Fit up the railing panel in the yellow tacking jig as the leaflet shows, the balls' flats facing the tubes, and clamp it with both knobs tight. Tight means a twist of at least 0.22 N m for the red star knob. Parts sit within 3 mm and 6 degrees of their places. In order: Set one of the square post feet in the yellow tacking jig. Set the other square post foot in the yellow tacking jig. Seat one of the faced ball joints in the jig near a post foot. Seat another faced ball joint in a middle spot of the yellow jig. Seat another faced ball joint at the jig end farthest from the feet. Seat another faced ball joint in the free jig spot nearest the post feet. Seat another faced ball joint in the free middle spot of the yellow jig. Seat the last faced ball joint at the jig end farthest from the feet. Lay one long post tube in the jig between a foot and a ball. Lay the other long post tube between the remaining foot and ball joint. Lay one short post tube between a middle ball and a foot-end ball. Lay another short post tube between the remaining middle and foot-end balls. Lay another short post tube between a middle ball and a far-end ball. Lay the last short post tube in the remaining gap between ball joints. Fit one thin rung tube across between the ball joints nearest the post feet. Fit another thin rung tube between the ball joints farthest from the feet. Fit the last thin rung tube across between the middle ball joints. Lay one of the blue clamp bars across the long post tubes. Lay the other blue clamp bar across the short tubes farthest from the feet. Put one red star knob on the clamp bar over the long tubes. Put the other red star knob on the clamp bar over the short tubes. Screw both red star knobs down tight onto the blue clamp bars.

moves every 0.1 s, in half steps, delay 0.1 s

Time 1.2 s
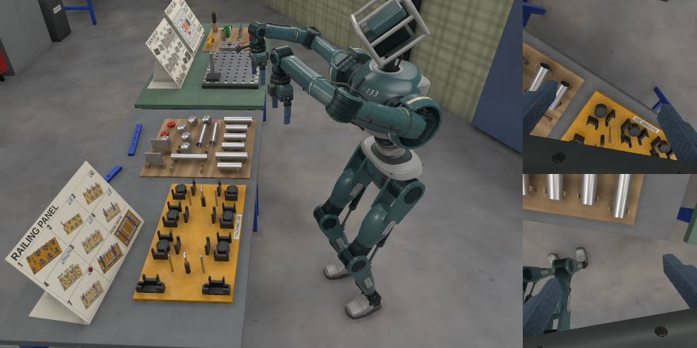C539 R495703674500600500469500595110e557673712 L516690570500600499531499405110e557646508

hold
E490504
E465513
E433525
E409535
E402538
E418532
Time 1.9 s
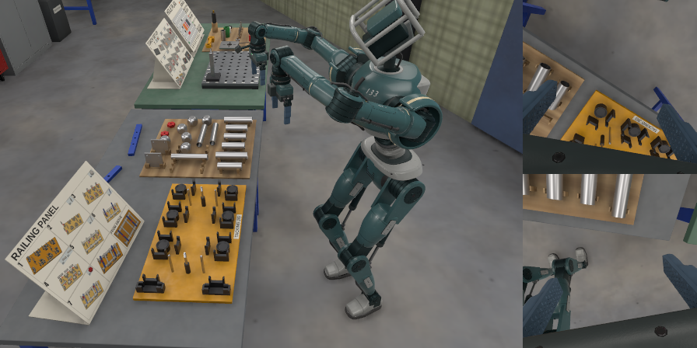C539 R495703674500600500469500595110e557673712 L516690570500600499531499405110e557646508

E449519
hold
hold
hold
hold
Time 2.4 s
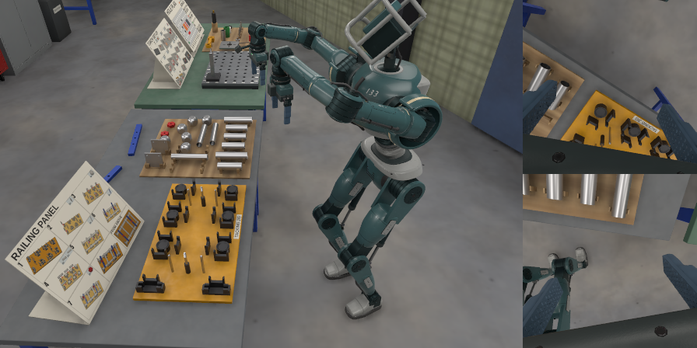C539 R495703674500600500469500595110e557673712 L516690570500600499531499405110e557646508

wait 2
B501500501
B507499508
B517499519
B529499532
B539499543
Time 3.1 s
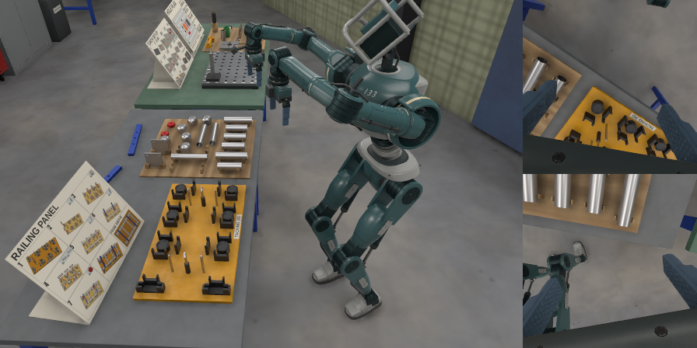C539 R489703669500600500466500594110e551673709 L513690565500600499534499406110e556646506

B549498553
B556498561
B561499568
B566500573
B568500575
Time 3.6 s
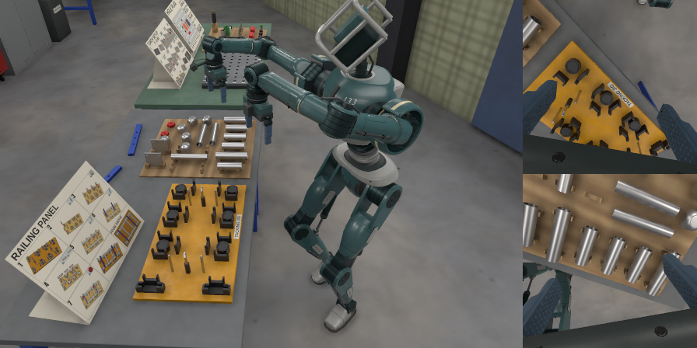C539 R448704630500600500447500585110e504673685 L493690534500600499553499416110e550646487

B570499577
B568499575
B565499572
B560500567
B553499559
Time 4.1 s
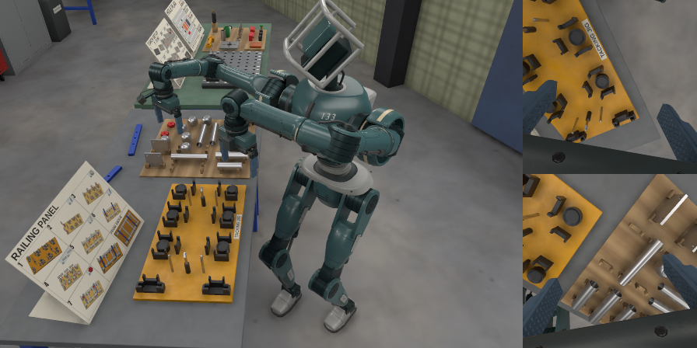C539 R410704570500600500426500567110e450672638 L480690490501600500574499433110e547646459

B545499550
B535498539
B524499528
B514499516
hold
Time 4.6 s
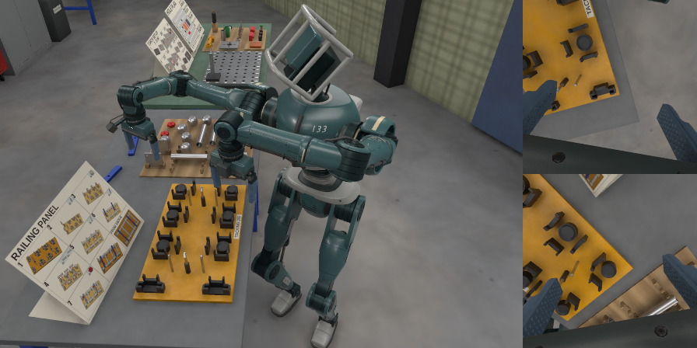C539 R397704533500600500417500555110e423672602 L478690464501600500583499445110e549646442

hold
hold
hold
hold
R497482508500494500460 L510478497500494500500
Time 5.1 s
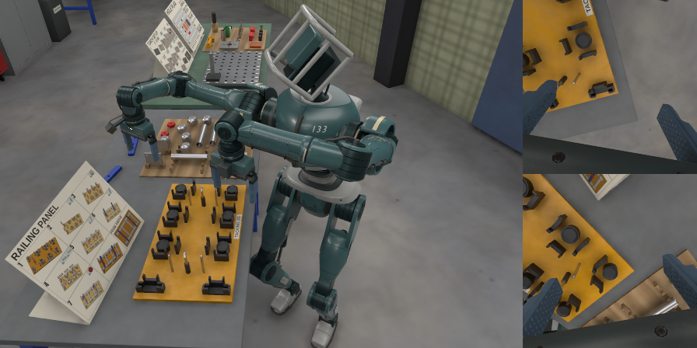C539 R397703532500600500416500555110e422673600 L479690464501600499584499445110e550646442

R496466520502486500460 L525458493500488500500
R494476532502476502460 L544468487500476500500
R494500537504468502460 L558494483500468500500
R494512536504470500460 L554506482500470500500
R495512528502476500460 L542506487500476500500
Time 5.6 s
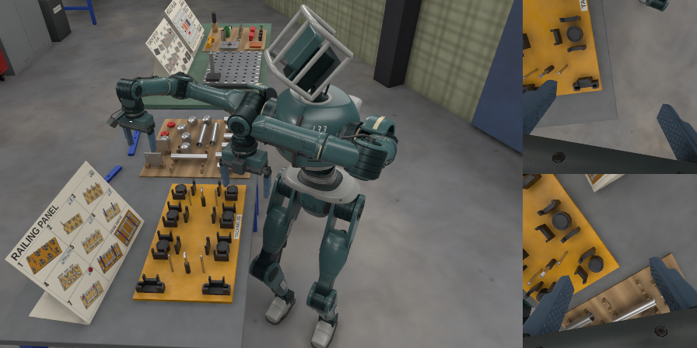C539 R396700539499600502408498538079e423675602 L488685461500600499592499462110e557643439

R495514524502480500460 L536508488500480500500
R495514526504478502465 L536510488500478498500
R494516532504472502500e514512522 L546510485502472498500e519502492
R492518537504466502500 L556512483502464500500e560498487
R491524545504460500500 L563514481500462502500e570496488
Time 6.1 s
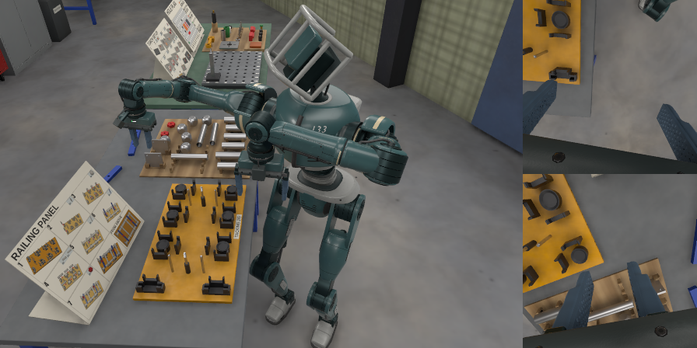C539 R394704545497600503402497518034e425681606 L499687457501600500599499484110e568644435

R493522545504460502500 L563514481500462500500
R491522539504462502500 L558514483500462500500
R492524537506460503500 L559514481500460500500
R492522537504462500500 L559512481500462498500
R494520537504462500500e525506529 L558512483500462498500
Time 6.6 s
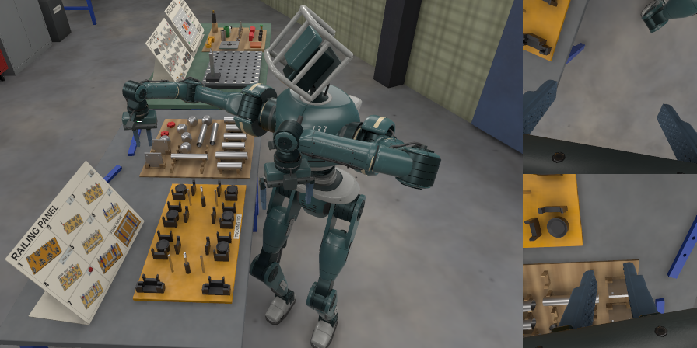C539 R392710556494600505402495481030e430686613 L515691452500600500598500519110e586645432

R491520539504462502500e527500529 L556514483500460500500
R494520537506460503500e528494532 L556514483500460500500
R494520537504462502500e529490530 L556512483502462500500
R492520537504462502500e529484530 L556512483500462500500
R492518537504462502500e529482528 L556514483500462500500e561514511
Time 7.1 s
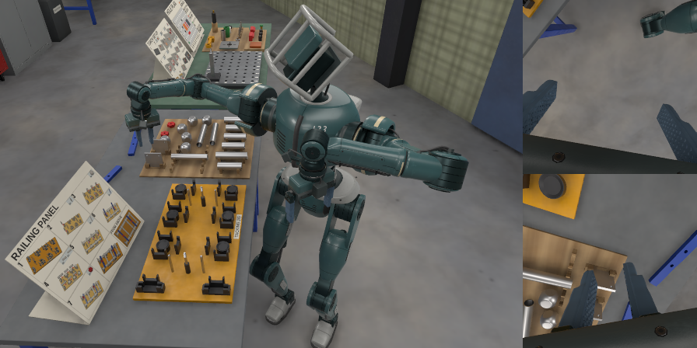C539 R390715566491599505415495448030e437685620 L530695447500600500585500552110e602648432

R492520537504462500500e529488526 L557514481500462498500e561514513
R492520537504462502500e528498521 L559512481500462498500
R492522537504462502500 L559514481500460500500
R494522537504460502500 L559512481500460500500
R493524539504462500500 L561514481500462500500
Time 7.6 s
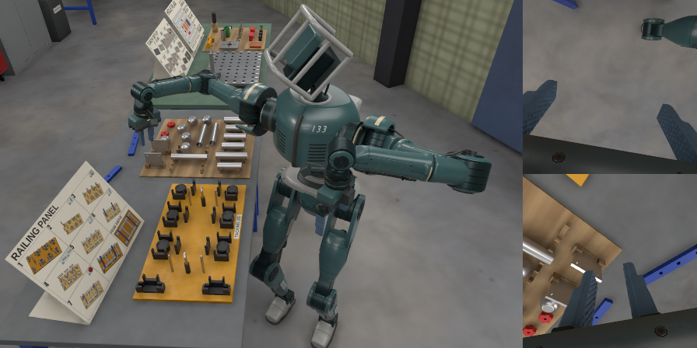C539 R388721577487599505440496420030e446684628 L547698442500600500559500581110e621654437

R491522539504462500500 L563516481500462498500
R491522539504462502500 L562516483500462498500
R493524541504460502500 L564514483500460500500
R493526541504460500500e525508513 L566514484500460500500
R491530543504462500500 L568516488500462500500
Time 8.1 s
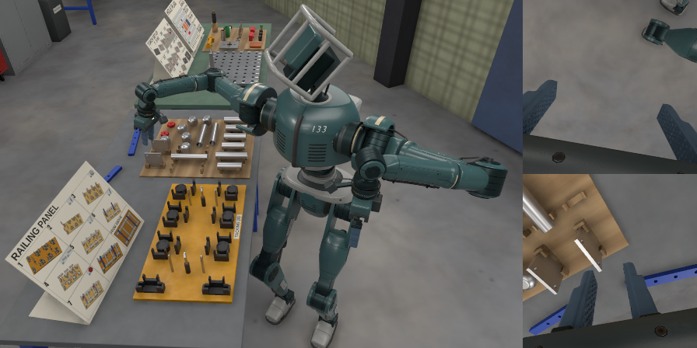C539 R386727586485599503468498405030e452684632 L562702438500600500530500595110e634662442

R491534541504464502500 L568516490500462498500
R494536534504472502500 L569514492500462498500
R495534524502480500500 L569514494500462500500
R499520512 L569516496500462500500
L569516498500462498500
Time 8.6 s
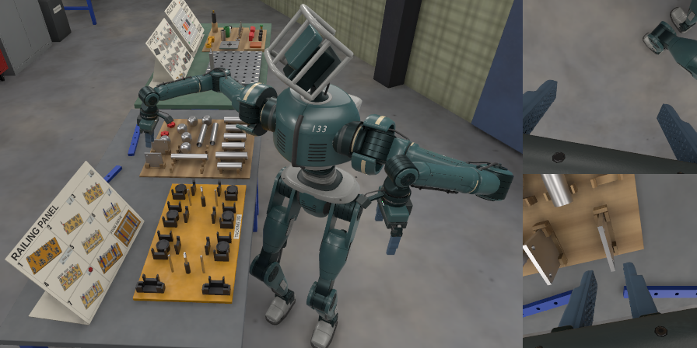C539 R384736595483599501494500400030e457685634 L580706436499600500496500600110e647675454

L568516500500460498500e530554550
L568516502500460500500e528554554
L568514504500460500500e527538560
L568514506500462498500e528516566
L568516508500462498500e526512570
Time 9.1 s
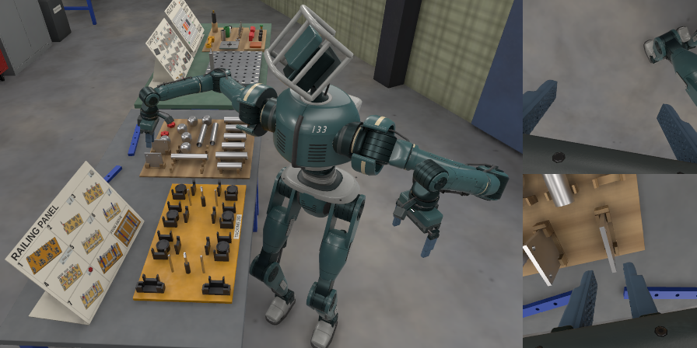C539 R384736595483599501494500400030e458686634 L598710436499600500461500592110e656688468

L564520508500464498500e524512569
L552528504500470500500e518502565
L534530504500480500500e514492552
R498500500500498500500 L516518502
hold
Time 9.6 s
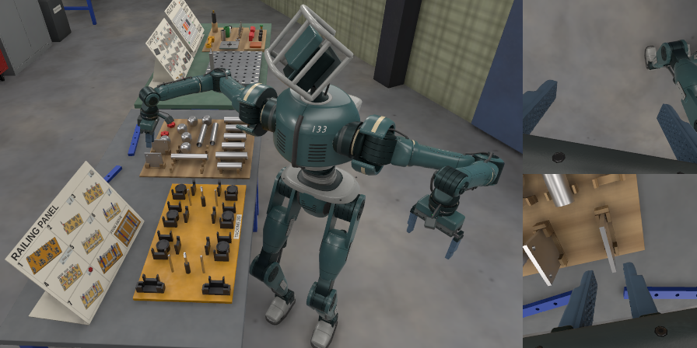C539 R384736595483599501494500400030e458685634 L611716438500600500438500579110e662689486

hold
hold
L500500500
hold
R502500500
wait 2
R500504500
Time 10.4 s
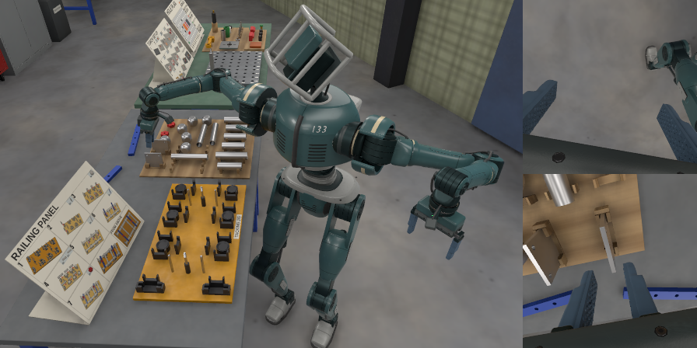C539 R384736595483599501494500400030e458685634 L611716437500600500439500579110e662689486

R502524500
R502546498
R502558498e502510500
R502556498e498512498
R502548498
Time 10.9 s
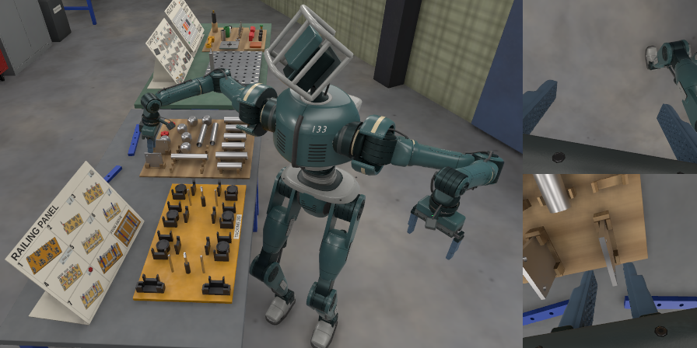C539 R384745595483599501494500400030e458687634 L611716437500600500439500579110e662689486

R500538500
R500522500
R500508500
hold
hold
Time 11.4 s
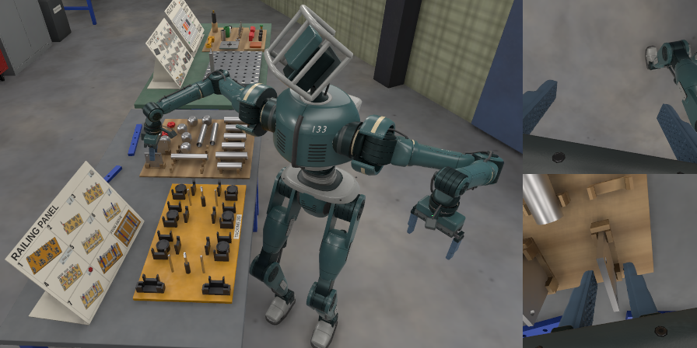C539 R384752595483599501494500400030e458687634 L611716437500600500439500579110e662689486

R500500500500500500470
hold
hold
hold
hold
hold
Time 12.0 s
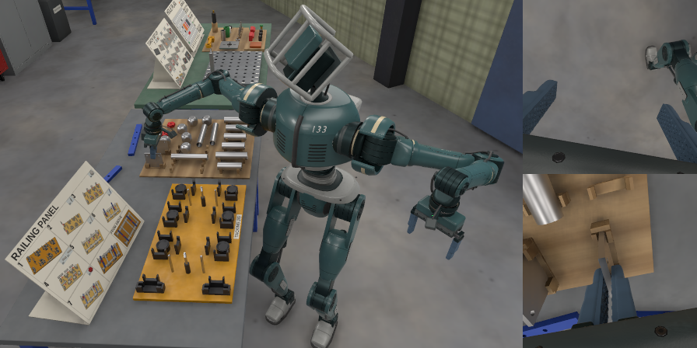C539 R384752595483599501494500400006e458687634 L611716437500600500439500579110e662689486

R500484500
R500456500
R502434482e498494500
R508428453500500502500e487496494
R512442419500500504500e471494487
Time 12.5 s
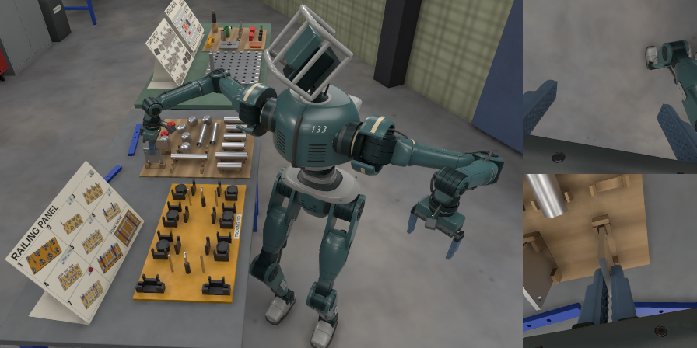C539 R385744594483599501494500400006e458686634 L611716438500600500438500579110e662689486

R516462399502500504500e458494479
R519478389502500504500e449494472
R520484386500500504500e440490463
R520486386500500504500e437492456
R520486386500500504500
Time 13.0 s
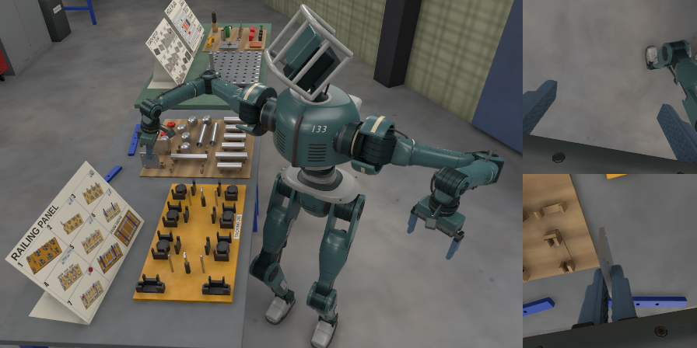C539 R389735569479598502494501400006e446684628 L611716437500600500439500579110e662689486

R518484385499500506500
R519484388
R520482386500500504500
R519484388500500504500
R520484386499500506500
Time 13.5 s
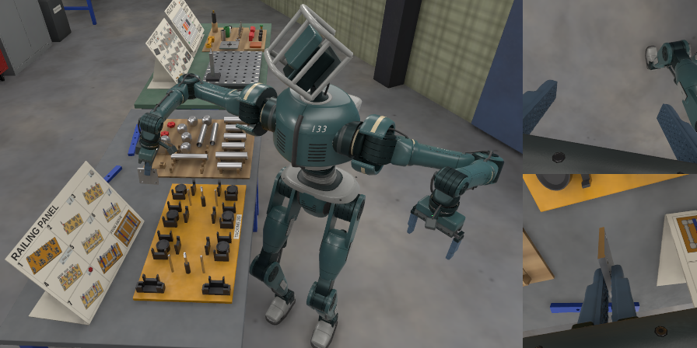C539 R395731539476597502494501400006e428680611 L611716437500600500439500579110e662689486

R519484388
R519484388500500504500
R519484388500500504500
R519482388499498506500
R519484388e483480387
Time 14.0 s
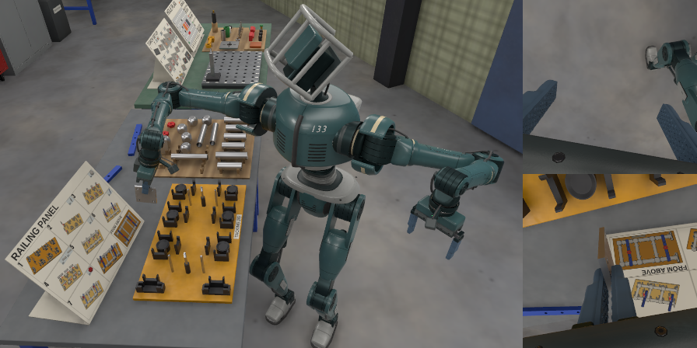C539 R400728509472596503494501400006e415676584 L611716437500600500439500579110e662689486

R517484387500500504500e493476390
R518482385499500506500
R519482388499500506500
R519482388497500506500
R520484386
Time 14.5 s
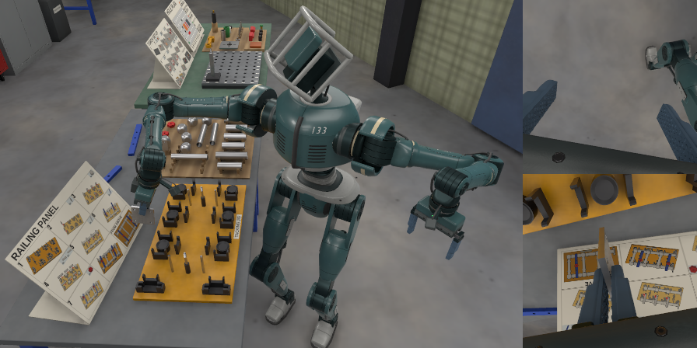C539 R405724479469595503494501400006e414671554 L611716437500600500438500579110e662690486

R519486388499500506500
R519496389
R519512389499498506500
R516540403
R511570425500498504500e549530423
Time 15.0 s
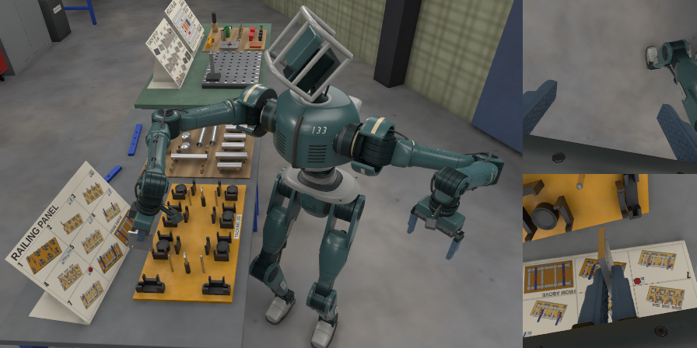C539 R411723450465594503494501400006e424671524 L611716437500600500439500579110e662690486

R505584454
R501576478500500502500
R499552494
R498524500
hold
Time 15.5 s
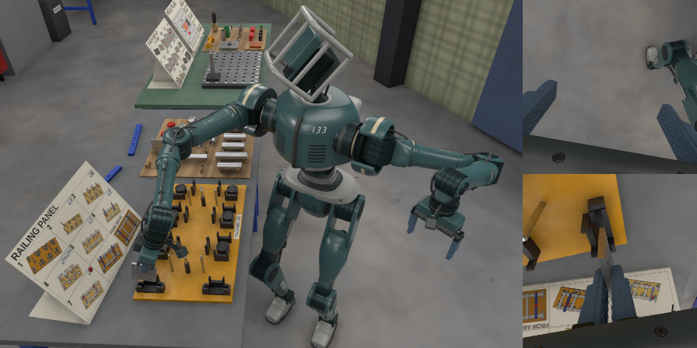C539 R413740438464593503494501400006e433680512 L611716437500600500439500579110e662689486

hold
hold
R508502503
R514508504
R512512501
R506512501500500498500
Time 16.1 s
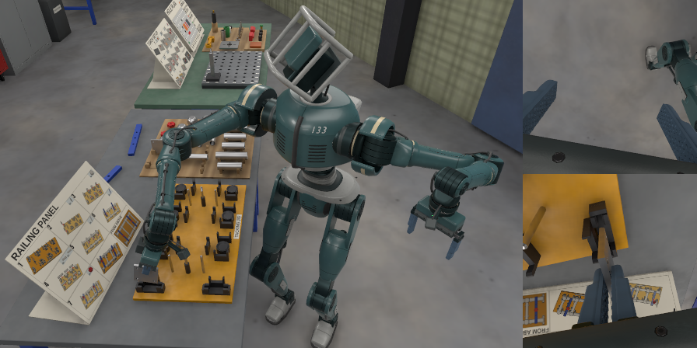C539 R414742439464593502494500400006e433680513 L611716437500600500438500579110e662689486

R502514500
R502514500
R504510500
R506504499
R502504500499500492500
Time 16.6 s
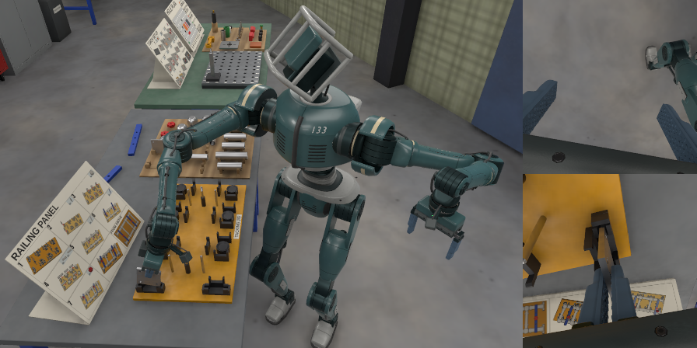C539 R415746439465594502494500400006e433682512 L611716437500600500438500579110e662689486

R496506502498500482500
R490510501499500478500
R492514501498500480500
R492516501498500484500
R494518501499500488500
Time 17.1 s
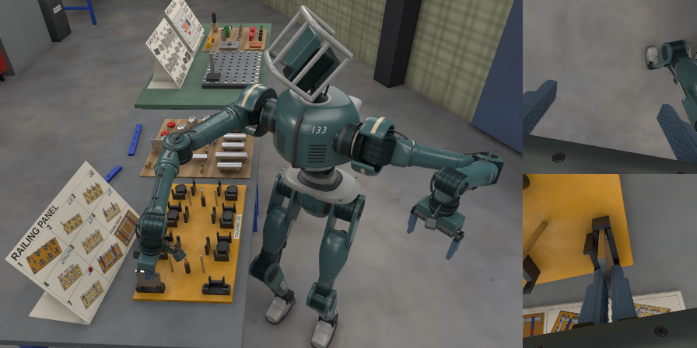C539 R414748439478598502494500400006e433685513 L611716437500600500439500579110e662689486

R496512500
hold
hold
hold
R500502500500500500520
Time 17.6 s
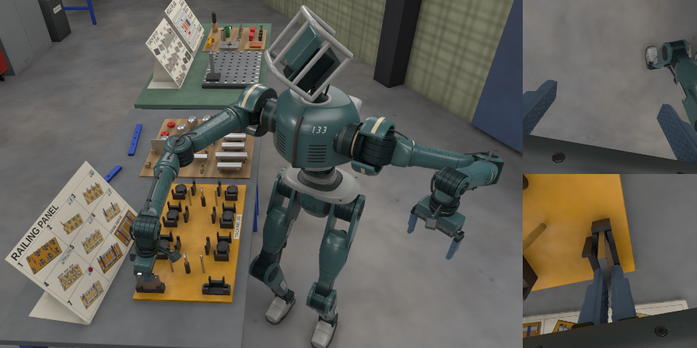C539 R413750439484599501494500400006e433686512 L611716437500600500439500579110e662689486

hold
hold
hold
hold
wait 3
R500472500500500500504
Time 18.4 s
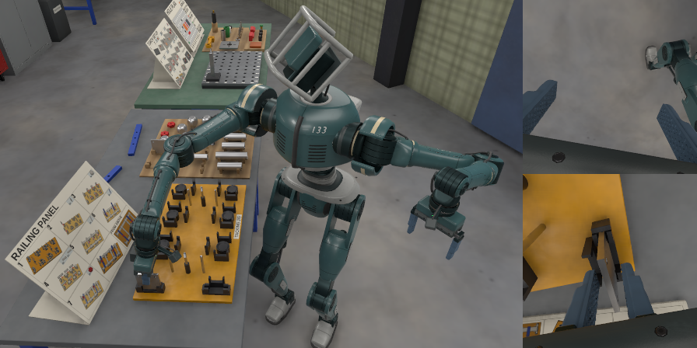C539 R413751439484599501494500400026e433686512 L611716437500600500438500579110e662689486

R500442502500502500500
R496422520498510500500
R493426541498518500500e463458544
R490450563498528498500e457466559
R491480577498536498500
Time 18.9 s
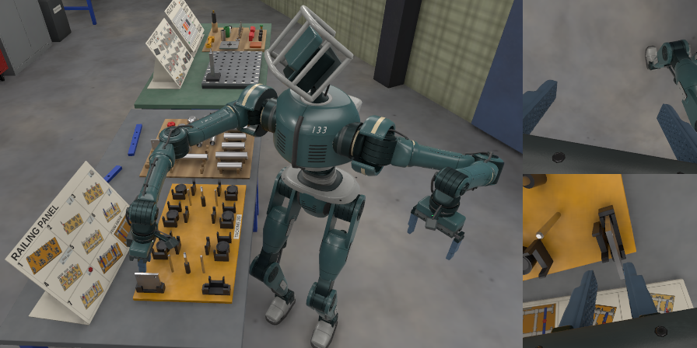C539 R413737443483599501488499401030e429680518 L611716437500600500438500579110e662689486

R490500583500538498500
R488500581498540498500
R489500579498540498500
R491500579498540498500
R491500577498540496500
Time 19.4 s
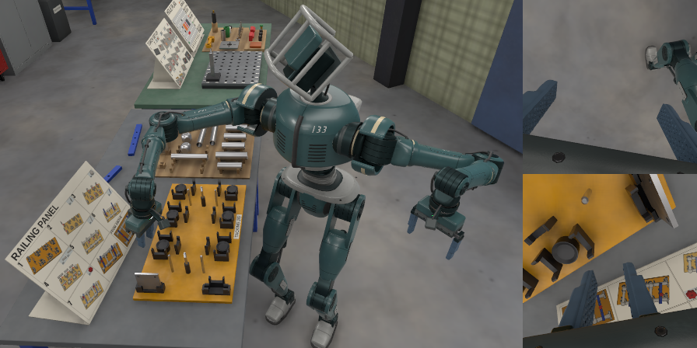C539 R410734463486599505455498410030e418678536 L611716437500600500439500579110e662689486

R491500577500540496500
R489500577500538498500
R491500575498538498500e490494571
R491500575498538498500
R491500573498538498500
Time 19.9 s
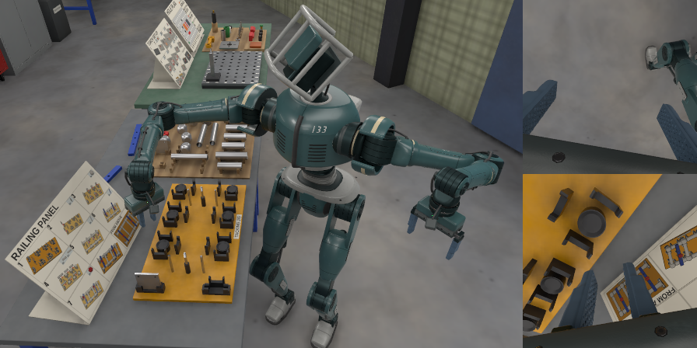C539 R407734483490599508427498432030e413678555 L611716437500600500438500579110e662689486

R489502575500540498500
R489500575500540498500
R491500577498540498500
R491500577498538498500
R491500577498538498500
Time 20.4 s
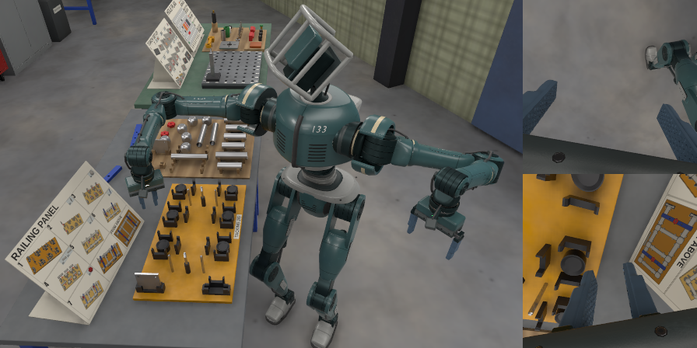C539 R404734503495599509407499462030e413679574 L611716437500600500439500579110e662689486

R489500579500538498500
R488500583500540500500
R490500583498540500500
R490500583498538500500
R488500583498538500500
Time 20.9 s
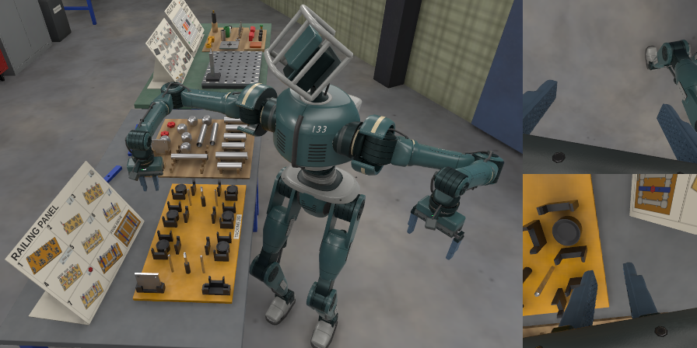C539 R401734524499600509400499497030e419679594 L611716437500600500438500579110e662689486

R488498583498540500500
R488498583498540500500
R488500581500538500500
R489500579500538502500e540504553
R489500577500538502500e540506549
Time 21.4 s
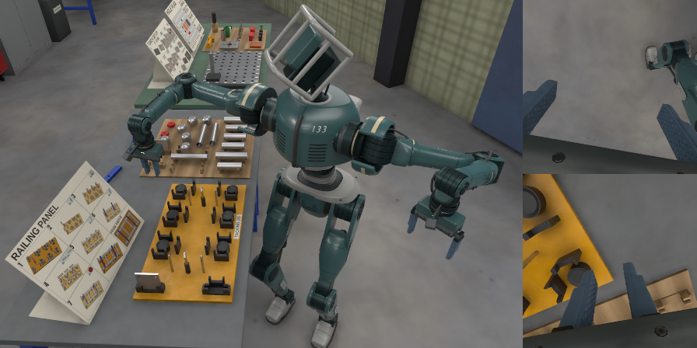C539 R398734546502600507405500532030e429679611 L611716438500600500438500579110e662689486

R491500575500538502500e543506547
R489500575498540502500e543504543 Le500502502
R489500573498540502500
R489500575498540502500
R489502573500538502500
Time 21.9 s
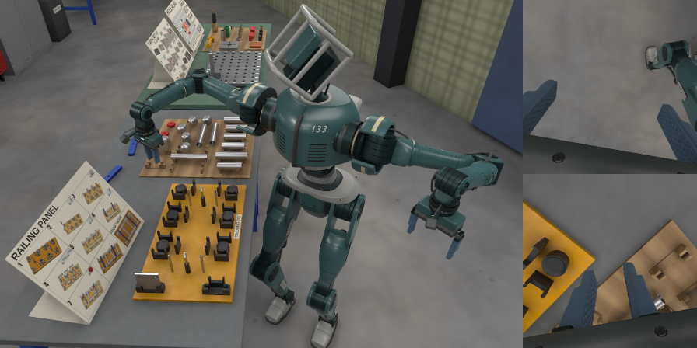C539 R394734566502600504422499563030e440680623 L611716437500600500438500579110e662690486

R489500573500538502500
R489500573500538502500
R489498575498538502500
R489498575498538502500e534506520
R489500573500538502500e530508518 Le502492502
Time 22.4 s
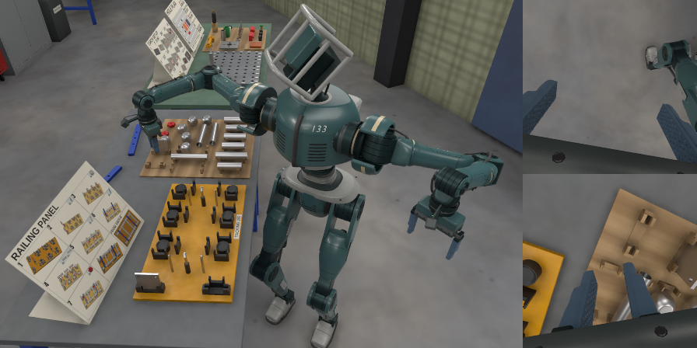C539 R391734587502600502452499588030e452680632 L611716437500600500439500579110e662690486

R489500575500540502500
R489500577500538502500
R489500579500538502500
R489502579500538502500
R489506577498538502500
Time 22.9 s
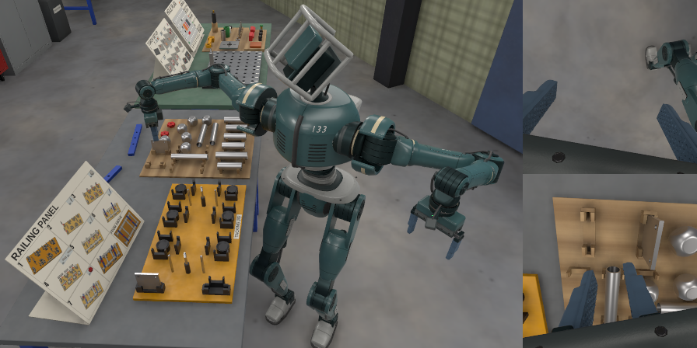C539 R388734605501600501482499598030e458681635 L611716438500600500439500579110e662689486

R490516563498530502500
R493524545500522502500
R495518524
hold
hold
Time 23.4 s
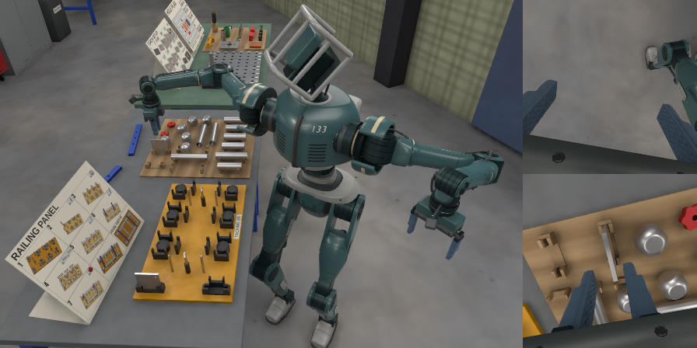C539 R386737620500600500506500600030e460681636 L611716438500600500439500579110e662689486

hold
hold
R500522500e500512500
R498544500e496518498
R498554500
R498552500
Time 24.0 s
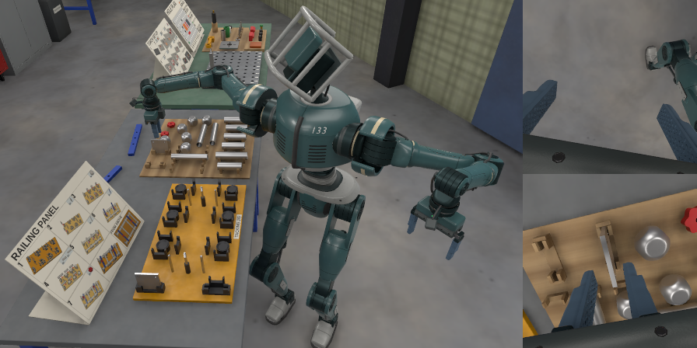C539 R386742620500600500505500600030e460683636 L611716437500600500438500579110e662689486

R502548500
R500538498
R500522498
hold
hold
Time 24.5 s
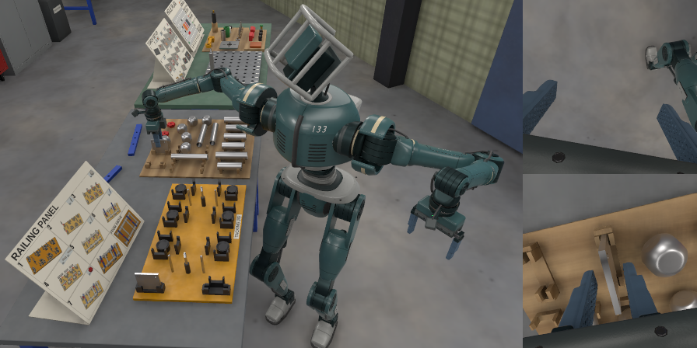C539 R385753620500600500505500600030e459685635 L611716438500600500438500579110e662689486

hold
R500500502500500500470
hold
R500500500
hold
hold
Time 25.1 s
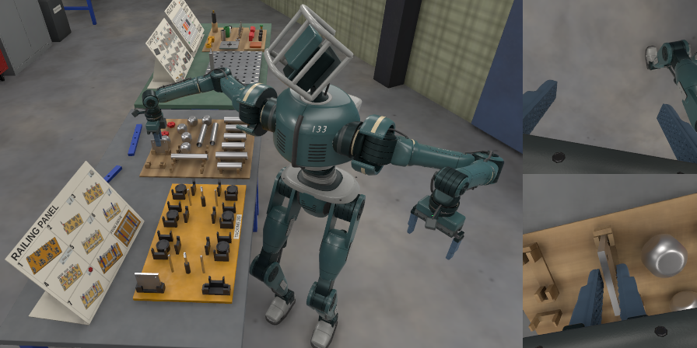C539 R385752620500600500505500600012e459685635 L611716437500600500438500579110e662689486

hold
hold
hold
R500486500
R500458500
R503428492
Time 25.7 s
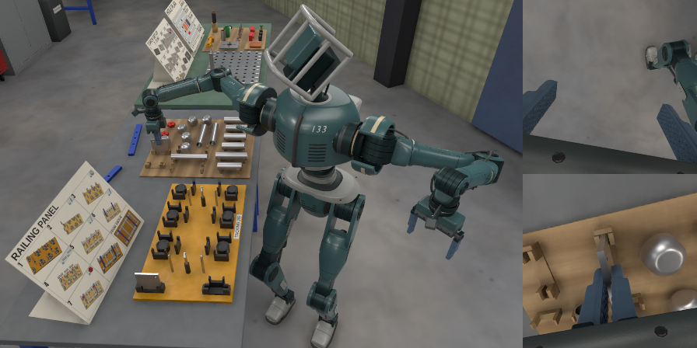C539 R385751620500600500505500600006e459685635 L611716438500600500439500579110e662689486

R508404481e507484505
R515404461500500498500
R526420437
R532446413500500496500
R540472400
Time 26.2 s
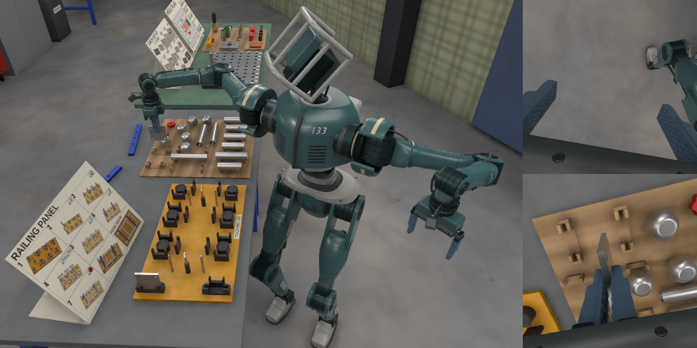C539 R390729610501600500505500600006e461681636 L611716437500600500438500579110e662690486

R541488394498500496500e485504492 Le498500500
R543494392e477506489
R541496392498500496500e469500486
R543498392e460500479
R543496392498500496500e455502474 Le502494502
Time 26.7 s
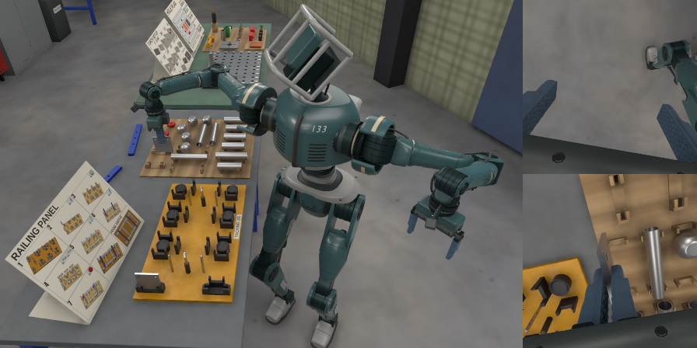C539 R401727582504600500505500600006e456680634 L611716438500600500439500579110e662690486

R543496394e449498470
R543496394498500496500e444496463
R543496394498500496500e439496456
R541496394e434498446
R541496394498500496500
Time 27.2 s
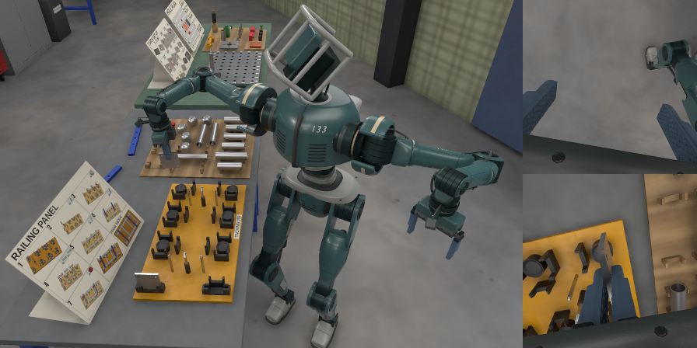C539 R414726552507600500505499600006e439679622 L611716437500600500439500579110e662689486

R543496392
R543496394498500496500
R543496394
R541496396498500496500
R543496394
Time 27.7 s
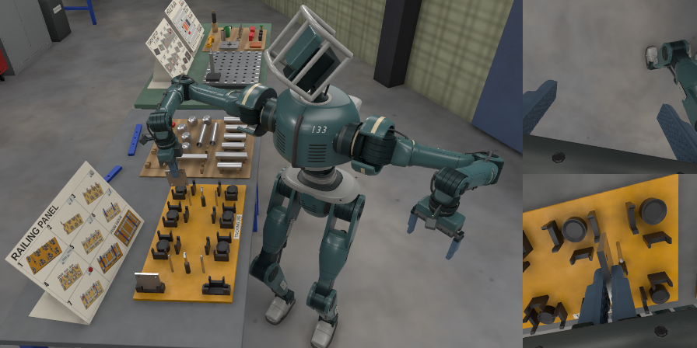C539 R424725527510599500505499600006e425679606 L611716437500600500438500579110e662689486

R543496394498500496500e460494397
R543496394e466490393
R541494394498500498500
R541494394498500498500
R541496396498500496500
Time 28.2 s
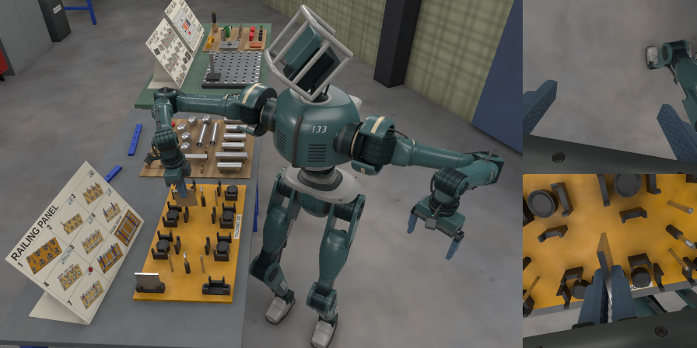C539 R436725500513599500505499600006e414677577 L611716437500600500439500579110e662689486

R543496394498500496500
R543496394
R543494394498500498500
R543496394498500496500e524490396
R541496396498500496500
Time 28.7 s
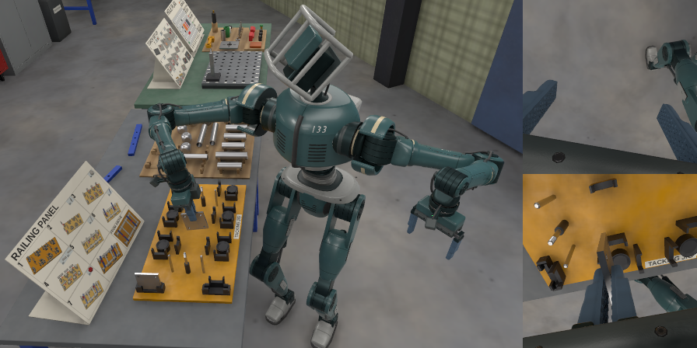C539 R447724472517599500505499600006e415677547 L611716437500600500439500579110e662689486

R541494394
R541502396498500498500
R541512396498500496500
R535536409
R527564427498500498500
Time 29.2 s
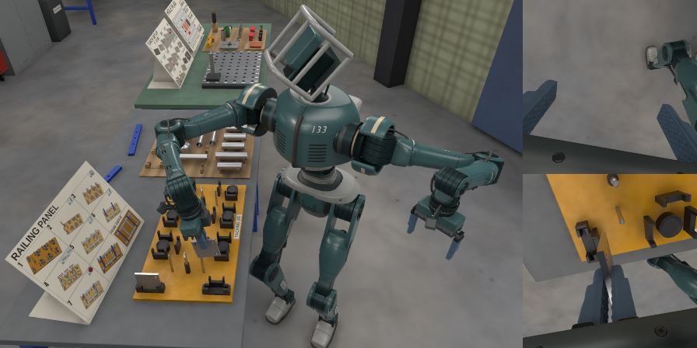C539 R459726445520598500505499600006e426677521 L611716437500600500439500579110e662689486

R516578452
R507572477
R499548492e507520495
R498522500e500504500
hold
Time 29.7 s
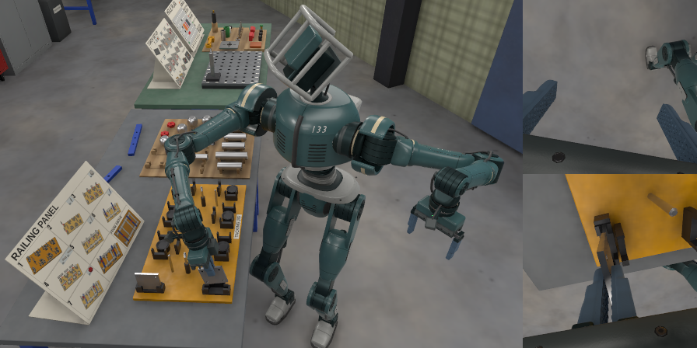C539 R462742436521598499505500600006e434685511 L611716437500600500439500579110e662689486

hold
hold
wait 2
R498498500
hold
hold
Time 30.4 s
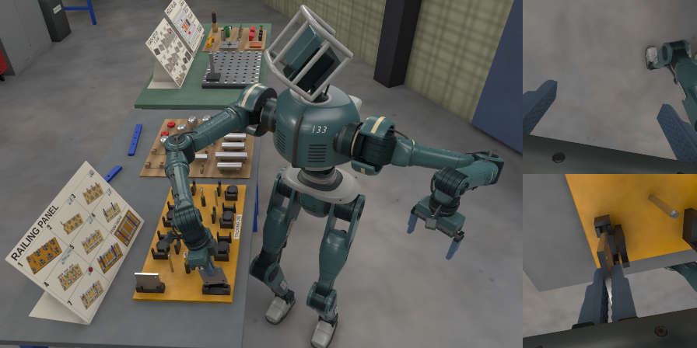C539 R462742436521598499505500600006e434685511 L611716437500600500438500579110e662689486

hold
R502506500
R502514500
R500518500
R498516500
R496510502
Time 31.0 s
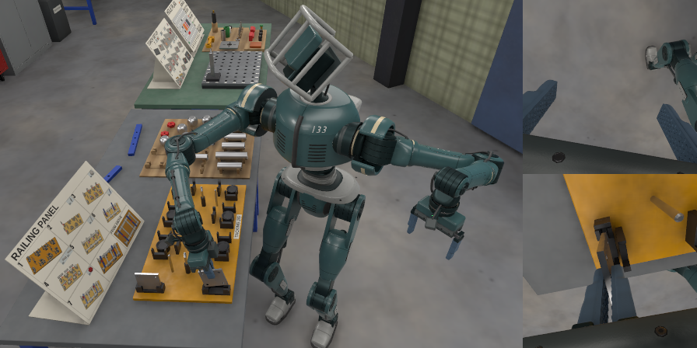C539 R462745436521598499505500600006e434686511 L611716437500600500439500579110e662689486

R496506502
R498504500501500508500
R504506498502500518500
R508508499501500524500
R508512499501500522500
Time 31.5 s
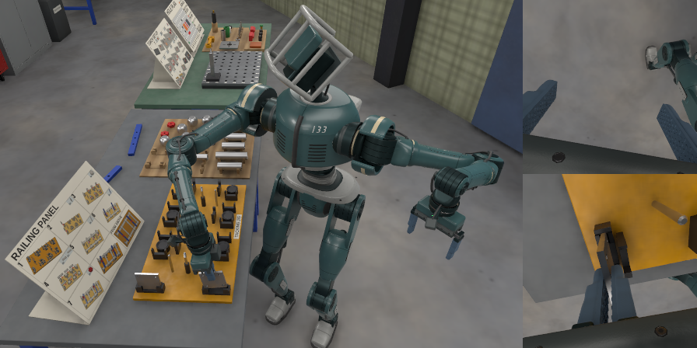C539 R462747436513599500505499600006e435686510 L611716437500600500438500579110e662689486

R506518501500500516500
R504518500501500512500
R504512500
hold
hold
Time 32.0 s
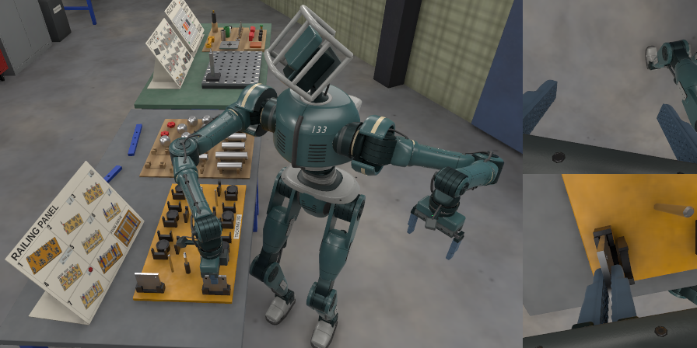C539 R464751436501600500505499600006e438686507 L611716437500600500439500579110e662689486

hold
hold
hold
R502500500
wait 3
R500500500500500500520
hold
hold
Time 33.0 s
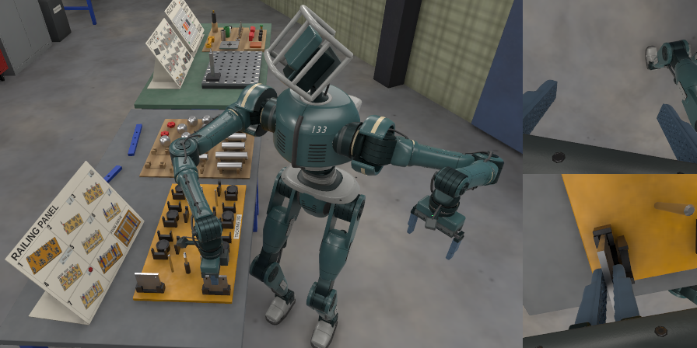C539 R464751436501600500505500600014e438686507 L611716437500600500439500579110e662689486

hold
hold
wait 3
R500472500500500500536
R500442504
R491422521500494500500e475454521
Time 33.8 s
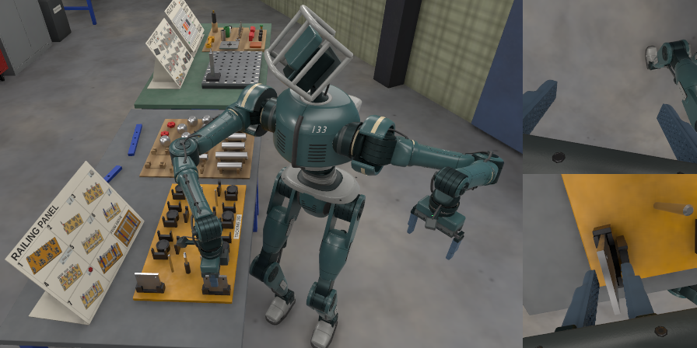C539 R464749436501600501505499600027e438685507 L611716437500600500438500579110e662689486

R483426544500488500500
R473452573500480500500
R467484595500474500500
R461500606502472498500
R459504608502470498500
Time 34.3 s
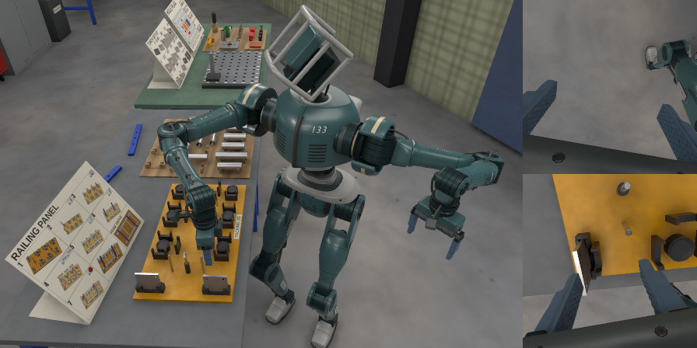C539 R459735450501600500492500600062e427677520 L611716437500600500438500579110e662689486

R459506608502468500500e451496603
R461504608502468500500
R461502608502468500500
R461504608502466500500
R461506608502466500500
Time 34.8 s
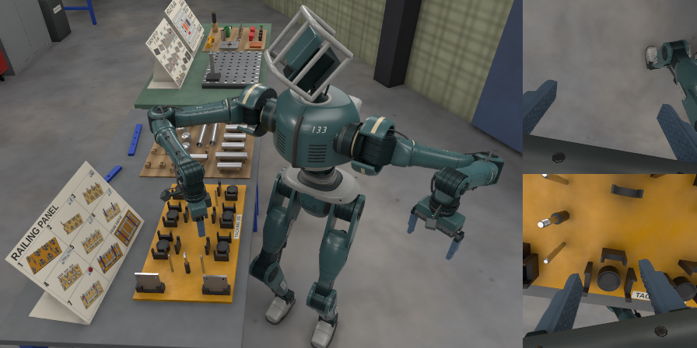C539 R448735478501600500465500593062e415677547 L611716437500600500438500579110e662689486

R461506608502466500500
R459504608502466500500
R459504610502464500500
R461504608502464500500
R461502608502464500500
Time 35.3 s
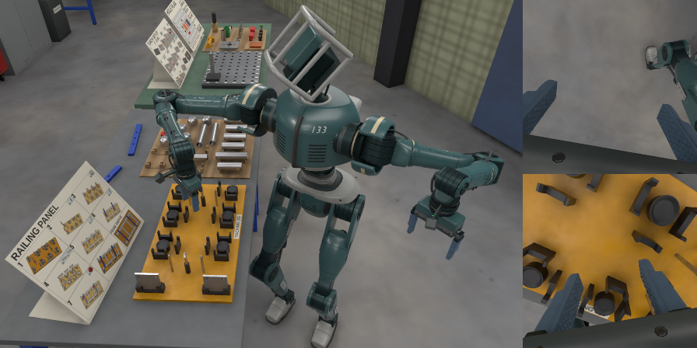C539 R437736506500600500437500578062e414679579 L611716437500600500439500579110e662689486

R461502606502464500500
R459504608502462500500
R461504606502462500500
R461502606502462500500
R461502604502464500500e580506588 Le500502500
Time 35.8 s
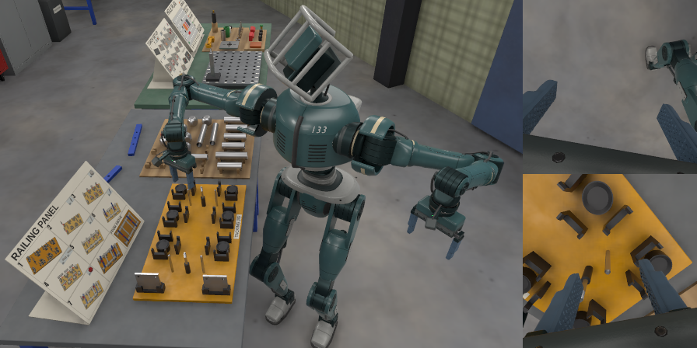C539 R426737534500600500415500553062e428680610 L611716437500600500438500579110e662689486

R461502608502464500500e583506578
R461504606500462500500e583508564
R459504608502462500500
R459504606502464500500
R461502606502464500500
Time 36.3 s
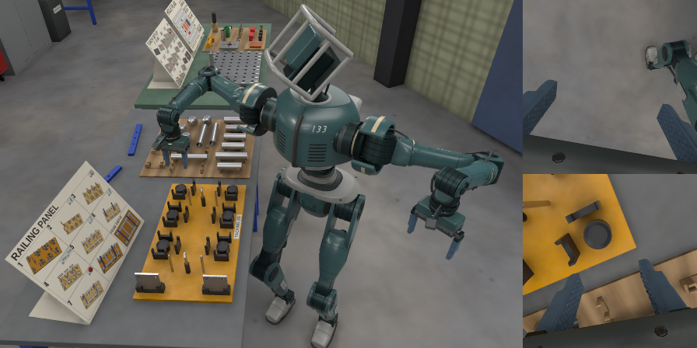C539 R416738562500600500403500522062e450681630 L611716437500600500439500579110e662689486

R461502608500464500500e563502530
R461502608500464500500e554508523
R461504606502464500500e541506515
R461502606502466500500
R461502606502466500500
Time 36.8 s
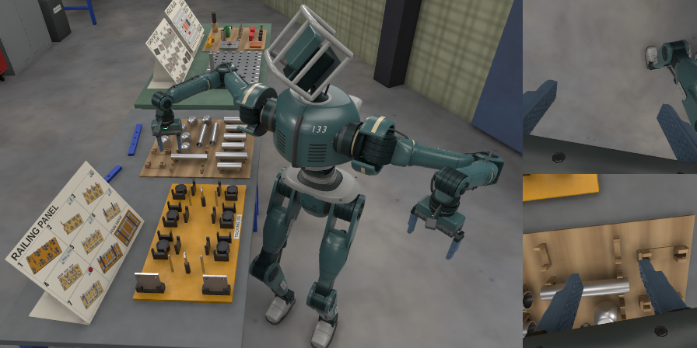C539 R405738590500600499400500490062e465681638 L611716437500600500438500579110e662689486

R461502606502468500500
R459504606500468500500e502504500
R459504606500470500500e498504500
R461506604500470500500e490502497
R462506600502472500500e483502494
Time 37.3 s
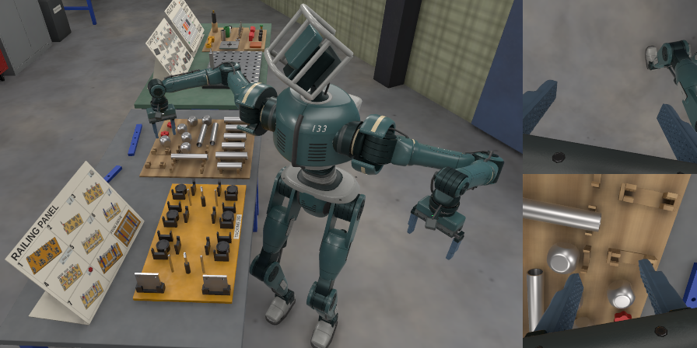C539 R394739618500600499407500463062e468681639 L611716438500600500439500579110e662689486

R469516577502478500500e478508495 Le500492502
R480526552502484500500
R489520525
hold
hold
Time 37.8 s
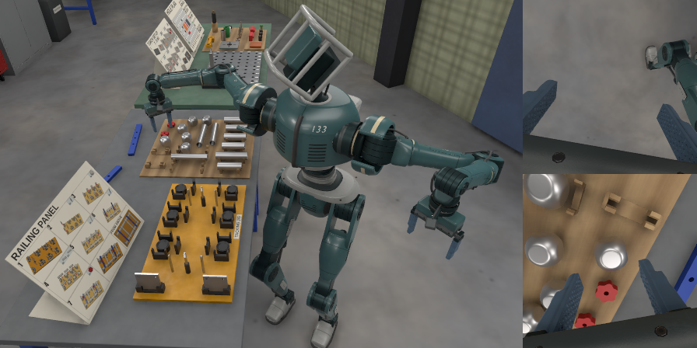C539 R388743636500600499415500447062e463682637 L611716438500600500439500579110e662689486

hold
R498526500
R496552498
R496564498
R498560498
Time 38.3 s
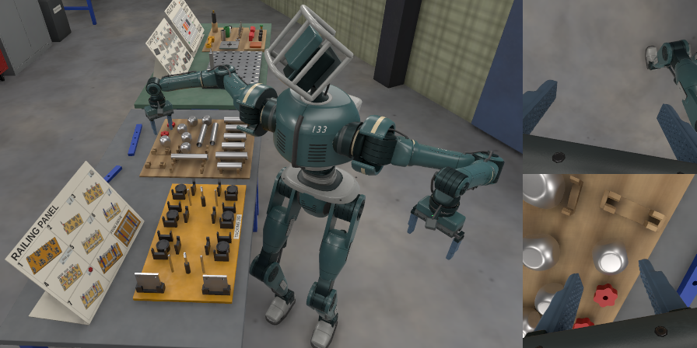C539 R387748636500600500415500448062e463684637 L611716437500600500439500579110e662689486

R500552500
R500542500
R500524500
hold
hold
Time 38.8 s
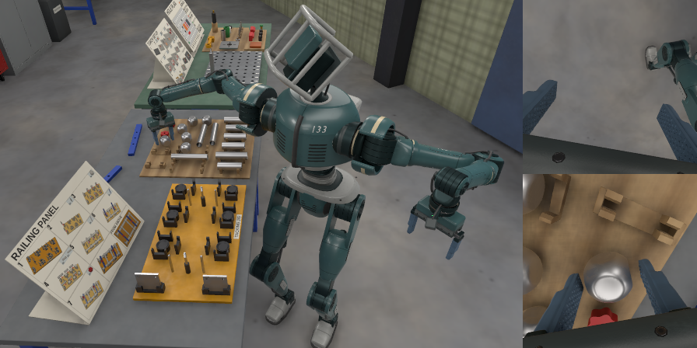C539 R387760636500600500415500448062e461687636 L611716437500600500439500579110e662689486

R502500500
R502500500500498500460
R500500500500498500460
R500500500500500500460
R500500500500500500460
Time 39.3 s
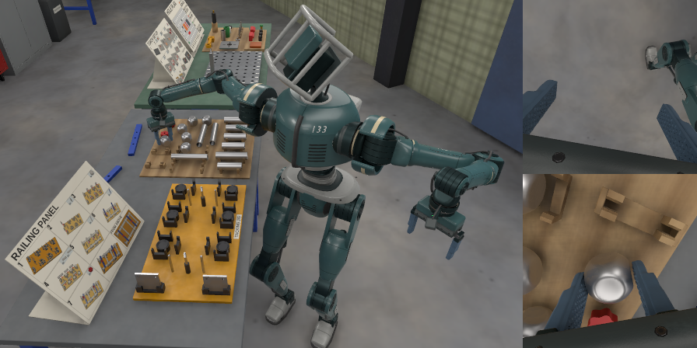C539 R387760636500600500415500447045e461687636 L611716437500600500439500579110e662689486

R500500500498500500490
R500500500498500500490
R500496500500500500490
R501474494502502500500
R502448484
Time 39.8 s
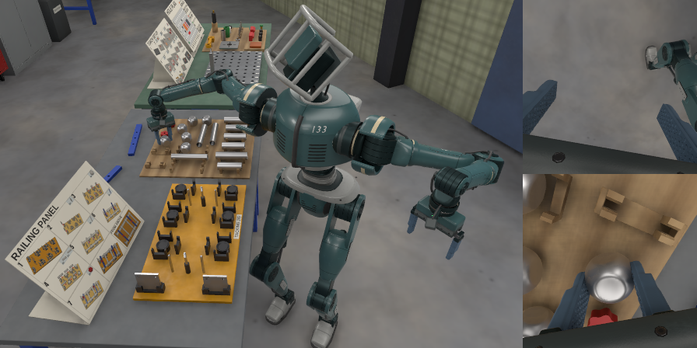C539 R387760636500600500415500447044e461687636 L611716438500600500439500579110e662689486

R508446451500506500500
R514458415500510500500e511488505
R517476393500512500500e500498500
R517486389500512500500 Le500500500
R518490385498512500500
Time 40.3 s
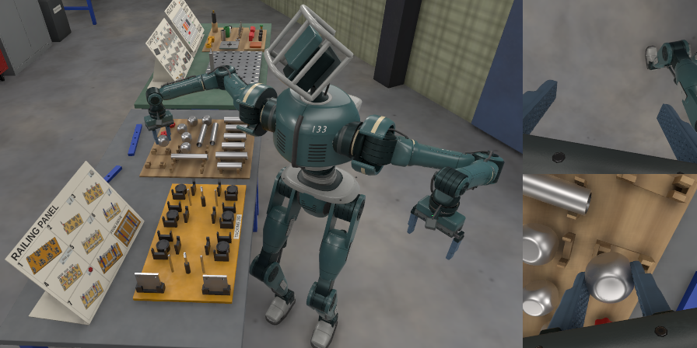C539 R390749618500600500411500454044e464684637 L611716437500600500438500579110e662689486

R520492386500512500500
R520490386498512500500
R519492388498514500500
R518492385498514500500
R517492387500512500500
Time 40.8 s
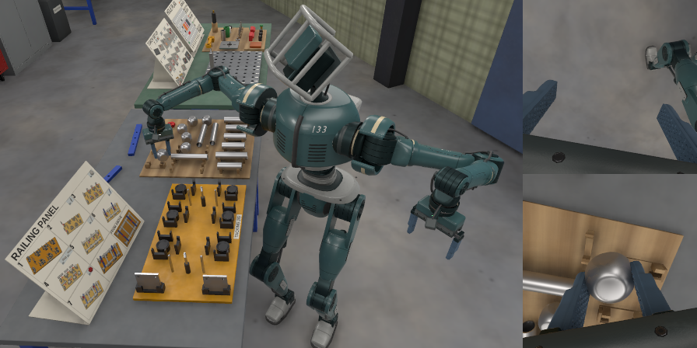C539 R396747588500600500407500464044e457683634 L611716437500600500438500579110e662689486

R519490388500512500500
R519490388498512500500e438500458
R520490386498514500500e435500452
R520492386498514500500e432500442
R517492389500512500500
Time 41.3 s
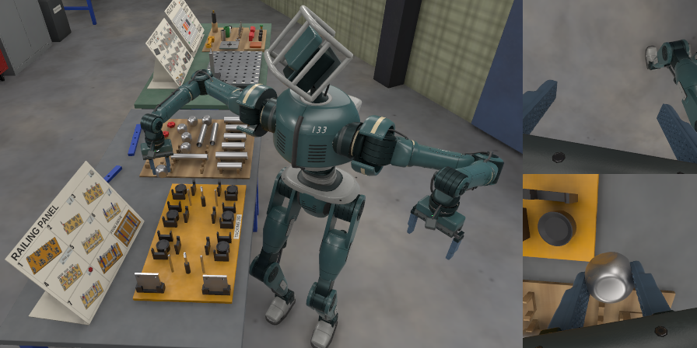C539 R401745558500600500403500475044e442682624 L611716437500600500439500579110e662689486

R517490389500512500500
R520492386498512500500
R519490388498512500500
R519490388500514500500
R517490387500514500500
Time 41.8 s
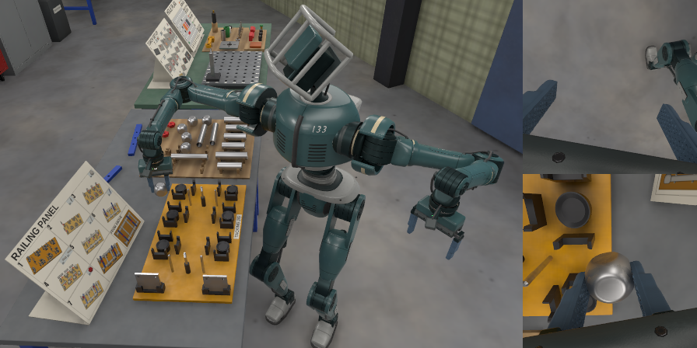C539 R407743528501600500401501486044e424680605 L611716437500600500439500579110e662689486

R517492387498512500500
R519492388498512500500e468488394
R519490388498512500500e475486390
R518490385498512500500e483486387
R519498389500512500500
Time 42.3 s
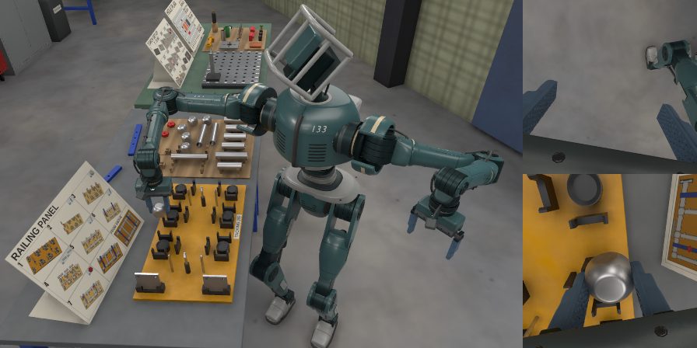C539 R412741499501600500400501498044e414677577 L611716437500600500439500579110e662689486

R516508395500512502500
R513526427500508502500
R507538459498504500500
R502530486498502500500
R498510498
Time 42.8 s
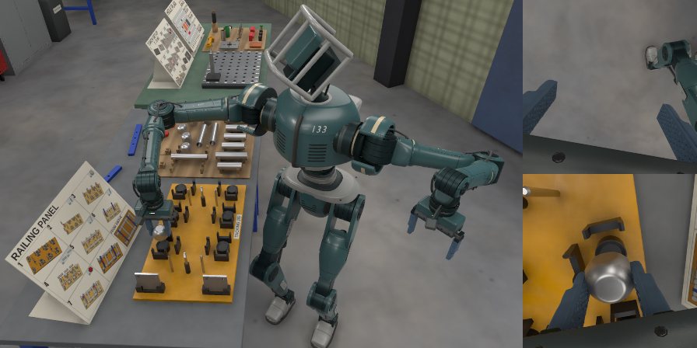C539 R416747479501600500400501505044e414678554 L611716437500600500439500579110e662689486

hold
hold
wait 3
R498498500
hold
hold
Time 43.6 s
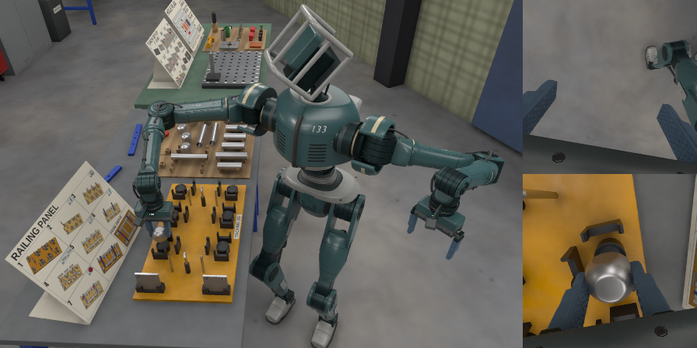C539 R415747479501600500400501506044e414678554 L611716437500600500439500579110e662689486

hold
R500508500
R500518500
R500526500
R500526500
R502524500
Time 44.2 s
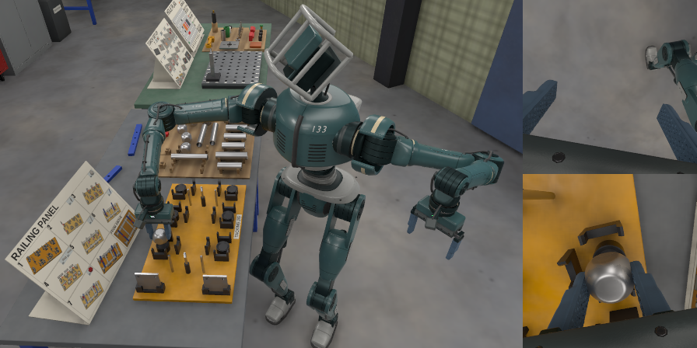C539 R415750479501600500400501506044e414680554 L611716437500600500439500579110e662689486

R500520500
R500512500
hold
hold
hold
R500502500500500500514
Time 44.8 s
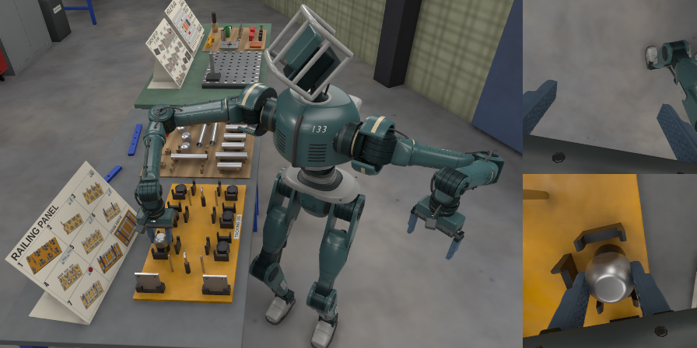C539 R415755479501600500400501506044e414682553 L611716437500600500439500579110e662689486

hold
hold
hold
hold
hold
R500472500500500500504
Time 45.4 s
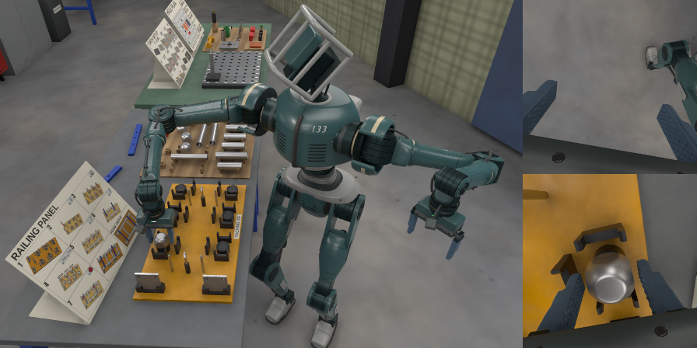C539 R415755479501600500400501506058e414682553 L611716437500600500438500579110e662689486

R500444504e497474512
R498422520e496464530 Le500496500
R499424544498498500500
R495450574
R494480598498498500500
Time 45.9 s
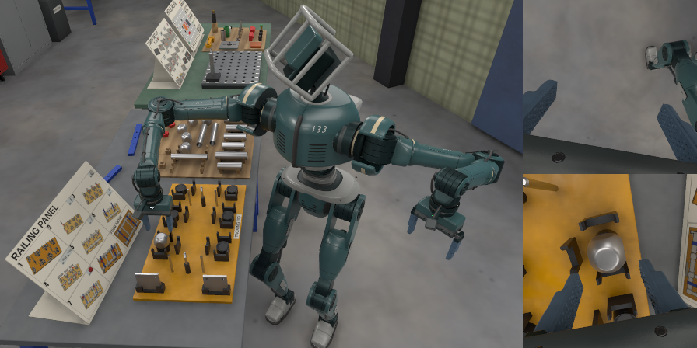C539 R415741483500600499400501505062e413676559 L611716437500600500439500579110e662688487

R495498610498496500500
R495500612
R495500610498498498500
R493502610498498498500
R493502610498496500500
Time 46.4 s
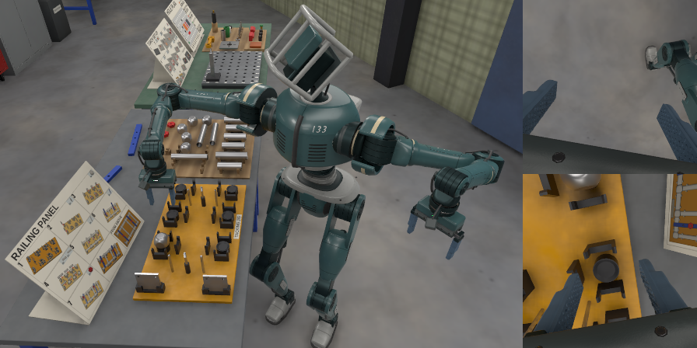C539 R413739511501600497400501503062e417678588 L611716437500600500439500579110e662688487

R495500610498496500500
R495500612498498500500
R495502610498498500500e575520594
R493502608498496500500e579524584
R493502610498496500500
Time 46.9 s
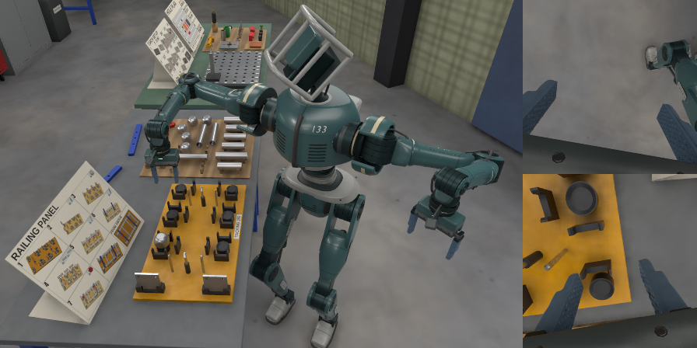C539 R411739540501600494400501500062e433681616 L611716437500600500438500579110e662688487

R495500610498498500500
R495500612498498500500
R493500610498498500500e583512546
R493502610498498500500e584516540
R493500608498496500500e575508531
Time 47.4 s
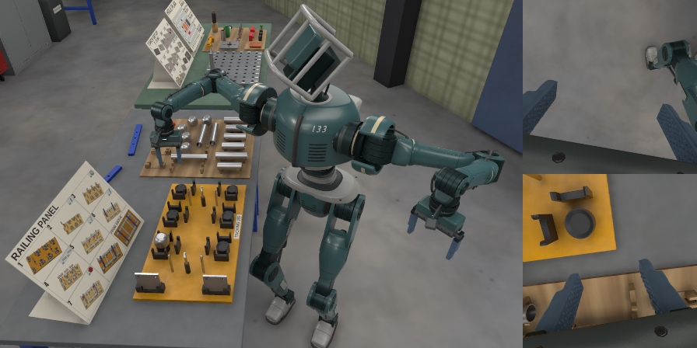C539 R409739569501600491400501497062e456685634 L611716438500600500439500579110e662688487

R495500610498496500500e570502524
R495500610e564502520
R493500610498498500500e557504515
R493502612498496500500e545504509
R493502612498496500500e536504506
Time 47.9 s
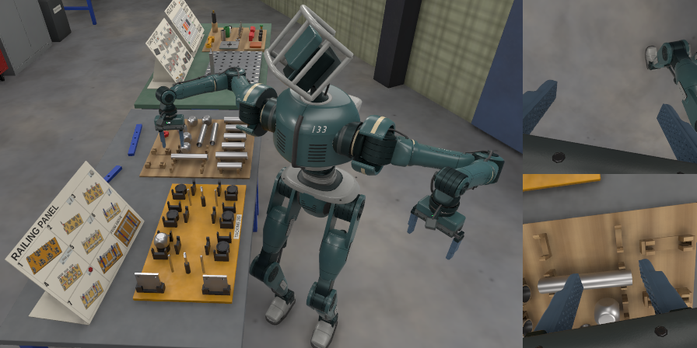C539 R407739598501599488400500494062e474687640 L611716437500600500438500579110e662688486

R493500610498498500500
R495500610498498500500
R495500610498498500500
R493500610498496500500
R493500610
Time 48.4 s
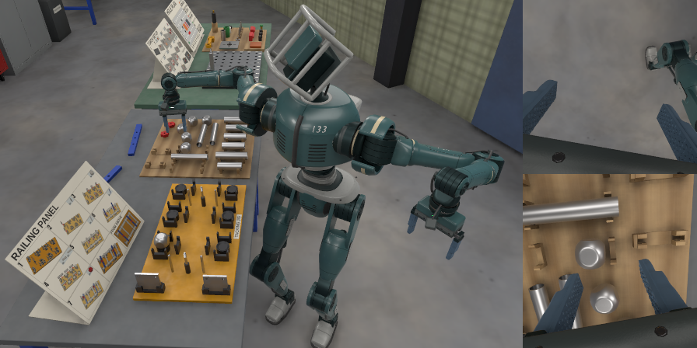C539 R405739627501599485400500492062e480687641 L611716437500600500439500579110e662688487

R493502612498498502500
R493502610498496502500
R494506604498496500500
R495516580
R496524554
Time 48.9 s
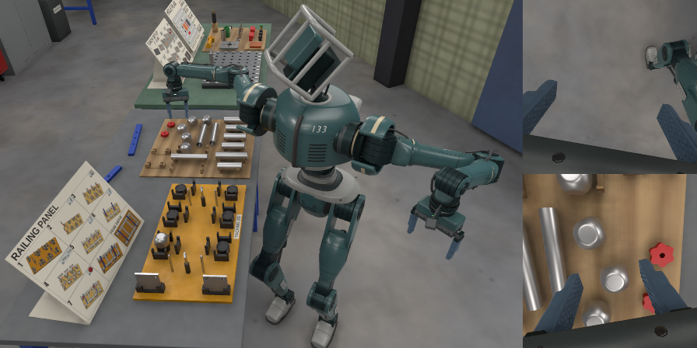C539 R403739655501598482401499489062e474685640 L611716438500600500439500579110e662688487

R497518526
hold
hold
hold
R500528496500500500500
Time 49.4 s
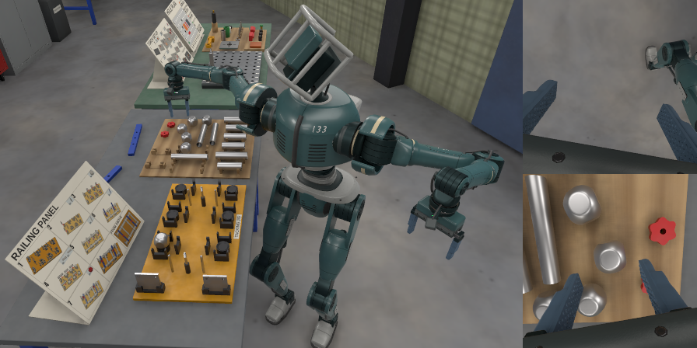C539 R403742663501598482401499489062e470686639 L611716437500600500438500579110e662688487

R501554492
R501564492
R500560496500502500500
R500552500
R500542500
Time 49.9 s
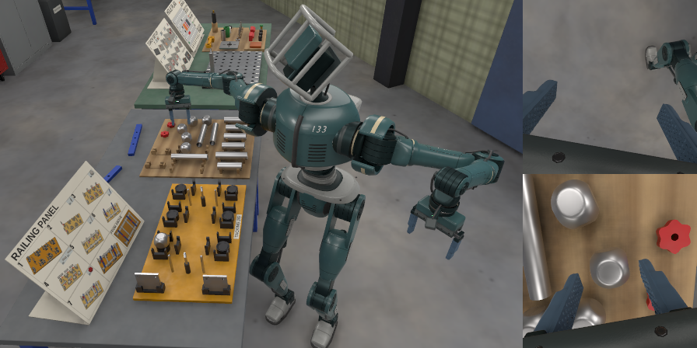C539 R403754661501598482401499489062e470692638 L611716437500600500439500579110e662688487

R500524500
hold
hold
hold
R500500500
hold
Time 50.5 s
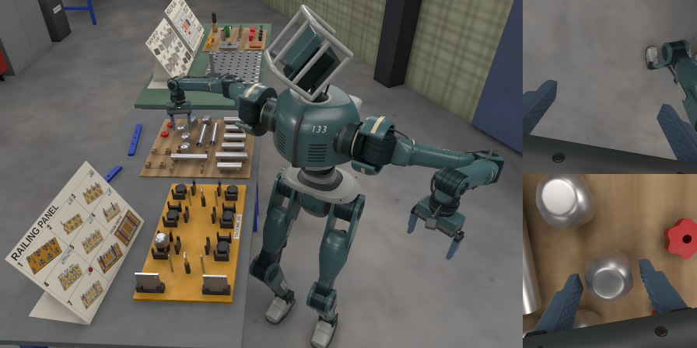C539 R403760662501598482401499490062e469695637 L611716437500600500439500579110e662688487

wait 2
R500502500500500500460
R500502500500500500460
R500500500500500500460
R500498500500500500460
R500500500500500500460
R500500500500500500490
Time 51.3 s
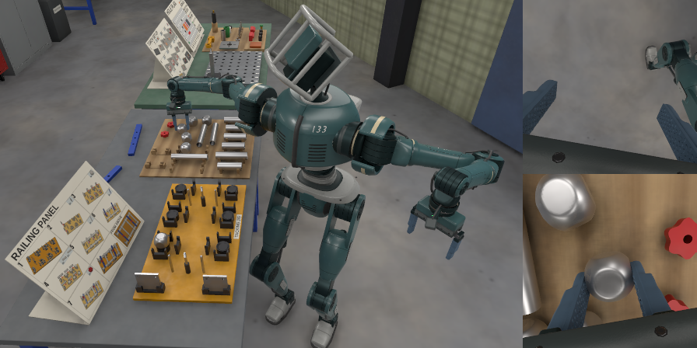C539 R403760662501598482401499490045e469695637 L611716437500600500439500579110e662688487

R500484498500500500490
R500456496500500500490
R502432480
R505420454500502500500
R507432426
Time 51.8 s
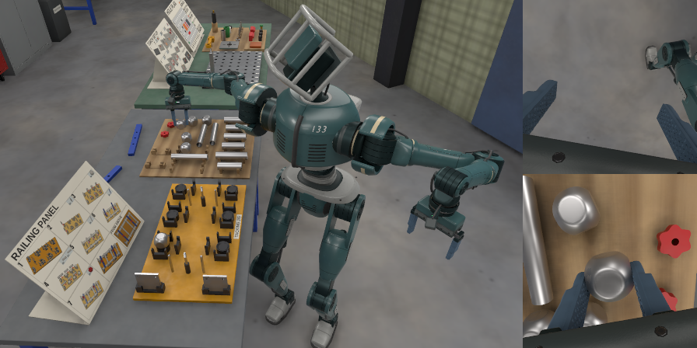C539 R403750659501598483401499490044e471691639 L611716438500600500439500579110e662688487

R508460402500504500500
R509486388
R510496384498504500500
R510500382e514516500
R508500382498504500500
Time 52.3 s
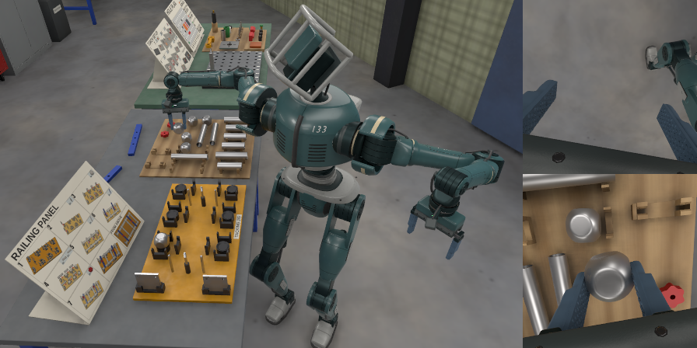C539 R406743632501599483400500493044e481688641 L611716437500600500439500579110e662688487

R508500382498504500500
R510500382498504500500
R510500382498504500500
R508500384498504500500e468506494
R508500382e457508491
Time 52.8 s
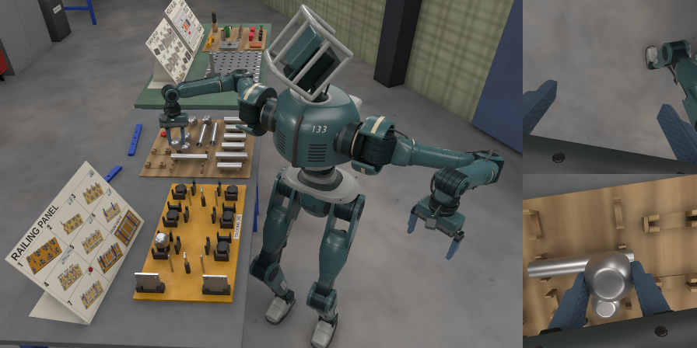C539 R409743602500599483400500496044e480690640 L611716437500600500439500579110e662688487

R508498384498504500500e449506488
R510498382e439498485
R510498384500504500500e432500480
R510500384
R510498386498504500500
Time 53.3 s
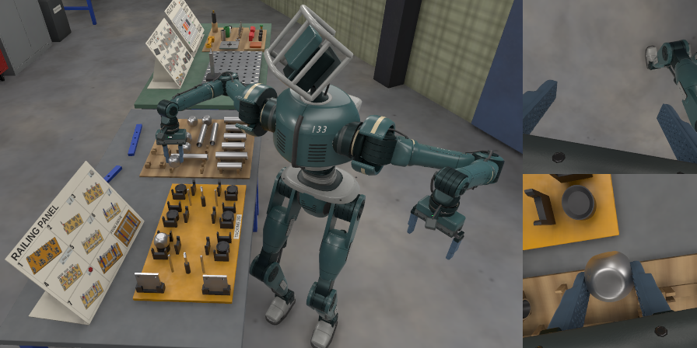C539 R412743572500599483400500500044e465691637 L611716437500600500438500579110e662688487

R510498384498504500500
R510498384498504500500e410490447
R510500384498504500500
R510498384
R510500386500504500500
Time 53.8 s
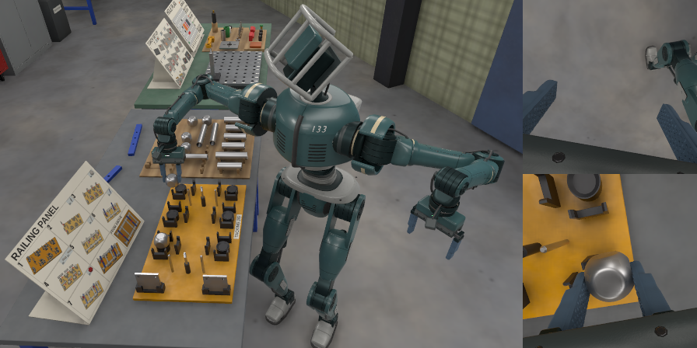C539 R414743541500598483400501503044e442687624 L611716437500600500439500579110e662688487

R510500386
R508508402498504500500
R507520428
R503522458
hold
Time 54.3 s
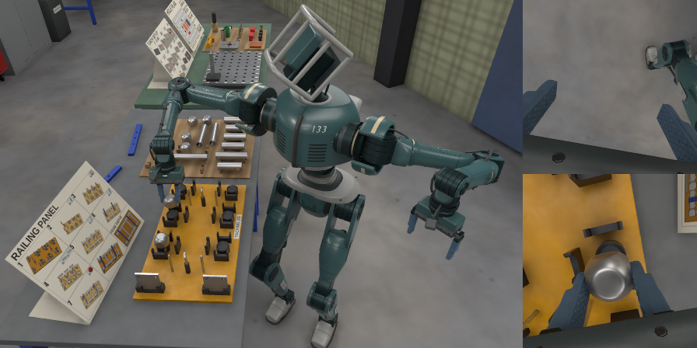C539 R417746517500598483400501505044e423680602 L611716437500600500439500579110e662688487

hold
R500498502500500500500
hold
R500504500
R498512500
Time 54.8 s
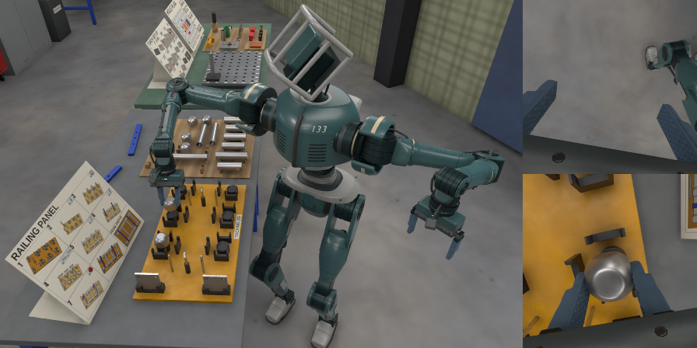C539 R417747516500598482400501506044e422679600 L611716437500600500439500579110e662688487

R498520502
R498524500
R500526500
R500524500
R500516502
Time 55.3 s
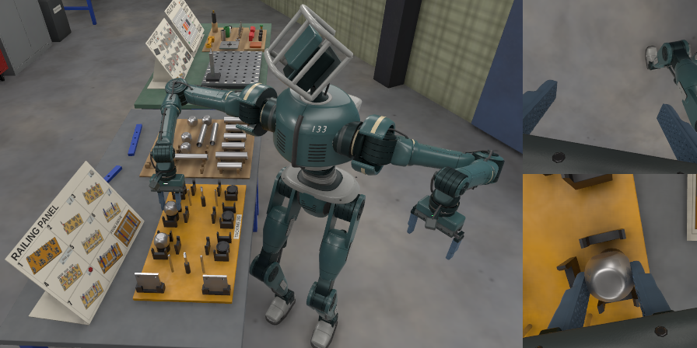C539 R417753516500598482400501506044e421679599 L611716437500600500439500579110e662688487

hold
R500500500
hold
hold
R500500500500500500514
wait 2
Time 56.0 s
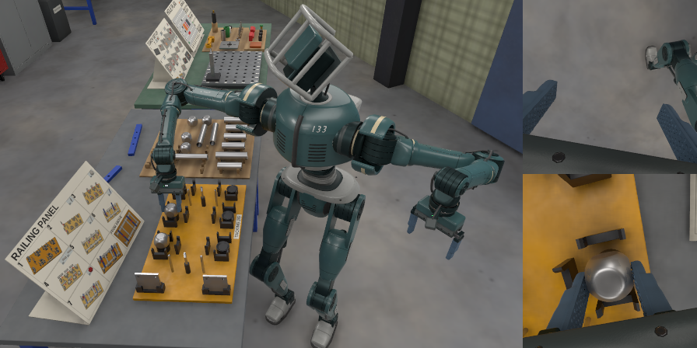C539 R417754516500598482400501506050e421680599 L611716437500600500439500579110e662688487

hold
hold
hold
R500474500500500500504
R500444502
R501418512500502500500
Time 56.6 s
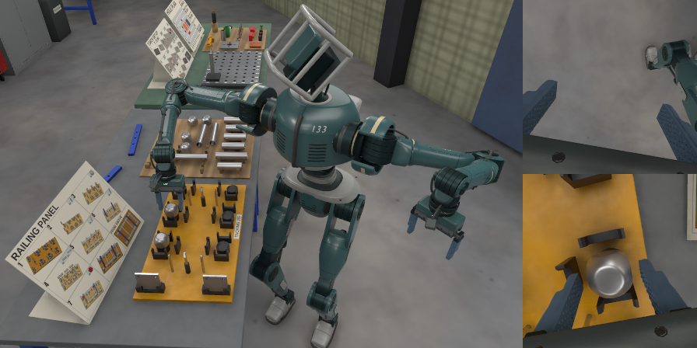C539 R416749516500598482400501506062e422679600 L611716437500600500439500579110e662688487

R500412530502504498500
R498436564506508497500
R499466595509512495500e552530571
R499490611509514495500
R499502613511514495500
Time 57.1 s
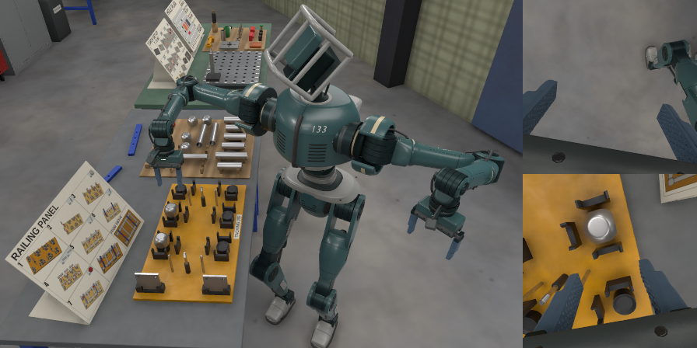C539 R416735531501599486401503512062e429682611 L611716437500600500439500579110e662688487

R496506616513516495500
R498506617511516495500e576530557
R498506617511516495500e578528554
R498504617511516495500e575522543
R498504617513516495500e574498541
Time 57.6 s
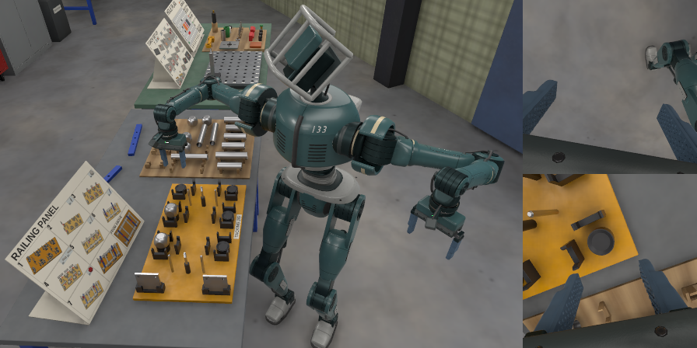C539 R415736561503600494403505526062e448691628 L611716438500600500439500579110e662689487

R498504617513516495500e572480539
R496504614511516495500e565464532
R496504614511516495500e559462525
R496504616513516495500e556470521 Le498502498
R498504615513516495500e548468516
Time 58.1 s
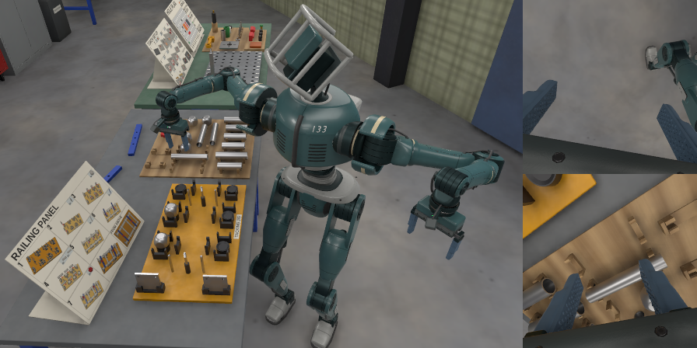C539 R414737591508600502408506540062e467686638 L611716437500600500438500579110e662688487

R498502615511516495500e543460513
R498500615511514495500
R499502613511514495500
R499502613511516495500
R499504613511516495500e514492502
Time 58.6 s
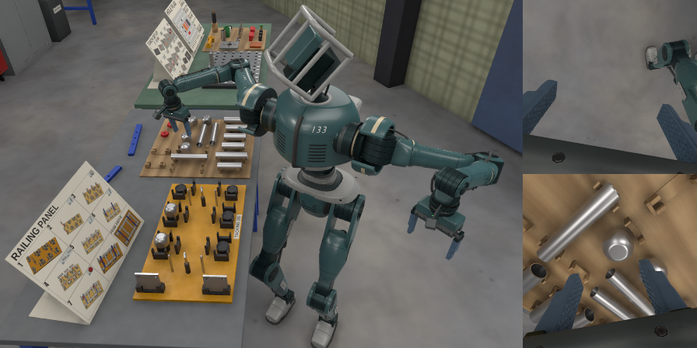C539 R414737620513599510415506553062e477678641 L611716437500600500438500579110e662689486

R498502615511516495500e506494501
R498502615511514495500e502496500
R499502613513514495500
R499504613513514495500
R499504613510516497500
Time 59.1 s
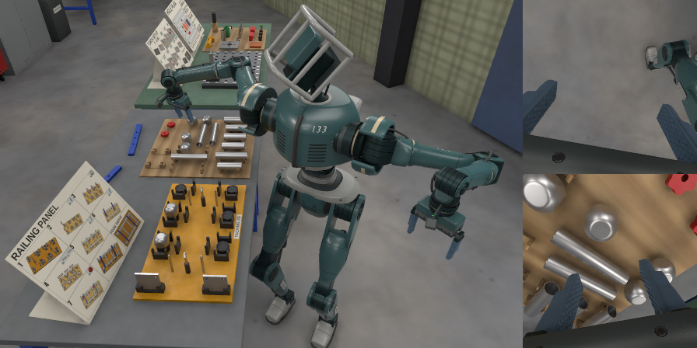C539 R413738653520596518424503565062e478676641 L611716437500600500439500579110e662689486

R499506613510516497500
R497508606511514495500
R498516582508510497500
R498524554506506499500
R497520526
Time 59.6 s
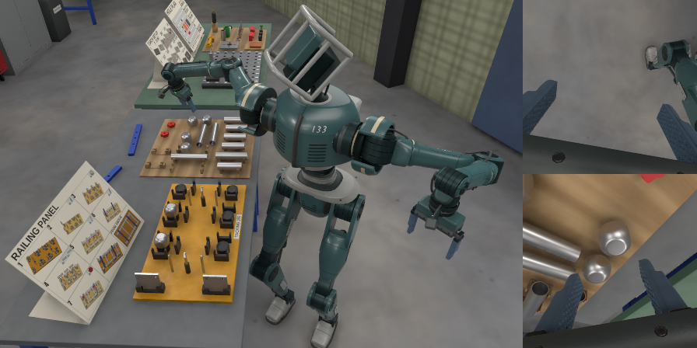C539 R413741676524595521432501573062e471677639 L611716437500600500439500579110e662689486

hold
hold
hold
R504528502
R506556503
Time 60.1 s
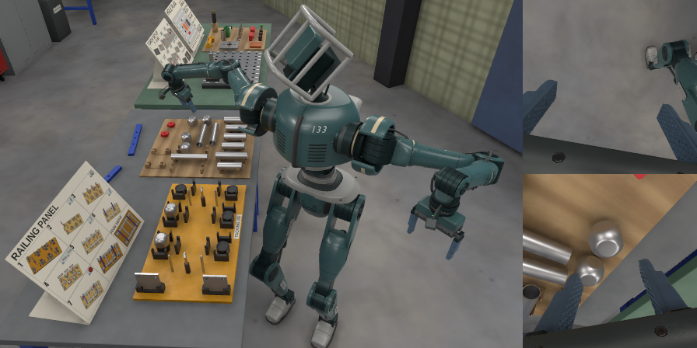C539 R412743678524594522432500574062e469678639 L611716437500600500438500579110e662689486

R504566502
R500558500
R500552500
R500542500
R500526500
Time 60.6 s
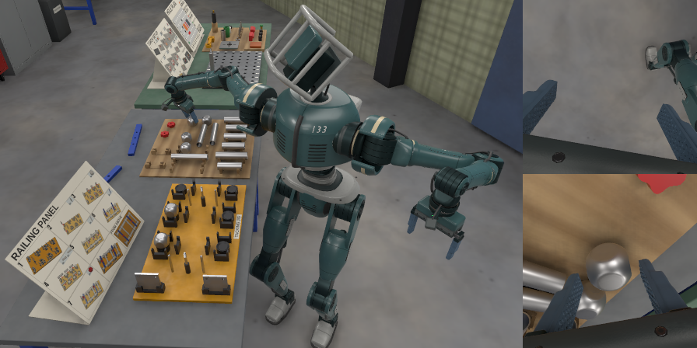C539 R413758679524594522432500574062e467685638 L611716437500600500439500579110e662689486

hold
hold
hold
R500500500500500500460
R500500500500500500460
R500500500500500500460
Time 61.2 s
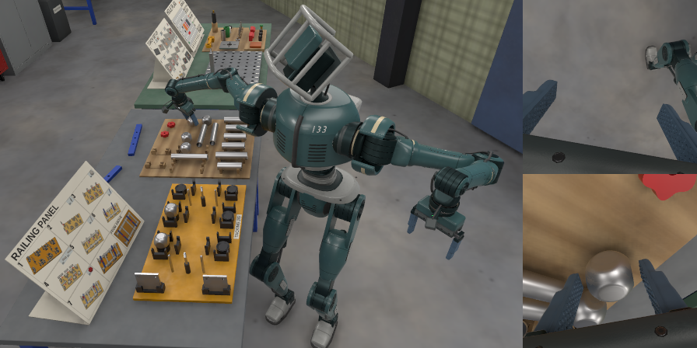C539 R413760679524594522432500574062e467687638 L611716437500600500439500579110e662689486

R500500500500500500460
R500500500500500500460
R500500500500500500490
R500486500500500500490
R500464500500500500490
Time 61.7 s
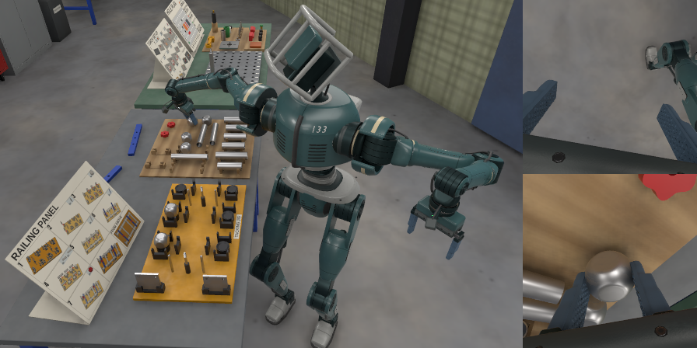C539 R413760679524594522432500574044e467687638 L611716437500600500439500579110e662689486

R500438500
R500414500
R500400500
R502400500
R500412500
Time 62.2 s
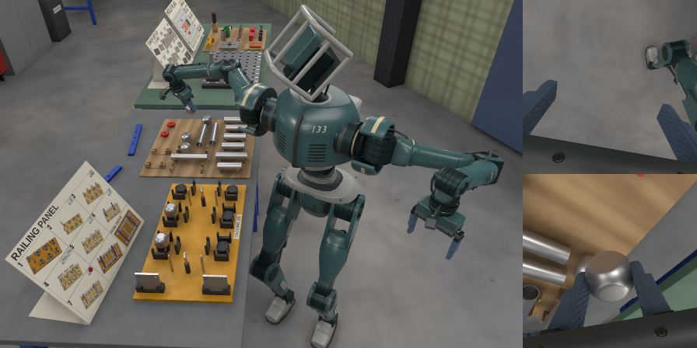C539 R413740679524594522432500574044e469678639 L611716437500600500439500579110e662689486

R500432500
R500458500
R500482500
hold
hold
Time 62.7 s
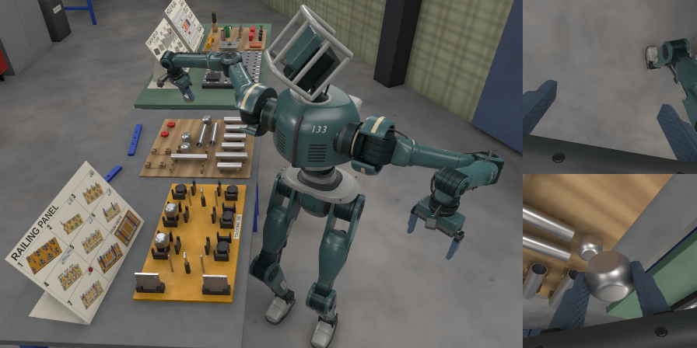C539 R413728678524594522432500574044e470671639 L611716438500600500439500579110e662689486

B499500499
R500498500 B501502493
B503504483
B506507470
B508509457
B510511446
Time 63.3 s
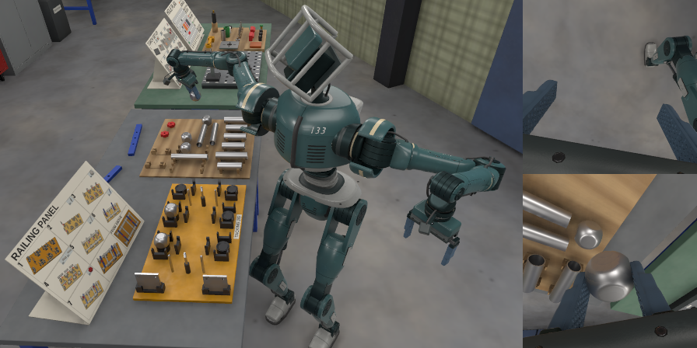C539 R422728684526594521437500577044e475671640 L605716431500600500443500582110e660689479

B512513437
B514515430
B515516425
B516517422
B516517420
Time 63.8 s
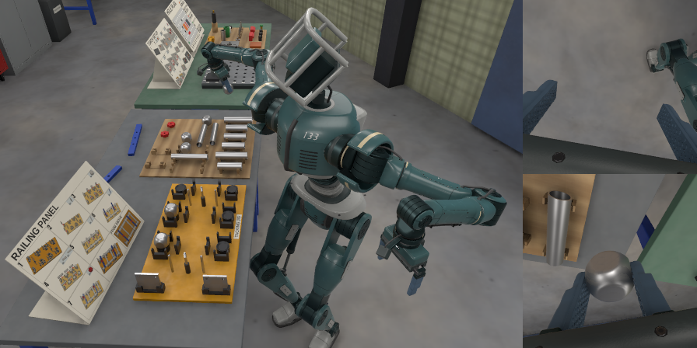C539 R462728700530594514458500591044e501671645 L578716410500600500465500594110e644689445

B515516421
B514515425
B514515431
B512513439
B510511448
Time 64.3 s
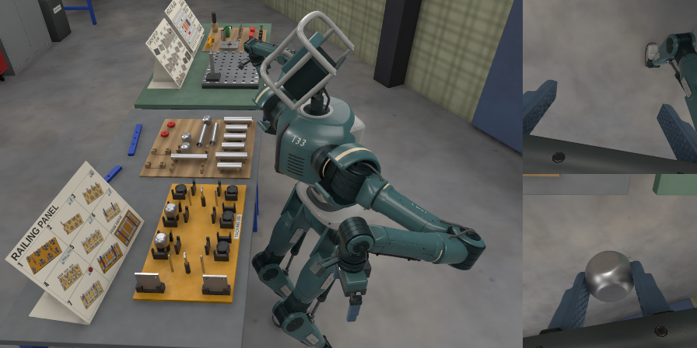C539 R509728705532594505484500599044e533671641 L543716395500600500492500600110e615689411

B508509459
B505507471
B503504483
hold
hold
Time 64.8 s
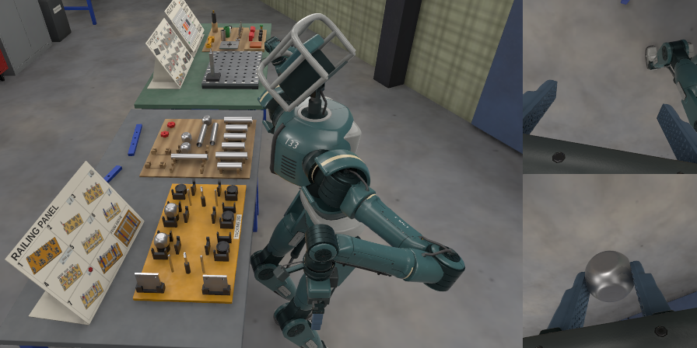C539 R530728704533594501495500600044e548671637 L527716392500600500503500600110e597689397

hold
hold
hold
hold
R495476492
R488456477
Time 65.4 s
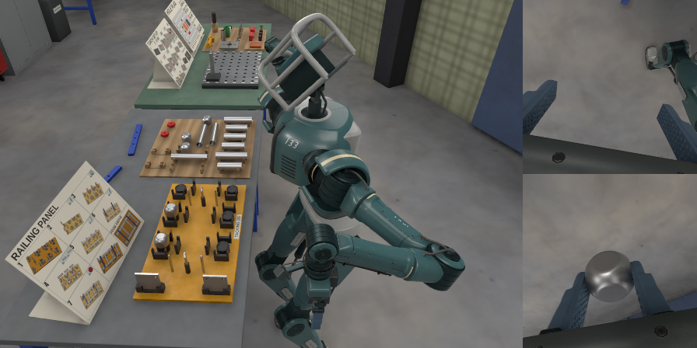C539 R529728704533594501495500600044e548671637 L527716392500600500503500600110e597689397

R472464446
R457490419500502500500
R451508406
R447512403e527484480
R446514402498504501500e515474486
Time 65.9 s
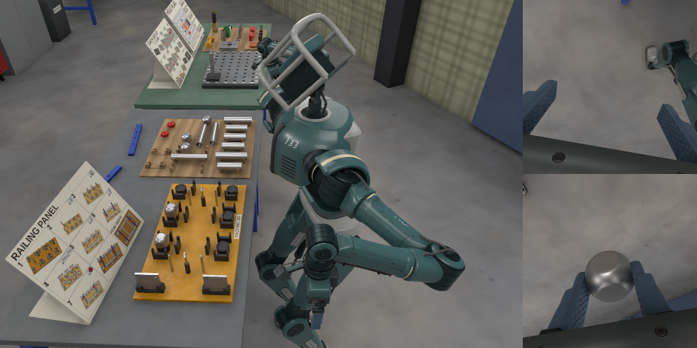C539 R520723686533594502496500600044e555667632 L527716392500600500503500600110e597689397

R447514401
R447516401
R447516401499502498500
R447514401499504498500
R446514402
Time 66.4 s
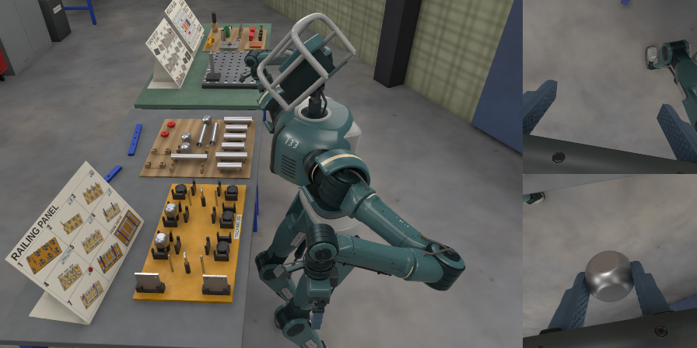C539 R507727660534594501498500600044e558664630 L527716392500600500503500600110e597689397

R447516403498502501500
R446516402498502501500e468514521
R446514402e463514524
R447514403498502501500e451514527
R446514402498504501500e440512529
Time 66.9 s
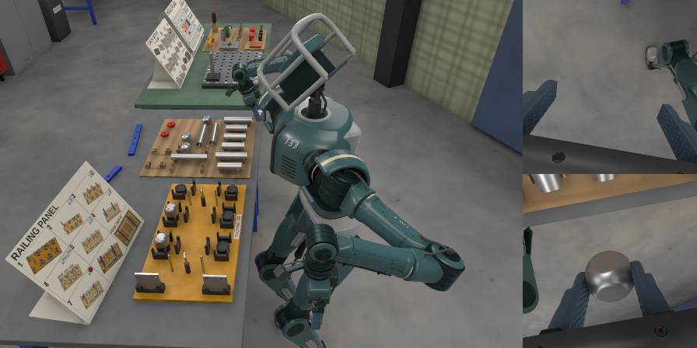C539 R494731635534594500500500600044e551665634 L527716392500600500503500600110e597689397

R446516402e424516530
R448514402e419518529
R447514401e405520526
R450514401498502501500e399522521
R455514401498504501500e394524514
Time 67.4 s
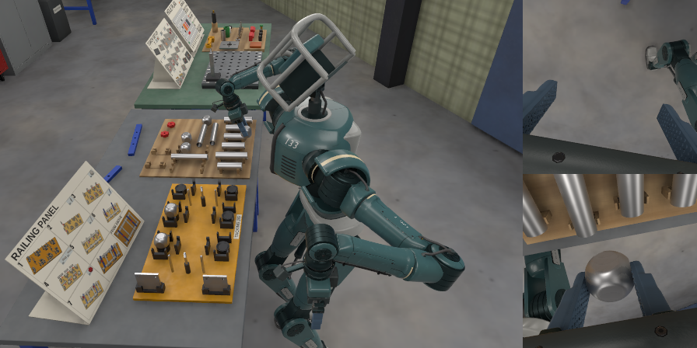C539 R480735609535594499501500600044e531669642 L527716392500600500503500600110e597689397

R460514397e389526505
R465514394500502500500
R472514394
R478514393497502499500
R484514391497504499500
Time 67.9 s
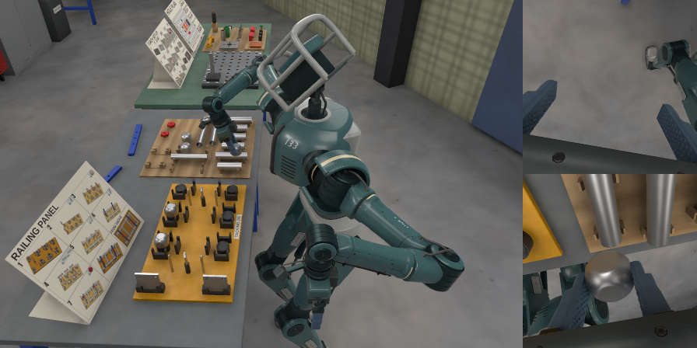C539 R471738582535594499503500600044e501676643 L527716392500600500503500600110e597689397

R488514391
R492516393e389530446
R495518396498502501500e398526438
R495524422e426526445
R497530447500502500500
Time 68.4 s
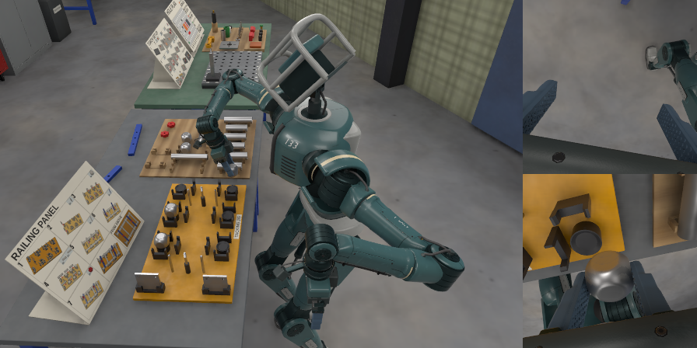C539 R470743554535594498505500600044e472685630 L527716392500600500503500600110e597689397

R496520476
hold
R500500500
hold
hold
R500508500
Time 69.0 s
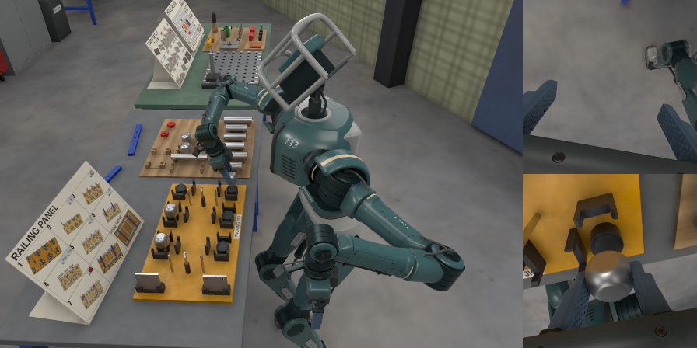C539 R469746549535594498506500600044e465688625 L527716392500600500503500600110e597689397

R500516500
R500524500
R500526500
R500524500
R500520500
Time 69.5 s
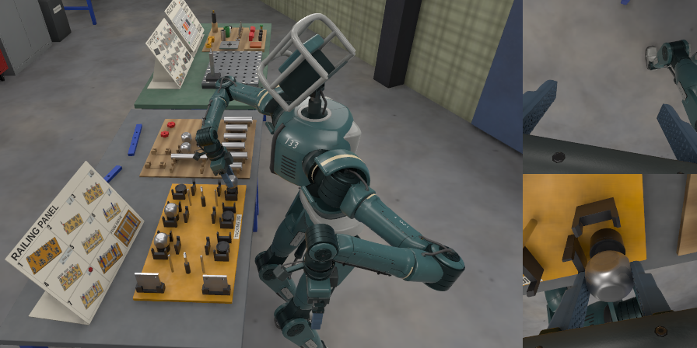C539 R469751549535593498506500600044e465690624 L527716392500600500503500600110e597689397

R500512500
hold
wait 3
R498500501
R497498499
hold
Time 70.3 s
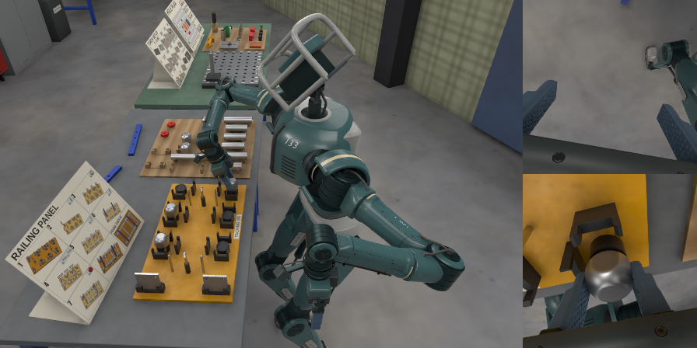C539 R469754549535594498506500600044e465691624 L527716392500600500503500600110e597689397

hold
R500500500
hold
R500500500500500500514
hold
hold
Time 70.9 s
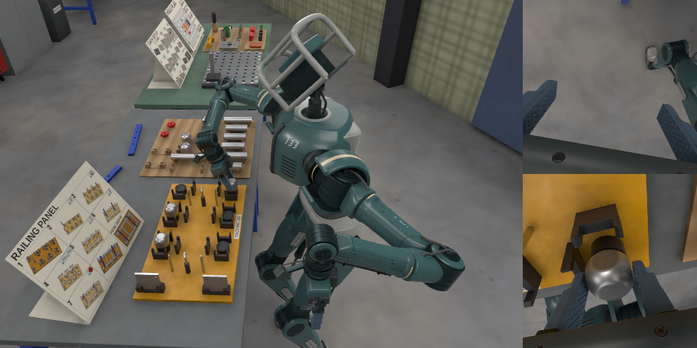C539 R469754549535594498506500600053e465691624 L527716392500600500503500600110e597689397

hold
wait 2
R500474500500500500504
R498446504
R489424517498492501500
R480424532497482502500
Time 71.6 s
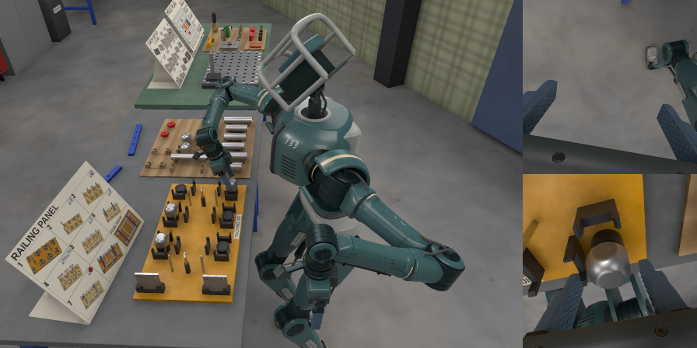C539 R469748549535594498506500600062e465689625 L527716392500600500503500600110e597689397

R469448551497472502500
R463480564495466503500
R459498569495464503500
R460502571496462505500
R461502568494462506500
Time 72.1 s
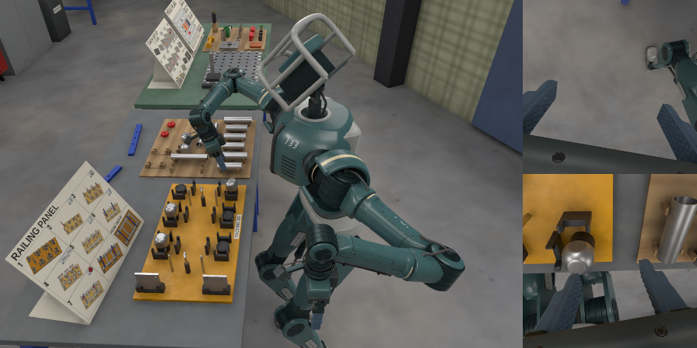C539 R461738563532595501481505598062e473684631 L527716392500600500503500600110e597689397

R462502566494462506500
R460502564494462506500
R461502561495462503500
R463502560495462503500
R463502560494462506500
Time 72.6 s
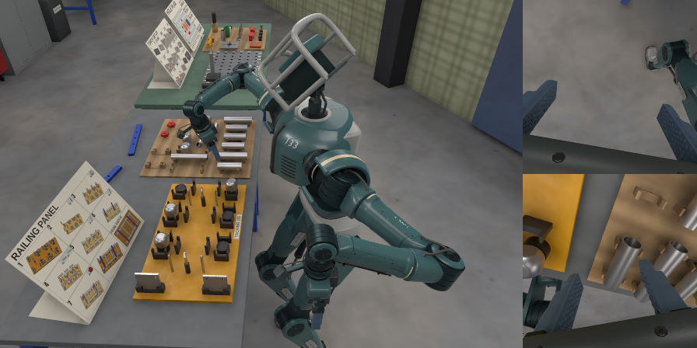C539 R450738580526596506449509586062e482681637 L527716392500600500503500600110e597689397

R464502562494462506500
R464500559494462506500
R464500559494462506500
R463502560494462506500
R463502560493462504500
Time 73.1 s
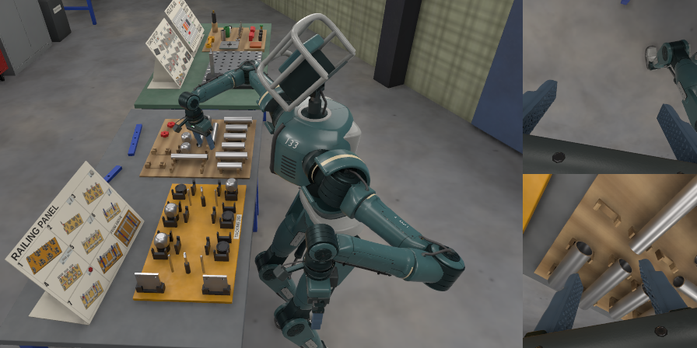C539 R440739595519598507423510563062e489679639 L527716392500600500503500600110e597689397

R463502557494462506500
R463502557494462506500
R464500559494462506500
R463500560494462506500
R463502560493462504500
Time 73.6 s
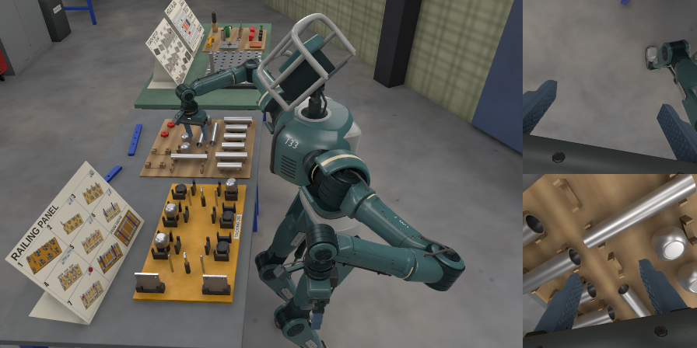C539 R430739611511599506406509533062e492678641 L527716392500600500503500600110e597689397

R461502561493462504500
R461502561494462506500
R459502562494462506500
R460502564494462506500
R460504567494462506500
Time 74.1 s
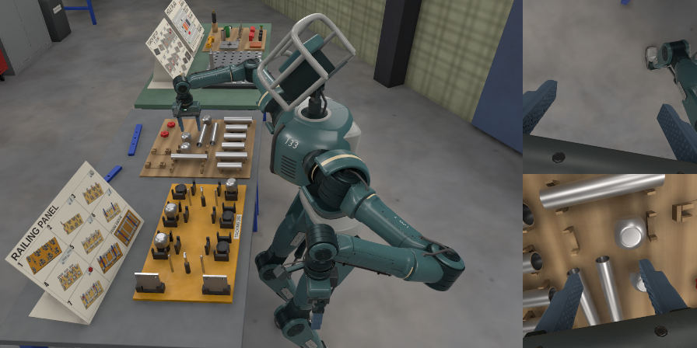C539 R420740627505600503400505499062e492678640 L527716392500600500503500600110e597689397

R462506566494464506500
R466516553496470505500
R476522537498480504500
R488518518498490501500
R497506507500496500500
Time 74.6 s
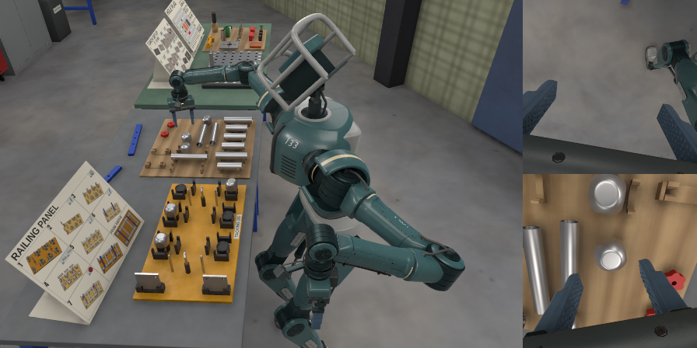C539 R411743641500600498404500471062e487680638 L527716392500600500503500600110e597689397

hold
hold
R501528497
R502554499
R502566499500498500500
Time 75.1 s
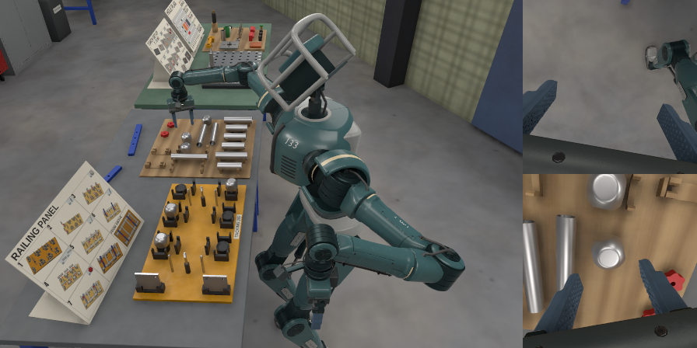C539 R411745642500600498405499470062e486681638 L527716392500600500503500600110e597689397

R500558500
R500550500
R500542500
R500526500
hold
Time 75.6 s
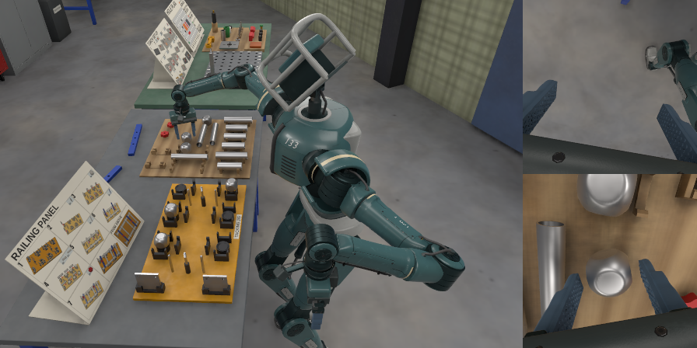C539 R411760642500600498405500469062e484684637 L527716392500600500503500600110e597689397

hold
hold
R500500500500500500460
R500500500500500500460
R500500500500500500460
R500500500500500500460
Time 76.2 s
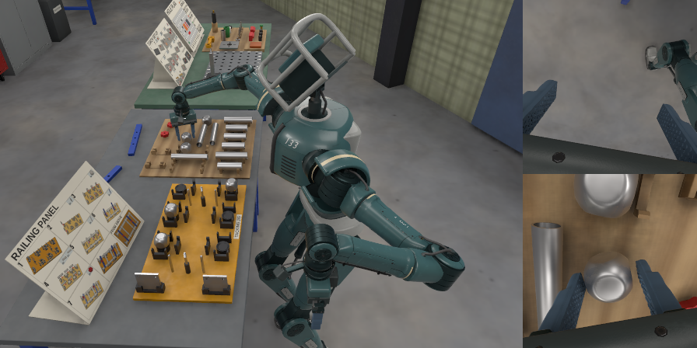C539 R411761642500600498405499469047e483684637 L527716392500600500503500600110e597689397

R500500500500500500460
R500500500500500500490
R500486500500500500490
R501460497500500500490
R504432488
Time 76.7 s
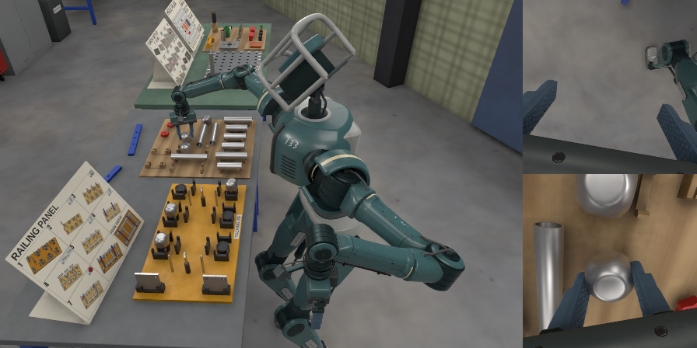C539 R411760642500600498405500469044e483684637 L527716392500600500503500600110e597689397

R509412470500502500500
R517414446500504500500
R524436423500506500500
R530460407499506498500
R532478398499506498500
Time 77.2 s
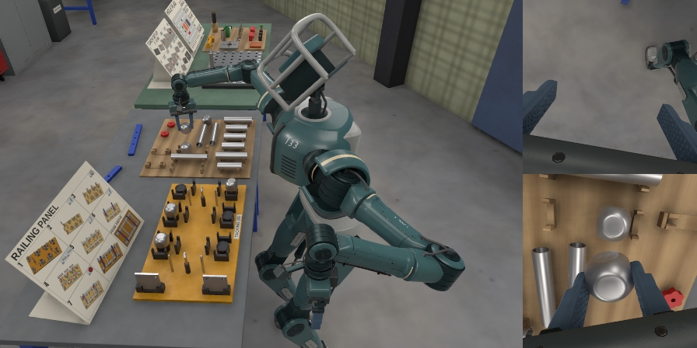C539 R416740626500600499404500472044e491678640 L527716392500600500503500600110e597689397

R533488393499506498500
R534492392499506498500
R534494392498508501500
R534494392498508501500
R533494390499506498500
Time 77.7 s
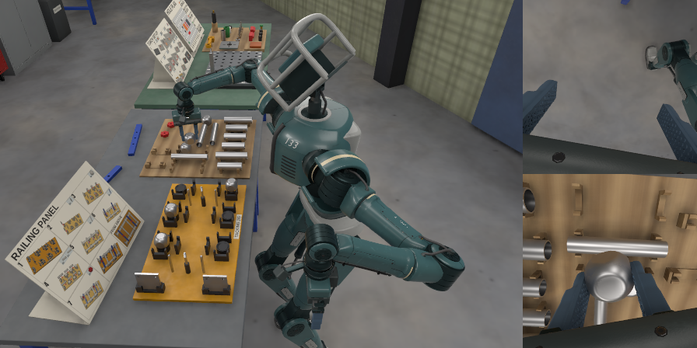C539 R424737602500600499402499478044e491678640 L527716392500600500503500600110e597689397

R533494393499506498500
R533492393499506498500
R533492393500508500500e446516476
R533492393500508500500e439514468
R534492394498506501500
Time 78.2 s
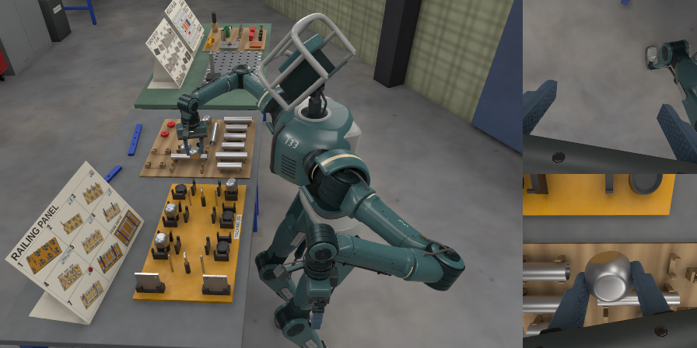C539 R433736574500600500401500484044e480682635 L527716392500600500503500600110e597689397

R534492394497506499500
R532492396499508498500
R533492393499508498500
R533492393500506500500
R533492393500506500500
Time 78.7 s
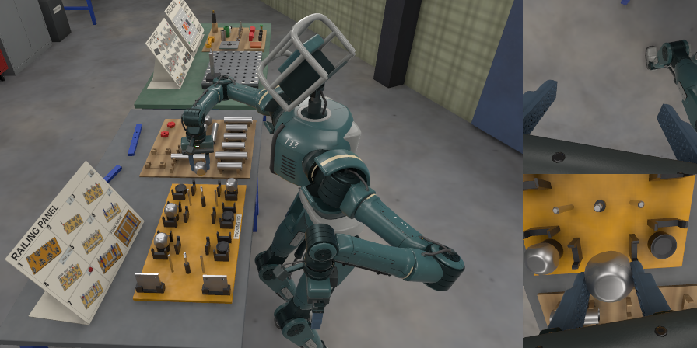C539 R442733546501600499400501490044e462688622 L527716392500600500503500600110e597689397

R534492394500508500500e432510403
R533492393497508499500e440502401
R533492393497506499500e448504395
R536492393499506498500e456500388
R536490393500506500500e462480384
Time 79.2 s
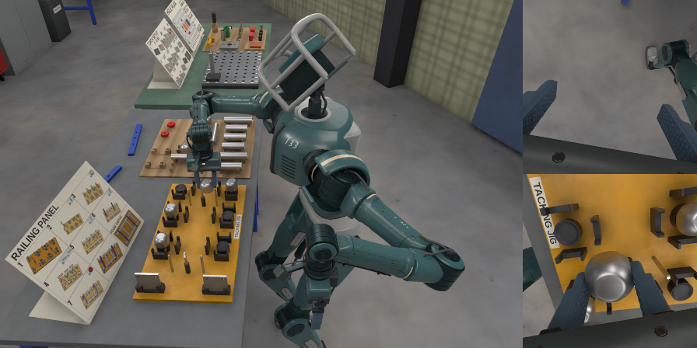C539 R451731518501600499400501496044e445690596 L527716392500600500503500600110e597689397

R533490393500508500500e472476387
R532492396498508501500e483482389
R532498396497506499500
R532508396499506498500
R529530405500506500500
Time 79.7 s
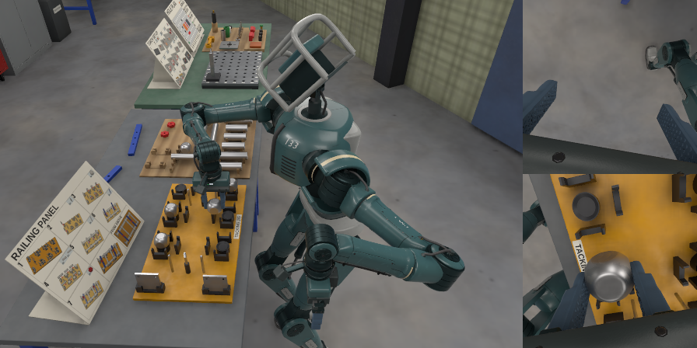C539 R461730491502600500400502502044e438687566 L527716392500600500503500600110e597689397

R523562425498504501500
R514576452
R506572477497502499500
R502550492
R502522499500500500500
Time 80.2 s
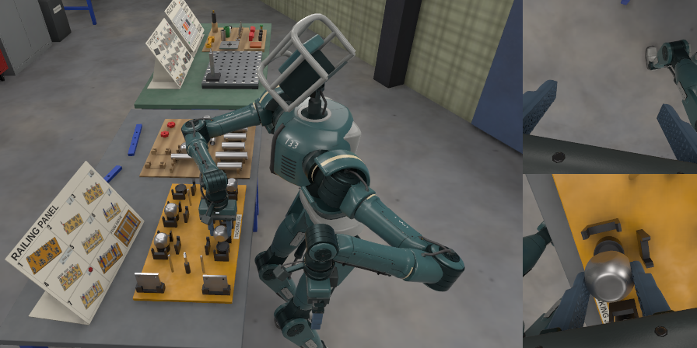C539 R465746476502600500400502506044e441694549 L527716392500600500503500600110e597689397

hold
hold
R498500501
R498504501
R500514500
R500522500
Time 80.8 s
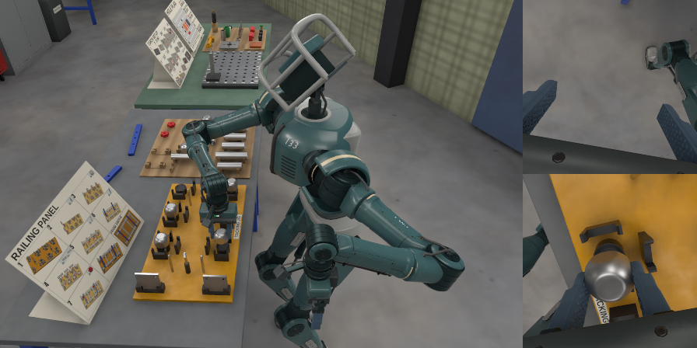C539 R465747476502600500400502505044e442696549 L527716392500600500503500600110e597689397

R500526500
R500524500
R500524500
R500518500
hold
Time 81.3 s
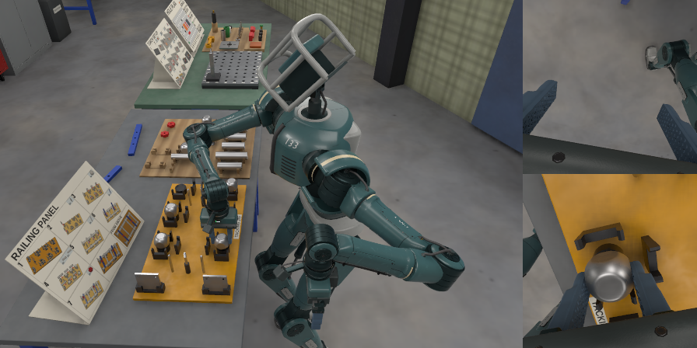C539 R465754476502600500400502506044e442699549 L527716392500600500503500600110e597689397

hold
R500502500500500500514
hold
hold
hold
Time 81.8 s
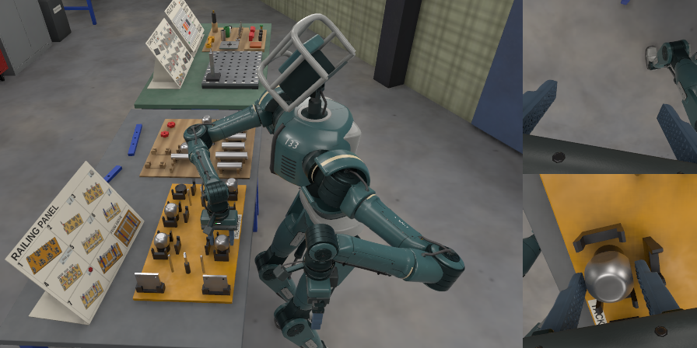C539 R465755476502600500400502505058e443699549 L527716392500600500503500600110e597689397

hold
hold
R500472500500500500504
R499442503e493468500
R497418514e488452510
R494412530
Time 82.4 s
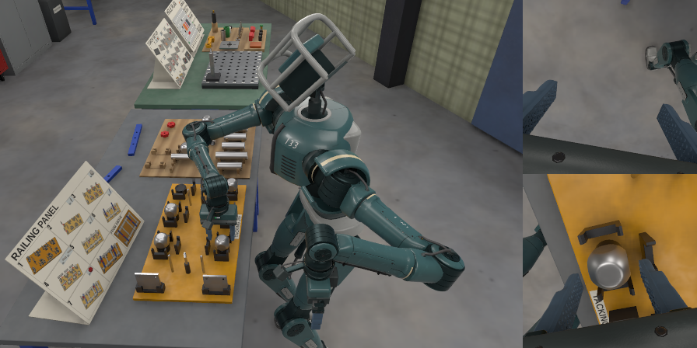C539 R465745477501600500400501505062e441694550 L527716392500600500503500600110e597689397

R488432563
R485464591
R483490606500498500500
R483500609
R484504611
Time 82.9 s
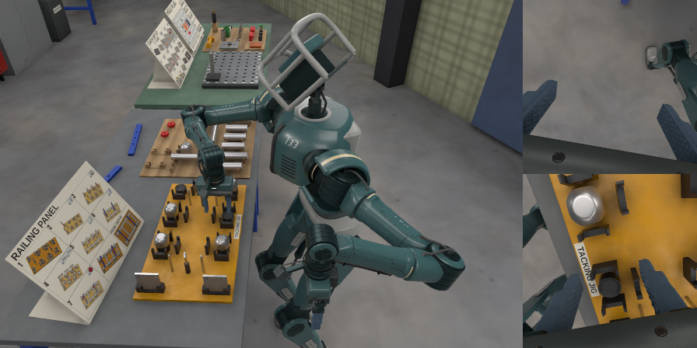C539 R462735497501600499400501505062e439689566 L527716392500600500503500600110e597689397

R484504611
R484504611502498499500
R484504611
R484504611
R481504610
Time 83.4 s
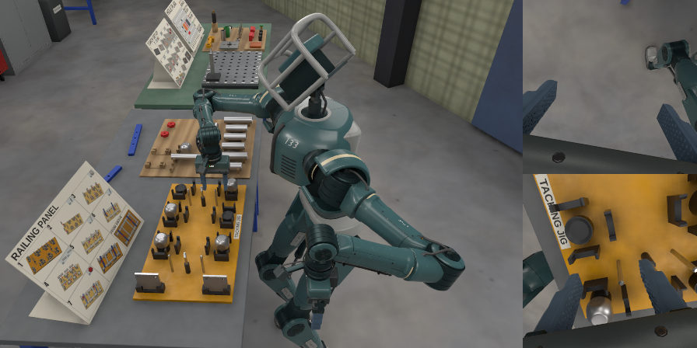C539 R457736526501600499400501504062e446689598 L527716392500600500503500600110e597689397

R481504610503498501500
R483504609
R484502608
R484502611
R484502611500498500500
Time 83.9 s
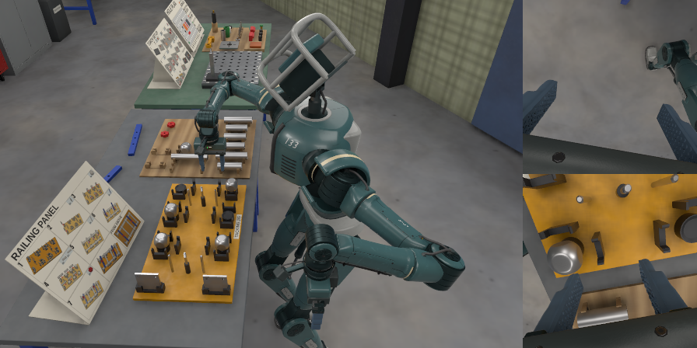C539 R452737554501600499400501503062e467685626 L527716392500600500503500600110e597689397

R483502609
R483504609
R481504610
R483502609503498501500e580480524
R483502609e573486517
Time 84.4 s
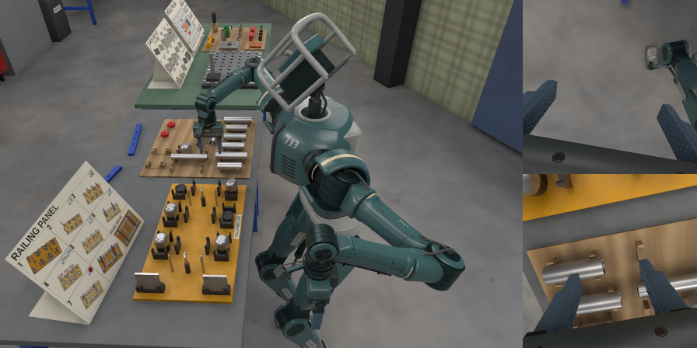C539 R447738583501600498400501502062e494677641 L527716392500600500503500600110e597689397

R483502609
R483502609
R483504609500498500500
R481504610
R482502612
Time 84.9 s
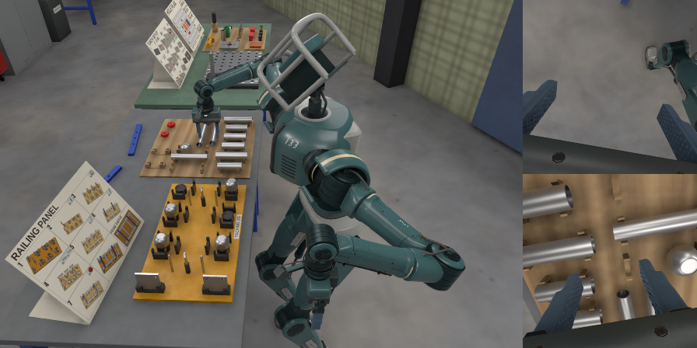C539 R441738615500600498400500500062e511673644 L527716392500600500503500600110e597689397

R484502611e514500500
R483502609e503506501
R481502610503498501500e496508501
R481502610
R483504609500498500500
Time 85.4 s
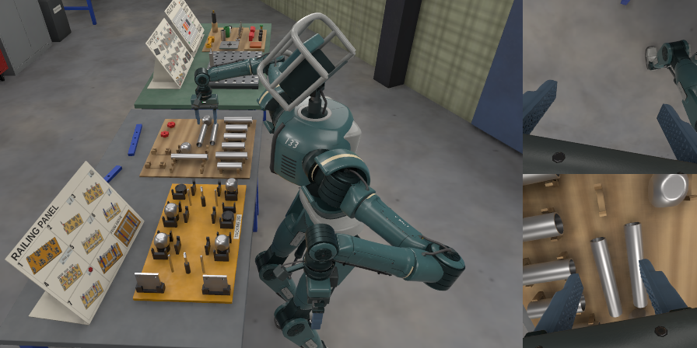C539 R437739641500600499400500499062e513673644 L527716392500600500503500600110e597689397

R483502609
R482504607
R482504607
R481508603503498501500
R485516579
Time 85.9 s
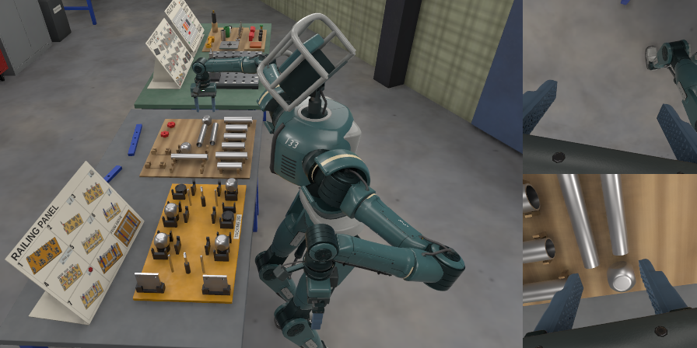C539 R432740670499600498400499499062e504675643 L527716392500600500503500600110e597689397

R489524553
R493518526
hold
hold
R499500498
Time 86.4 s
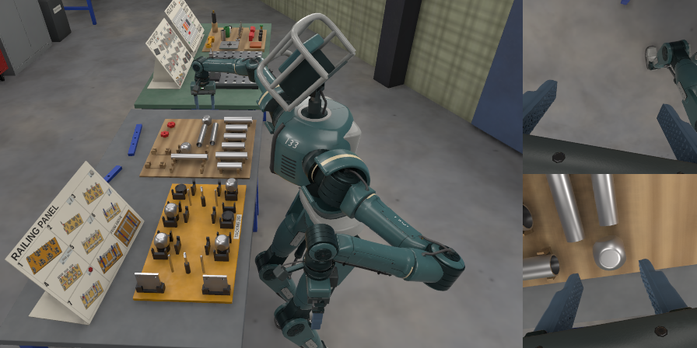C539 R430744679499600499400499498062e495678641 L527716392500600500503500600110e597689397

hold
hold
hold
R497502499
hold
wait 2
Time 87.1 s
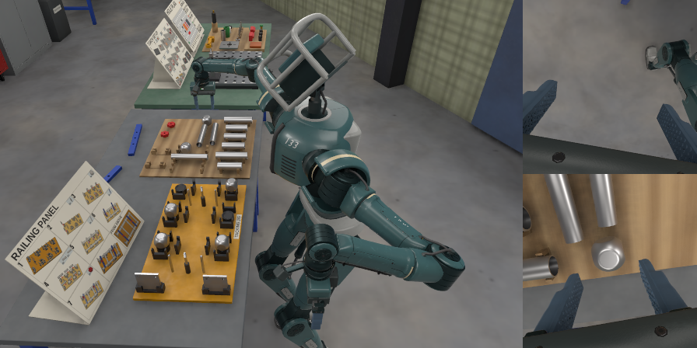C539 R430744679499600499400499498062e495678641 L527716392500600500503500600110e597689397

R503526501
R501552502500498500500
R501564502
R500558500
R500550500
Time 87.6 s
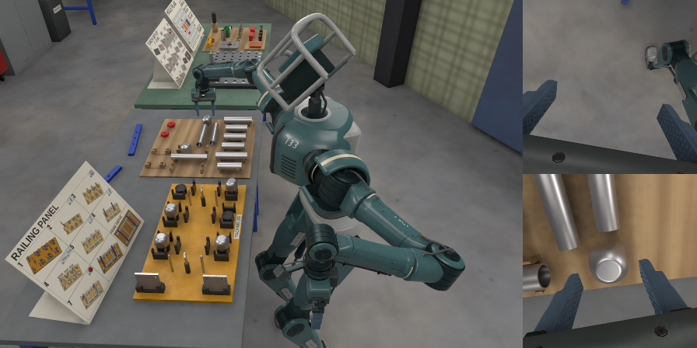C539 R430754679499600499400499497062e493679641 L527716392500600500503500600110e597689397

R501540502
R501524502
R500510500
hold
hold
hold
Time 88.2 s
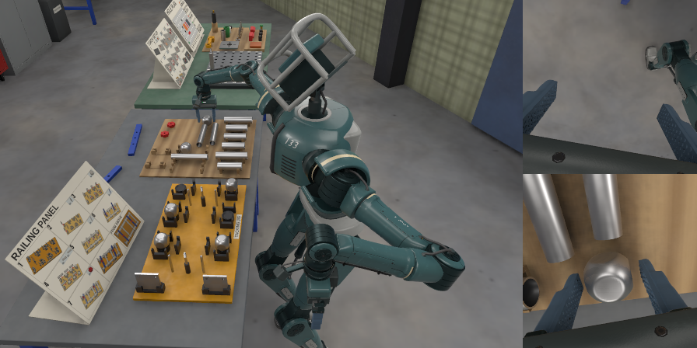C539 R430761679499600499400499497062e490681640 L527716392500600500503500600110e597689397

hold
hold
R500498500
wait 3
R500500500500500500460
R500500500500500500460
R500500500500500500460
R500500500500500500460
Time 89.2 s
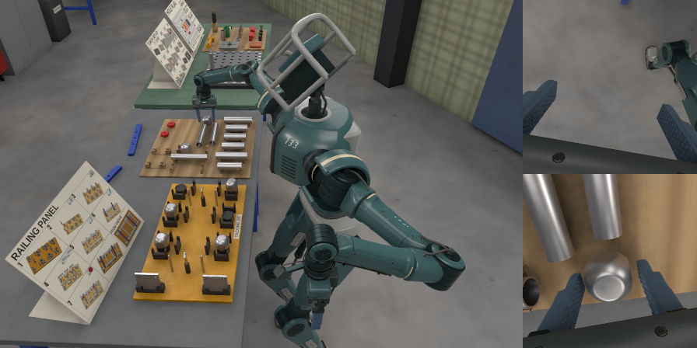C539 R430761679499600499400499497054e490681640 L527716392500600500503500600110e597689397

R500500500500500500460
R500500500500500500490
R502486499500500500490
R502458496500500500490
R504438476
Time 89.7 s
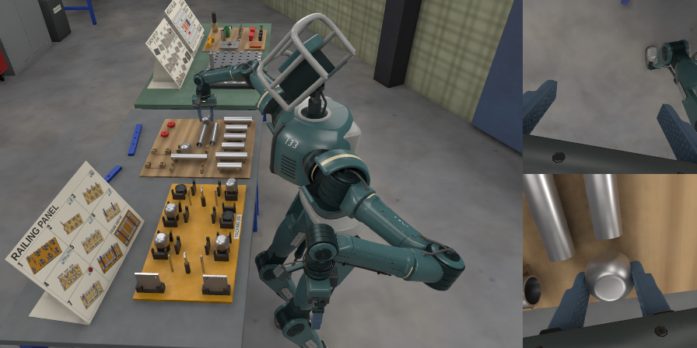C539 R430759679499600499400499498044e490681640 L527716392500600500503500600110e597689397

R506430446
R510442417500502500500e568480516
R514462400
R513482389
R514488386
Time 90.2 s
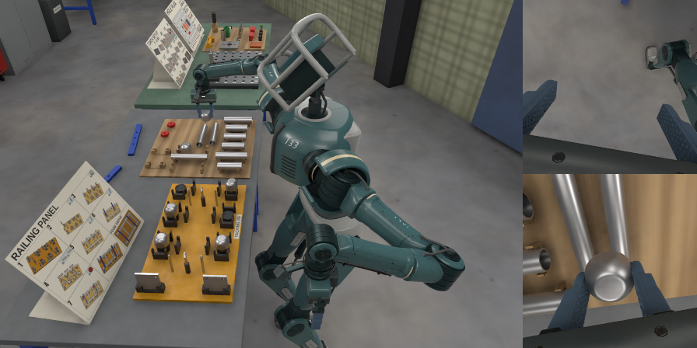C539 R433745661499600500400499498044e505675643 L527716392500600500503500600110e597689397

R516488385499502498500
R516488385
R516488385497502499500
R514488386497502499500
R516488385e493506500
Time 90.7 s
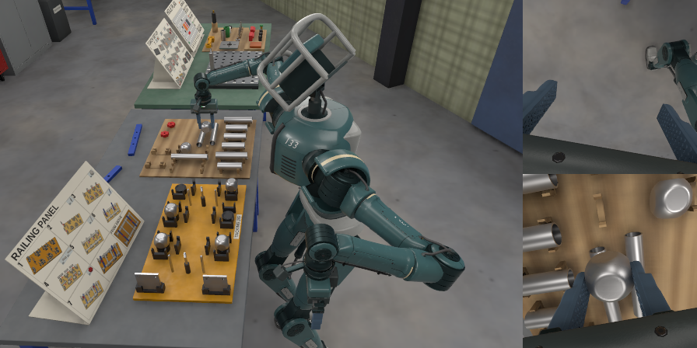C539 R437742629499600500400499500044e511672644 L527716392500600500503500600110e597689397

R516488385e483510499
R514488386499502498500e473510499
R514488386e463512498
R514490386
R515488388498502501500
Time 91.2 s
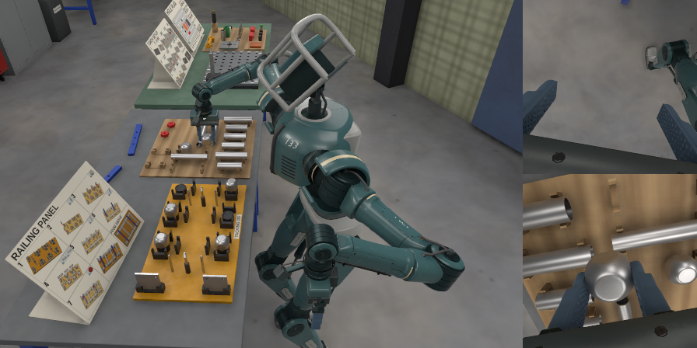C539 R441739602500600500400500501044e506674643 L527716392500600500503500600110e597689397

R515488388
R515488388
R514488386499502498500
R517488386
R520486387e400518453
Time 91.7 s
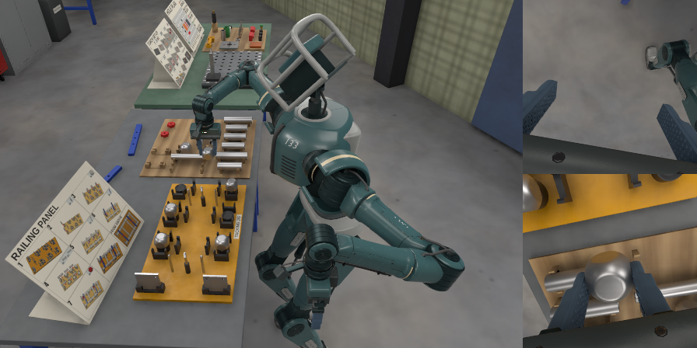C539 R446736572500600500400500503044e487680639 L527716392500600500503500600110e597689397

R523486389498502501500e402514442
R526486390e402516430
R533488393499502498500
R537488392499502498500
R540488393
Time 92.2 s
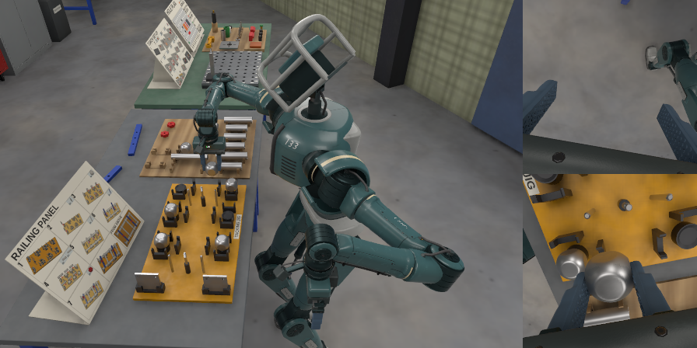C539 R453732544501600500400501504044e461685622 L527716392500600500503500600110e597690397

R544492395
R547502396499502498500
R543526408
R535556425
R524574449498502501500
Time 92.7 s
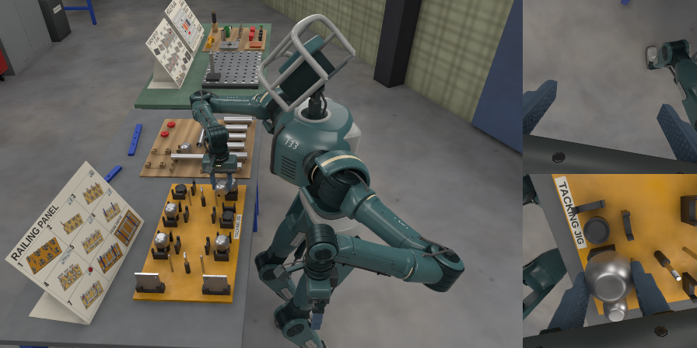C539 R465735518501600500400501505044e443689592 L527716392500600500503500600110e597690397

R511570473
R505550492
R500522500
R498504501
hold
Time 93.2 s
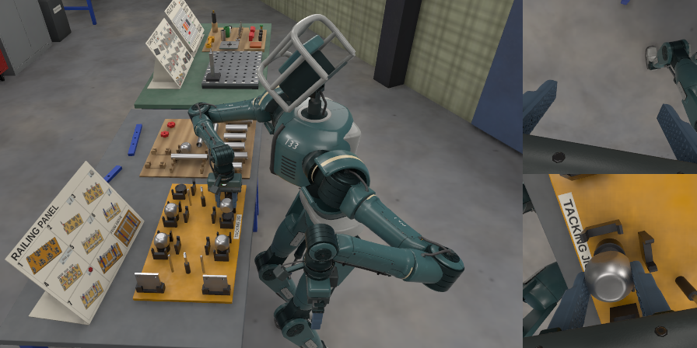C539 R467747513501600500400501506044e442697585 L527716392500600500503500600110e597690397

hold
R500508500
R500516500
R500524500
R500526500
R500524500
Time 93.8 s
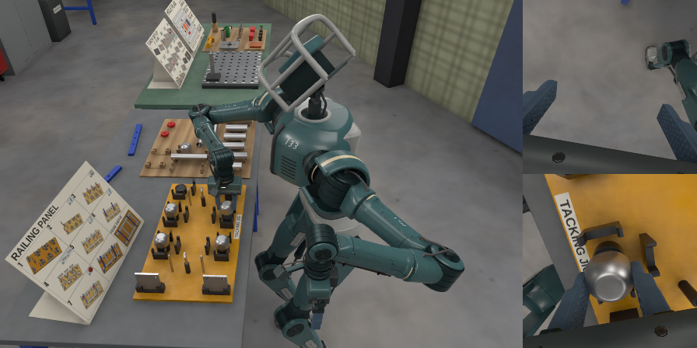C539 R467751513501600500400501506044e443699585 L527716392500600500503500600110e597690397

R501520502
R501512502
R500504500
hold
hold
R500502500500500500514
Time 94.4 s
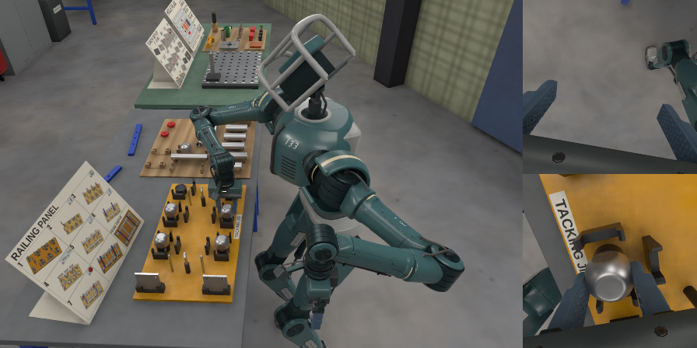C539 R467755513501600500400501506044e443701585 L527716392500600500503500600110e597690397

hold
hold
hold
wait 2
R499472498500500500504e494480499
R498442501e492466498
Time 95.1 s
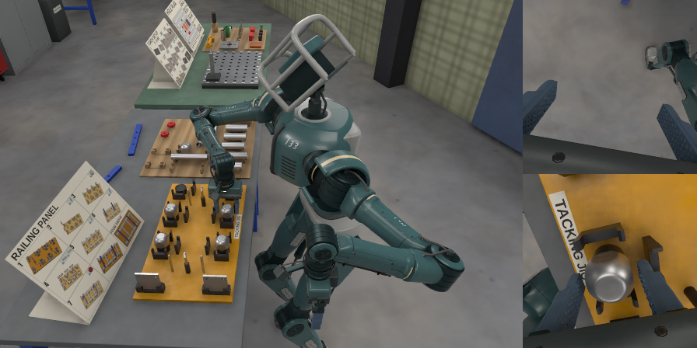C539 R467755513501600500400501506058e443701585 L527716392500600500503500600110e597690397

R493418512500504500500e492454510
R488414529500512500500e498452530
R472436556500522500500
R461466580500532500500
R456490593500538500500
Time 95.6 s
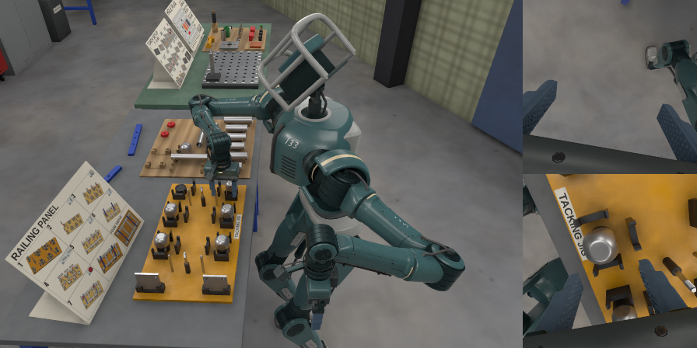C539 R464737519501600500401501514062e443691592 L527716392500600500503500600110e597689397

R456500593500538500500
R458504589502538499500
R460504588502538499500
R459504587500538500500
R459504587500538500500
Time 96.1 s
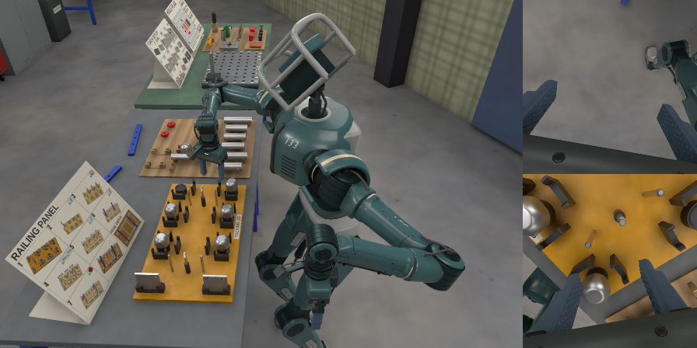C539 R452736542501600499412501547062e458687618 L527716392500600500503500600110e597689397

R459504587500540500500
R460504586502538499500
R459504584501538502500
R459504584501538502500
R459504584500538500500
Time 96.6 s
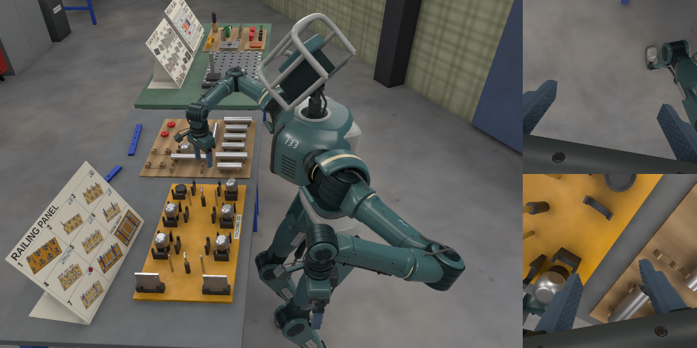C539 R441737565501600499433502574062e476683633 L527716392500600500503500600110e597689397

R459502584500538500500
R459504584500538500500
R460504586501538502500
R459504587501538502500
R459502587502538499500
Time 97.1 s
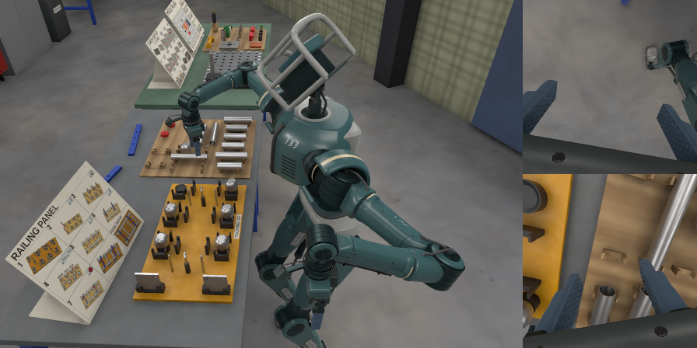C539 R430738587501600498463502593062e487680639 L527716392500600500503500600110e597689397

R458504589500538500500
R456504590501538502500
R456506593501540502500
R457508588500536500500
R466518570500528500500
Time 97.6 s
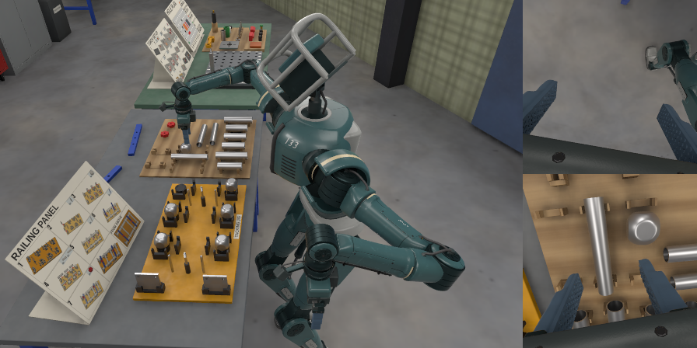C539 R419739610500600498497502600062e489679639 L527716392500600500503500600110e597689397

R477526549503518501500
R488520522503510501500
hold
R500500500
hold
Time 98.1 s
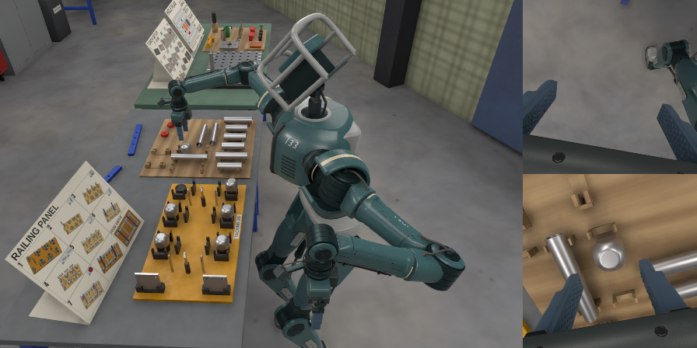C539 R413744621500600499513501599062e487680639 L527716392500600500503500600110e597689397

R500504500
R502526499
R503552498
R502562499
R502560499
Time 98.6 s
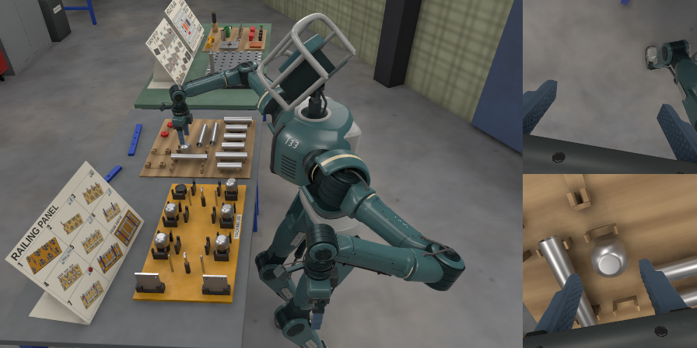C539 R414751621500600499513501599062e487681639 L527716392500600500503500600110e597689397

R500550500498498501500
R500542500
R500524500500500500500
hold
R500502500
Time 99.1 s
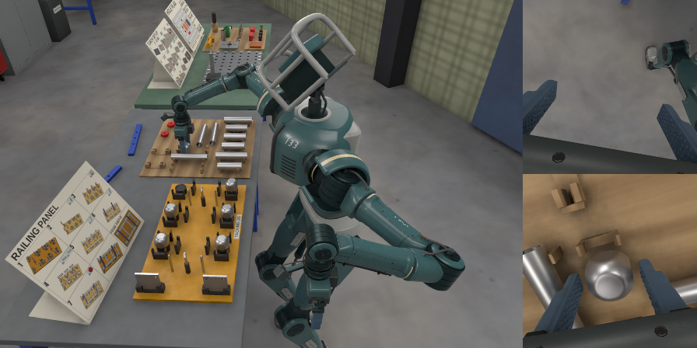C539 R414761621500600498512502599062e485683638 L527716392500600500503500600110e597689397

hold
R500500500500500500460
R500500500500500500460
R500500500500500500460
R500500500500500500460
R500500500500500500460
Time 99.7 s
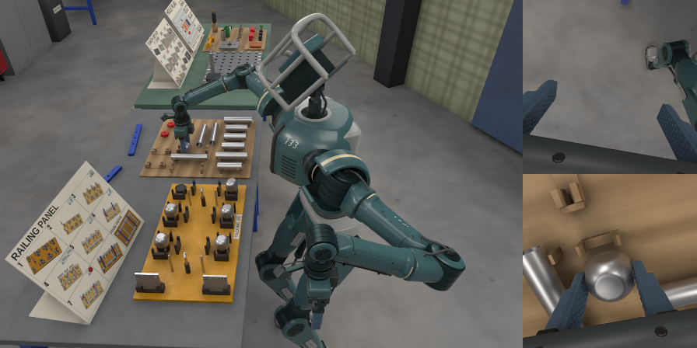C539 R414761621500600499512501599045e485683638 L527716392500600500503500600110e597689397

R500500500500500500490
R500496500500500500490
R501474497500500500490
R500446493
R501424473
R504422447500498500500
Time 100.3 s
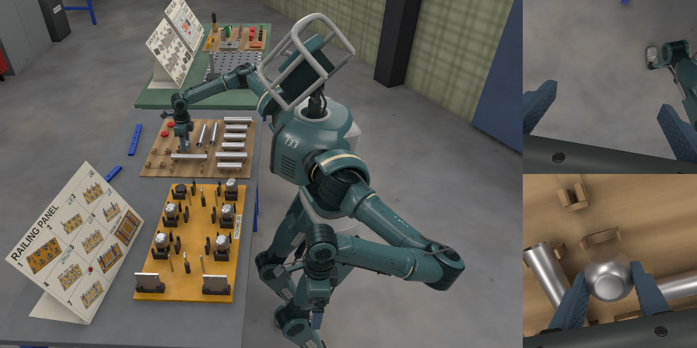C539 R414756620500600498512502599044e486682638 L527716392500600500503500600110e597689397

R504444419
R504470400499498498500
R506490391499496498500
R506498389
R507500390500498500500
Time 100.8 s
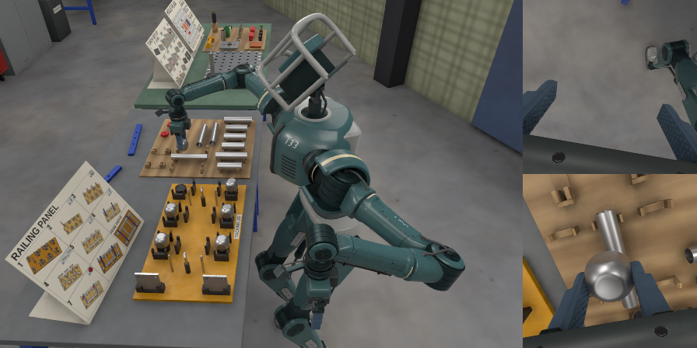C539 R415744599500600499510501599044e482683636 L527716392500600500503500600110e597689397

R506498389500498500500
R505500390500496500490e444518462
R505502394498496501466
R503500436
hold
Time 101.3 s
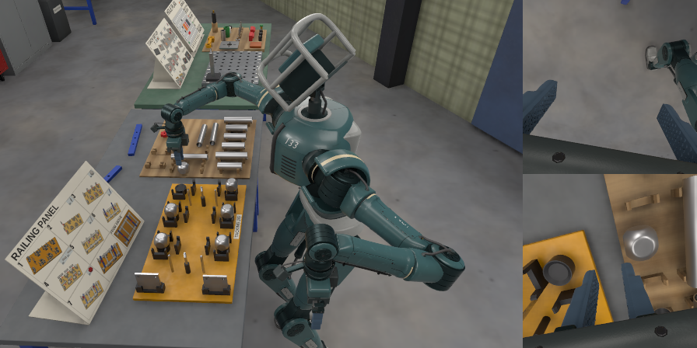C539 R417744571500600499508501600022e468688627 L527716392500600500503500600110e597689397

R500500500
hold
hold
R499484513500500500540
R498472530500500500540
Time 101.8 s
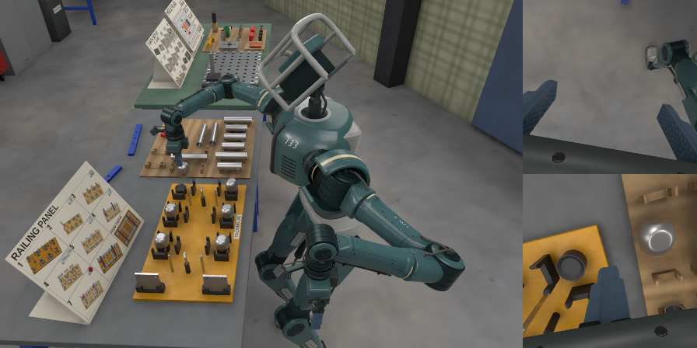C539 R418744568500600499507501600000e467689626 L527716392500600500503500600110e597689397

R498482556500500500540
R498502578502500499540
R498516570502500499540
R497520547500498500535
R498514523
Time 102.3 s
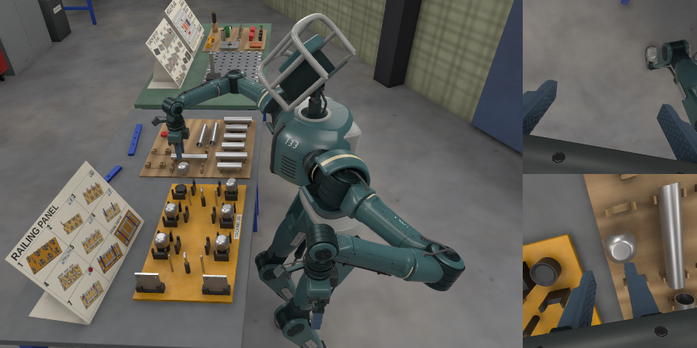C539 R417742582500600499507501600036e474686632 L527716392500600500503500600110e597689397

hold
R501502502
hold
R500504500500502500500
R500526500500504500500
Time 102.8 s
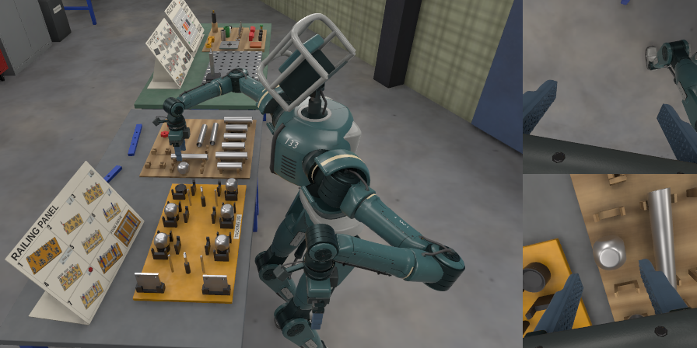C539 R417744585500600499507501600062e476685633 L527716392500600500503500600110e597689397

R500552500500504500500
R500562500
R500560500500502500500
R500552500
R500542500
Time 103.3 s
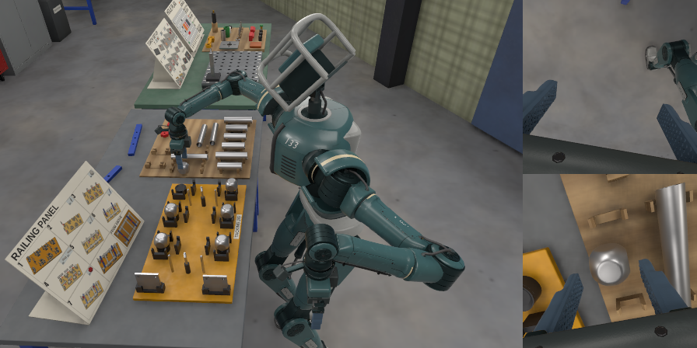C539 R417755585501600499509501600062e475688632 L527716392500600500503500600110e597689397

R500524500
R500510500
hold
hold
R500500500500500500460
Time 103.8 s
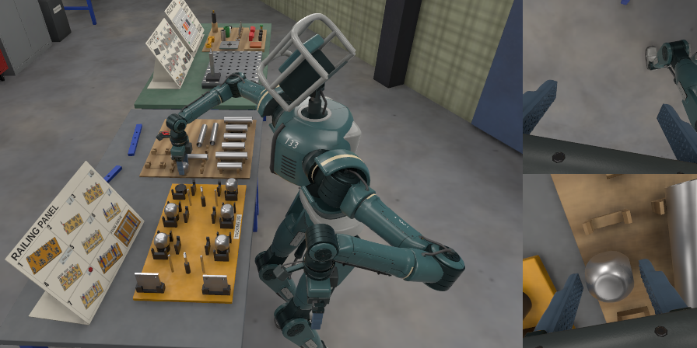C539 R417761585501600499510501600062e475689632 L527716392500600500503500600110e597689397

R500500500500500500460
R500500500500500500460
R500500500500500500460
R500500500500500500490
R500500500500500500490
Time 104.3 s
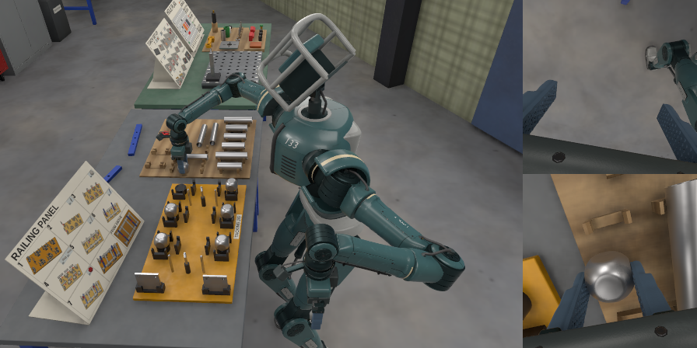C539 R417761585500600499510501600044e475689632 L527716392500600500503500600110e597689397

R500496500500500500490
R501476497
R501454490
R501444466
R503446436500498500500
R504458414e455504467
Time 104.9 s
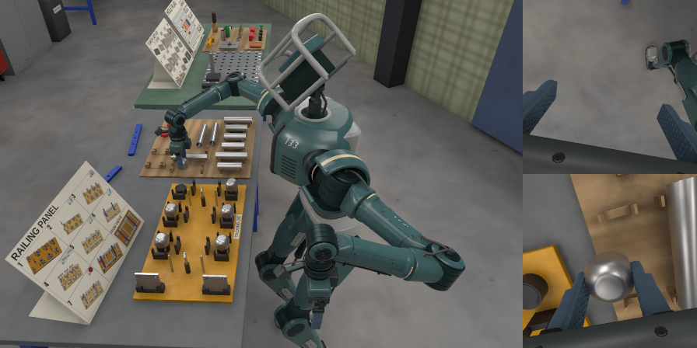C539 R417752580500600499510501600044e474688631 L527716392500600500503500600110e597689397

R504470407500496500500
R504476404
R504482407500496500500
R504498428
R503512453
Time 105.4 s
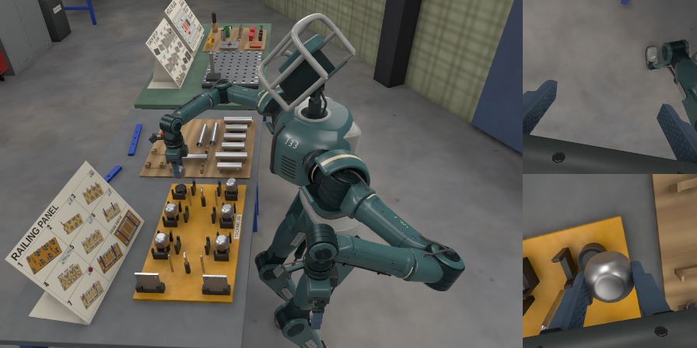C539 R418746556501600499506501600044e462691621 L527716392500600500503500600110e597689397

R502512477
hold
hold
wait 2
R500508500
R500518500
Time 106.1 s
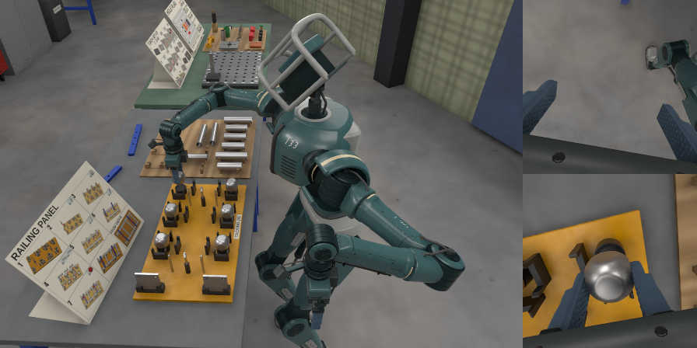C539 R419747552501600499506501600044e458693617 L527716392500600500503500600110e597689397

R500524500
R500526500
R500524500
R502522499
hold
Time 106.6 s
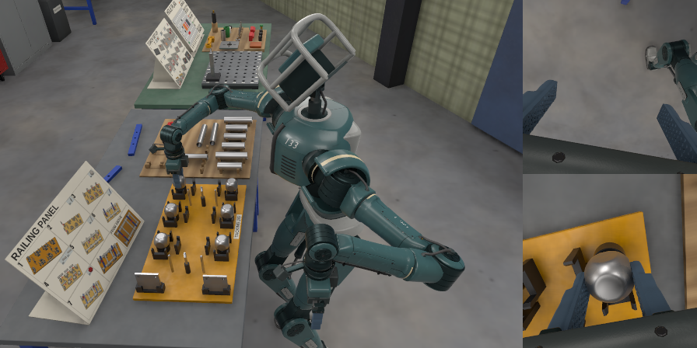C539 R419753552501600499506501600044e459695617 L527716392500600500503500600110e597689397

R500502500
hold
hold
R500500500500500500514
hold
hold
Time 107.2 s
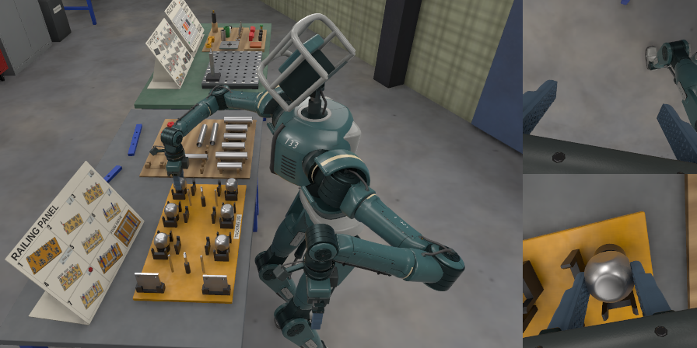C539 R419755552501600499506501600049e459696617 L527716392500600500503500600110e597689397

hold
hold
hold
R500474500
R499446503
R506424517
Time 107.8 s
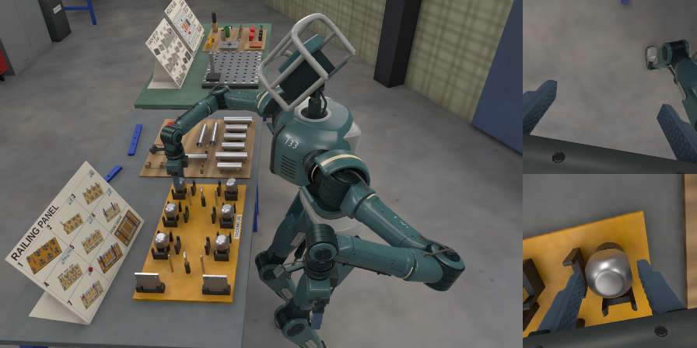C539 R419751552501600499506501600058e459695617 L527716392500600500503500600110e597689397

R516424540
R528450568499500503500
R536480589501500504500
R542498601501500504500
R542500601
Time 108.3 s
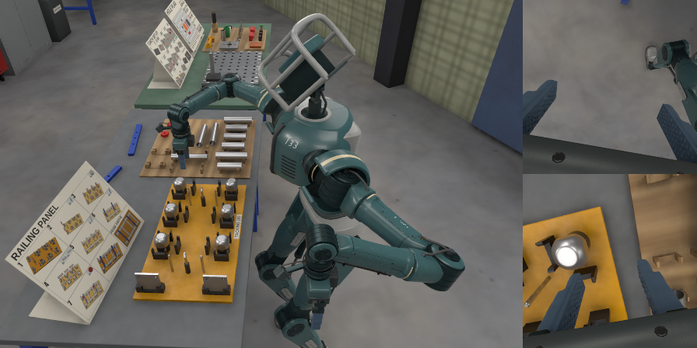C539 R426739570498600499506501600058e473686631 L527716392500600500503500600110e597689397

R542500604501500502500
R543502603502500503500
R542502601501500504500
R542502601501500504500e602456524
R540500603
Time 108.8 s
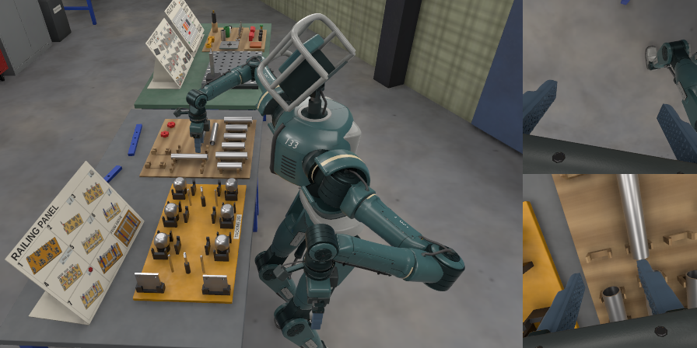C539 R435739594494600499506501600058e495676641 L527716392500600500503500600110e597689397

R540500603501500504500
R542500601
R542500601501500504500
R540502603
R542502604502500503500e567488490
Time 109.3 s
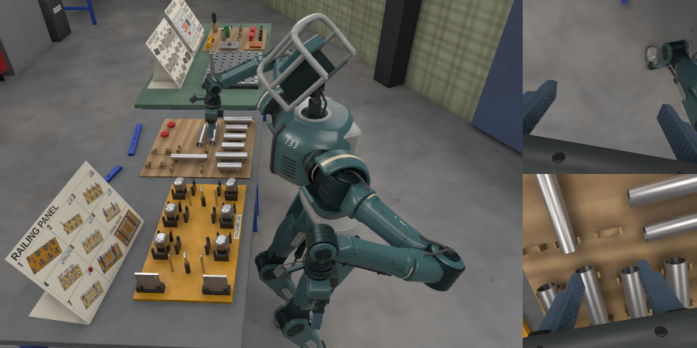C539 R446739621490599499506501600058e520666643 L527716392500600500503500600110e597689397

R543500603
R542500601501500504500
R541502600
R540502603501500504500
R542502604501500504500
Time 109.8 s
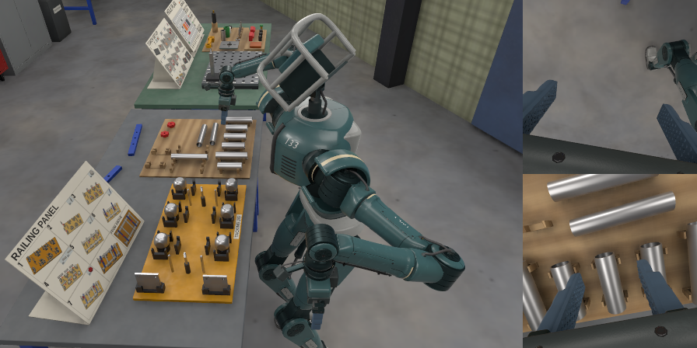C539 R456740648487599500506501600058e535663640 L527716392500600500503500600110e597689397

R542502604501500504500
R541502600
R539506594501500502500e510524501
R531516573502500503500e502524503
R520524549
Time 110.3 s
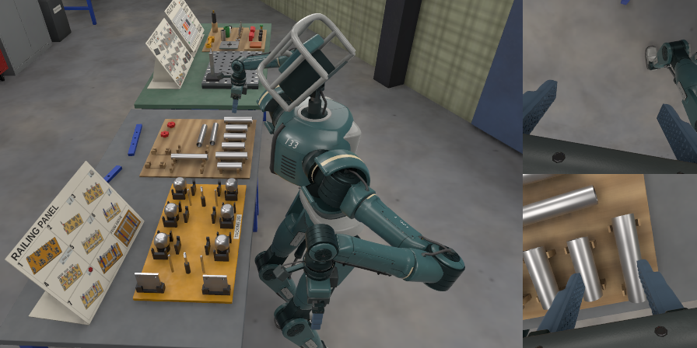C539 R467741675483599500506501600058e540667639 L527716392500600500503500600110e597689397

R509518525
hold
hold
R499500498500500500500
R500504500500500500492
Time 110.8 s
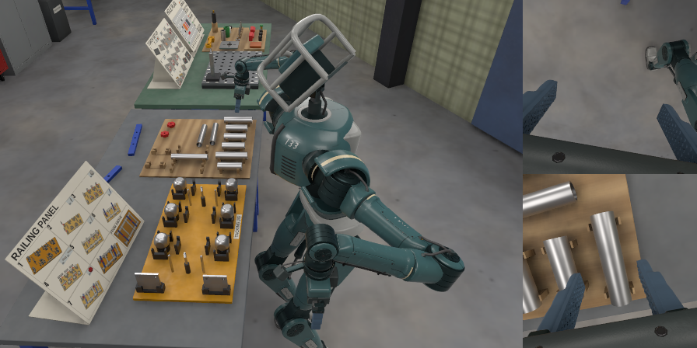C539 R468744679482598500506501600058e540669639 L527716392500600500503500600110e597689397

R498526501
R498550501
R498562501
R500560500
R500552500
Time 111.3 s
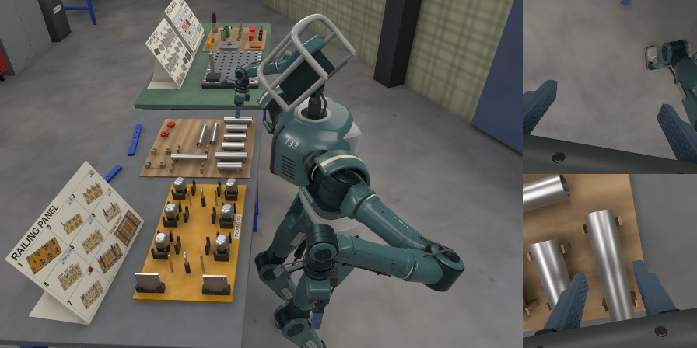C539 R468754679482598500506501600050e538672640 L527716392500600500503500600110e597689397

R500542500
R500524500
R500510500
hold
hold
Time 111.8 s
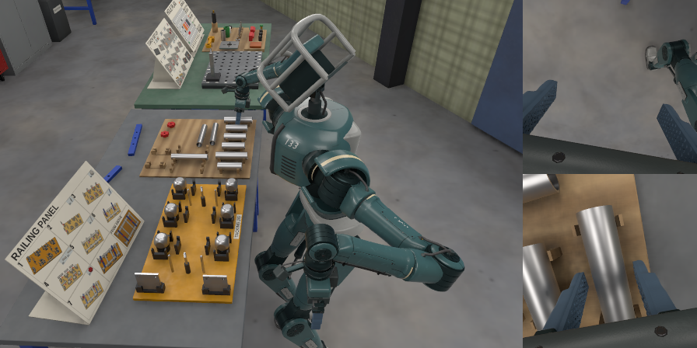C539 R468761680482598501506500600050e535675641 L527716392500600500503500600110e597689397

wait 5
R502500499500500500460
R502500499500500500460
R500500500500500500460
R500500500500500500460
R500500500
hold
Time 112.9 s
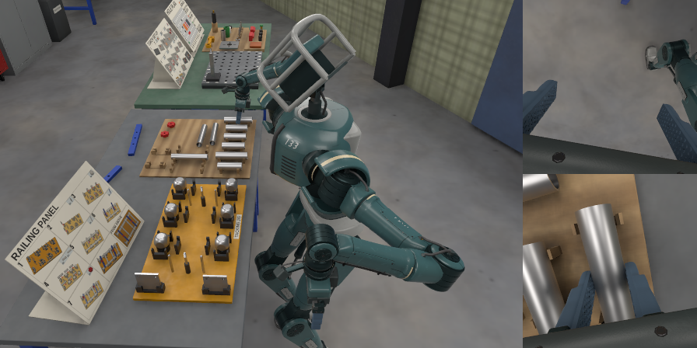C539 R468761679482598501506500600034e536675641 L527716392500600500503500600110e597689397

R500486500
R500458500
R498428494
R495406482500496500500
R490404459500492500500
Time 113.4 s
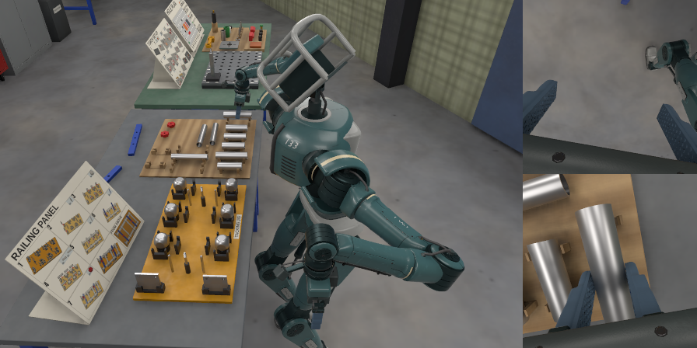C539 R468751679482598501506500600034e538672640 L527716392500600500503500600110e597689397

R482422433500486500500
R474448409500482500500e520480490
R471474397498480501500
R471490393498480501500
R471496390498480501500
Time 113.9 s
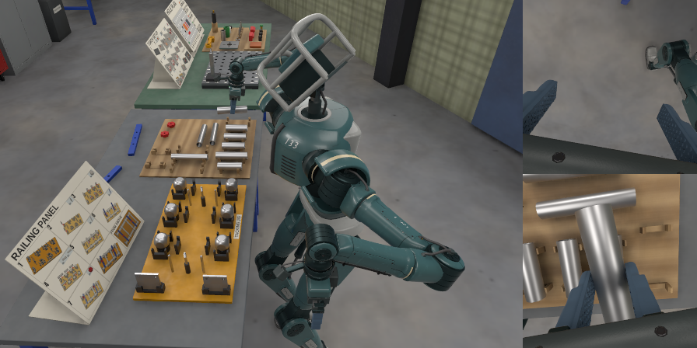C539 R463736658482598498491500600034e543664637 L527716392500600500503500600110e597689397

R470498388500478500500
R471498390500478500500
R471498390497478499500e472504511
R471496390498478501500e465510513
R471498390498476501500e455512515
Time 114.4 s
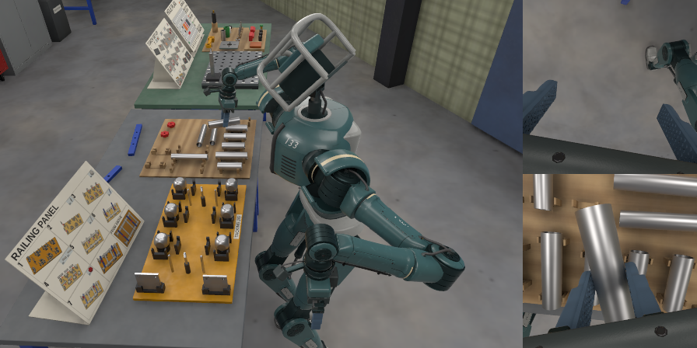C539 R456736629484598494472501596034e539663639 L527716392500600500503500600110e597689397

R473498389500476500500e443512515
R471498390500476500500e433518518
R472498392498478501500
R471496393498478501500
R472498392500478500500
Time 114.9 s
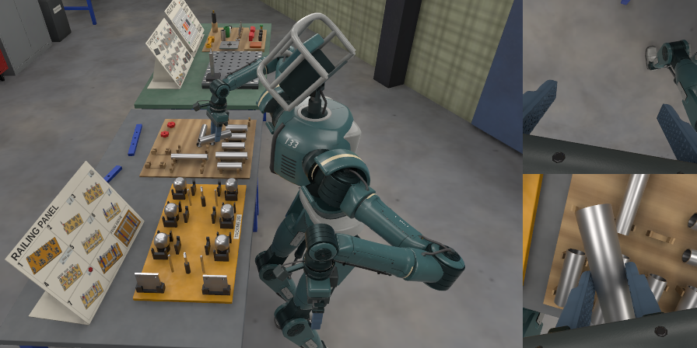C539 R449736600485598491453501588034e523667643 L527716392500600500503500600110e597689397

R473498389500476500500
R471498390498476501500
R471496390498476501500
R471498390500476500500
R471498390500476500500
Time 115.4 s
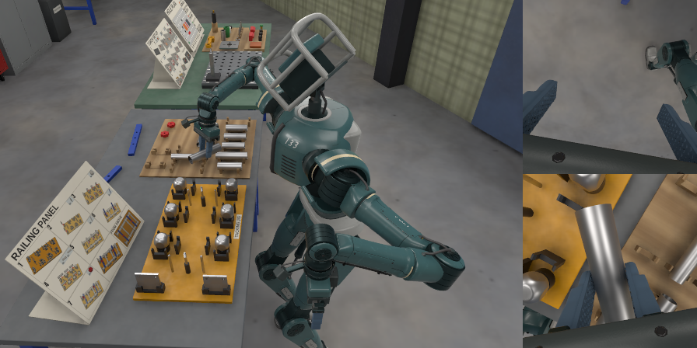C539 R442735571487598488435501576034e495676641 L527716392500600500503500600110e597689397

R471498390497476499500
R472496392498478501500e393538427
R472496392498478501500e401530421
R473498389500476500500e406528411
R473498389500476500500e417524409
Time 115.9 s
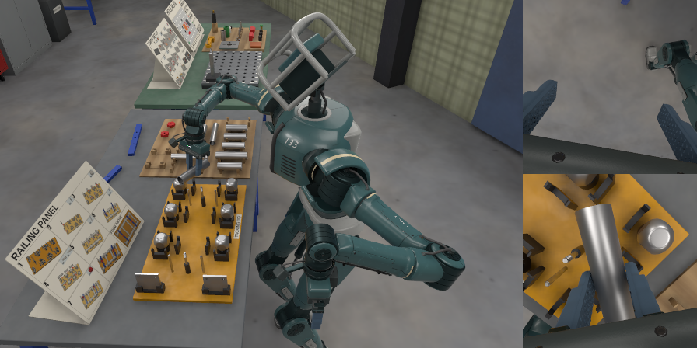C539 R435735542490598485420501561034e465688624 L527716392500600500503500600110e597689397

R471496390498476501500e428516404
R472498392498478501500e438512402
R472498392500478500500e446508399
R472498392500478500500e455504398
R472496392498478501500e464500397
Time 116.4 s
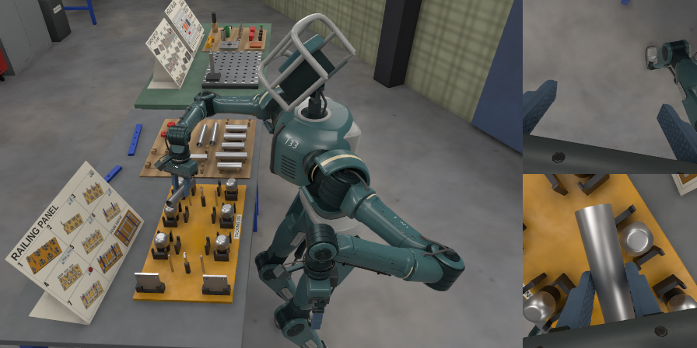C539 R428735513494599484409502542034e446692598 L527716392500600500503500600110e597689397

R472498392498478501500e472498394
R472496392498478501500e479494394
R472496392498478501500e487492392
R471496390498478501500e495490389
R472498392498480501500e503488388
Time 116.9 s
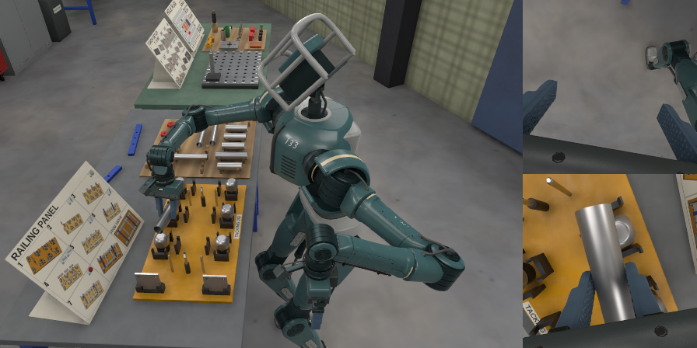C539 R421734484498598483403502523034e439692570 L527716392500600500503500600110e597689397

R471502393498480501500e513486384
R471508393498480501500e524486379
R475522414498484501500e528494396
R484538446499490503500e524506434
R490536478
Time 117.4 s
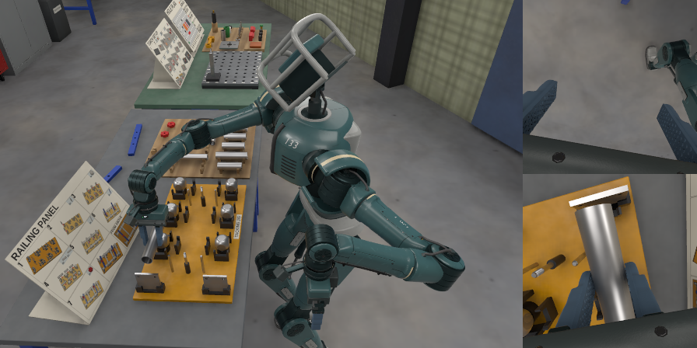C539 R415739457501598482400502506034e445689537 L527716392500600500503500600110e597689397

R496520493498498501500
hold
hold
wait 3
R498500501
hold
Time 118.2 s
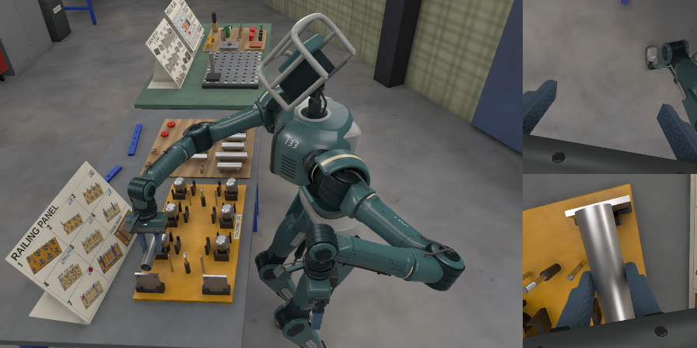C539 R415741456501598482400502505034e445690536 L527716392500600500503500600110e597689397

R498498501
hold
hold
R500506500
R500514500
R501520497
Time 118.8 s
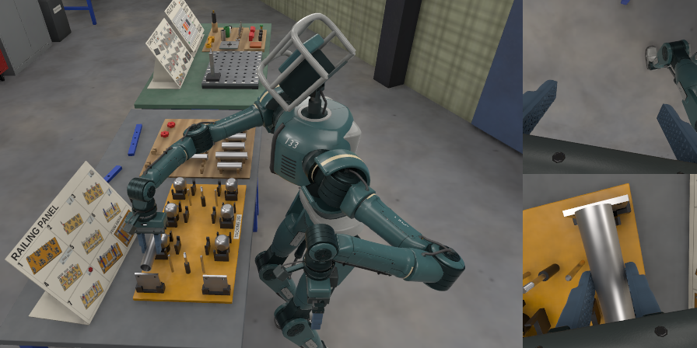C539 R414742456501598482400502505034e445690535 L527716392500600500503500600110e597689397

R499522496
R501532497
R502540499
R500544500
R500542500
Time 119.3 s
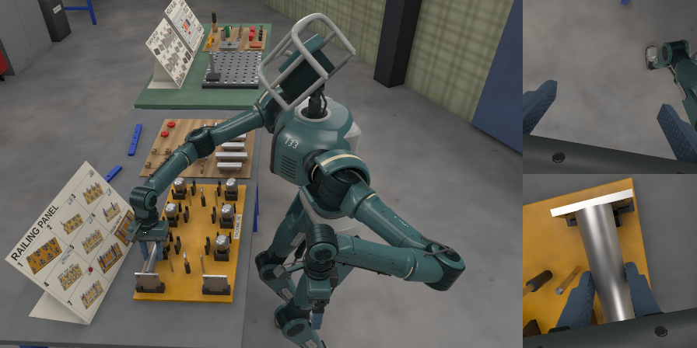C539 R414751456501598482400502506034e447694534 L527716392500600500503500600110e597689397

R500528500
hold
hold
R500500500500500500512
hold
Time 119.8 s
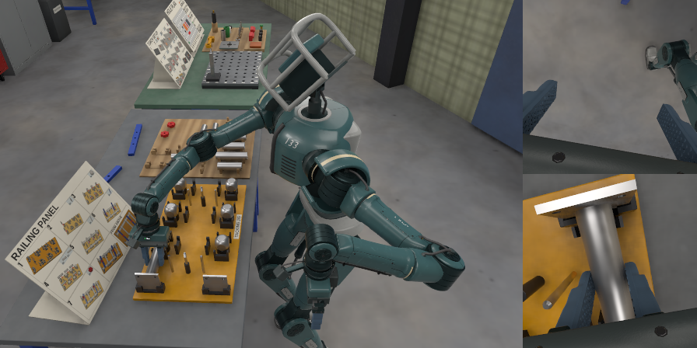C539 R414755456500598482400501506034e448697534 L527716392500600500503500600110e597689397

hold
hold
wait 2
R500474500500500500504
R501444502
R503416512500504500500
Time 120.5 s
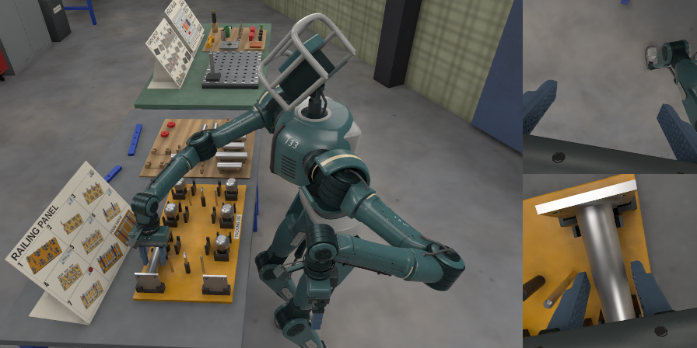C539 R414754456501598482400502506046e447696534 L527716392500600500503500600110e597689397

R510410530500508500500e473460544
R519432559501516497500e468474576
R531464587502524496500e469494599
R537488605502530496500
R538498606502530496500
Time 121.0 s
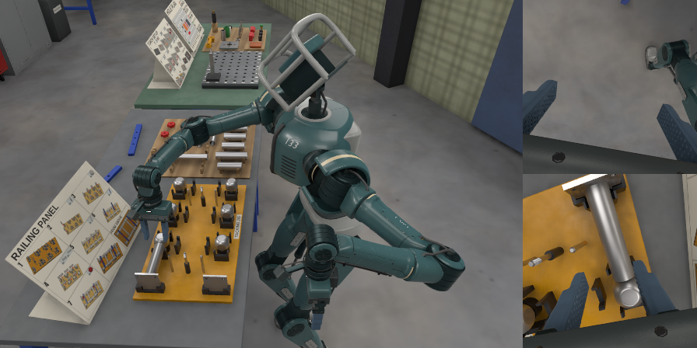C539 R418736467499598482401502516050e441690549 L527716392500600500503500600110e597689397

R538504609504532495500
R538504606504532495500
R538504606504532495500
R538504606504534495500
R538504609504534495500e523500602
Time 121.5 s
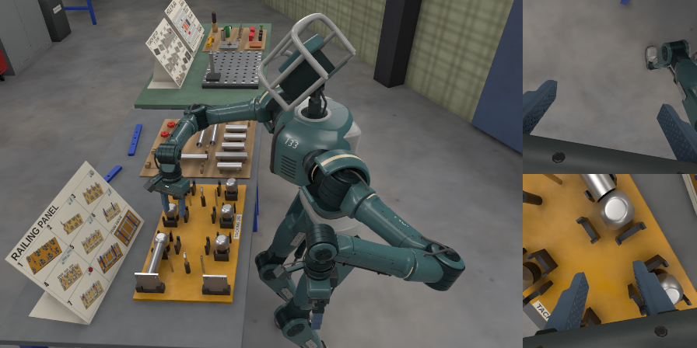C539 R427735495497599485410504543050e440693577 L527716392500600500503500600110e597689397

R538502609504534495500e529494600
R539504608504534495500
R540504605504534495500
R538504606504534495500
R538502606504534495500
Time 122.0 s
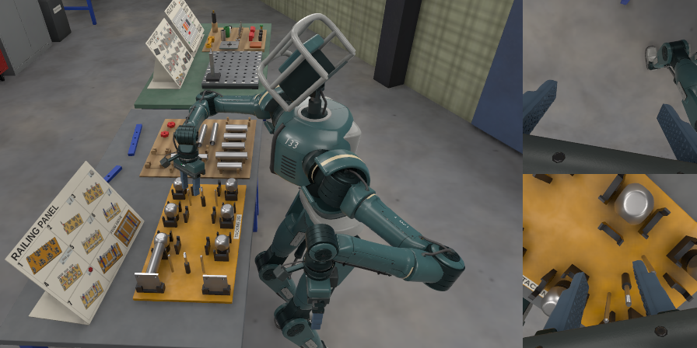C539 R437736523496599489427505569050e449693603 L527716392500600500503500600110e597689397

R538502606502534496500
R538502609502534496500
R539502608504534495500
R540502605504534495500
R538502606504534495500
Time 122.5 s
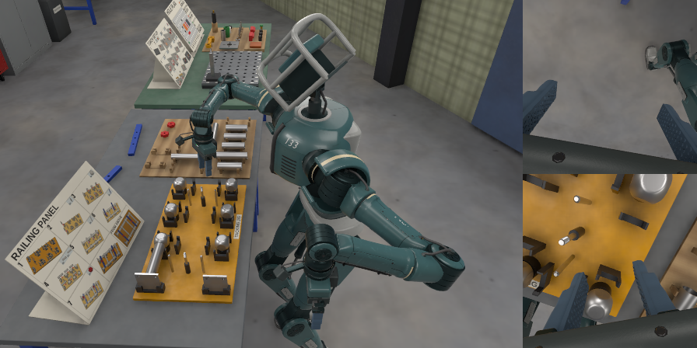C539 R446736551497600493452505587050e469688628 L527716392500600500503500600110e597689397

R538500606504532495500
R537500605502530496500
R537500605502532496500
R540502605504532495500e627446520
R540502605505530497500e623456506
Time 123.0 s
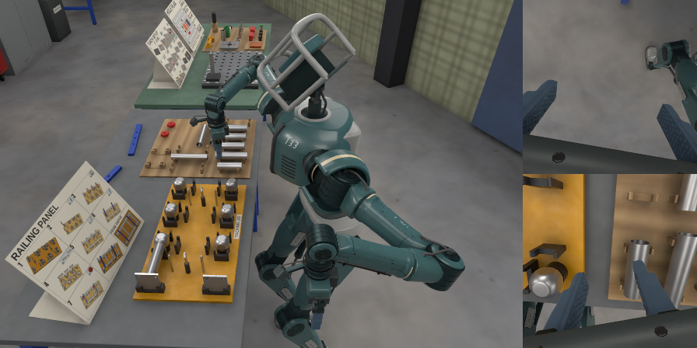C539 R456737579498600496480504598050e501673642 L527716392500600500503500600110e597689397

R536508603503530498500e614460495
R534518597503528498500e595464488
R525534567502518496500
R515542538502510499500
R505530516502504499500
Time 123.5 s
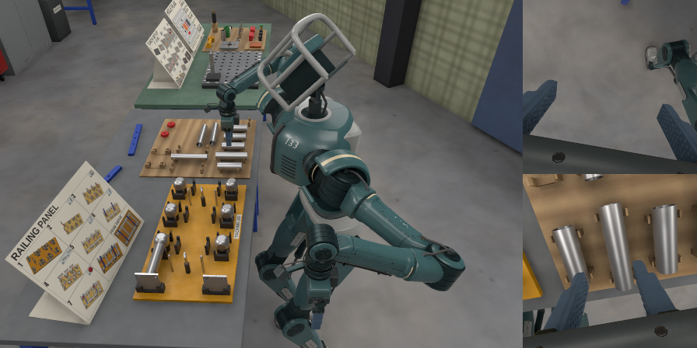C539 R465741603500600498504502600050e527664642 L527716392500600500503500600110e597689397

hold
hold
hold
hold
R499526498
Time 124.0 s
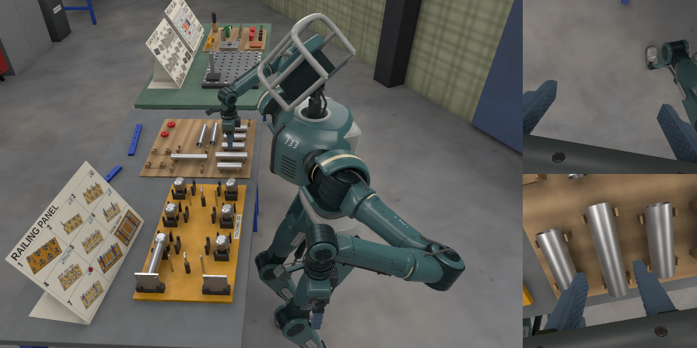C539 R465744605501600499506501600050e527663642 L527716392500600500503500600110e597689397

R497552499
R497564499
R498560501
R500550500
R502542499
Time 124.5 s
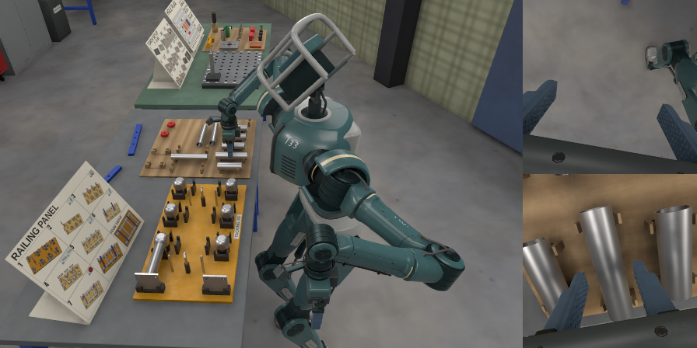C539 R465758605501600499506501600050e520665643 L527716392500600500503500600110e597689397

R500524500
hold
hold
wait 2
R500500500500500500460
R500500500500500500460
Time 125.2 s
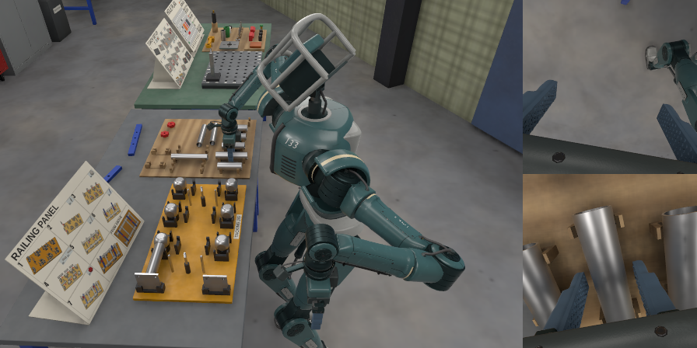C539 R465762605501600499506501600050e517666643 L527716392500600500503500600110e597689397

R500500500500500500460
R500500500500500500460
hold
hold
R500496500
R500474500e522498500
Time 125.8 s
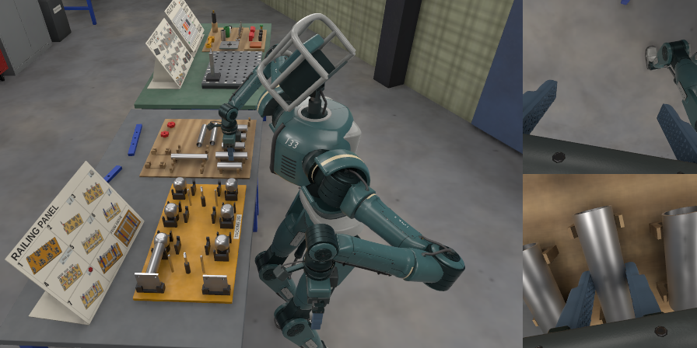C539 R465762605501600499506501600034e517666643 L527716392500600500503500600110e597689397

R499444498e534494497
R495418489500496500500e539492498
R489404476500492500500
R478412452500486500500
R466434429500480500500
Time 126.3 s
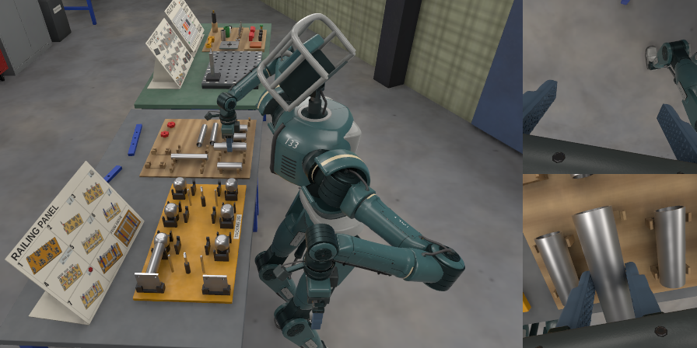C539 R464746603500600499503501600034e523665642 L527716392500600500503500600110e597689397

R457462411500474500500
R453482402500470500500
R458494396499468498500
R465496394500470500500
R472496392498468501500
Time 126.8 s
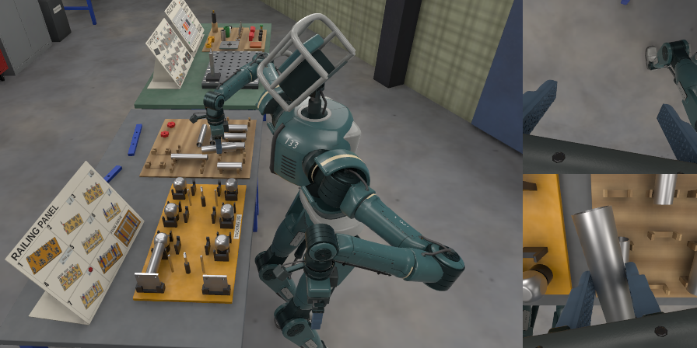C539 R454737580501600499480501598034e498675642 L527716392500600500503500600110e597689397

R480498392498468501500
R490498389498468501500e386542431
R499496388500468500500
R506496389500468500500
R512498387499466498500
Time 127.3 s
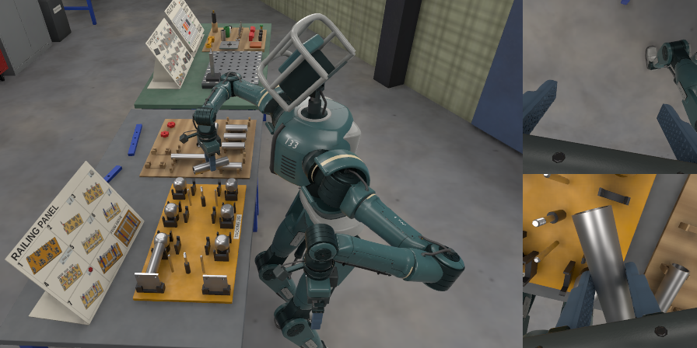C539 R450736552501600500452501588034e466688626 L527716392500600500503500600110e597689397

R513498389498466501500
R515496390498466501500
R516496389498468501500
R516496389497466499500e452500383
R516496389497466499500e460478387
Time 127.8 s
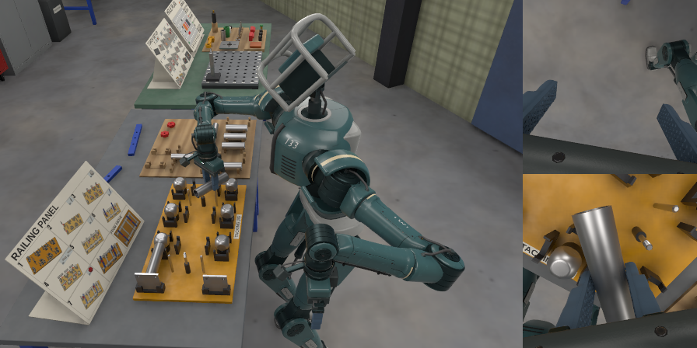C539 R454735522501600500428501570034e446695597 L527716392500600500503500600110e597689397

R515496390500466500500e469474386
R515496390500466500500e481486386
R515496388498466501500e491492387
R515498388498466501500e501494387
R515496388498466501500e510492386
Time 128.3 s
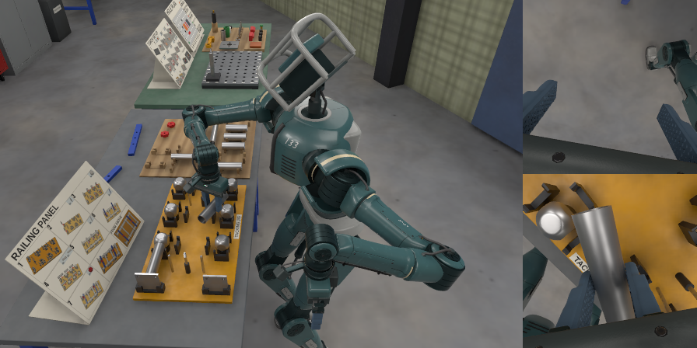C539 R459735494502600500410501544034e439691566 L527716392500600500503500600110e597689397

R516496389497468499500e517490394
R515498390497468499500
R513504391500468500500
R513514399500470500500
R510530427498480501500
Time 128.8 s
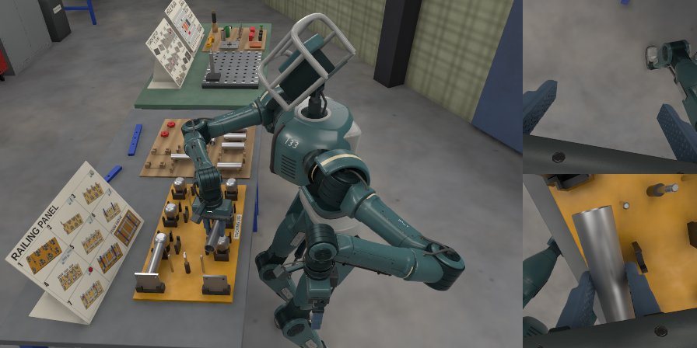C539 R463735465502600501401502516034e444689538 L527716392500600500503500600110e597689397

R503540460498488501500
R498528487
hold
R500500500
hold
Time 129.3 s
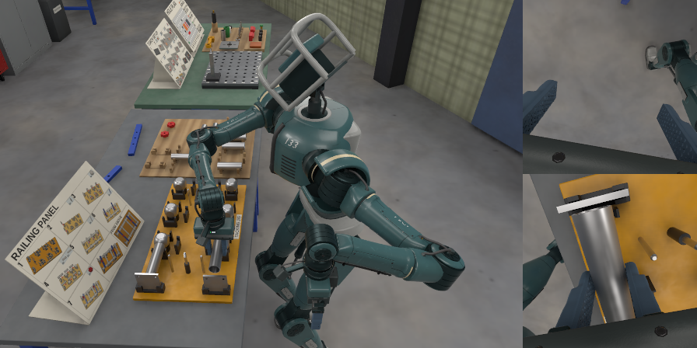C539 R465741454501600500400501505034e449691529 L527716392500600500503500600110e597689397

R500500500
R500506500
R500514500
R499520498
R499524496
R501532497
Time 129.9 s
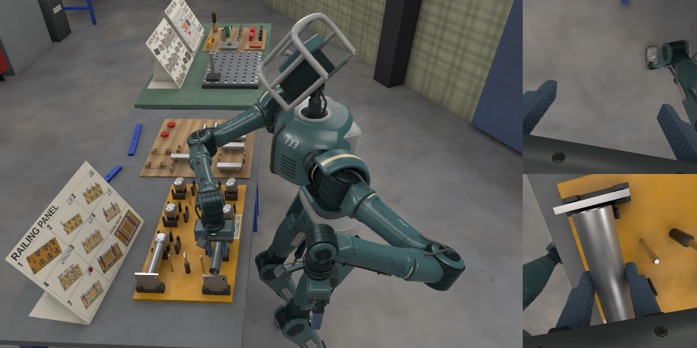C539 R465744454501600500400501505034e449692529 L527716392500600500503500600110e597689397

R500540500
R500544500
R500542500
R500526500
hold
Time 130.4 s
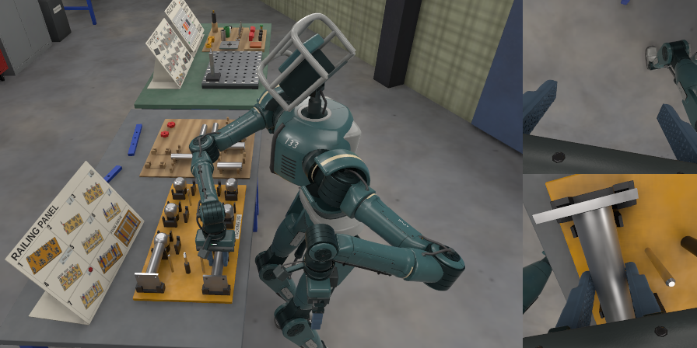C539 R465754454501600500400501506034e451698528 L527716392500600500503500600110e597689397

R500500500
hold
R500502500500500500512
hold
hold
hold
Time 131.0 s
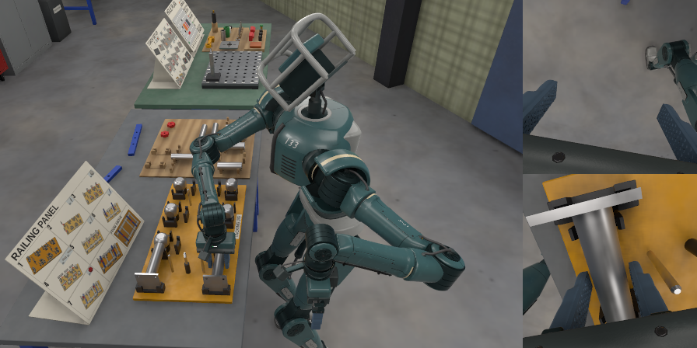C539 R465756454501600500400501506046e451699529 L527716392500600500503500600110e597689397

hold
hold
R500472500500500500504e494478499
R499442503
R498416516500504500500
R497410533502512499500
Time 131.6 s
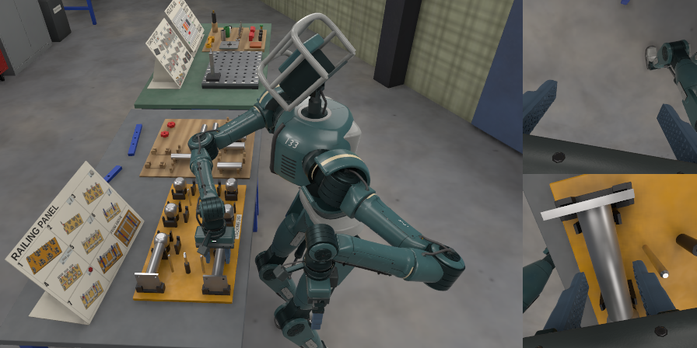C539 R465748454501600500400501506050e450695529 L527716392500600500503500600110e597689397

R495432565502522499500
R495464594502530496500
R491488611504536495500
R492498615504538495500e472508604
R492502615505540497500e479506607
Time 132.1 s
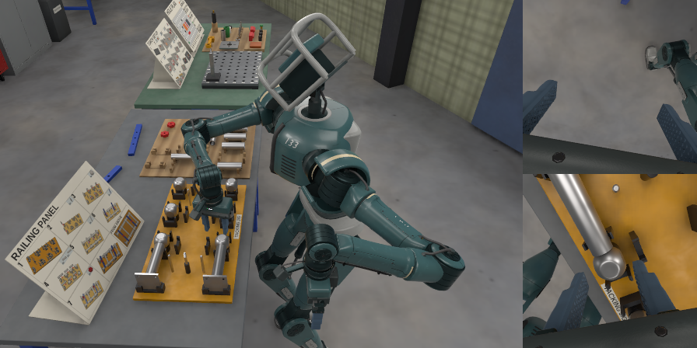C539 R463736475503600501404503529050e442691545 L527716392500600500503500600110e597689397

R492504615505540497500e487506609
R493504614504540495500
R494502611504540495500
R494502611507540496500
R492502613507538496500
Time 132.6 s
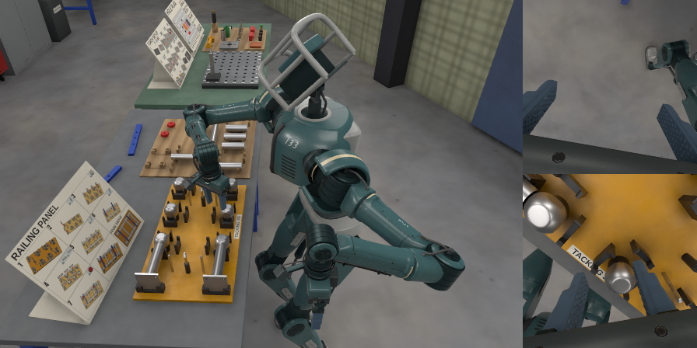C539 R460736504507600502421504561050e439693573 L527716392500600500503500600110e597689397

R492502613504538495500
R494502611504538495500
R494502611505540497500
R492502613505540497500
R495502613505538497500
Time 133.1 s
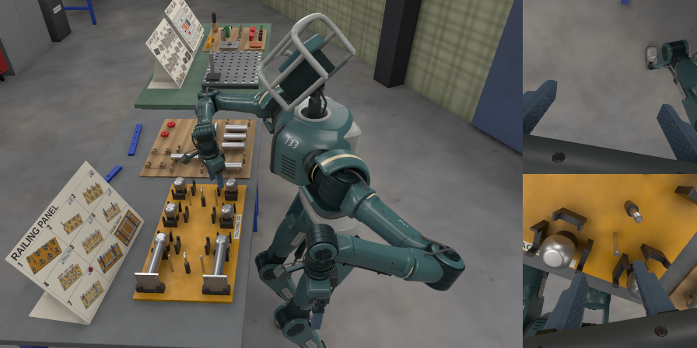C539 R458736533511599503447503585050e449692604 L527716392500600500503500600110e597689397

R498500614505538497500
R504500612505536497500
R508500612504536495500
R515500612504536495500
R522502610502536496500
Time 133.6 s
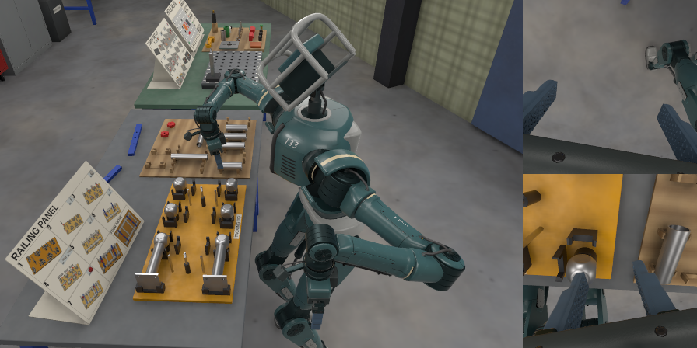C539 R458736566516599501482502598050e479683635 L527716392500600500503500600110e597689397

R530508605502536496500
R534516597502534496500e625454538
R526530566501522497500e584472519
R514540536502510499500
R504532514502504499500
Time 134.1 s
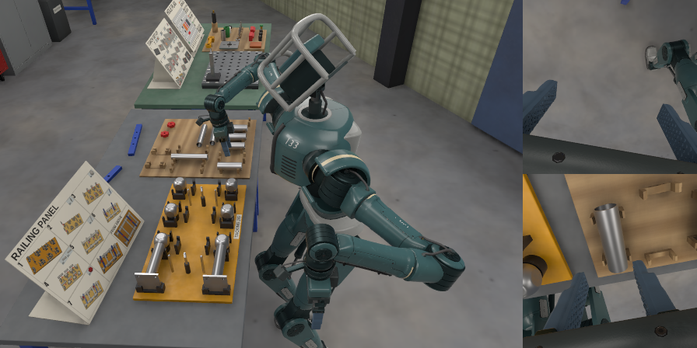C539 R465741586518598498505501600050e503674643 L527716392500600500503500600110e597689397

hold
hold
hold
hold
R499526498
R499552498
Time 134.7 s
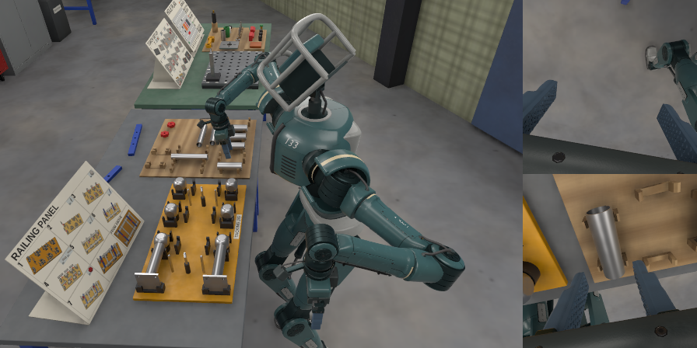C539 R465744587518598498506501600050e504673643 L527716392500600500503500600110e597689397

R500564500
R498558501
R500552500
R500542500
R500524500
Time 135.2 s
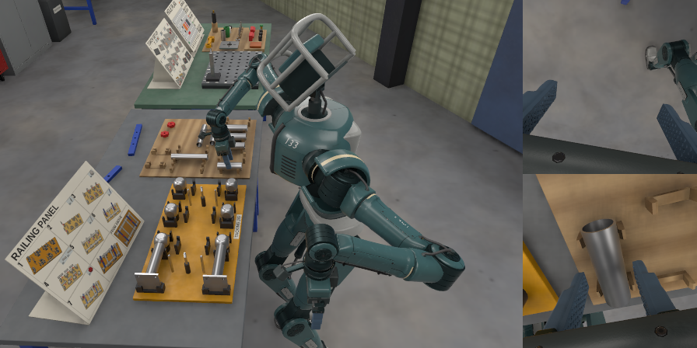C539 R465758586518598498506500600050e499675642 L527716392500600500503500600110e597689397

R500508500
hold
hold
R500500500500500500460
R500500500500500500460
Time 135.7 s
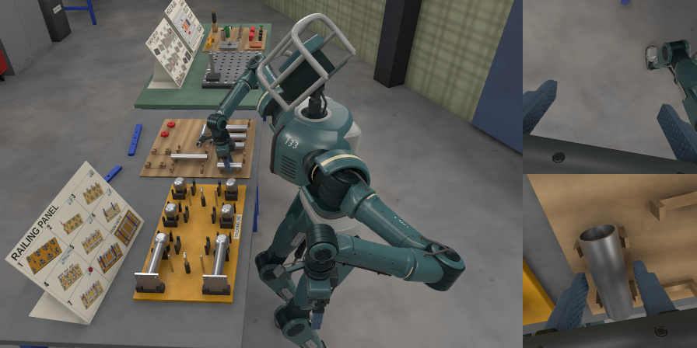C539 R465761586518598498506500600049e497676642 L527716392500600500503500600110e597689397

R500500500500500500460
R500498500500500500465
hold
hold
R500486500
R500460500
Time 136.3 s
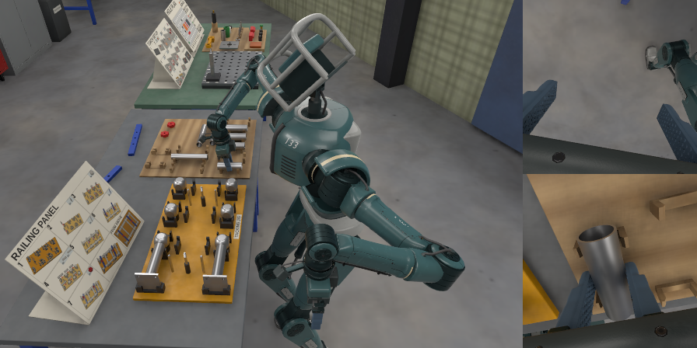C539 R465761586518598498506500600034e497676642 L527716392500600500503500600110e597689397

R497430495500498500500
R492408484500494500500
R483408466500484500500
R470422446499474498500
R462446431499466498500
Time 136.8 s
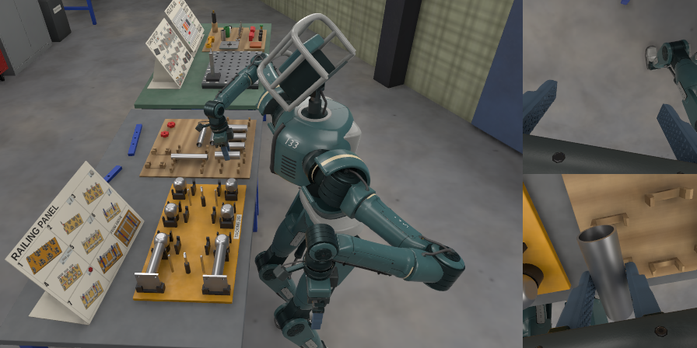C539 R463743583518598499501501600034e499675642 L527716392500600500503500600110e597689397

R458472425500464500500
R457488423500462500500
R458494425500462500500e399530440
R458496425500462500500e407522434
R458496425500462500500e415516431
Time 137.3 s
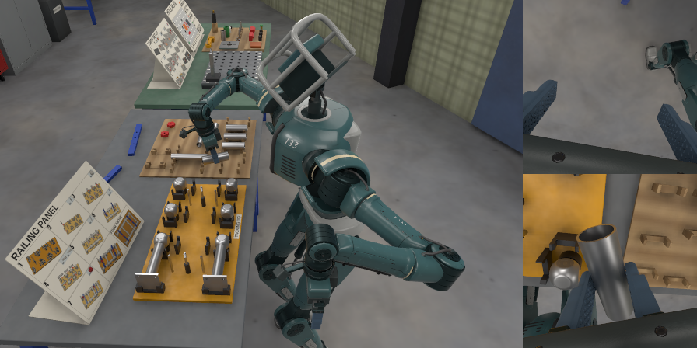C539 R453736564518598505468501595034e473685631 L527716392500600500503500600110e597689397

R460498428500462500500
R459496429498462501500
R459496429498462501500
R460496428498462501500
R460498428500460500500e450490423
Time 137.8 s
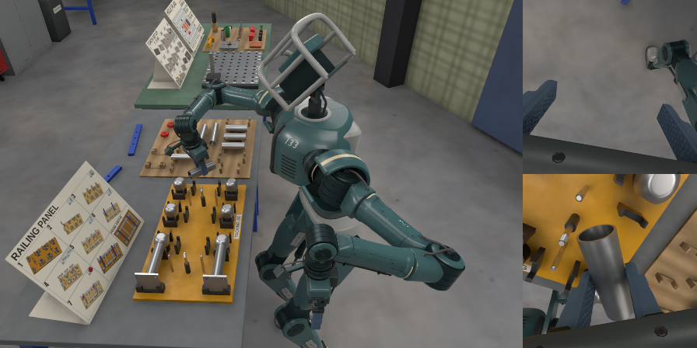C539 R442735545515598510438502578034e454689612 L527716392500600500503500600110e597689397

R460496428500462500500e456474429
R459496426498462501500e461466425
R459496426498462501500e467476424
R458496427499462503500e472486420
R458496427499462503500e478492422
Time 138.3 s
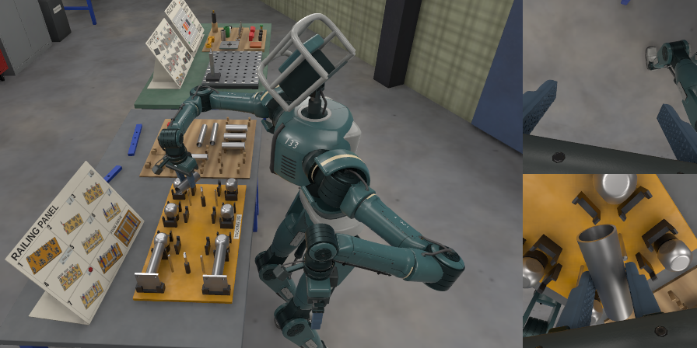C539 R432734526511598514414502552034e442684592 L527716392500600500503500600110e597689397

R458496425498462501500e482494417
R457496423500462500500e487494418
R457506423500462500500e491496413
R457526423498464501500
R466544441498472501500
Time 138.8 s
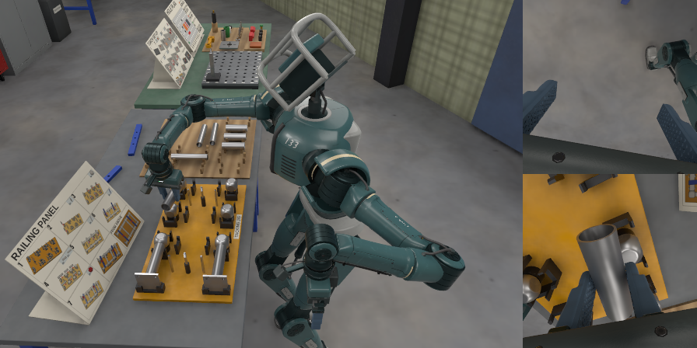C539 R421734506505598517402502519034e438682570 L527716392500600500503500600110e597689397

R480554465498484501500
R492544488
R499522498
R500506500500500500500
hold
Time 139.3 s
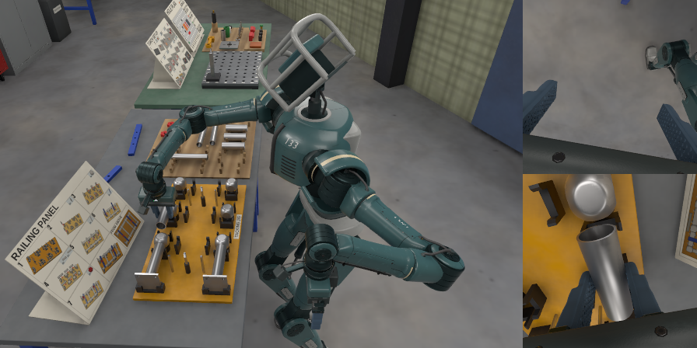C539 R416744497502599516400501506034e439687561 L527716392500600500503500600110e597689397

hold
R501506502
R501514502
R500522500
R500526500
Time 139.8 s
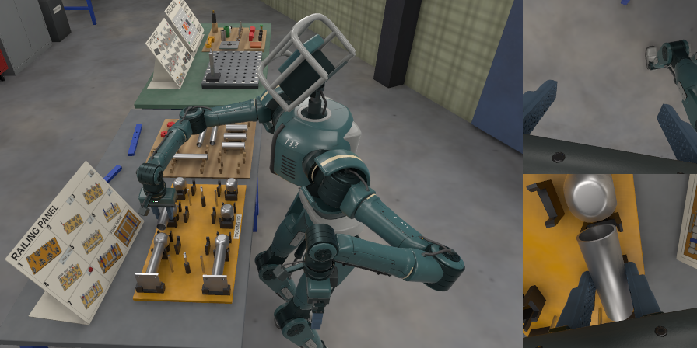C539 R416746497503599517400502506034e439688561 L527716392500600500503500600110e597689397

R502530499
R500532500
R500528500
R500526500
R500514500
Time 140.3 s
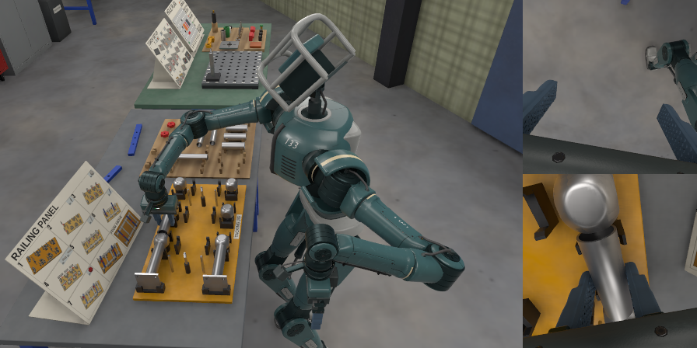C539 R416754497503599517400502506034e439692560 L527716392500600500503500600110e597689397

hold
hold
R500500500500500500512
hold
hold
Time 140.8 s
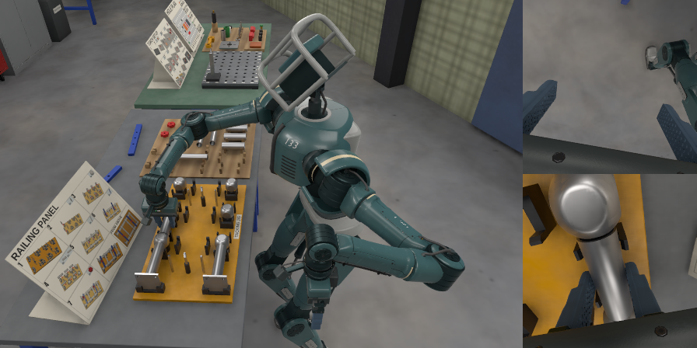C539 R416755497503599516400502506038e439693560 L527716392500600500503500600110e597689397

hold
hold
hold
R500472500500500500504
R501442502e494466506
R503416512498504501500e493454522
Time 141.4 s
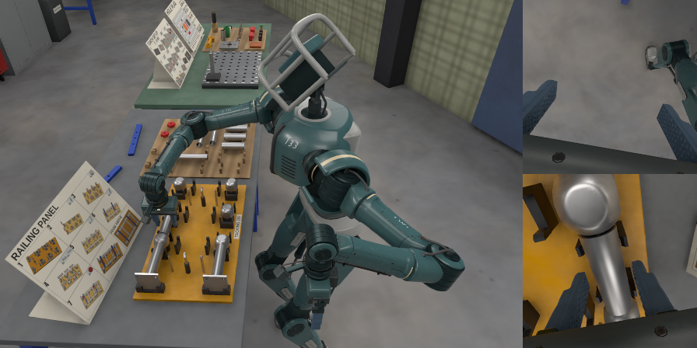C539 R416752497503599516400502506050e439692560 L527716392500600500503500600110e597689397

R512412530498510501500e492454536
R525434560498520501500
R535466587498528501500
R541492600498534501500
R543502603498536501500
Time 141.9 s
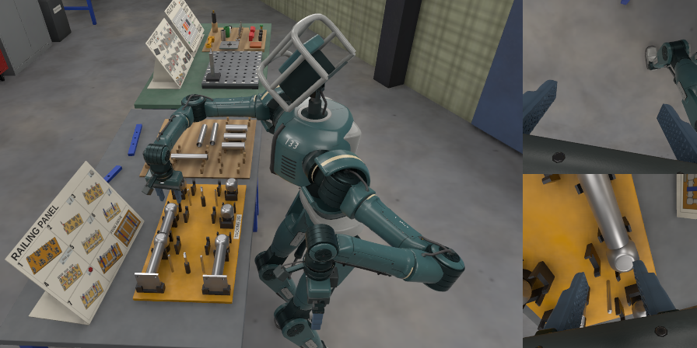C539 R422736511503599514402500521050e438683574 L527716392500600500503500600110e597689397

R545506606497538502500
R544506605497538502500
R544506605498538501500
R543506603498538501500
R543506603498540504500
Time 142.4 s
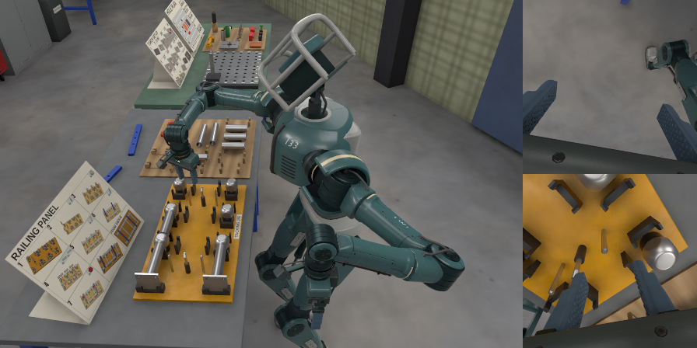C539 R433737539505599511415499553050e448685604 L527716392500600500503500600110e597689397

R543506603498540504500e579490596
R543504603498538501500e590484594
R543504603498538501500
R542506601497538502500
R540504603498538504500
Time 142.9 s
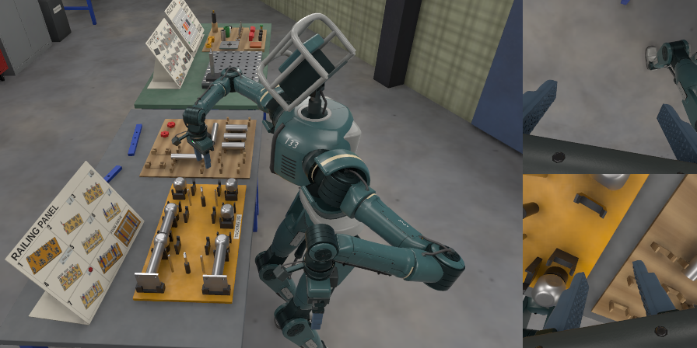C539 R443738566505600506439498579050e470682629 L527716392500600500503500600110e597689397

R542504604498538504500
R542504601497538502500
R542504601498538501500
R540504603499538503500e629478519
R542504604498538504500e630484506
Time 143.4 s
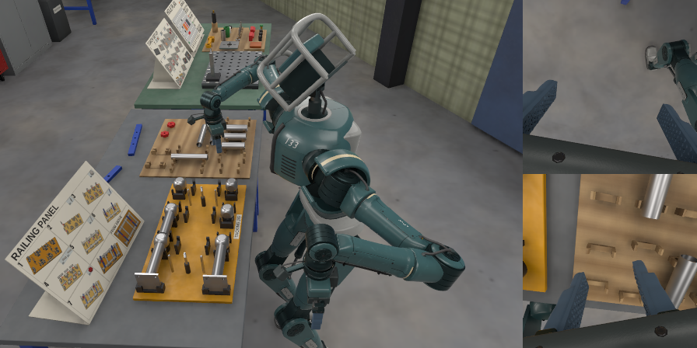C539 R454739593503600502469499595050e503676643 L527716392500600500503500600110e597689397

R543504603497536502500e621484495
R543506603498534501500e607486488
R540510598499532503500
R531518577499526503500
R521524551498516501500
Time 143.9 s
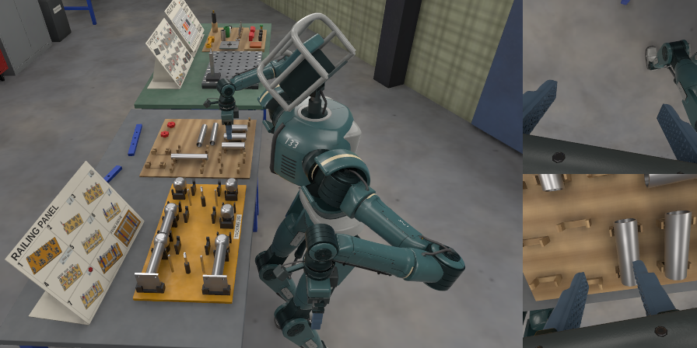C539 R464741619501600499500501600050e533672642 L527716392500600500503500600110e597689397

R509518525500508500500
hold
hold
hold
hold
R497528499
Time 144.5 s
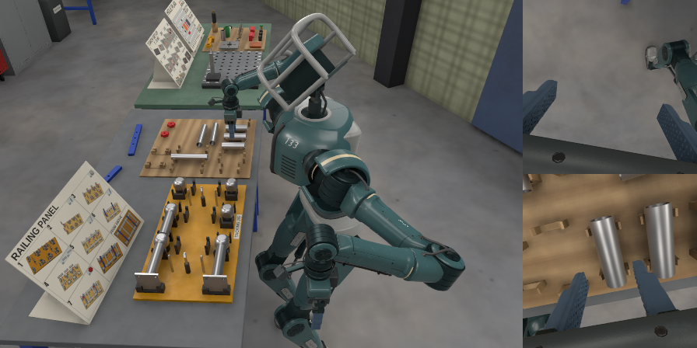C539 R466744624500600499506501600050e538671640 L527716392500600500503500600110e597689397

R497554499
R498564501
R498558501e480512506
R500552500
R499542498
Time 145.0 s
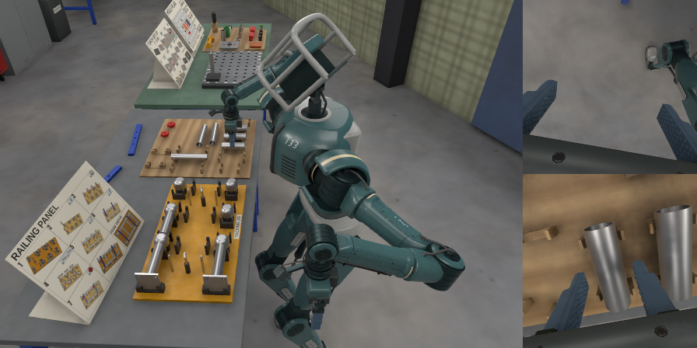C539 R466757624501600499506501600050e534672642 L527716392500600500503500600110e597689397

R500524500
R500508500
hold
hold
R500500500500500500460
R500500500500500500460
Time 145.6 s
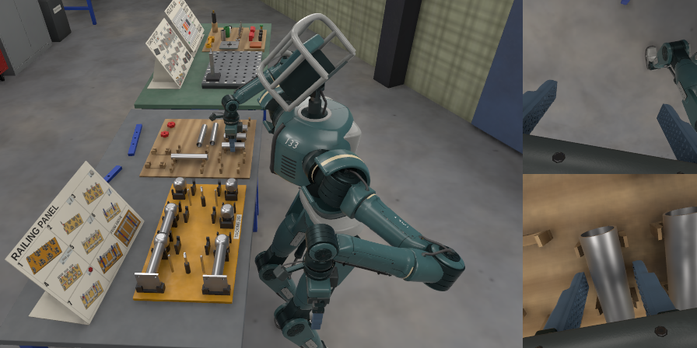C539 R466762624500600499506501600050e531673642 L527716392500600500503500600110e597689397

R500500500500500500460
R500500500500500500464
hold
hold
R500494500
R500472500
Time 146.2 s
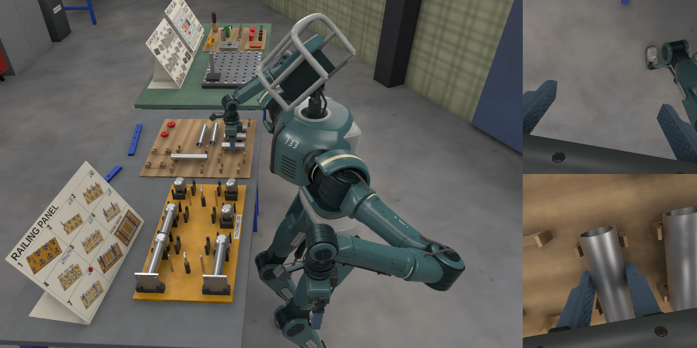C539 R466762624500600499506501600034e531673642 L527716392500600500503500600110e597689397

R498444497500498500500
R493422478500492500500e518498495
R486416457500484500500e504504499
R475436428500476500500
R468464406500468500500
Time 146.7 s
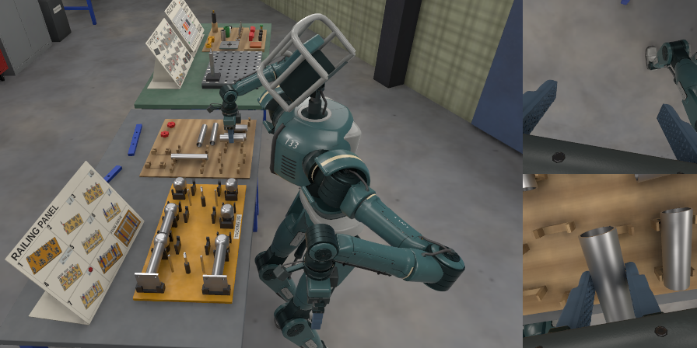C539 R464747619500600499500501600034e534672641 L527716392500600500503500600110e597689397

R465482394499462498500
R463486393499462498500
R465488391500462500500
R466488393498462501500
R470486391498462501500
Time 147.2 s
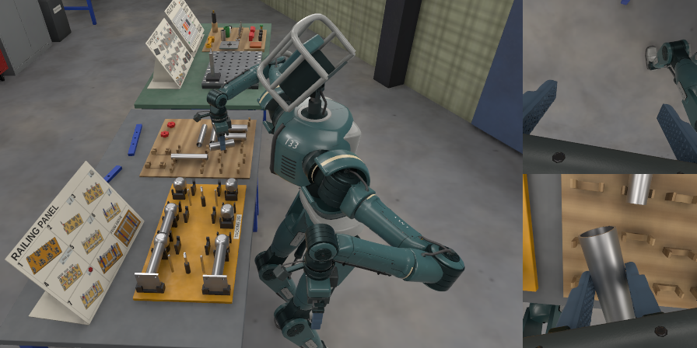C539 R456741593501600500468501595034e511675644 L527716392500600500503500600110e597689397

R473486389500462500500
R482486388500462500500
R492486388498462501500e381516446
R501486387498462501500e386508435
R509486389500462500500e389504422
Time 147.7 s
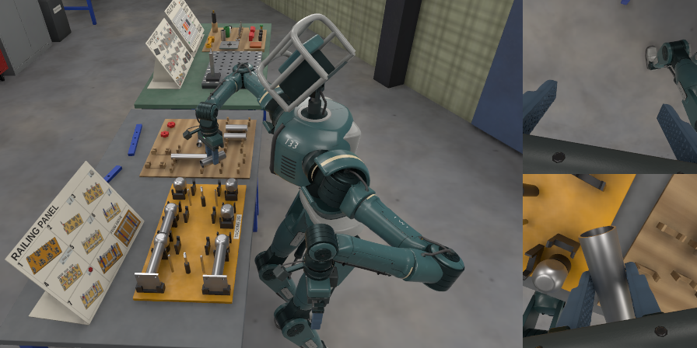C539 R451737561501600500435501576034e472681631 L527716392500600500503500600110e597689397

R518488388499462498500
R523486389497460499500
R526486390498460501500
R528486389498462501500
R527488392500462500500
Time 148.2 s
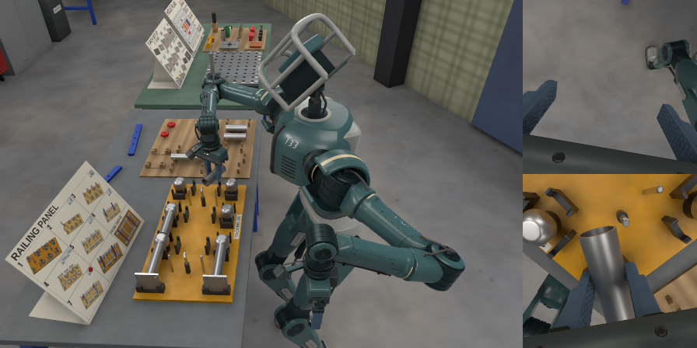C539 R456734535501600500414501551034e452683611 L527716392500600500503500600110e597689397

R529488390499462498500e448494379
R527488392499462498500e460490373
R527496394498462501500e473496382
R525524403498466501500e483512394 Le500500500
R520548420498474501500
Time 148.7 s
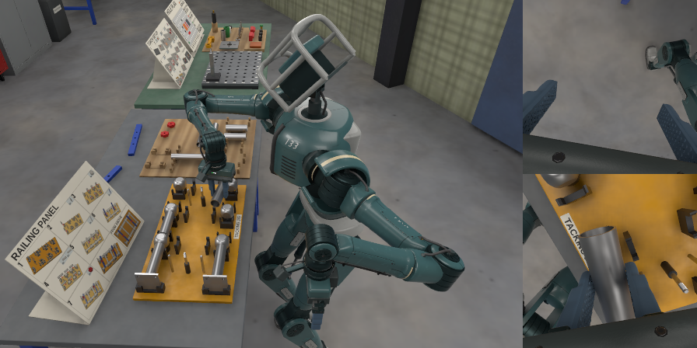C539 R464732504501600500401501516034e438682573 L527716392500600500503500600110e597688397

R513564451500484500500
R505554478498492501500
R501536494
R500514500
hold
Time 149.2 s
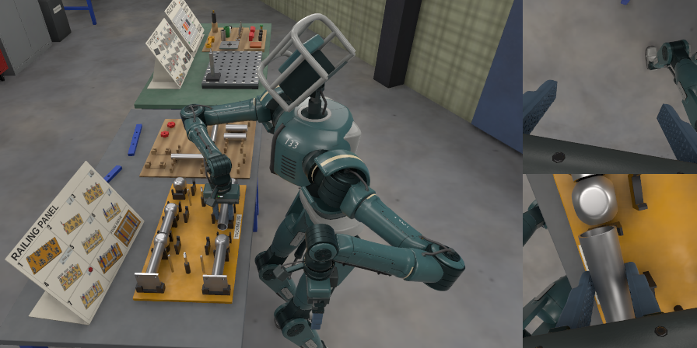C539 R467744495501600500400501505034e439689565 L527716392500600500503500600110e597689397

hold
R498506501
R500514500
R500522500
R500526500
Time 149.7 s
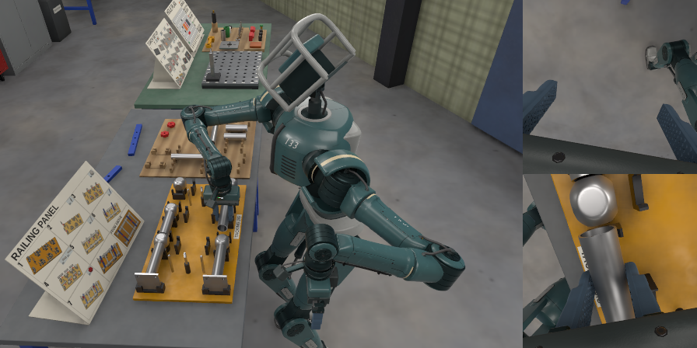C539 R466746495501600500400501506034e439690566 L527716392500600500503500600110e597689397

R500530500
R500532500
R500528500
R500524500
R500514500
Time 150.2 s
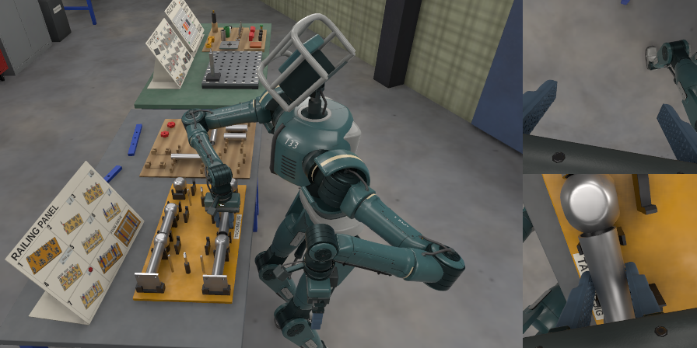C539 R466754494501600500400501506034e439694566 L527716392500600500503500600110e597689397

R500504500
hold
hold
R500500500502500499512
hold
hold
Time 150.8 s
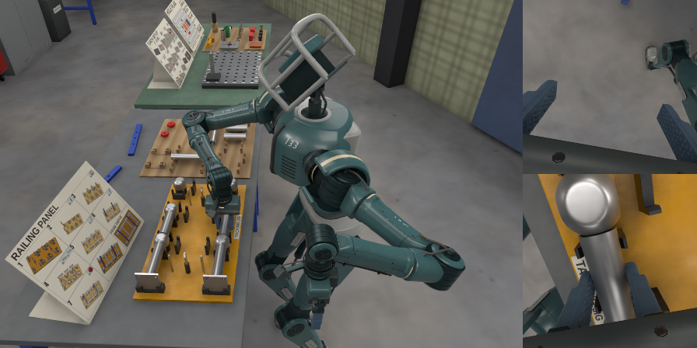C539 R466756495501600500400501506039e440695566 L527716392500600500503500600110e597689397

hold
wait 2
R500472500500500500504
R499442503
R495416515500504500500
R492412532500510500500e494450535
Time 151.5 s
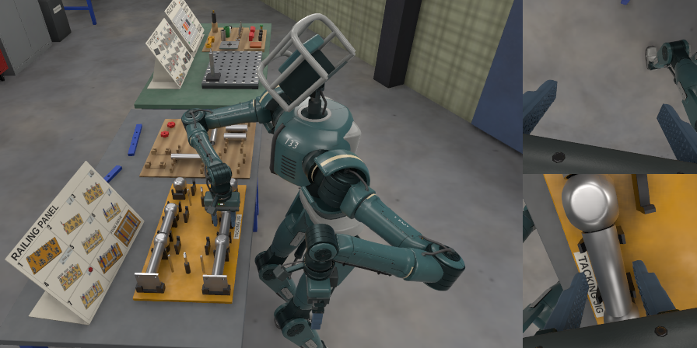C539 R466750495501600500400501506050e439692566 L527716392500600500503500600110e597689397

R484434563500520500500e500460569
R477466593500528500500e510478603
R474492610502532499500e521494624
R472500611502534499500e534496626
R472504611500534500500
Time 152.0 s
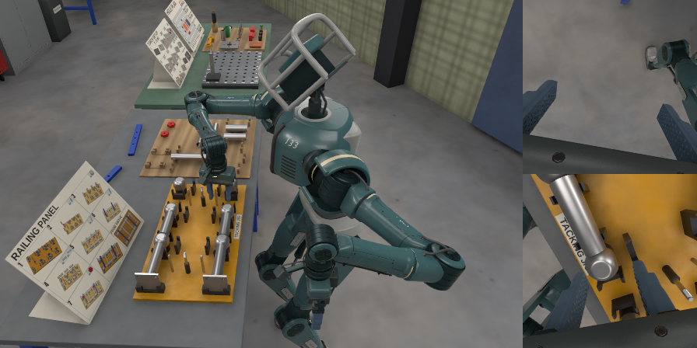C539 R462736513501600500403501524050e441684586 L527716392500600500503500600110e597689397

R474504610500534500500
R472504611502534499500
R474504610502534499500
R475504612500534500500
R479504611500534500500
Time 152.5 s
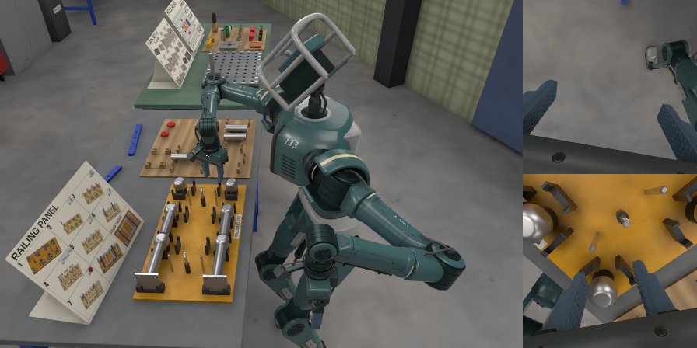C539 R454737542501600499415502553050e458683618 L527716392500600500503500600110e597689397

R485504612503534501500
R492504615503534501500
R500504614502534499500
R508504614500536500500
R515502612501534502500e618484535
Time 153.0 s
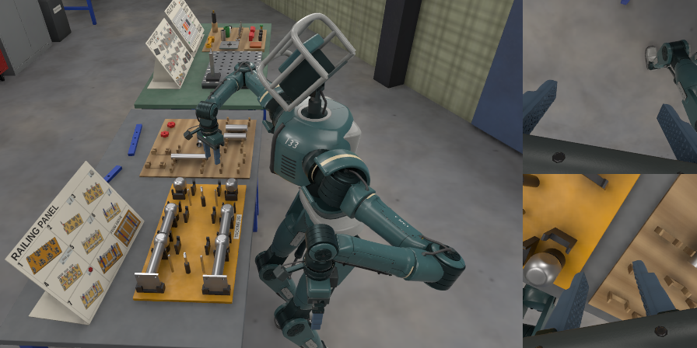C539 R450738571501600499436502576050e486680638 L527716392500600500503500600110e597689397

R523502612501534502500e623486525
R529504610500534500500e617490512
R531504611502534499500
R530504609502534499500
R530504609500534500500
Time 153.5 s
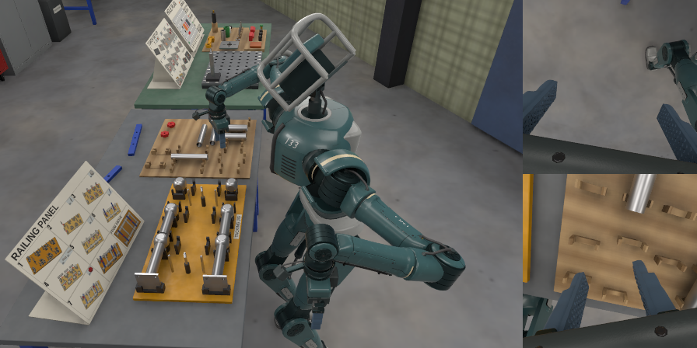C539 R456739600501600499462501593050e518676644 L527716392500600500503500600110e597689397

R530504609500534500500
R531502611502534499500e567496485
R530504609502534499500e555498486
R527510604500532500500e545500488
R522518581501524502500e528500491
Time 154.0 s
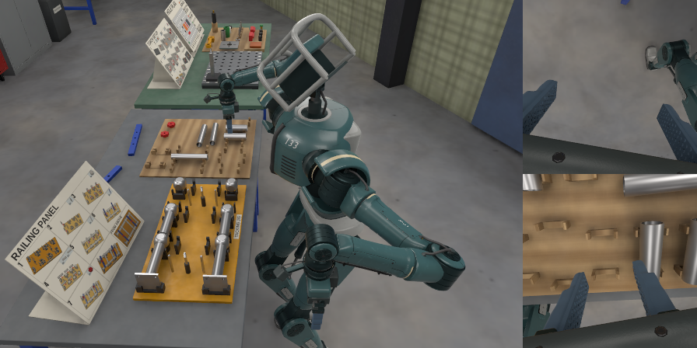C539 R464740629501600499493501600050e538673641 L527716392500600500503500600110e597689397

R515524557503516501500e514502496
R507518526502508499500
hold
hold
hold
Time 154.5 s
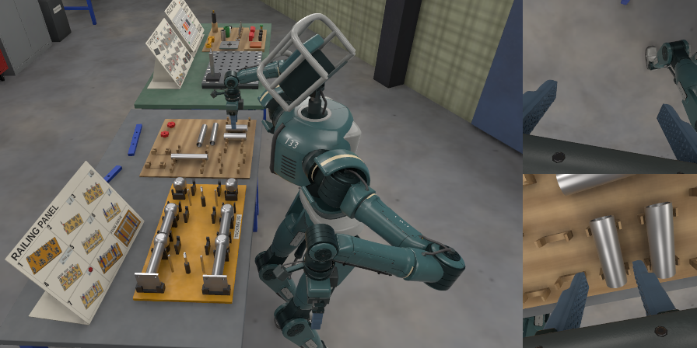C539 R467744642500600499506501600050e541673639 L527716392500600500503500600110e597689397

hold
R497528499
R496554501
R498564501
R500558500
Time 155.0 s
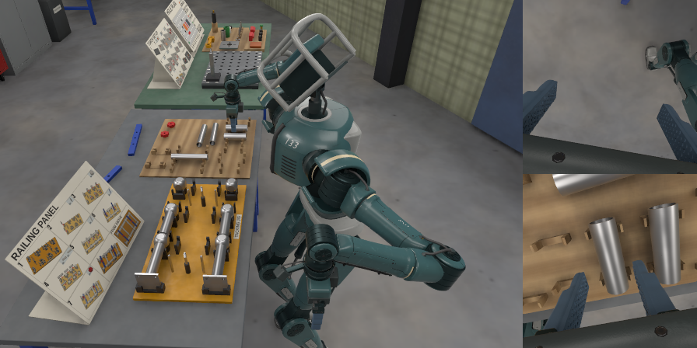C539 R466750642500600499506501600050e539674640 L527716392500600500503500600110e597689397

R500552500
R500542500e491512504
R500524500
hold
R500500500
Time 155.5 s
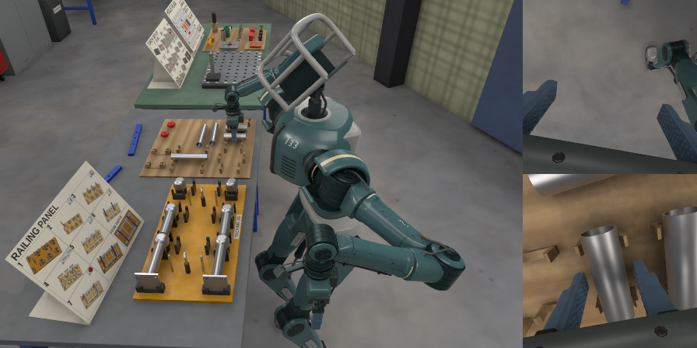C539 R466762642500600499506501600050e536676641 L527716392500600500503500600110e597689397

hold
R500500500500500500460
R500500500500500500460
R500500500500500500460
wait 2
R500500500500500500460
hold
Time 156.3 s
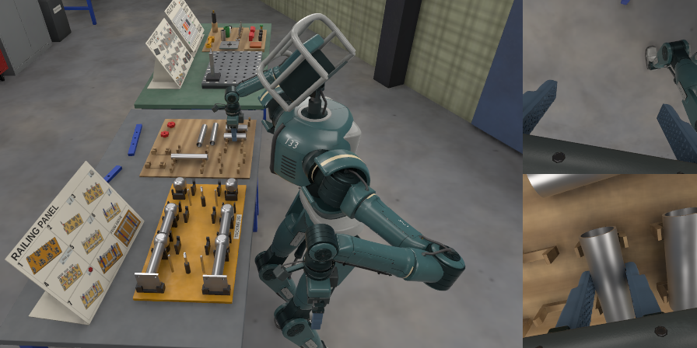C539 R466762642500600499506501600034e536676641 L527716392500600500503500600110e597689397

hold
R500496500
R500472500
R498444497500498500500
R490422478500492500500
R481416455500484500500e502494499
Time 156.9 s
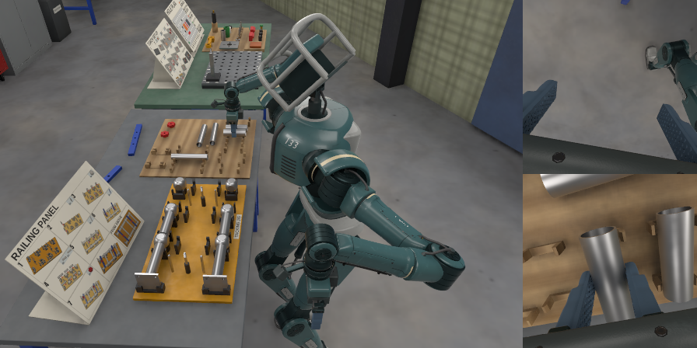C539 R466754642500600499505501600034e538675641 L527716392500600500503500600110e597689397

R466442429500472500500e476502506
R457472411500464500500e448506512
R454492404499460498500e436508515
R457496404498460501500
R457496404498462501500
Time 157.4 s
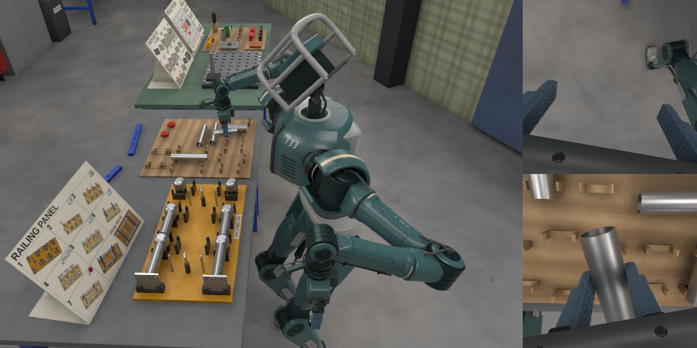C539 R457744621501600499476501597034e530675643 L527716392500600500503500600110e597689397

R456496407500462500500
R457496409500460500500
R458496410498460501500
R458496410498462501500
R458496410500462500500
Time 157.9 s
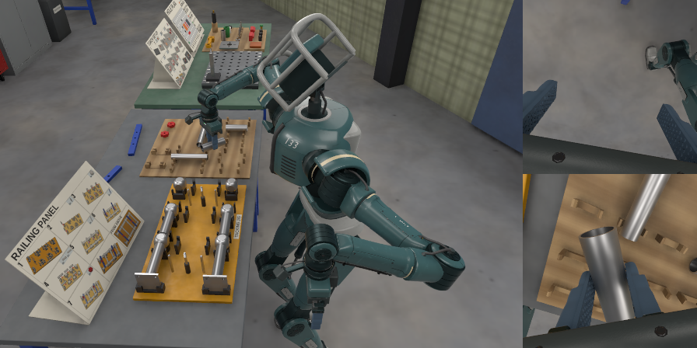C539 R446743597501600499444501583034e508677644 L527716392500600500503500600110e597689397

R458496410500460500500
R458496410500460500500
R458496410500462500500
R457496409498460501500
R458498410498460501500e410504446
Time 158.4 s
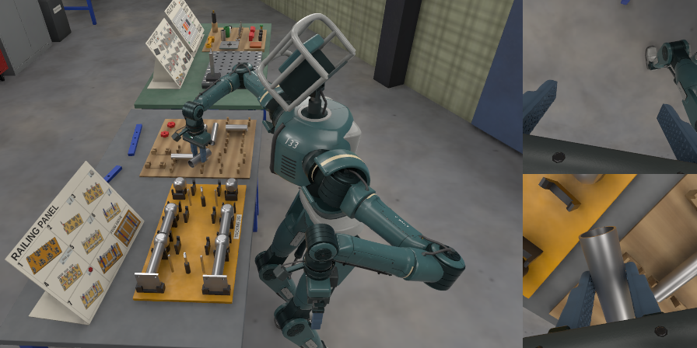C539 R435742573501600500418501558034e481681636 L527716392500600500503500600110e597689397

R457496409498462501500
R456494407500462500500
R457496404500460500500
R456498402498460501500
R456502407498462501500
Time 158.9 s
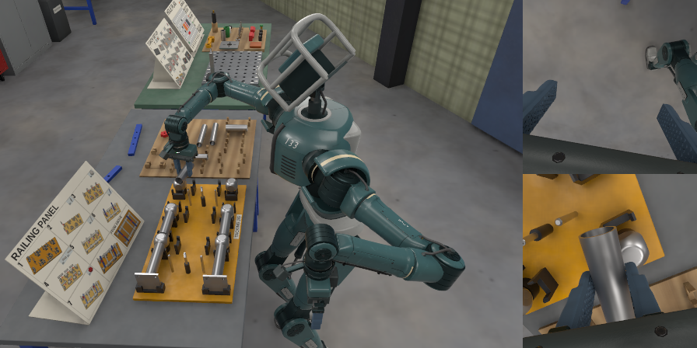C539 R424741548502600499403502525034e459682619 L527716392500600500503500600110e597689397

R465512425500472500500
R476520449501480502500
R489516476
R496506493
hold
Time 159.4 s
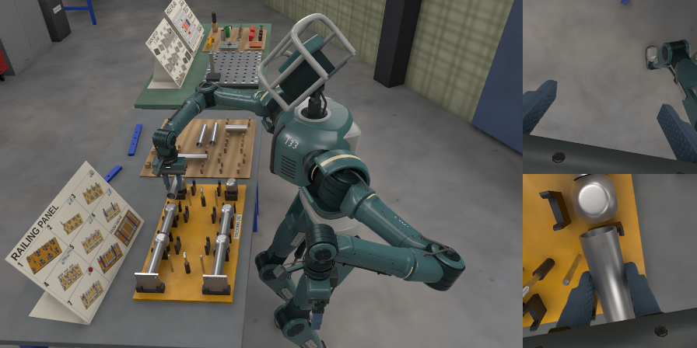C539 R418745534501600500400501506034e448685603 L527716392500600500503500600110e597689397

hold
R502506499
R501514497
R501522497
R500526500
R501530502
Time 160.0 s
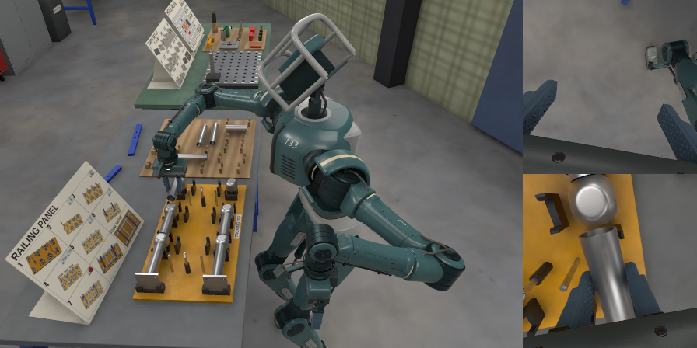C539 R418747533501600500400501506034e447686603 L527716392500600500503500600110e597689397

R500532500
R500530500
R500526500
R500514500
hold
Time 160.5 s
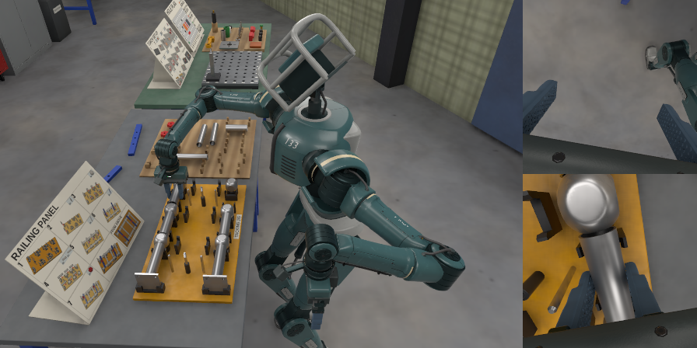C539 R418756533501600500400501506034e448690602 L527716392500600500503500600110e597689397

hold
R500500500500500500512
hold
hold
hold
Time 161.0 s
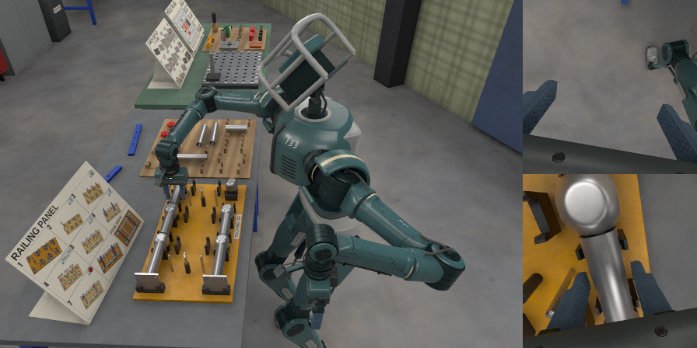C539 R418756533501600500400501506046e448690602 L527716392500600500503500600110e597689397

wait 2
R500474500500500500504e498482501
R501444502
R503416512500504500500
R512412530501510497500
R525432560501520497500
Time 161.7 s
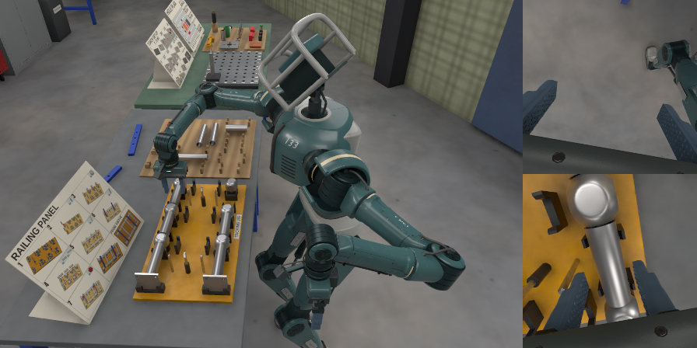C539 R418746534501600500400501507050e448685604 L527716392500600500503500600110e597689397

R535464587503528498500
R540490603503534498500
R543500606502536496500
R544504605504536495500
R544504605504536495500
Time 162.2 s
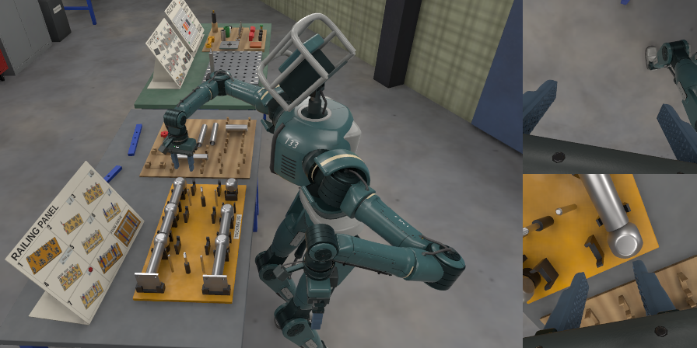C539 R426737556503600501405502531050e462681622 L527716392500600500503500600110e597689397

R544504605504538495500
R543504606504538495500
R542504604504538495500
R542504601502538496500
R543504603502538496500
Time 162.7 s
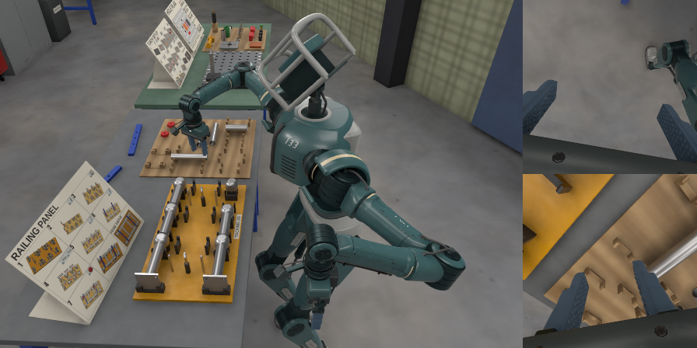C539 R437737583507600502421504561050e485680638 L527716392500600500503500600110e597689397

R542502601504538495500e593494525
R542502604504538495500e589498519
R542504604504538495500e583498510
R542504601505538497500e577494505
R543504603505538497500e572492501
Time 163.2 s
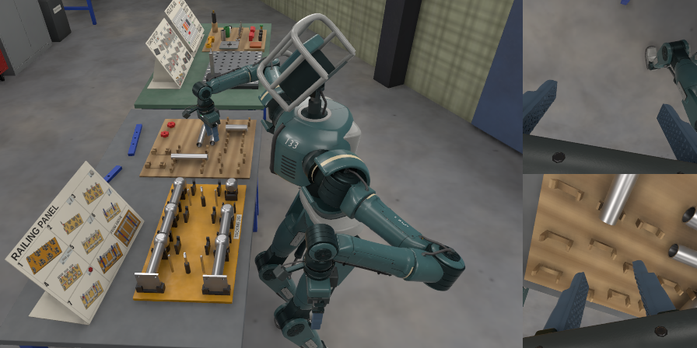C539 R448738610511599501447505585050e510678644 L527716392500600500503500600110e597689397

R543502603504538495500e568494499
R543504603504538495500e557496496
R543504603504536495500
R542504604503536498500
R542506604503536498500
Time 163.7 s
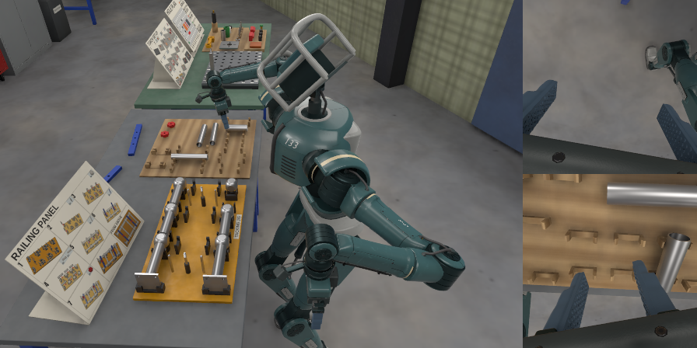C539 R459739638515599500479503598050e526676643 L527716392500600500503500600110e597689397

R540508598505532497500
R532518575504524495500e511502498
R520524549503516498500
R509518525502508499500
hold
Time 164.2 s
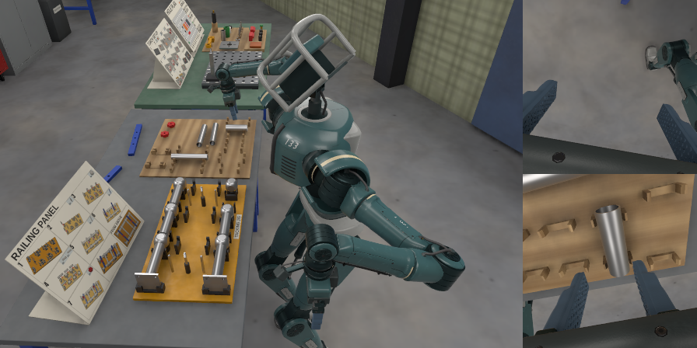C539 R468743660517598498504501600050e531676642 L527716392500600500503500600110e597689397

R500500500500500500500
hold
hold
hold
R499528498
R497554499
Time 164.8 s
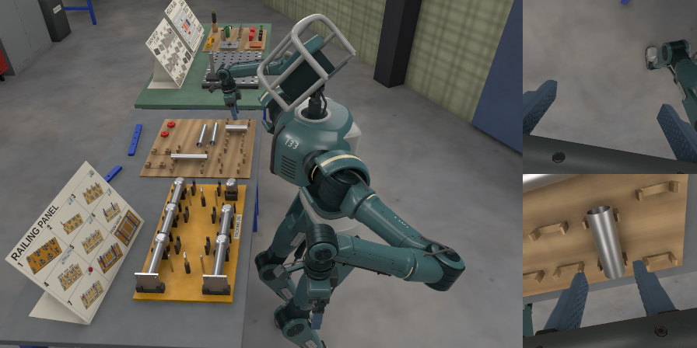C539 R468744661517598498506501600050e531676642 L527716392500600500503500600110e597689397

R498564501
R500558500
R500550500
R500542500
R500526500
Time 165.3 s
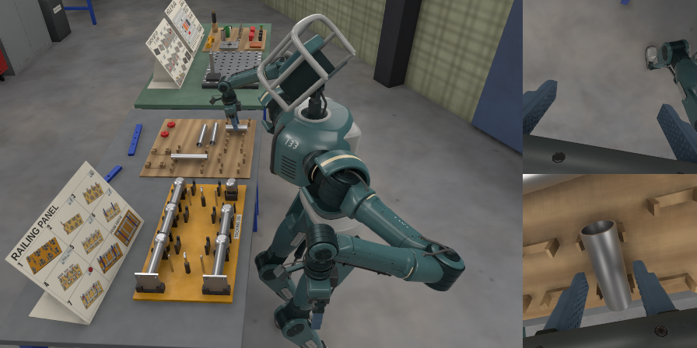C539 R468759661518598498506501600050e527677643 L527716392500600500503500600110e597689397

hold
hold
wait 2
R500500500500500500460
R500500500500500500460
R500500500500500500460
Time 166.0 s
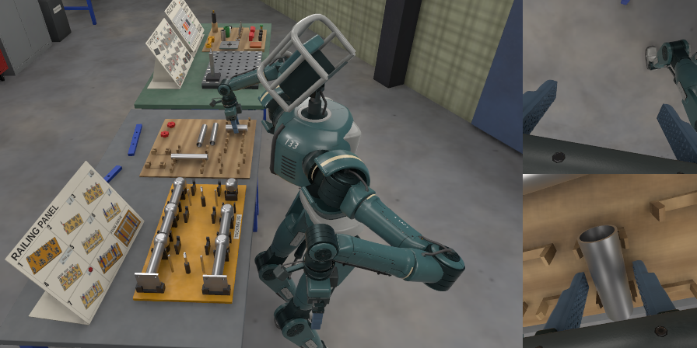C539 R468761661517598498506501600049e526678643 L527716392500600500503500600110e597689397

R500500500500500500460
hold
hold
R500496500
R500472500e513502498
R499446496500498500500e521496496
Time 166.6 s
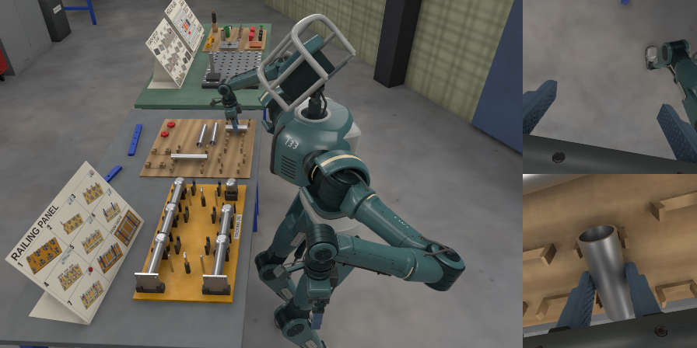C539 R468761661517598498506501600034e526678643 L527716392500600500503500600110e597689397

R493432471500490500500e521490496
R489434443499482498500e515494497
R483452418500472500500
R481474400500466500500
R480488392500462500500
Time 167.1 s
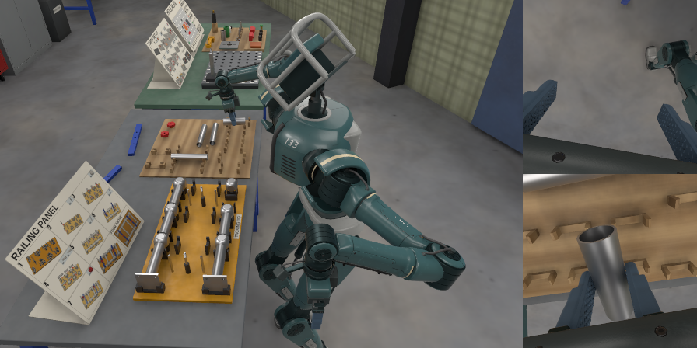C539 R466746650517599500494501600034e530676643 L527716392500600500503500600110e597688397

R480488392499462498500
R478488393497462499500e463506505
R477488391497462499500e451508506
R478486393500464500500e441510505
R479486394500464500500e430510503
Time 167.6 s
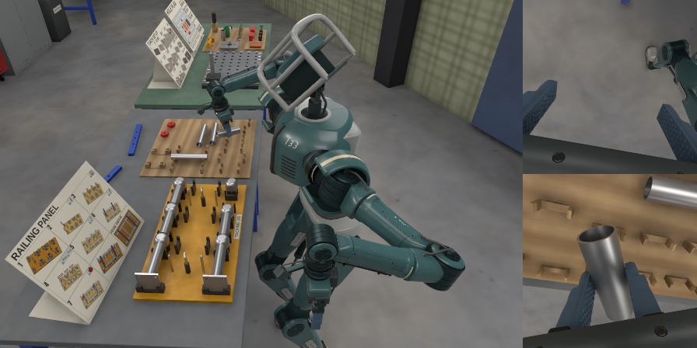C539 R461743622517598506460501592034e522676644 L527716392500600500503500600110e597689397

R478488393500462500500
R477488391498462501500
R480488392498462501500
R481486393499462498500
R485486393499462498500
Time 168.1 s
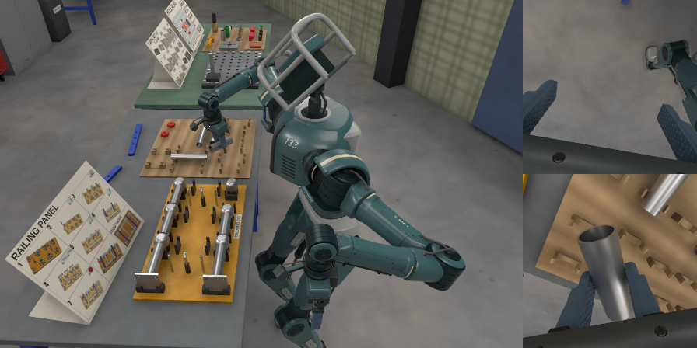C539 R455740591513598512429501570034e494679641 L527716392500600500503500600110e597689397

R491488391500462500500
R503488391498464501500
R512486390498464501500
R520486391500462500500e396500425 Le500498500
R527486394500462500500e399496415
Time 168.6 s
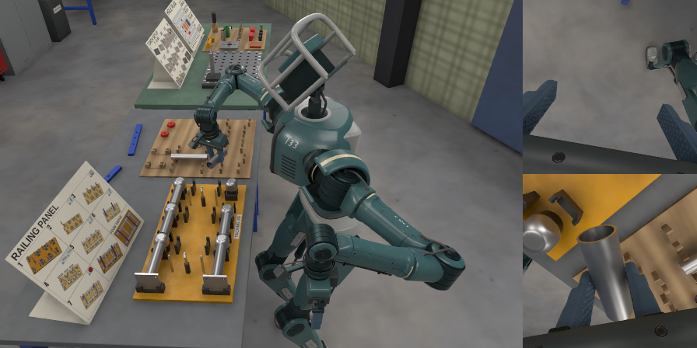C539 R455737565509598515411501546034e471681630 L527716392500600500503500600110e597689397

R538488397499464498500e407494401
R542492399499466498500e416500393
R540508404499466498500
R536528417497470499500
R524546446498482501500
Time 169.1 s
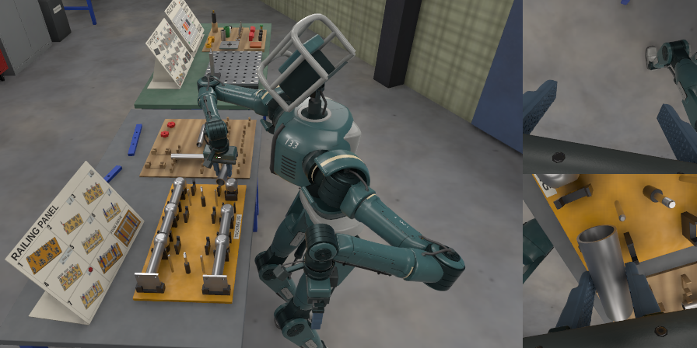C539 R466736537503598518401501512034e445682599 L527716392500600500503500600110e597689397

R512550475498492501500
R503532493
hold
R500500500500500500500
hold
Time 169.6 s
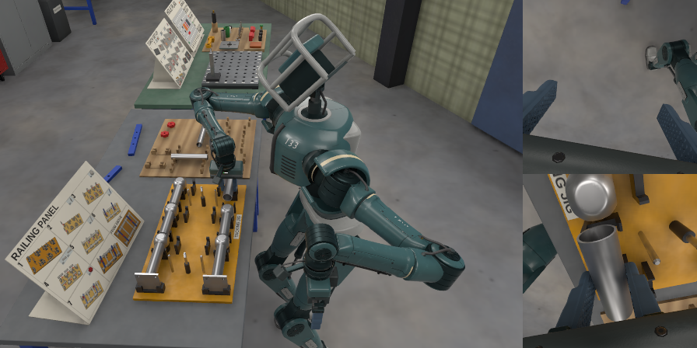C539 R468744531502599517400501506034e443687594 L527716392500600500503500600110e597689397

hold
R500506500
R500516500
R500522500
R498526501
R500528500
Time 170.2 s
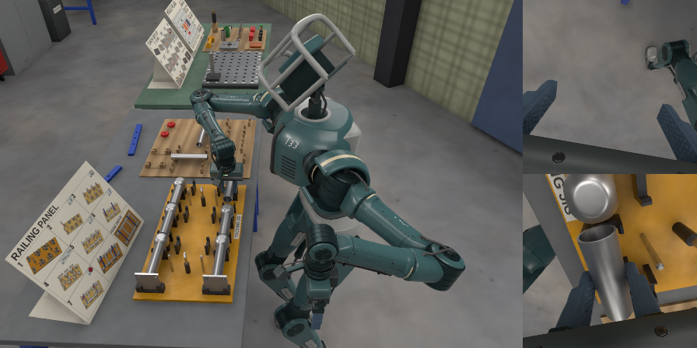C539 R468747532502598517400501506034e444688594 L527716392500600500503500600110e597689397

R500532500
R500530500
R500524500
R500514500
hold
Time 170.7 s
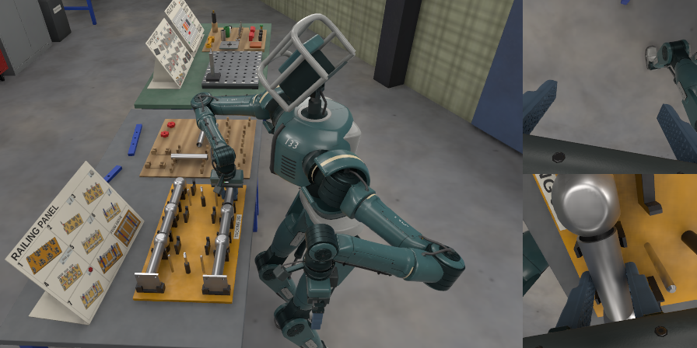C539 R468755532502598517400501506034e444693594 L527716392500600500503500600110e597689397

R500500500
hold
R500500500500500500512
hold
hold
hold
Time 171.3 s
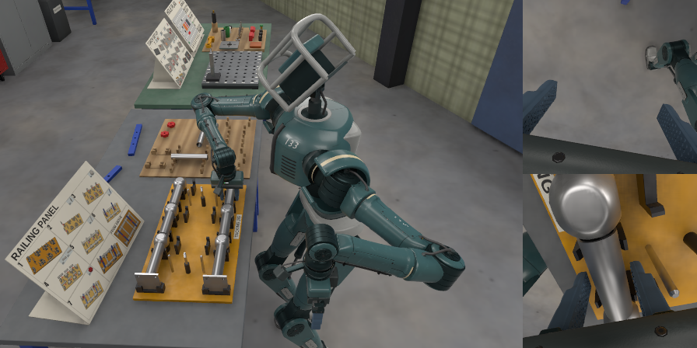C539 R468755532502598517400501506046e444693594 L527716392500600500503500600110e597689397

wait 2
R500472500
R498442501
R490416511
R481410526e510444537
R463436553497500499500e534456574
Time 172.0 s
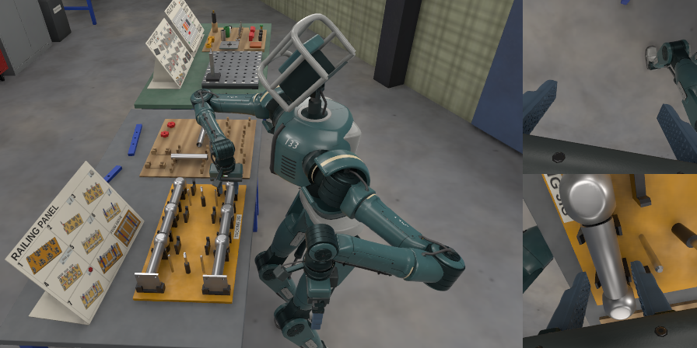C539 R467745532502599517400501506046e444688596 L527716392500600500503500600110e597689397

R445470576e556478604
R440496594497500499500e575490616
R443504599496500501500
R451506601496500501500
R458508604496500501500
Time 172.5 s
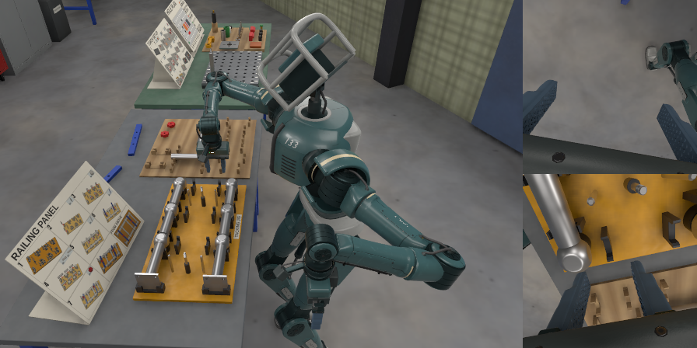C539 R454737552502599513400501506046e460681620 L527716392500600500503500600110e597689397

R463508608
R468506609497500502500
R473506608497500502500
R475506609496500501500
R474506610
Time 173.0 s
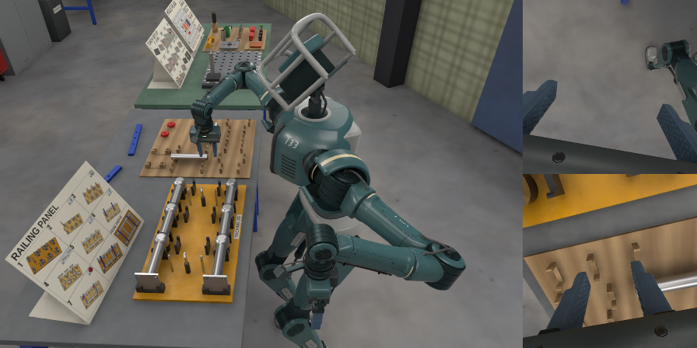C539 R444739580501600509400501506046e486680638 L527716392500600500503500600110e597689397

R475506609497500499500
R475508612496500501500e558498515
R475506609e548502512
R475506609497500502500e538502507
R475506609497498502500e527500504
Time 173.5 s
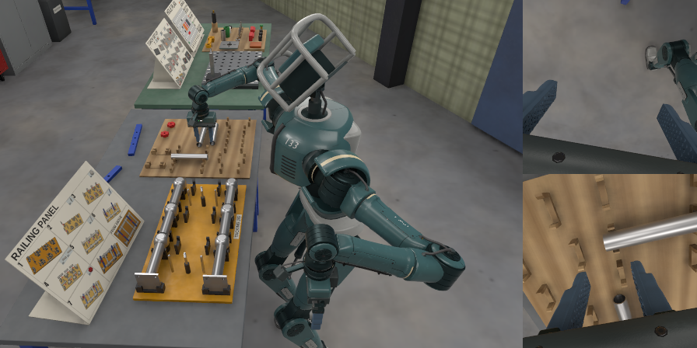C539 R438740608501600505400501506046e503678643 L527716392500600500503500600110e597689397

R475508612496498501500
R475508609497500499500
R475508609497500499500
R476512602497500502500
R481520581
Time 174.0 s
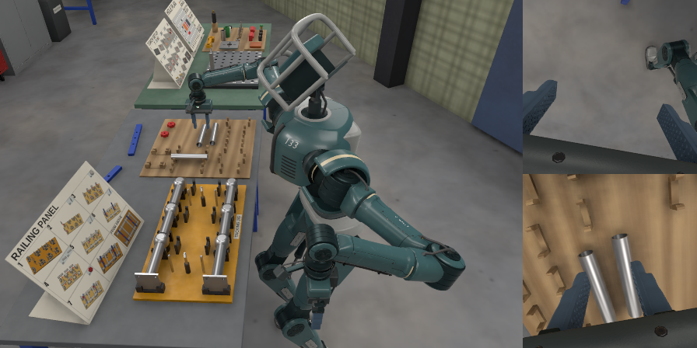C539 R431742637501600500400501506046e506678643 L527716392500600500503500600110e597689397

R487526554500500500500
R492520524
R495508508500500500500
hold
hold
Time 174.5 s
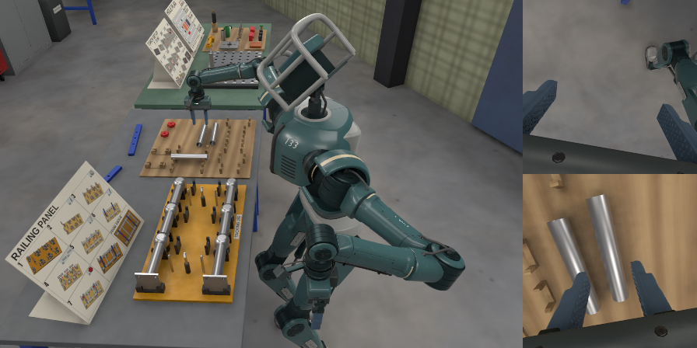C539 R428747650500600499400500506046e502678643 L527716392500600500503500600110e597689397

hold
hold
hold
R501500497
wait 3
R500526500
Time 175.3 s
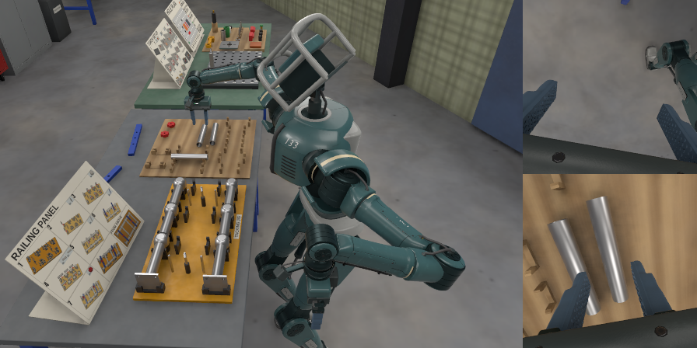C539 R428747650500600499400500506046e502678643 L527716392500600500503500600110e597689397

R500552500
R498564501
R499560503
R500552500
R502542499
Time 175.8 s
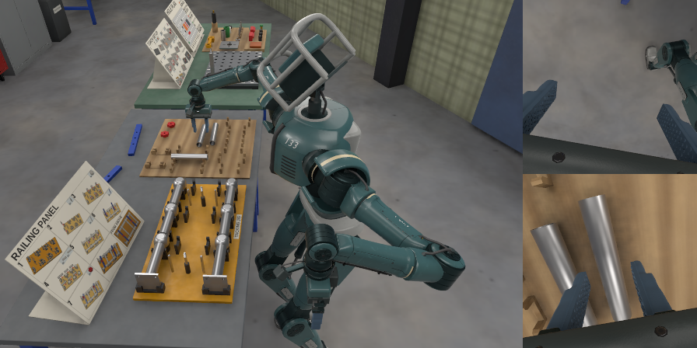C539 R427758650500600499400500506046e499679642 L527716392500600500503500600110e597689397

R500524500
R500510500
hold
hold
R500498500500500500460
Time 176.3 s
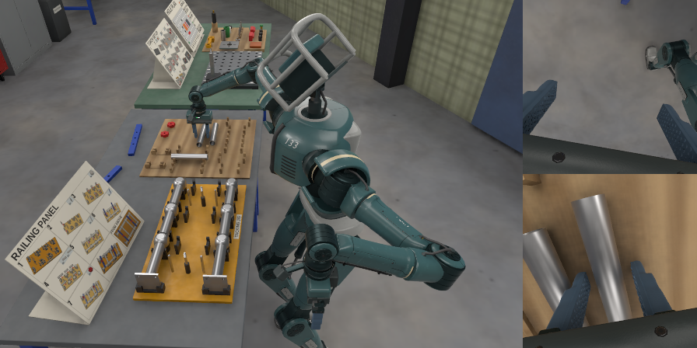C539 R427764650500600499400500506046e497679642 L527716392500600500503500600110e597689397

R500498500500500500460
R500500500500500500461
hold
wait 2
R500496500
R501472497
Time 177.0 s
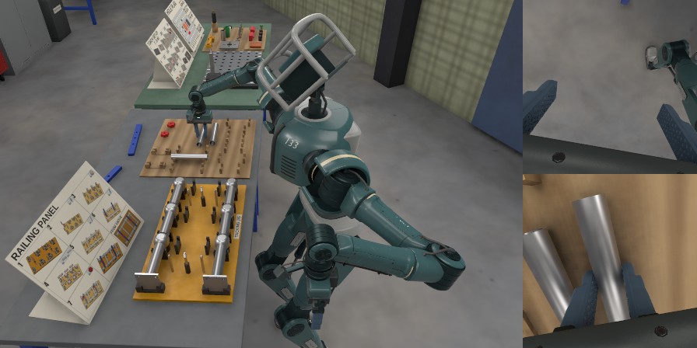C539 R427764650500600499400500506028e497679642 L527716392500600500503500600110e597689397

R499444491500502500500
R501422468500508500500
R503418443500514500500e530500506
R505438416500520500500e522502505
R506464399500524500500e506502501
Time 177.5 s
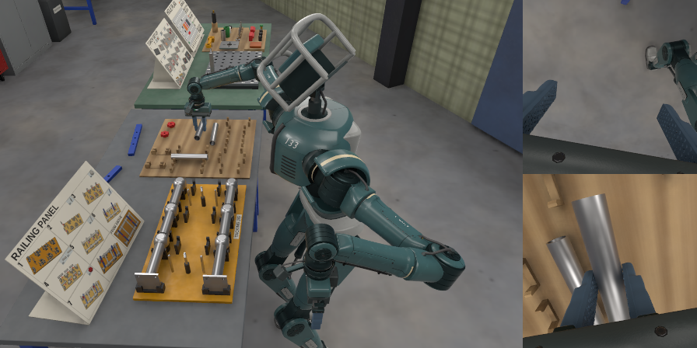C539 R428750643500600499401500511028e502678643 L527716392500600500503500600110e597689397

R506480389500528500500e494500502
R508486385500528500500e484502498
R507488386500528500500e475502495
R507488386497530499500e467504493
R507488386497530499500
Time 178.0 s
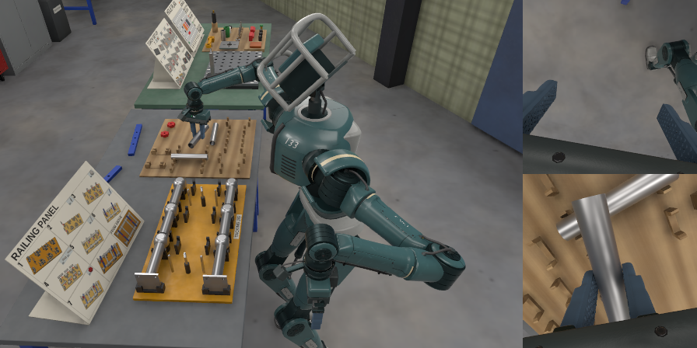C539 R430744615500600500406500535028e500679643 L527716392500600500503500600110e597689397

R506488384498530501500
R506488384500532500500
R507488386500532500500
R508488385499532498500
R508488387499532498500
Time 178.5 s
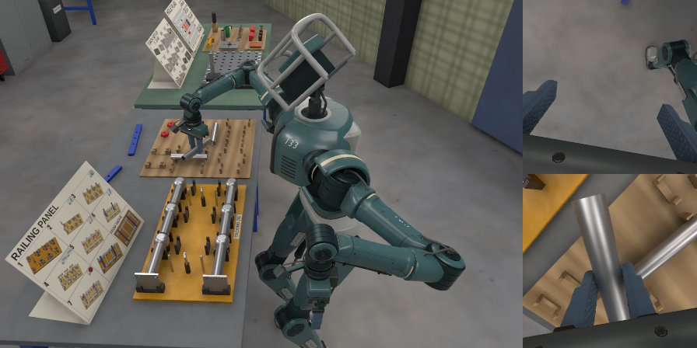C539 R432741585500600500419500559028e486680638 L527716392500600500503500600110e597689397

R507488386498532501500
R507488386498532501500e416498445
R507488386498532501500e415494436
R507486386500532500500
R507488386499532498500
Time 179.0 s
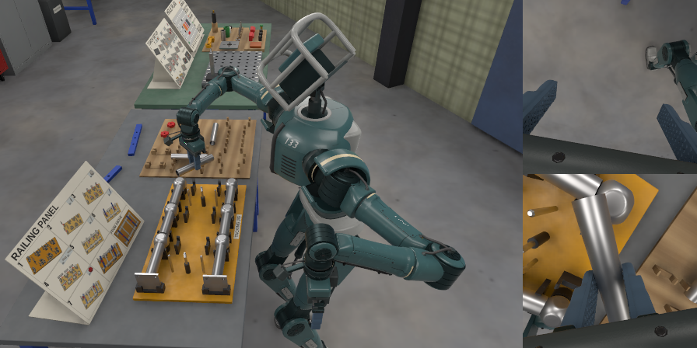C539 R435738555500600500439500580028e465680625 L527716392500600500503500600110e597688397

R507486386497530499500
R507488386498530501500
R507488386500532500500e440492401
R507488386500532500500
R506488389498530501500
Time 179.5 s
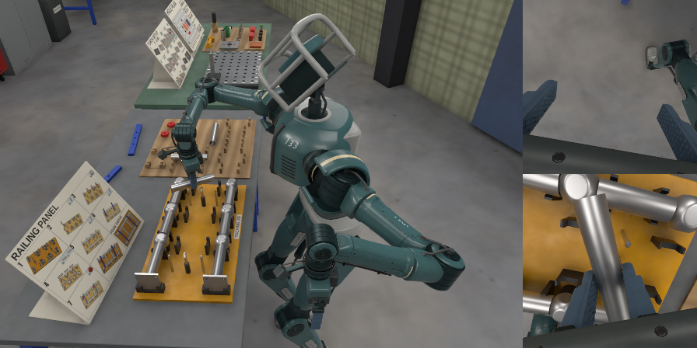C539 R437735525501600500464500593028e446680601 L527716392500600500503500600110e597689397

R507488386498528501500
R507488386498528501500
R507488386498528501500e486490390
R506496389498528501500e494492392
R506522399500526500500e502510401
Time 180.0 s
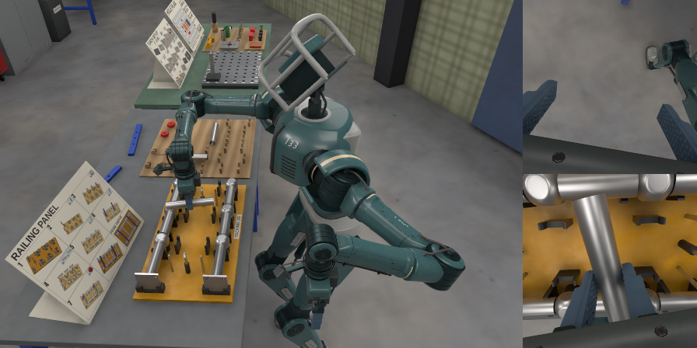C539 R439732495501600500490500599028e438679572 L527716392500600500503500600110e597689397

R506552417500520500500e506526422
R502564448497512499500e507532455
R499558479498506501500
R498536497
hold
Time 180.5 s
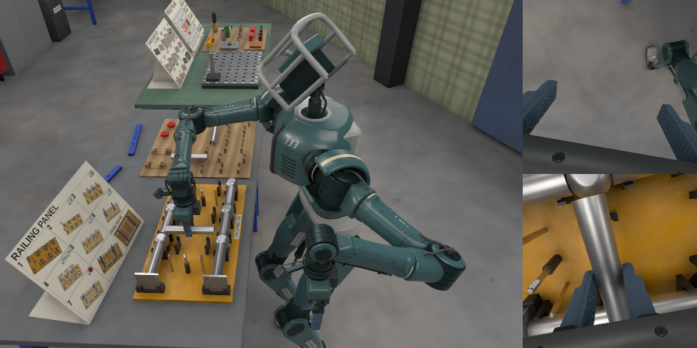C539 R441743477501600500506500600028e439684554 L527716392500600500503500600110e597688397

hold
hold
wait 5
R501506502
R501516502
R501524502
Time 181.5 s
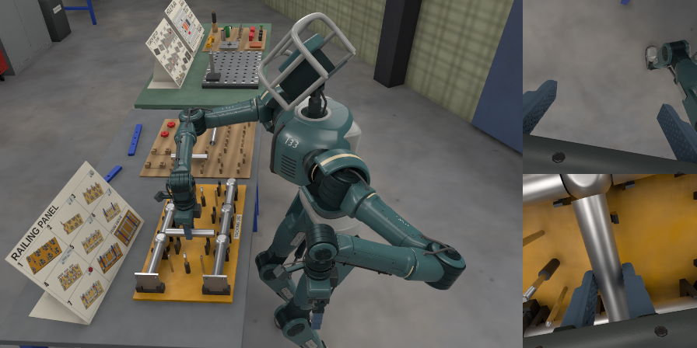C539 R440746477501600500506500600028e439685554 L527716392500600500503500600110e597688397

R500526500
R500526500
R500528500
R500526500
R500522500
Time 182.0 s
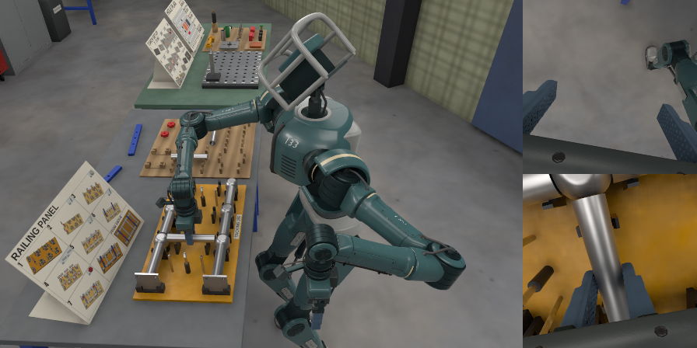C539 R440752478501600500506500600028e440689553 L527716392500600500503500600110e597688397

R500512500
hold
hold
hold
R500500500500500500512
hold
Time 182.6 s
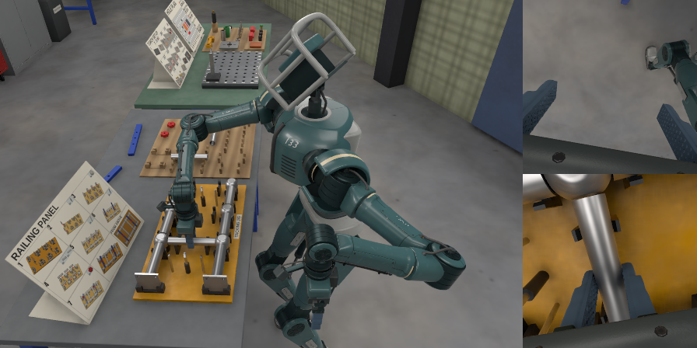C539 R440756478501600500506500600028e440691553 L527716392500600500503500600110e597688397

hold
hold
hold
hold
R500472500500500500504
R499440503
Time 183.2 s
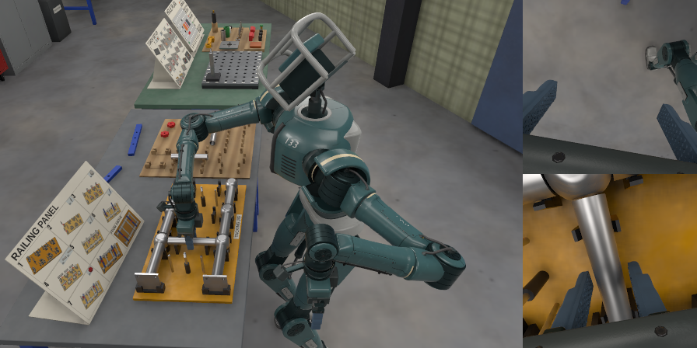C539 R441755478501600500506500600040e440691553 L527716392500600500503500600110e597688397

R496412517e491452520
R495408537e491448537
R490432569e491462568
R485466598e496482596
R483492614e503492610
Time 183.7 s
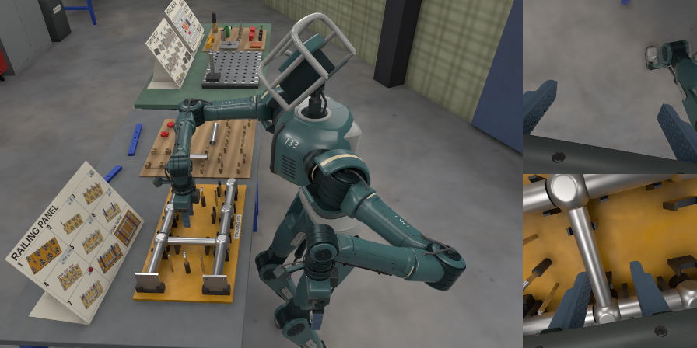C539 R439736488501600500506500600044e438681562 L527716392500600500503500600110e597688397

R483498616
R483502616
R484502615
R483502616
R483502616
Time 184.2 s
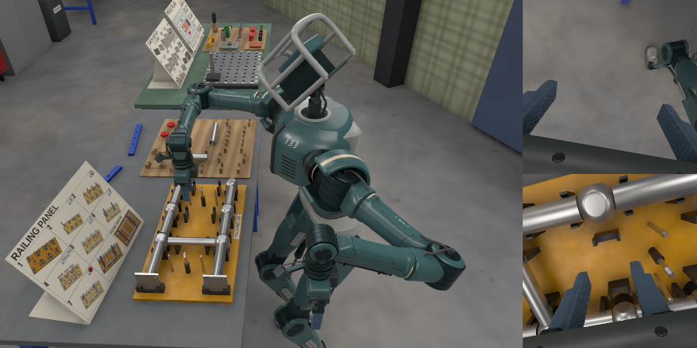C539 R434736518501600499506501600044e442680591 L527716392500600500503500600110e597689397

R484502615
R484502615e558494593
R483500616
R483500614
R482500615
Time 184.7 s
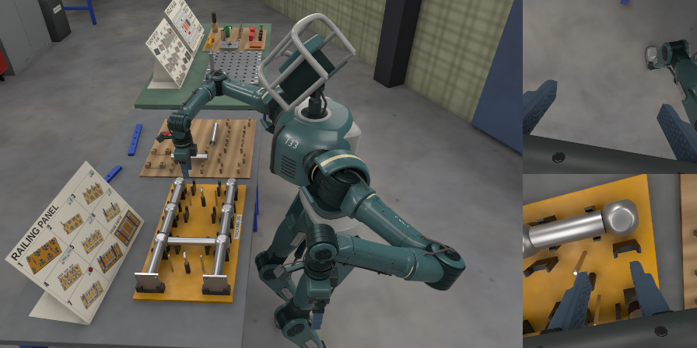C539 R429736548501600499506501600044e456680617 L527716392500600500503500600110e597689397

R483502616
R484502615
R483502616
R482500615
R482502615
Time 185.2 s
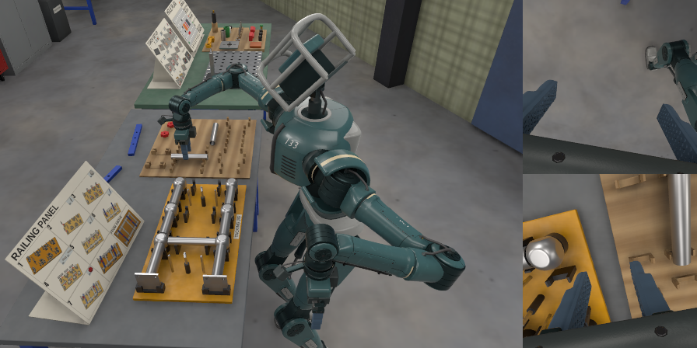C539 R424736578500600499506501600044e475680633 L527716392500600500503500600110e597689397

R483508614
R486518607
R490532576
R494542542
R496530517
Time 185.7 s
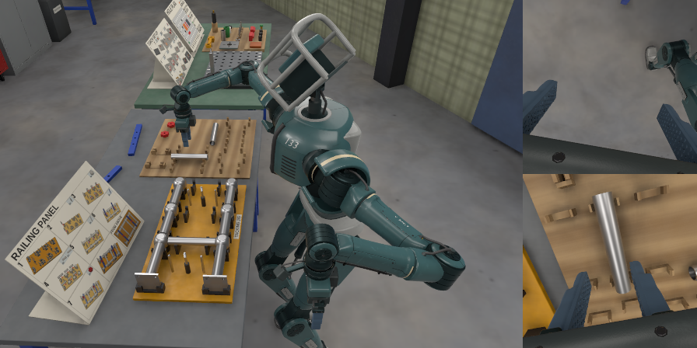C539 R420741603500600499506501600044e487680639 L527716392500600500503500600110e597689397

hold
hold
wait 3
R499500498
hold
R499500498
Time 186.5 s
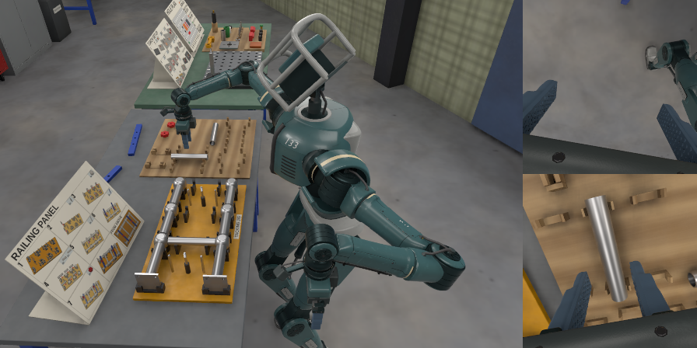C539 R420744604500600499506501600044e487680639 L527716392500600500503500600110e597689397

hold
hold
R502526499
R502552499
R502566499
R500562500
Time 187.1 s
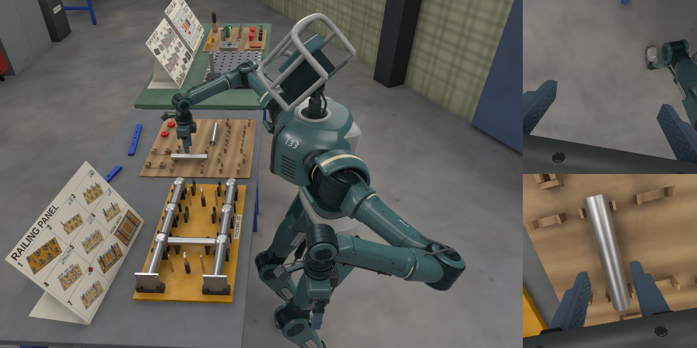C539 R420751604500600499506501600044e487680638 L527716392500600500503500600110e597689397

R500552500
R500542500
R500524500
hold
hold
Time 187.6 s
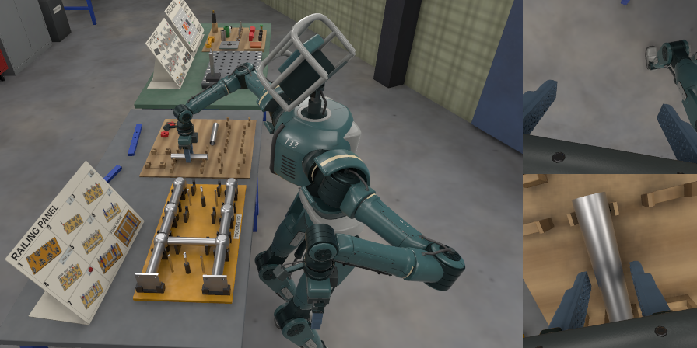C539 R420762604500600499506501600044e484682637 L527716392500600500503500600110e597689397

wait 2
R500500500500500500460
R500500500500500500460
R500500500500500500460
R500500500499500498466
hold
R500500500500500500500
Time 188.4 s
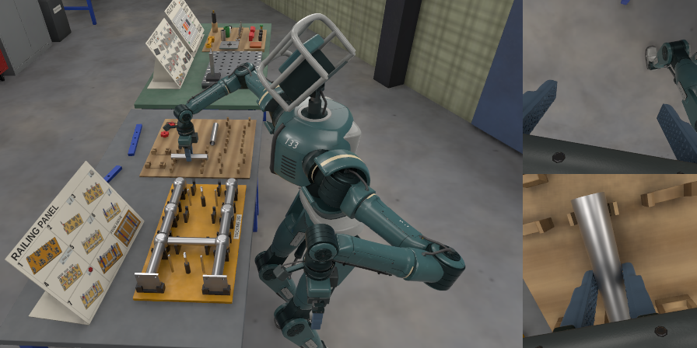C539 R420762604500600499506501600028e484682637 L527716392500600500503500600110e597689397

R500486500
R500460500
R505438485
R517428460
R530440433
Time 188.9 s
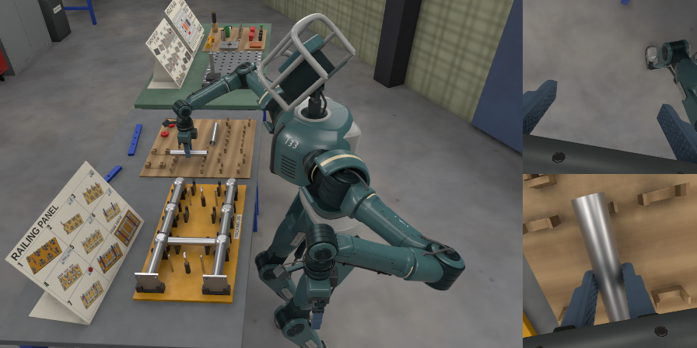C539 R420755603500600499506501600028e486681638 L527716392500600500503500600110e597689397

R538462411
R542482399
R542488399e464500485
R543488398e456498481 Le500502500
R544486400e451500472
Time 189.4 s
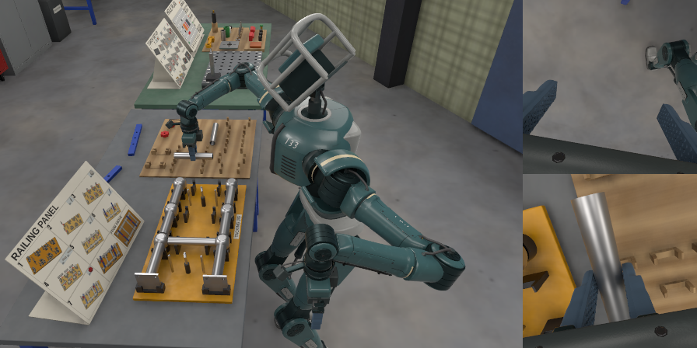C539 R430745581501600499506501600028e482681636 L527716392500600500503500600110e597688397

R544488400e443500468
R543490398
R537498414
R528512437
R517516463
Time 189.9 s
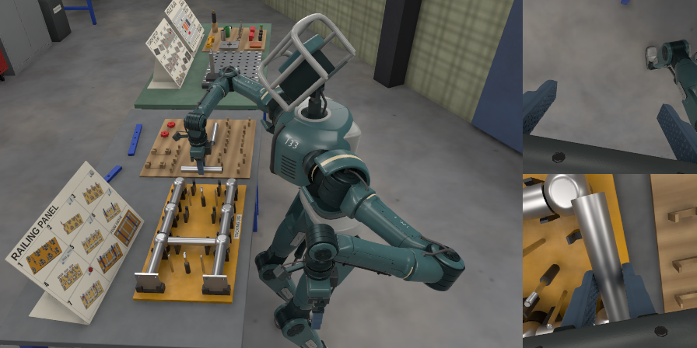C539 R442743555501600500506500600028e467681627 L527716392500600500503500600110e597689397

R506510484
hold
hold
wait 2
R500506500
R501514502
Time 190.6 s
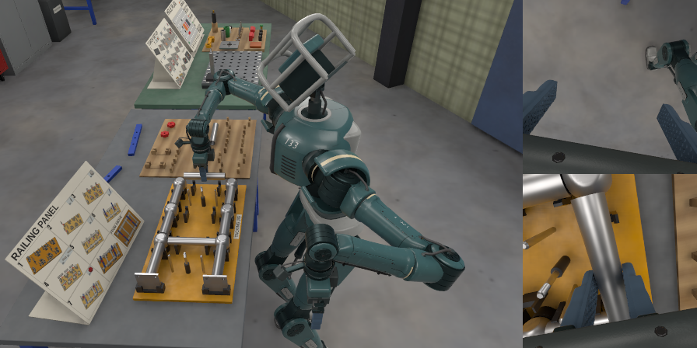C539 R444745551501600499506500600028e463682624 L527716392500600500503500600110e597689397

R501522502
R498526501
R499528498
R500528500
R500526500
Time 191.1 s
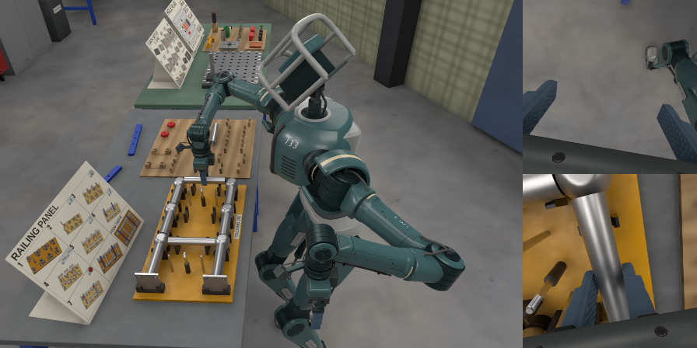C539 R444751551501600500506500600028e463684623 L527716392500600500503500600110e597689397

R500520500
R500512500
hold
hold
hold
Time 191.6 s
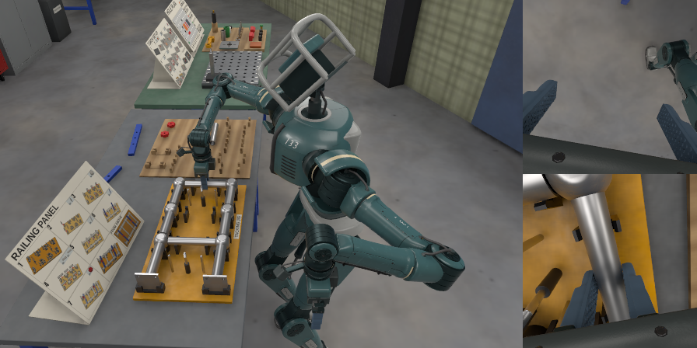C539 R444756551501600500506500600028e463686623 L527716392500600500503500600110e597689397

hold
R500500500500500500512
hold
hold
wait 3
R500472500500500500504
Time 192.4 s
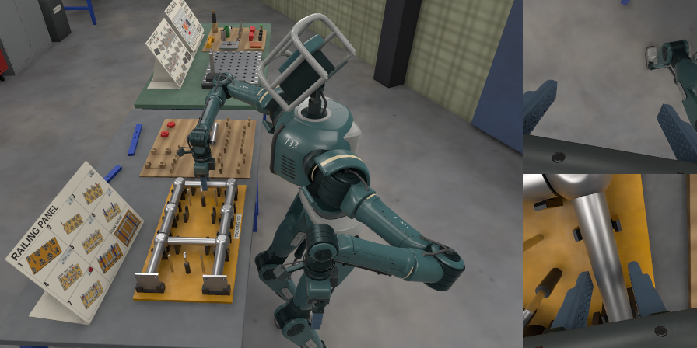C539 R444756551501600500506500600040e463686623 L527716392500600500503500600110e597689397

R501442504500498500500
R500424522500490500500
R501426545500482500500
R500454569500472500500
R501484585502464499500
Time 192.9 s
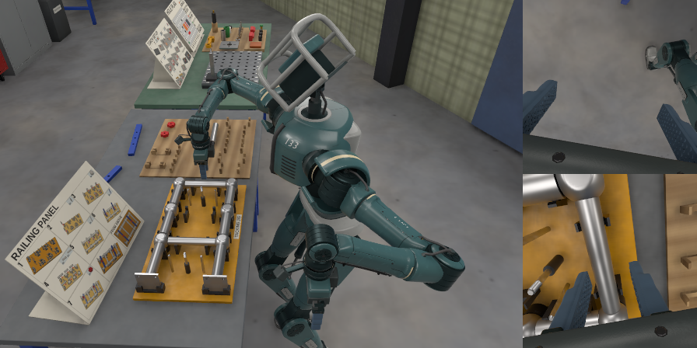C539 R443742555500600499499501600044e468682628 L527716392500600500503500600110e597689397

R498500592502460499500
R500504591502460499500
R498504589500460500500
R500504588500458500500
R500504588502458499500
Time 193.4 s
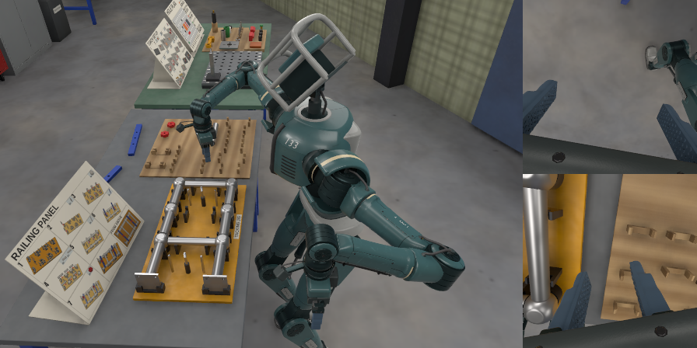C539 R443740578501600499466501594044e488680639 L527716392500600500503500600110e597689397

R499502587503460501500
R500502584501460502500e559500514
R500502584500458500500e554502510
R500502584500458500500e548502507
R498504585502460499500
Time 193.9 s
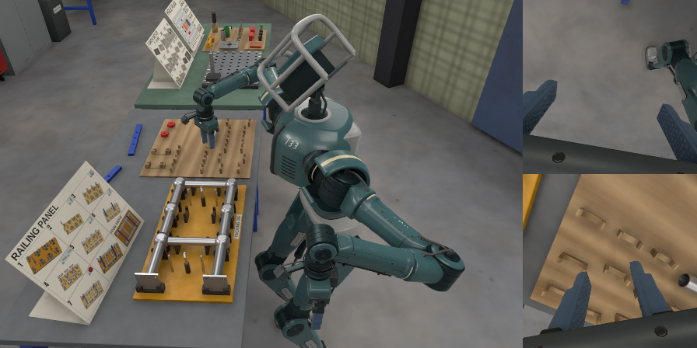C539 R443741600500600499434501575044e505679643 L527716392500600500503500600110e597689397

R500504584502460499500
R500502584500460500500
R501502585501460502500
R499504587501458502500e524502501
R497504588500458500500e514504500
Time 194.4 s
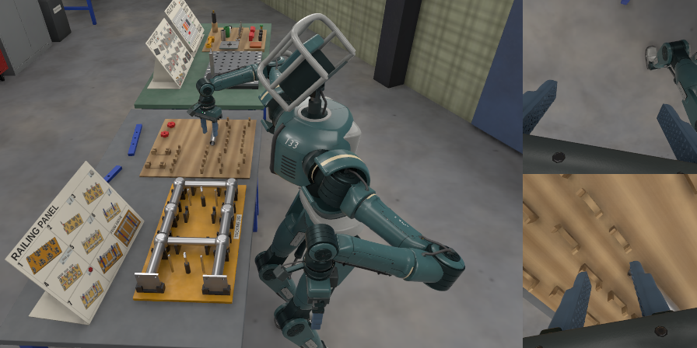C539 R442742623500600499412501547044e515678644 L527716392500600500503500600110e597689397

R498502589500460500500e510504501
R500504591502460499500e504500499
R501508590502460499500
R499518572501468502500
R499526550501478502500
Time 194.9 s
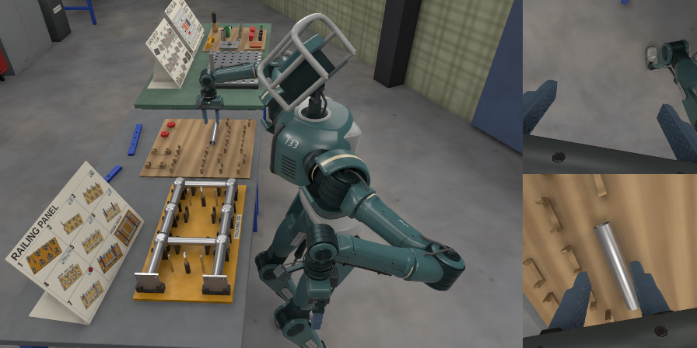C539 R442743646500600499401501512044e517678644 L527716392500600500503500600110e597689397

R500518526
R499508510502496499500
R498500501
hold
R500504500
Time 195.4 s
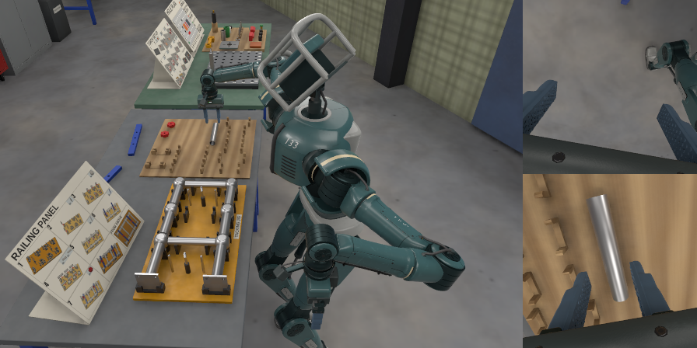C539 R441747653500600499400500502044e516678644 L527716392500600500503500600110e597689397

R500526500
R499550498
R500562500
R498560501
R500552500
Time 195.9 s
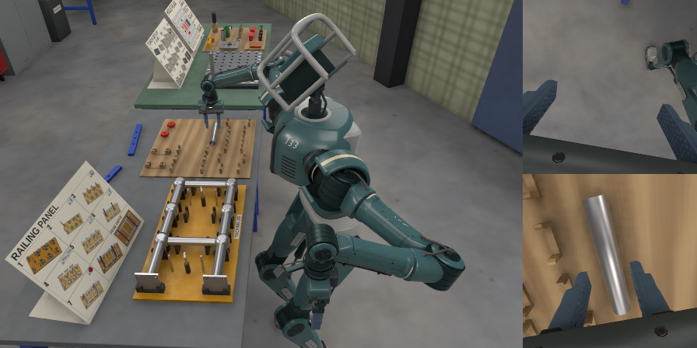C539 R441755653500600500400500502044e513678644 L527716392500600500503500600110e597689397

R500542500
R500524500
R500508500
hold
hold
R500500500500498500460
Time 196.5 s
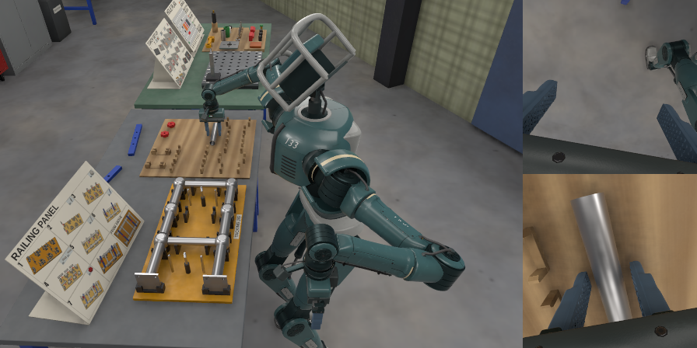C539 R441764653500600500400500502044e510679644 L527716392500600500503500600110e597689397

R500500500500498500460
R500500500500500500462
hold
hold
hold
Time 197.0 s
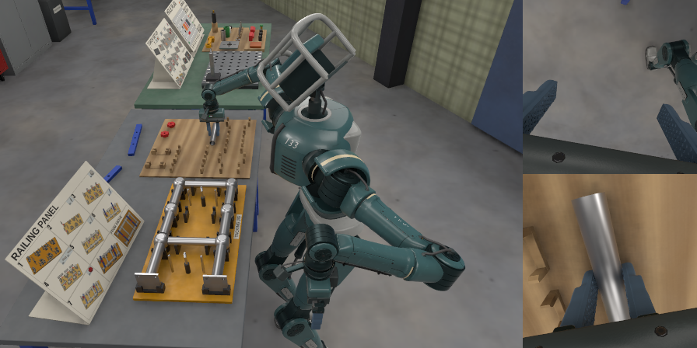C539 R441764653500600500400500502028e510679644 L527716392500600500503500600110e597689397

R500486500
R500460500e518502502
R500430500e527504501
R500406500
R500394500
R500392500
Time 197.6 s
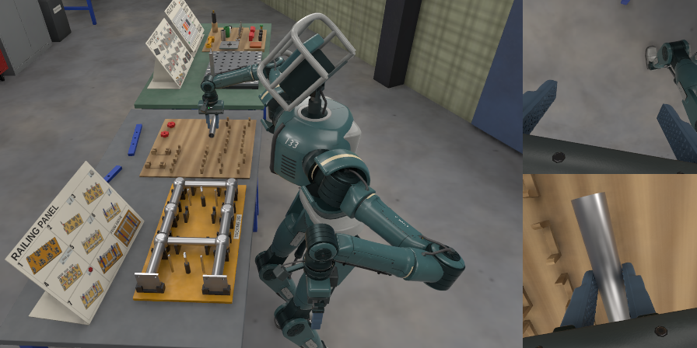C539 R441751653500600500400500502028e515679644 L527716392500600500503500600110e597689397

R500402500
R500424500
R500450500e498508501
Re496510501
hold
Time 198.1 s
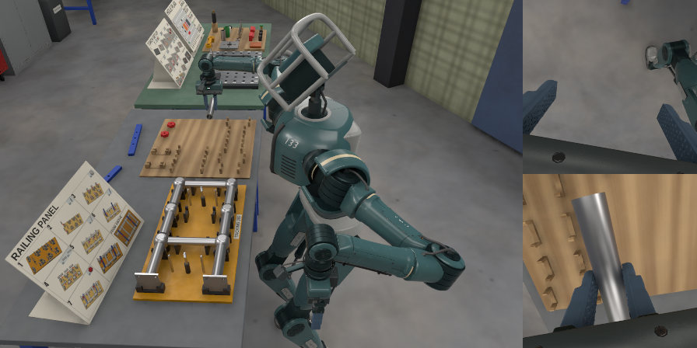C539 R441729653500600499400500501028e517678644 L527716392500600500503500600110e597689397

R499500498
hold
B499499502
B497497508
B493494517
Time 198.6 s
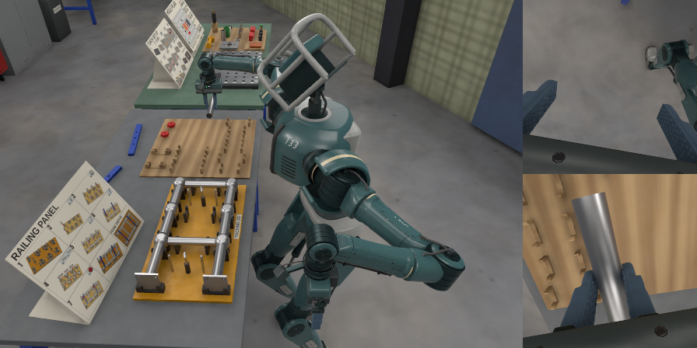C539 R441728653500600499400500501028e516679644 L527716392500600500503500600110e597689397

B490490527
B486486535
B483483544
B480480552
B478477560
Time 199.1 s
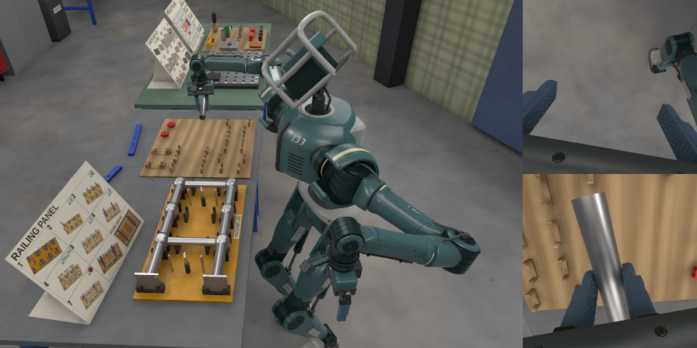C539 R431728649500600499400500491028e507679648 L543716398500600500493500600110e613689410

B475474566
B473471572
B471470576
B471469579
B470467583
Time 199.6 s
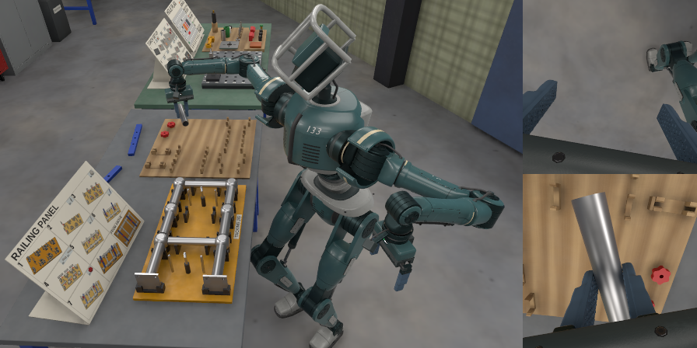C539 R410728635500600499406500467028e484679652 L580716419500600500469500595110e644689448

B469466583
B469466584
B469467584
B470467583
B470468580
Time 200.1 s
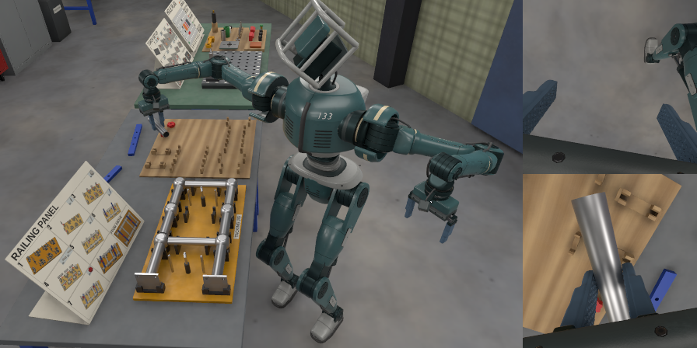C539 R388728611500600500420500440028e454679650 L616716456500600500441500581110e669689503

B471469578
B473472573
R500498500 B475474568
B477476561
B480479554
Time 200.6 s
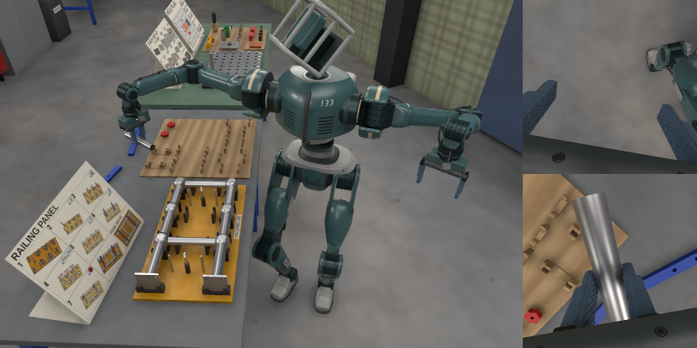C539 R376728584501600500439500420028e429679640 L637716498500600500422500562110e675689557

B482482546
B485485538
B489489529
B492493520
B496496511
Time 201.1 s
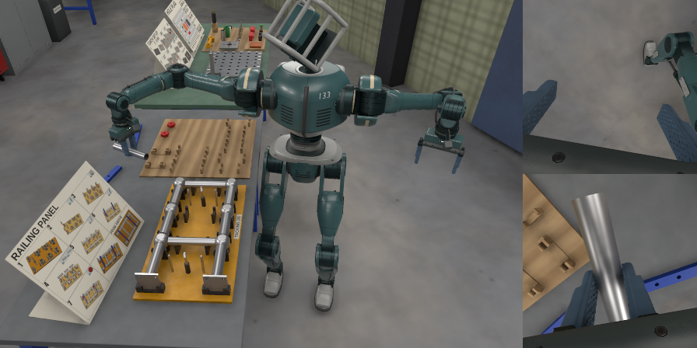C539 R373728568501600500453500412028e416679631 L644716524500600500413500549110e672689589

hold
hold
hold
hold
hold
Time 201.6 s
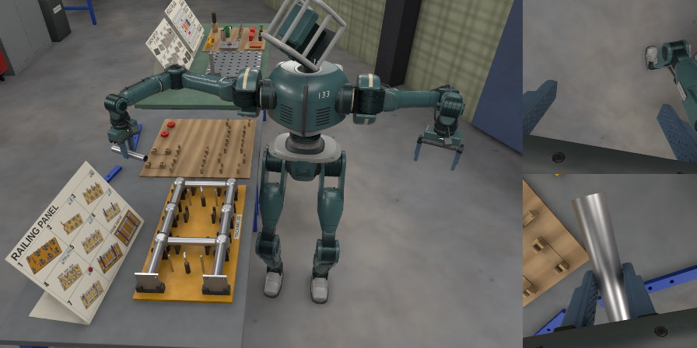C539 R373728566501600500455500411028e414679630 L645716527500600500412500547110e672689592

hold
R510476492500498500500
R525456482500496500500
R553470462500492500500
R575498444500488500500
R588514434500484500500
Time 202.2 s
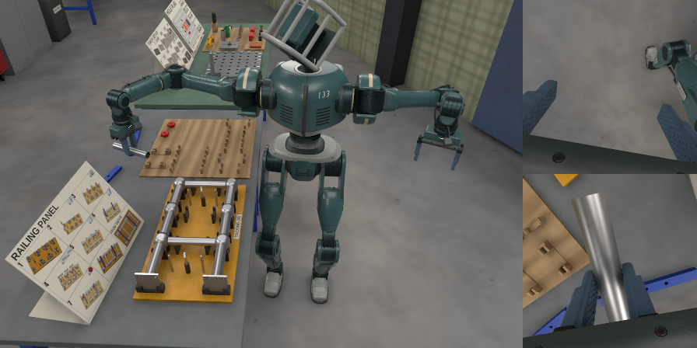C539 R378723562500600500457500410028e414678629 L645716527500600500412500547110e671689592

R589518432500484500500
R591522433501484498500
R589522432499484497500
R589520432498484499500
R588520434500484500500
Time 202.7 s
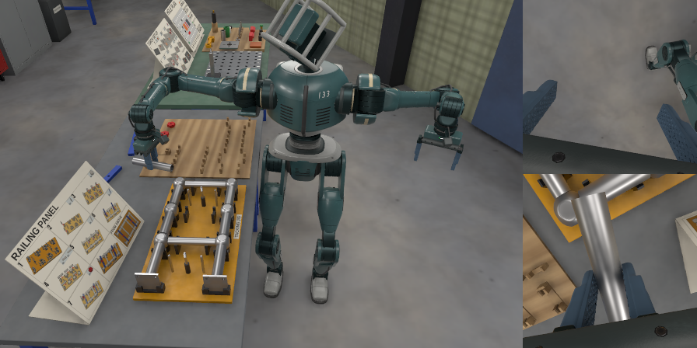C539 R401728545501600500471500404028e410678620 L645716527500600500412500547110e671689592

R590520435500484500500
R592520431498484499500
R589520432498486499500
R586522433500486500500
R585528434500484500500e498508406
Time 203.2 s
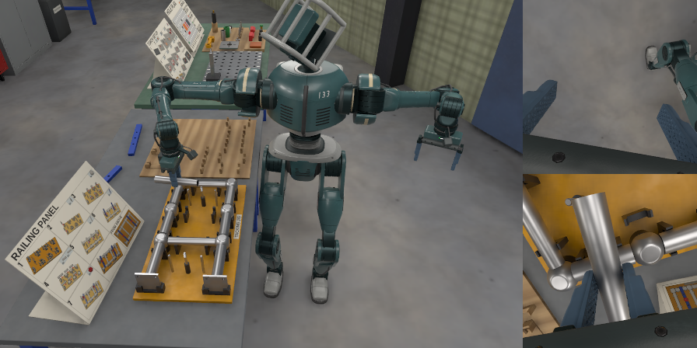C539 R425734528501600500484500401028e406679601 L645716527500600500412500547110e671689592

R580536440500486500500e504508411
R557544459498490499500e506508436
R531548479
R510528492
hold
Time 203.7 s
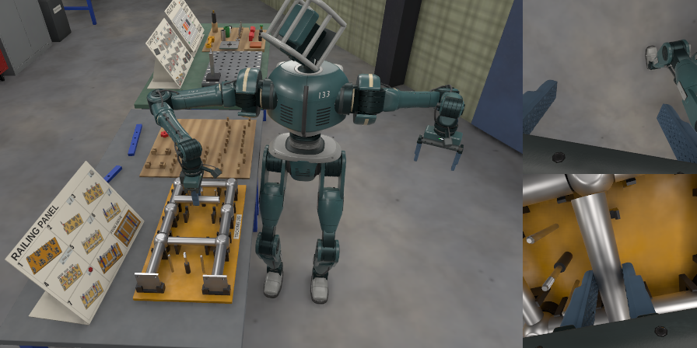C539 R443745515501600500494500400028e407682582 L645716527500600500412500547110e672689592

R500500500
hold
hold
R500506500
R501514498
R501522498
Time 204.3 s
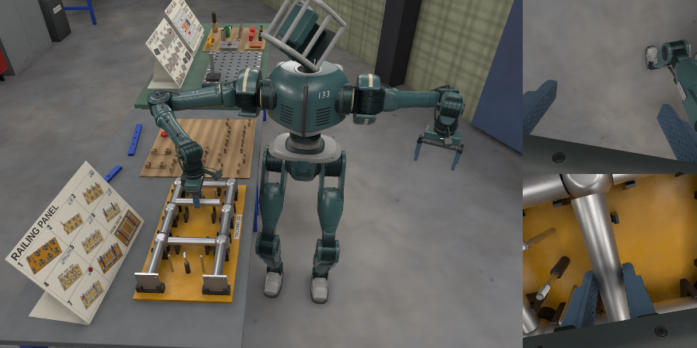C539 R443746515501600500494500400028e407682582 L645716527500600500412500547110e672689592

R500524500
R498526499
R500528500
R500526500
R500522500
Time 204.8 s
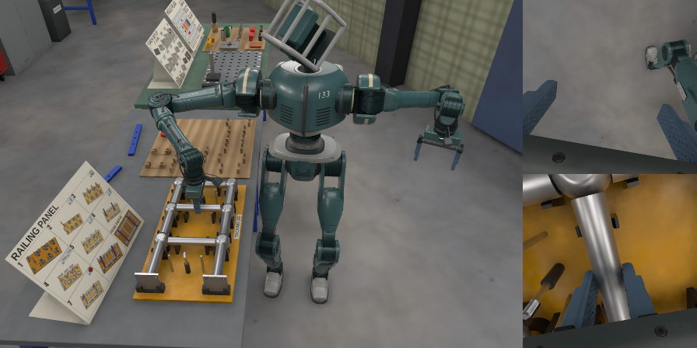C539 R443753515501600500494500400028e407684581 L645716527500600500412500547110e672689592

R500512500
hold
hold
R500502500501500498512
hold
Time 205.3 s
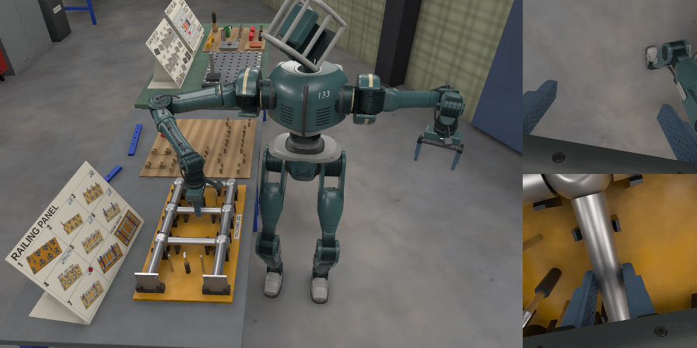C539 R443756515501600500494500400028e407685580 L645716527500600500412500547110e672689592

hold
hold
hold
hold
R500472500500500500504
R499442502
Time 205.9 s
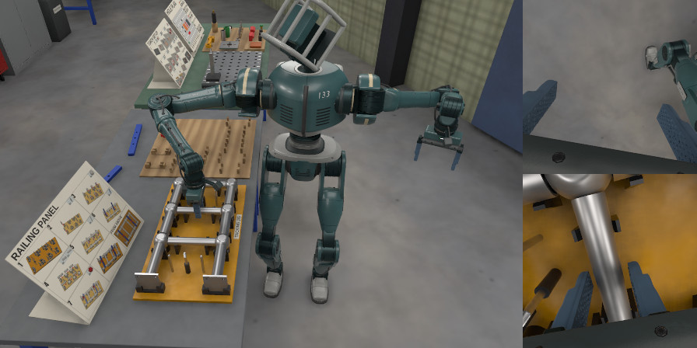C539 R443754515502600501494501400042e407685581 L645716527500600500412500547110e672689592

R492416514500504500500
R480412530502508501500
R462436556502516501500
R446472579503522502500
R437494595503526502500
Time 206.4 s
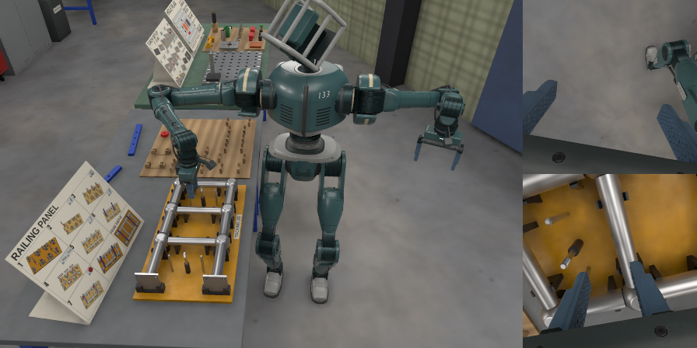C539 R437737523501600501486501401044e406681590 L645716527500600500412500547110e672689592

R437504595503528502500
R437506595503530502500
R437506595503528502500
R437506595504528505500e532492598
R437506595504528505500e539498595
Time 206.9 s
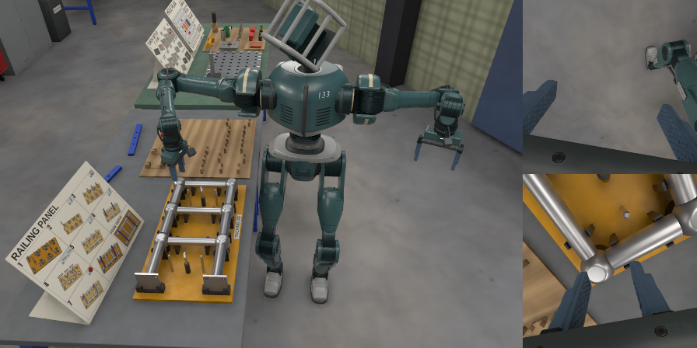C539 R420738548499600503461503408044e410677619 L645716527500600500412500547110e672689592

R435506594503530502500
R434508596503530502500
R436506597505530503500
R438506593504530505500e544494559
R435506594502530504500e544496552
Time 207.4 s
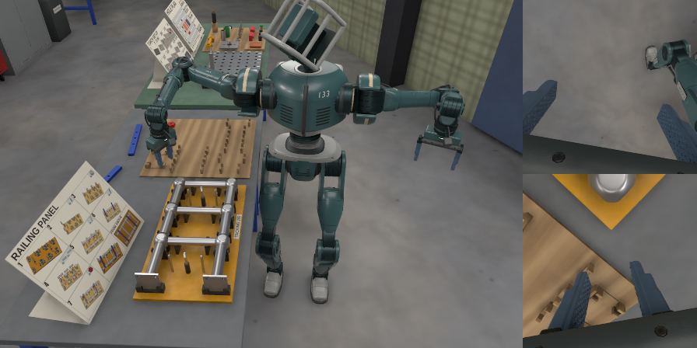C539 R402740573498600507438504422044e421675640 L645716527500600500412500547110e671689592

R437506595502528504500e540494542
R436506597505530503500e533494534
R437506595505530503500e529498529
R435506594502530504500e523500520
R437506595502530504500e519498516
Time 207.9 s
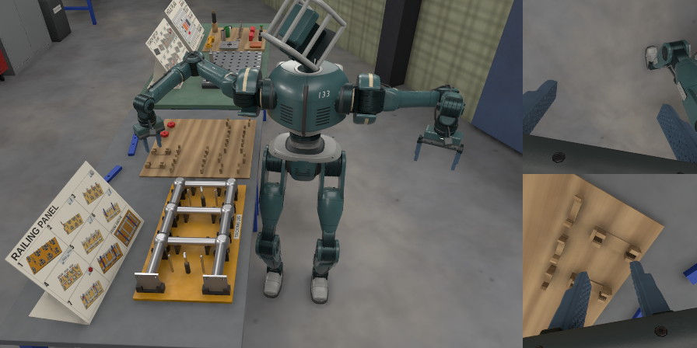C539 R385741597497599510419504441044e431674651 L645716527500600500412500547110e671689592

R437506595504530505500e513498510
R438506593504528505500e508504507
R437506595502528504500
R437506595503528502500
R438506593503528502500
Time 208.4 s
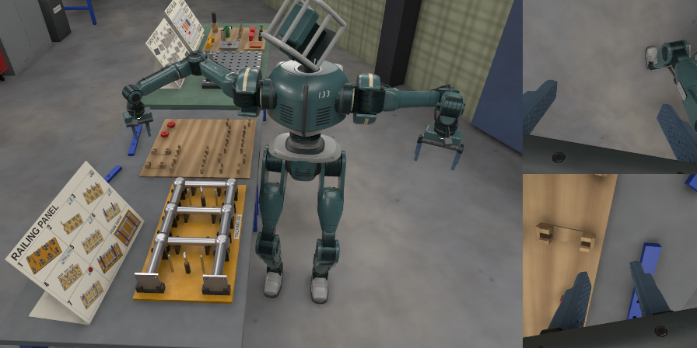C539 R367743625498599513406502467044e433675654 L645716527500600500412500547110e671689592

R436506592504528505500
R437508595504528505500
R441512588502526504500
R452520569503520502500
R467526543503512502500
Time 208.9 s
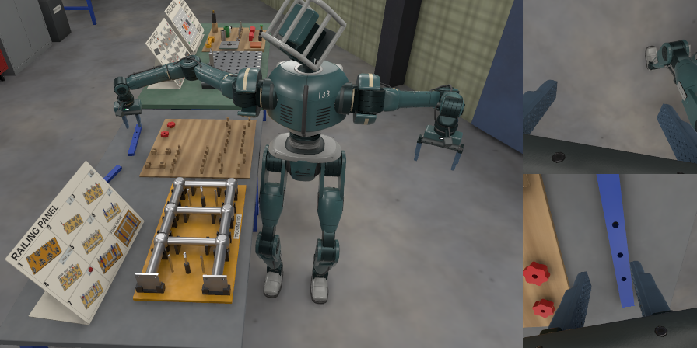C539 R352745646499599515401501489044e428678649 L645716527500600500412500547110e671689593

R482518519
R492508505
hold
hold
R500522500
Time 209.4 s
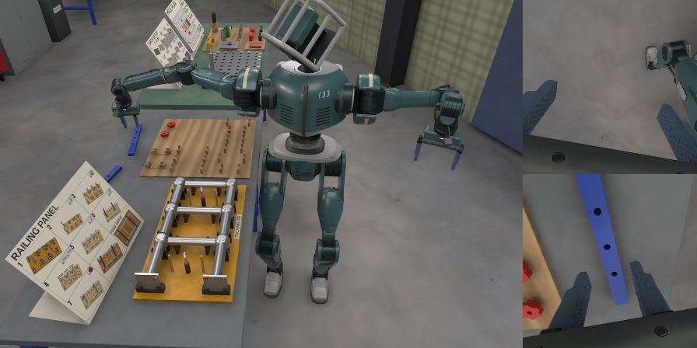C539 R349749650499599516400500492044e424681645 L645716527500600500412500547110e671689592

R501546498
R501564498
R501568498
R501560498
R500542500
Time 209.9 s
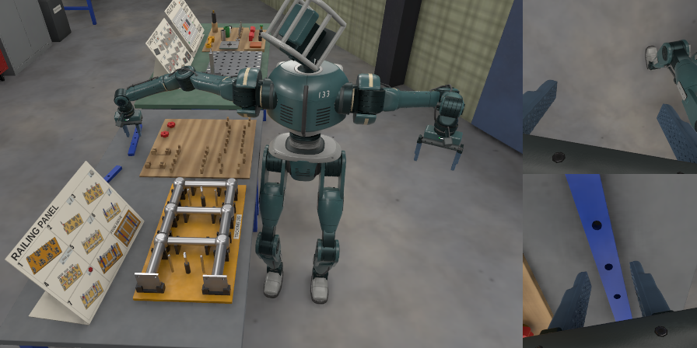C539 R349762650499599517400500492044e423687643 L645716527500600500412500547110e671689592

R500522500
hold
hold
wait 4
R501500503
hold
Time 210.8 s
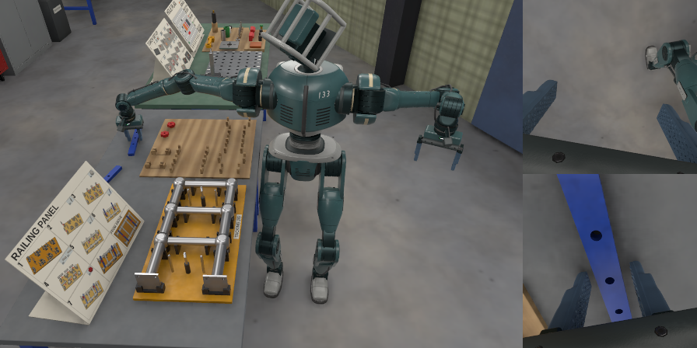C539 R349766650498599517400500493044e422690641 L645716527500600500412500547110e671689592

hold
hold
R501500498500500500460
R500500500500500500460
R500500500500500500462
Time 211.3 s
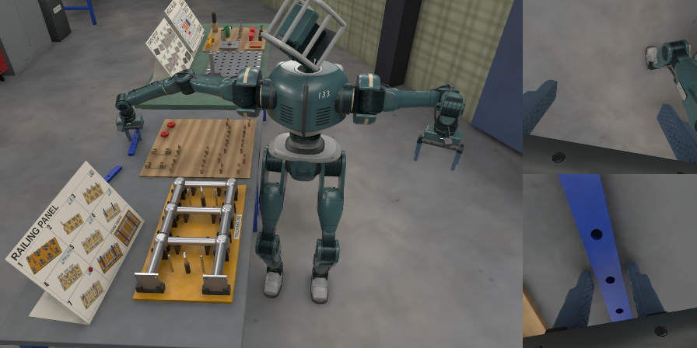C539 R349766650498599517400500493033e423690642 L645716527500600500412500547110e671689592

hold
hold
hold
R501486498
R500460496
R510438480500496500500
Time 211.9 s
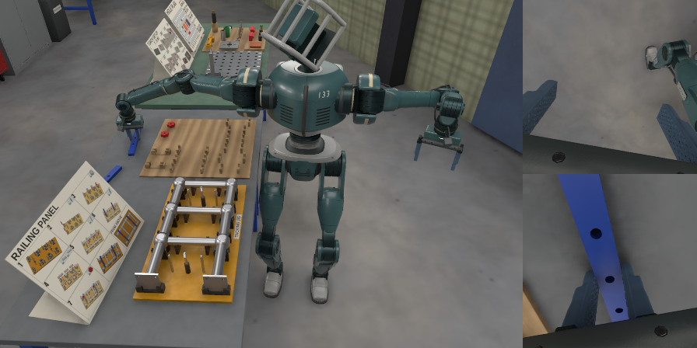C539 R349765650498599517400500492026e423689642 L645716527500600500412500547110e671689592

R523428453500490500500
R535442425500484500500
R541466408500482500500
R543484400500480500500
R546488399498480499500
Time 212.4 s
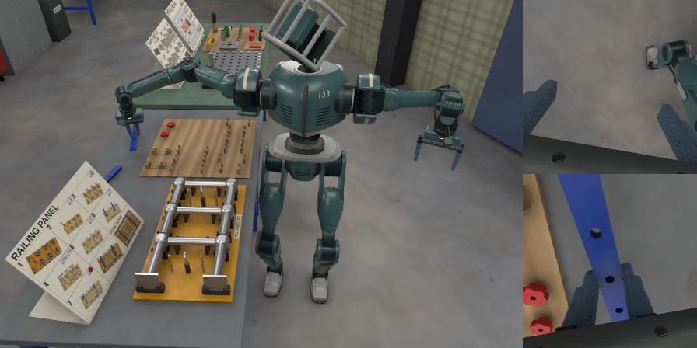C539 R356752636496599517402499482026e428679649 L645716527500600500412500547110e671689592

R548488396498478499500e500494500
R547490398498478499500e494498494
R546490395500478500500e488498488
R545488397500480500500e482498483
R546490395498478499500
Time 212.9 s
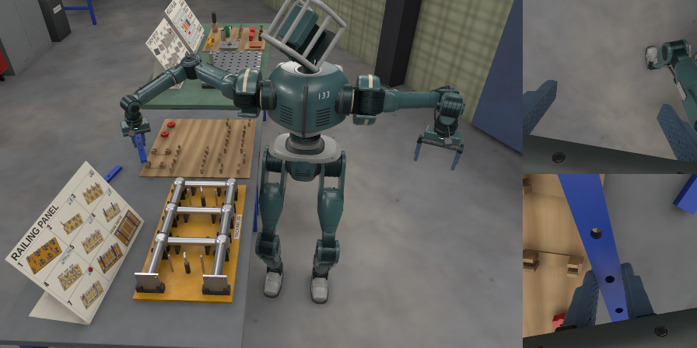C539 R368749610494599516407500464026e428677649 L645716527500600500412500547110e672689592

R545490397498478499500
R545490397500478500500
R545488397500478500500e465508456
R547488398498478499500
R546488399498478499500
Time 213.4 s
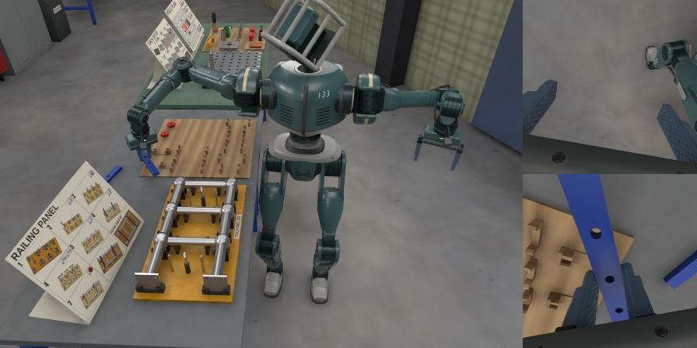C539 R381746583491599514416500446026e421677640 L645716527500600500412500547110e671689592

R547490398500476500500
R545490397500476500500
R544490398500478500500
R547488398498478499500
R548488396498478499500
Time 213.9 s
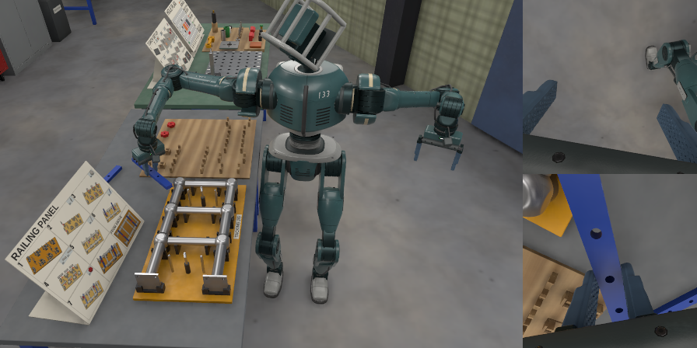C539 R393744556488599512429500430026e411678624 L645716527500600500412500547110e671689592

R547488398500478500500
R545490397500478500500
R544488398500478500500
R547488398500476500500
R547488398500476500500e501502401
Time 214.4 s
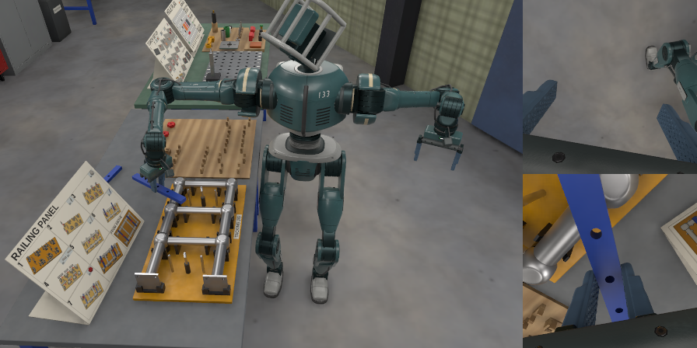C539 R405742529487599510444501417026e406680600 L645716527500600500412500547110e671689592

R547490398498478499500e508498400
R547488398497478501500e514498401
R547488398499478502500e521500401
R545488397500478500500e531498397
R547488398500480500500
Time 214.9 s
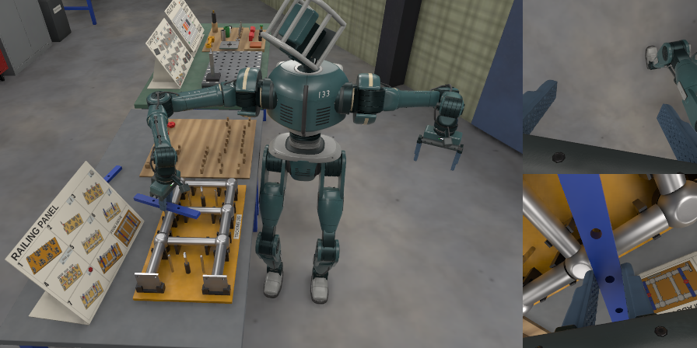C539 R418739502485599506462500407026e409680573 L645716527500600500412500547110e671689593

R547488398498480499500
R546488399497478501500
R545488397499478502500
R545490397499480502500
R547492398498480499500
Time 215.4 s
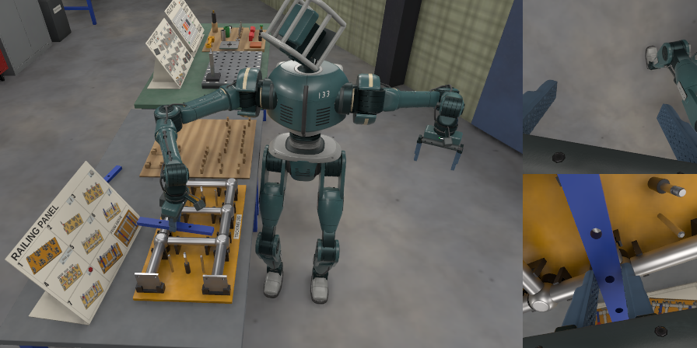C539 R431736476484599504481501402026e421680548 L645716527500600500412500547110e671689592

R541500411498482499500
R529512436499486502500
R515516463
R505510484
hold
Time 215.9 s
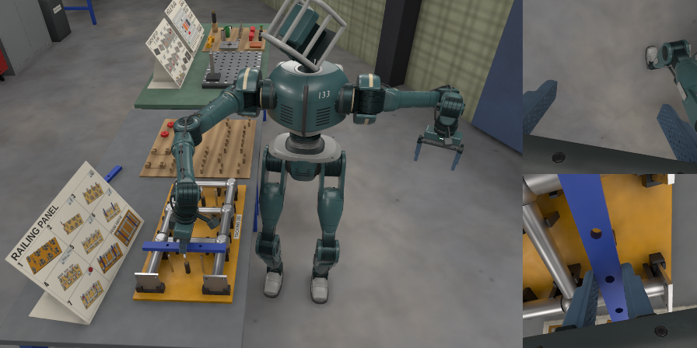C539 R440738456484599501494500400026e439681531 L645716527500600500412500547110e671689592

hold
hold
R497500501
R496502500
R497506501
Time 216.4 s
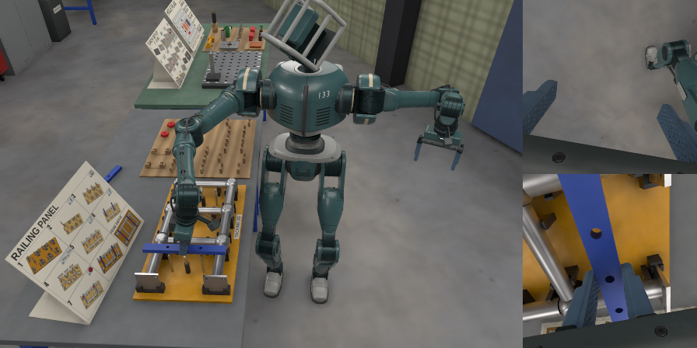C539 R440738456484599501494500400026e439682530 L645716527500600500412500547110e671689592

R500510500
R500514500
R500516500
R500522500e502506501
R500528500e503508499
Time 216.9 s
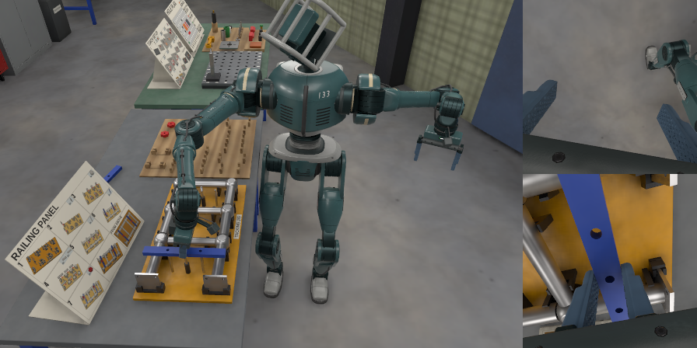C539 R439742456484599501494500400026e440683530 L645716527500600500412500547110e671689592

R500532500e504510498
R502528501
R500514500
R500504500
hold
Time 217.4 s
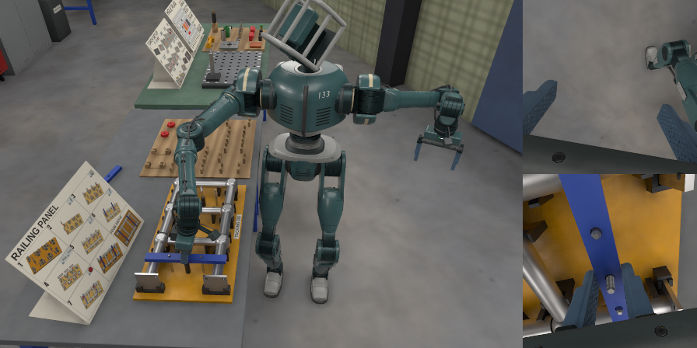C539 R440748456484599501494500400026e440685530 L645716527500600500412500547110e672689592

hold
R500504500500500500514
hold
hold
hold
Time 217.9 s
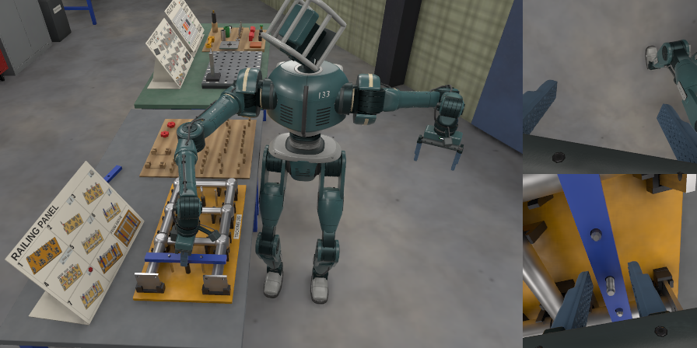C539 R440749456484599501494500400040e440686530 L645716527500600500412500547110e672689592

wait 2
R500472500500500500504
R498442503
R485420517498506499500
R471420536497514498500
R451444559493524496500
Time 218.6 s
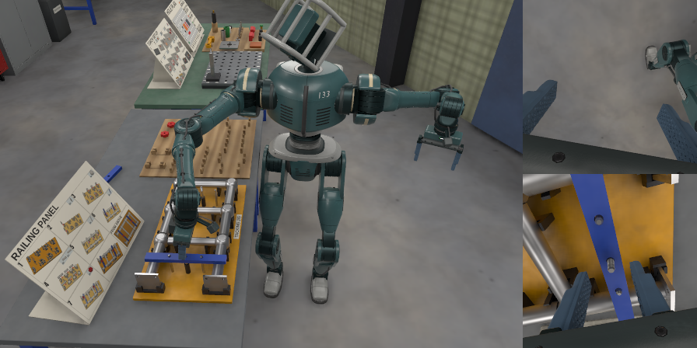C539 R439739457484599501493500400044e438681532 L645716527500600500412500547110e672689592

R435472578491530492500e415484584
R428490585491534492500
R428492585491536492500
R430492586491536492500
R427492587491536492500
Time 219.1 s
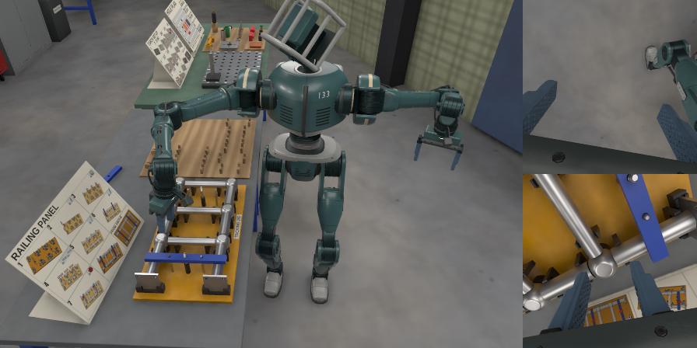C539 R422730476489599496467493406044e418678553 L645716527500600500412500547110e672689592

R429492584491536492500
R430492582491538492500
R430490582491538492500
R430490582491538492500
R431490580491536492500
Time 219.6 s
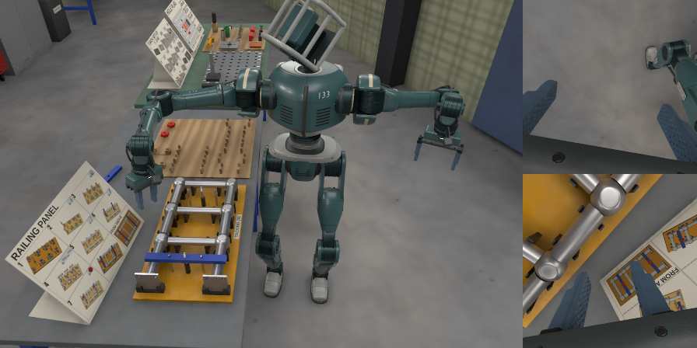C539 R403728497493599490437488424044e407679579 L645716527500600500412500547110e672689592

R431492580491536492500
R434492580490538494500
R431490580490538494500
R432490579491538492500
R431490580491538492500
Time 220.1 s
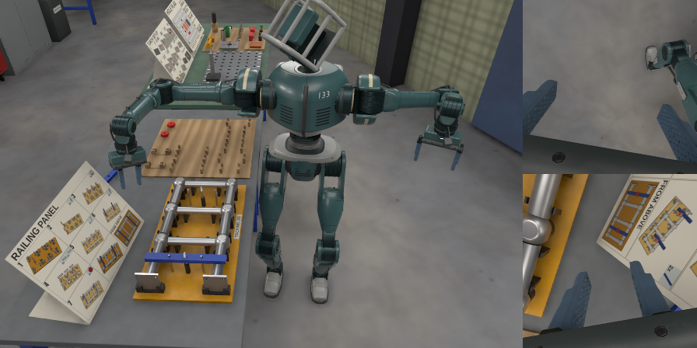C539 R385725518495598483414487450044e406679601 L645716527500600500412500547110e672689592

R431492580490536494500
R431492580490536494500
R429490581491538492500
R428490583491538492500e513506540 Le500502500
R427492584490538494500e511508537
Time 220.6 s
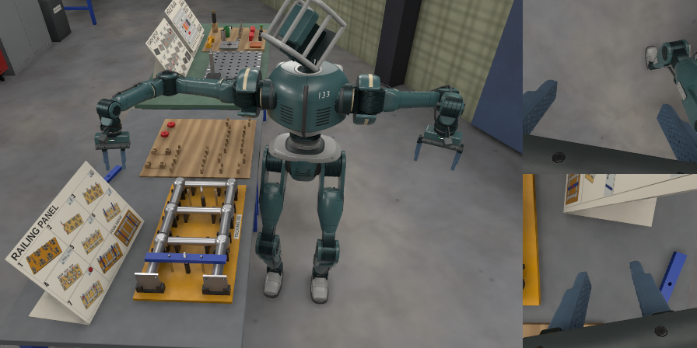C539 R367722539495597476402491483044e409678617 L645716527500600500412500547110e672689592

R426494586490536494500e510506529
R427504584490536494500e509502520
R429518581491534495500e507502516
R435542575493530496500e503506507
R442564566493526496500
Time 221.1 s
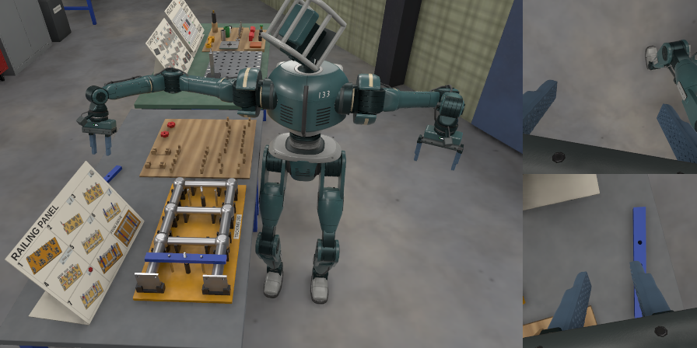C539 R347723561492595469401497517044e412680624 L645716527500600500412500547110e671689592

R457586549495520497500
R472596532497512498500
R485586517498506499500
R493568508
R499536502
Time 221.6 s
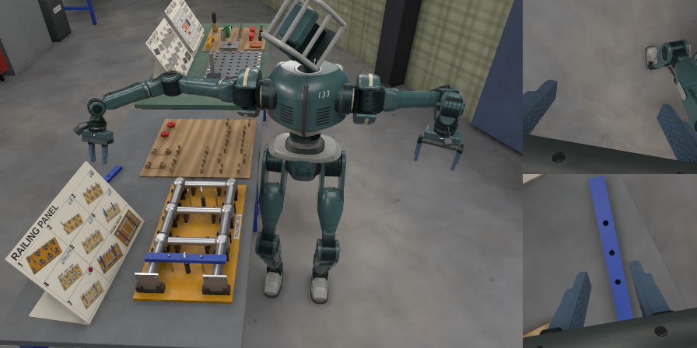C539 R337743572490594466405501532044e411682622 L645716527500600500412500547110e671689592

R499512502
hold
R500500500
hold
hold
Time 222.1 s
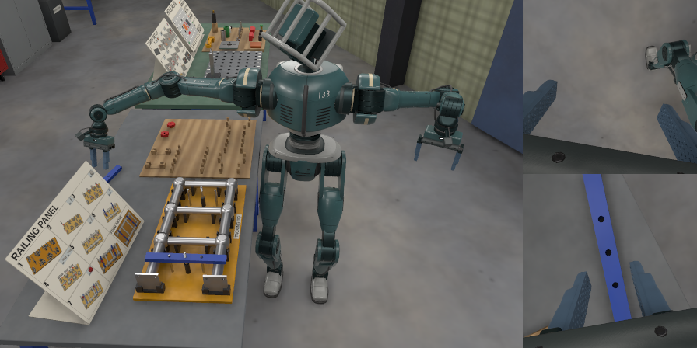C539 R336748573489594466405501532044e411683621 L645716527500600500412500547110e671689592

R499522490
R496544479
R493564468
R491568472
R493556484
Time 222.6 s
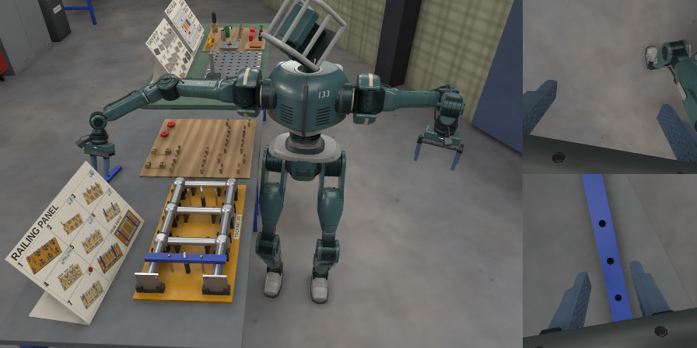C539 R336756569489594466405501532044e409683615 L645716527500600500412500547110e671689592

R495540497
R499522502
R500508500
hold
hold
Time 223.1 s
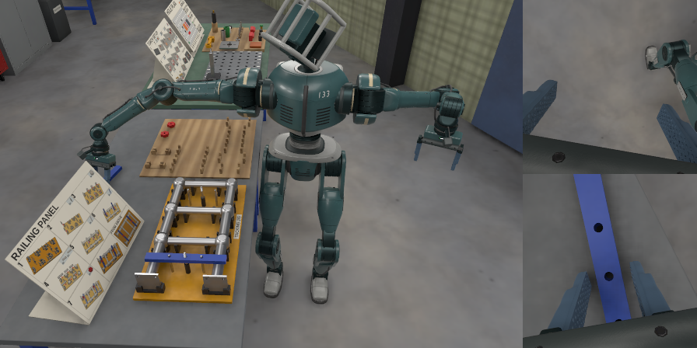C539 R335765567489594466405500532044e407683606 L645716527500600500412500547110e671689592

hold
R500500500
R500500500500500500460
R500500500500500500460
R500500500500500500460
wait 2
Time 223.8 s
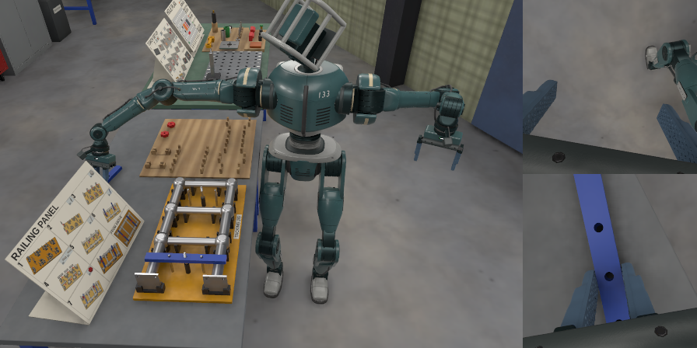C539 R335765567489594466405500532026e407683606 L645716527500600500412500547110e671689592

hold
R501486498
R501458498
R498426499
R499398502
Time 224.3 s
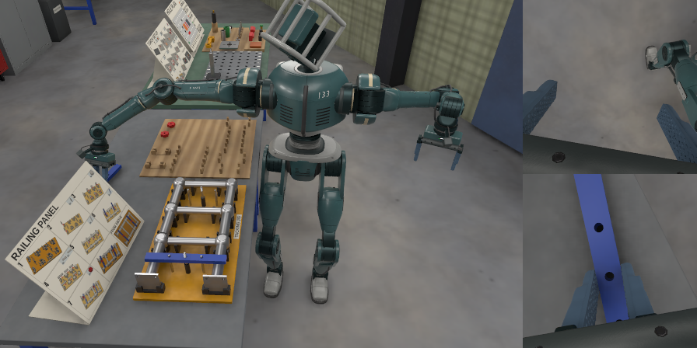C539 R335762567489594467405500532026e407683609 L645716527500600500412500547110e671689592

R499386502
R499382502
R500396500
R500418500
R500448500
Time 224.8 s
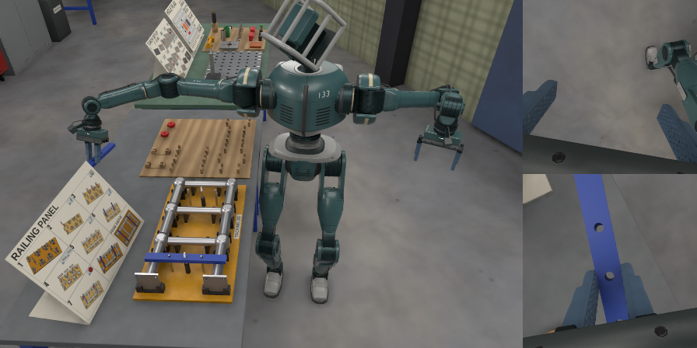C539 R335734567489594467405501532026e409682618 L645716527500600500412500547110e671689592

R501476498
R501494498
hold
hold
B501501498
B503502491
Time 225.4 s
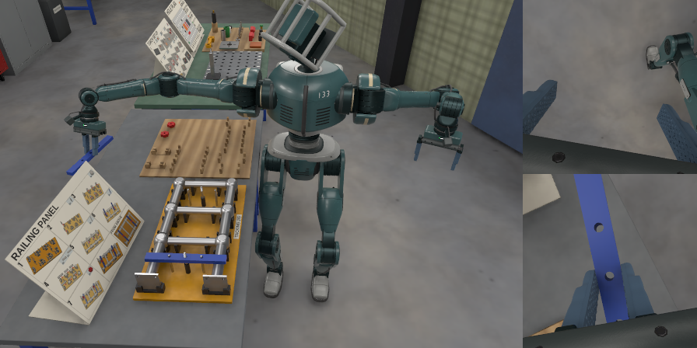C539 R335728567490594466405501532026e409681618 L645716527500600500412500547110e671689592

R500498500 B506504480
B509506469
B512509460
B515511450
B518512442
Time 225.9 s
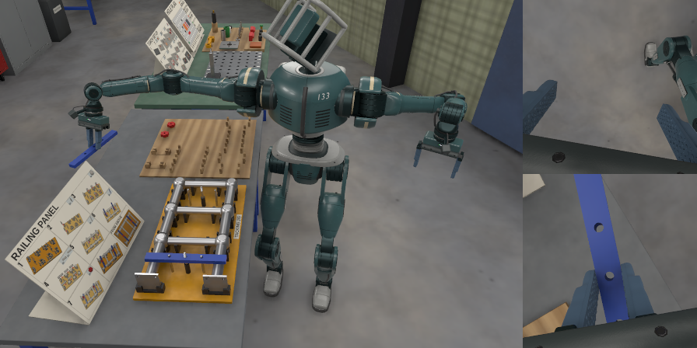C539 R335728580487594467408501540026e413681625 L640716515500600500416500554110e672689578

B520513435
B522514429
B523515424
B524516420
B525516418
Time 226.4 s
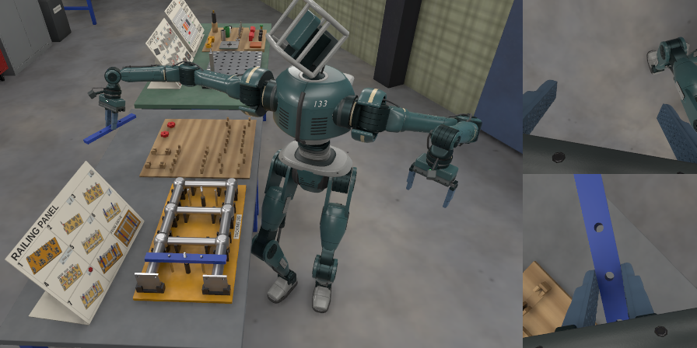C539 R341727619479594471420501560026e428681643 L622716482500600500432500573110e668689535

B526516416
B526516418
B525516418
B524516422
B522515427
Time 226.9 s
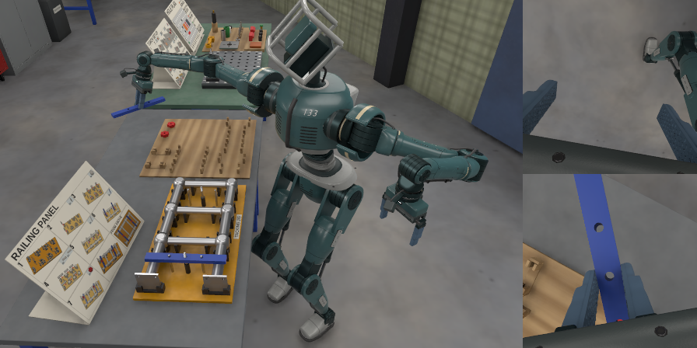C539 R362728662472594479442501581026e452681660 L589716448500600500456500590110e649689485

B521514433
B518512440
B516510447
B513508457
B510507467
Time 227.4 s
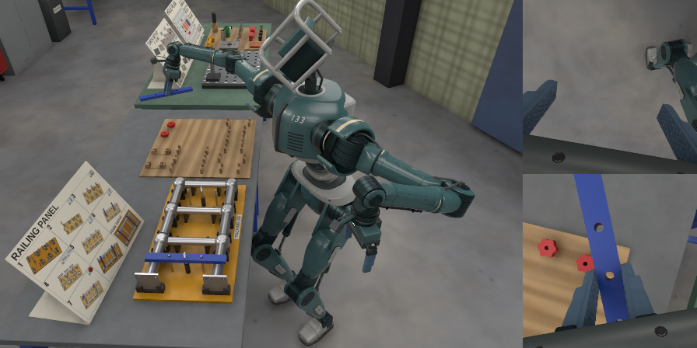C539 R387727691468594486463501593026e473681668 L557716430500600500479500598110e624689452

B506505478
B503503488
hold
hold
hold
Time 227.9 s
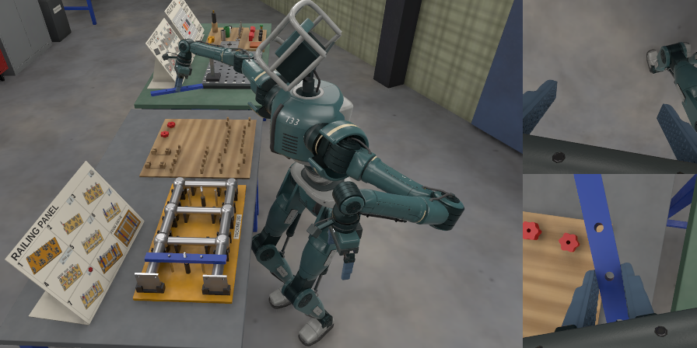C539 R396728699467594489470501595026e480681669 L547716426500600500486500599110e615689442

hold
hold
R502474488
R505454472500502500500
R513460438500504500500
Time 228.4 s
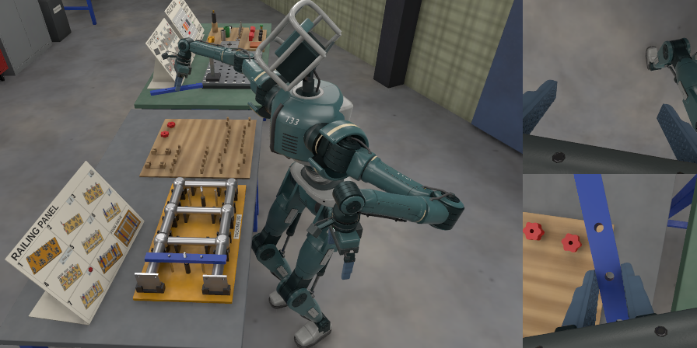C539 R396724697467594489470501595026e481681669 L547716426500600500486500599110e615689443

R517484408500506500500
R521500391500506500500
R522506384498506501500
R522508384498506501500e535510505
R520508387497506499500
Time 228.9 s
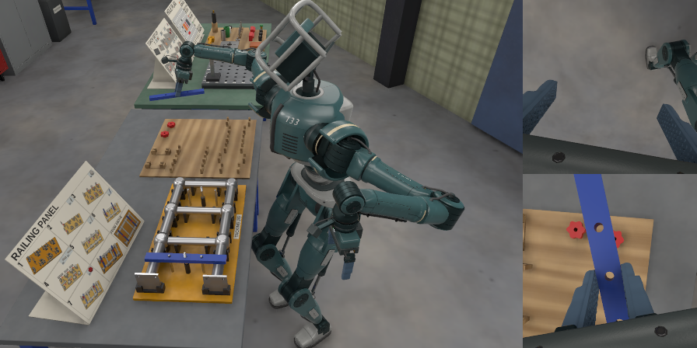C539 R401722672466594491475500597026e494682672 L547716426500600500486500599110e615689443

R520508387497506499500
R521510387500506500500
R521508387500506500500
R521506387500506500500e484498498
R521506387498506501500e474500496
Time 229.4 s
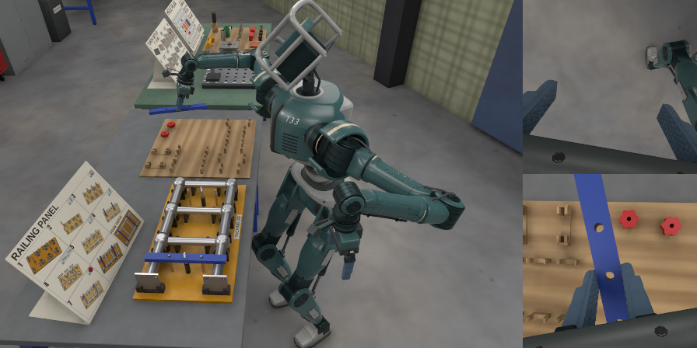C539 R407725643466594494481500598026e497681673 L547716426500600500486500599110e615689443

R521508387497506499500e465498495
R520508387497506499500e453492492
R520508387500506500500e439494485
R520506387500506500500e429494480
R520506389500506500500e422494475
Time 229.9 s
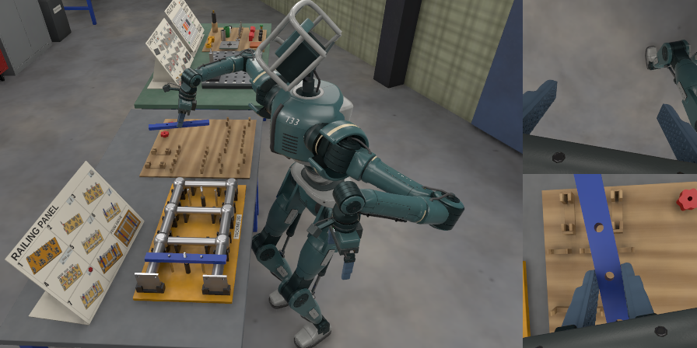C539 R412727614466594496487500599026e486681671 L547716426500600500486500599110e615689443

R522506388498506501500
R525506390497508499500
R527508389497508499500
R529508390500506500500
R534506390500506500500
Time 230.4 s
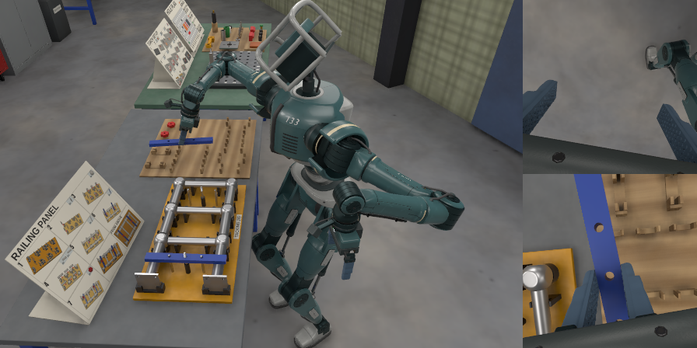C539 R419729585467594498494500600026e463679660 L547716426500600500486500599110e615689443

R537506393500506500500e407494409
R542508395498506501500e415494401
R546506398498506501500e423496391
R552508398499506498500e430500382
R553508399499508498500e442498373
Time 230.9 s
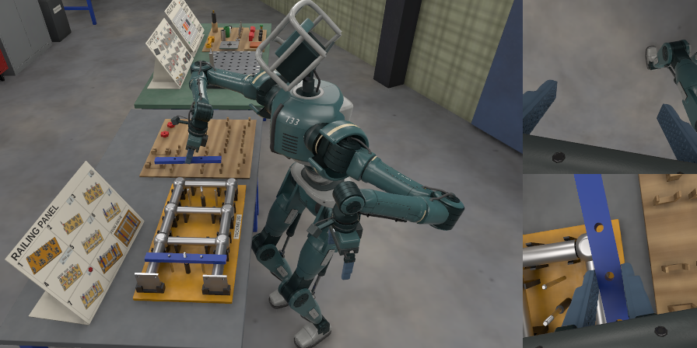C539 R430732557466594500500500600026e439678636 L547716426500600500486500599110e615689443

R553510399500508500500
R551510405498506501500
R542518424
R526526450500502500500
R512520477500502500500
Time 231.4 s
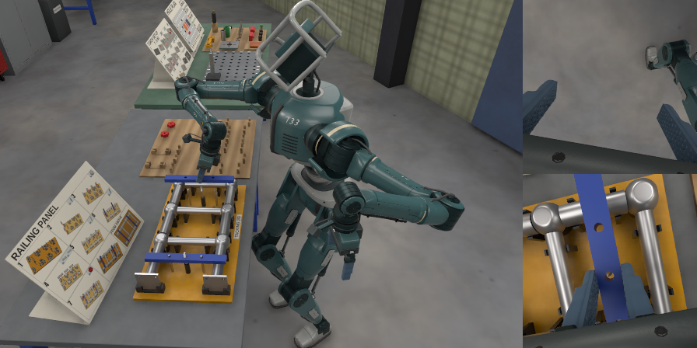C539 R443736534467594502505500600026e428680604 L547716425500600500486500599110e615689443

hold
hold
hold
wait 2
R500506500
R499512498
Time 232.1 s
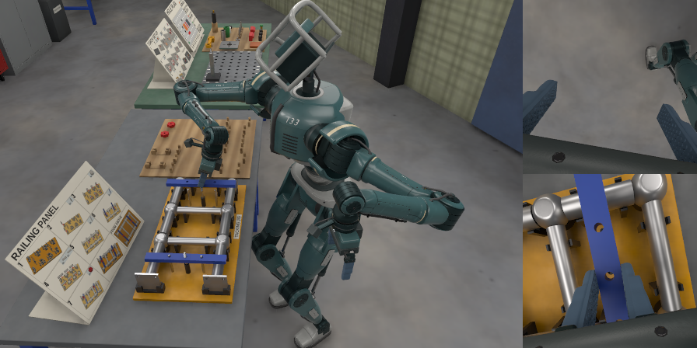C539 R444737533467594502506500600026e428681600 L547716425500600500486500599110e615689443

R499516498
R500518500
R500522500
R500528500
R500532500e500510500
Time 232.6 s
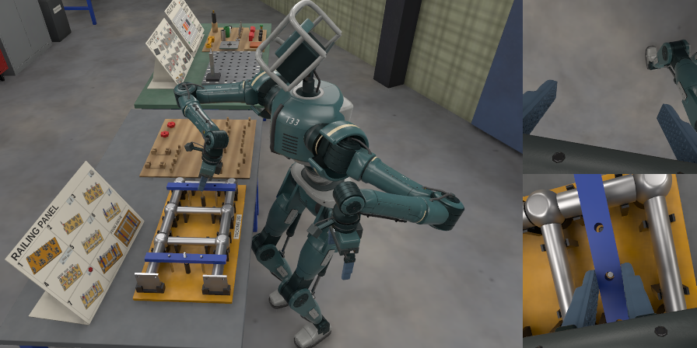C539 R443742533467594502506500600026e428684599 L547716426500600500486500599110e615689443

R500528500
R500516500
hold
hold
hold
R500500500500500500514
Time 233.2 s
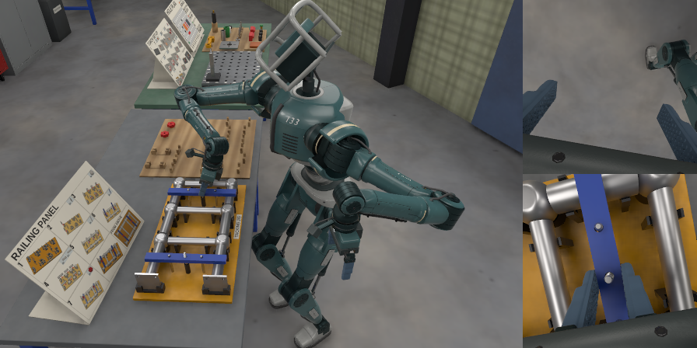C539 R443748533467594502506500600026e428686599 L547716426500600500486500599110e615689443

hold
hold
hold
hold
hold
R500472500500500500514
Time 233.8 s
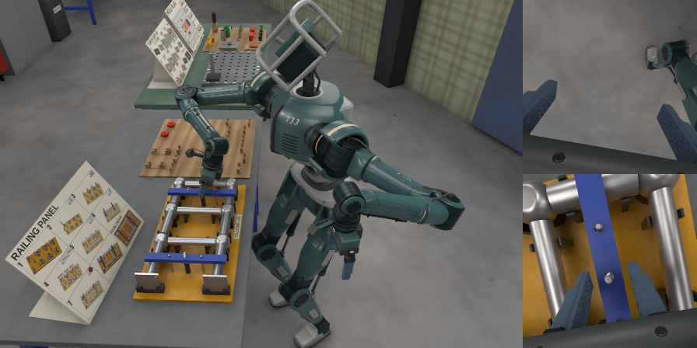C539 R443748533467594502506500600040e428686599 L547716426500600500486500599110e615689443

R499444503
R492424521500498500500
R485428546500496500500
R473454574500494500500
R468488594500492500500e529488625
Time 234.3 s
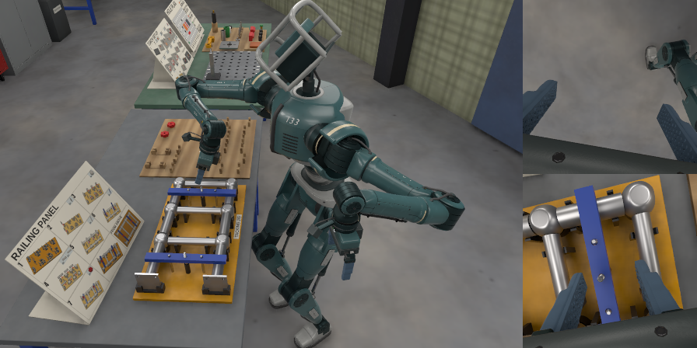C539 R441733539467594501504500600054e428680606 L547716425500600500486500599110e615689443

R465506606500490500500e546498639
R463508607500490500500e563498638
R463508607503490501500
R465508606503490501500
R465510606502492499500
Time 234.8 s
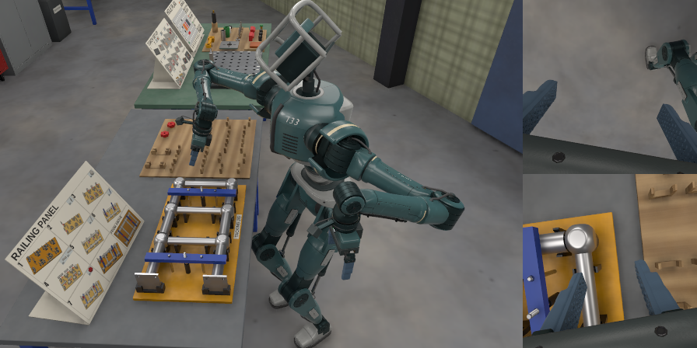C539 R431734566466594498495500600054e442678640 L547716426500600500486500599110e615689443

R463508607500492500500
R463508607500490500500
R463508607500490500500
R465508606501490502500
R463508607503490501500
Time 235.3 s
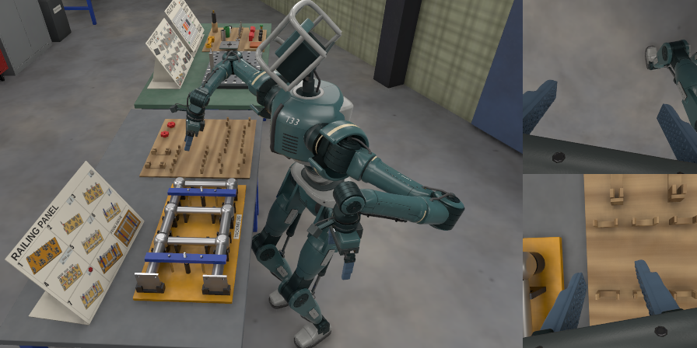C539 R421736594467594494486501599054e469679664 L547716426500600500486500599110e615689443

R465510606502490499500e574502527
R463508607500492500500e565504520
R463508607500492500500e556504513
R463508607500490500500e544502505
R463510607502490499500e528502505
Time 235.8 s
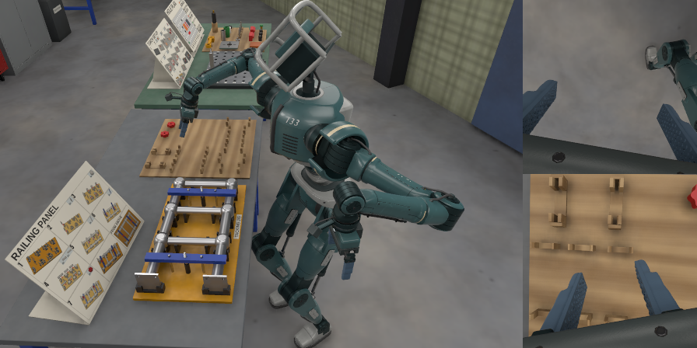C539 R411739622467594491478501598054e489680671 L547716426500600500486500599110e615690442

R463508607503490501500e519502503
R465510606501490502500e512504502
R465508606500490500500
R463508607500490500500
R463508607500490500500
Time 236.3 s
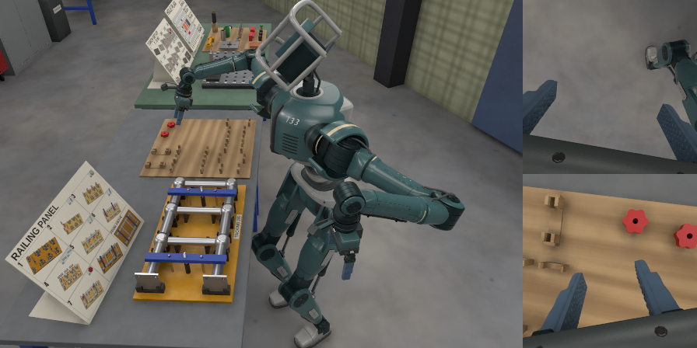C539 R401741650468594488469501595054e493680672 L547716426500600500486500599110e615689443

R465512606503490501500
R464514600503490501500
R472522577
R481528552500496500500
R491520525
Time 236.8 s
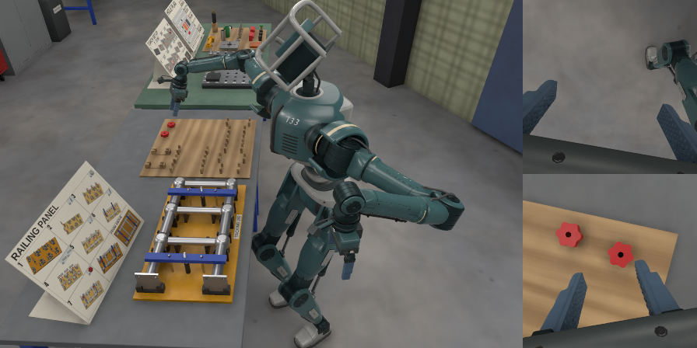C539 R392745674468594486462501593054e485681670 L547716426500600500486500599110e615689443

hold
hold
hold
R493518499
R485536495
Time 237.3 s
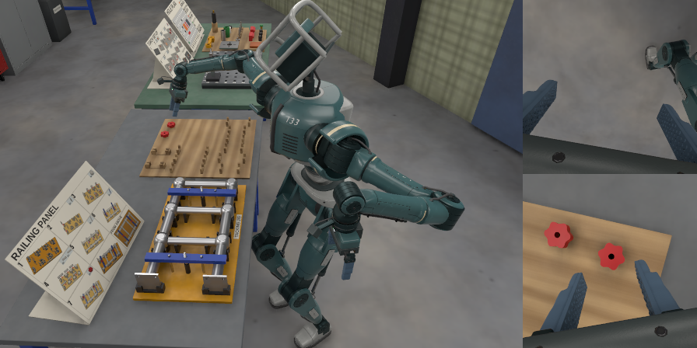C539 R391747676468594486462501592054e482681670 L547716425500600500486500599110e615689443

R480552493
R482558493
R490552496
R496538500
R500520500
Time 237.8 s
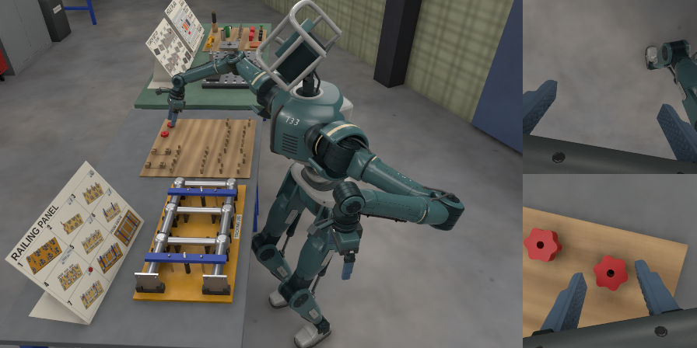C539 R388760675468594486462501592054e475681667 L547716426500600500486500599110e615689443

R500508500
hold
R500500500
R500500500500498500460
R500500500500498500460
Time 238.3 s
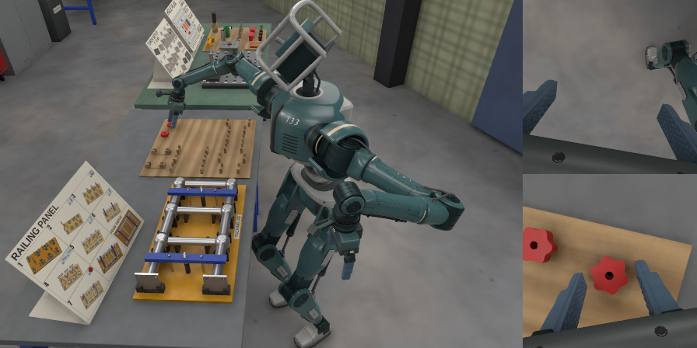C539 R388762675468594486462501592054e473681666 L547716426500600500486500599110e615689443

R500500500500500500460
R500500500500500500460
hold
hold
R501494497
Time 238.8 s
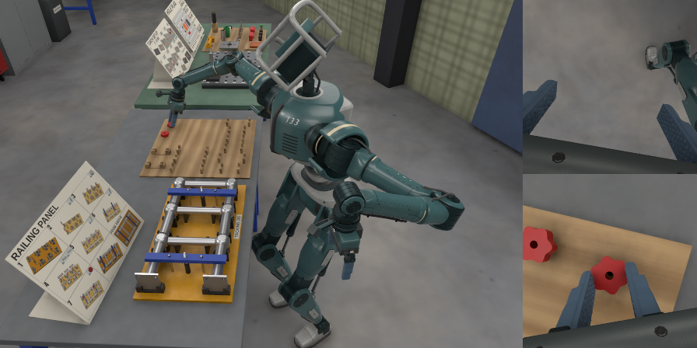C539 R388762675468594486461501592033e473681666 L547716426500600500486500599110e615689443

R502472495
R503450486
R509448455500496500500e538502512
R517458421500492500500e537504515
R522470399500488500500e533502512
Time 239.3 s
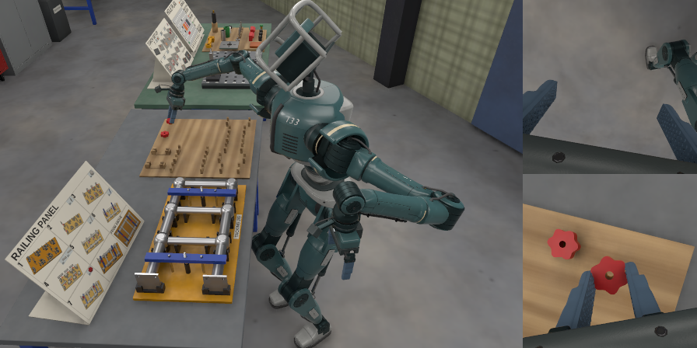C539 R389753668468594485459501591033e478681668 L547716426500600500486500599110e615689443

R526480391500488500500e523498508
R523486390498488501500e510498504
R523488390497488499500e503498501
R525488390499486498500e497500499
R525488390500486500500
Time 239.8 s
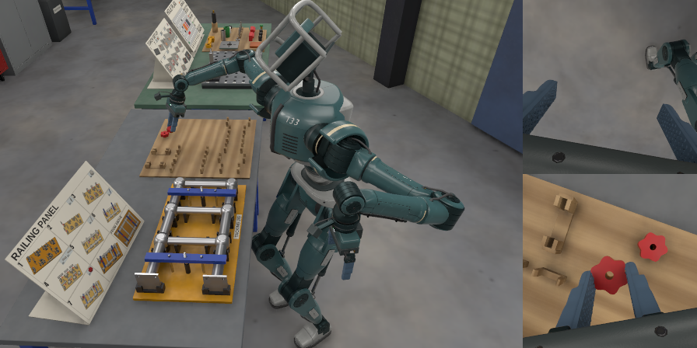C539 R396748640471594482450501587033e484681670 L547716426500600500486500599110e615689443

R525488390500488500500
R525488390497488499500
R523488390497486499500
R523488390500486500500
R526488391500488500500
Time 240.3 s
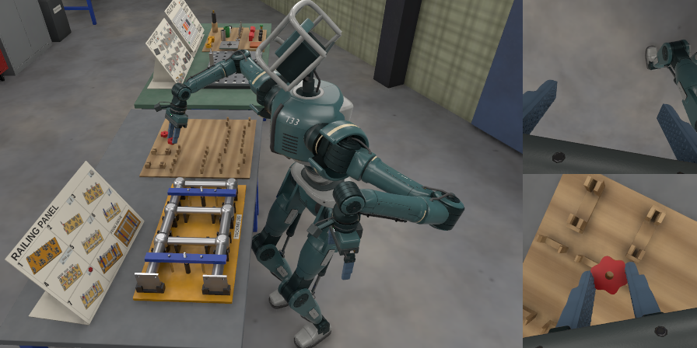C539 R402745611473594478440501580033e479680668 L547716426500600500486500599110e615689443

R525486390500488500500
R523486390500486500500
R523488390498486501500
R526488391497488499500
R526488391499488498500e431494449 Le500498500
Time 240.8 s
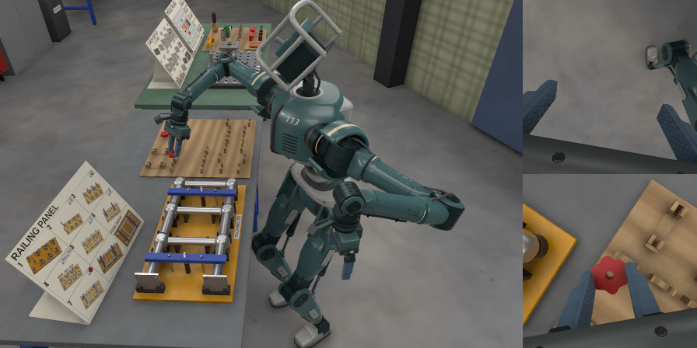C539 R409742583476594476431501573033e464680661 L547716425500600500486500599110e615689443

R525486390500486500500e427490440
R524486392500486500500e430490432
R525488390498486501500e431492425
R523488390498488501500e435492419
R525486390500488500500e438490411
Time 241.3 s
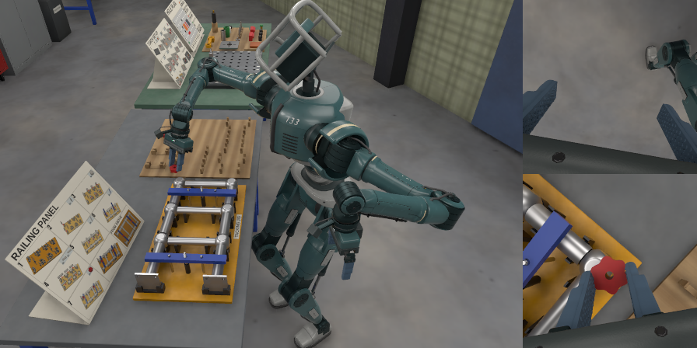C539 R416739554479594473423501564033e446678645 L547716426500600500486500599110e615689443

R526486391500488500500e446490408
R524488392498486501500
R524488392498486501500
R524488392500488500500
R526488391500488500500
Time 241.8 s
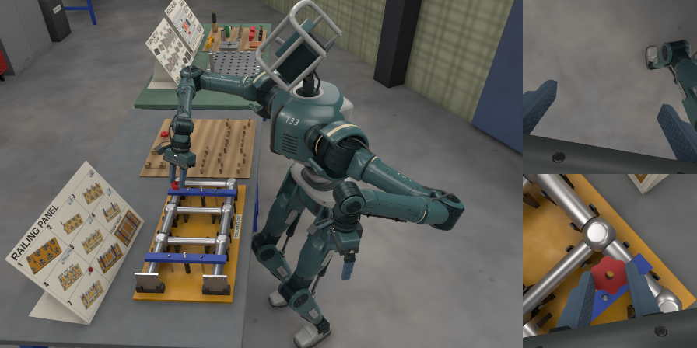C539 R423735525482594471416501555033e432676620 L547716426500600500486500599110e615689443

R526488391500488500500e483490394
R524486392500486500500e491488397
R524486392498486501500e499490396
R524488392498488501500
R525486390498488501500
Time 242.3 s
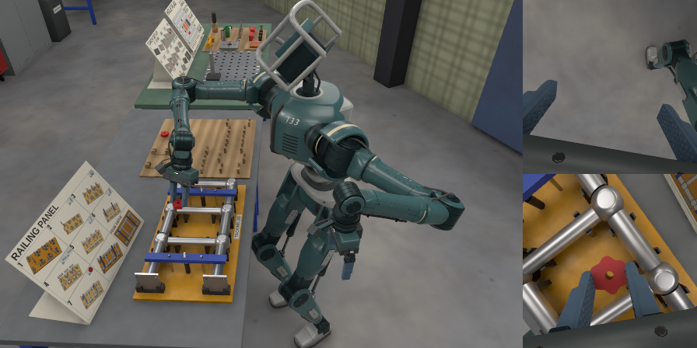C539 R430732497486594469410501545033e428674592 L547716426500600500486500599110e615689443

R526486391500488500500
R524488392500488500500
R523488390498488501500
R524496392498488501500e545502401
R522504399498488501500
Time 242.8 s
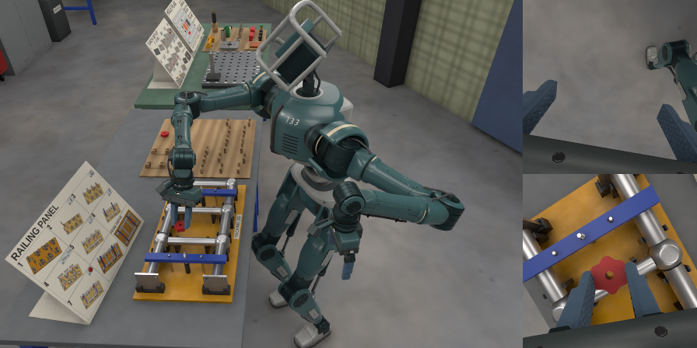C539 R437729468490594468406502535033e434675564 L547716425500600500486500599110e615689443

R516522426498492501500
R507538460498496501500
R501530487
R498512496
hold
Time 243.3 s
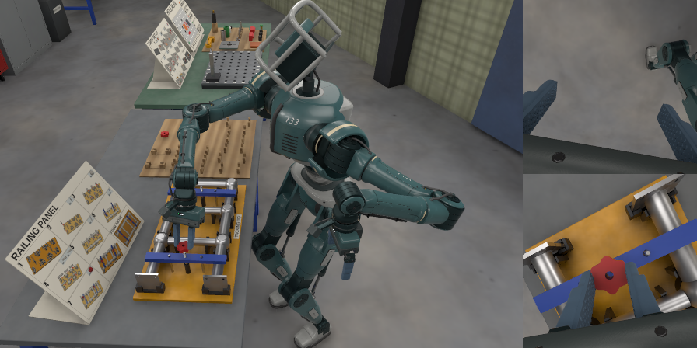C539 R440735455491594467405502530033e443679549 L547716426500600500486500599110e615689443

hold
R499506503
R497514503
R498518501
R500518500
R500522500
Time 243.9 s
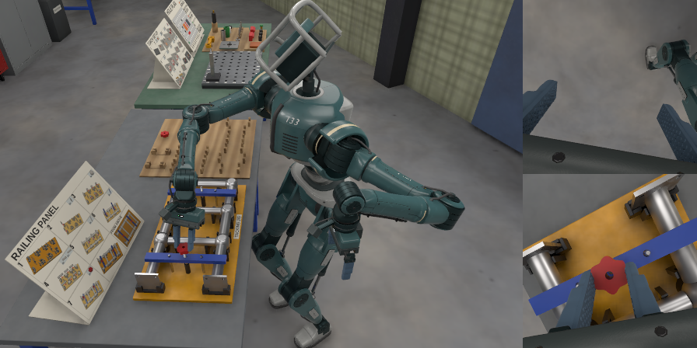C539 R440737455491594467405502530033e443681549 L547716426500600500486500599110e615689443

R500522500
R500514500
R500504500
hold
hold
R500500500500500500517
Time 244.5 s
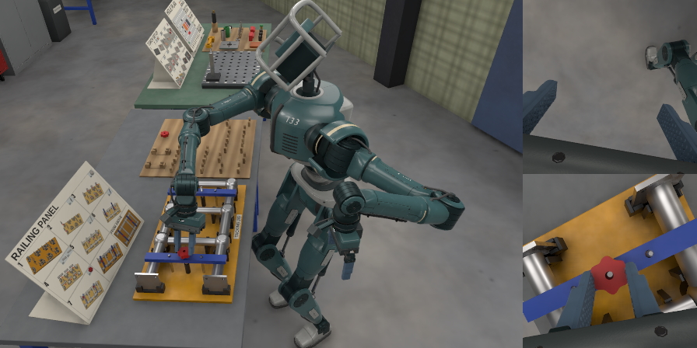C539 R440741455491594467405502530033e443683549 L547716425500600500486500599110e615689443

hold
hold
hold
hold
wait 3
R500472500500500500504
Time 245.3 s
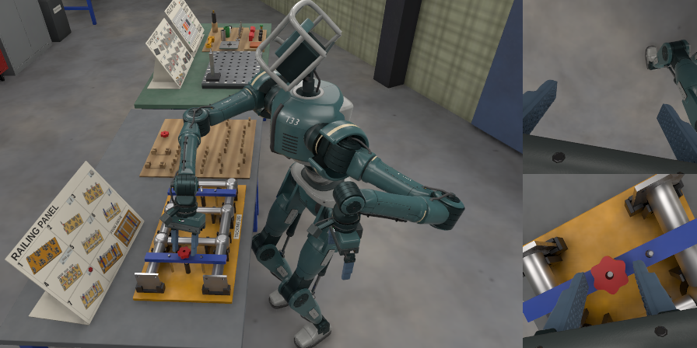C539 R440741455491594467405502530050e443683549 L547716426500600500486500599110e615689443

R500442504e495464504 Le500500500
R495424524500496500500e482450525
R486430549503490501500e470460547
R477458579504486500500e458478574
R473490600505482502500e453490594
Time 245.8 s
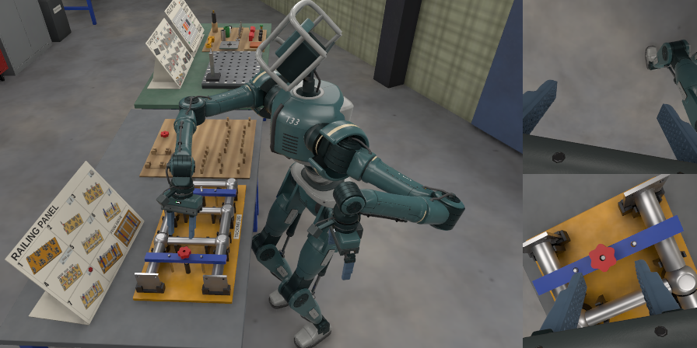C539 R438726462492594467403501525054e440675554 L547716425500600500486500599110e615689443

R472512612507480501500
R470514615507478501500
R472514612507478501500
R470514615507478501500
R472512612507478501500e488504601
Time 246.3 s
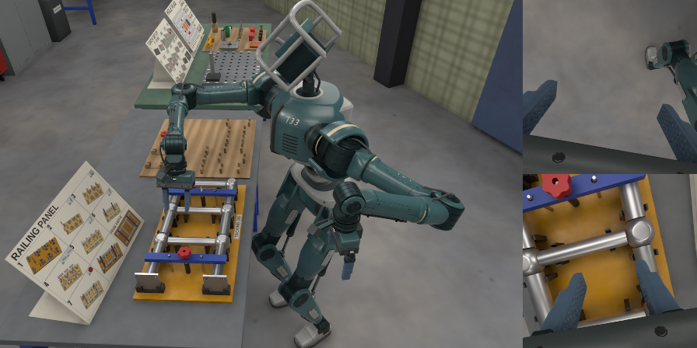C539 R430728491496595471400498507054e429675580 L547716426500600500486500599110e615689443

R470512613507478501500e495502602
R470512613507478501500e503500599
R470514615508478503500
R472512612506478504500
R471512610507478501500
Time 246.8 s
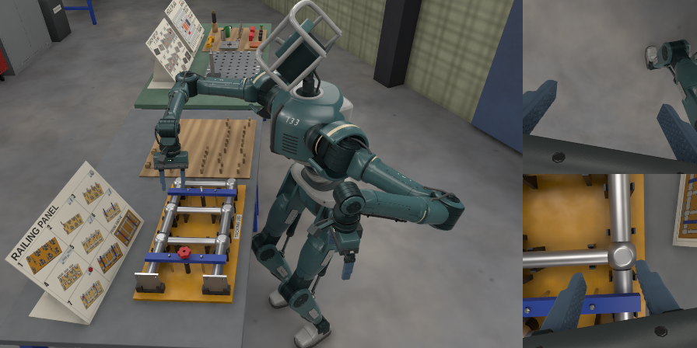C539 R422731520499597475401495487054e429676607 L547716426500600500486500599110e615689443

R469512611507478501500
R471510610507476501500
R472510612507476501500e536500580
R472512612508478503500e538500575
R469512611508478503500e540502570
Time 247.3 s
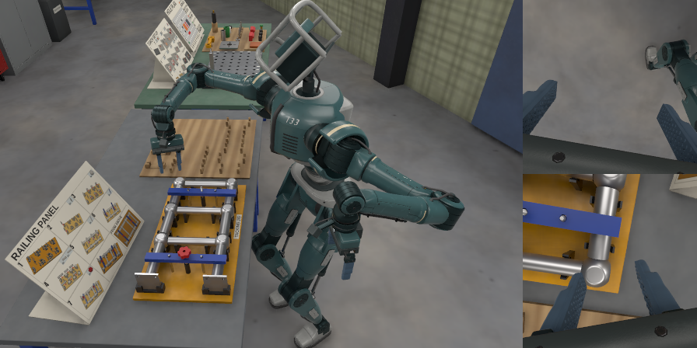C539 R413734550501598480406494466054e436678631 L547716426500600500486500599110e615689443

R470512613507478501500e544504564
R470510613507478501500e544502557
R469510611506478504500e543502551
R469510611506478504500
R471510610507478501500
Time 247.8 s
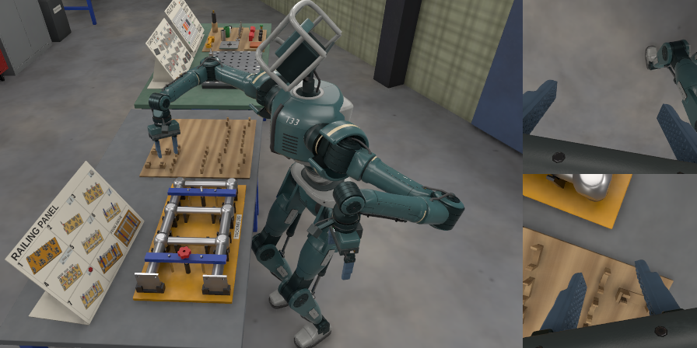C539 R405737579502599485415494448054e448678647 L547716426500600500486500599110e615689443

R471510610507478501500
R469510611507478501500
R470510613508478503500
R470512613506478504500
R470512613505478502500
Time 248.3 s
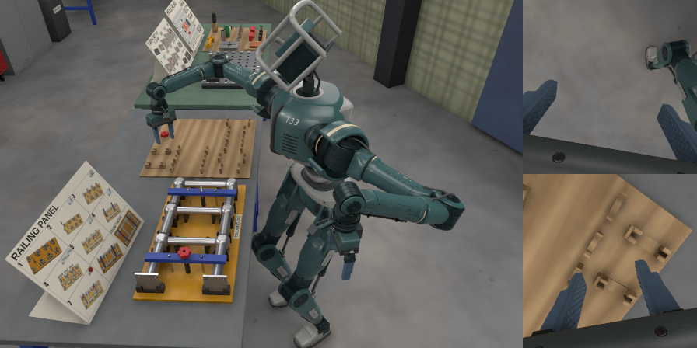C539 R397740608502600491427496432054e457680656 L547716426500600500486500599110e615689443

R469510611505478502500
R469510611508478503500
R470510613508478503500
R469512611505478502500
R469516607505480502500
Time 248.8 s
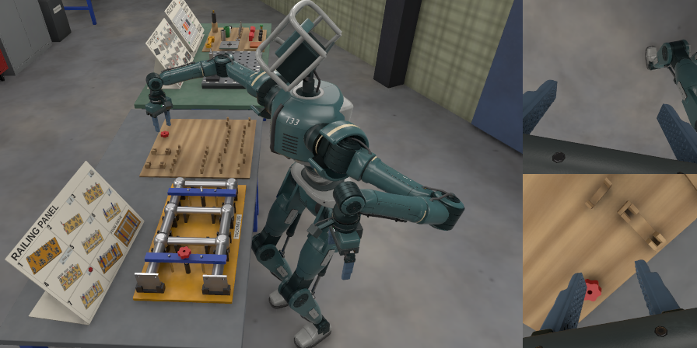C539 R388742638501600496442498419054e461680659 L547716425500600500486500599110e615689443

R477524584505484502500
R484528555505490502500
R491520525
hold
hold
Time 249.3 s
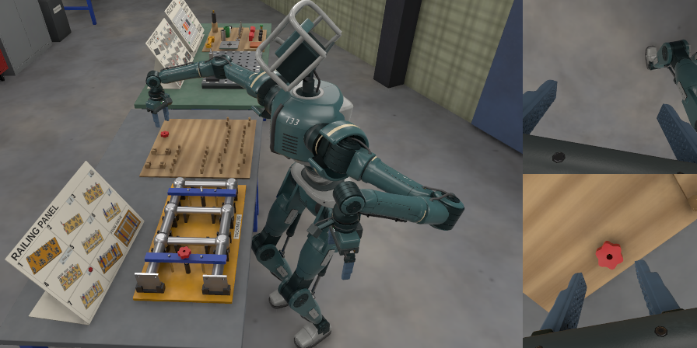C539 R384748653500600499450499413054e459681657 L547716426500600500486500599110e615689443

R500500500
hold
hold
hold
R498500501
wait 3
R499518498
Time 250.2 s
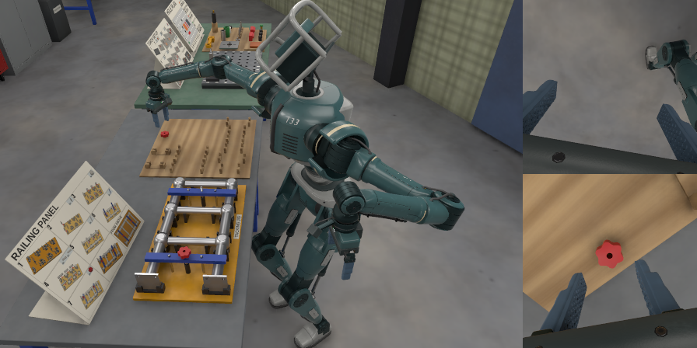C539 R383748654500600499450499413054e459681657 L547716426500600500486500599110e615689443

R501538497500498500500
R502554499e489502494
R500560500
R500550500
R501538502
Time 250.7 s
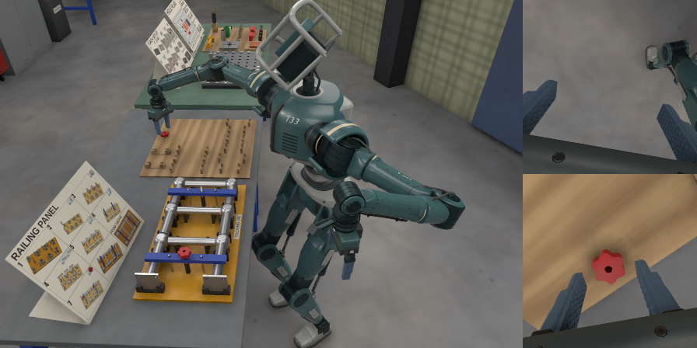C539 R384759653500600499451499413054e457682656 L547716425500600500486500599110e615689443

R500518500
hold
hold
hold
R500500500500500500460 L500500500500500500460
R500500500500500500460 L500500500500500500460
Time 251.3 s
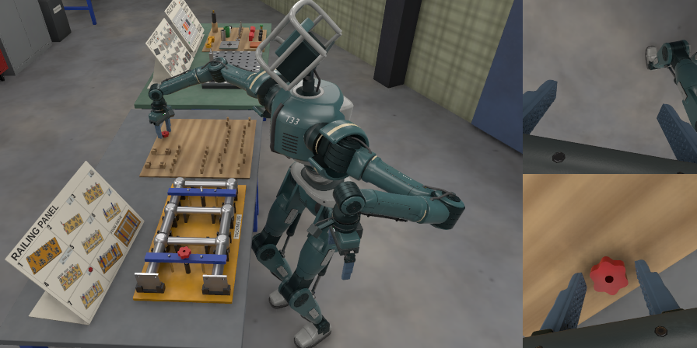C539 R384763653500600499451499413054e456683655 L547716426500600500486500599110e615689443

R500500500500500500460 L500500500500500500460
R500500500500500500460 L500500500500500500460
R500500500500500500466 L500500500500500500461
hold
hold
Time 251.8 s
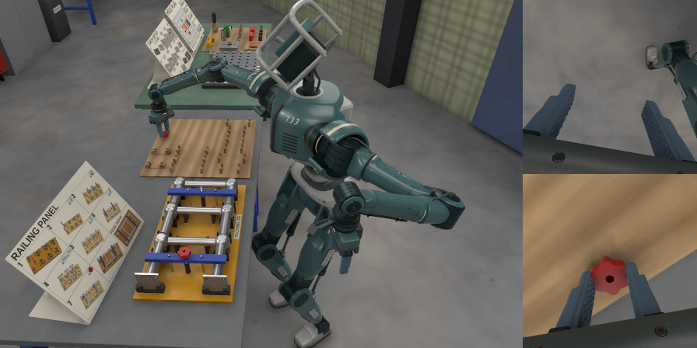C539 R384763653500600499451499413033e456683655 L547716426500600500486500599069e615689443

hold
hold
hold
R500496500 L498496501
R501474497 L490478502500496500500
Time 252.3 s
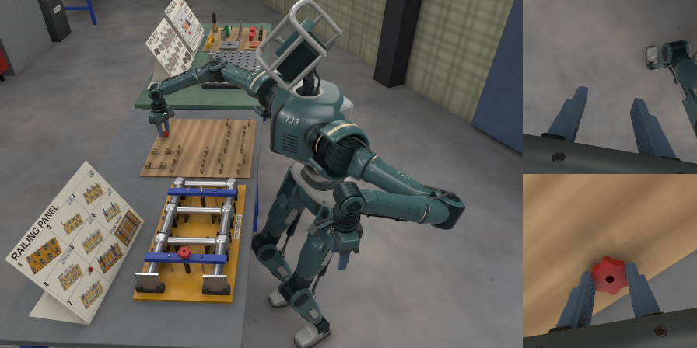C539 R384763653500600499451499413033e456683655 L547716426500600500486500599048e615689443

R505450487500496500500 L478460505500490500500e480470474
R519446457500484500500 L457470512500478500500e469462463
R535454429499472498500 L436490518500468500500e454472452
R542466410499466498500 L426506520500462500500
R546478402499464498500 L426512520502462499500
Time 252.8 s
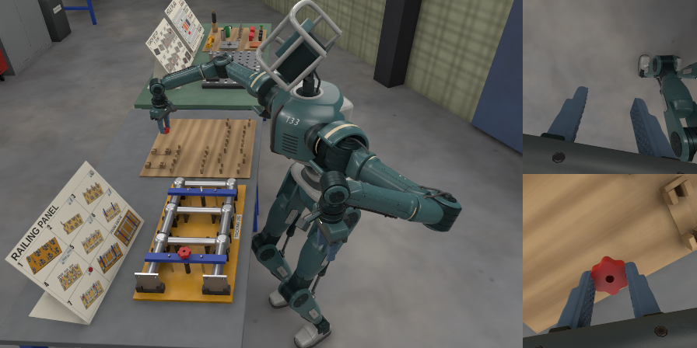C539 R389752643500600499463499407033e461681659 L536711428500600500468500595048e609683435

R547484402499462498500 L430512519500462500500
R546484404500460500500 L432512518501462502500
R546484404497460499500 L432512518501462502500
R544484405497462499500 L435512517500462500500
R543486408499462498500 L435512517500460500500
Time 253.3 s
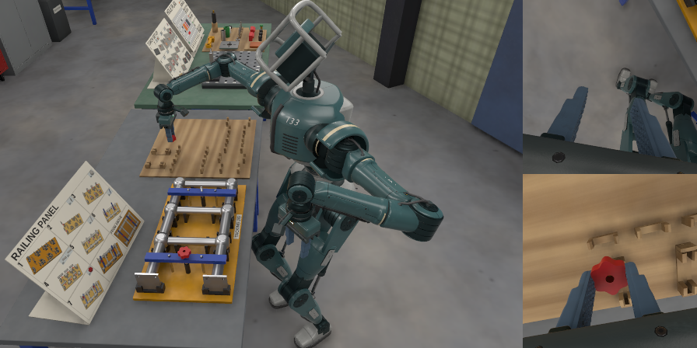C539 R401747618500600499497499400033e464681661 L518714434500600500438500579048e592679424

R542486410500462500500e477496486 L438510518501462502500
R542484410499462498500e473494483 L438510518501462502500
R542484410499460498500e466496477 L439510515500462500500
R541486413499460498500e465498474 L440512517500462500500
R543486412500462500500e461498469 L440510517500462500500
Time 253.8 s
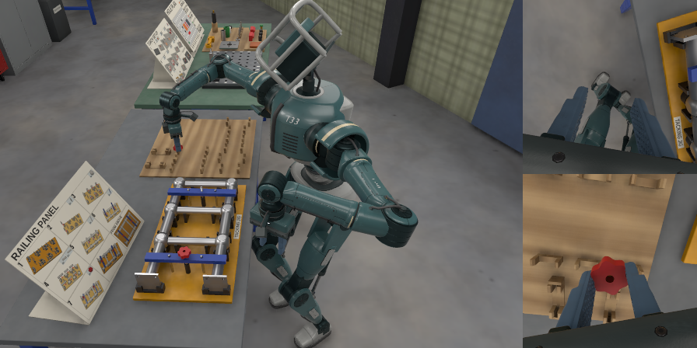C539 R413743595501600500532500405033e458680657 L502717438500600500415500553048e575676418

R542484410498462501500e458498463 L440510517501462502500
R540484411498462501500e455498456 L442510516501462502500
R540484411499462498500e452494449 L442510516500462500500e438492498
R542484410499462498500e451492440 L442510516500462500500e435490501
R545484407500462500500e449492430 L437510516500462500500
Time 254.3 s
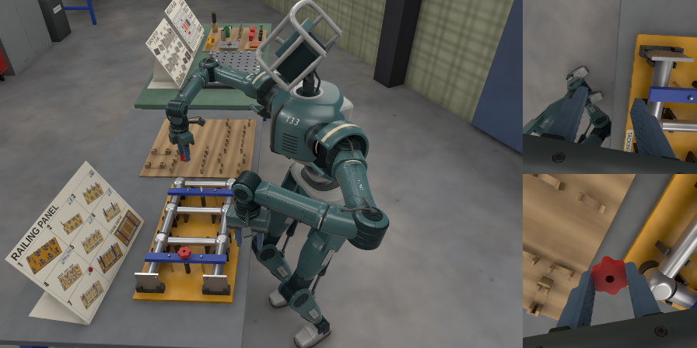C539 R424739572501600500563499422033e447679646 L486720442501600500402501520048e558675416

R545484407500462500500e450494423 L439512515501462502500
R544484405500462500500e453492420 L440512517501464502500
R546482404497460499500 L438512518500462500500
R546484402499462498500 L438510518500462500500
R544488405500464500500 L436510518500462500500
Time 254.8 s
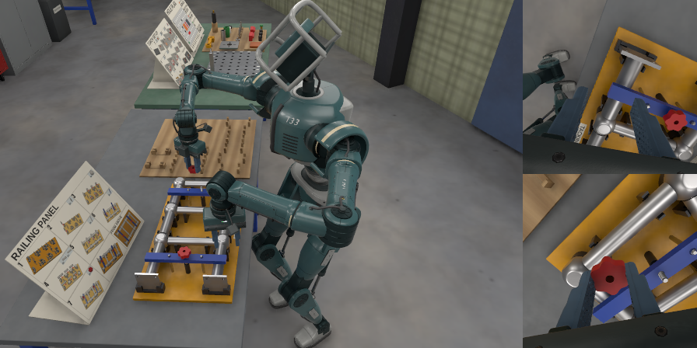C539 R436734547501600500586499449033e434677626 L470723447501600500401501486048e541675417

R535502424498472501500 L435512517500462500500
R526514448498482501500 L432512518500462500500
R511514476499492498500 L431512521501464502500
L431514521499464503500
R500500500 L430516519498462501500
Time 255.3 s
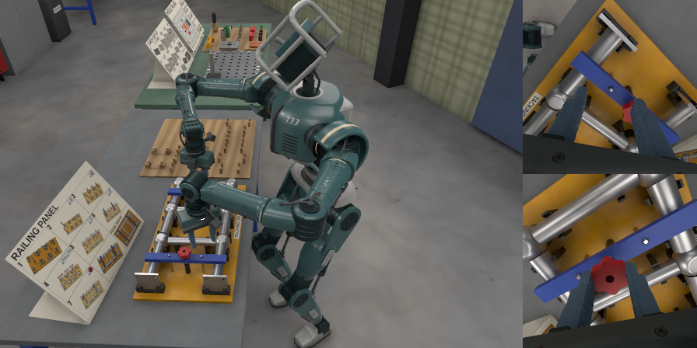C539 R443736533501600500594499465033e429678607 L453726452500600500412501453048e524675423

L430518519500464500500
R500500500 L442526516500472500500
L459530511501480502500
L480520504
L494508501
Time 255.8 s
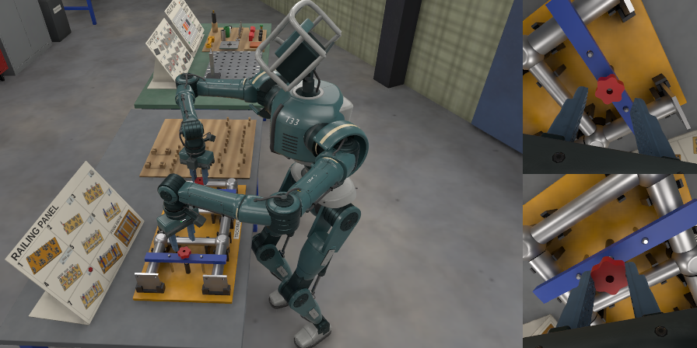C539 R443736533502600500594499465033e429678607 L438732456500600500426500432048e510678431

hold
L500500500500500500500
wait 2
R500506500 L500512504
R500514500 L499526507500502500500
R500518500 L498536505
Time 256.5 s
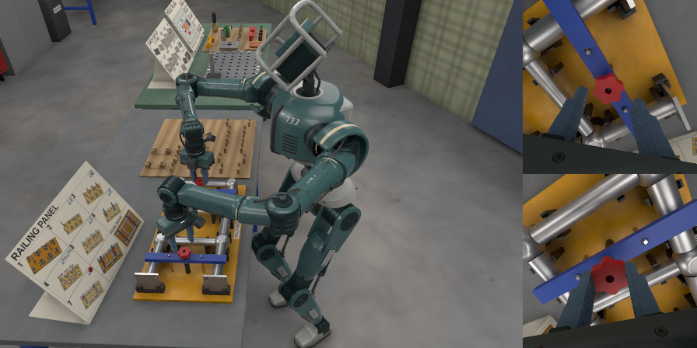C539 R443736533502600500594499465033e429678607 L438734456500600500427500432048e510679432

R500520500e498504501 L499536503
R500522500e499500498 L500532500
R500522500e499504498 L500528500
R500514500e500508500 L500516500e498502501
hold
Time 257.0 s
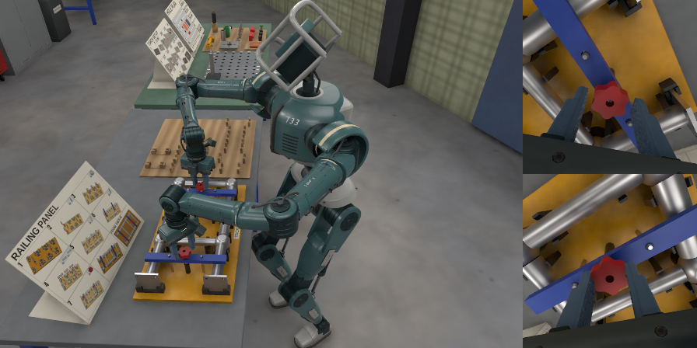C539 R443742533502600500594499465033e429679607 L438742457500600500426500433048e509683432

hold
hold
L499500498500500500460
L500500500500500500460
L500500500500500500460
L500500500500500500463
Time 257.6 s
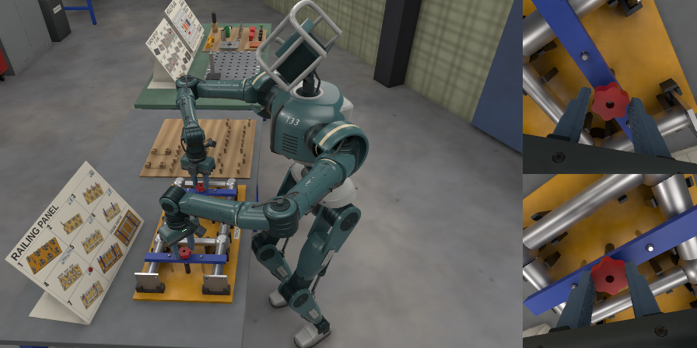C539 R443742533501600500594499465033e429680607 L438742457500600500426500433037e509682432

hold
hold
R500502500500506500500 L500500500500506500500
R500502500500536500500 L500500500500538500500
R500502500500572500500 L500500500500576500500
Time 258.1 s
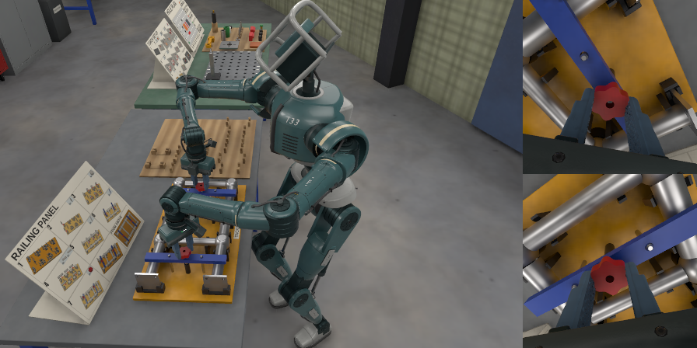C539 R443742533501600500592499461033e429680607 L438742457500600500423500436033e509682432

R500502500500596500500 L500500500500600500500
R500502500500608500500e500498500 L500500500498610501500
R500502500500612500500 L500500500498612501500
R500502500500612500500 L500500500500614500500
R500502500500610500500 L500500500501614502500
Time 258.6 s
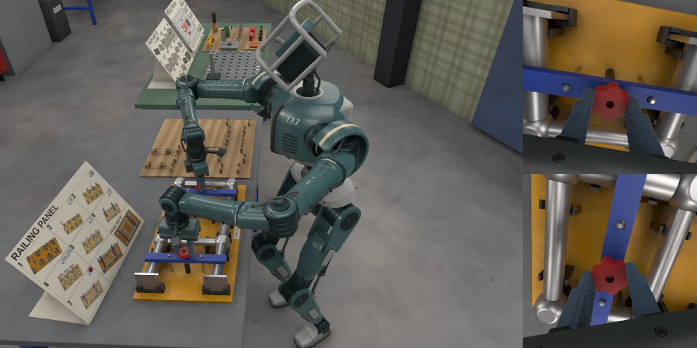C539 R443742533501600500528500404033e429680607 L438742457501600500403501522033e509682433

R500502500500610500500 L500500500499614503500
R500502500500610500500e500498500 L500500500499612503500
R500502500500612500500 L500500500501614502500
R500502500500610500500 L498500501501614502500
R500502500500610500500 L498500501501614502500
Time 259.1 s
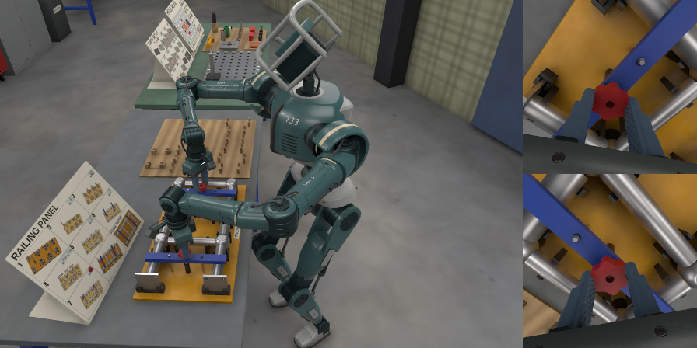C539 R443742533501600500434501424033e429681607 L438743457501600500469500595033e509682433

R500502500500610500500 L498500501501614502500
R500502500500612500500e500500496 L498500501501616502500
R500502500500610500500 L498500501501614502500
R500502500500610500500 L498500501501614502500
R500502500500612500500 L498500501503614501500
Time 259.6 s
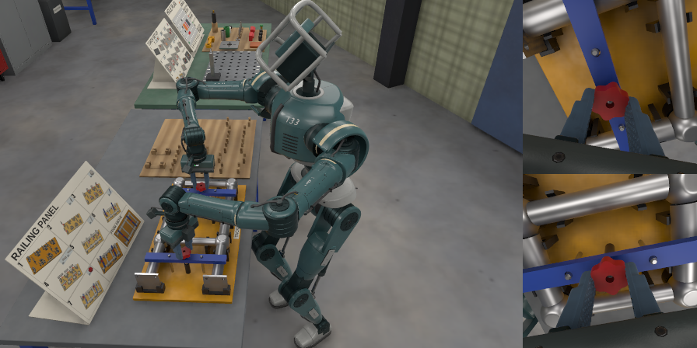C539 R443742533501600500401501513033e429682608 L438743457501600499565500576033e509682433

R500502500500610500500e500502496 L498500501503614501500e502496499
R500502500500608500500 L499500503503612501500
R500502500500610500500 L499500503503614501500
R500502500500612500500e500504500 L499500503503614501500
R500502500500612500500 L501500502503614501500
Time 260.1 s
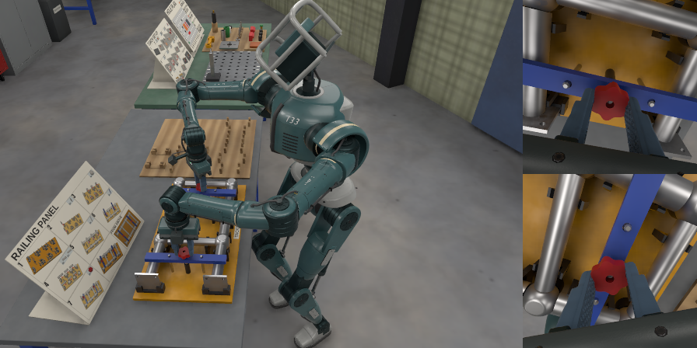C539 R443742533501600500457500590033e429684608 L438743457500600499599499485033e509682433

R500502500500612500500 L501500502503616501500
R500502500500608500500e500504500 L501500502502614499500
R500502500500610500500 L501500502502614499500
R500502500500610500500 L501500502502612499500
R500502500500602500500e500504500 L501500502502606499500
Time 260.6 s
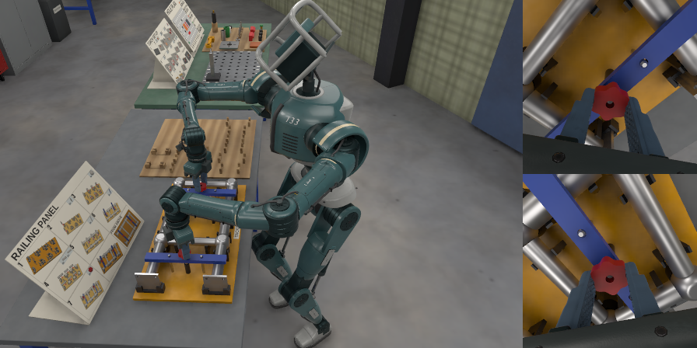C539 R443742533501600500553499585033e429684607 L438743457500600499537499407033e509682433

R500502500500586500500 L501500502502590499500
R500502500500554500500 L500500500500556500500
hold
R500502500500504500500 L500500500502504499500
hold
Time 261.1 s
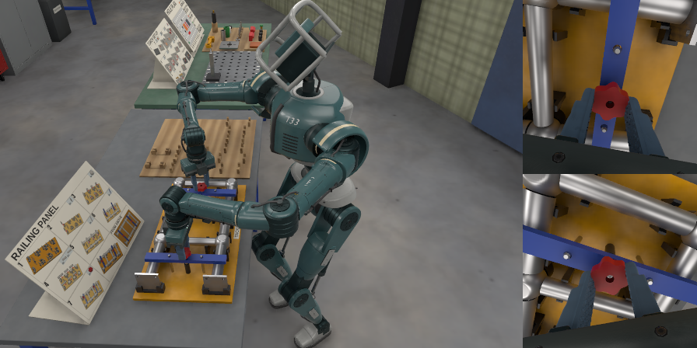C539 R443742533501600500588499548033e429685607 L438743457500600500485500401033e509682433

hold
R500502500500498500515 L500500500500500500515
hold
hold
hold
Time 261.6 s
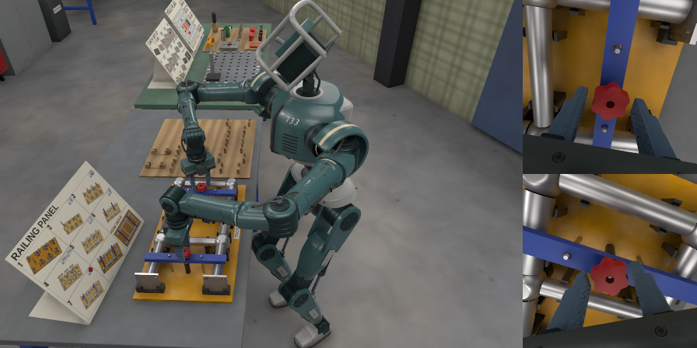C539 R443742533501600500588499548048e429685607 L438743457500600499485499401048e509682433

R500498500500494500500 L500500500502492499500
R500498500500462500500 L500500500502460499500
R500500500500424500500 L500500500500424500500e500496500
R500500500500400500500 L500500500500400500500
R500500500500390500500 L500500500500390500500
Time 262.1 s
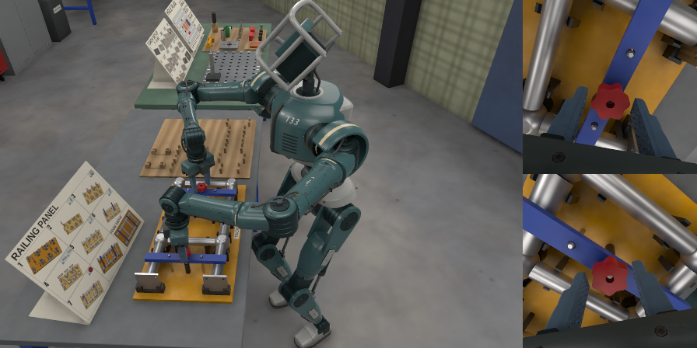C539 R443742533501600500565499576048e429685607 L438743457500600500522500402048e509682433

R500500500500386500500e499492503 L500502500502386499500
R500500500500384500500 L500500500502384499500e500498500
R500500500500386500500 L502500499499386498500
R500500500500386500500 L500500500499386498500
R500502500502386499500 L501504502500386500500
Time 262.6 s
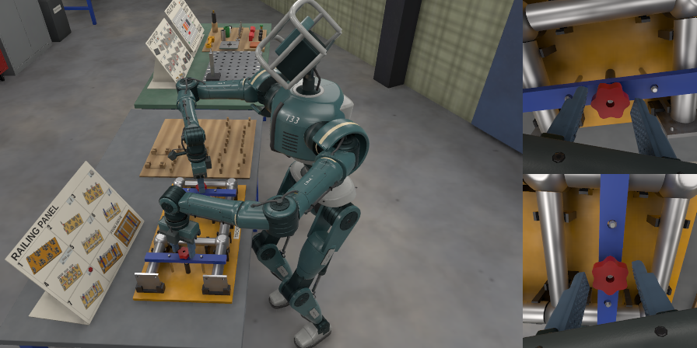C539 R443742533501600500468501595048e429683607 L438743457500600500595499468048e509682433

R500500500500384500500 L500500500500384500500
R500500500500384500500 L500500500500386500500
R500500500500384500500 L500498500500384500500
R500500500500386500500 L500500500500386500500e499494498
R500500500500386500500e499492498 L499500498500386500500
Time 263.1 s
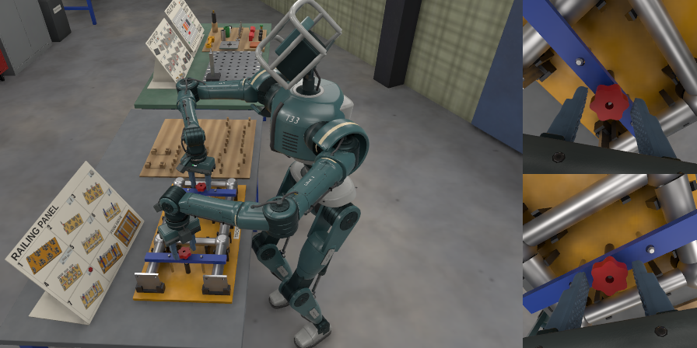C539 R443742533501600500402501521048e429683608 L438743457500600500576500565048e509683433

R500498500500386500500 L500498500502386499500
R499496498500386500500 L500496500502386499500
R501504502500386500500 L502504499500386500500
R498502501500386500500 L500502500500386500500
R500500500501386502500e499494498 L501500502500386500500
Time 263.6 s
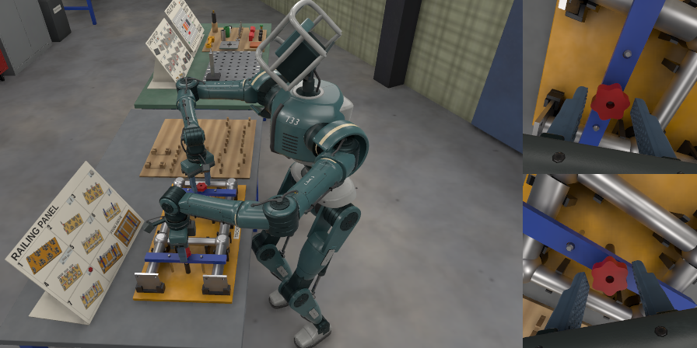C539 R443742533502600500432501427048e429682608 L438743457500600500483500599048e509681433

R500498500501386502500 L500500500500386500500
R500500500500386500500 L500500500500386500500
R500500500500384500500 L498500501502384499500
R500500500500386500500e499492498 L498500501501386497500
R500500500500388500500 L500500500501388497500
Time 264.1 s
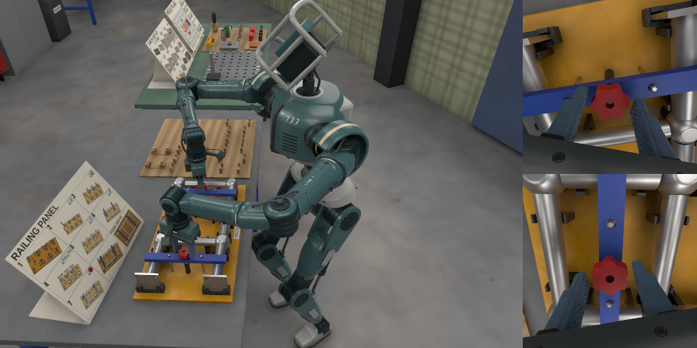C539 R443742533501600500528500404048e429681607 L438743457500600500407500536048e509682432

R500500500500394500500 L500498500500394500500
R500500500500408500500 L500498500500408500500
R500500500500444500500 L500500500500444500500
hold
hold
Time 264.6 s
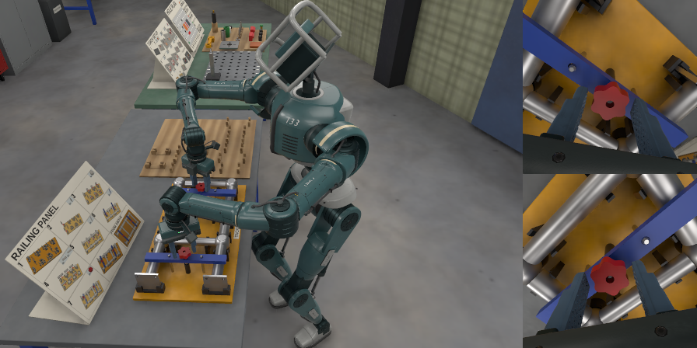C539 R443742533501600500586499448048e429681607 L438743457500600500407500463048e509683432

R500500500500500500500
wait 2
R500500500500500500460 L500500500500500500460
R500500500500500500460 L500500500500500500460
R500500500500500500460 L500500500500500500460
R500500500500500500464 L500500500500500500462
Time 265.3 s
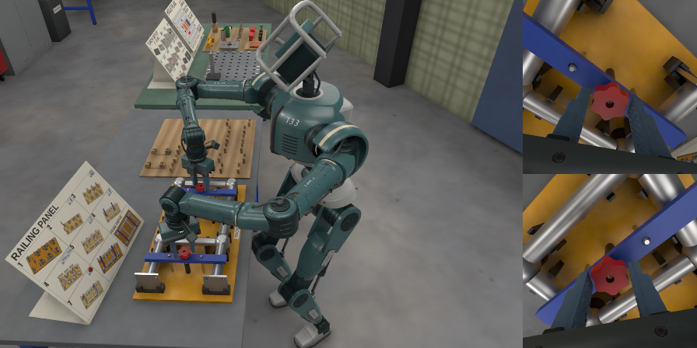C539 R443742533501600500586499448034e429681607 L438743457500600500407500463034e509683432

hold
hold
R500500500500508500500 L500500500500506500500
R500500500500540500500 L500500500500538500500
R500500500500576500500e500496500 L500500500500576500500
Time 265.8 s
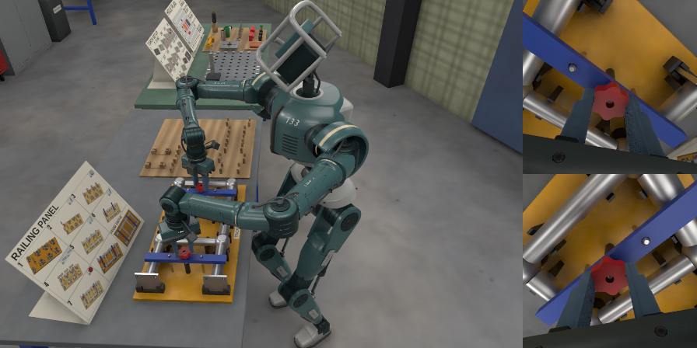C539 R443742533501600500585499447033e429681607 L438743457500600500406500465033e509683432

R500500500500600500500 L500502500500600500500
R500500500500610500500 L500502500498610501500
R500500500500614500500 L500500500498614501500
R500500500500616500500e500502500 L500500500498616501500
R500500500500616500500 L500500500499616503500
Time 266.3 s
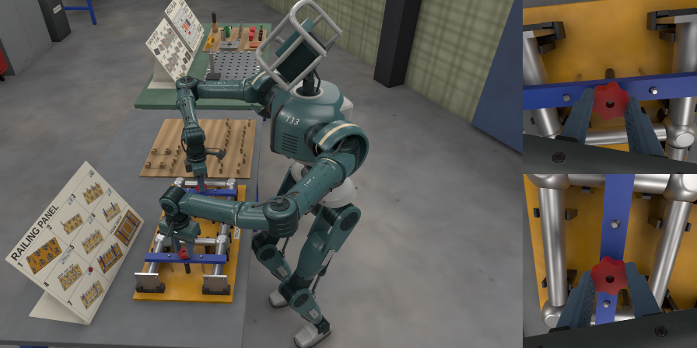C539 R443742533501600500516500401033e429681607 L438743457501600500412500547033e509682433

R500500500500614500500 L498500501499614503500
R500500500500614500500e500502500 L498500501499614503500
R500500500500614500500 L498500501501614502500
R500500500500614500500 L498502501501614502500
R500500500500616500500e500502500 L498502501501616502500
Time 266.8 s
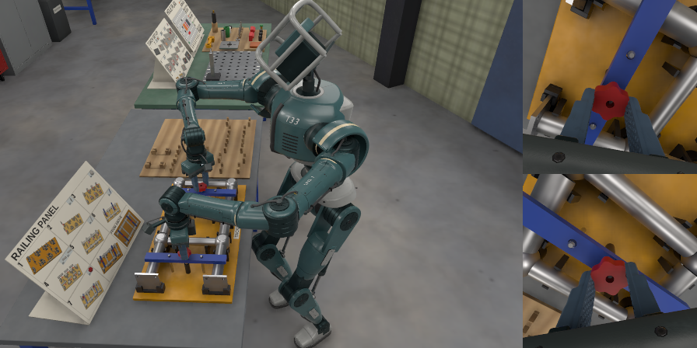C539 R443742533501600500423501436033e429682607 L438743457501600500495500600033e509682433

R500500500500616500500 L498502501501616502500
R500500500500616500500 L498502501501616502500
R500500500500614500500e500502500 L498500501501614502500
R500500500500616500500 L498500501501616502500
R500500500500616500500 L499500503503616501500
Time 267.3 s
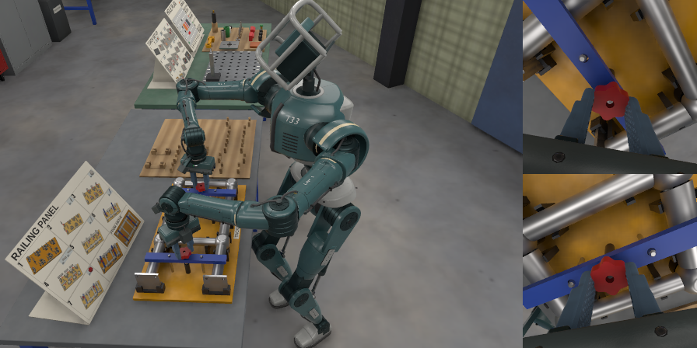C539 R443742533501600500406501534033e429683608 L438743457501600499583500555033e509682433

R500500500500616500500e500502500 L499500503503616501500
R500500500500616500500 L499500503503616501500
R500500500500614500500 L499500503503614501500
R500500500500616500500e500504500 L501500502503616501500
R500500500500614500500 L501500502503614501500
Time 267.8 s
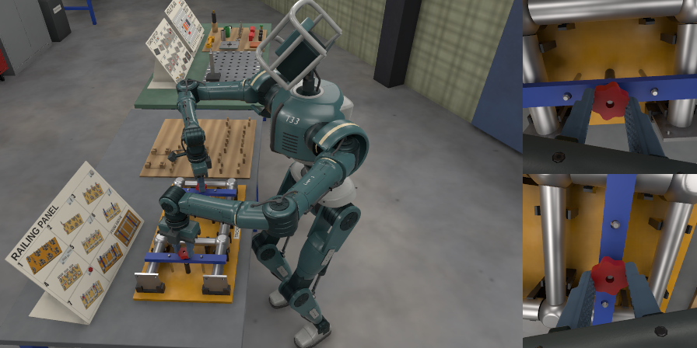C539 R443742533501600500482501598033e429684608 L438743457500600499590499456033e509682433

R500500500500614500500e500502500 L501502502502614499500
R498500501500614500500 L501502502502614499500
R498500501500606500500 L501500502502606499500
R498500501500590500500e500500500 L501500502502590499500
R500500500500556500500 L501500502502556499500
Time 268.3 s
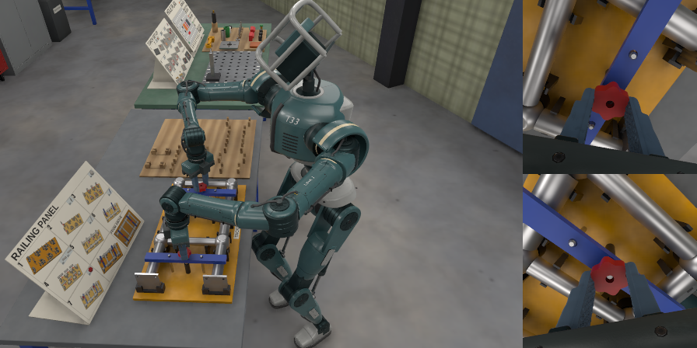C539 R443742533501600500573499568033e429686608 L438743457500600499511499401033e509682433

R500500500500522500500 L501500502502522499500
R500500500500504500500
hold
hold
R500500500500500500515 L500500500502500499515
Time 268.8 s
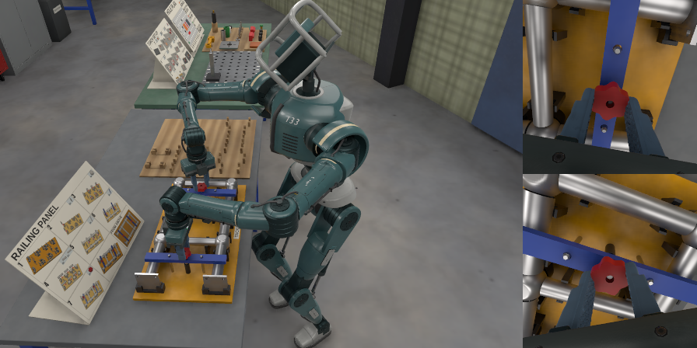C539 R443742533501600500588499548033e429685608 L438743457500600499485499401033e509682433

hold
hold
hold
R500500500500494500500 L500500500500494500500
R500500500500460500500 L500500500500460500500
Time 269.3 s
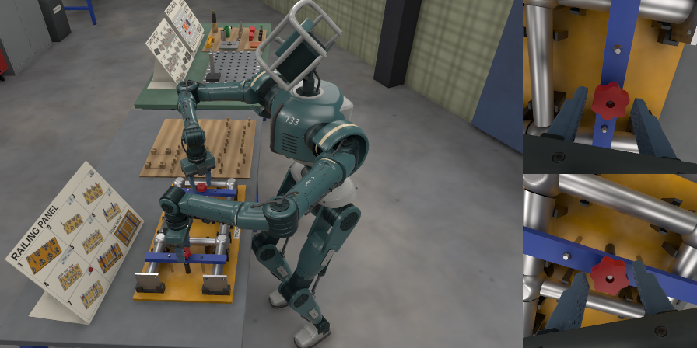C539 R443742533501600500588499548048e429685608 L438743457500600500486500401048e509682433

R500500500500424500500 L500500500500424500500
R500500500500400500500 L502500499500400500500e499492498
R500500500500392500500e499492503 L502500499500390500500
R500500500502386499500 L500500500500384500500e498498501
R500498500500384500500 L498498501502384499500
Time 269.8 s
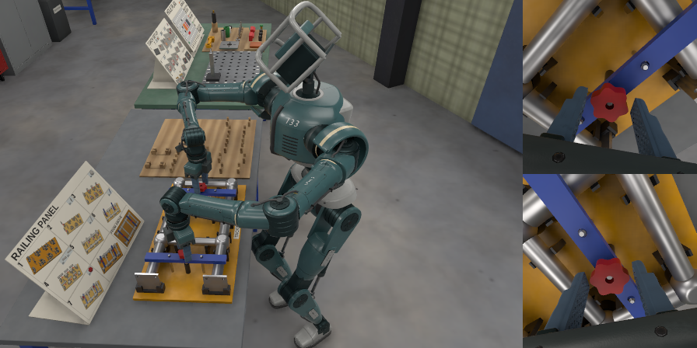C539 R443742533501600500530500595048e429685608 L438743457500600500559500419048e509681432

R500502500500384500500 L500504500502386499500
R498500501500384500500 L500500500500386500500
R500500500500386500500e500492496 L500500500500386500500
R500500500500384500500 L500500500502384499500
R500500500500386500500 L500500500502386499500
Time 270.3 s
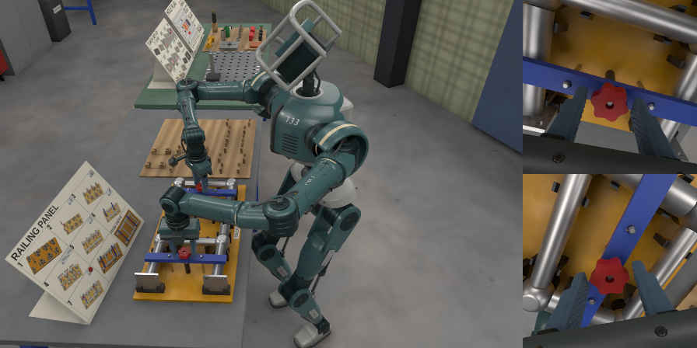C539 R443742533501600500433501575048e429684608 L438743457500600500600500509048e509682433

R501502502500384500500 L500500500500384500500
R500500500500386500500 L499498498500386500500
R500500500500384500500e499492498 L500500500500384500500
R500500500500386500500 L500500500501386497500
R500498500500384500500 L500500500499384498500
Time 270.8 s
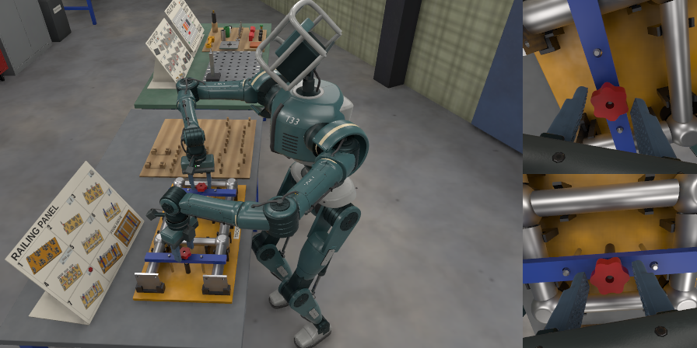C539 R443743533501600500402501480048e429683608 L438743457500600500543500590048e509682432

R500498500500386500500 L500498500500386500500
R500500500500384500500e499492498 L500500500500386500500
R500500500500384500500 L500500500500384500500
R500500500500386500500 L500502500500384500500
R500500500500386500500 L500500500502386499500
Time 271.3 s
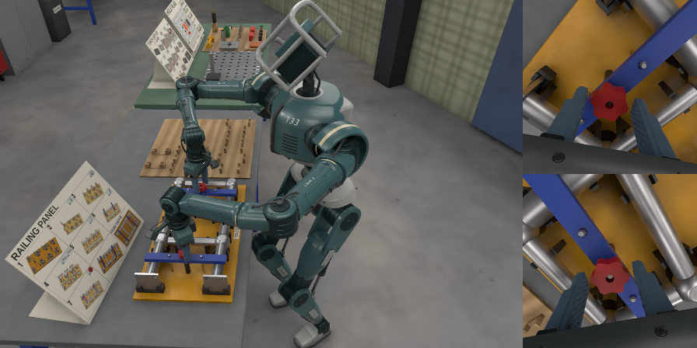C539 R443742533502600500467501406048e429681607 L438743457500600500444500583048e509683433

R500500500498386501500 L500500500502386499500
R500500500498386501500e502492499 L500500500501386497500e498492501
R500500500500386500500 L501500502499386498500
R500500500500394500500 L500500500500394500500
R500500500500410500500 L500500500500408500500
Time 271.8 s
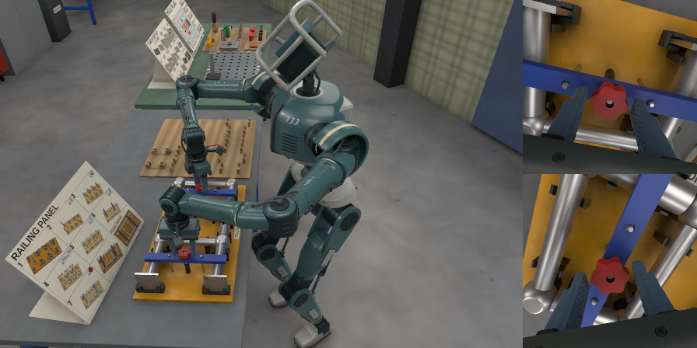C539 R443742533501600500563499423048e429680607 L438743457500600500400500496048e509682433

R500500500500444500500 L499500498500444500500
hold
hold
hold
R500500500500500500460 L500500500500500500460
R500500500500500500460 L501500502500500500460
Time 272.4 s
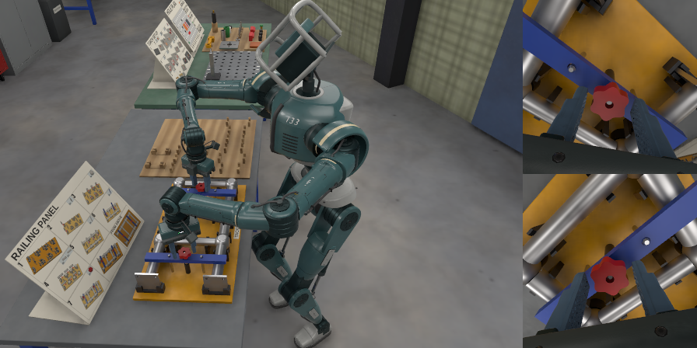C539 R443742533501600500585499448048e429681607 L438743457500600500407500463048e509682433

R500500500500500500460 L500500500500500500460
R500500500500500500466 L500500500500500500461
hold
hold
R500500500500522500500 L500500500500520500500
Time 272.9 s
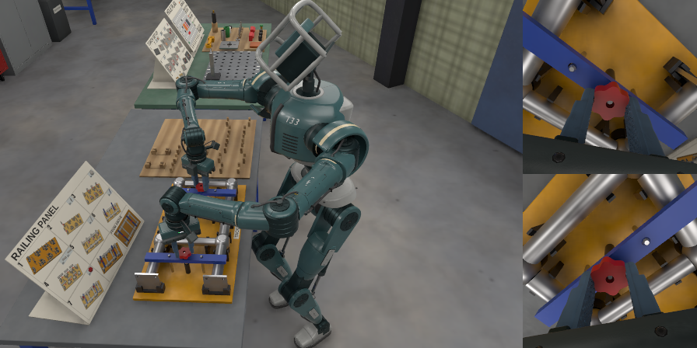C539 R443742533501600500585499448033e429681607 L438743457500600500407500463033e509682433

R500500500500558500500 L500500500500558500500
R500500500500590500500e500500500 L500500500500590500500
R500500500500608500500 L500500500500608500500
R500500500500612500500 L499500498500612500500
R500500500500614500500e500500500 L499500498500614500500
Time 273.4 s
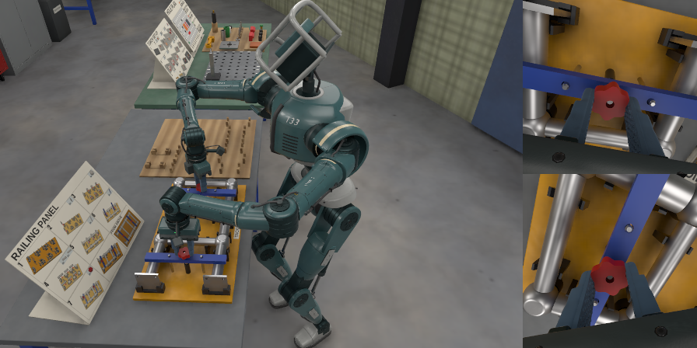C539 R443743533501600500544499410033e429681607 L438743457500600500402500519033e509682433

R500500500500614500500 L499500498499614503500
R500500500500614500500 L499500498499614503500
R500500500500614500500e500500500 L497500499500614500500
R498500501500614500500 L498500501501614502500
R498500501500614500500 L498500501501614502500
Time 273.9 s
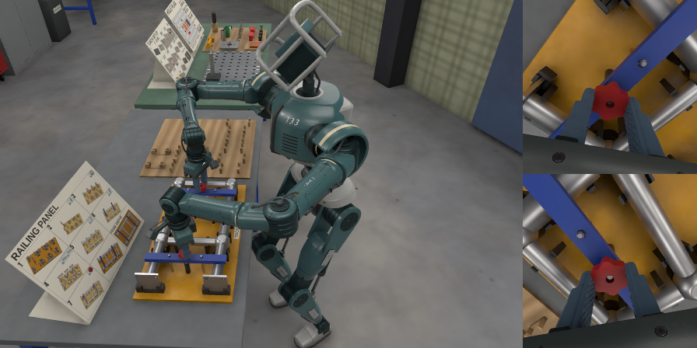C539 R443743533501600500446500416033e429682607 L438743457501600500466500594033e509683433

R500500500500616500500 L498500501501616502500
R500500500500616500500e500500496 L498500501501616502500
R500500500500616500500 L498500501501616502500
R500500500500614500500 L498500501501614502500
R500500500500614500500 L498500501501614502500
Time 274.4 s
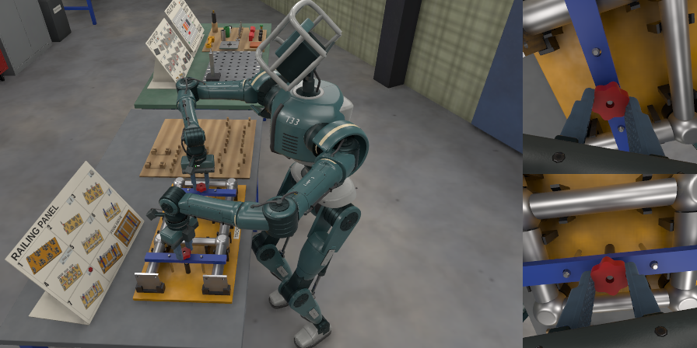C539 R443743533501600500400501504033e429682607 L438743457501600500563500578033e509682433

R500500500500616500500e500502500 L499500503501616502500
R500500500500614500500 L499500503503614501500
R500500500500614500500 L499500503503614501500
R500500500500614500500e500504500 L499500503503616501500
R500500500500616500500 L499500503503616501500
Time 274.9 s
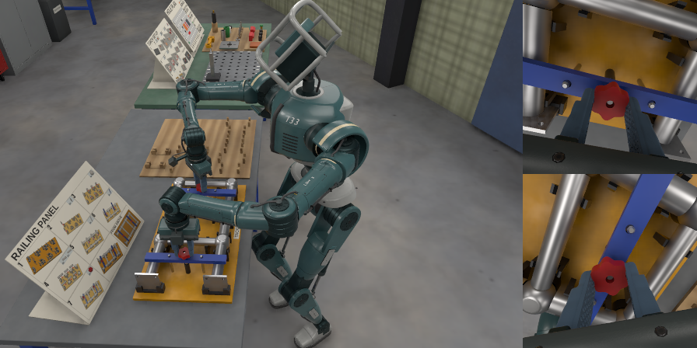C539 R443743533501600500452501588033e429684608 L438743457501600499599499486033e509682433

R500500500500614500500e500502500 L501500502503614501500
R500500500500616500500 L501500502503616501500
R500500500500616500500e500502500 L501500502503616501500
R500500500500610500500 L501500502502610499500
R500500500500600500500 L501500502502600499500
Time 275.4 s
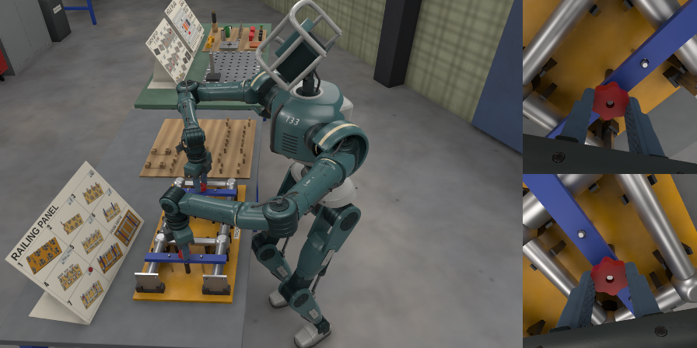C539 R443743533501600500552499586033e429685607 L437743457500600499537499407033e509682433

R500500500500574500500 L501500502502574499500
R500500500500538500500 L501500502502538499500
hold
hold
R500500500500500500515 L502500499502500499515
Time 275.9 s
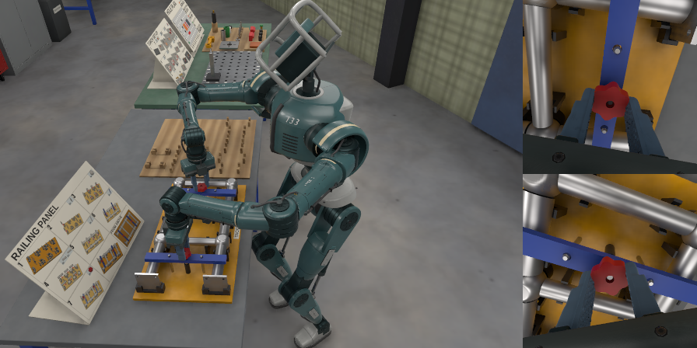C539 R443743533501600500588499548033e429686608 L437743457500600499485499401033e509683433

hold
L500500500
hold
R500500500500492500500 L500500500500492500500e502494499
R500500500500460500500 L500500500500460500500e500494500
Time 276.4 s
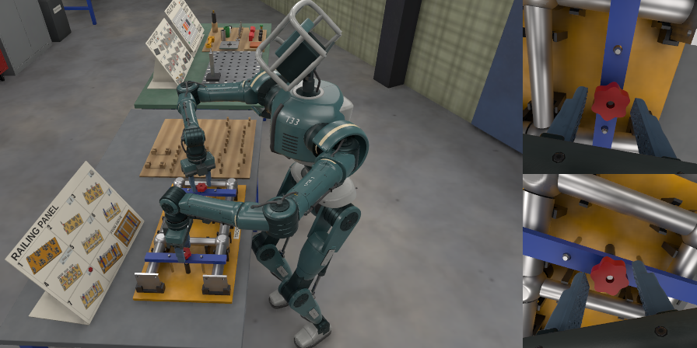C539 R443743533501600500588499547048e429686608 L438743457500600500485500401048e509683433

R500500500500424500500 L500500500500424500500
R500500500500400500500 L500500500500400500500
R500500500500390500500e498488501 L500500500500390500500
R500500500500388500500 L500500500502388499500e500500500
R500500500500386500500 L500500500502386499500
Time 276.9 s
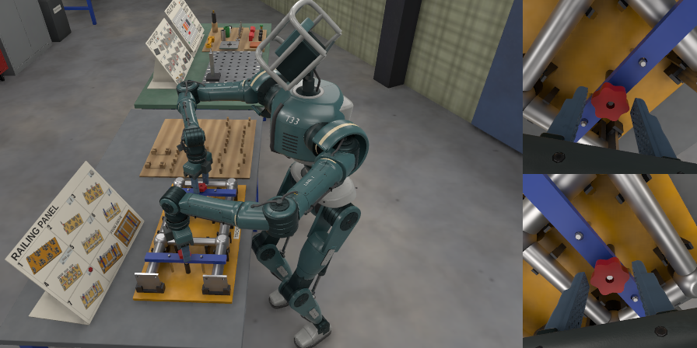C539 R443743533501600500539500592048e429685607 L438743457500600500550500413048e509682433

R500500500500386500500 L500498500500384500500
R500502500500386500500 L500502500500386500500
R500500500500384500500 L499500498500386500500
R500500500500386500500 L500500500502386499500
R500500500500386500500 L500500500502386499500
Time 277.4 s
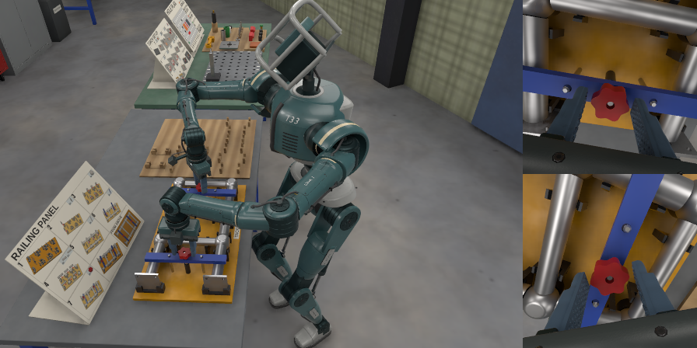C539 R443743533501600500441501581048e429683608 L438743457500600500600500498048e509682433

R500500500500386500500 L500500500499386498500e500492500
R500500500500386500500e499492498 L500500500499386498500
R500498500502386499500 L500498500500386500500
R500498500500386500500 L500498500500386500500
R500500500500384500500 L502502499500384500500
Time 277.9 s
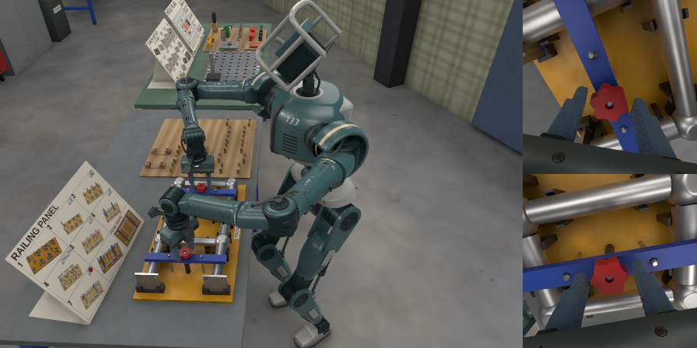C539 R443743533501600500400501491048e429682607 L438743457500600500553500585048e509682433

R500500500500386500500 L500500500500386500500
R500500500501384502500e499494498 L500500500500384500500
R500500500500384500500 L500500500502384499500
R500500500500384500500 L500500500502384499500
R500500500500386500500 L500500500500384500500
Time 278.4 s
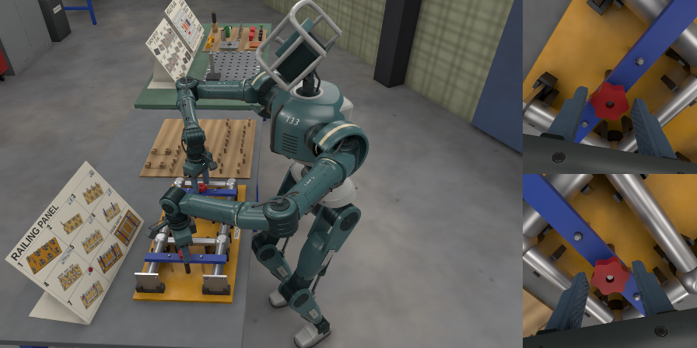C539 R443743533501600500457501410048e429682607 L438743457500600500454500589048e509682432

R500500500500386500500e499492503 L500500500499386498500
R500500500500386500500 L500500500499386498500
R500500500500386500500 L498500501500388500500
R500500500500394500500 L500500500500394500500
R500500500500410500500 L502500499502410499500
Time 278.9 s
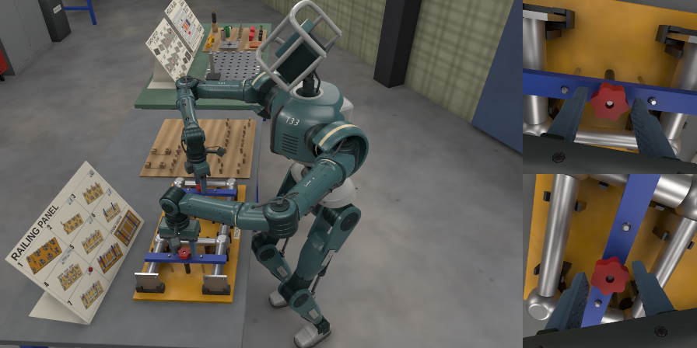C539 R443743533501600500556500417048e429681607 L438743457500600500400500506048e509683433

R500500500500444500500 L500500500502444499500
L500500500500478500500
hold
R500500500500500500500
hold
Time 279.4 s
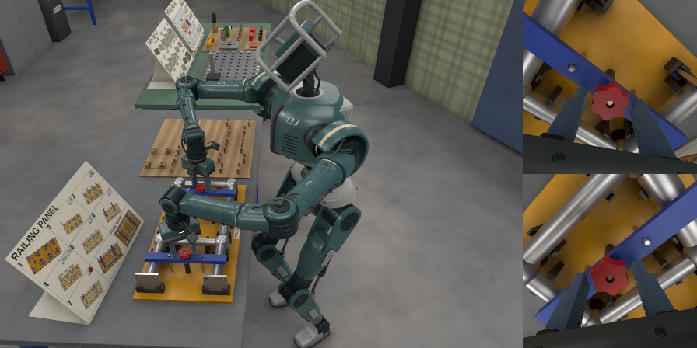C539 R443743533501600500585499448048e429681607 L438743457500600500407500463048e509683432

hold
R500500500500500500460 L500500500500500500460
R500500500500500500460 L500500500500500500460
R500500500500500500460 L500500500500500500460
R500500500500500500466 L500500500500500500463
hold
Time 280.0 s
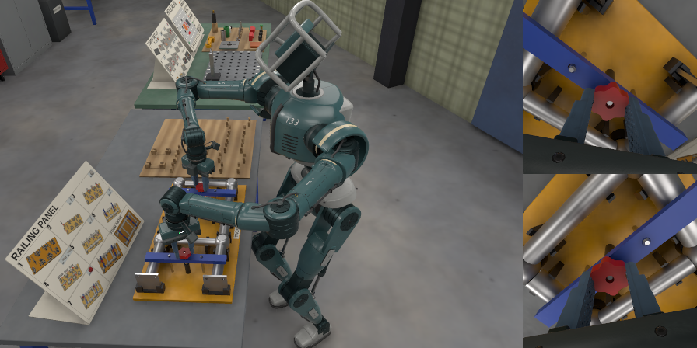C539 R443743533501600500585499448034e429681607 L438743457500600500407500463034e509683432

hold
R500500500500506500500 L500500500500508500500
R500500500500540500500e500496500 L500500500500540500500
R500500500500576500500 L500500500500576500500
R500500500500600500500 L500500500500600500500
R500500500500610500500e500502500 L500500500500610500500
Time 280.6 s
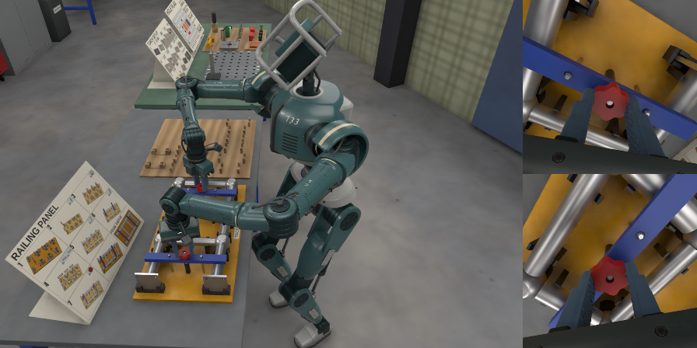C539 R443743533501600500568499427033e429681607 L438743457500600500401500490033e509683432

R500500500500614500500 L500500500500614500500
R500500500500614500500 L500500500498614501500
R500500500500616500500e500500500 L500500500498614501500
R500500500500616500500 L500500500499616503500
R500500500500614500500 L500500500501614502500
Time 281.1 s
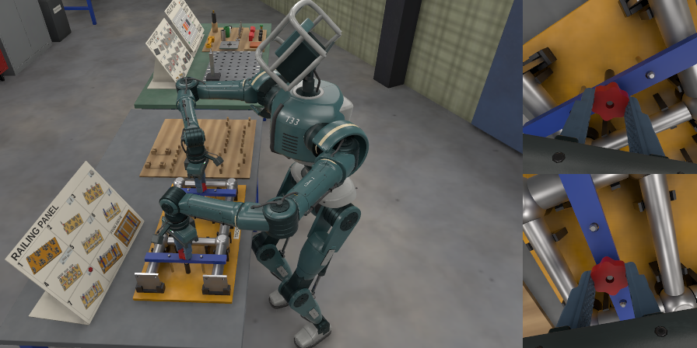C539 R443743533501600500473500404033e429682607 L438743457501600500439500579033e509683433

R500500500500614500500 L500500500501616502500
R498500501500614500500e500498500 L498500501501614502500e502492499
R500500500501616502500 L498500501501616502500
R500500500501616502500 L500500500501616502500
R500500500500614500500 L500500500501616502500
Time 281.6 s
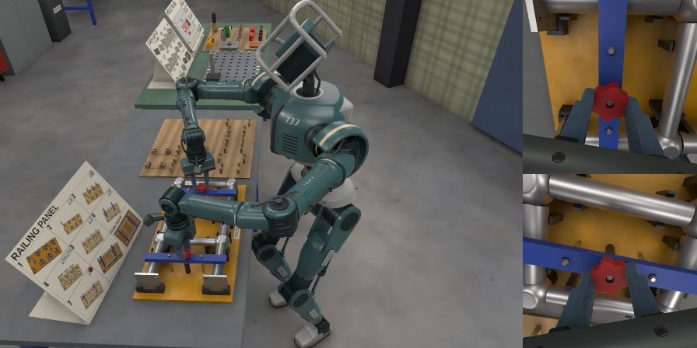C539 R443743533501600500404501473033e429682607 L438743457501600500537500593033e509682433

R500500500500616500500 L500500500501616502500
R500500500500614500500e500500500 L498500501501614502500
R500500500500616500500 L498500501501616502500
R500500500500614500500 L500500500503614501500
R500500500500614500500 L500500500503614501500
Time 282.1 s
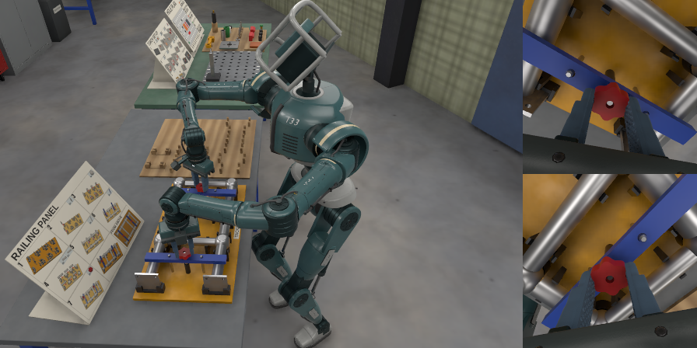C539 R443743533501600500428501569033e429683608 L438743457501600499599499515033e509682433

R500500500500614500500e500500500 L500500500503614501500
R500500500500616500500 L500500500503616501500
R500500500500614500500 L500500500503614501500
R500500500500614500500e500504500 L500500500503614501500
R500500500500614500500 L500500500503614501500
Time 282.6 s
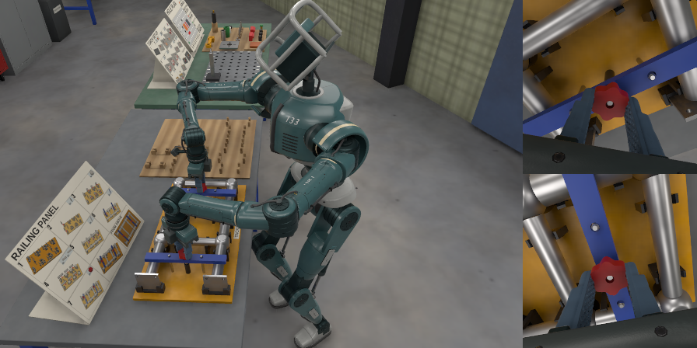C539 R443743533501600500532500595033e429685608 L438743457500600499556499417033e509682433

R500500500500606500500 L500500500503606501500
R500500500500592500500 L500500500503592501500
R500500500500556500500 L500500500502556499500
R500500500500522500500 L500500500502522499500
hold
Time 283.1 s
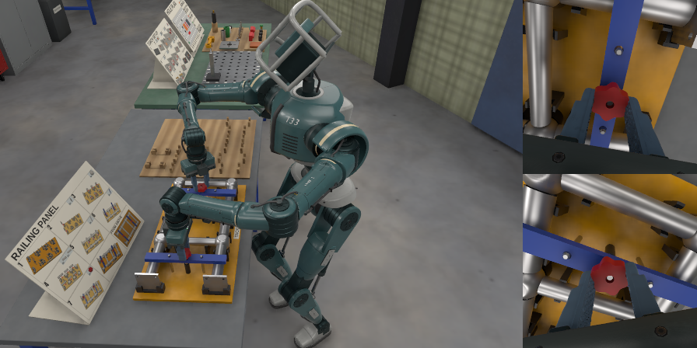C539 R443743533501600500587499549033e429686608 L438743457500600499486499401033e509682433

hold
R500500500500500500515 L500500500502500499515
Re499490498
hold
hold
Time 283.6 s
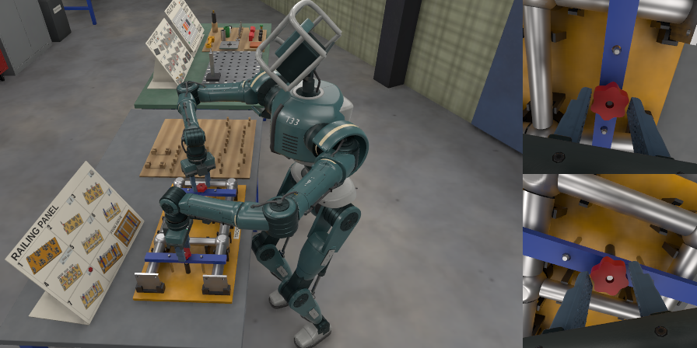C539 R443743533501600500588499548046e429686608 L438743457500600500485500401045e509682433

R500500500500492500500 L501500502500492500500
R500500500500460500500 L501500502500460500500
R500500500500424500500 L500500500500424500500e500496500
R500500500500400500500 L499500498500400500500
R500500500500390500500 L500500500500390500500
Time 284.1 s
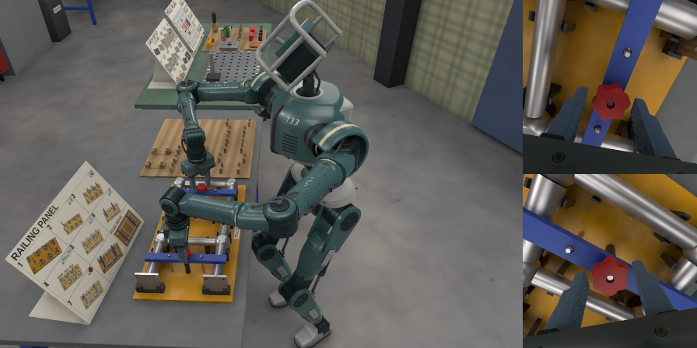C539 R443743533501600500571500570048e429685608 L438743457500600500512500401048e509682433

R500502500502386499500 L501502502500386500500
R500500500502384499500 L500500500500384500500
R500500500500386500500 L500500500502386499500
R500500500500386500500 L500500500502386499500
R500500500500386500500e500492500 L500500500500386500500e499494498
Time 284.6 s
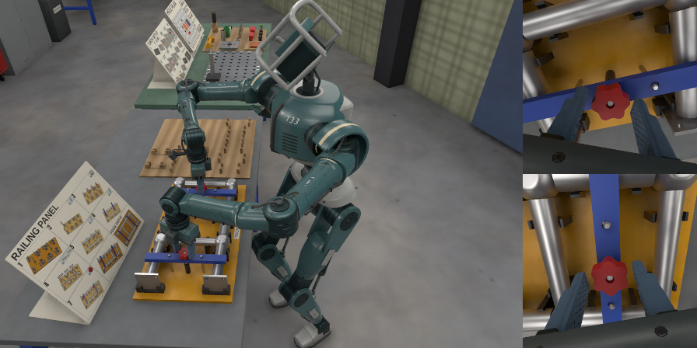C539 R443743533501600500478500598048e429684607 L438743457500600500591500458048e509683433

R500500500500386500500 L500500500500386500500
R500500500500384500500 L500500500500384500500
R500498500500384500500 L500500500500384500500
R500500500500386500500e500492496 L500500500500386500500
R500500500500386500500 L500500500502386499500
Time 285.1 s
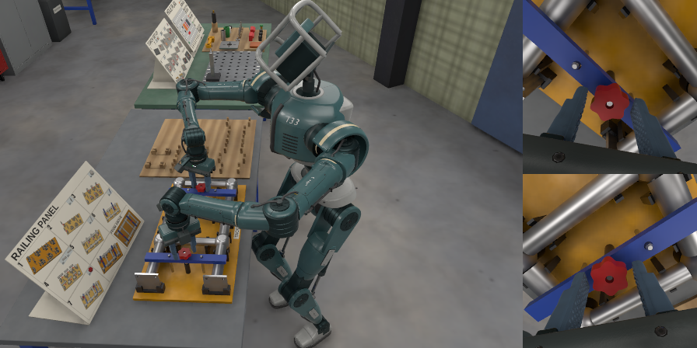C539 R443743533501600500405501531048e429683608 L438744457500600500582500557048e509682433

R500500500500386500500 L500500500502386499500
R500502500500386500500 L500500500500386500500
R500500500500386500500 L500500500500386500500
R500500500500386500500e499492498 L500500500500386500500
R500500500501384502500 L500500500501384497500
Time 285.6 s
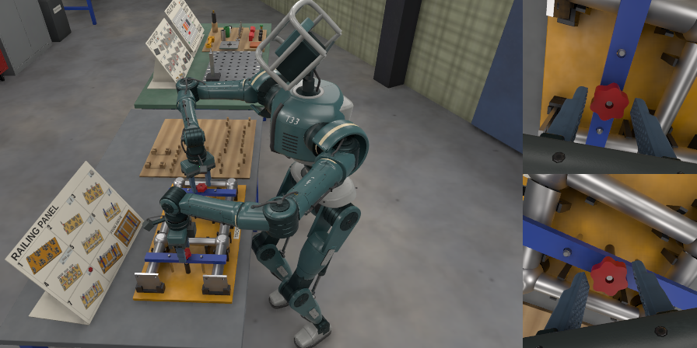C539 R443743533501600499424501435048e429683608 L438743457500600500494500600048e509683432

R500500500501386502500 L500500500501386497500e498494501
R500498500500384500500e500496500 L500500500500384500500
R500498500500384500500 L500500500500386500500e502500499
R500500500500386500500 L500498500500386500500
R500504500500386500500 L502504499501386497500
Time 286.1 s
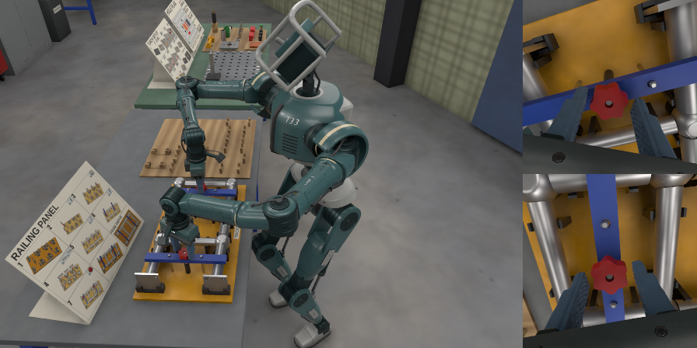C539 R443743533501600500518500402048e429681607 L437743457500600500411500546048e509682433

R500500500500396500500 L500500500500394500500
R500498500500410500500 L500500500500410500500
R500500500500444500500 L500500500500446500500
hold
L500500500500496500500
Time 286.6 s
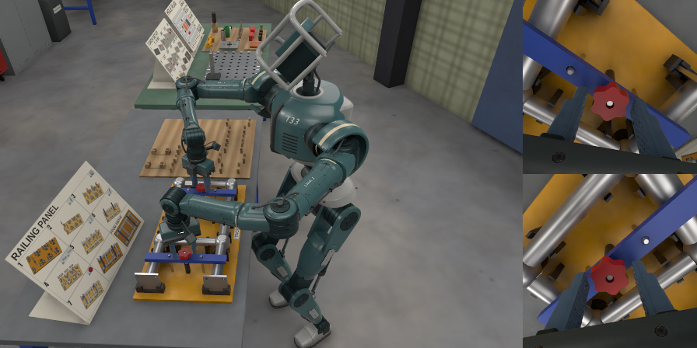C539 R443743533501600500585499447048e429681607 L438744457500600500406500465048e509683432

hold
hold
R500500500500500500460 L500500500500502500460
R500500500500500500460 L500500500500502500460
R500500500500500500460 L500500500500500500460
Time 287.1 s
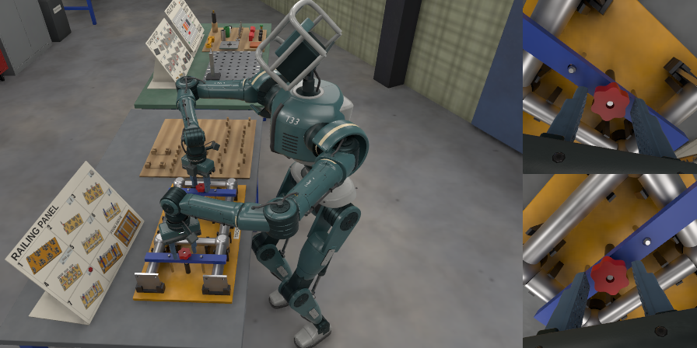C539 R443743533501600500586499448043e429681607 L438744457500600500407500464048e509683432

R500500500500500500466 L500500500500500500461
hold
hold
R500500500500506500500 L500500500500506500500
R500500500500536500500e499492498 L500500500500534500500
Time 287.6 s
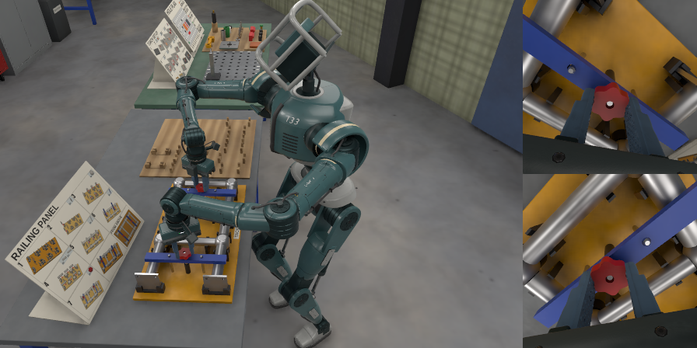C539 R443743533501600500586499448033e429681607 L438744457500600500407500464033e509683432

R500500500500570500500 L500500500500566500500
R500500500500594500500 L500500500500590500500e498494501
R500500500500602500500 L500500500500598500500
R500500500500606500500 L500500500500602500500
R500500500500606500500 L500500500500602500500
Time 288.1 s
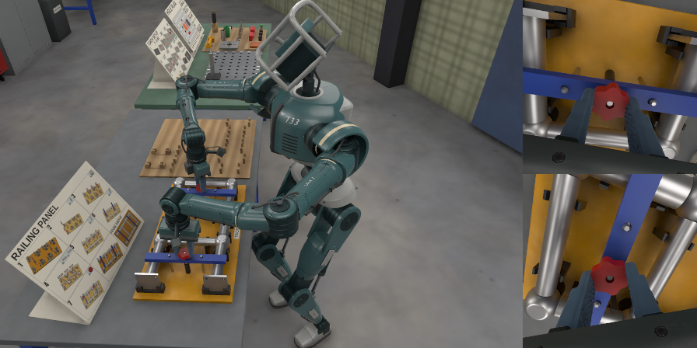C539 R443743533501600500540499408033e429680607 L438744457500600500402500522033e509683432

R500500500500606500500 L500500500498602501500
R500500500500606500500e500502500 L500500500498604501500
R500500500500606500500 L500500500499602503500
R500500500500608500500 L500500500499604503500
R500500500500608500500e500500500 L500500500499604503500
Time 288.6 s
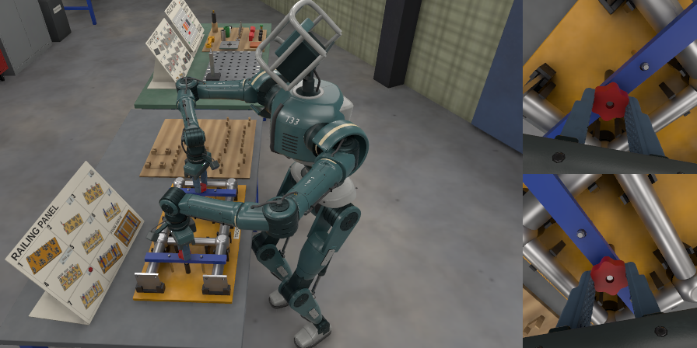C539 R443743533501600500448500414033e429682607 L438744457501600500459500591033e509683433

R500500500500606500500 L500500500501602502500
R500500500500606500500 L500500500501602502500
R500500500500606500500 L500500500501602502500
R500500500500608500500e500502500 L500500500501604502500
R500500500500608500500 L500500500501604502500
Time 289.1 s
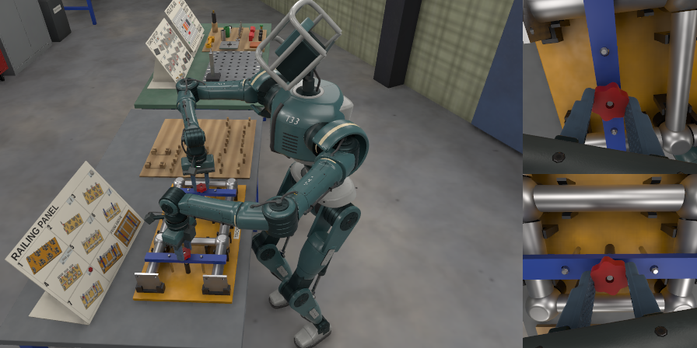C539 R443743533501600500400501493033e429683607 L438744457501600500548500588033e509682433

R500500500500606500500 L500500500501602502500
R500500500500606500500e500502500 L500500500501602502500
R500500500500604500500 L500500500501602502500
R500500500500606500500 L500500500501602502500
R500500500500608500500e500500500 L500500500503602501500
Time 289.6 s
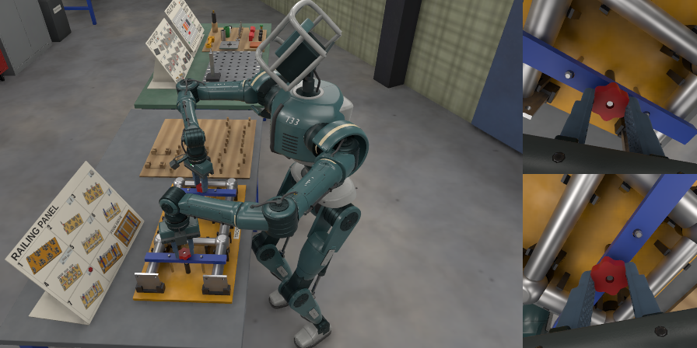C539 R443743533501600500437501578033e429684607 L438744457501600499599499515033e509683433

R500500500500606500500 L500500500503602501500
R498500501500606500500 L500500500503602501500
R498500501500606500500 L500500500503602501500
R498500501500598500500 L500500500503594501500
R498500501500586500500e500498500 L500500500503584501500
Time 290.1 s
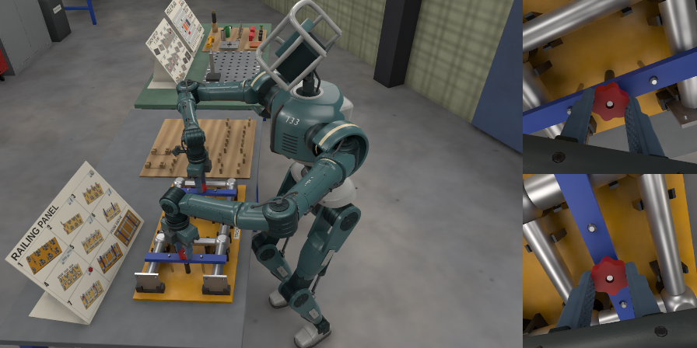C539 R443743533501600500527500596033e429685608 L438744457501600499572499431033e509683433

R498500501500554500500 L500500500503552501500e501492497
hold
hold
hold
L500500500503522501500
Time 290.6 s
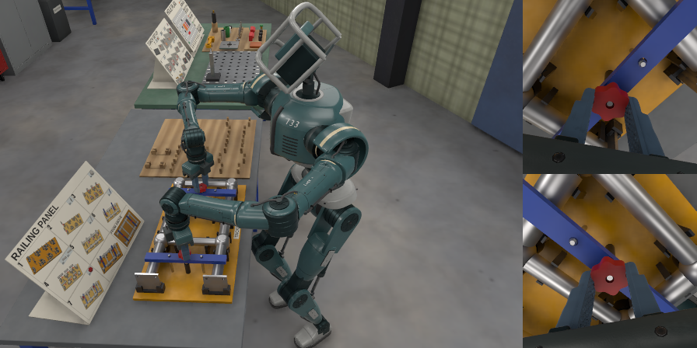C539 R443743533501600500562499578033e429686608 L438744457500600499541499409033e509682433

L500500500503536501500
L500500500503528501500
L500500500502514499500
hold
hold
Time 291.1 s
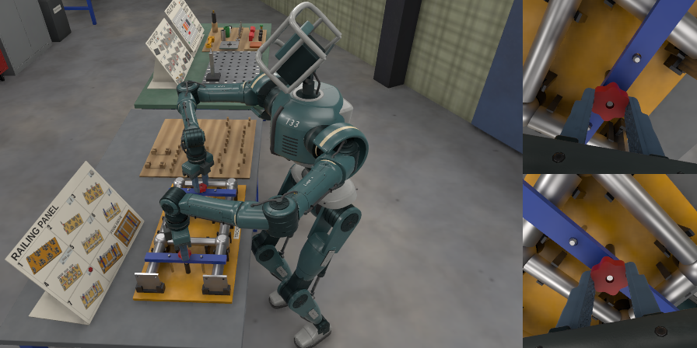C539 R443743533502600500562499578033e429686608 L438744457500600499526499404033e509682433

R498500501501502502523 L500500500502504499523
hold
hold
hold
R502500499
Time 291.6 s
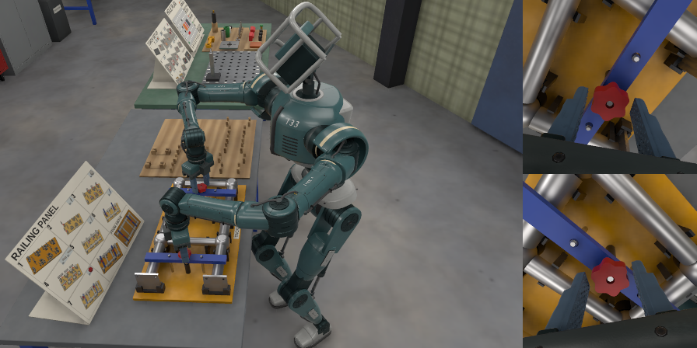C539 R443743533501600500563499578052e429686608 L438744457501600500525500403052e509682433

hold
R500496500 L500496500
R500472500 L500472500
R501442502 L500442500498498501500
R502416510499498498500 L499414492
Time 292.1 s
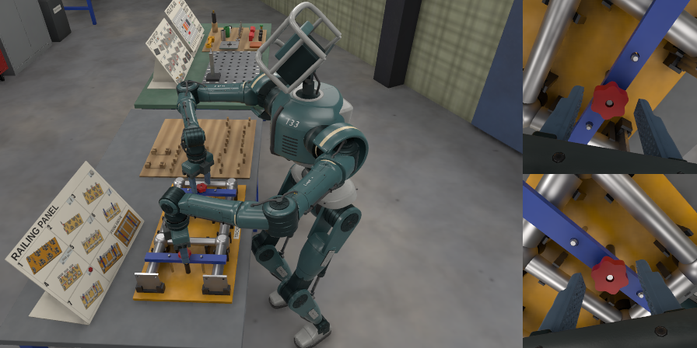C539 R443741533501600500563500578056e429685608 L438742457501600500524500403056e509681433

R503402523 L500402478
R503408549 L497408451500498500500
R504428570 L496426430
R503454573 L495452426
R503476559 L497474441
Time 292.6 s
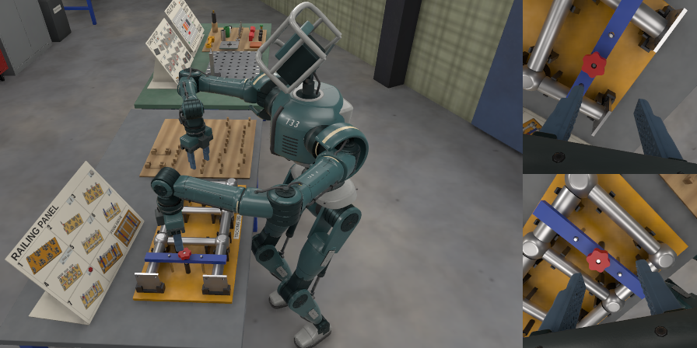C539 R444719542501600499562500578056e431676617 L437720447500600499526499404056e511671432

R502490536 L498490464
hold
hold
hold
hold
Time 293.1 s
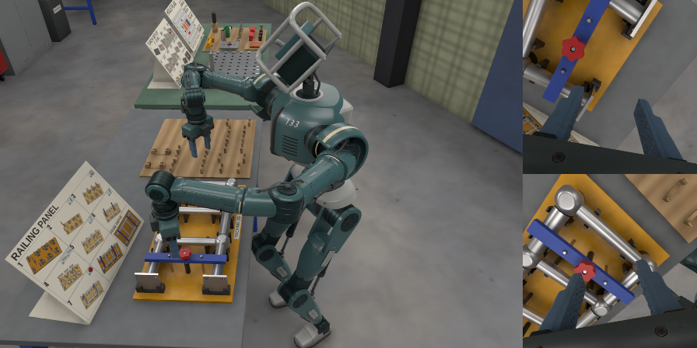C539 R444716550501600499562500578056e434675625 L436716439501600500526499404056e511670432

hold
hold
hold
hold
hold
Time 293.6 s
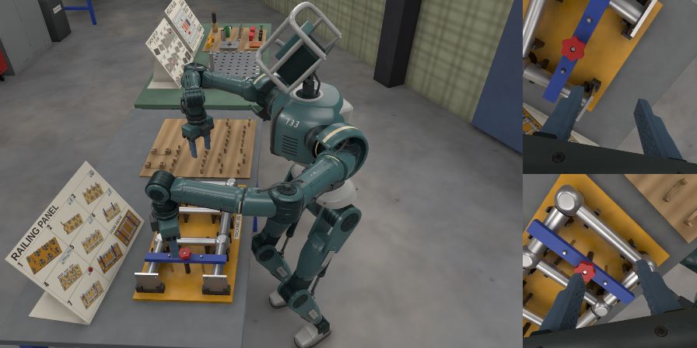C539 R444716550501600500562499578056e434675625 L436716439500600499526499404056e511670432

hold
hold
hold
hold
hold
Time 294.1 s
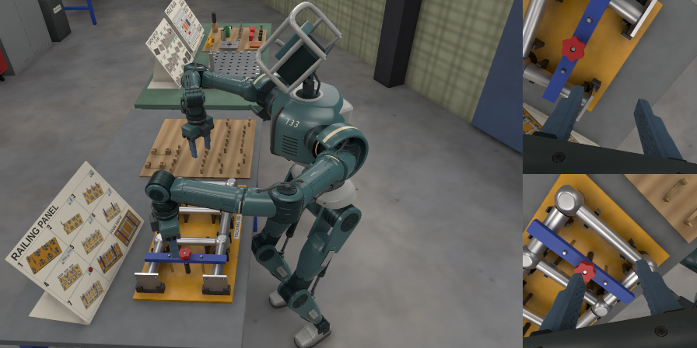C539 R444716550501600500562499578056e434675625 L436716439501600499526499404056e511670432

done
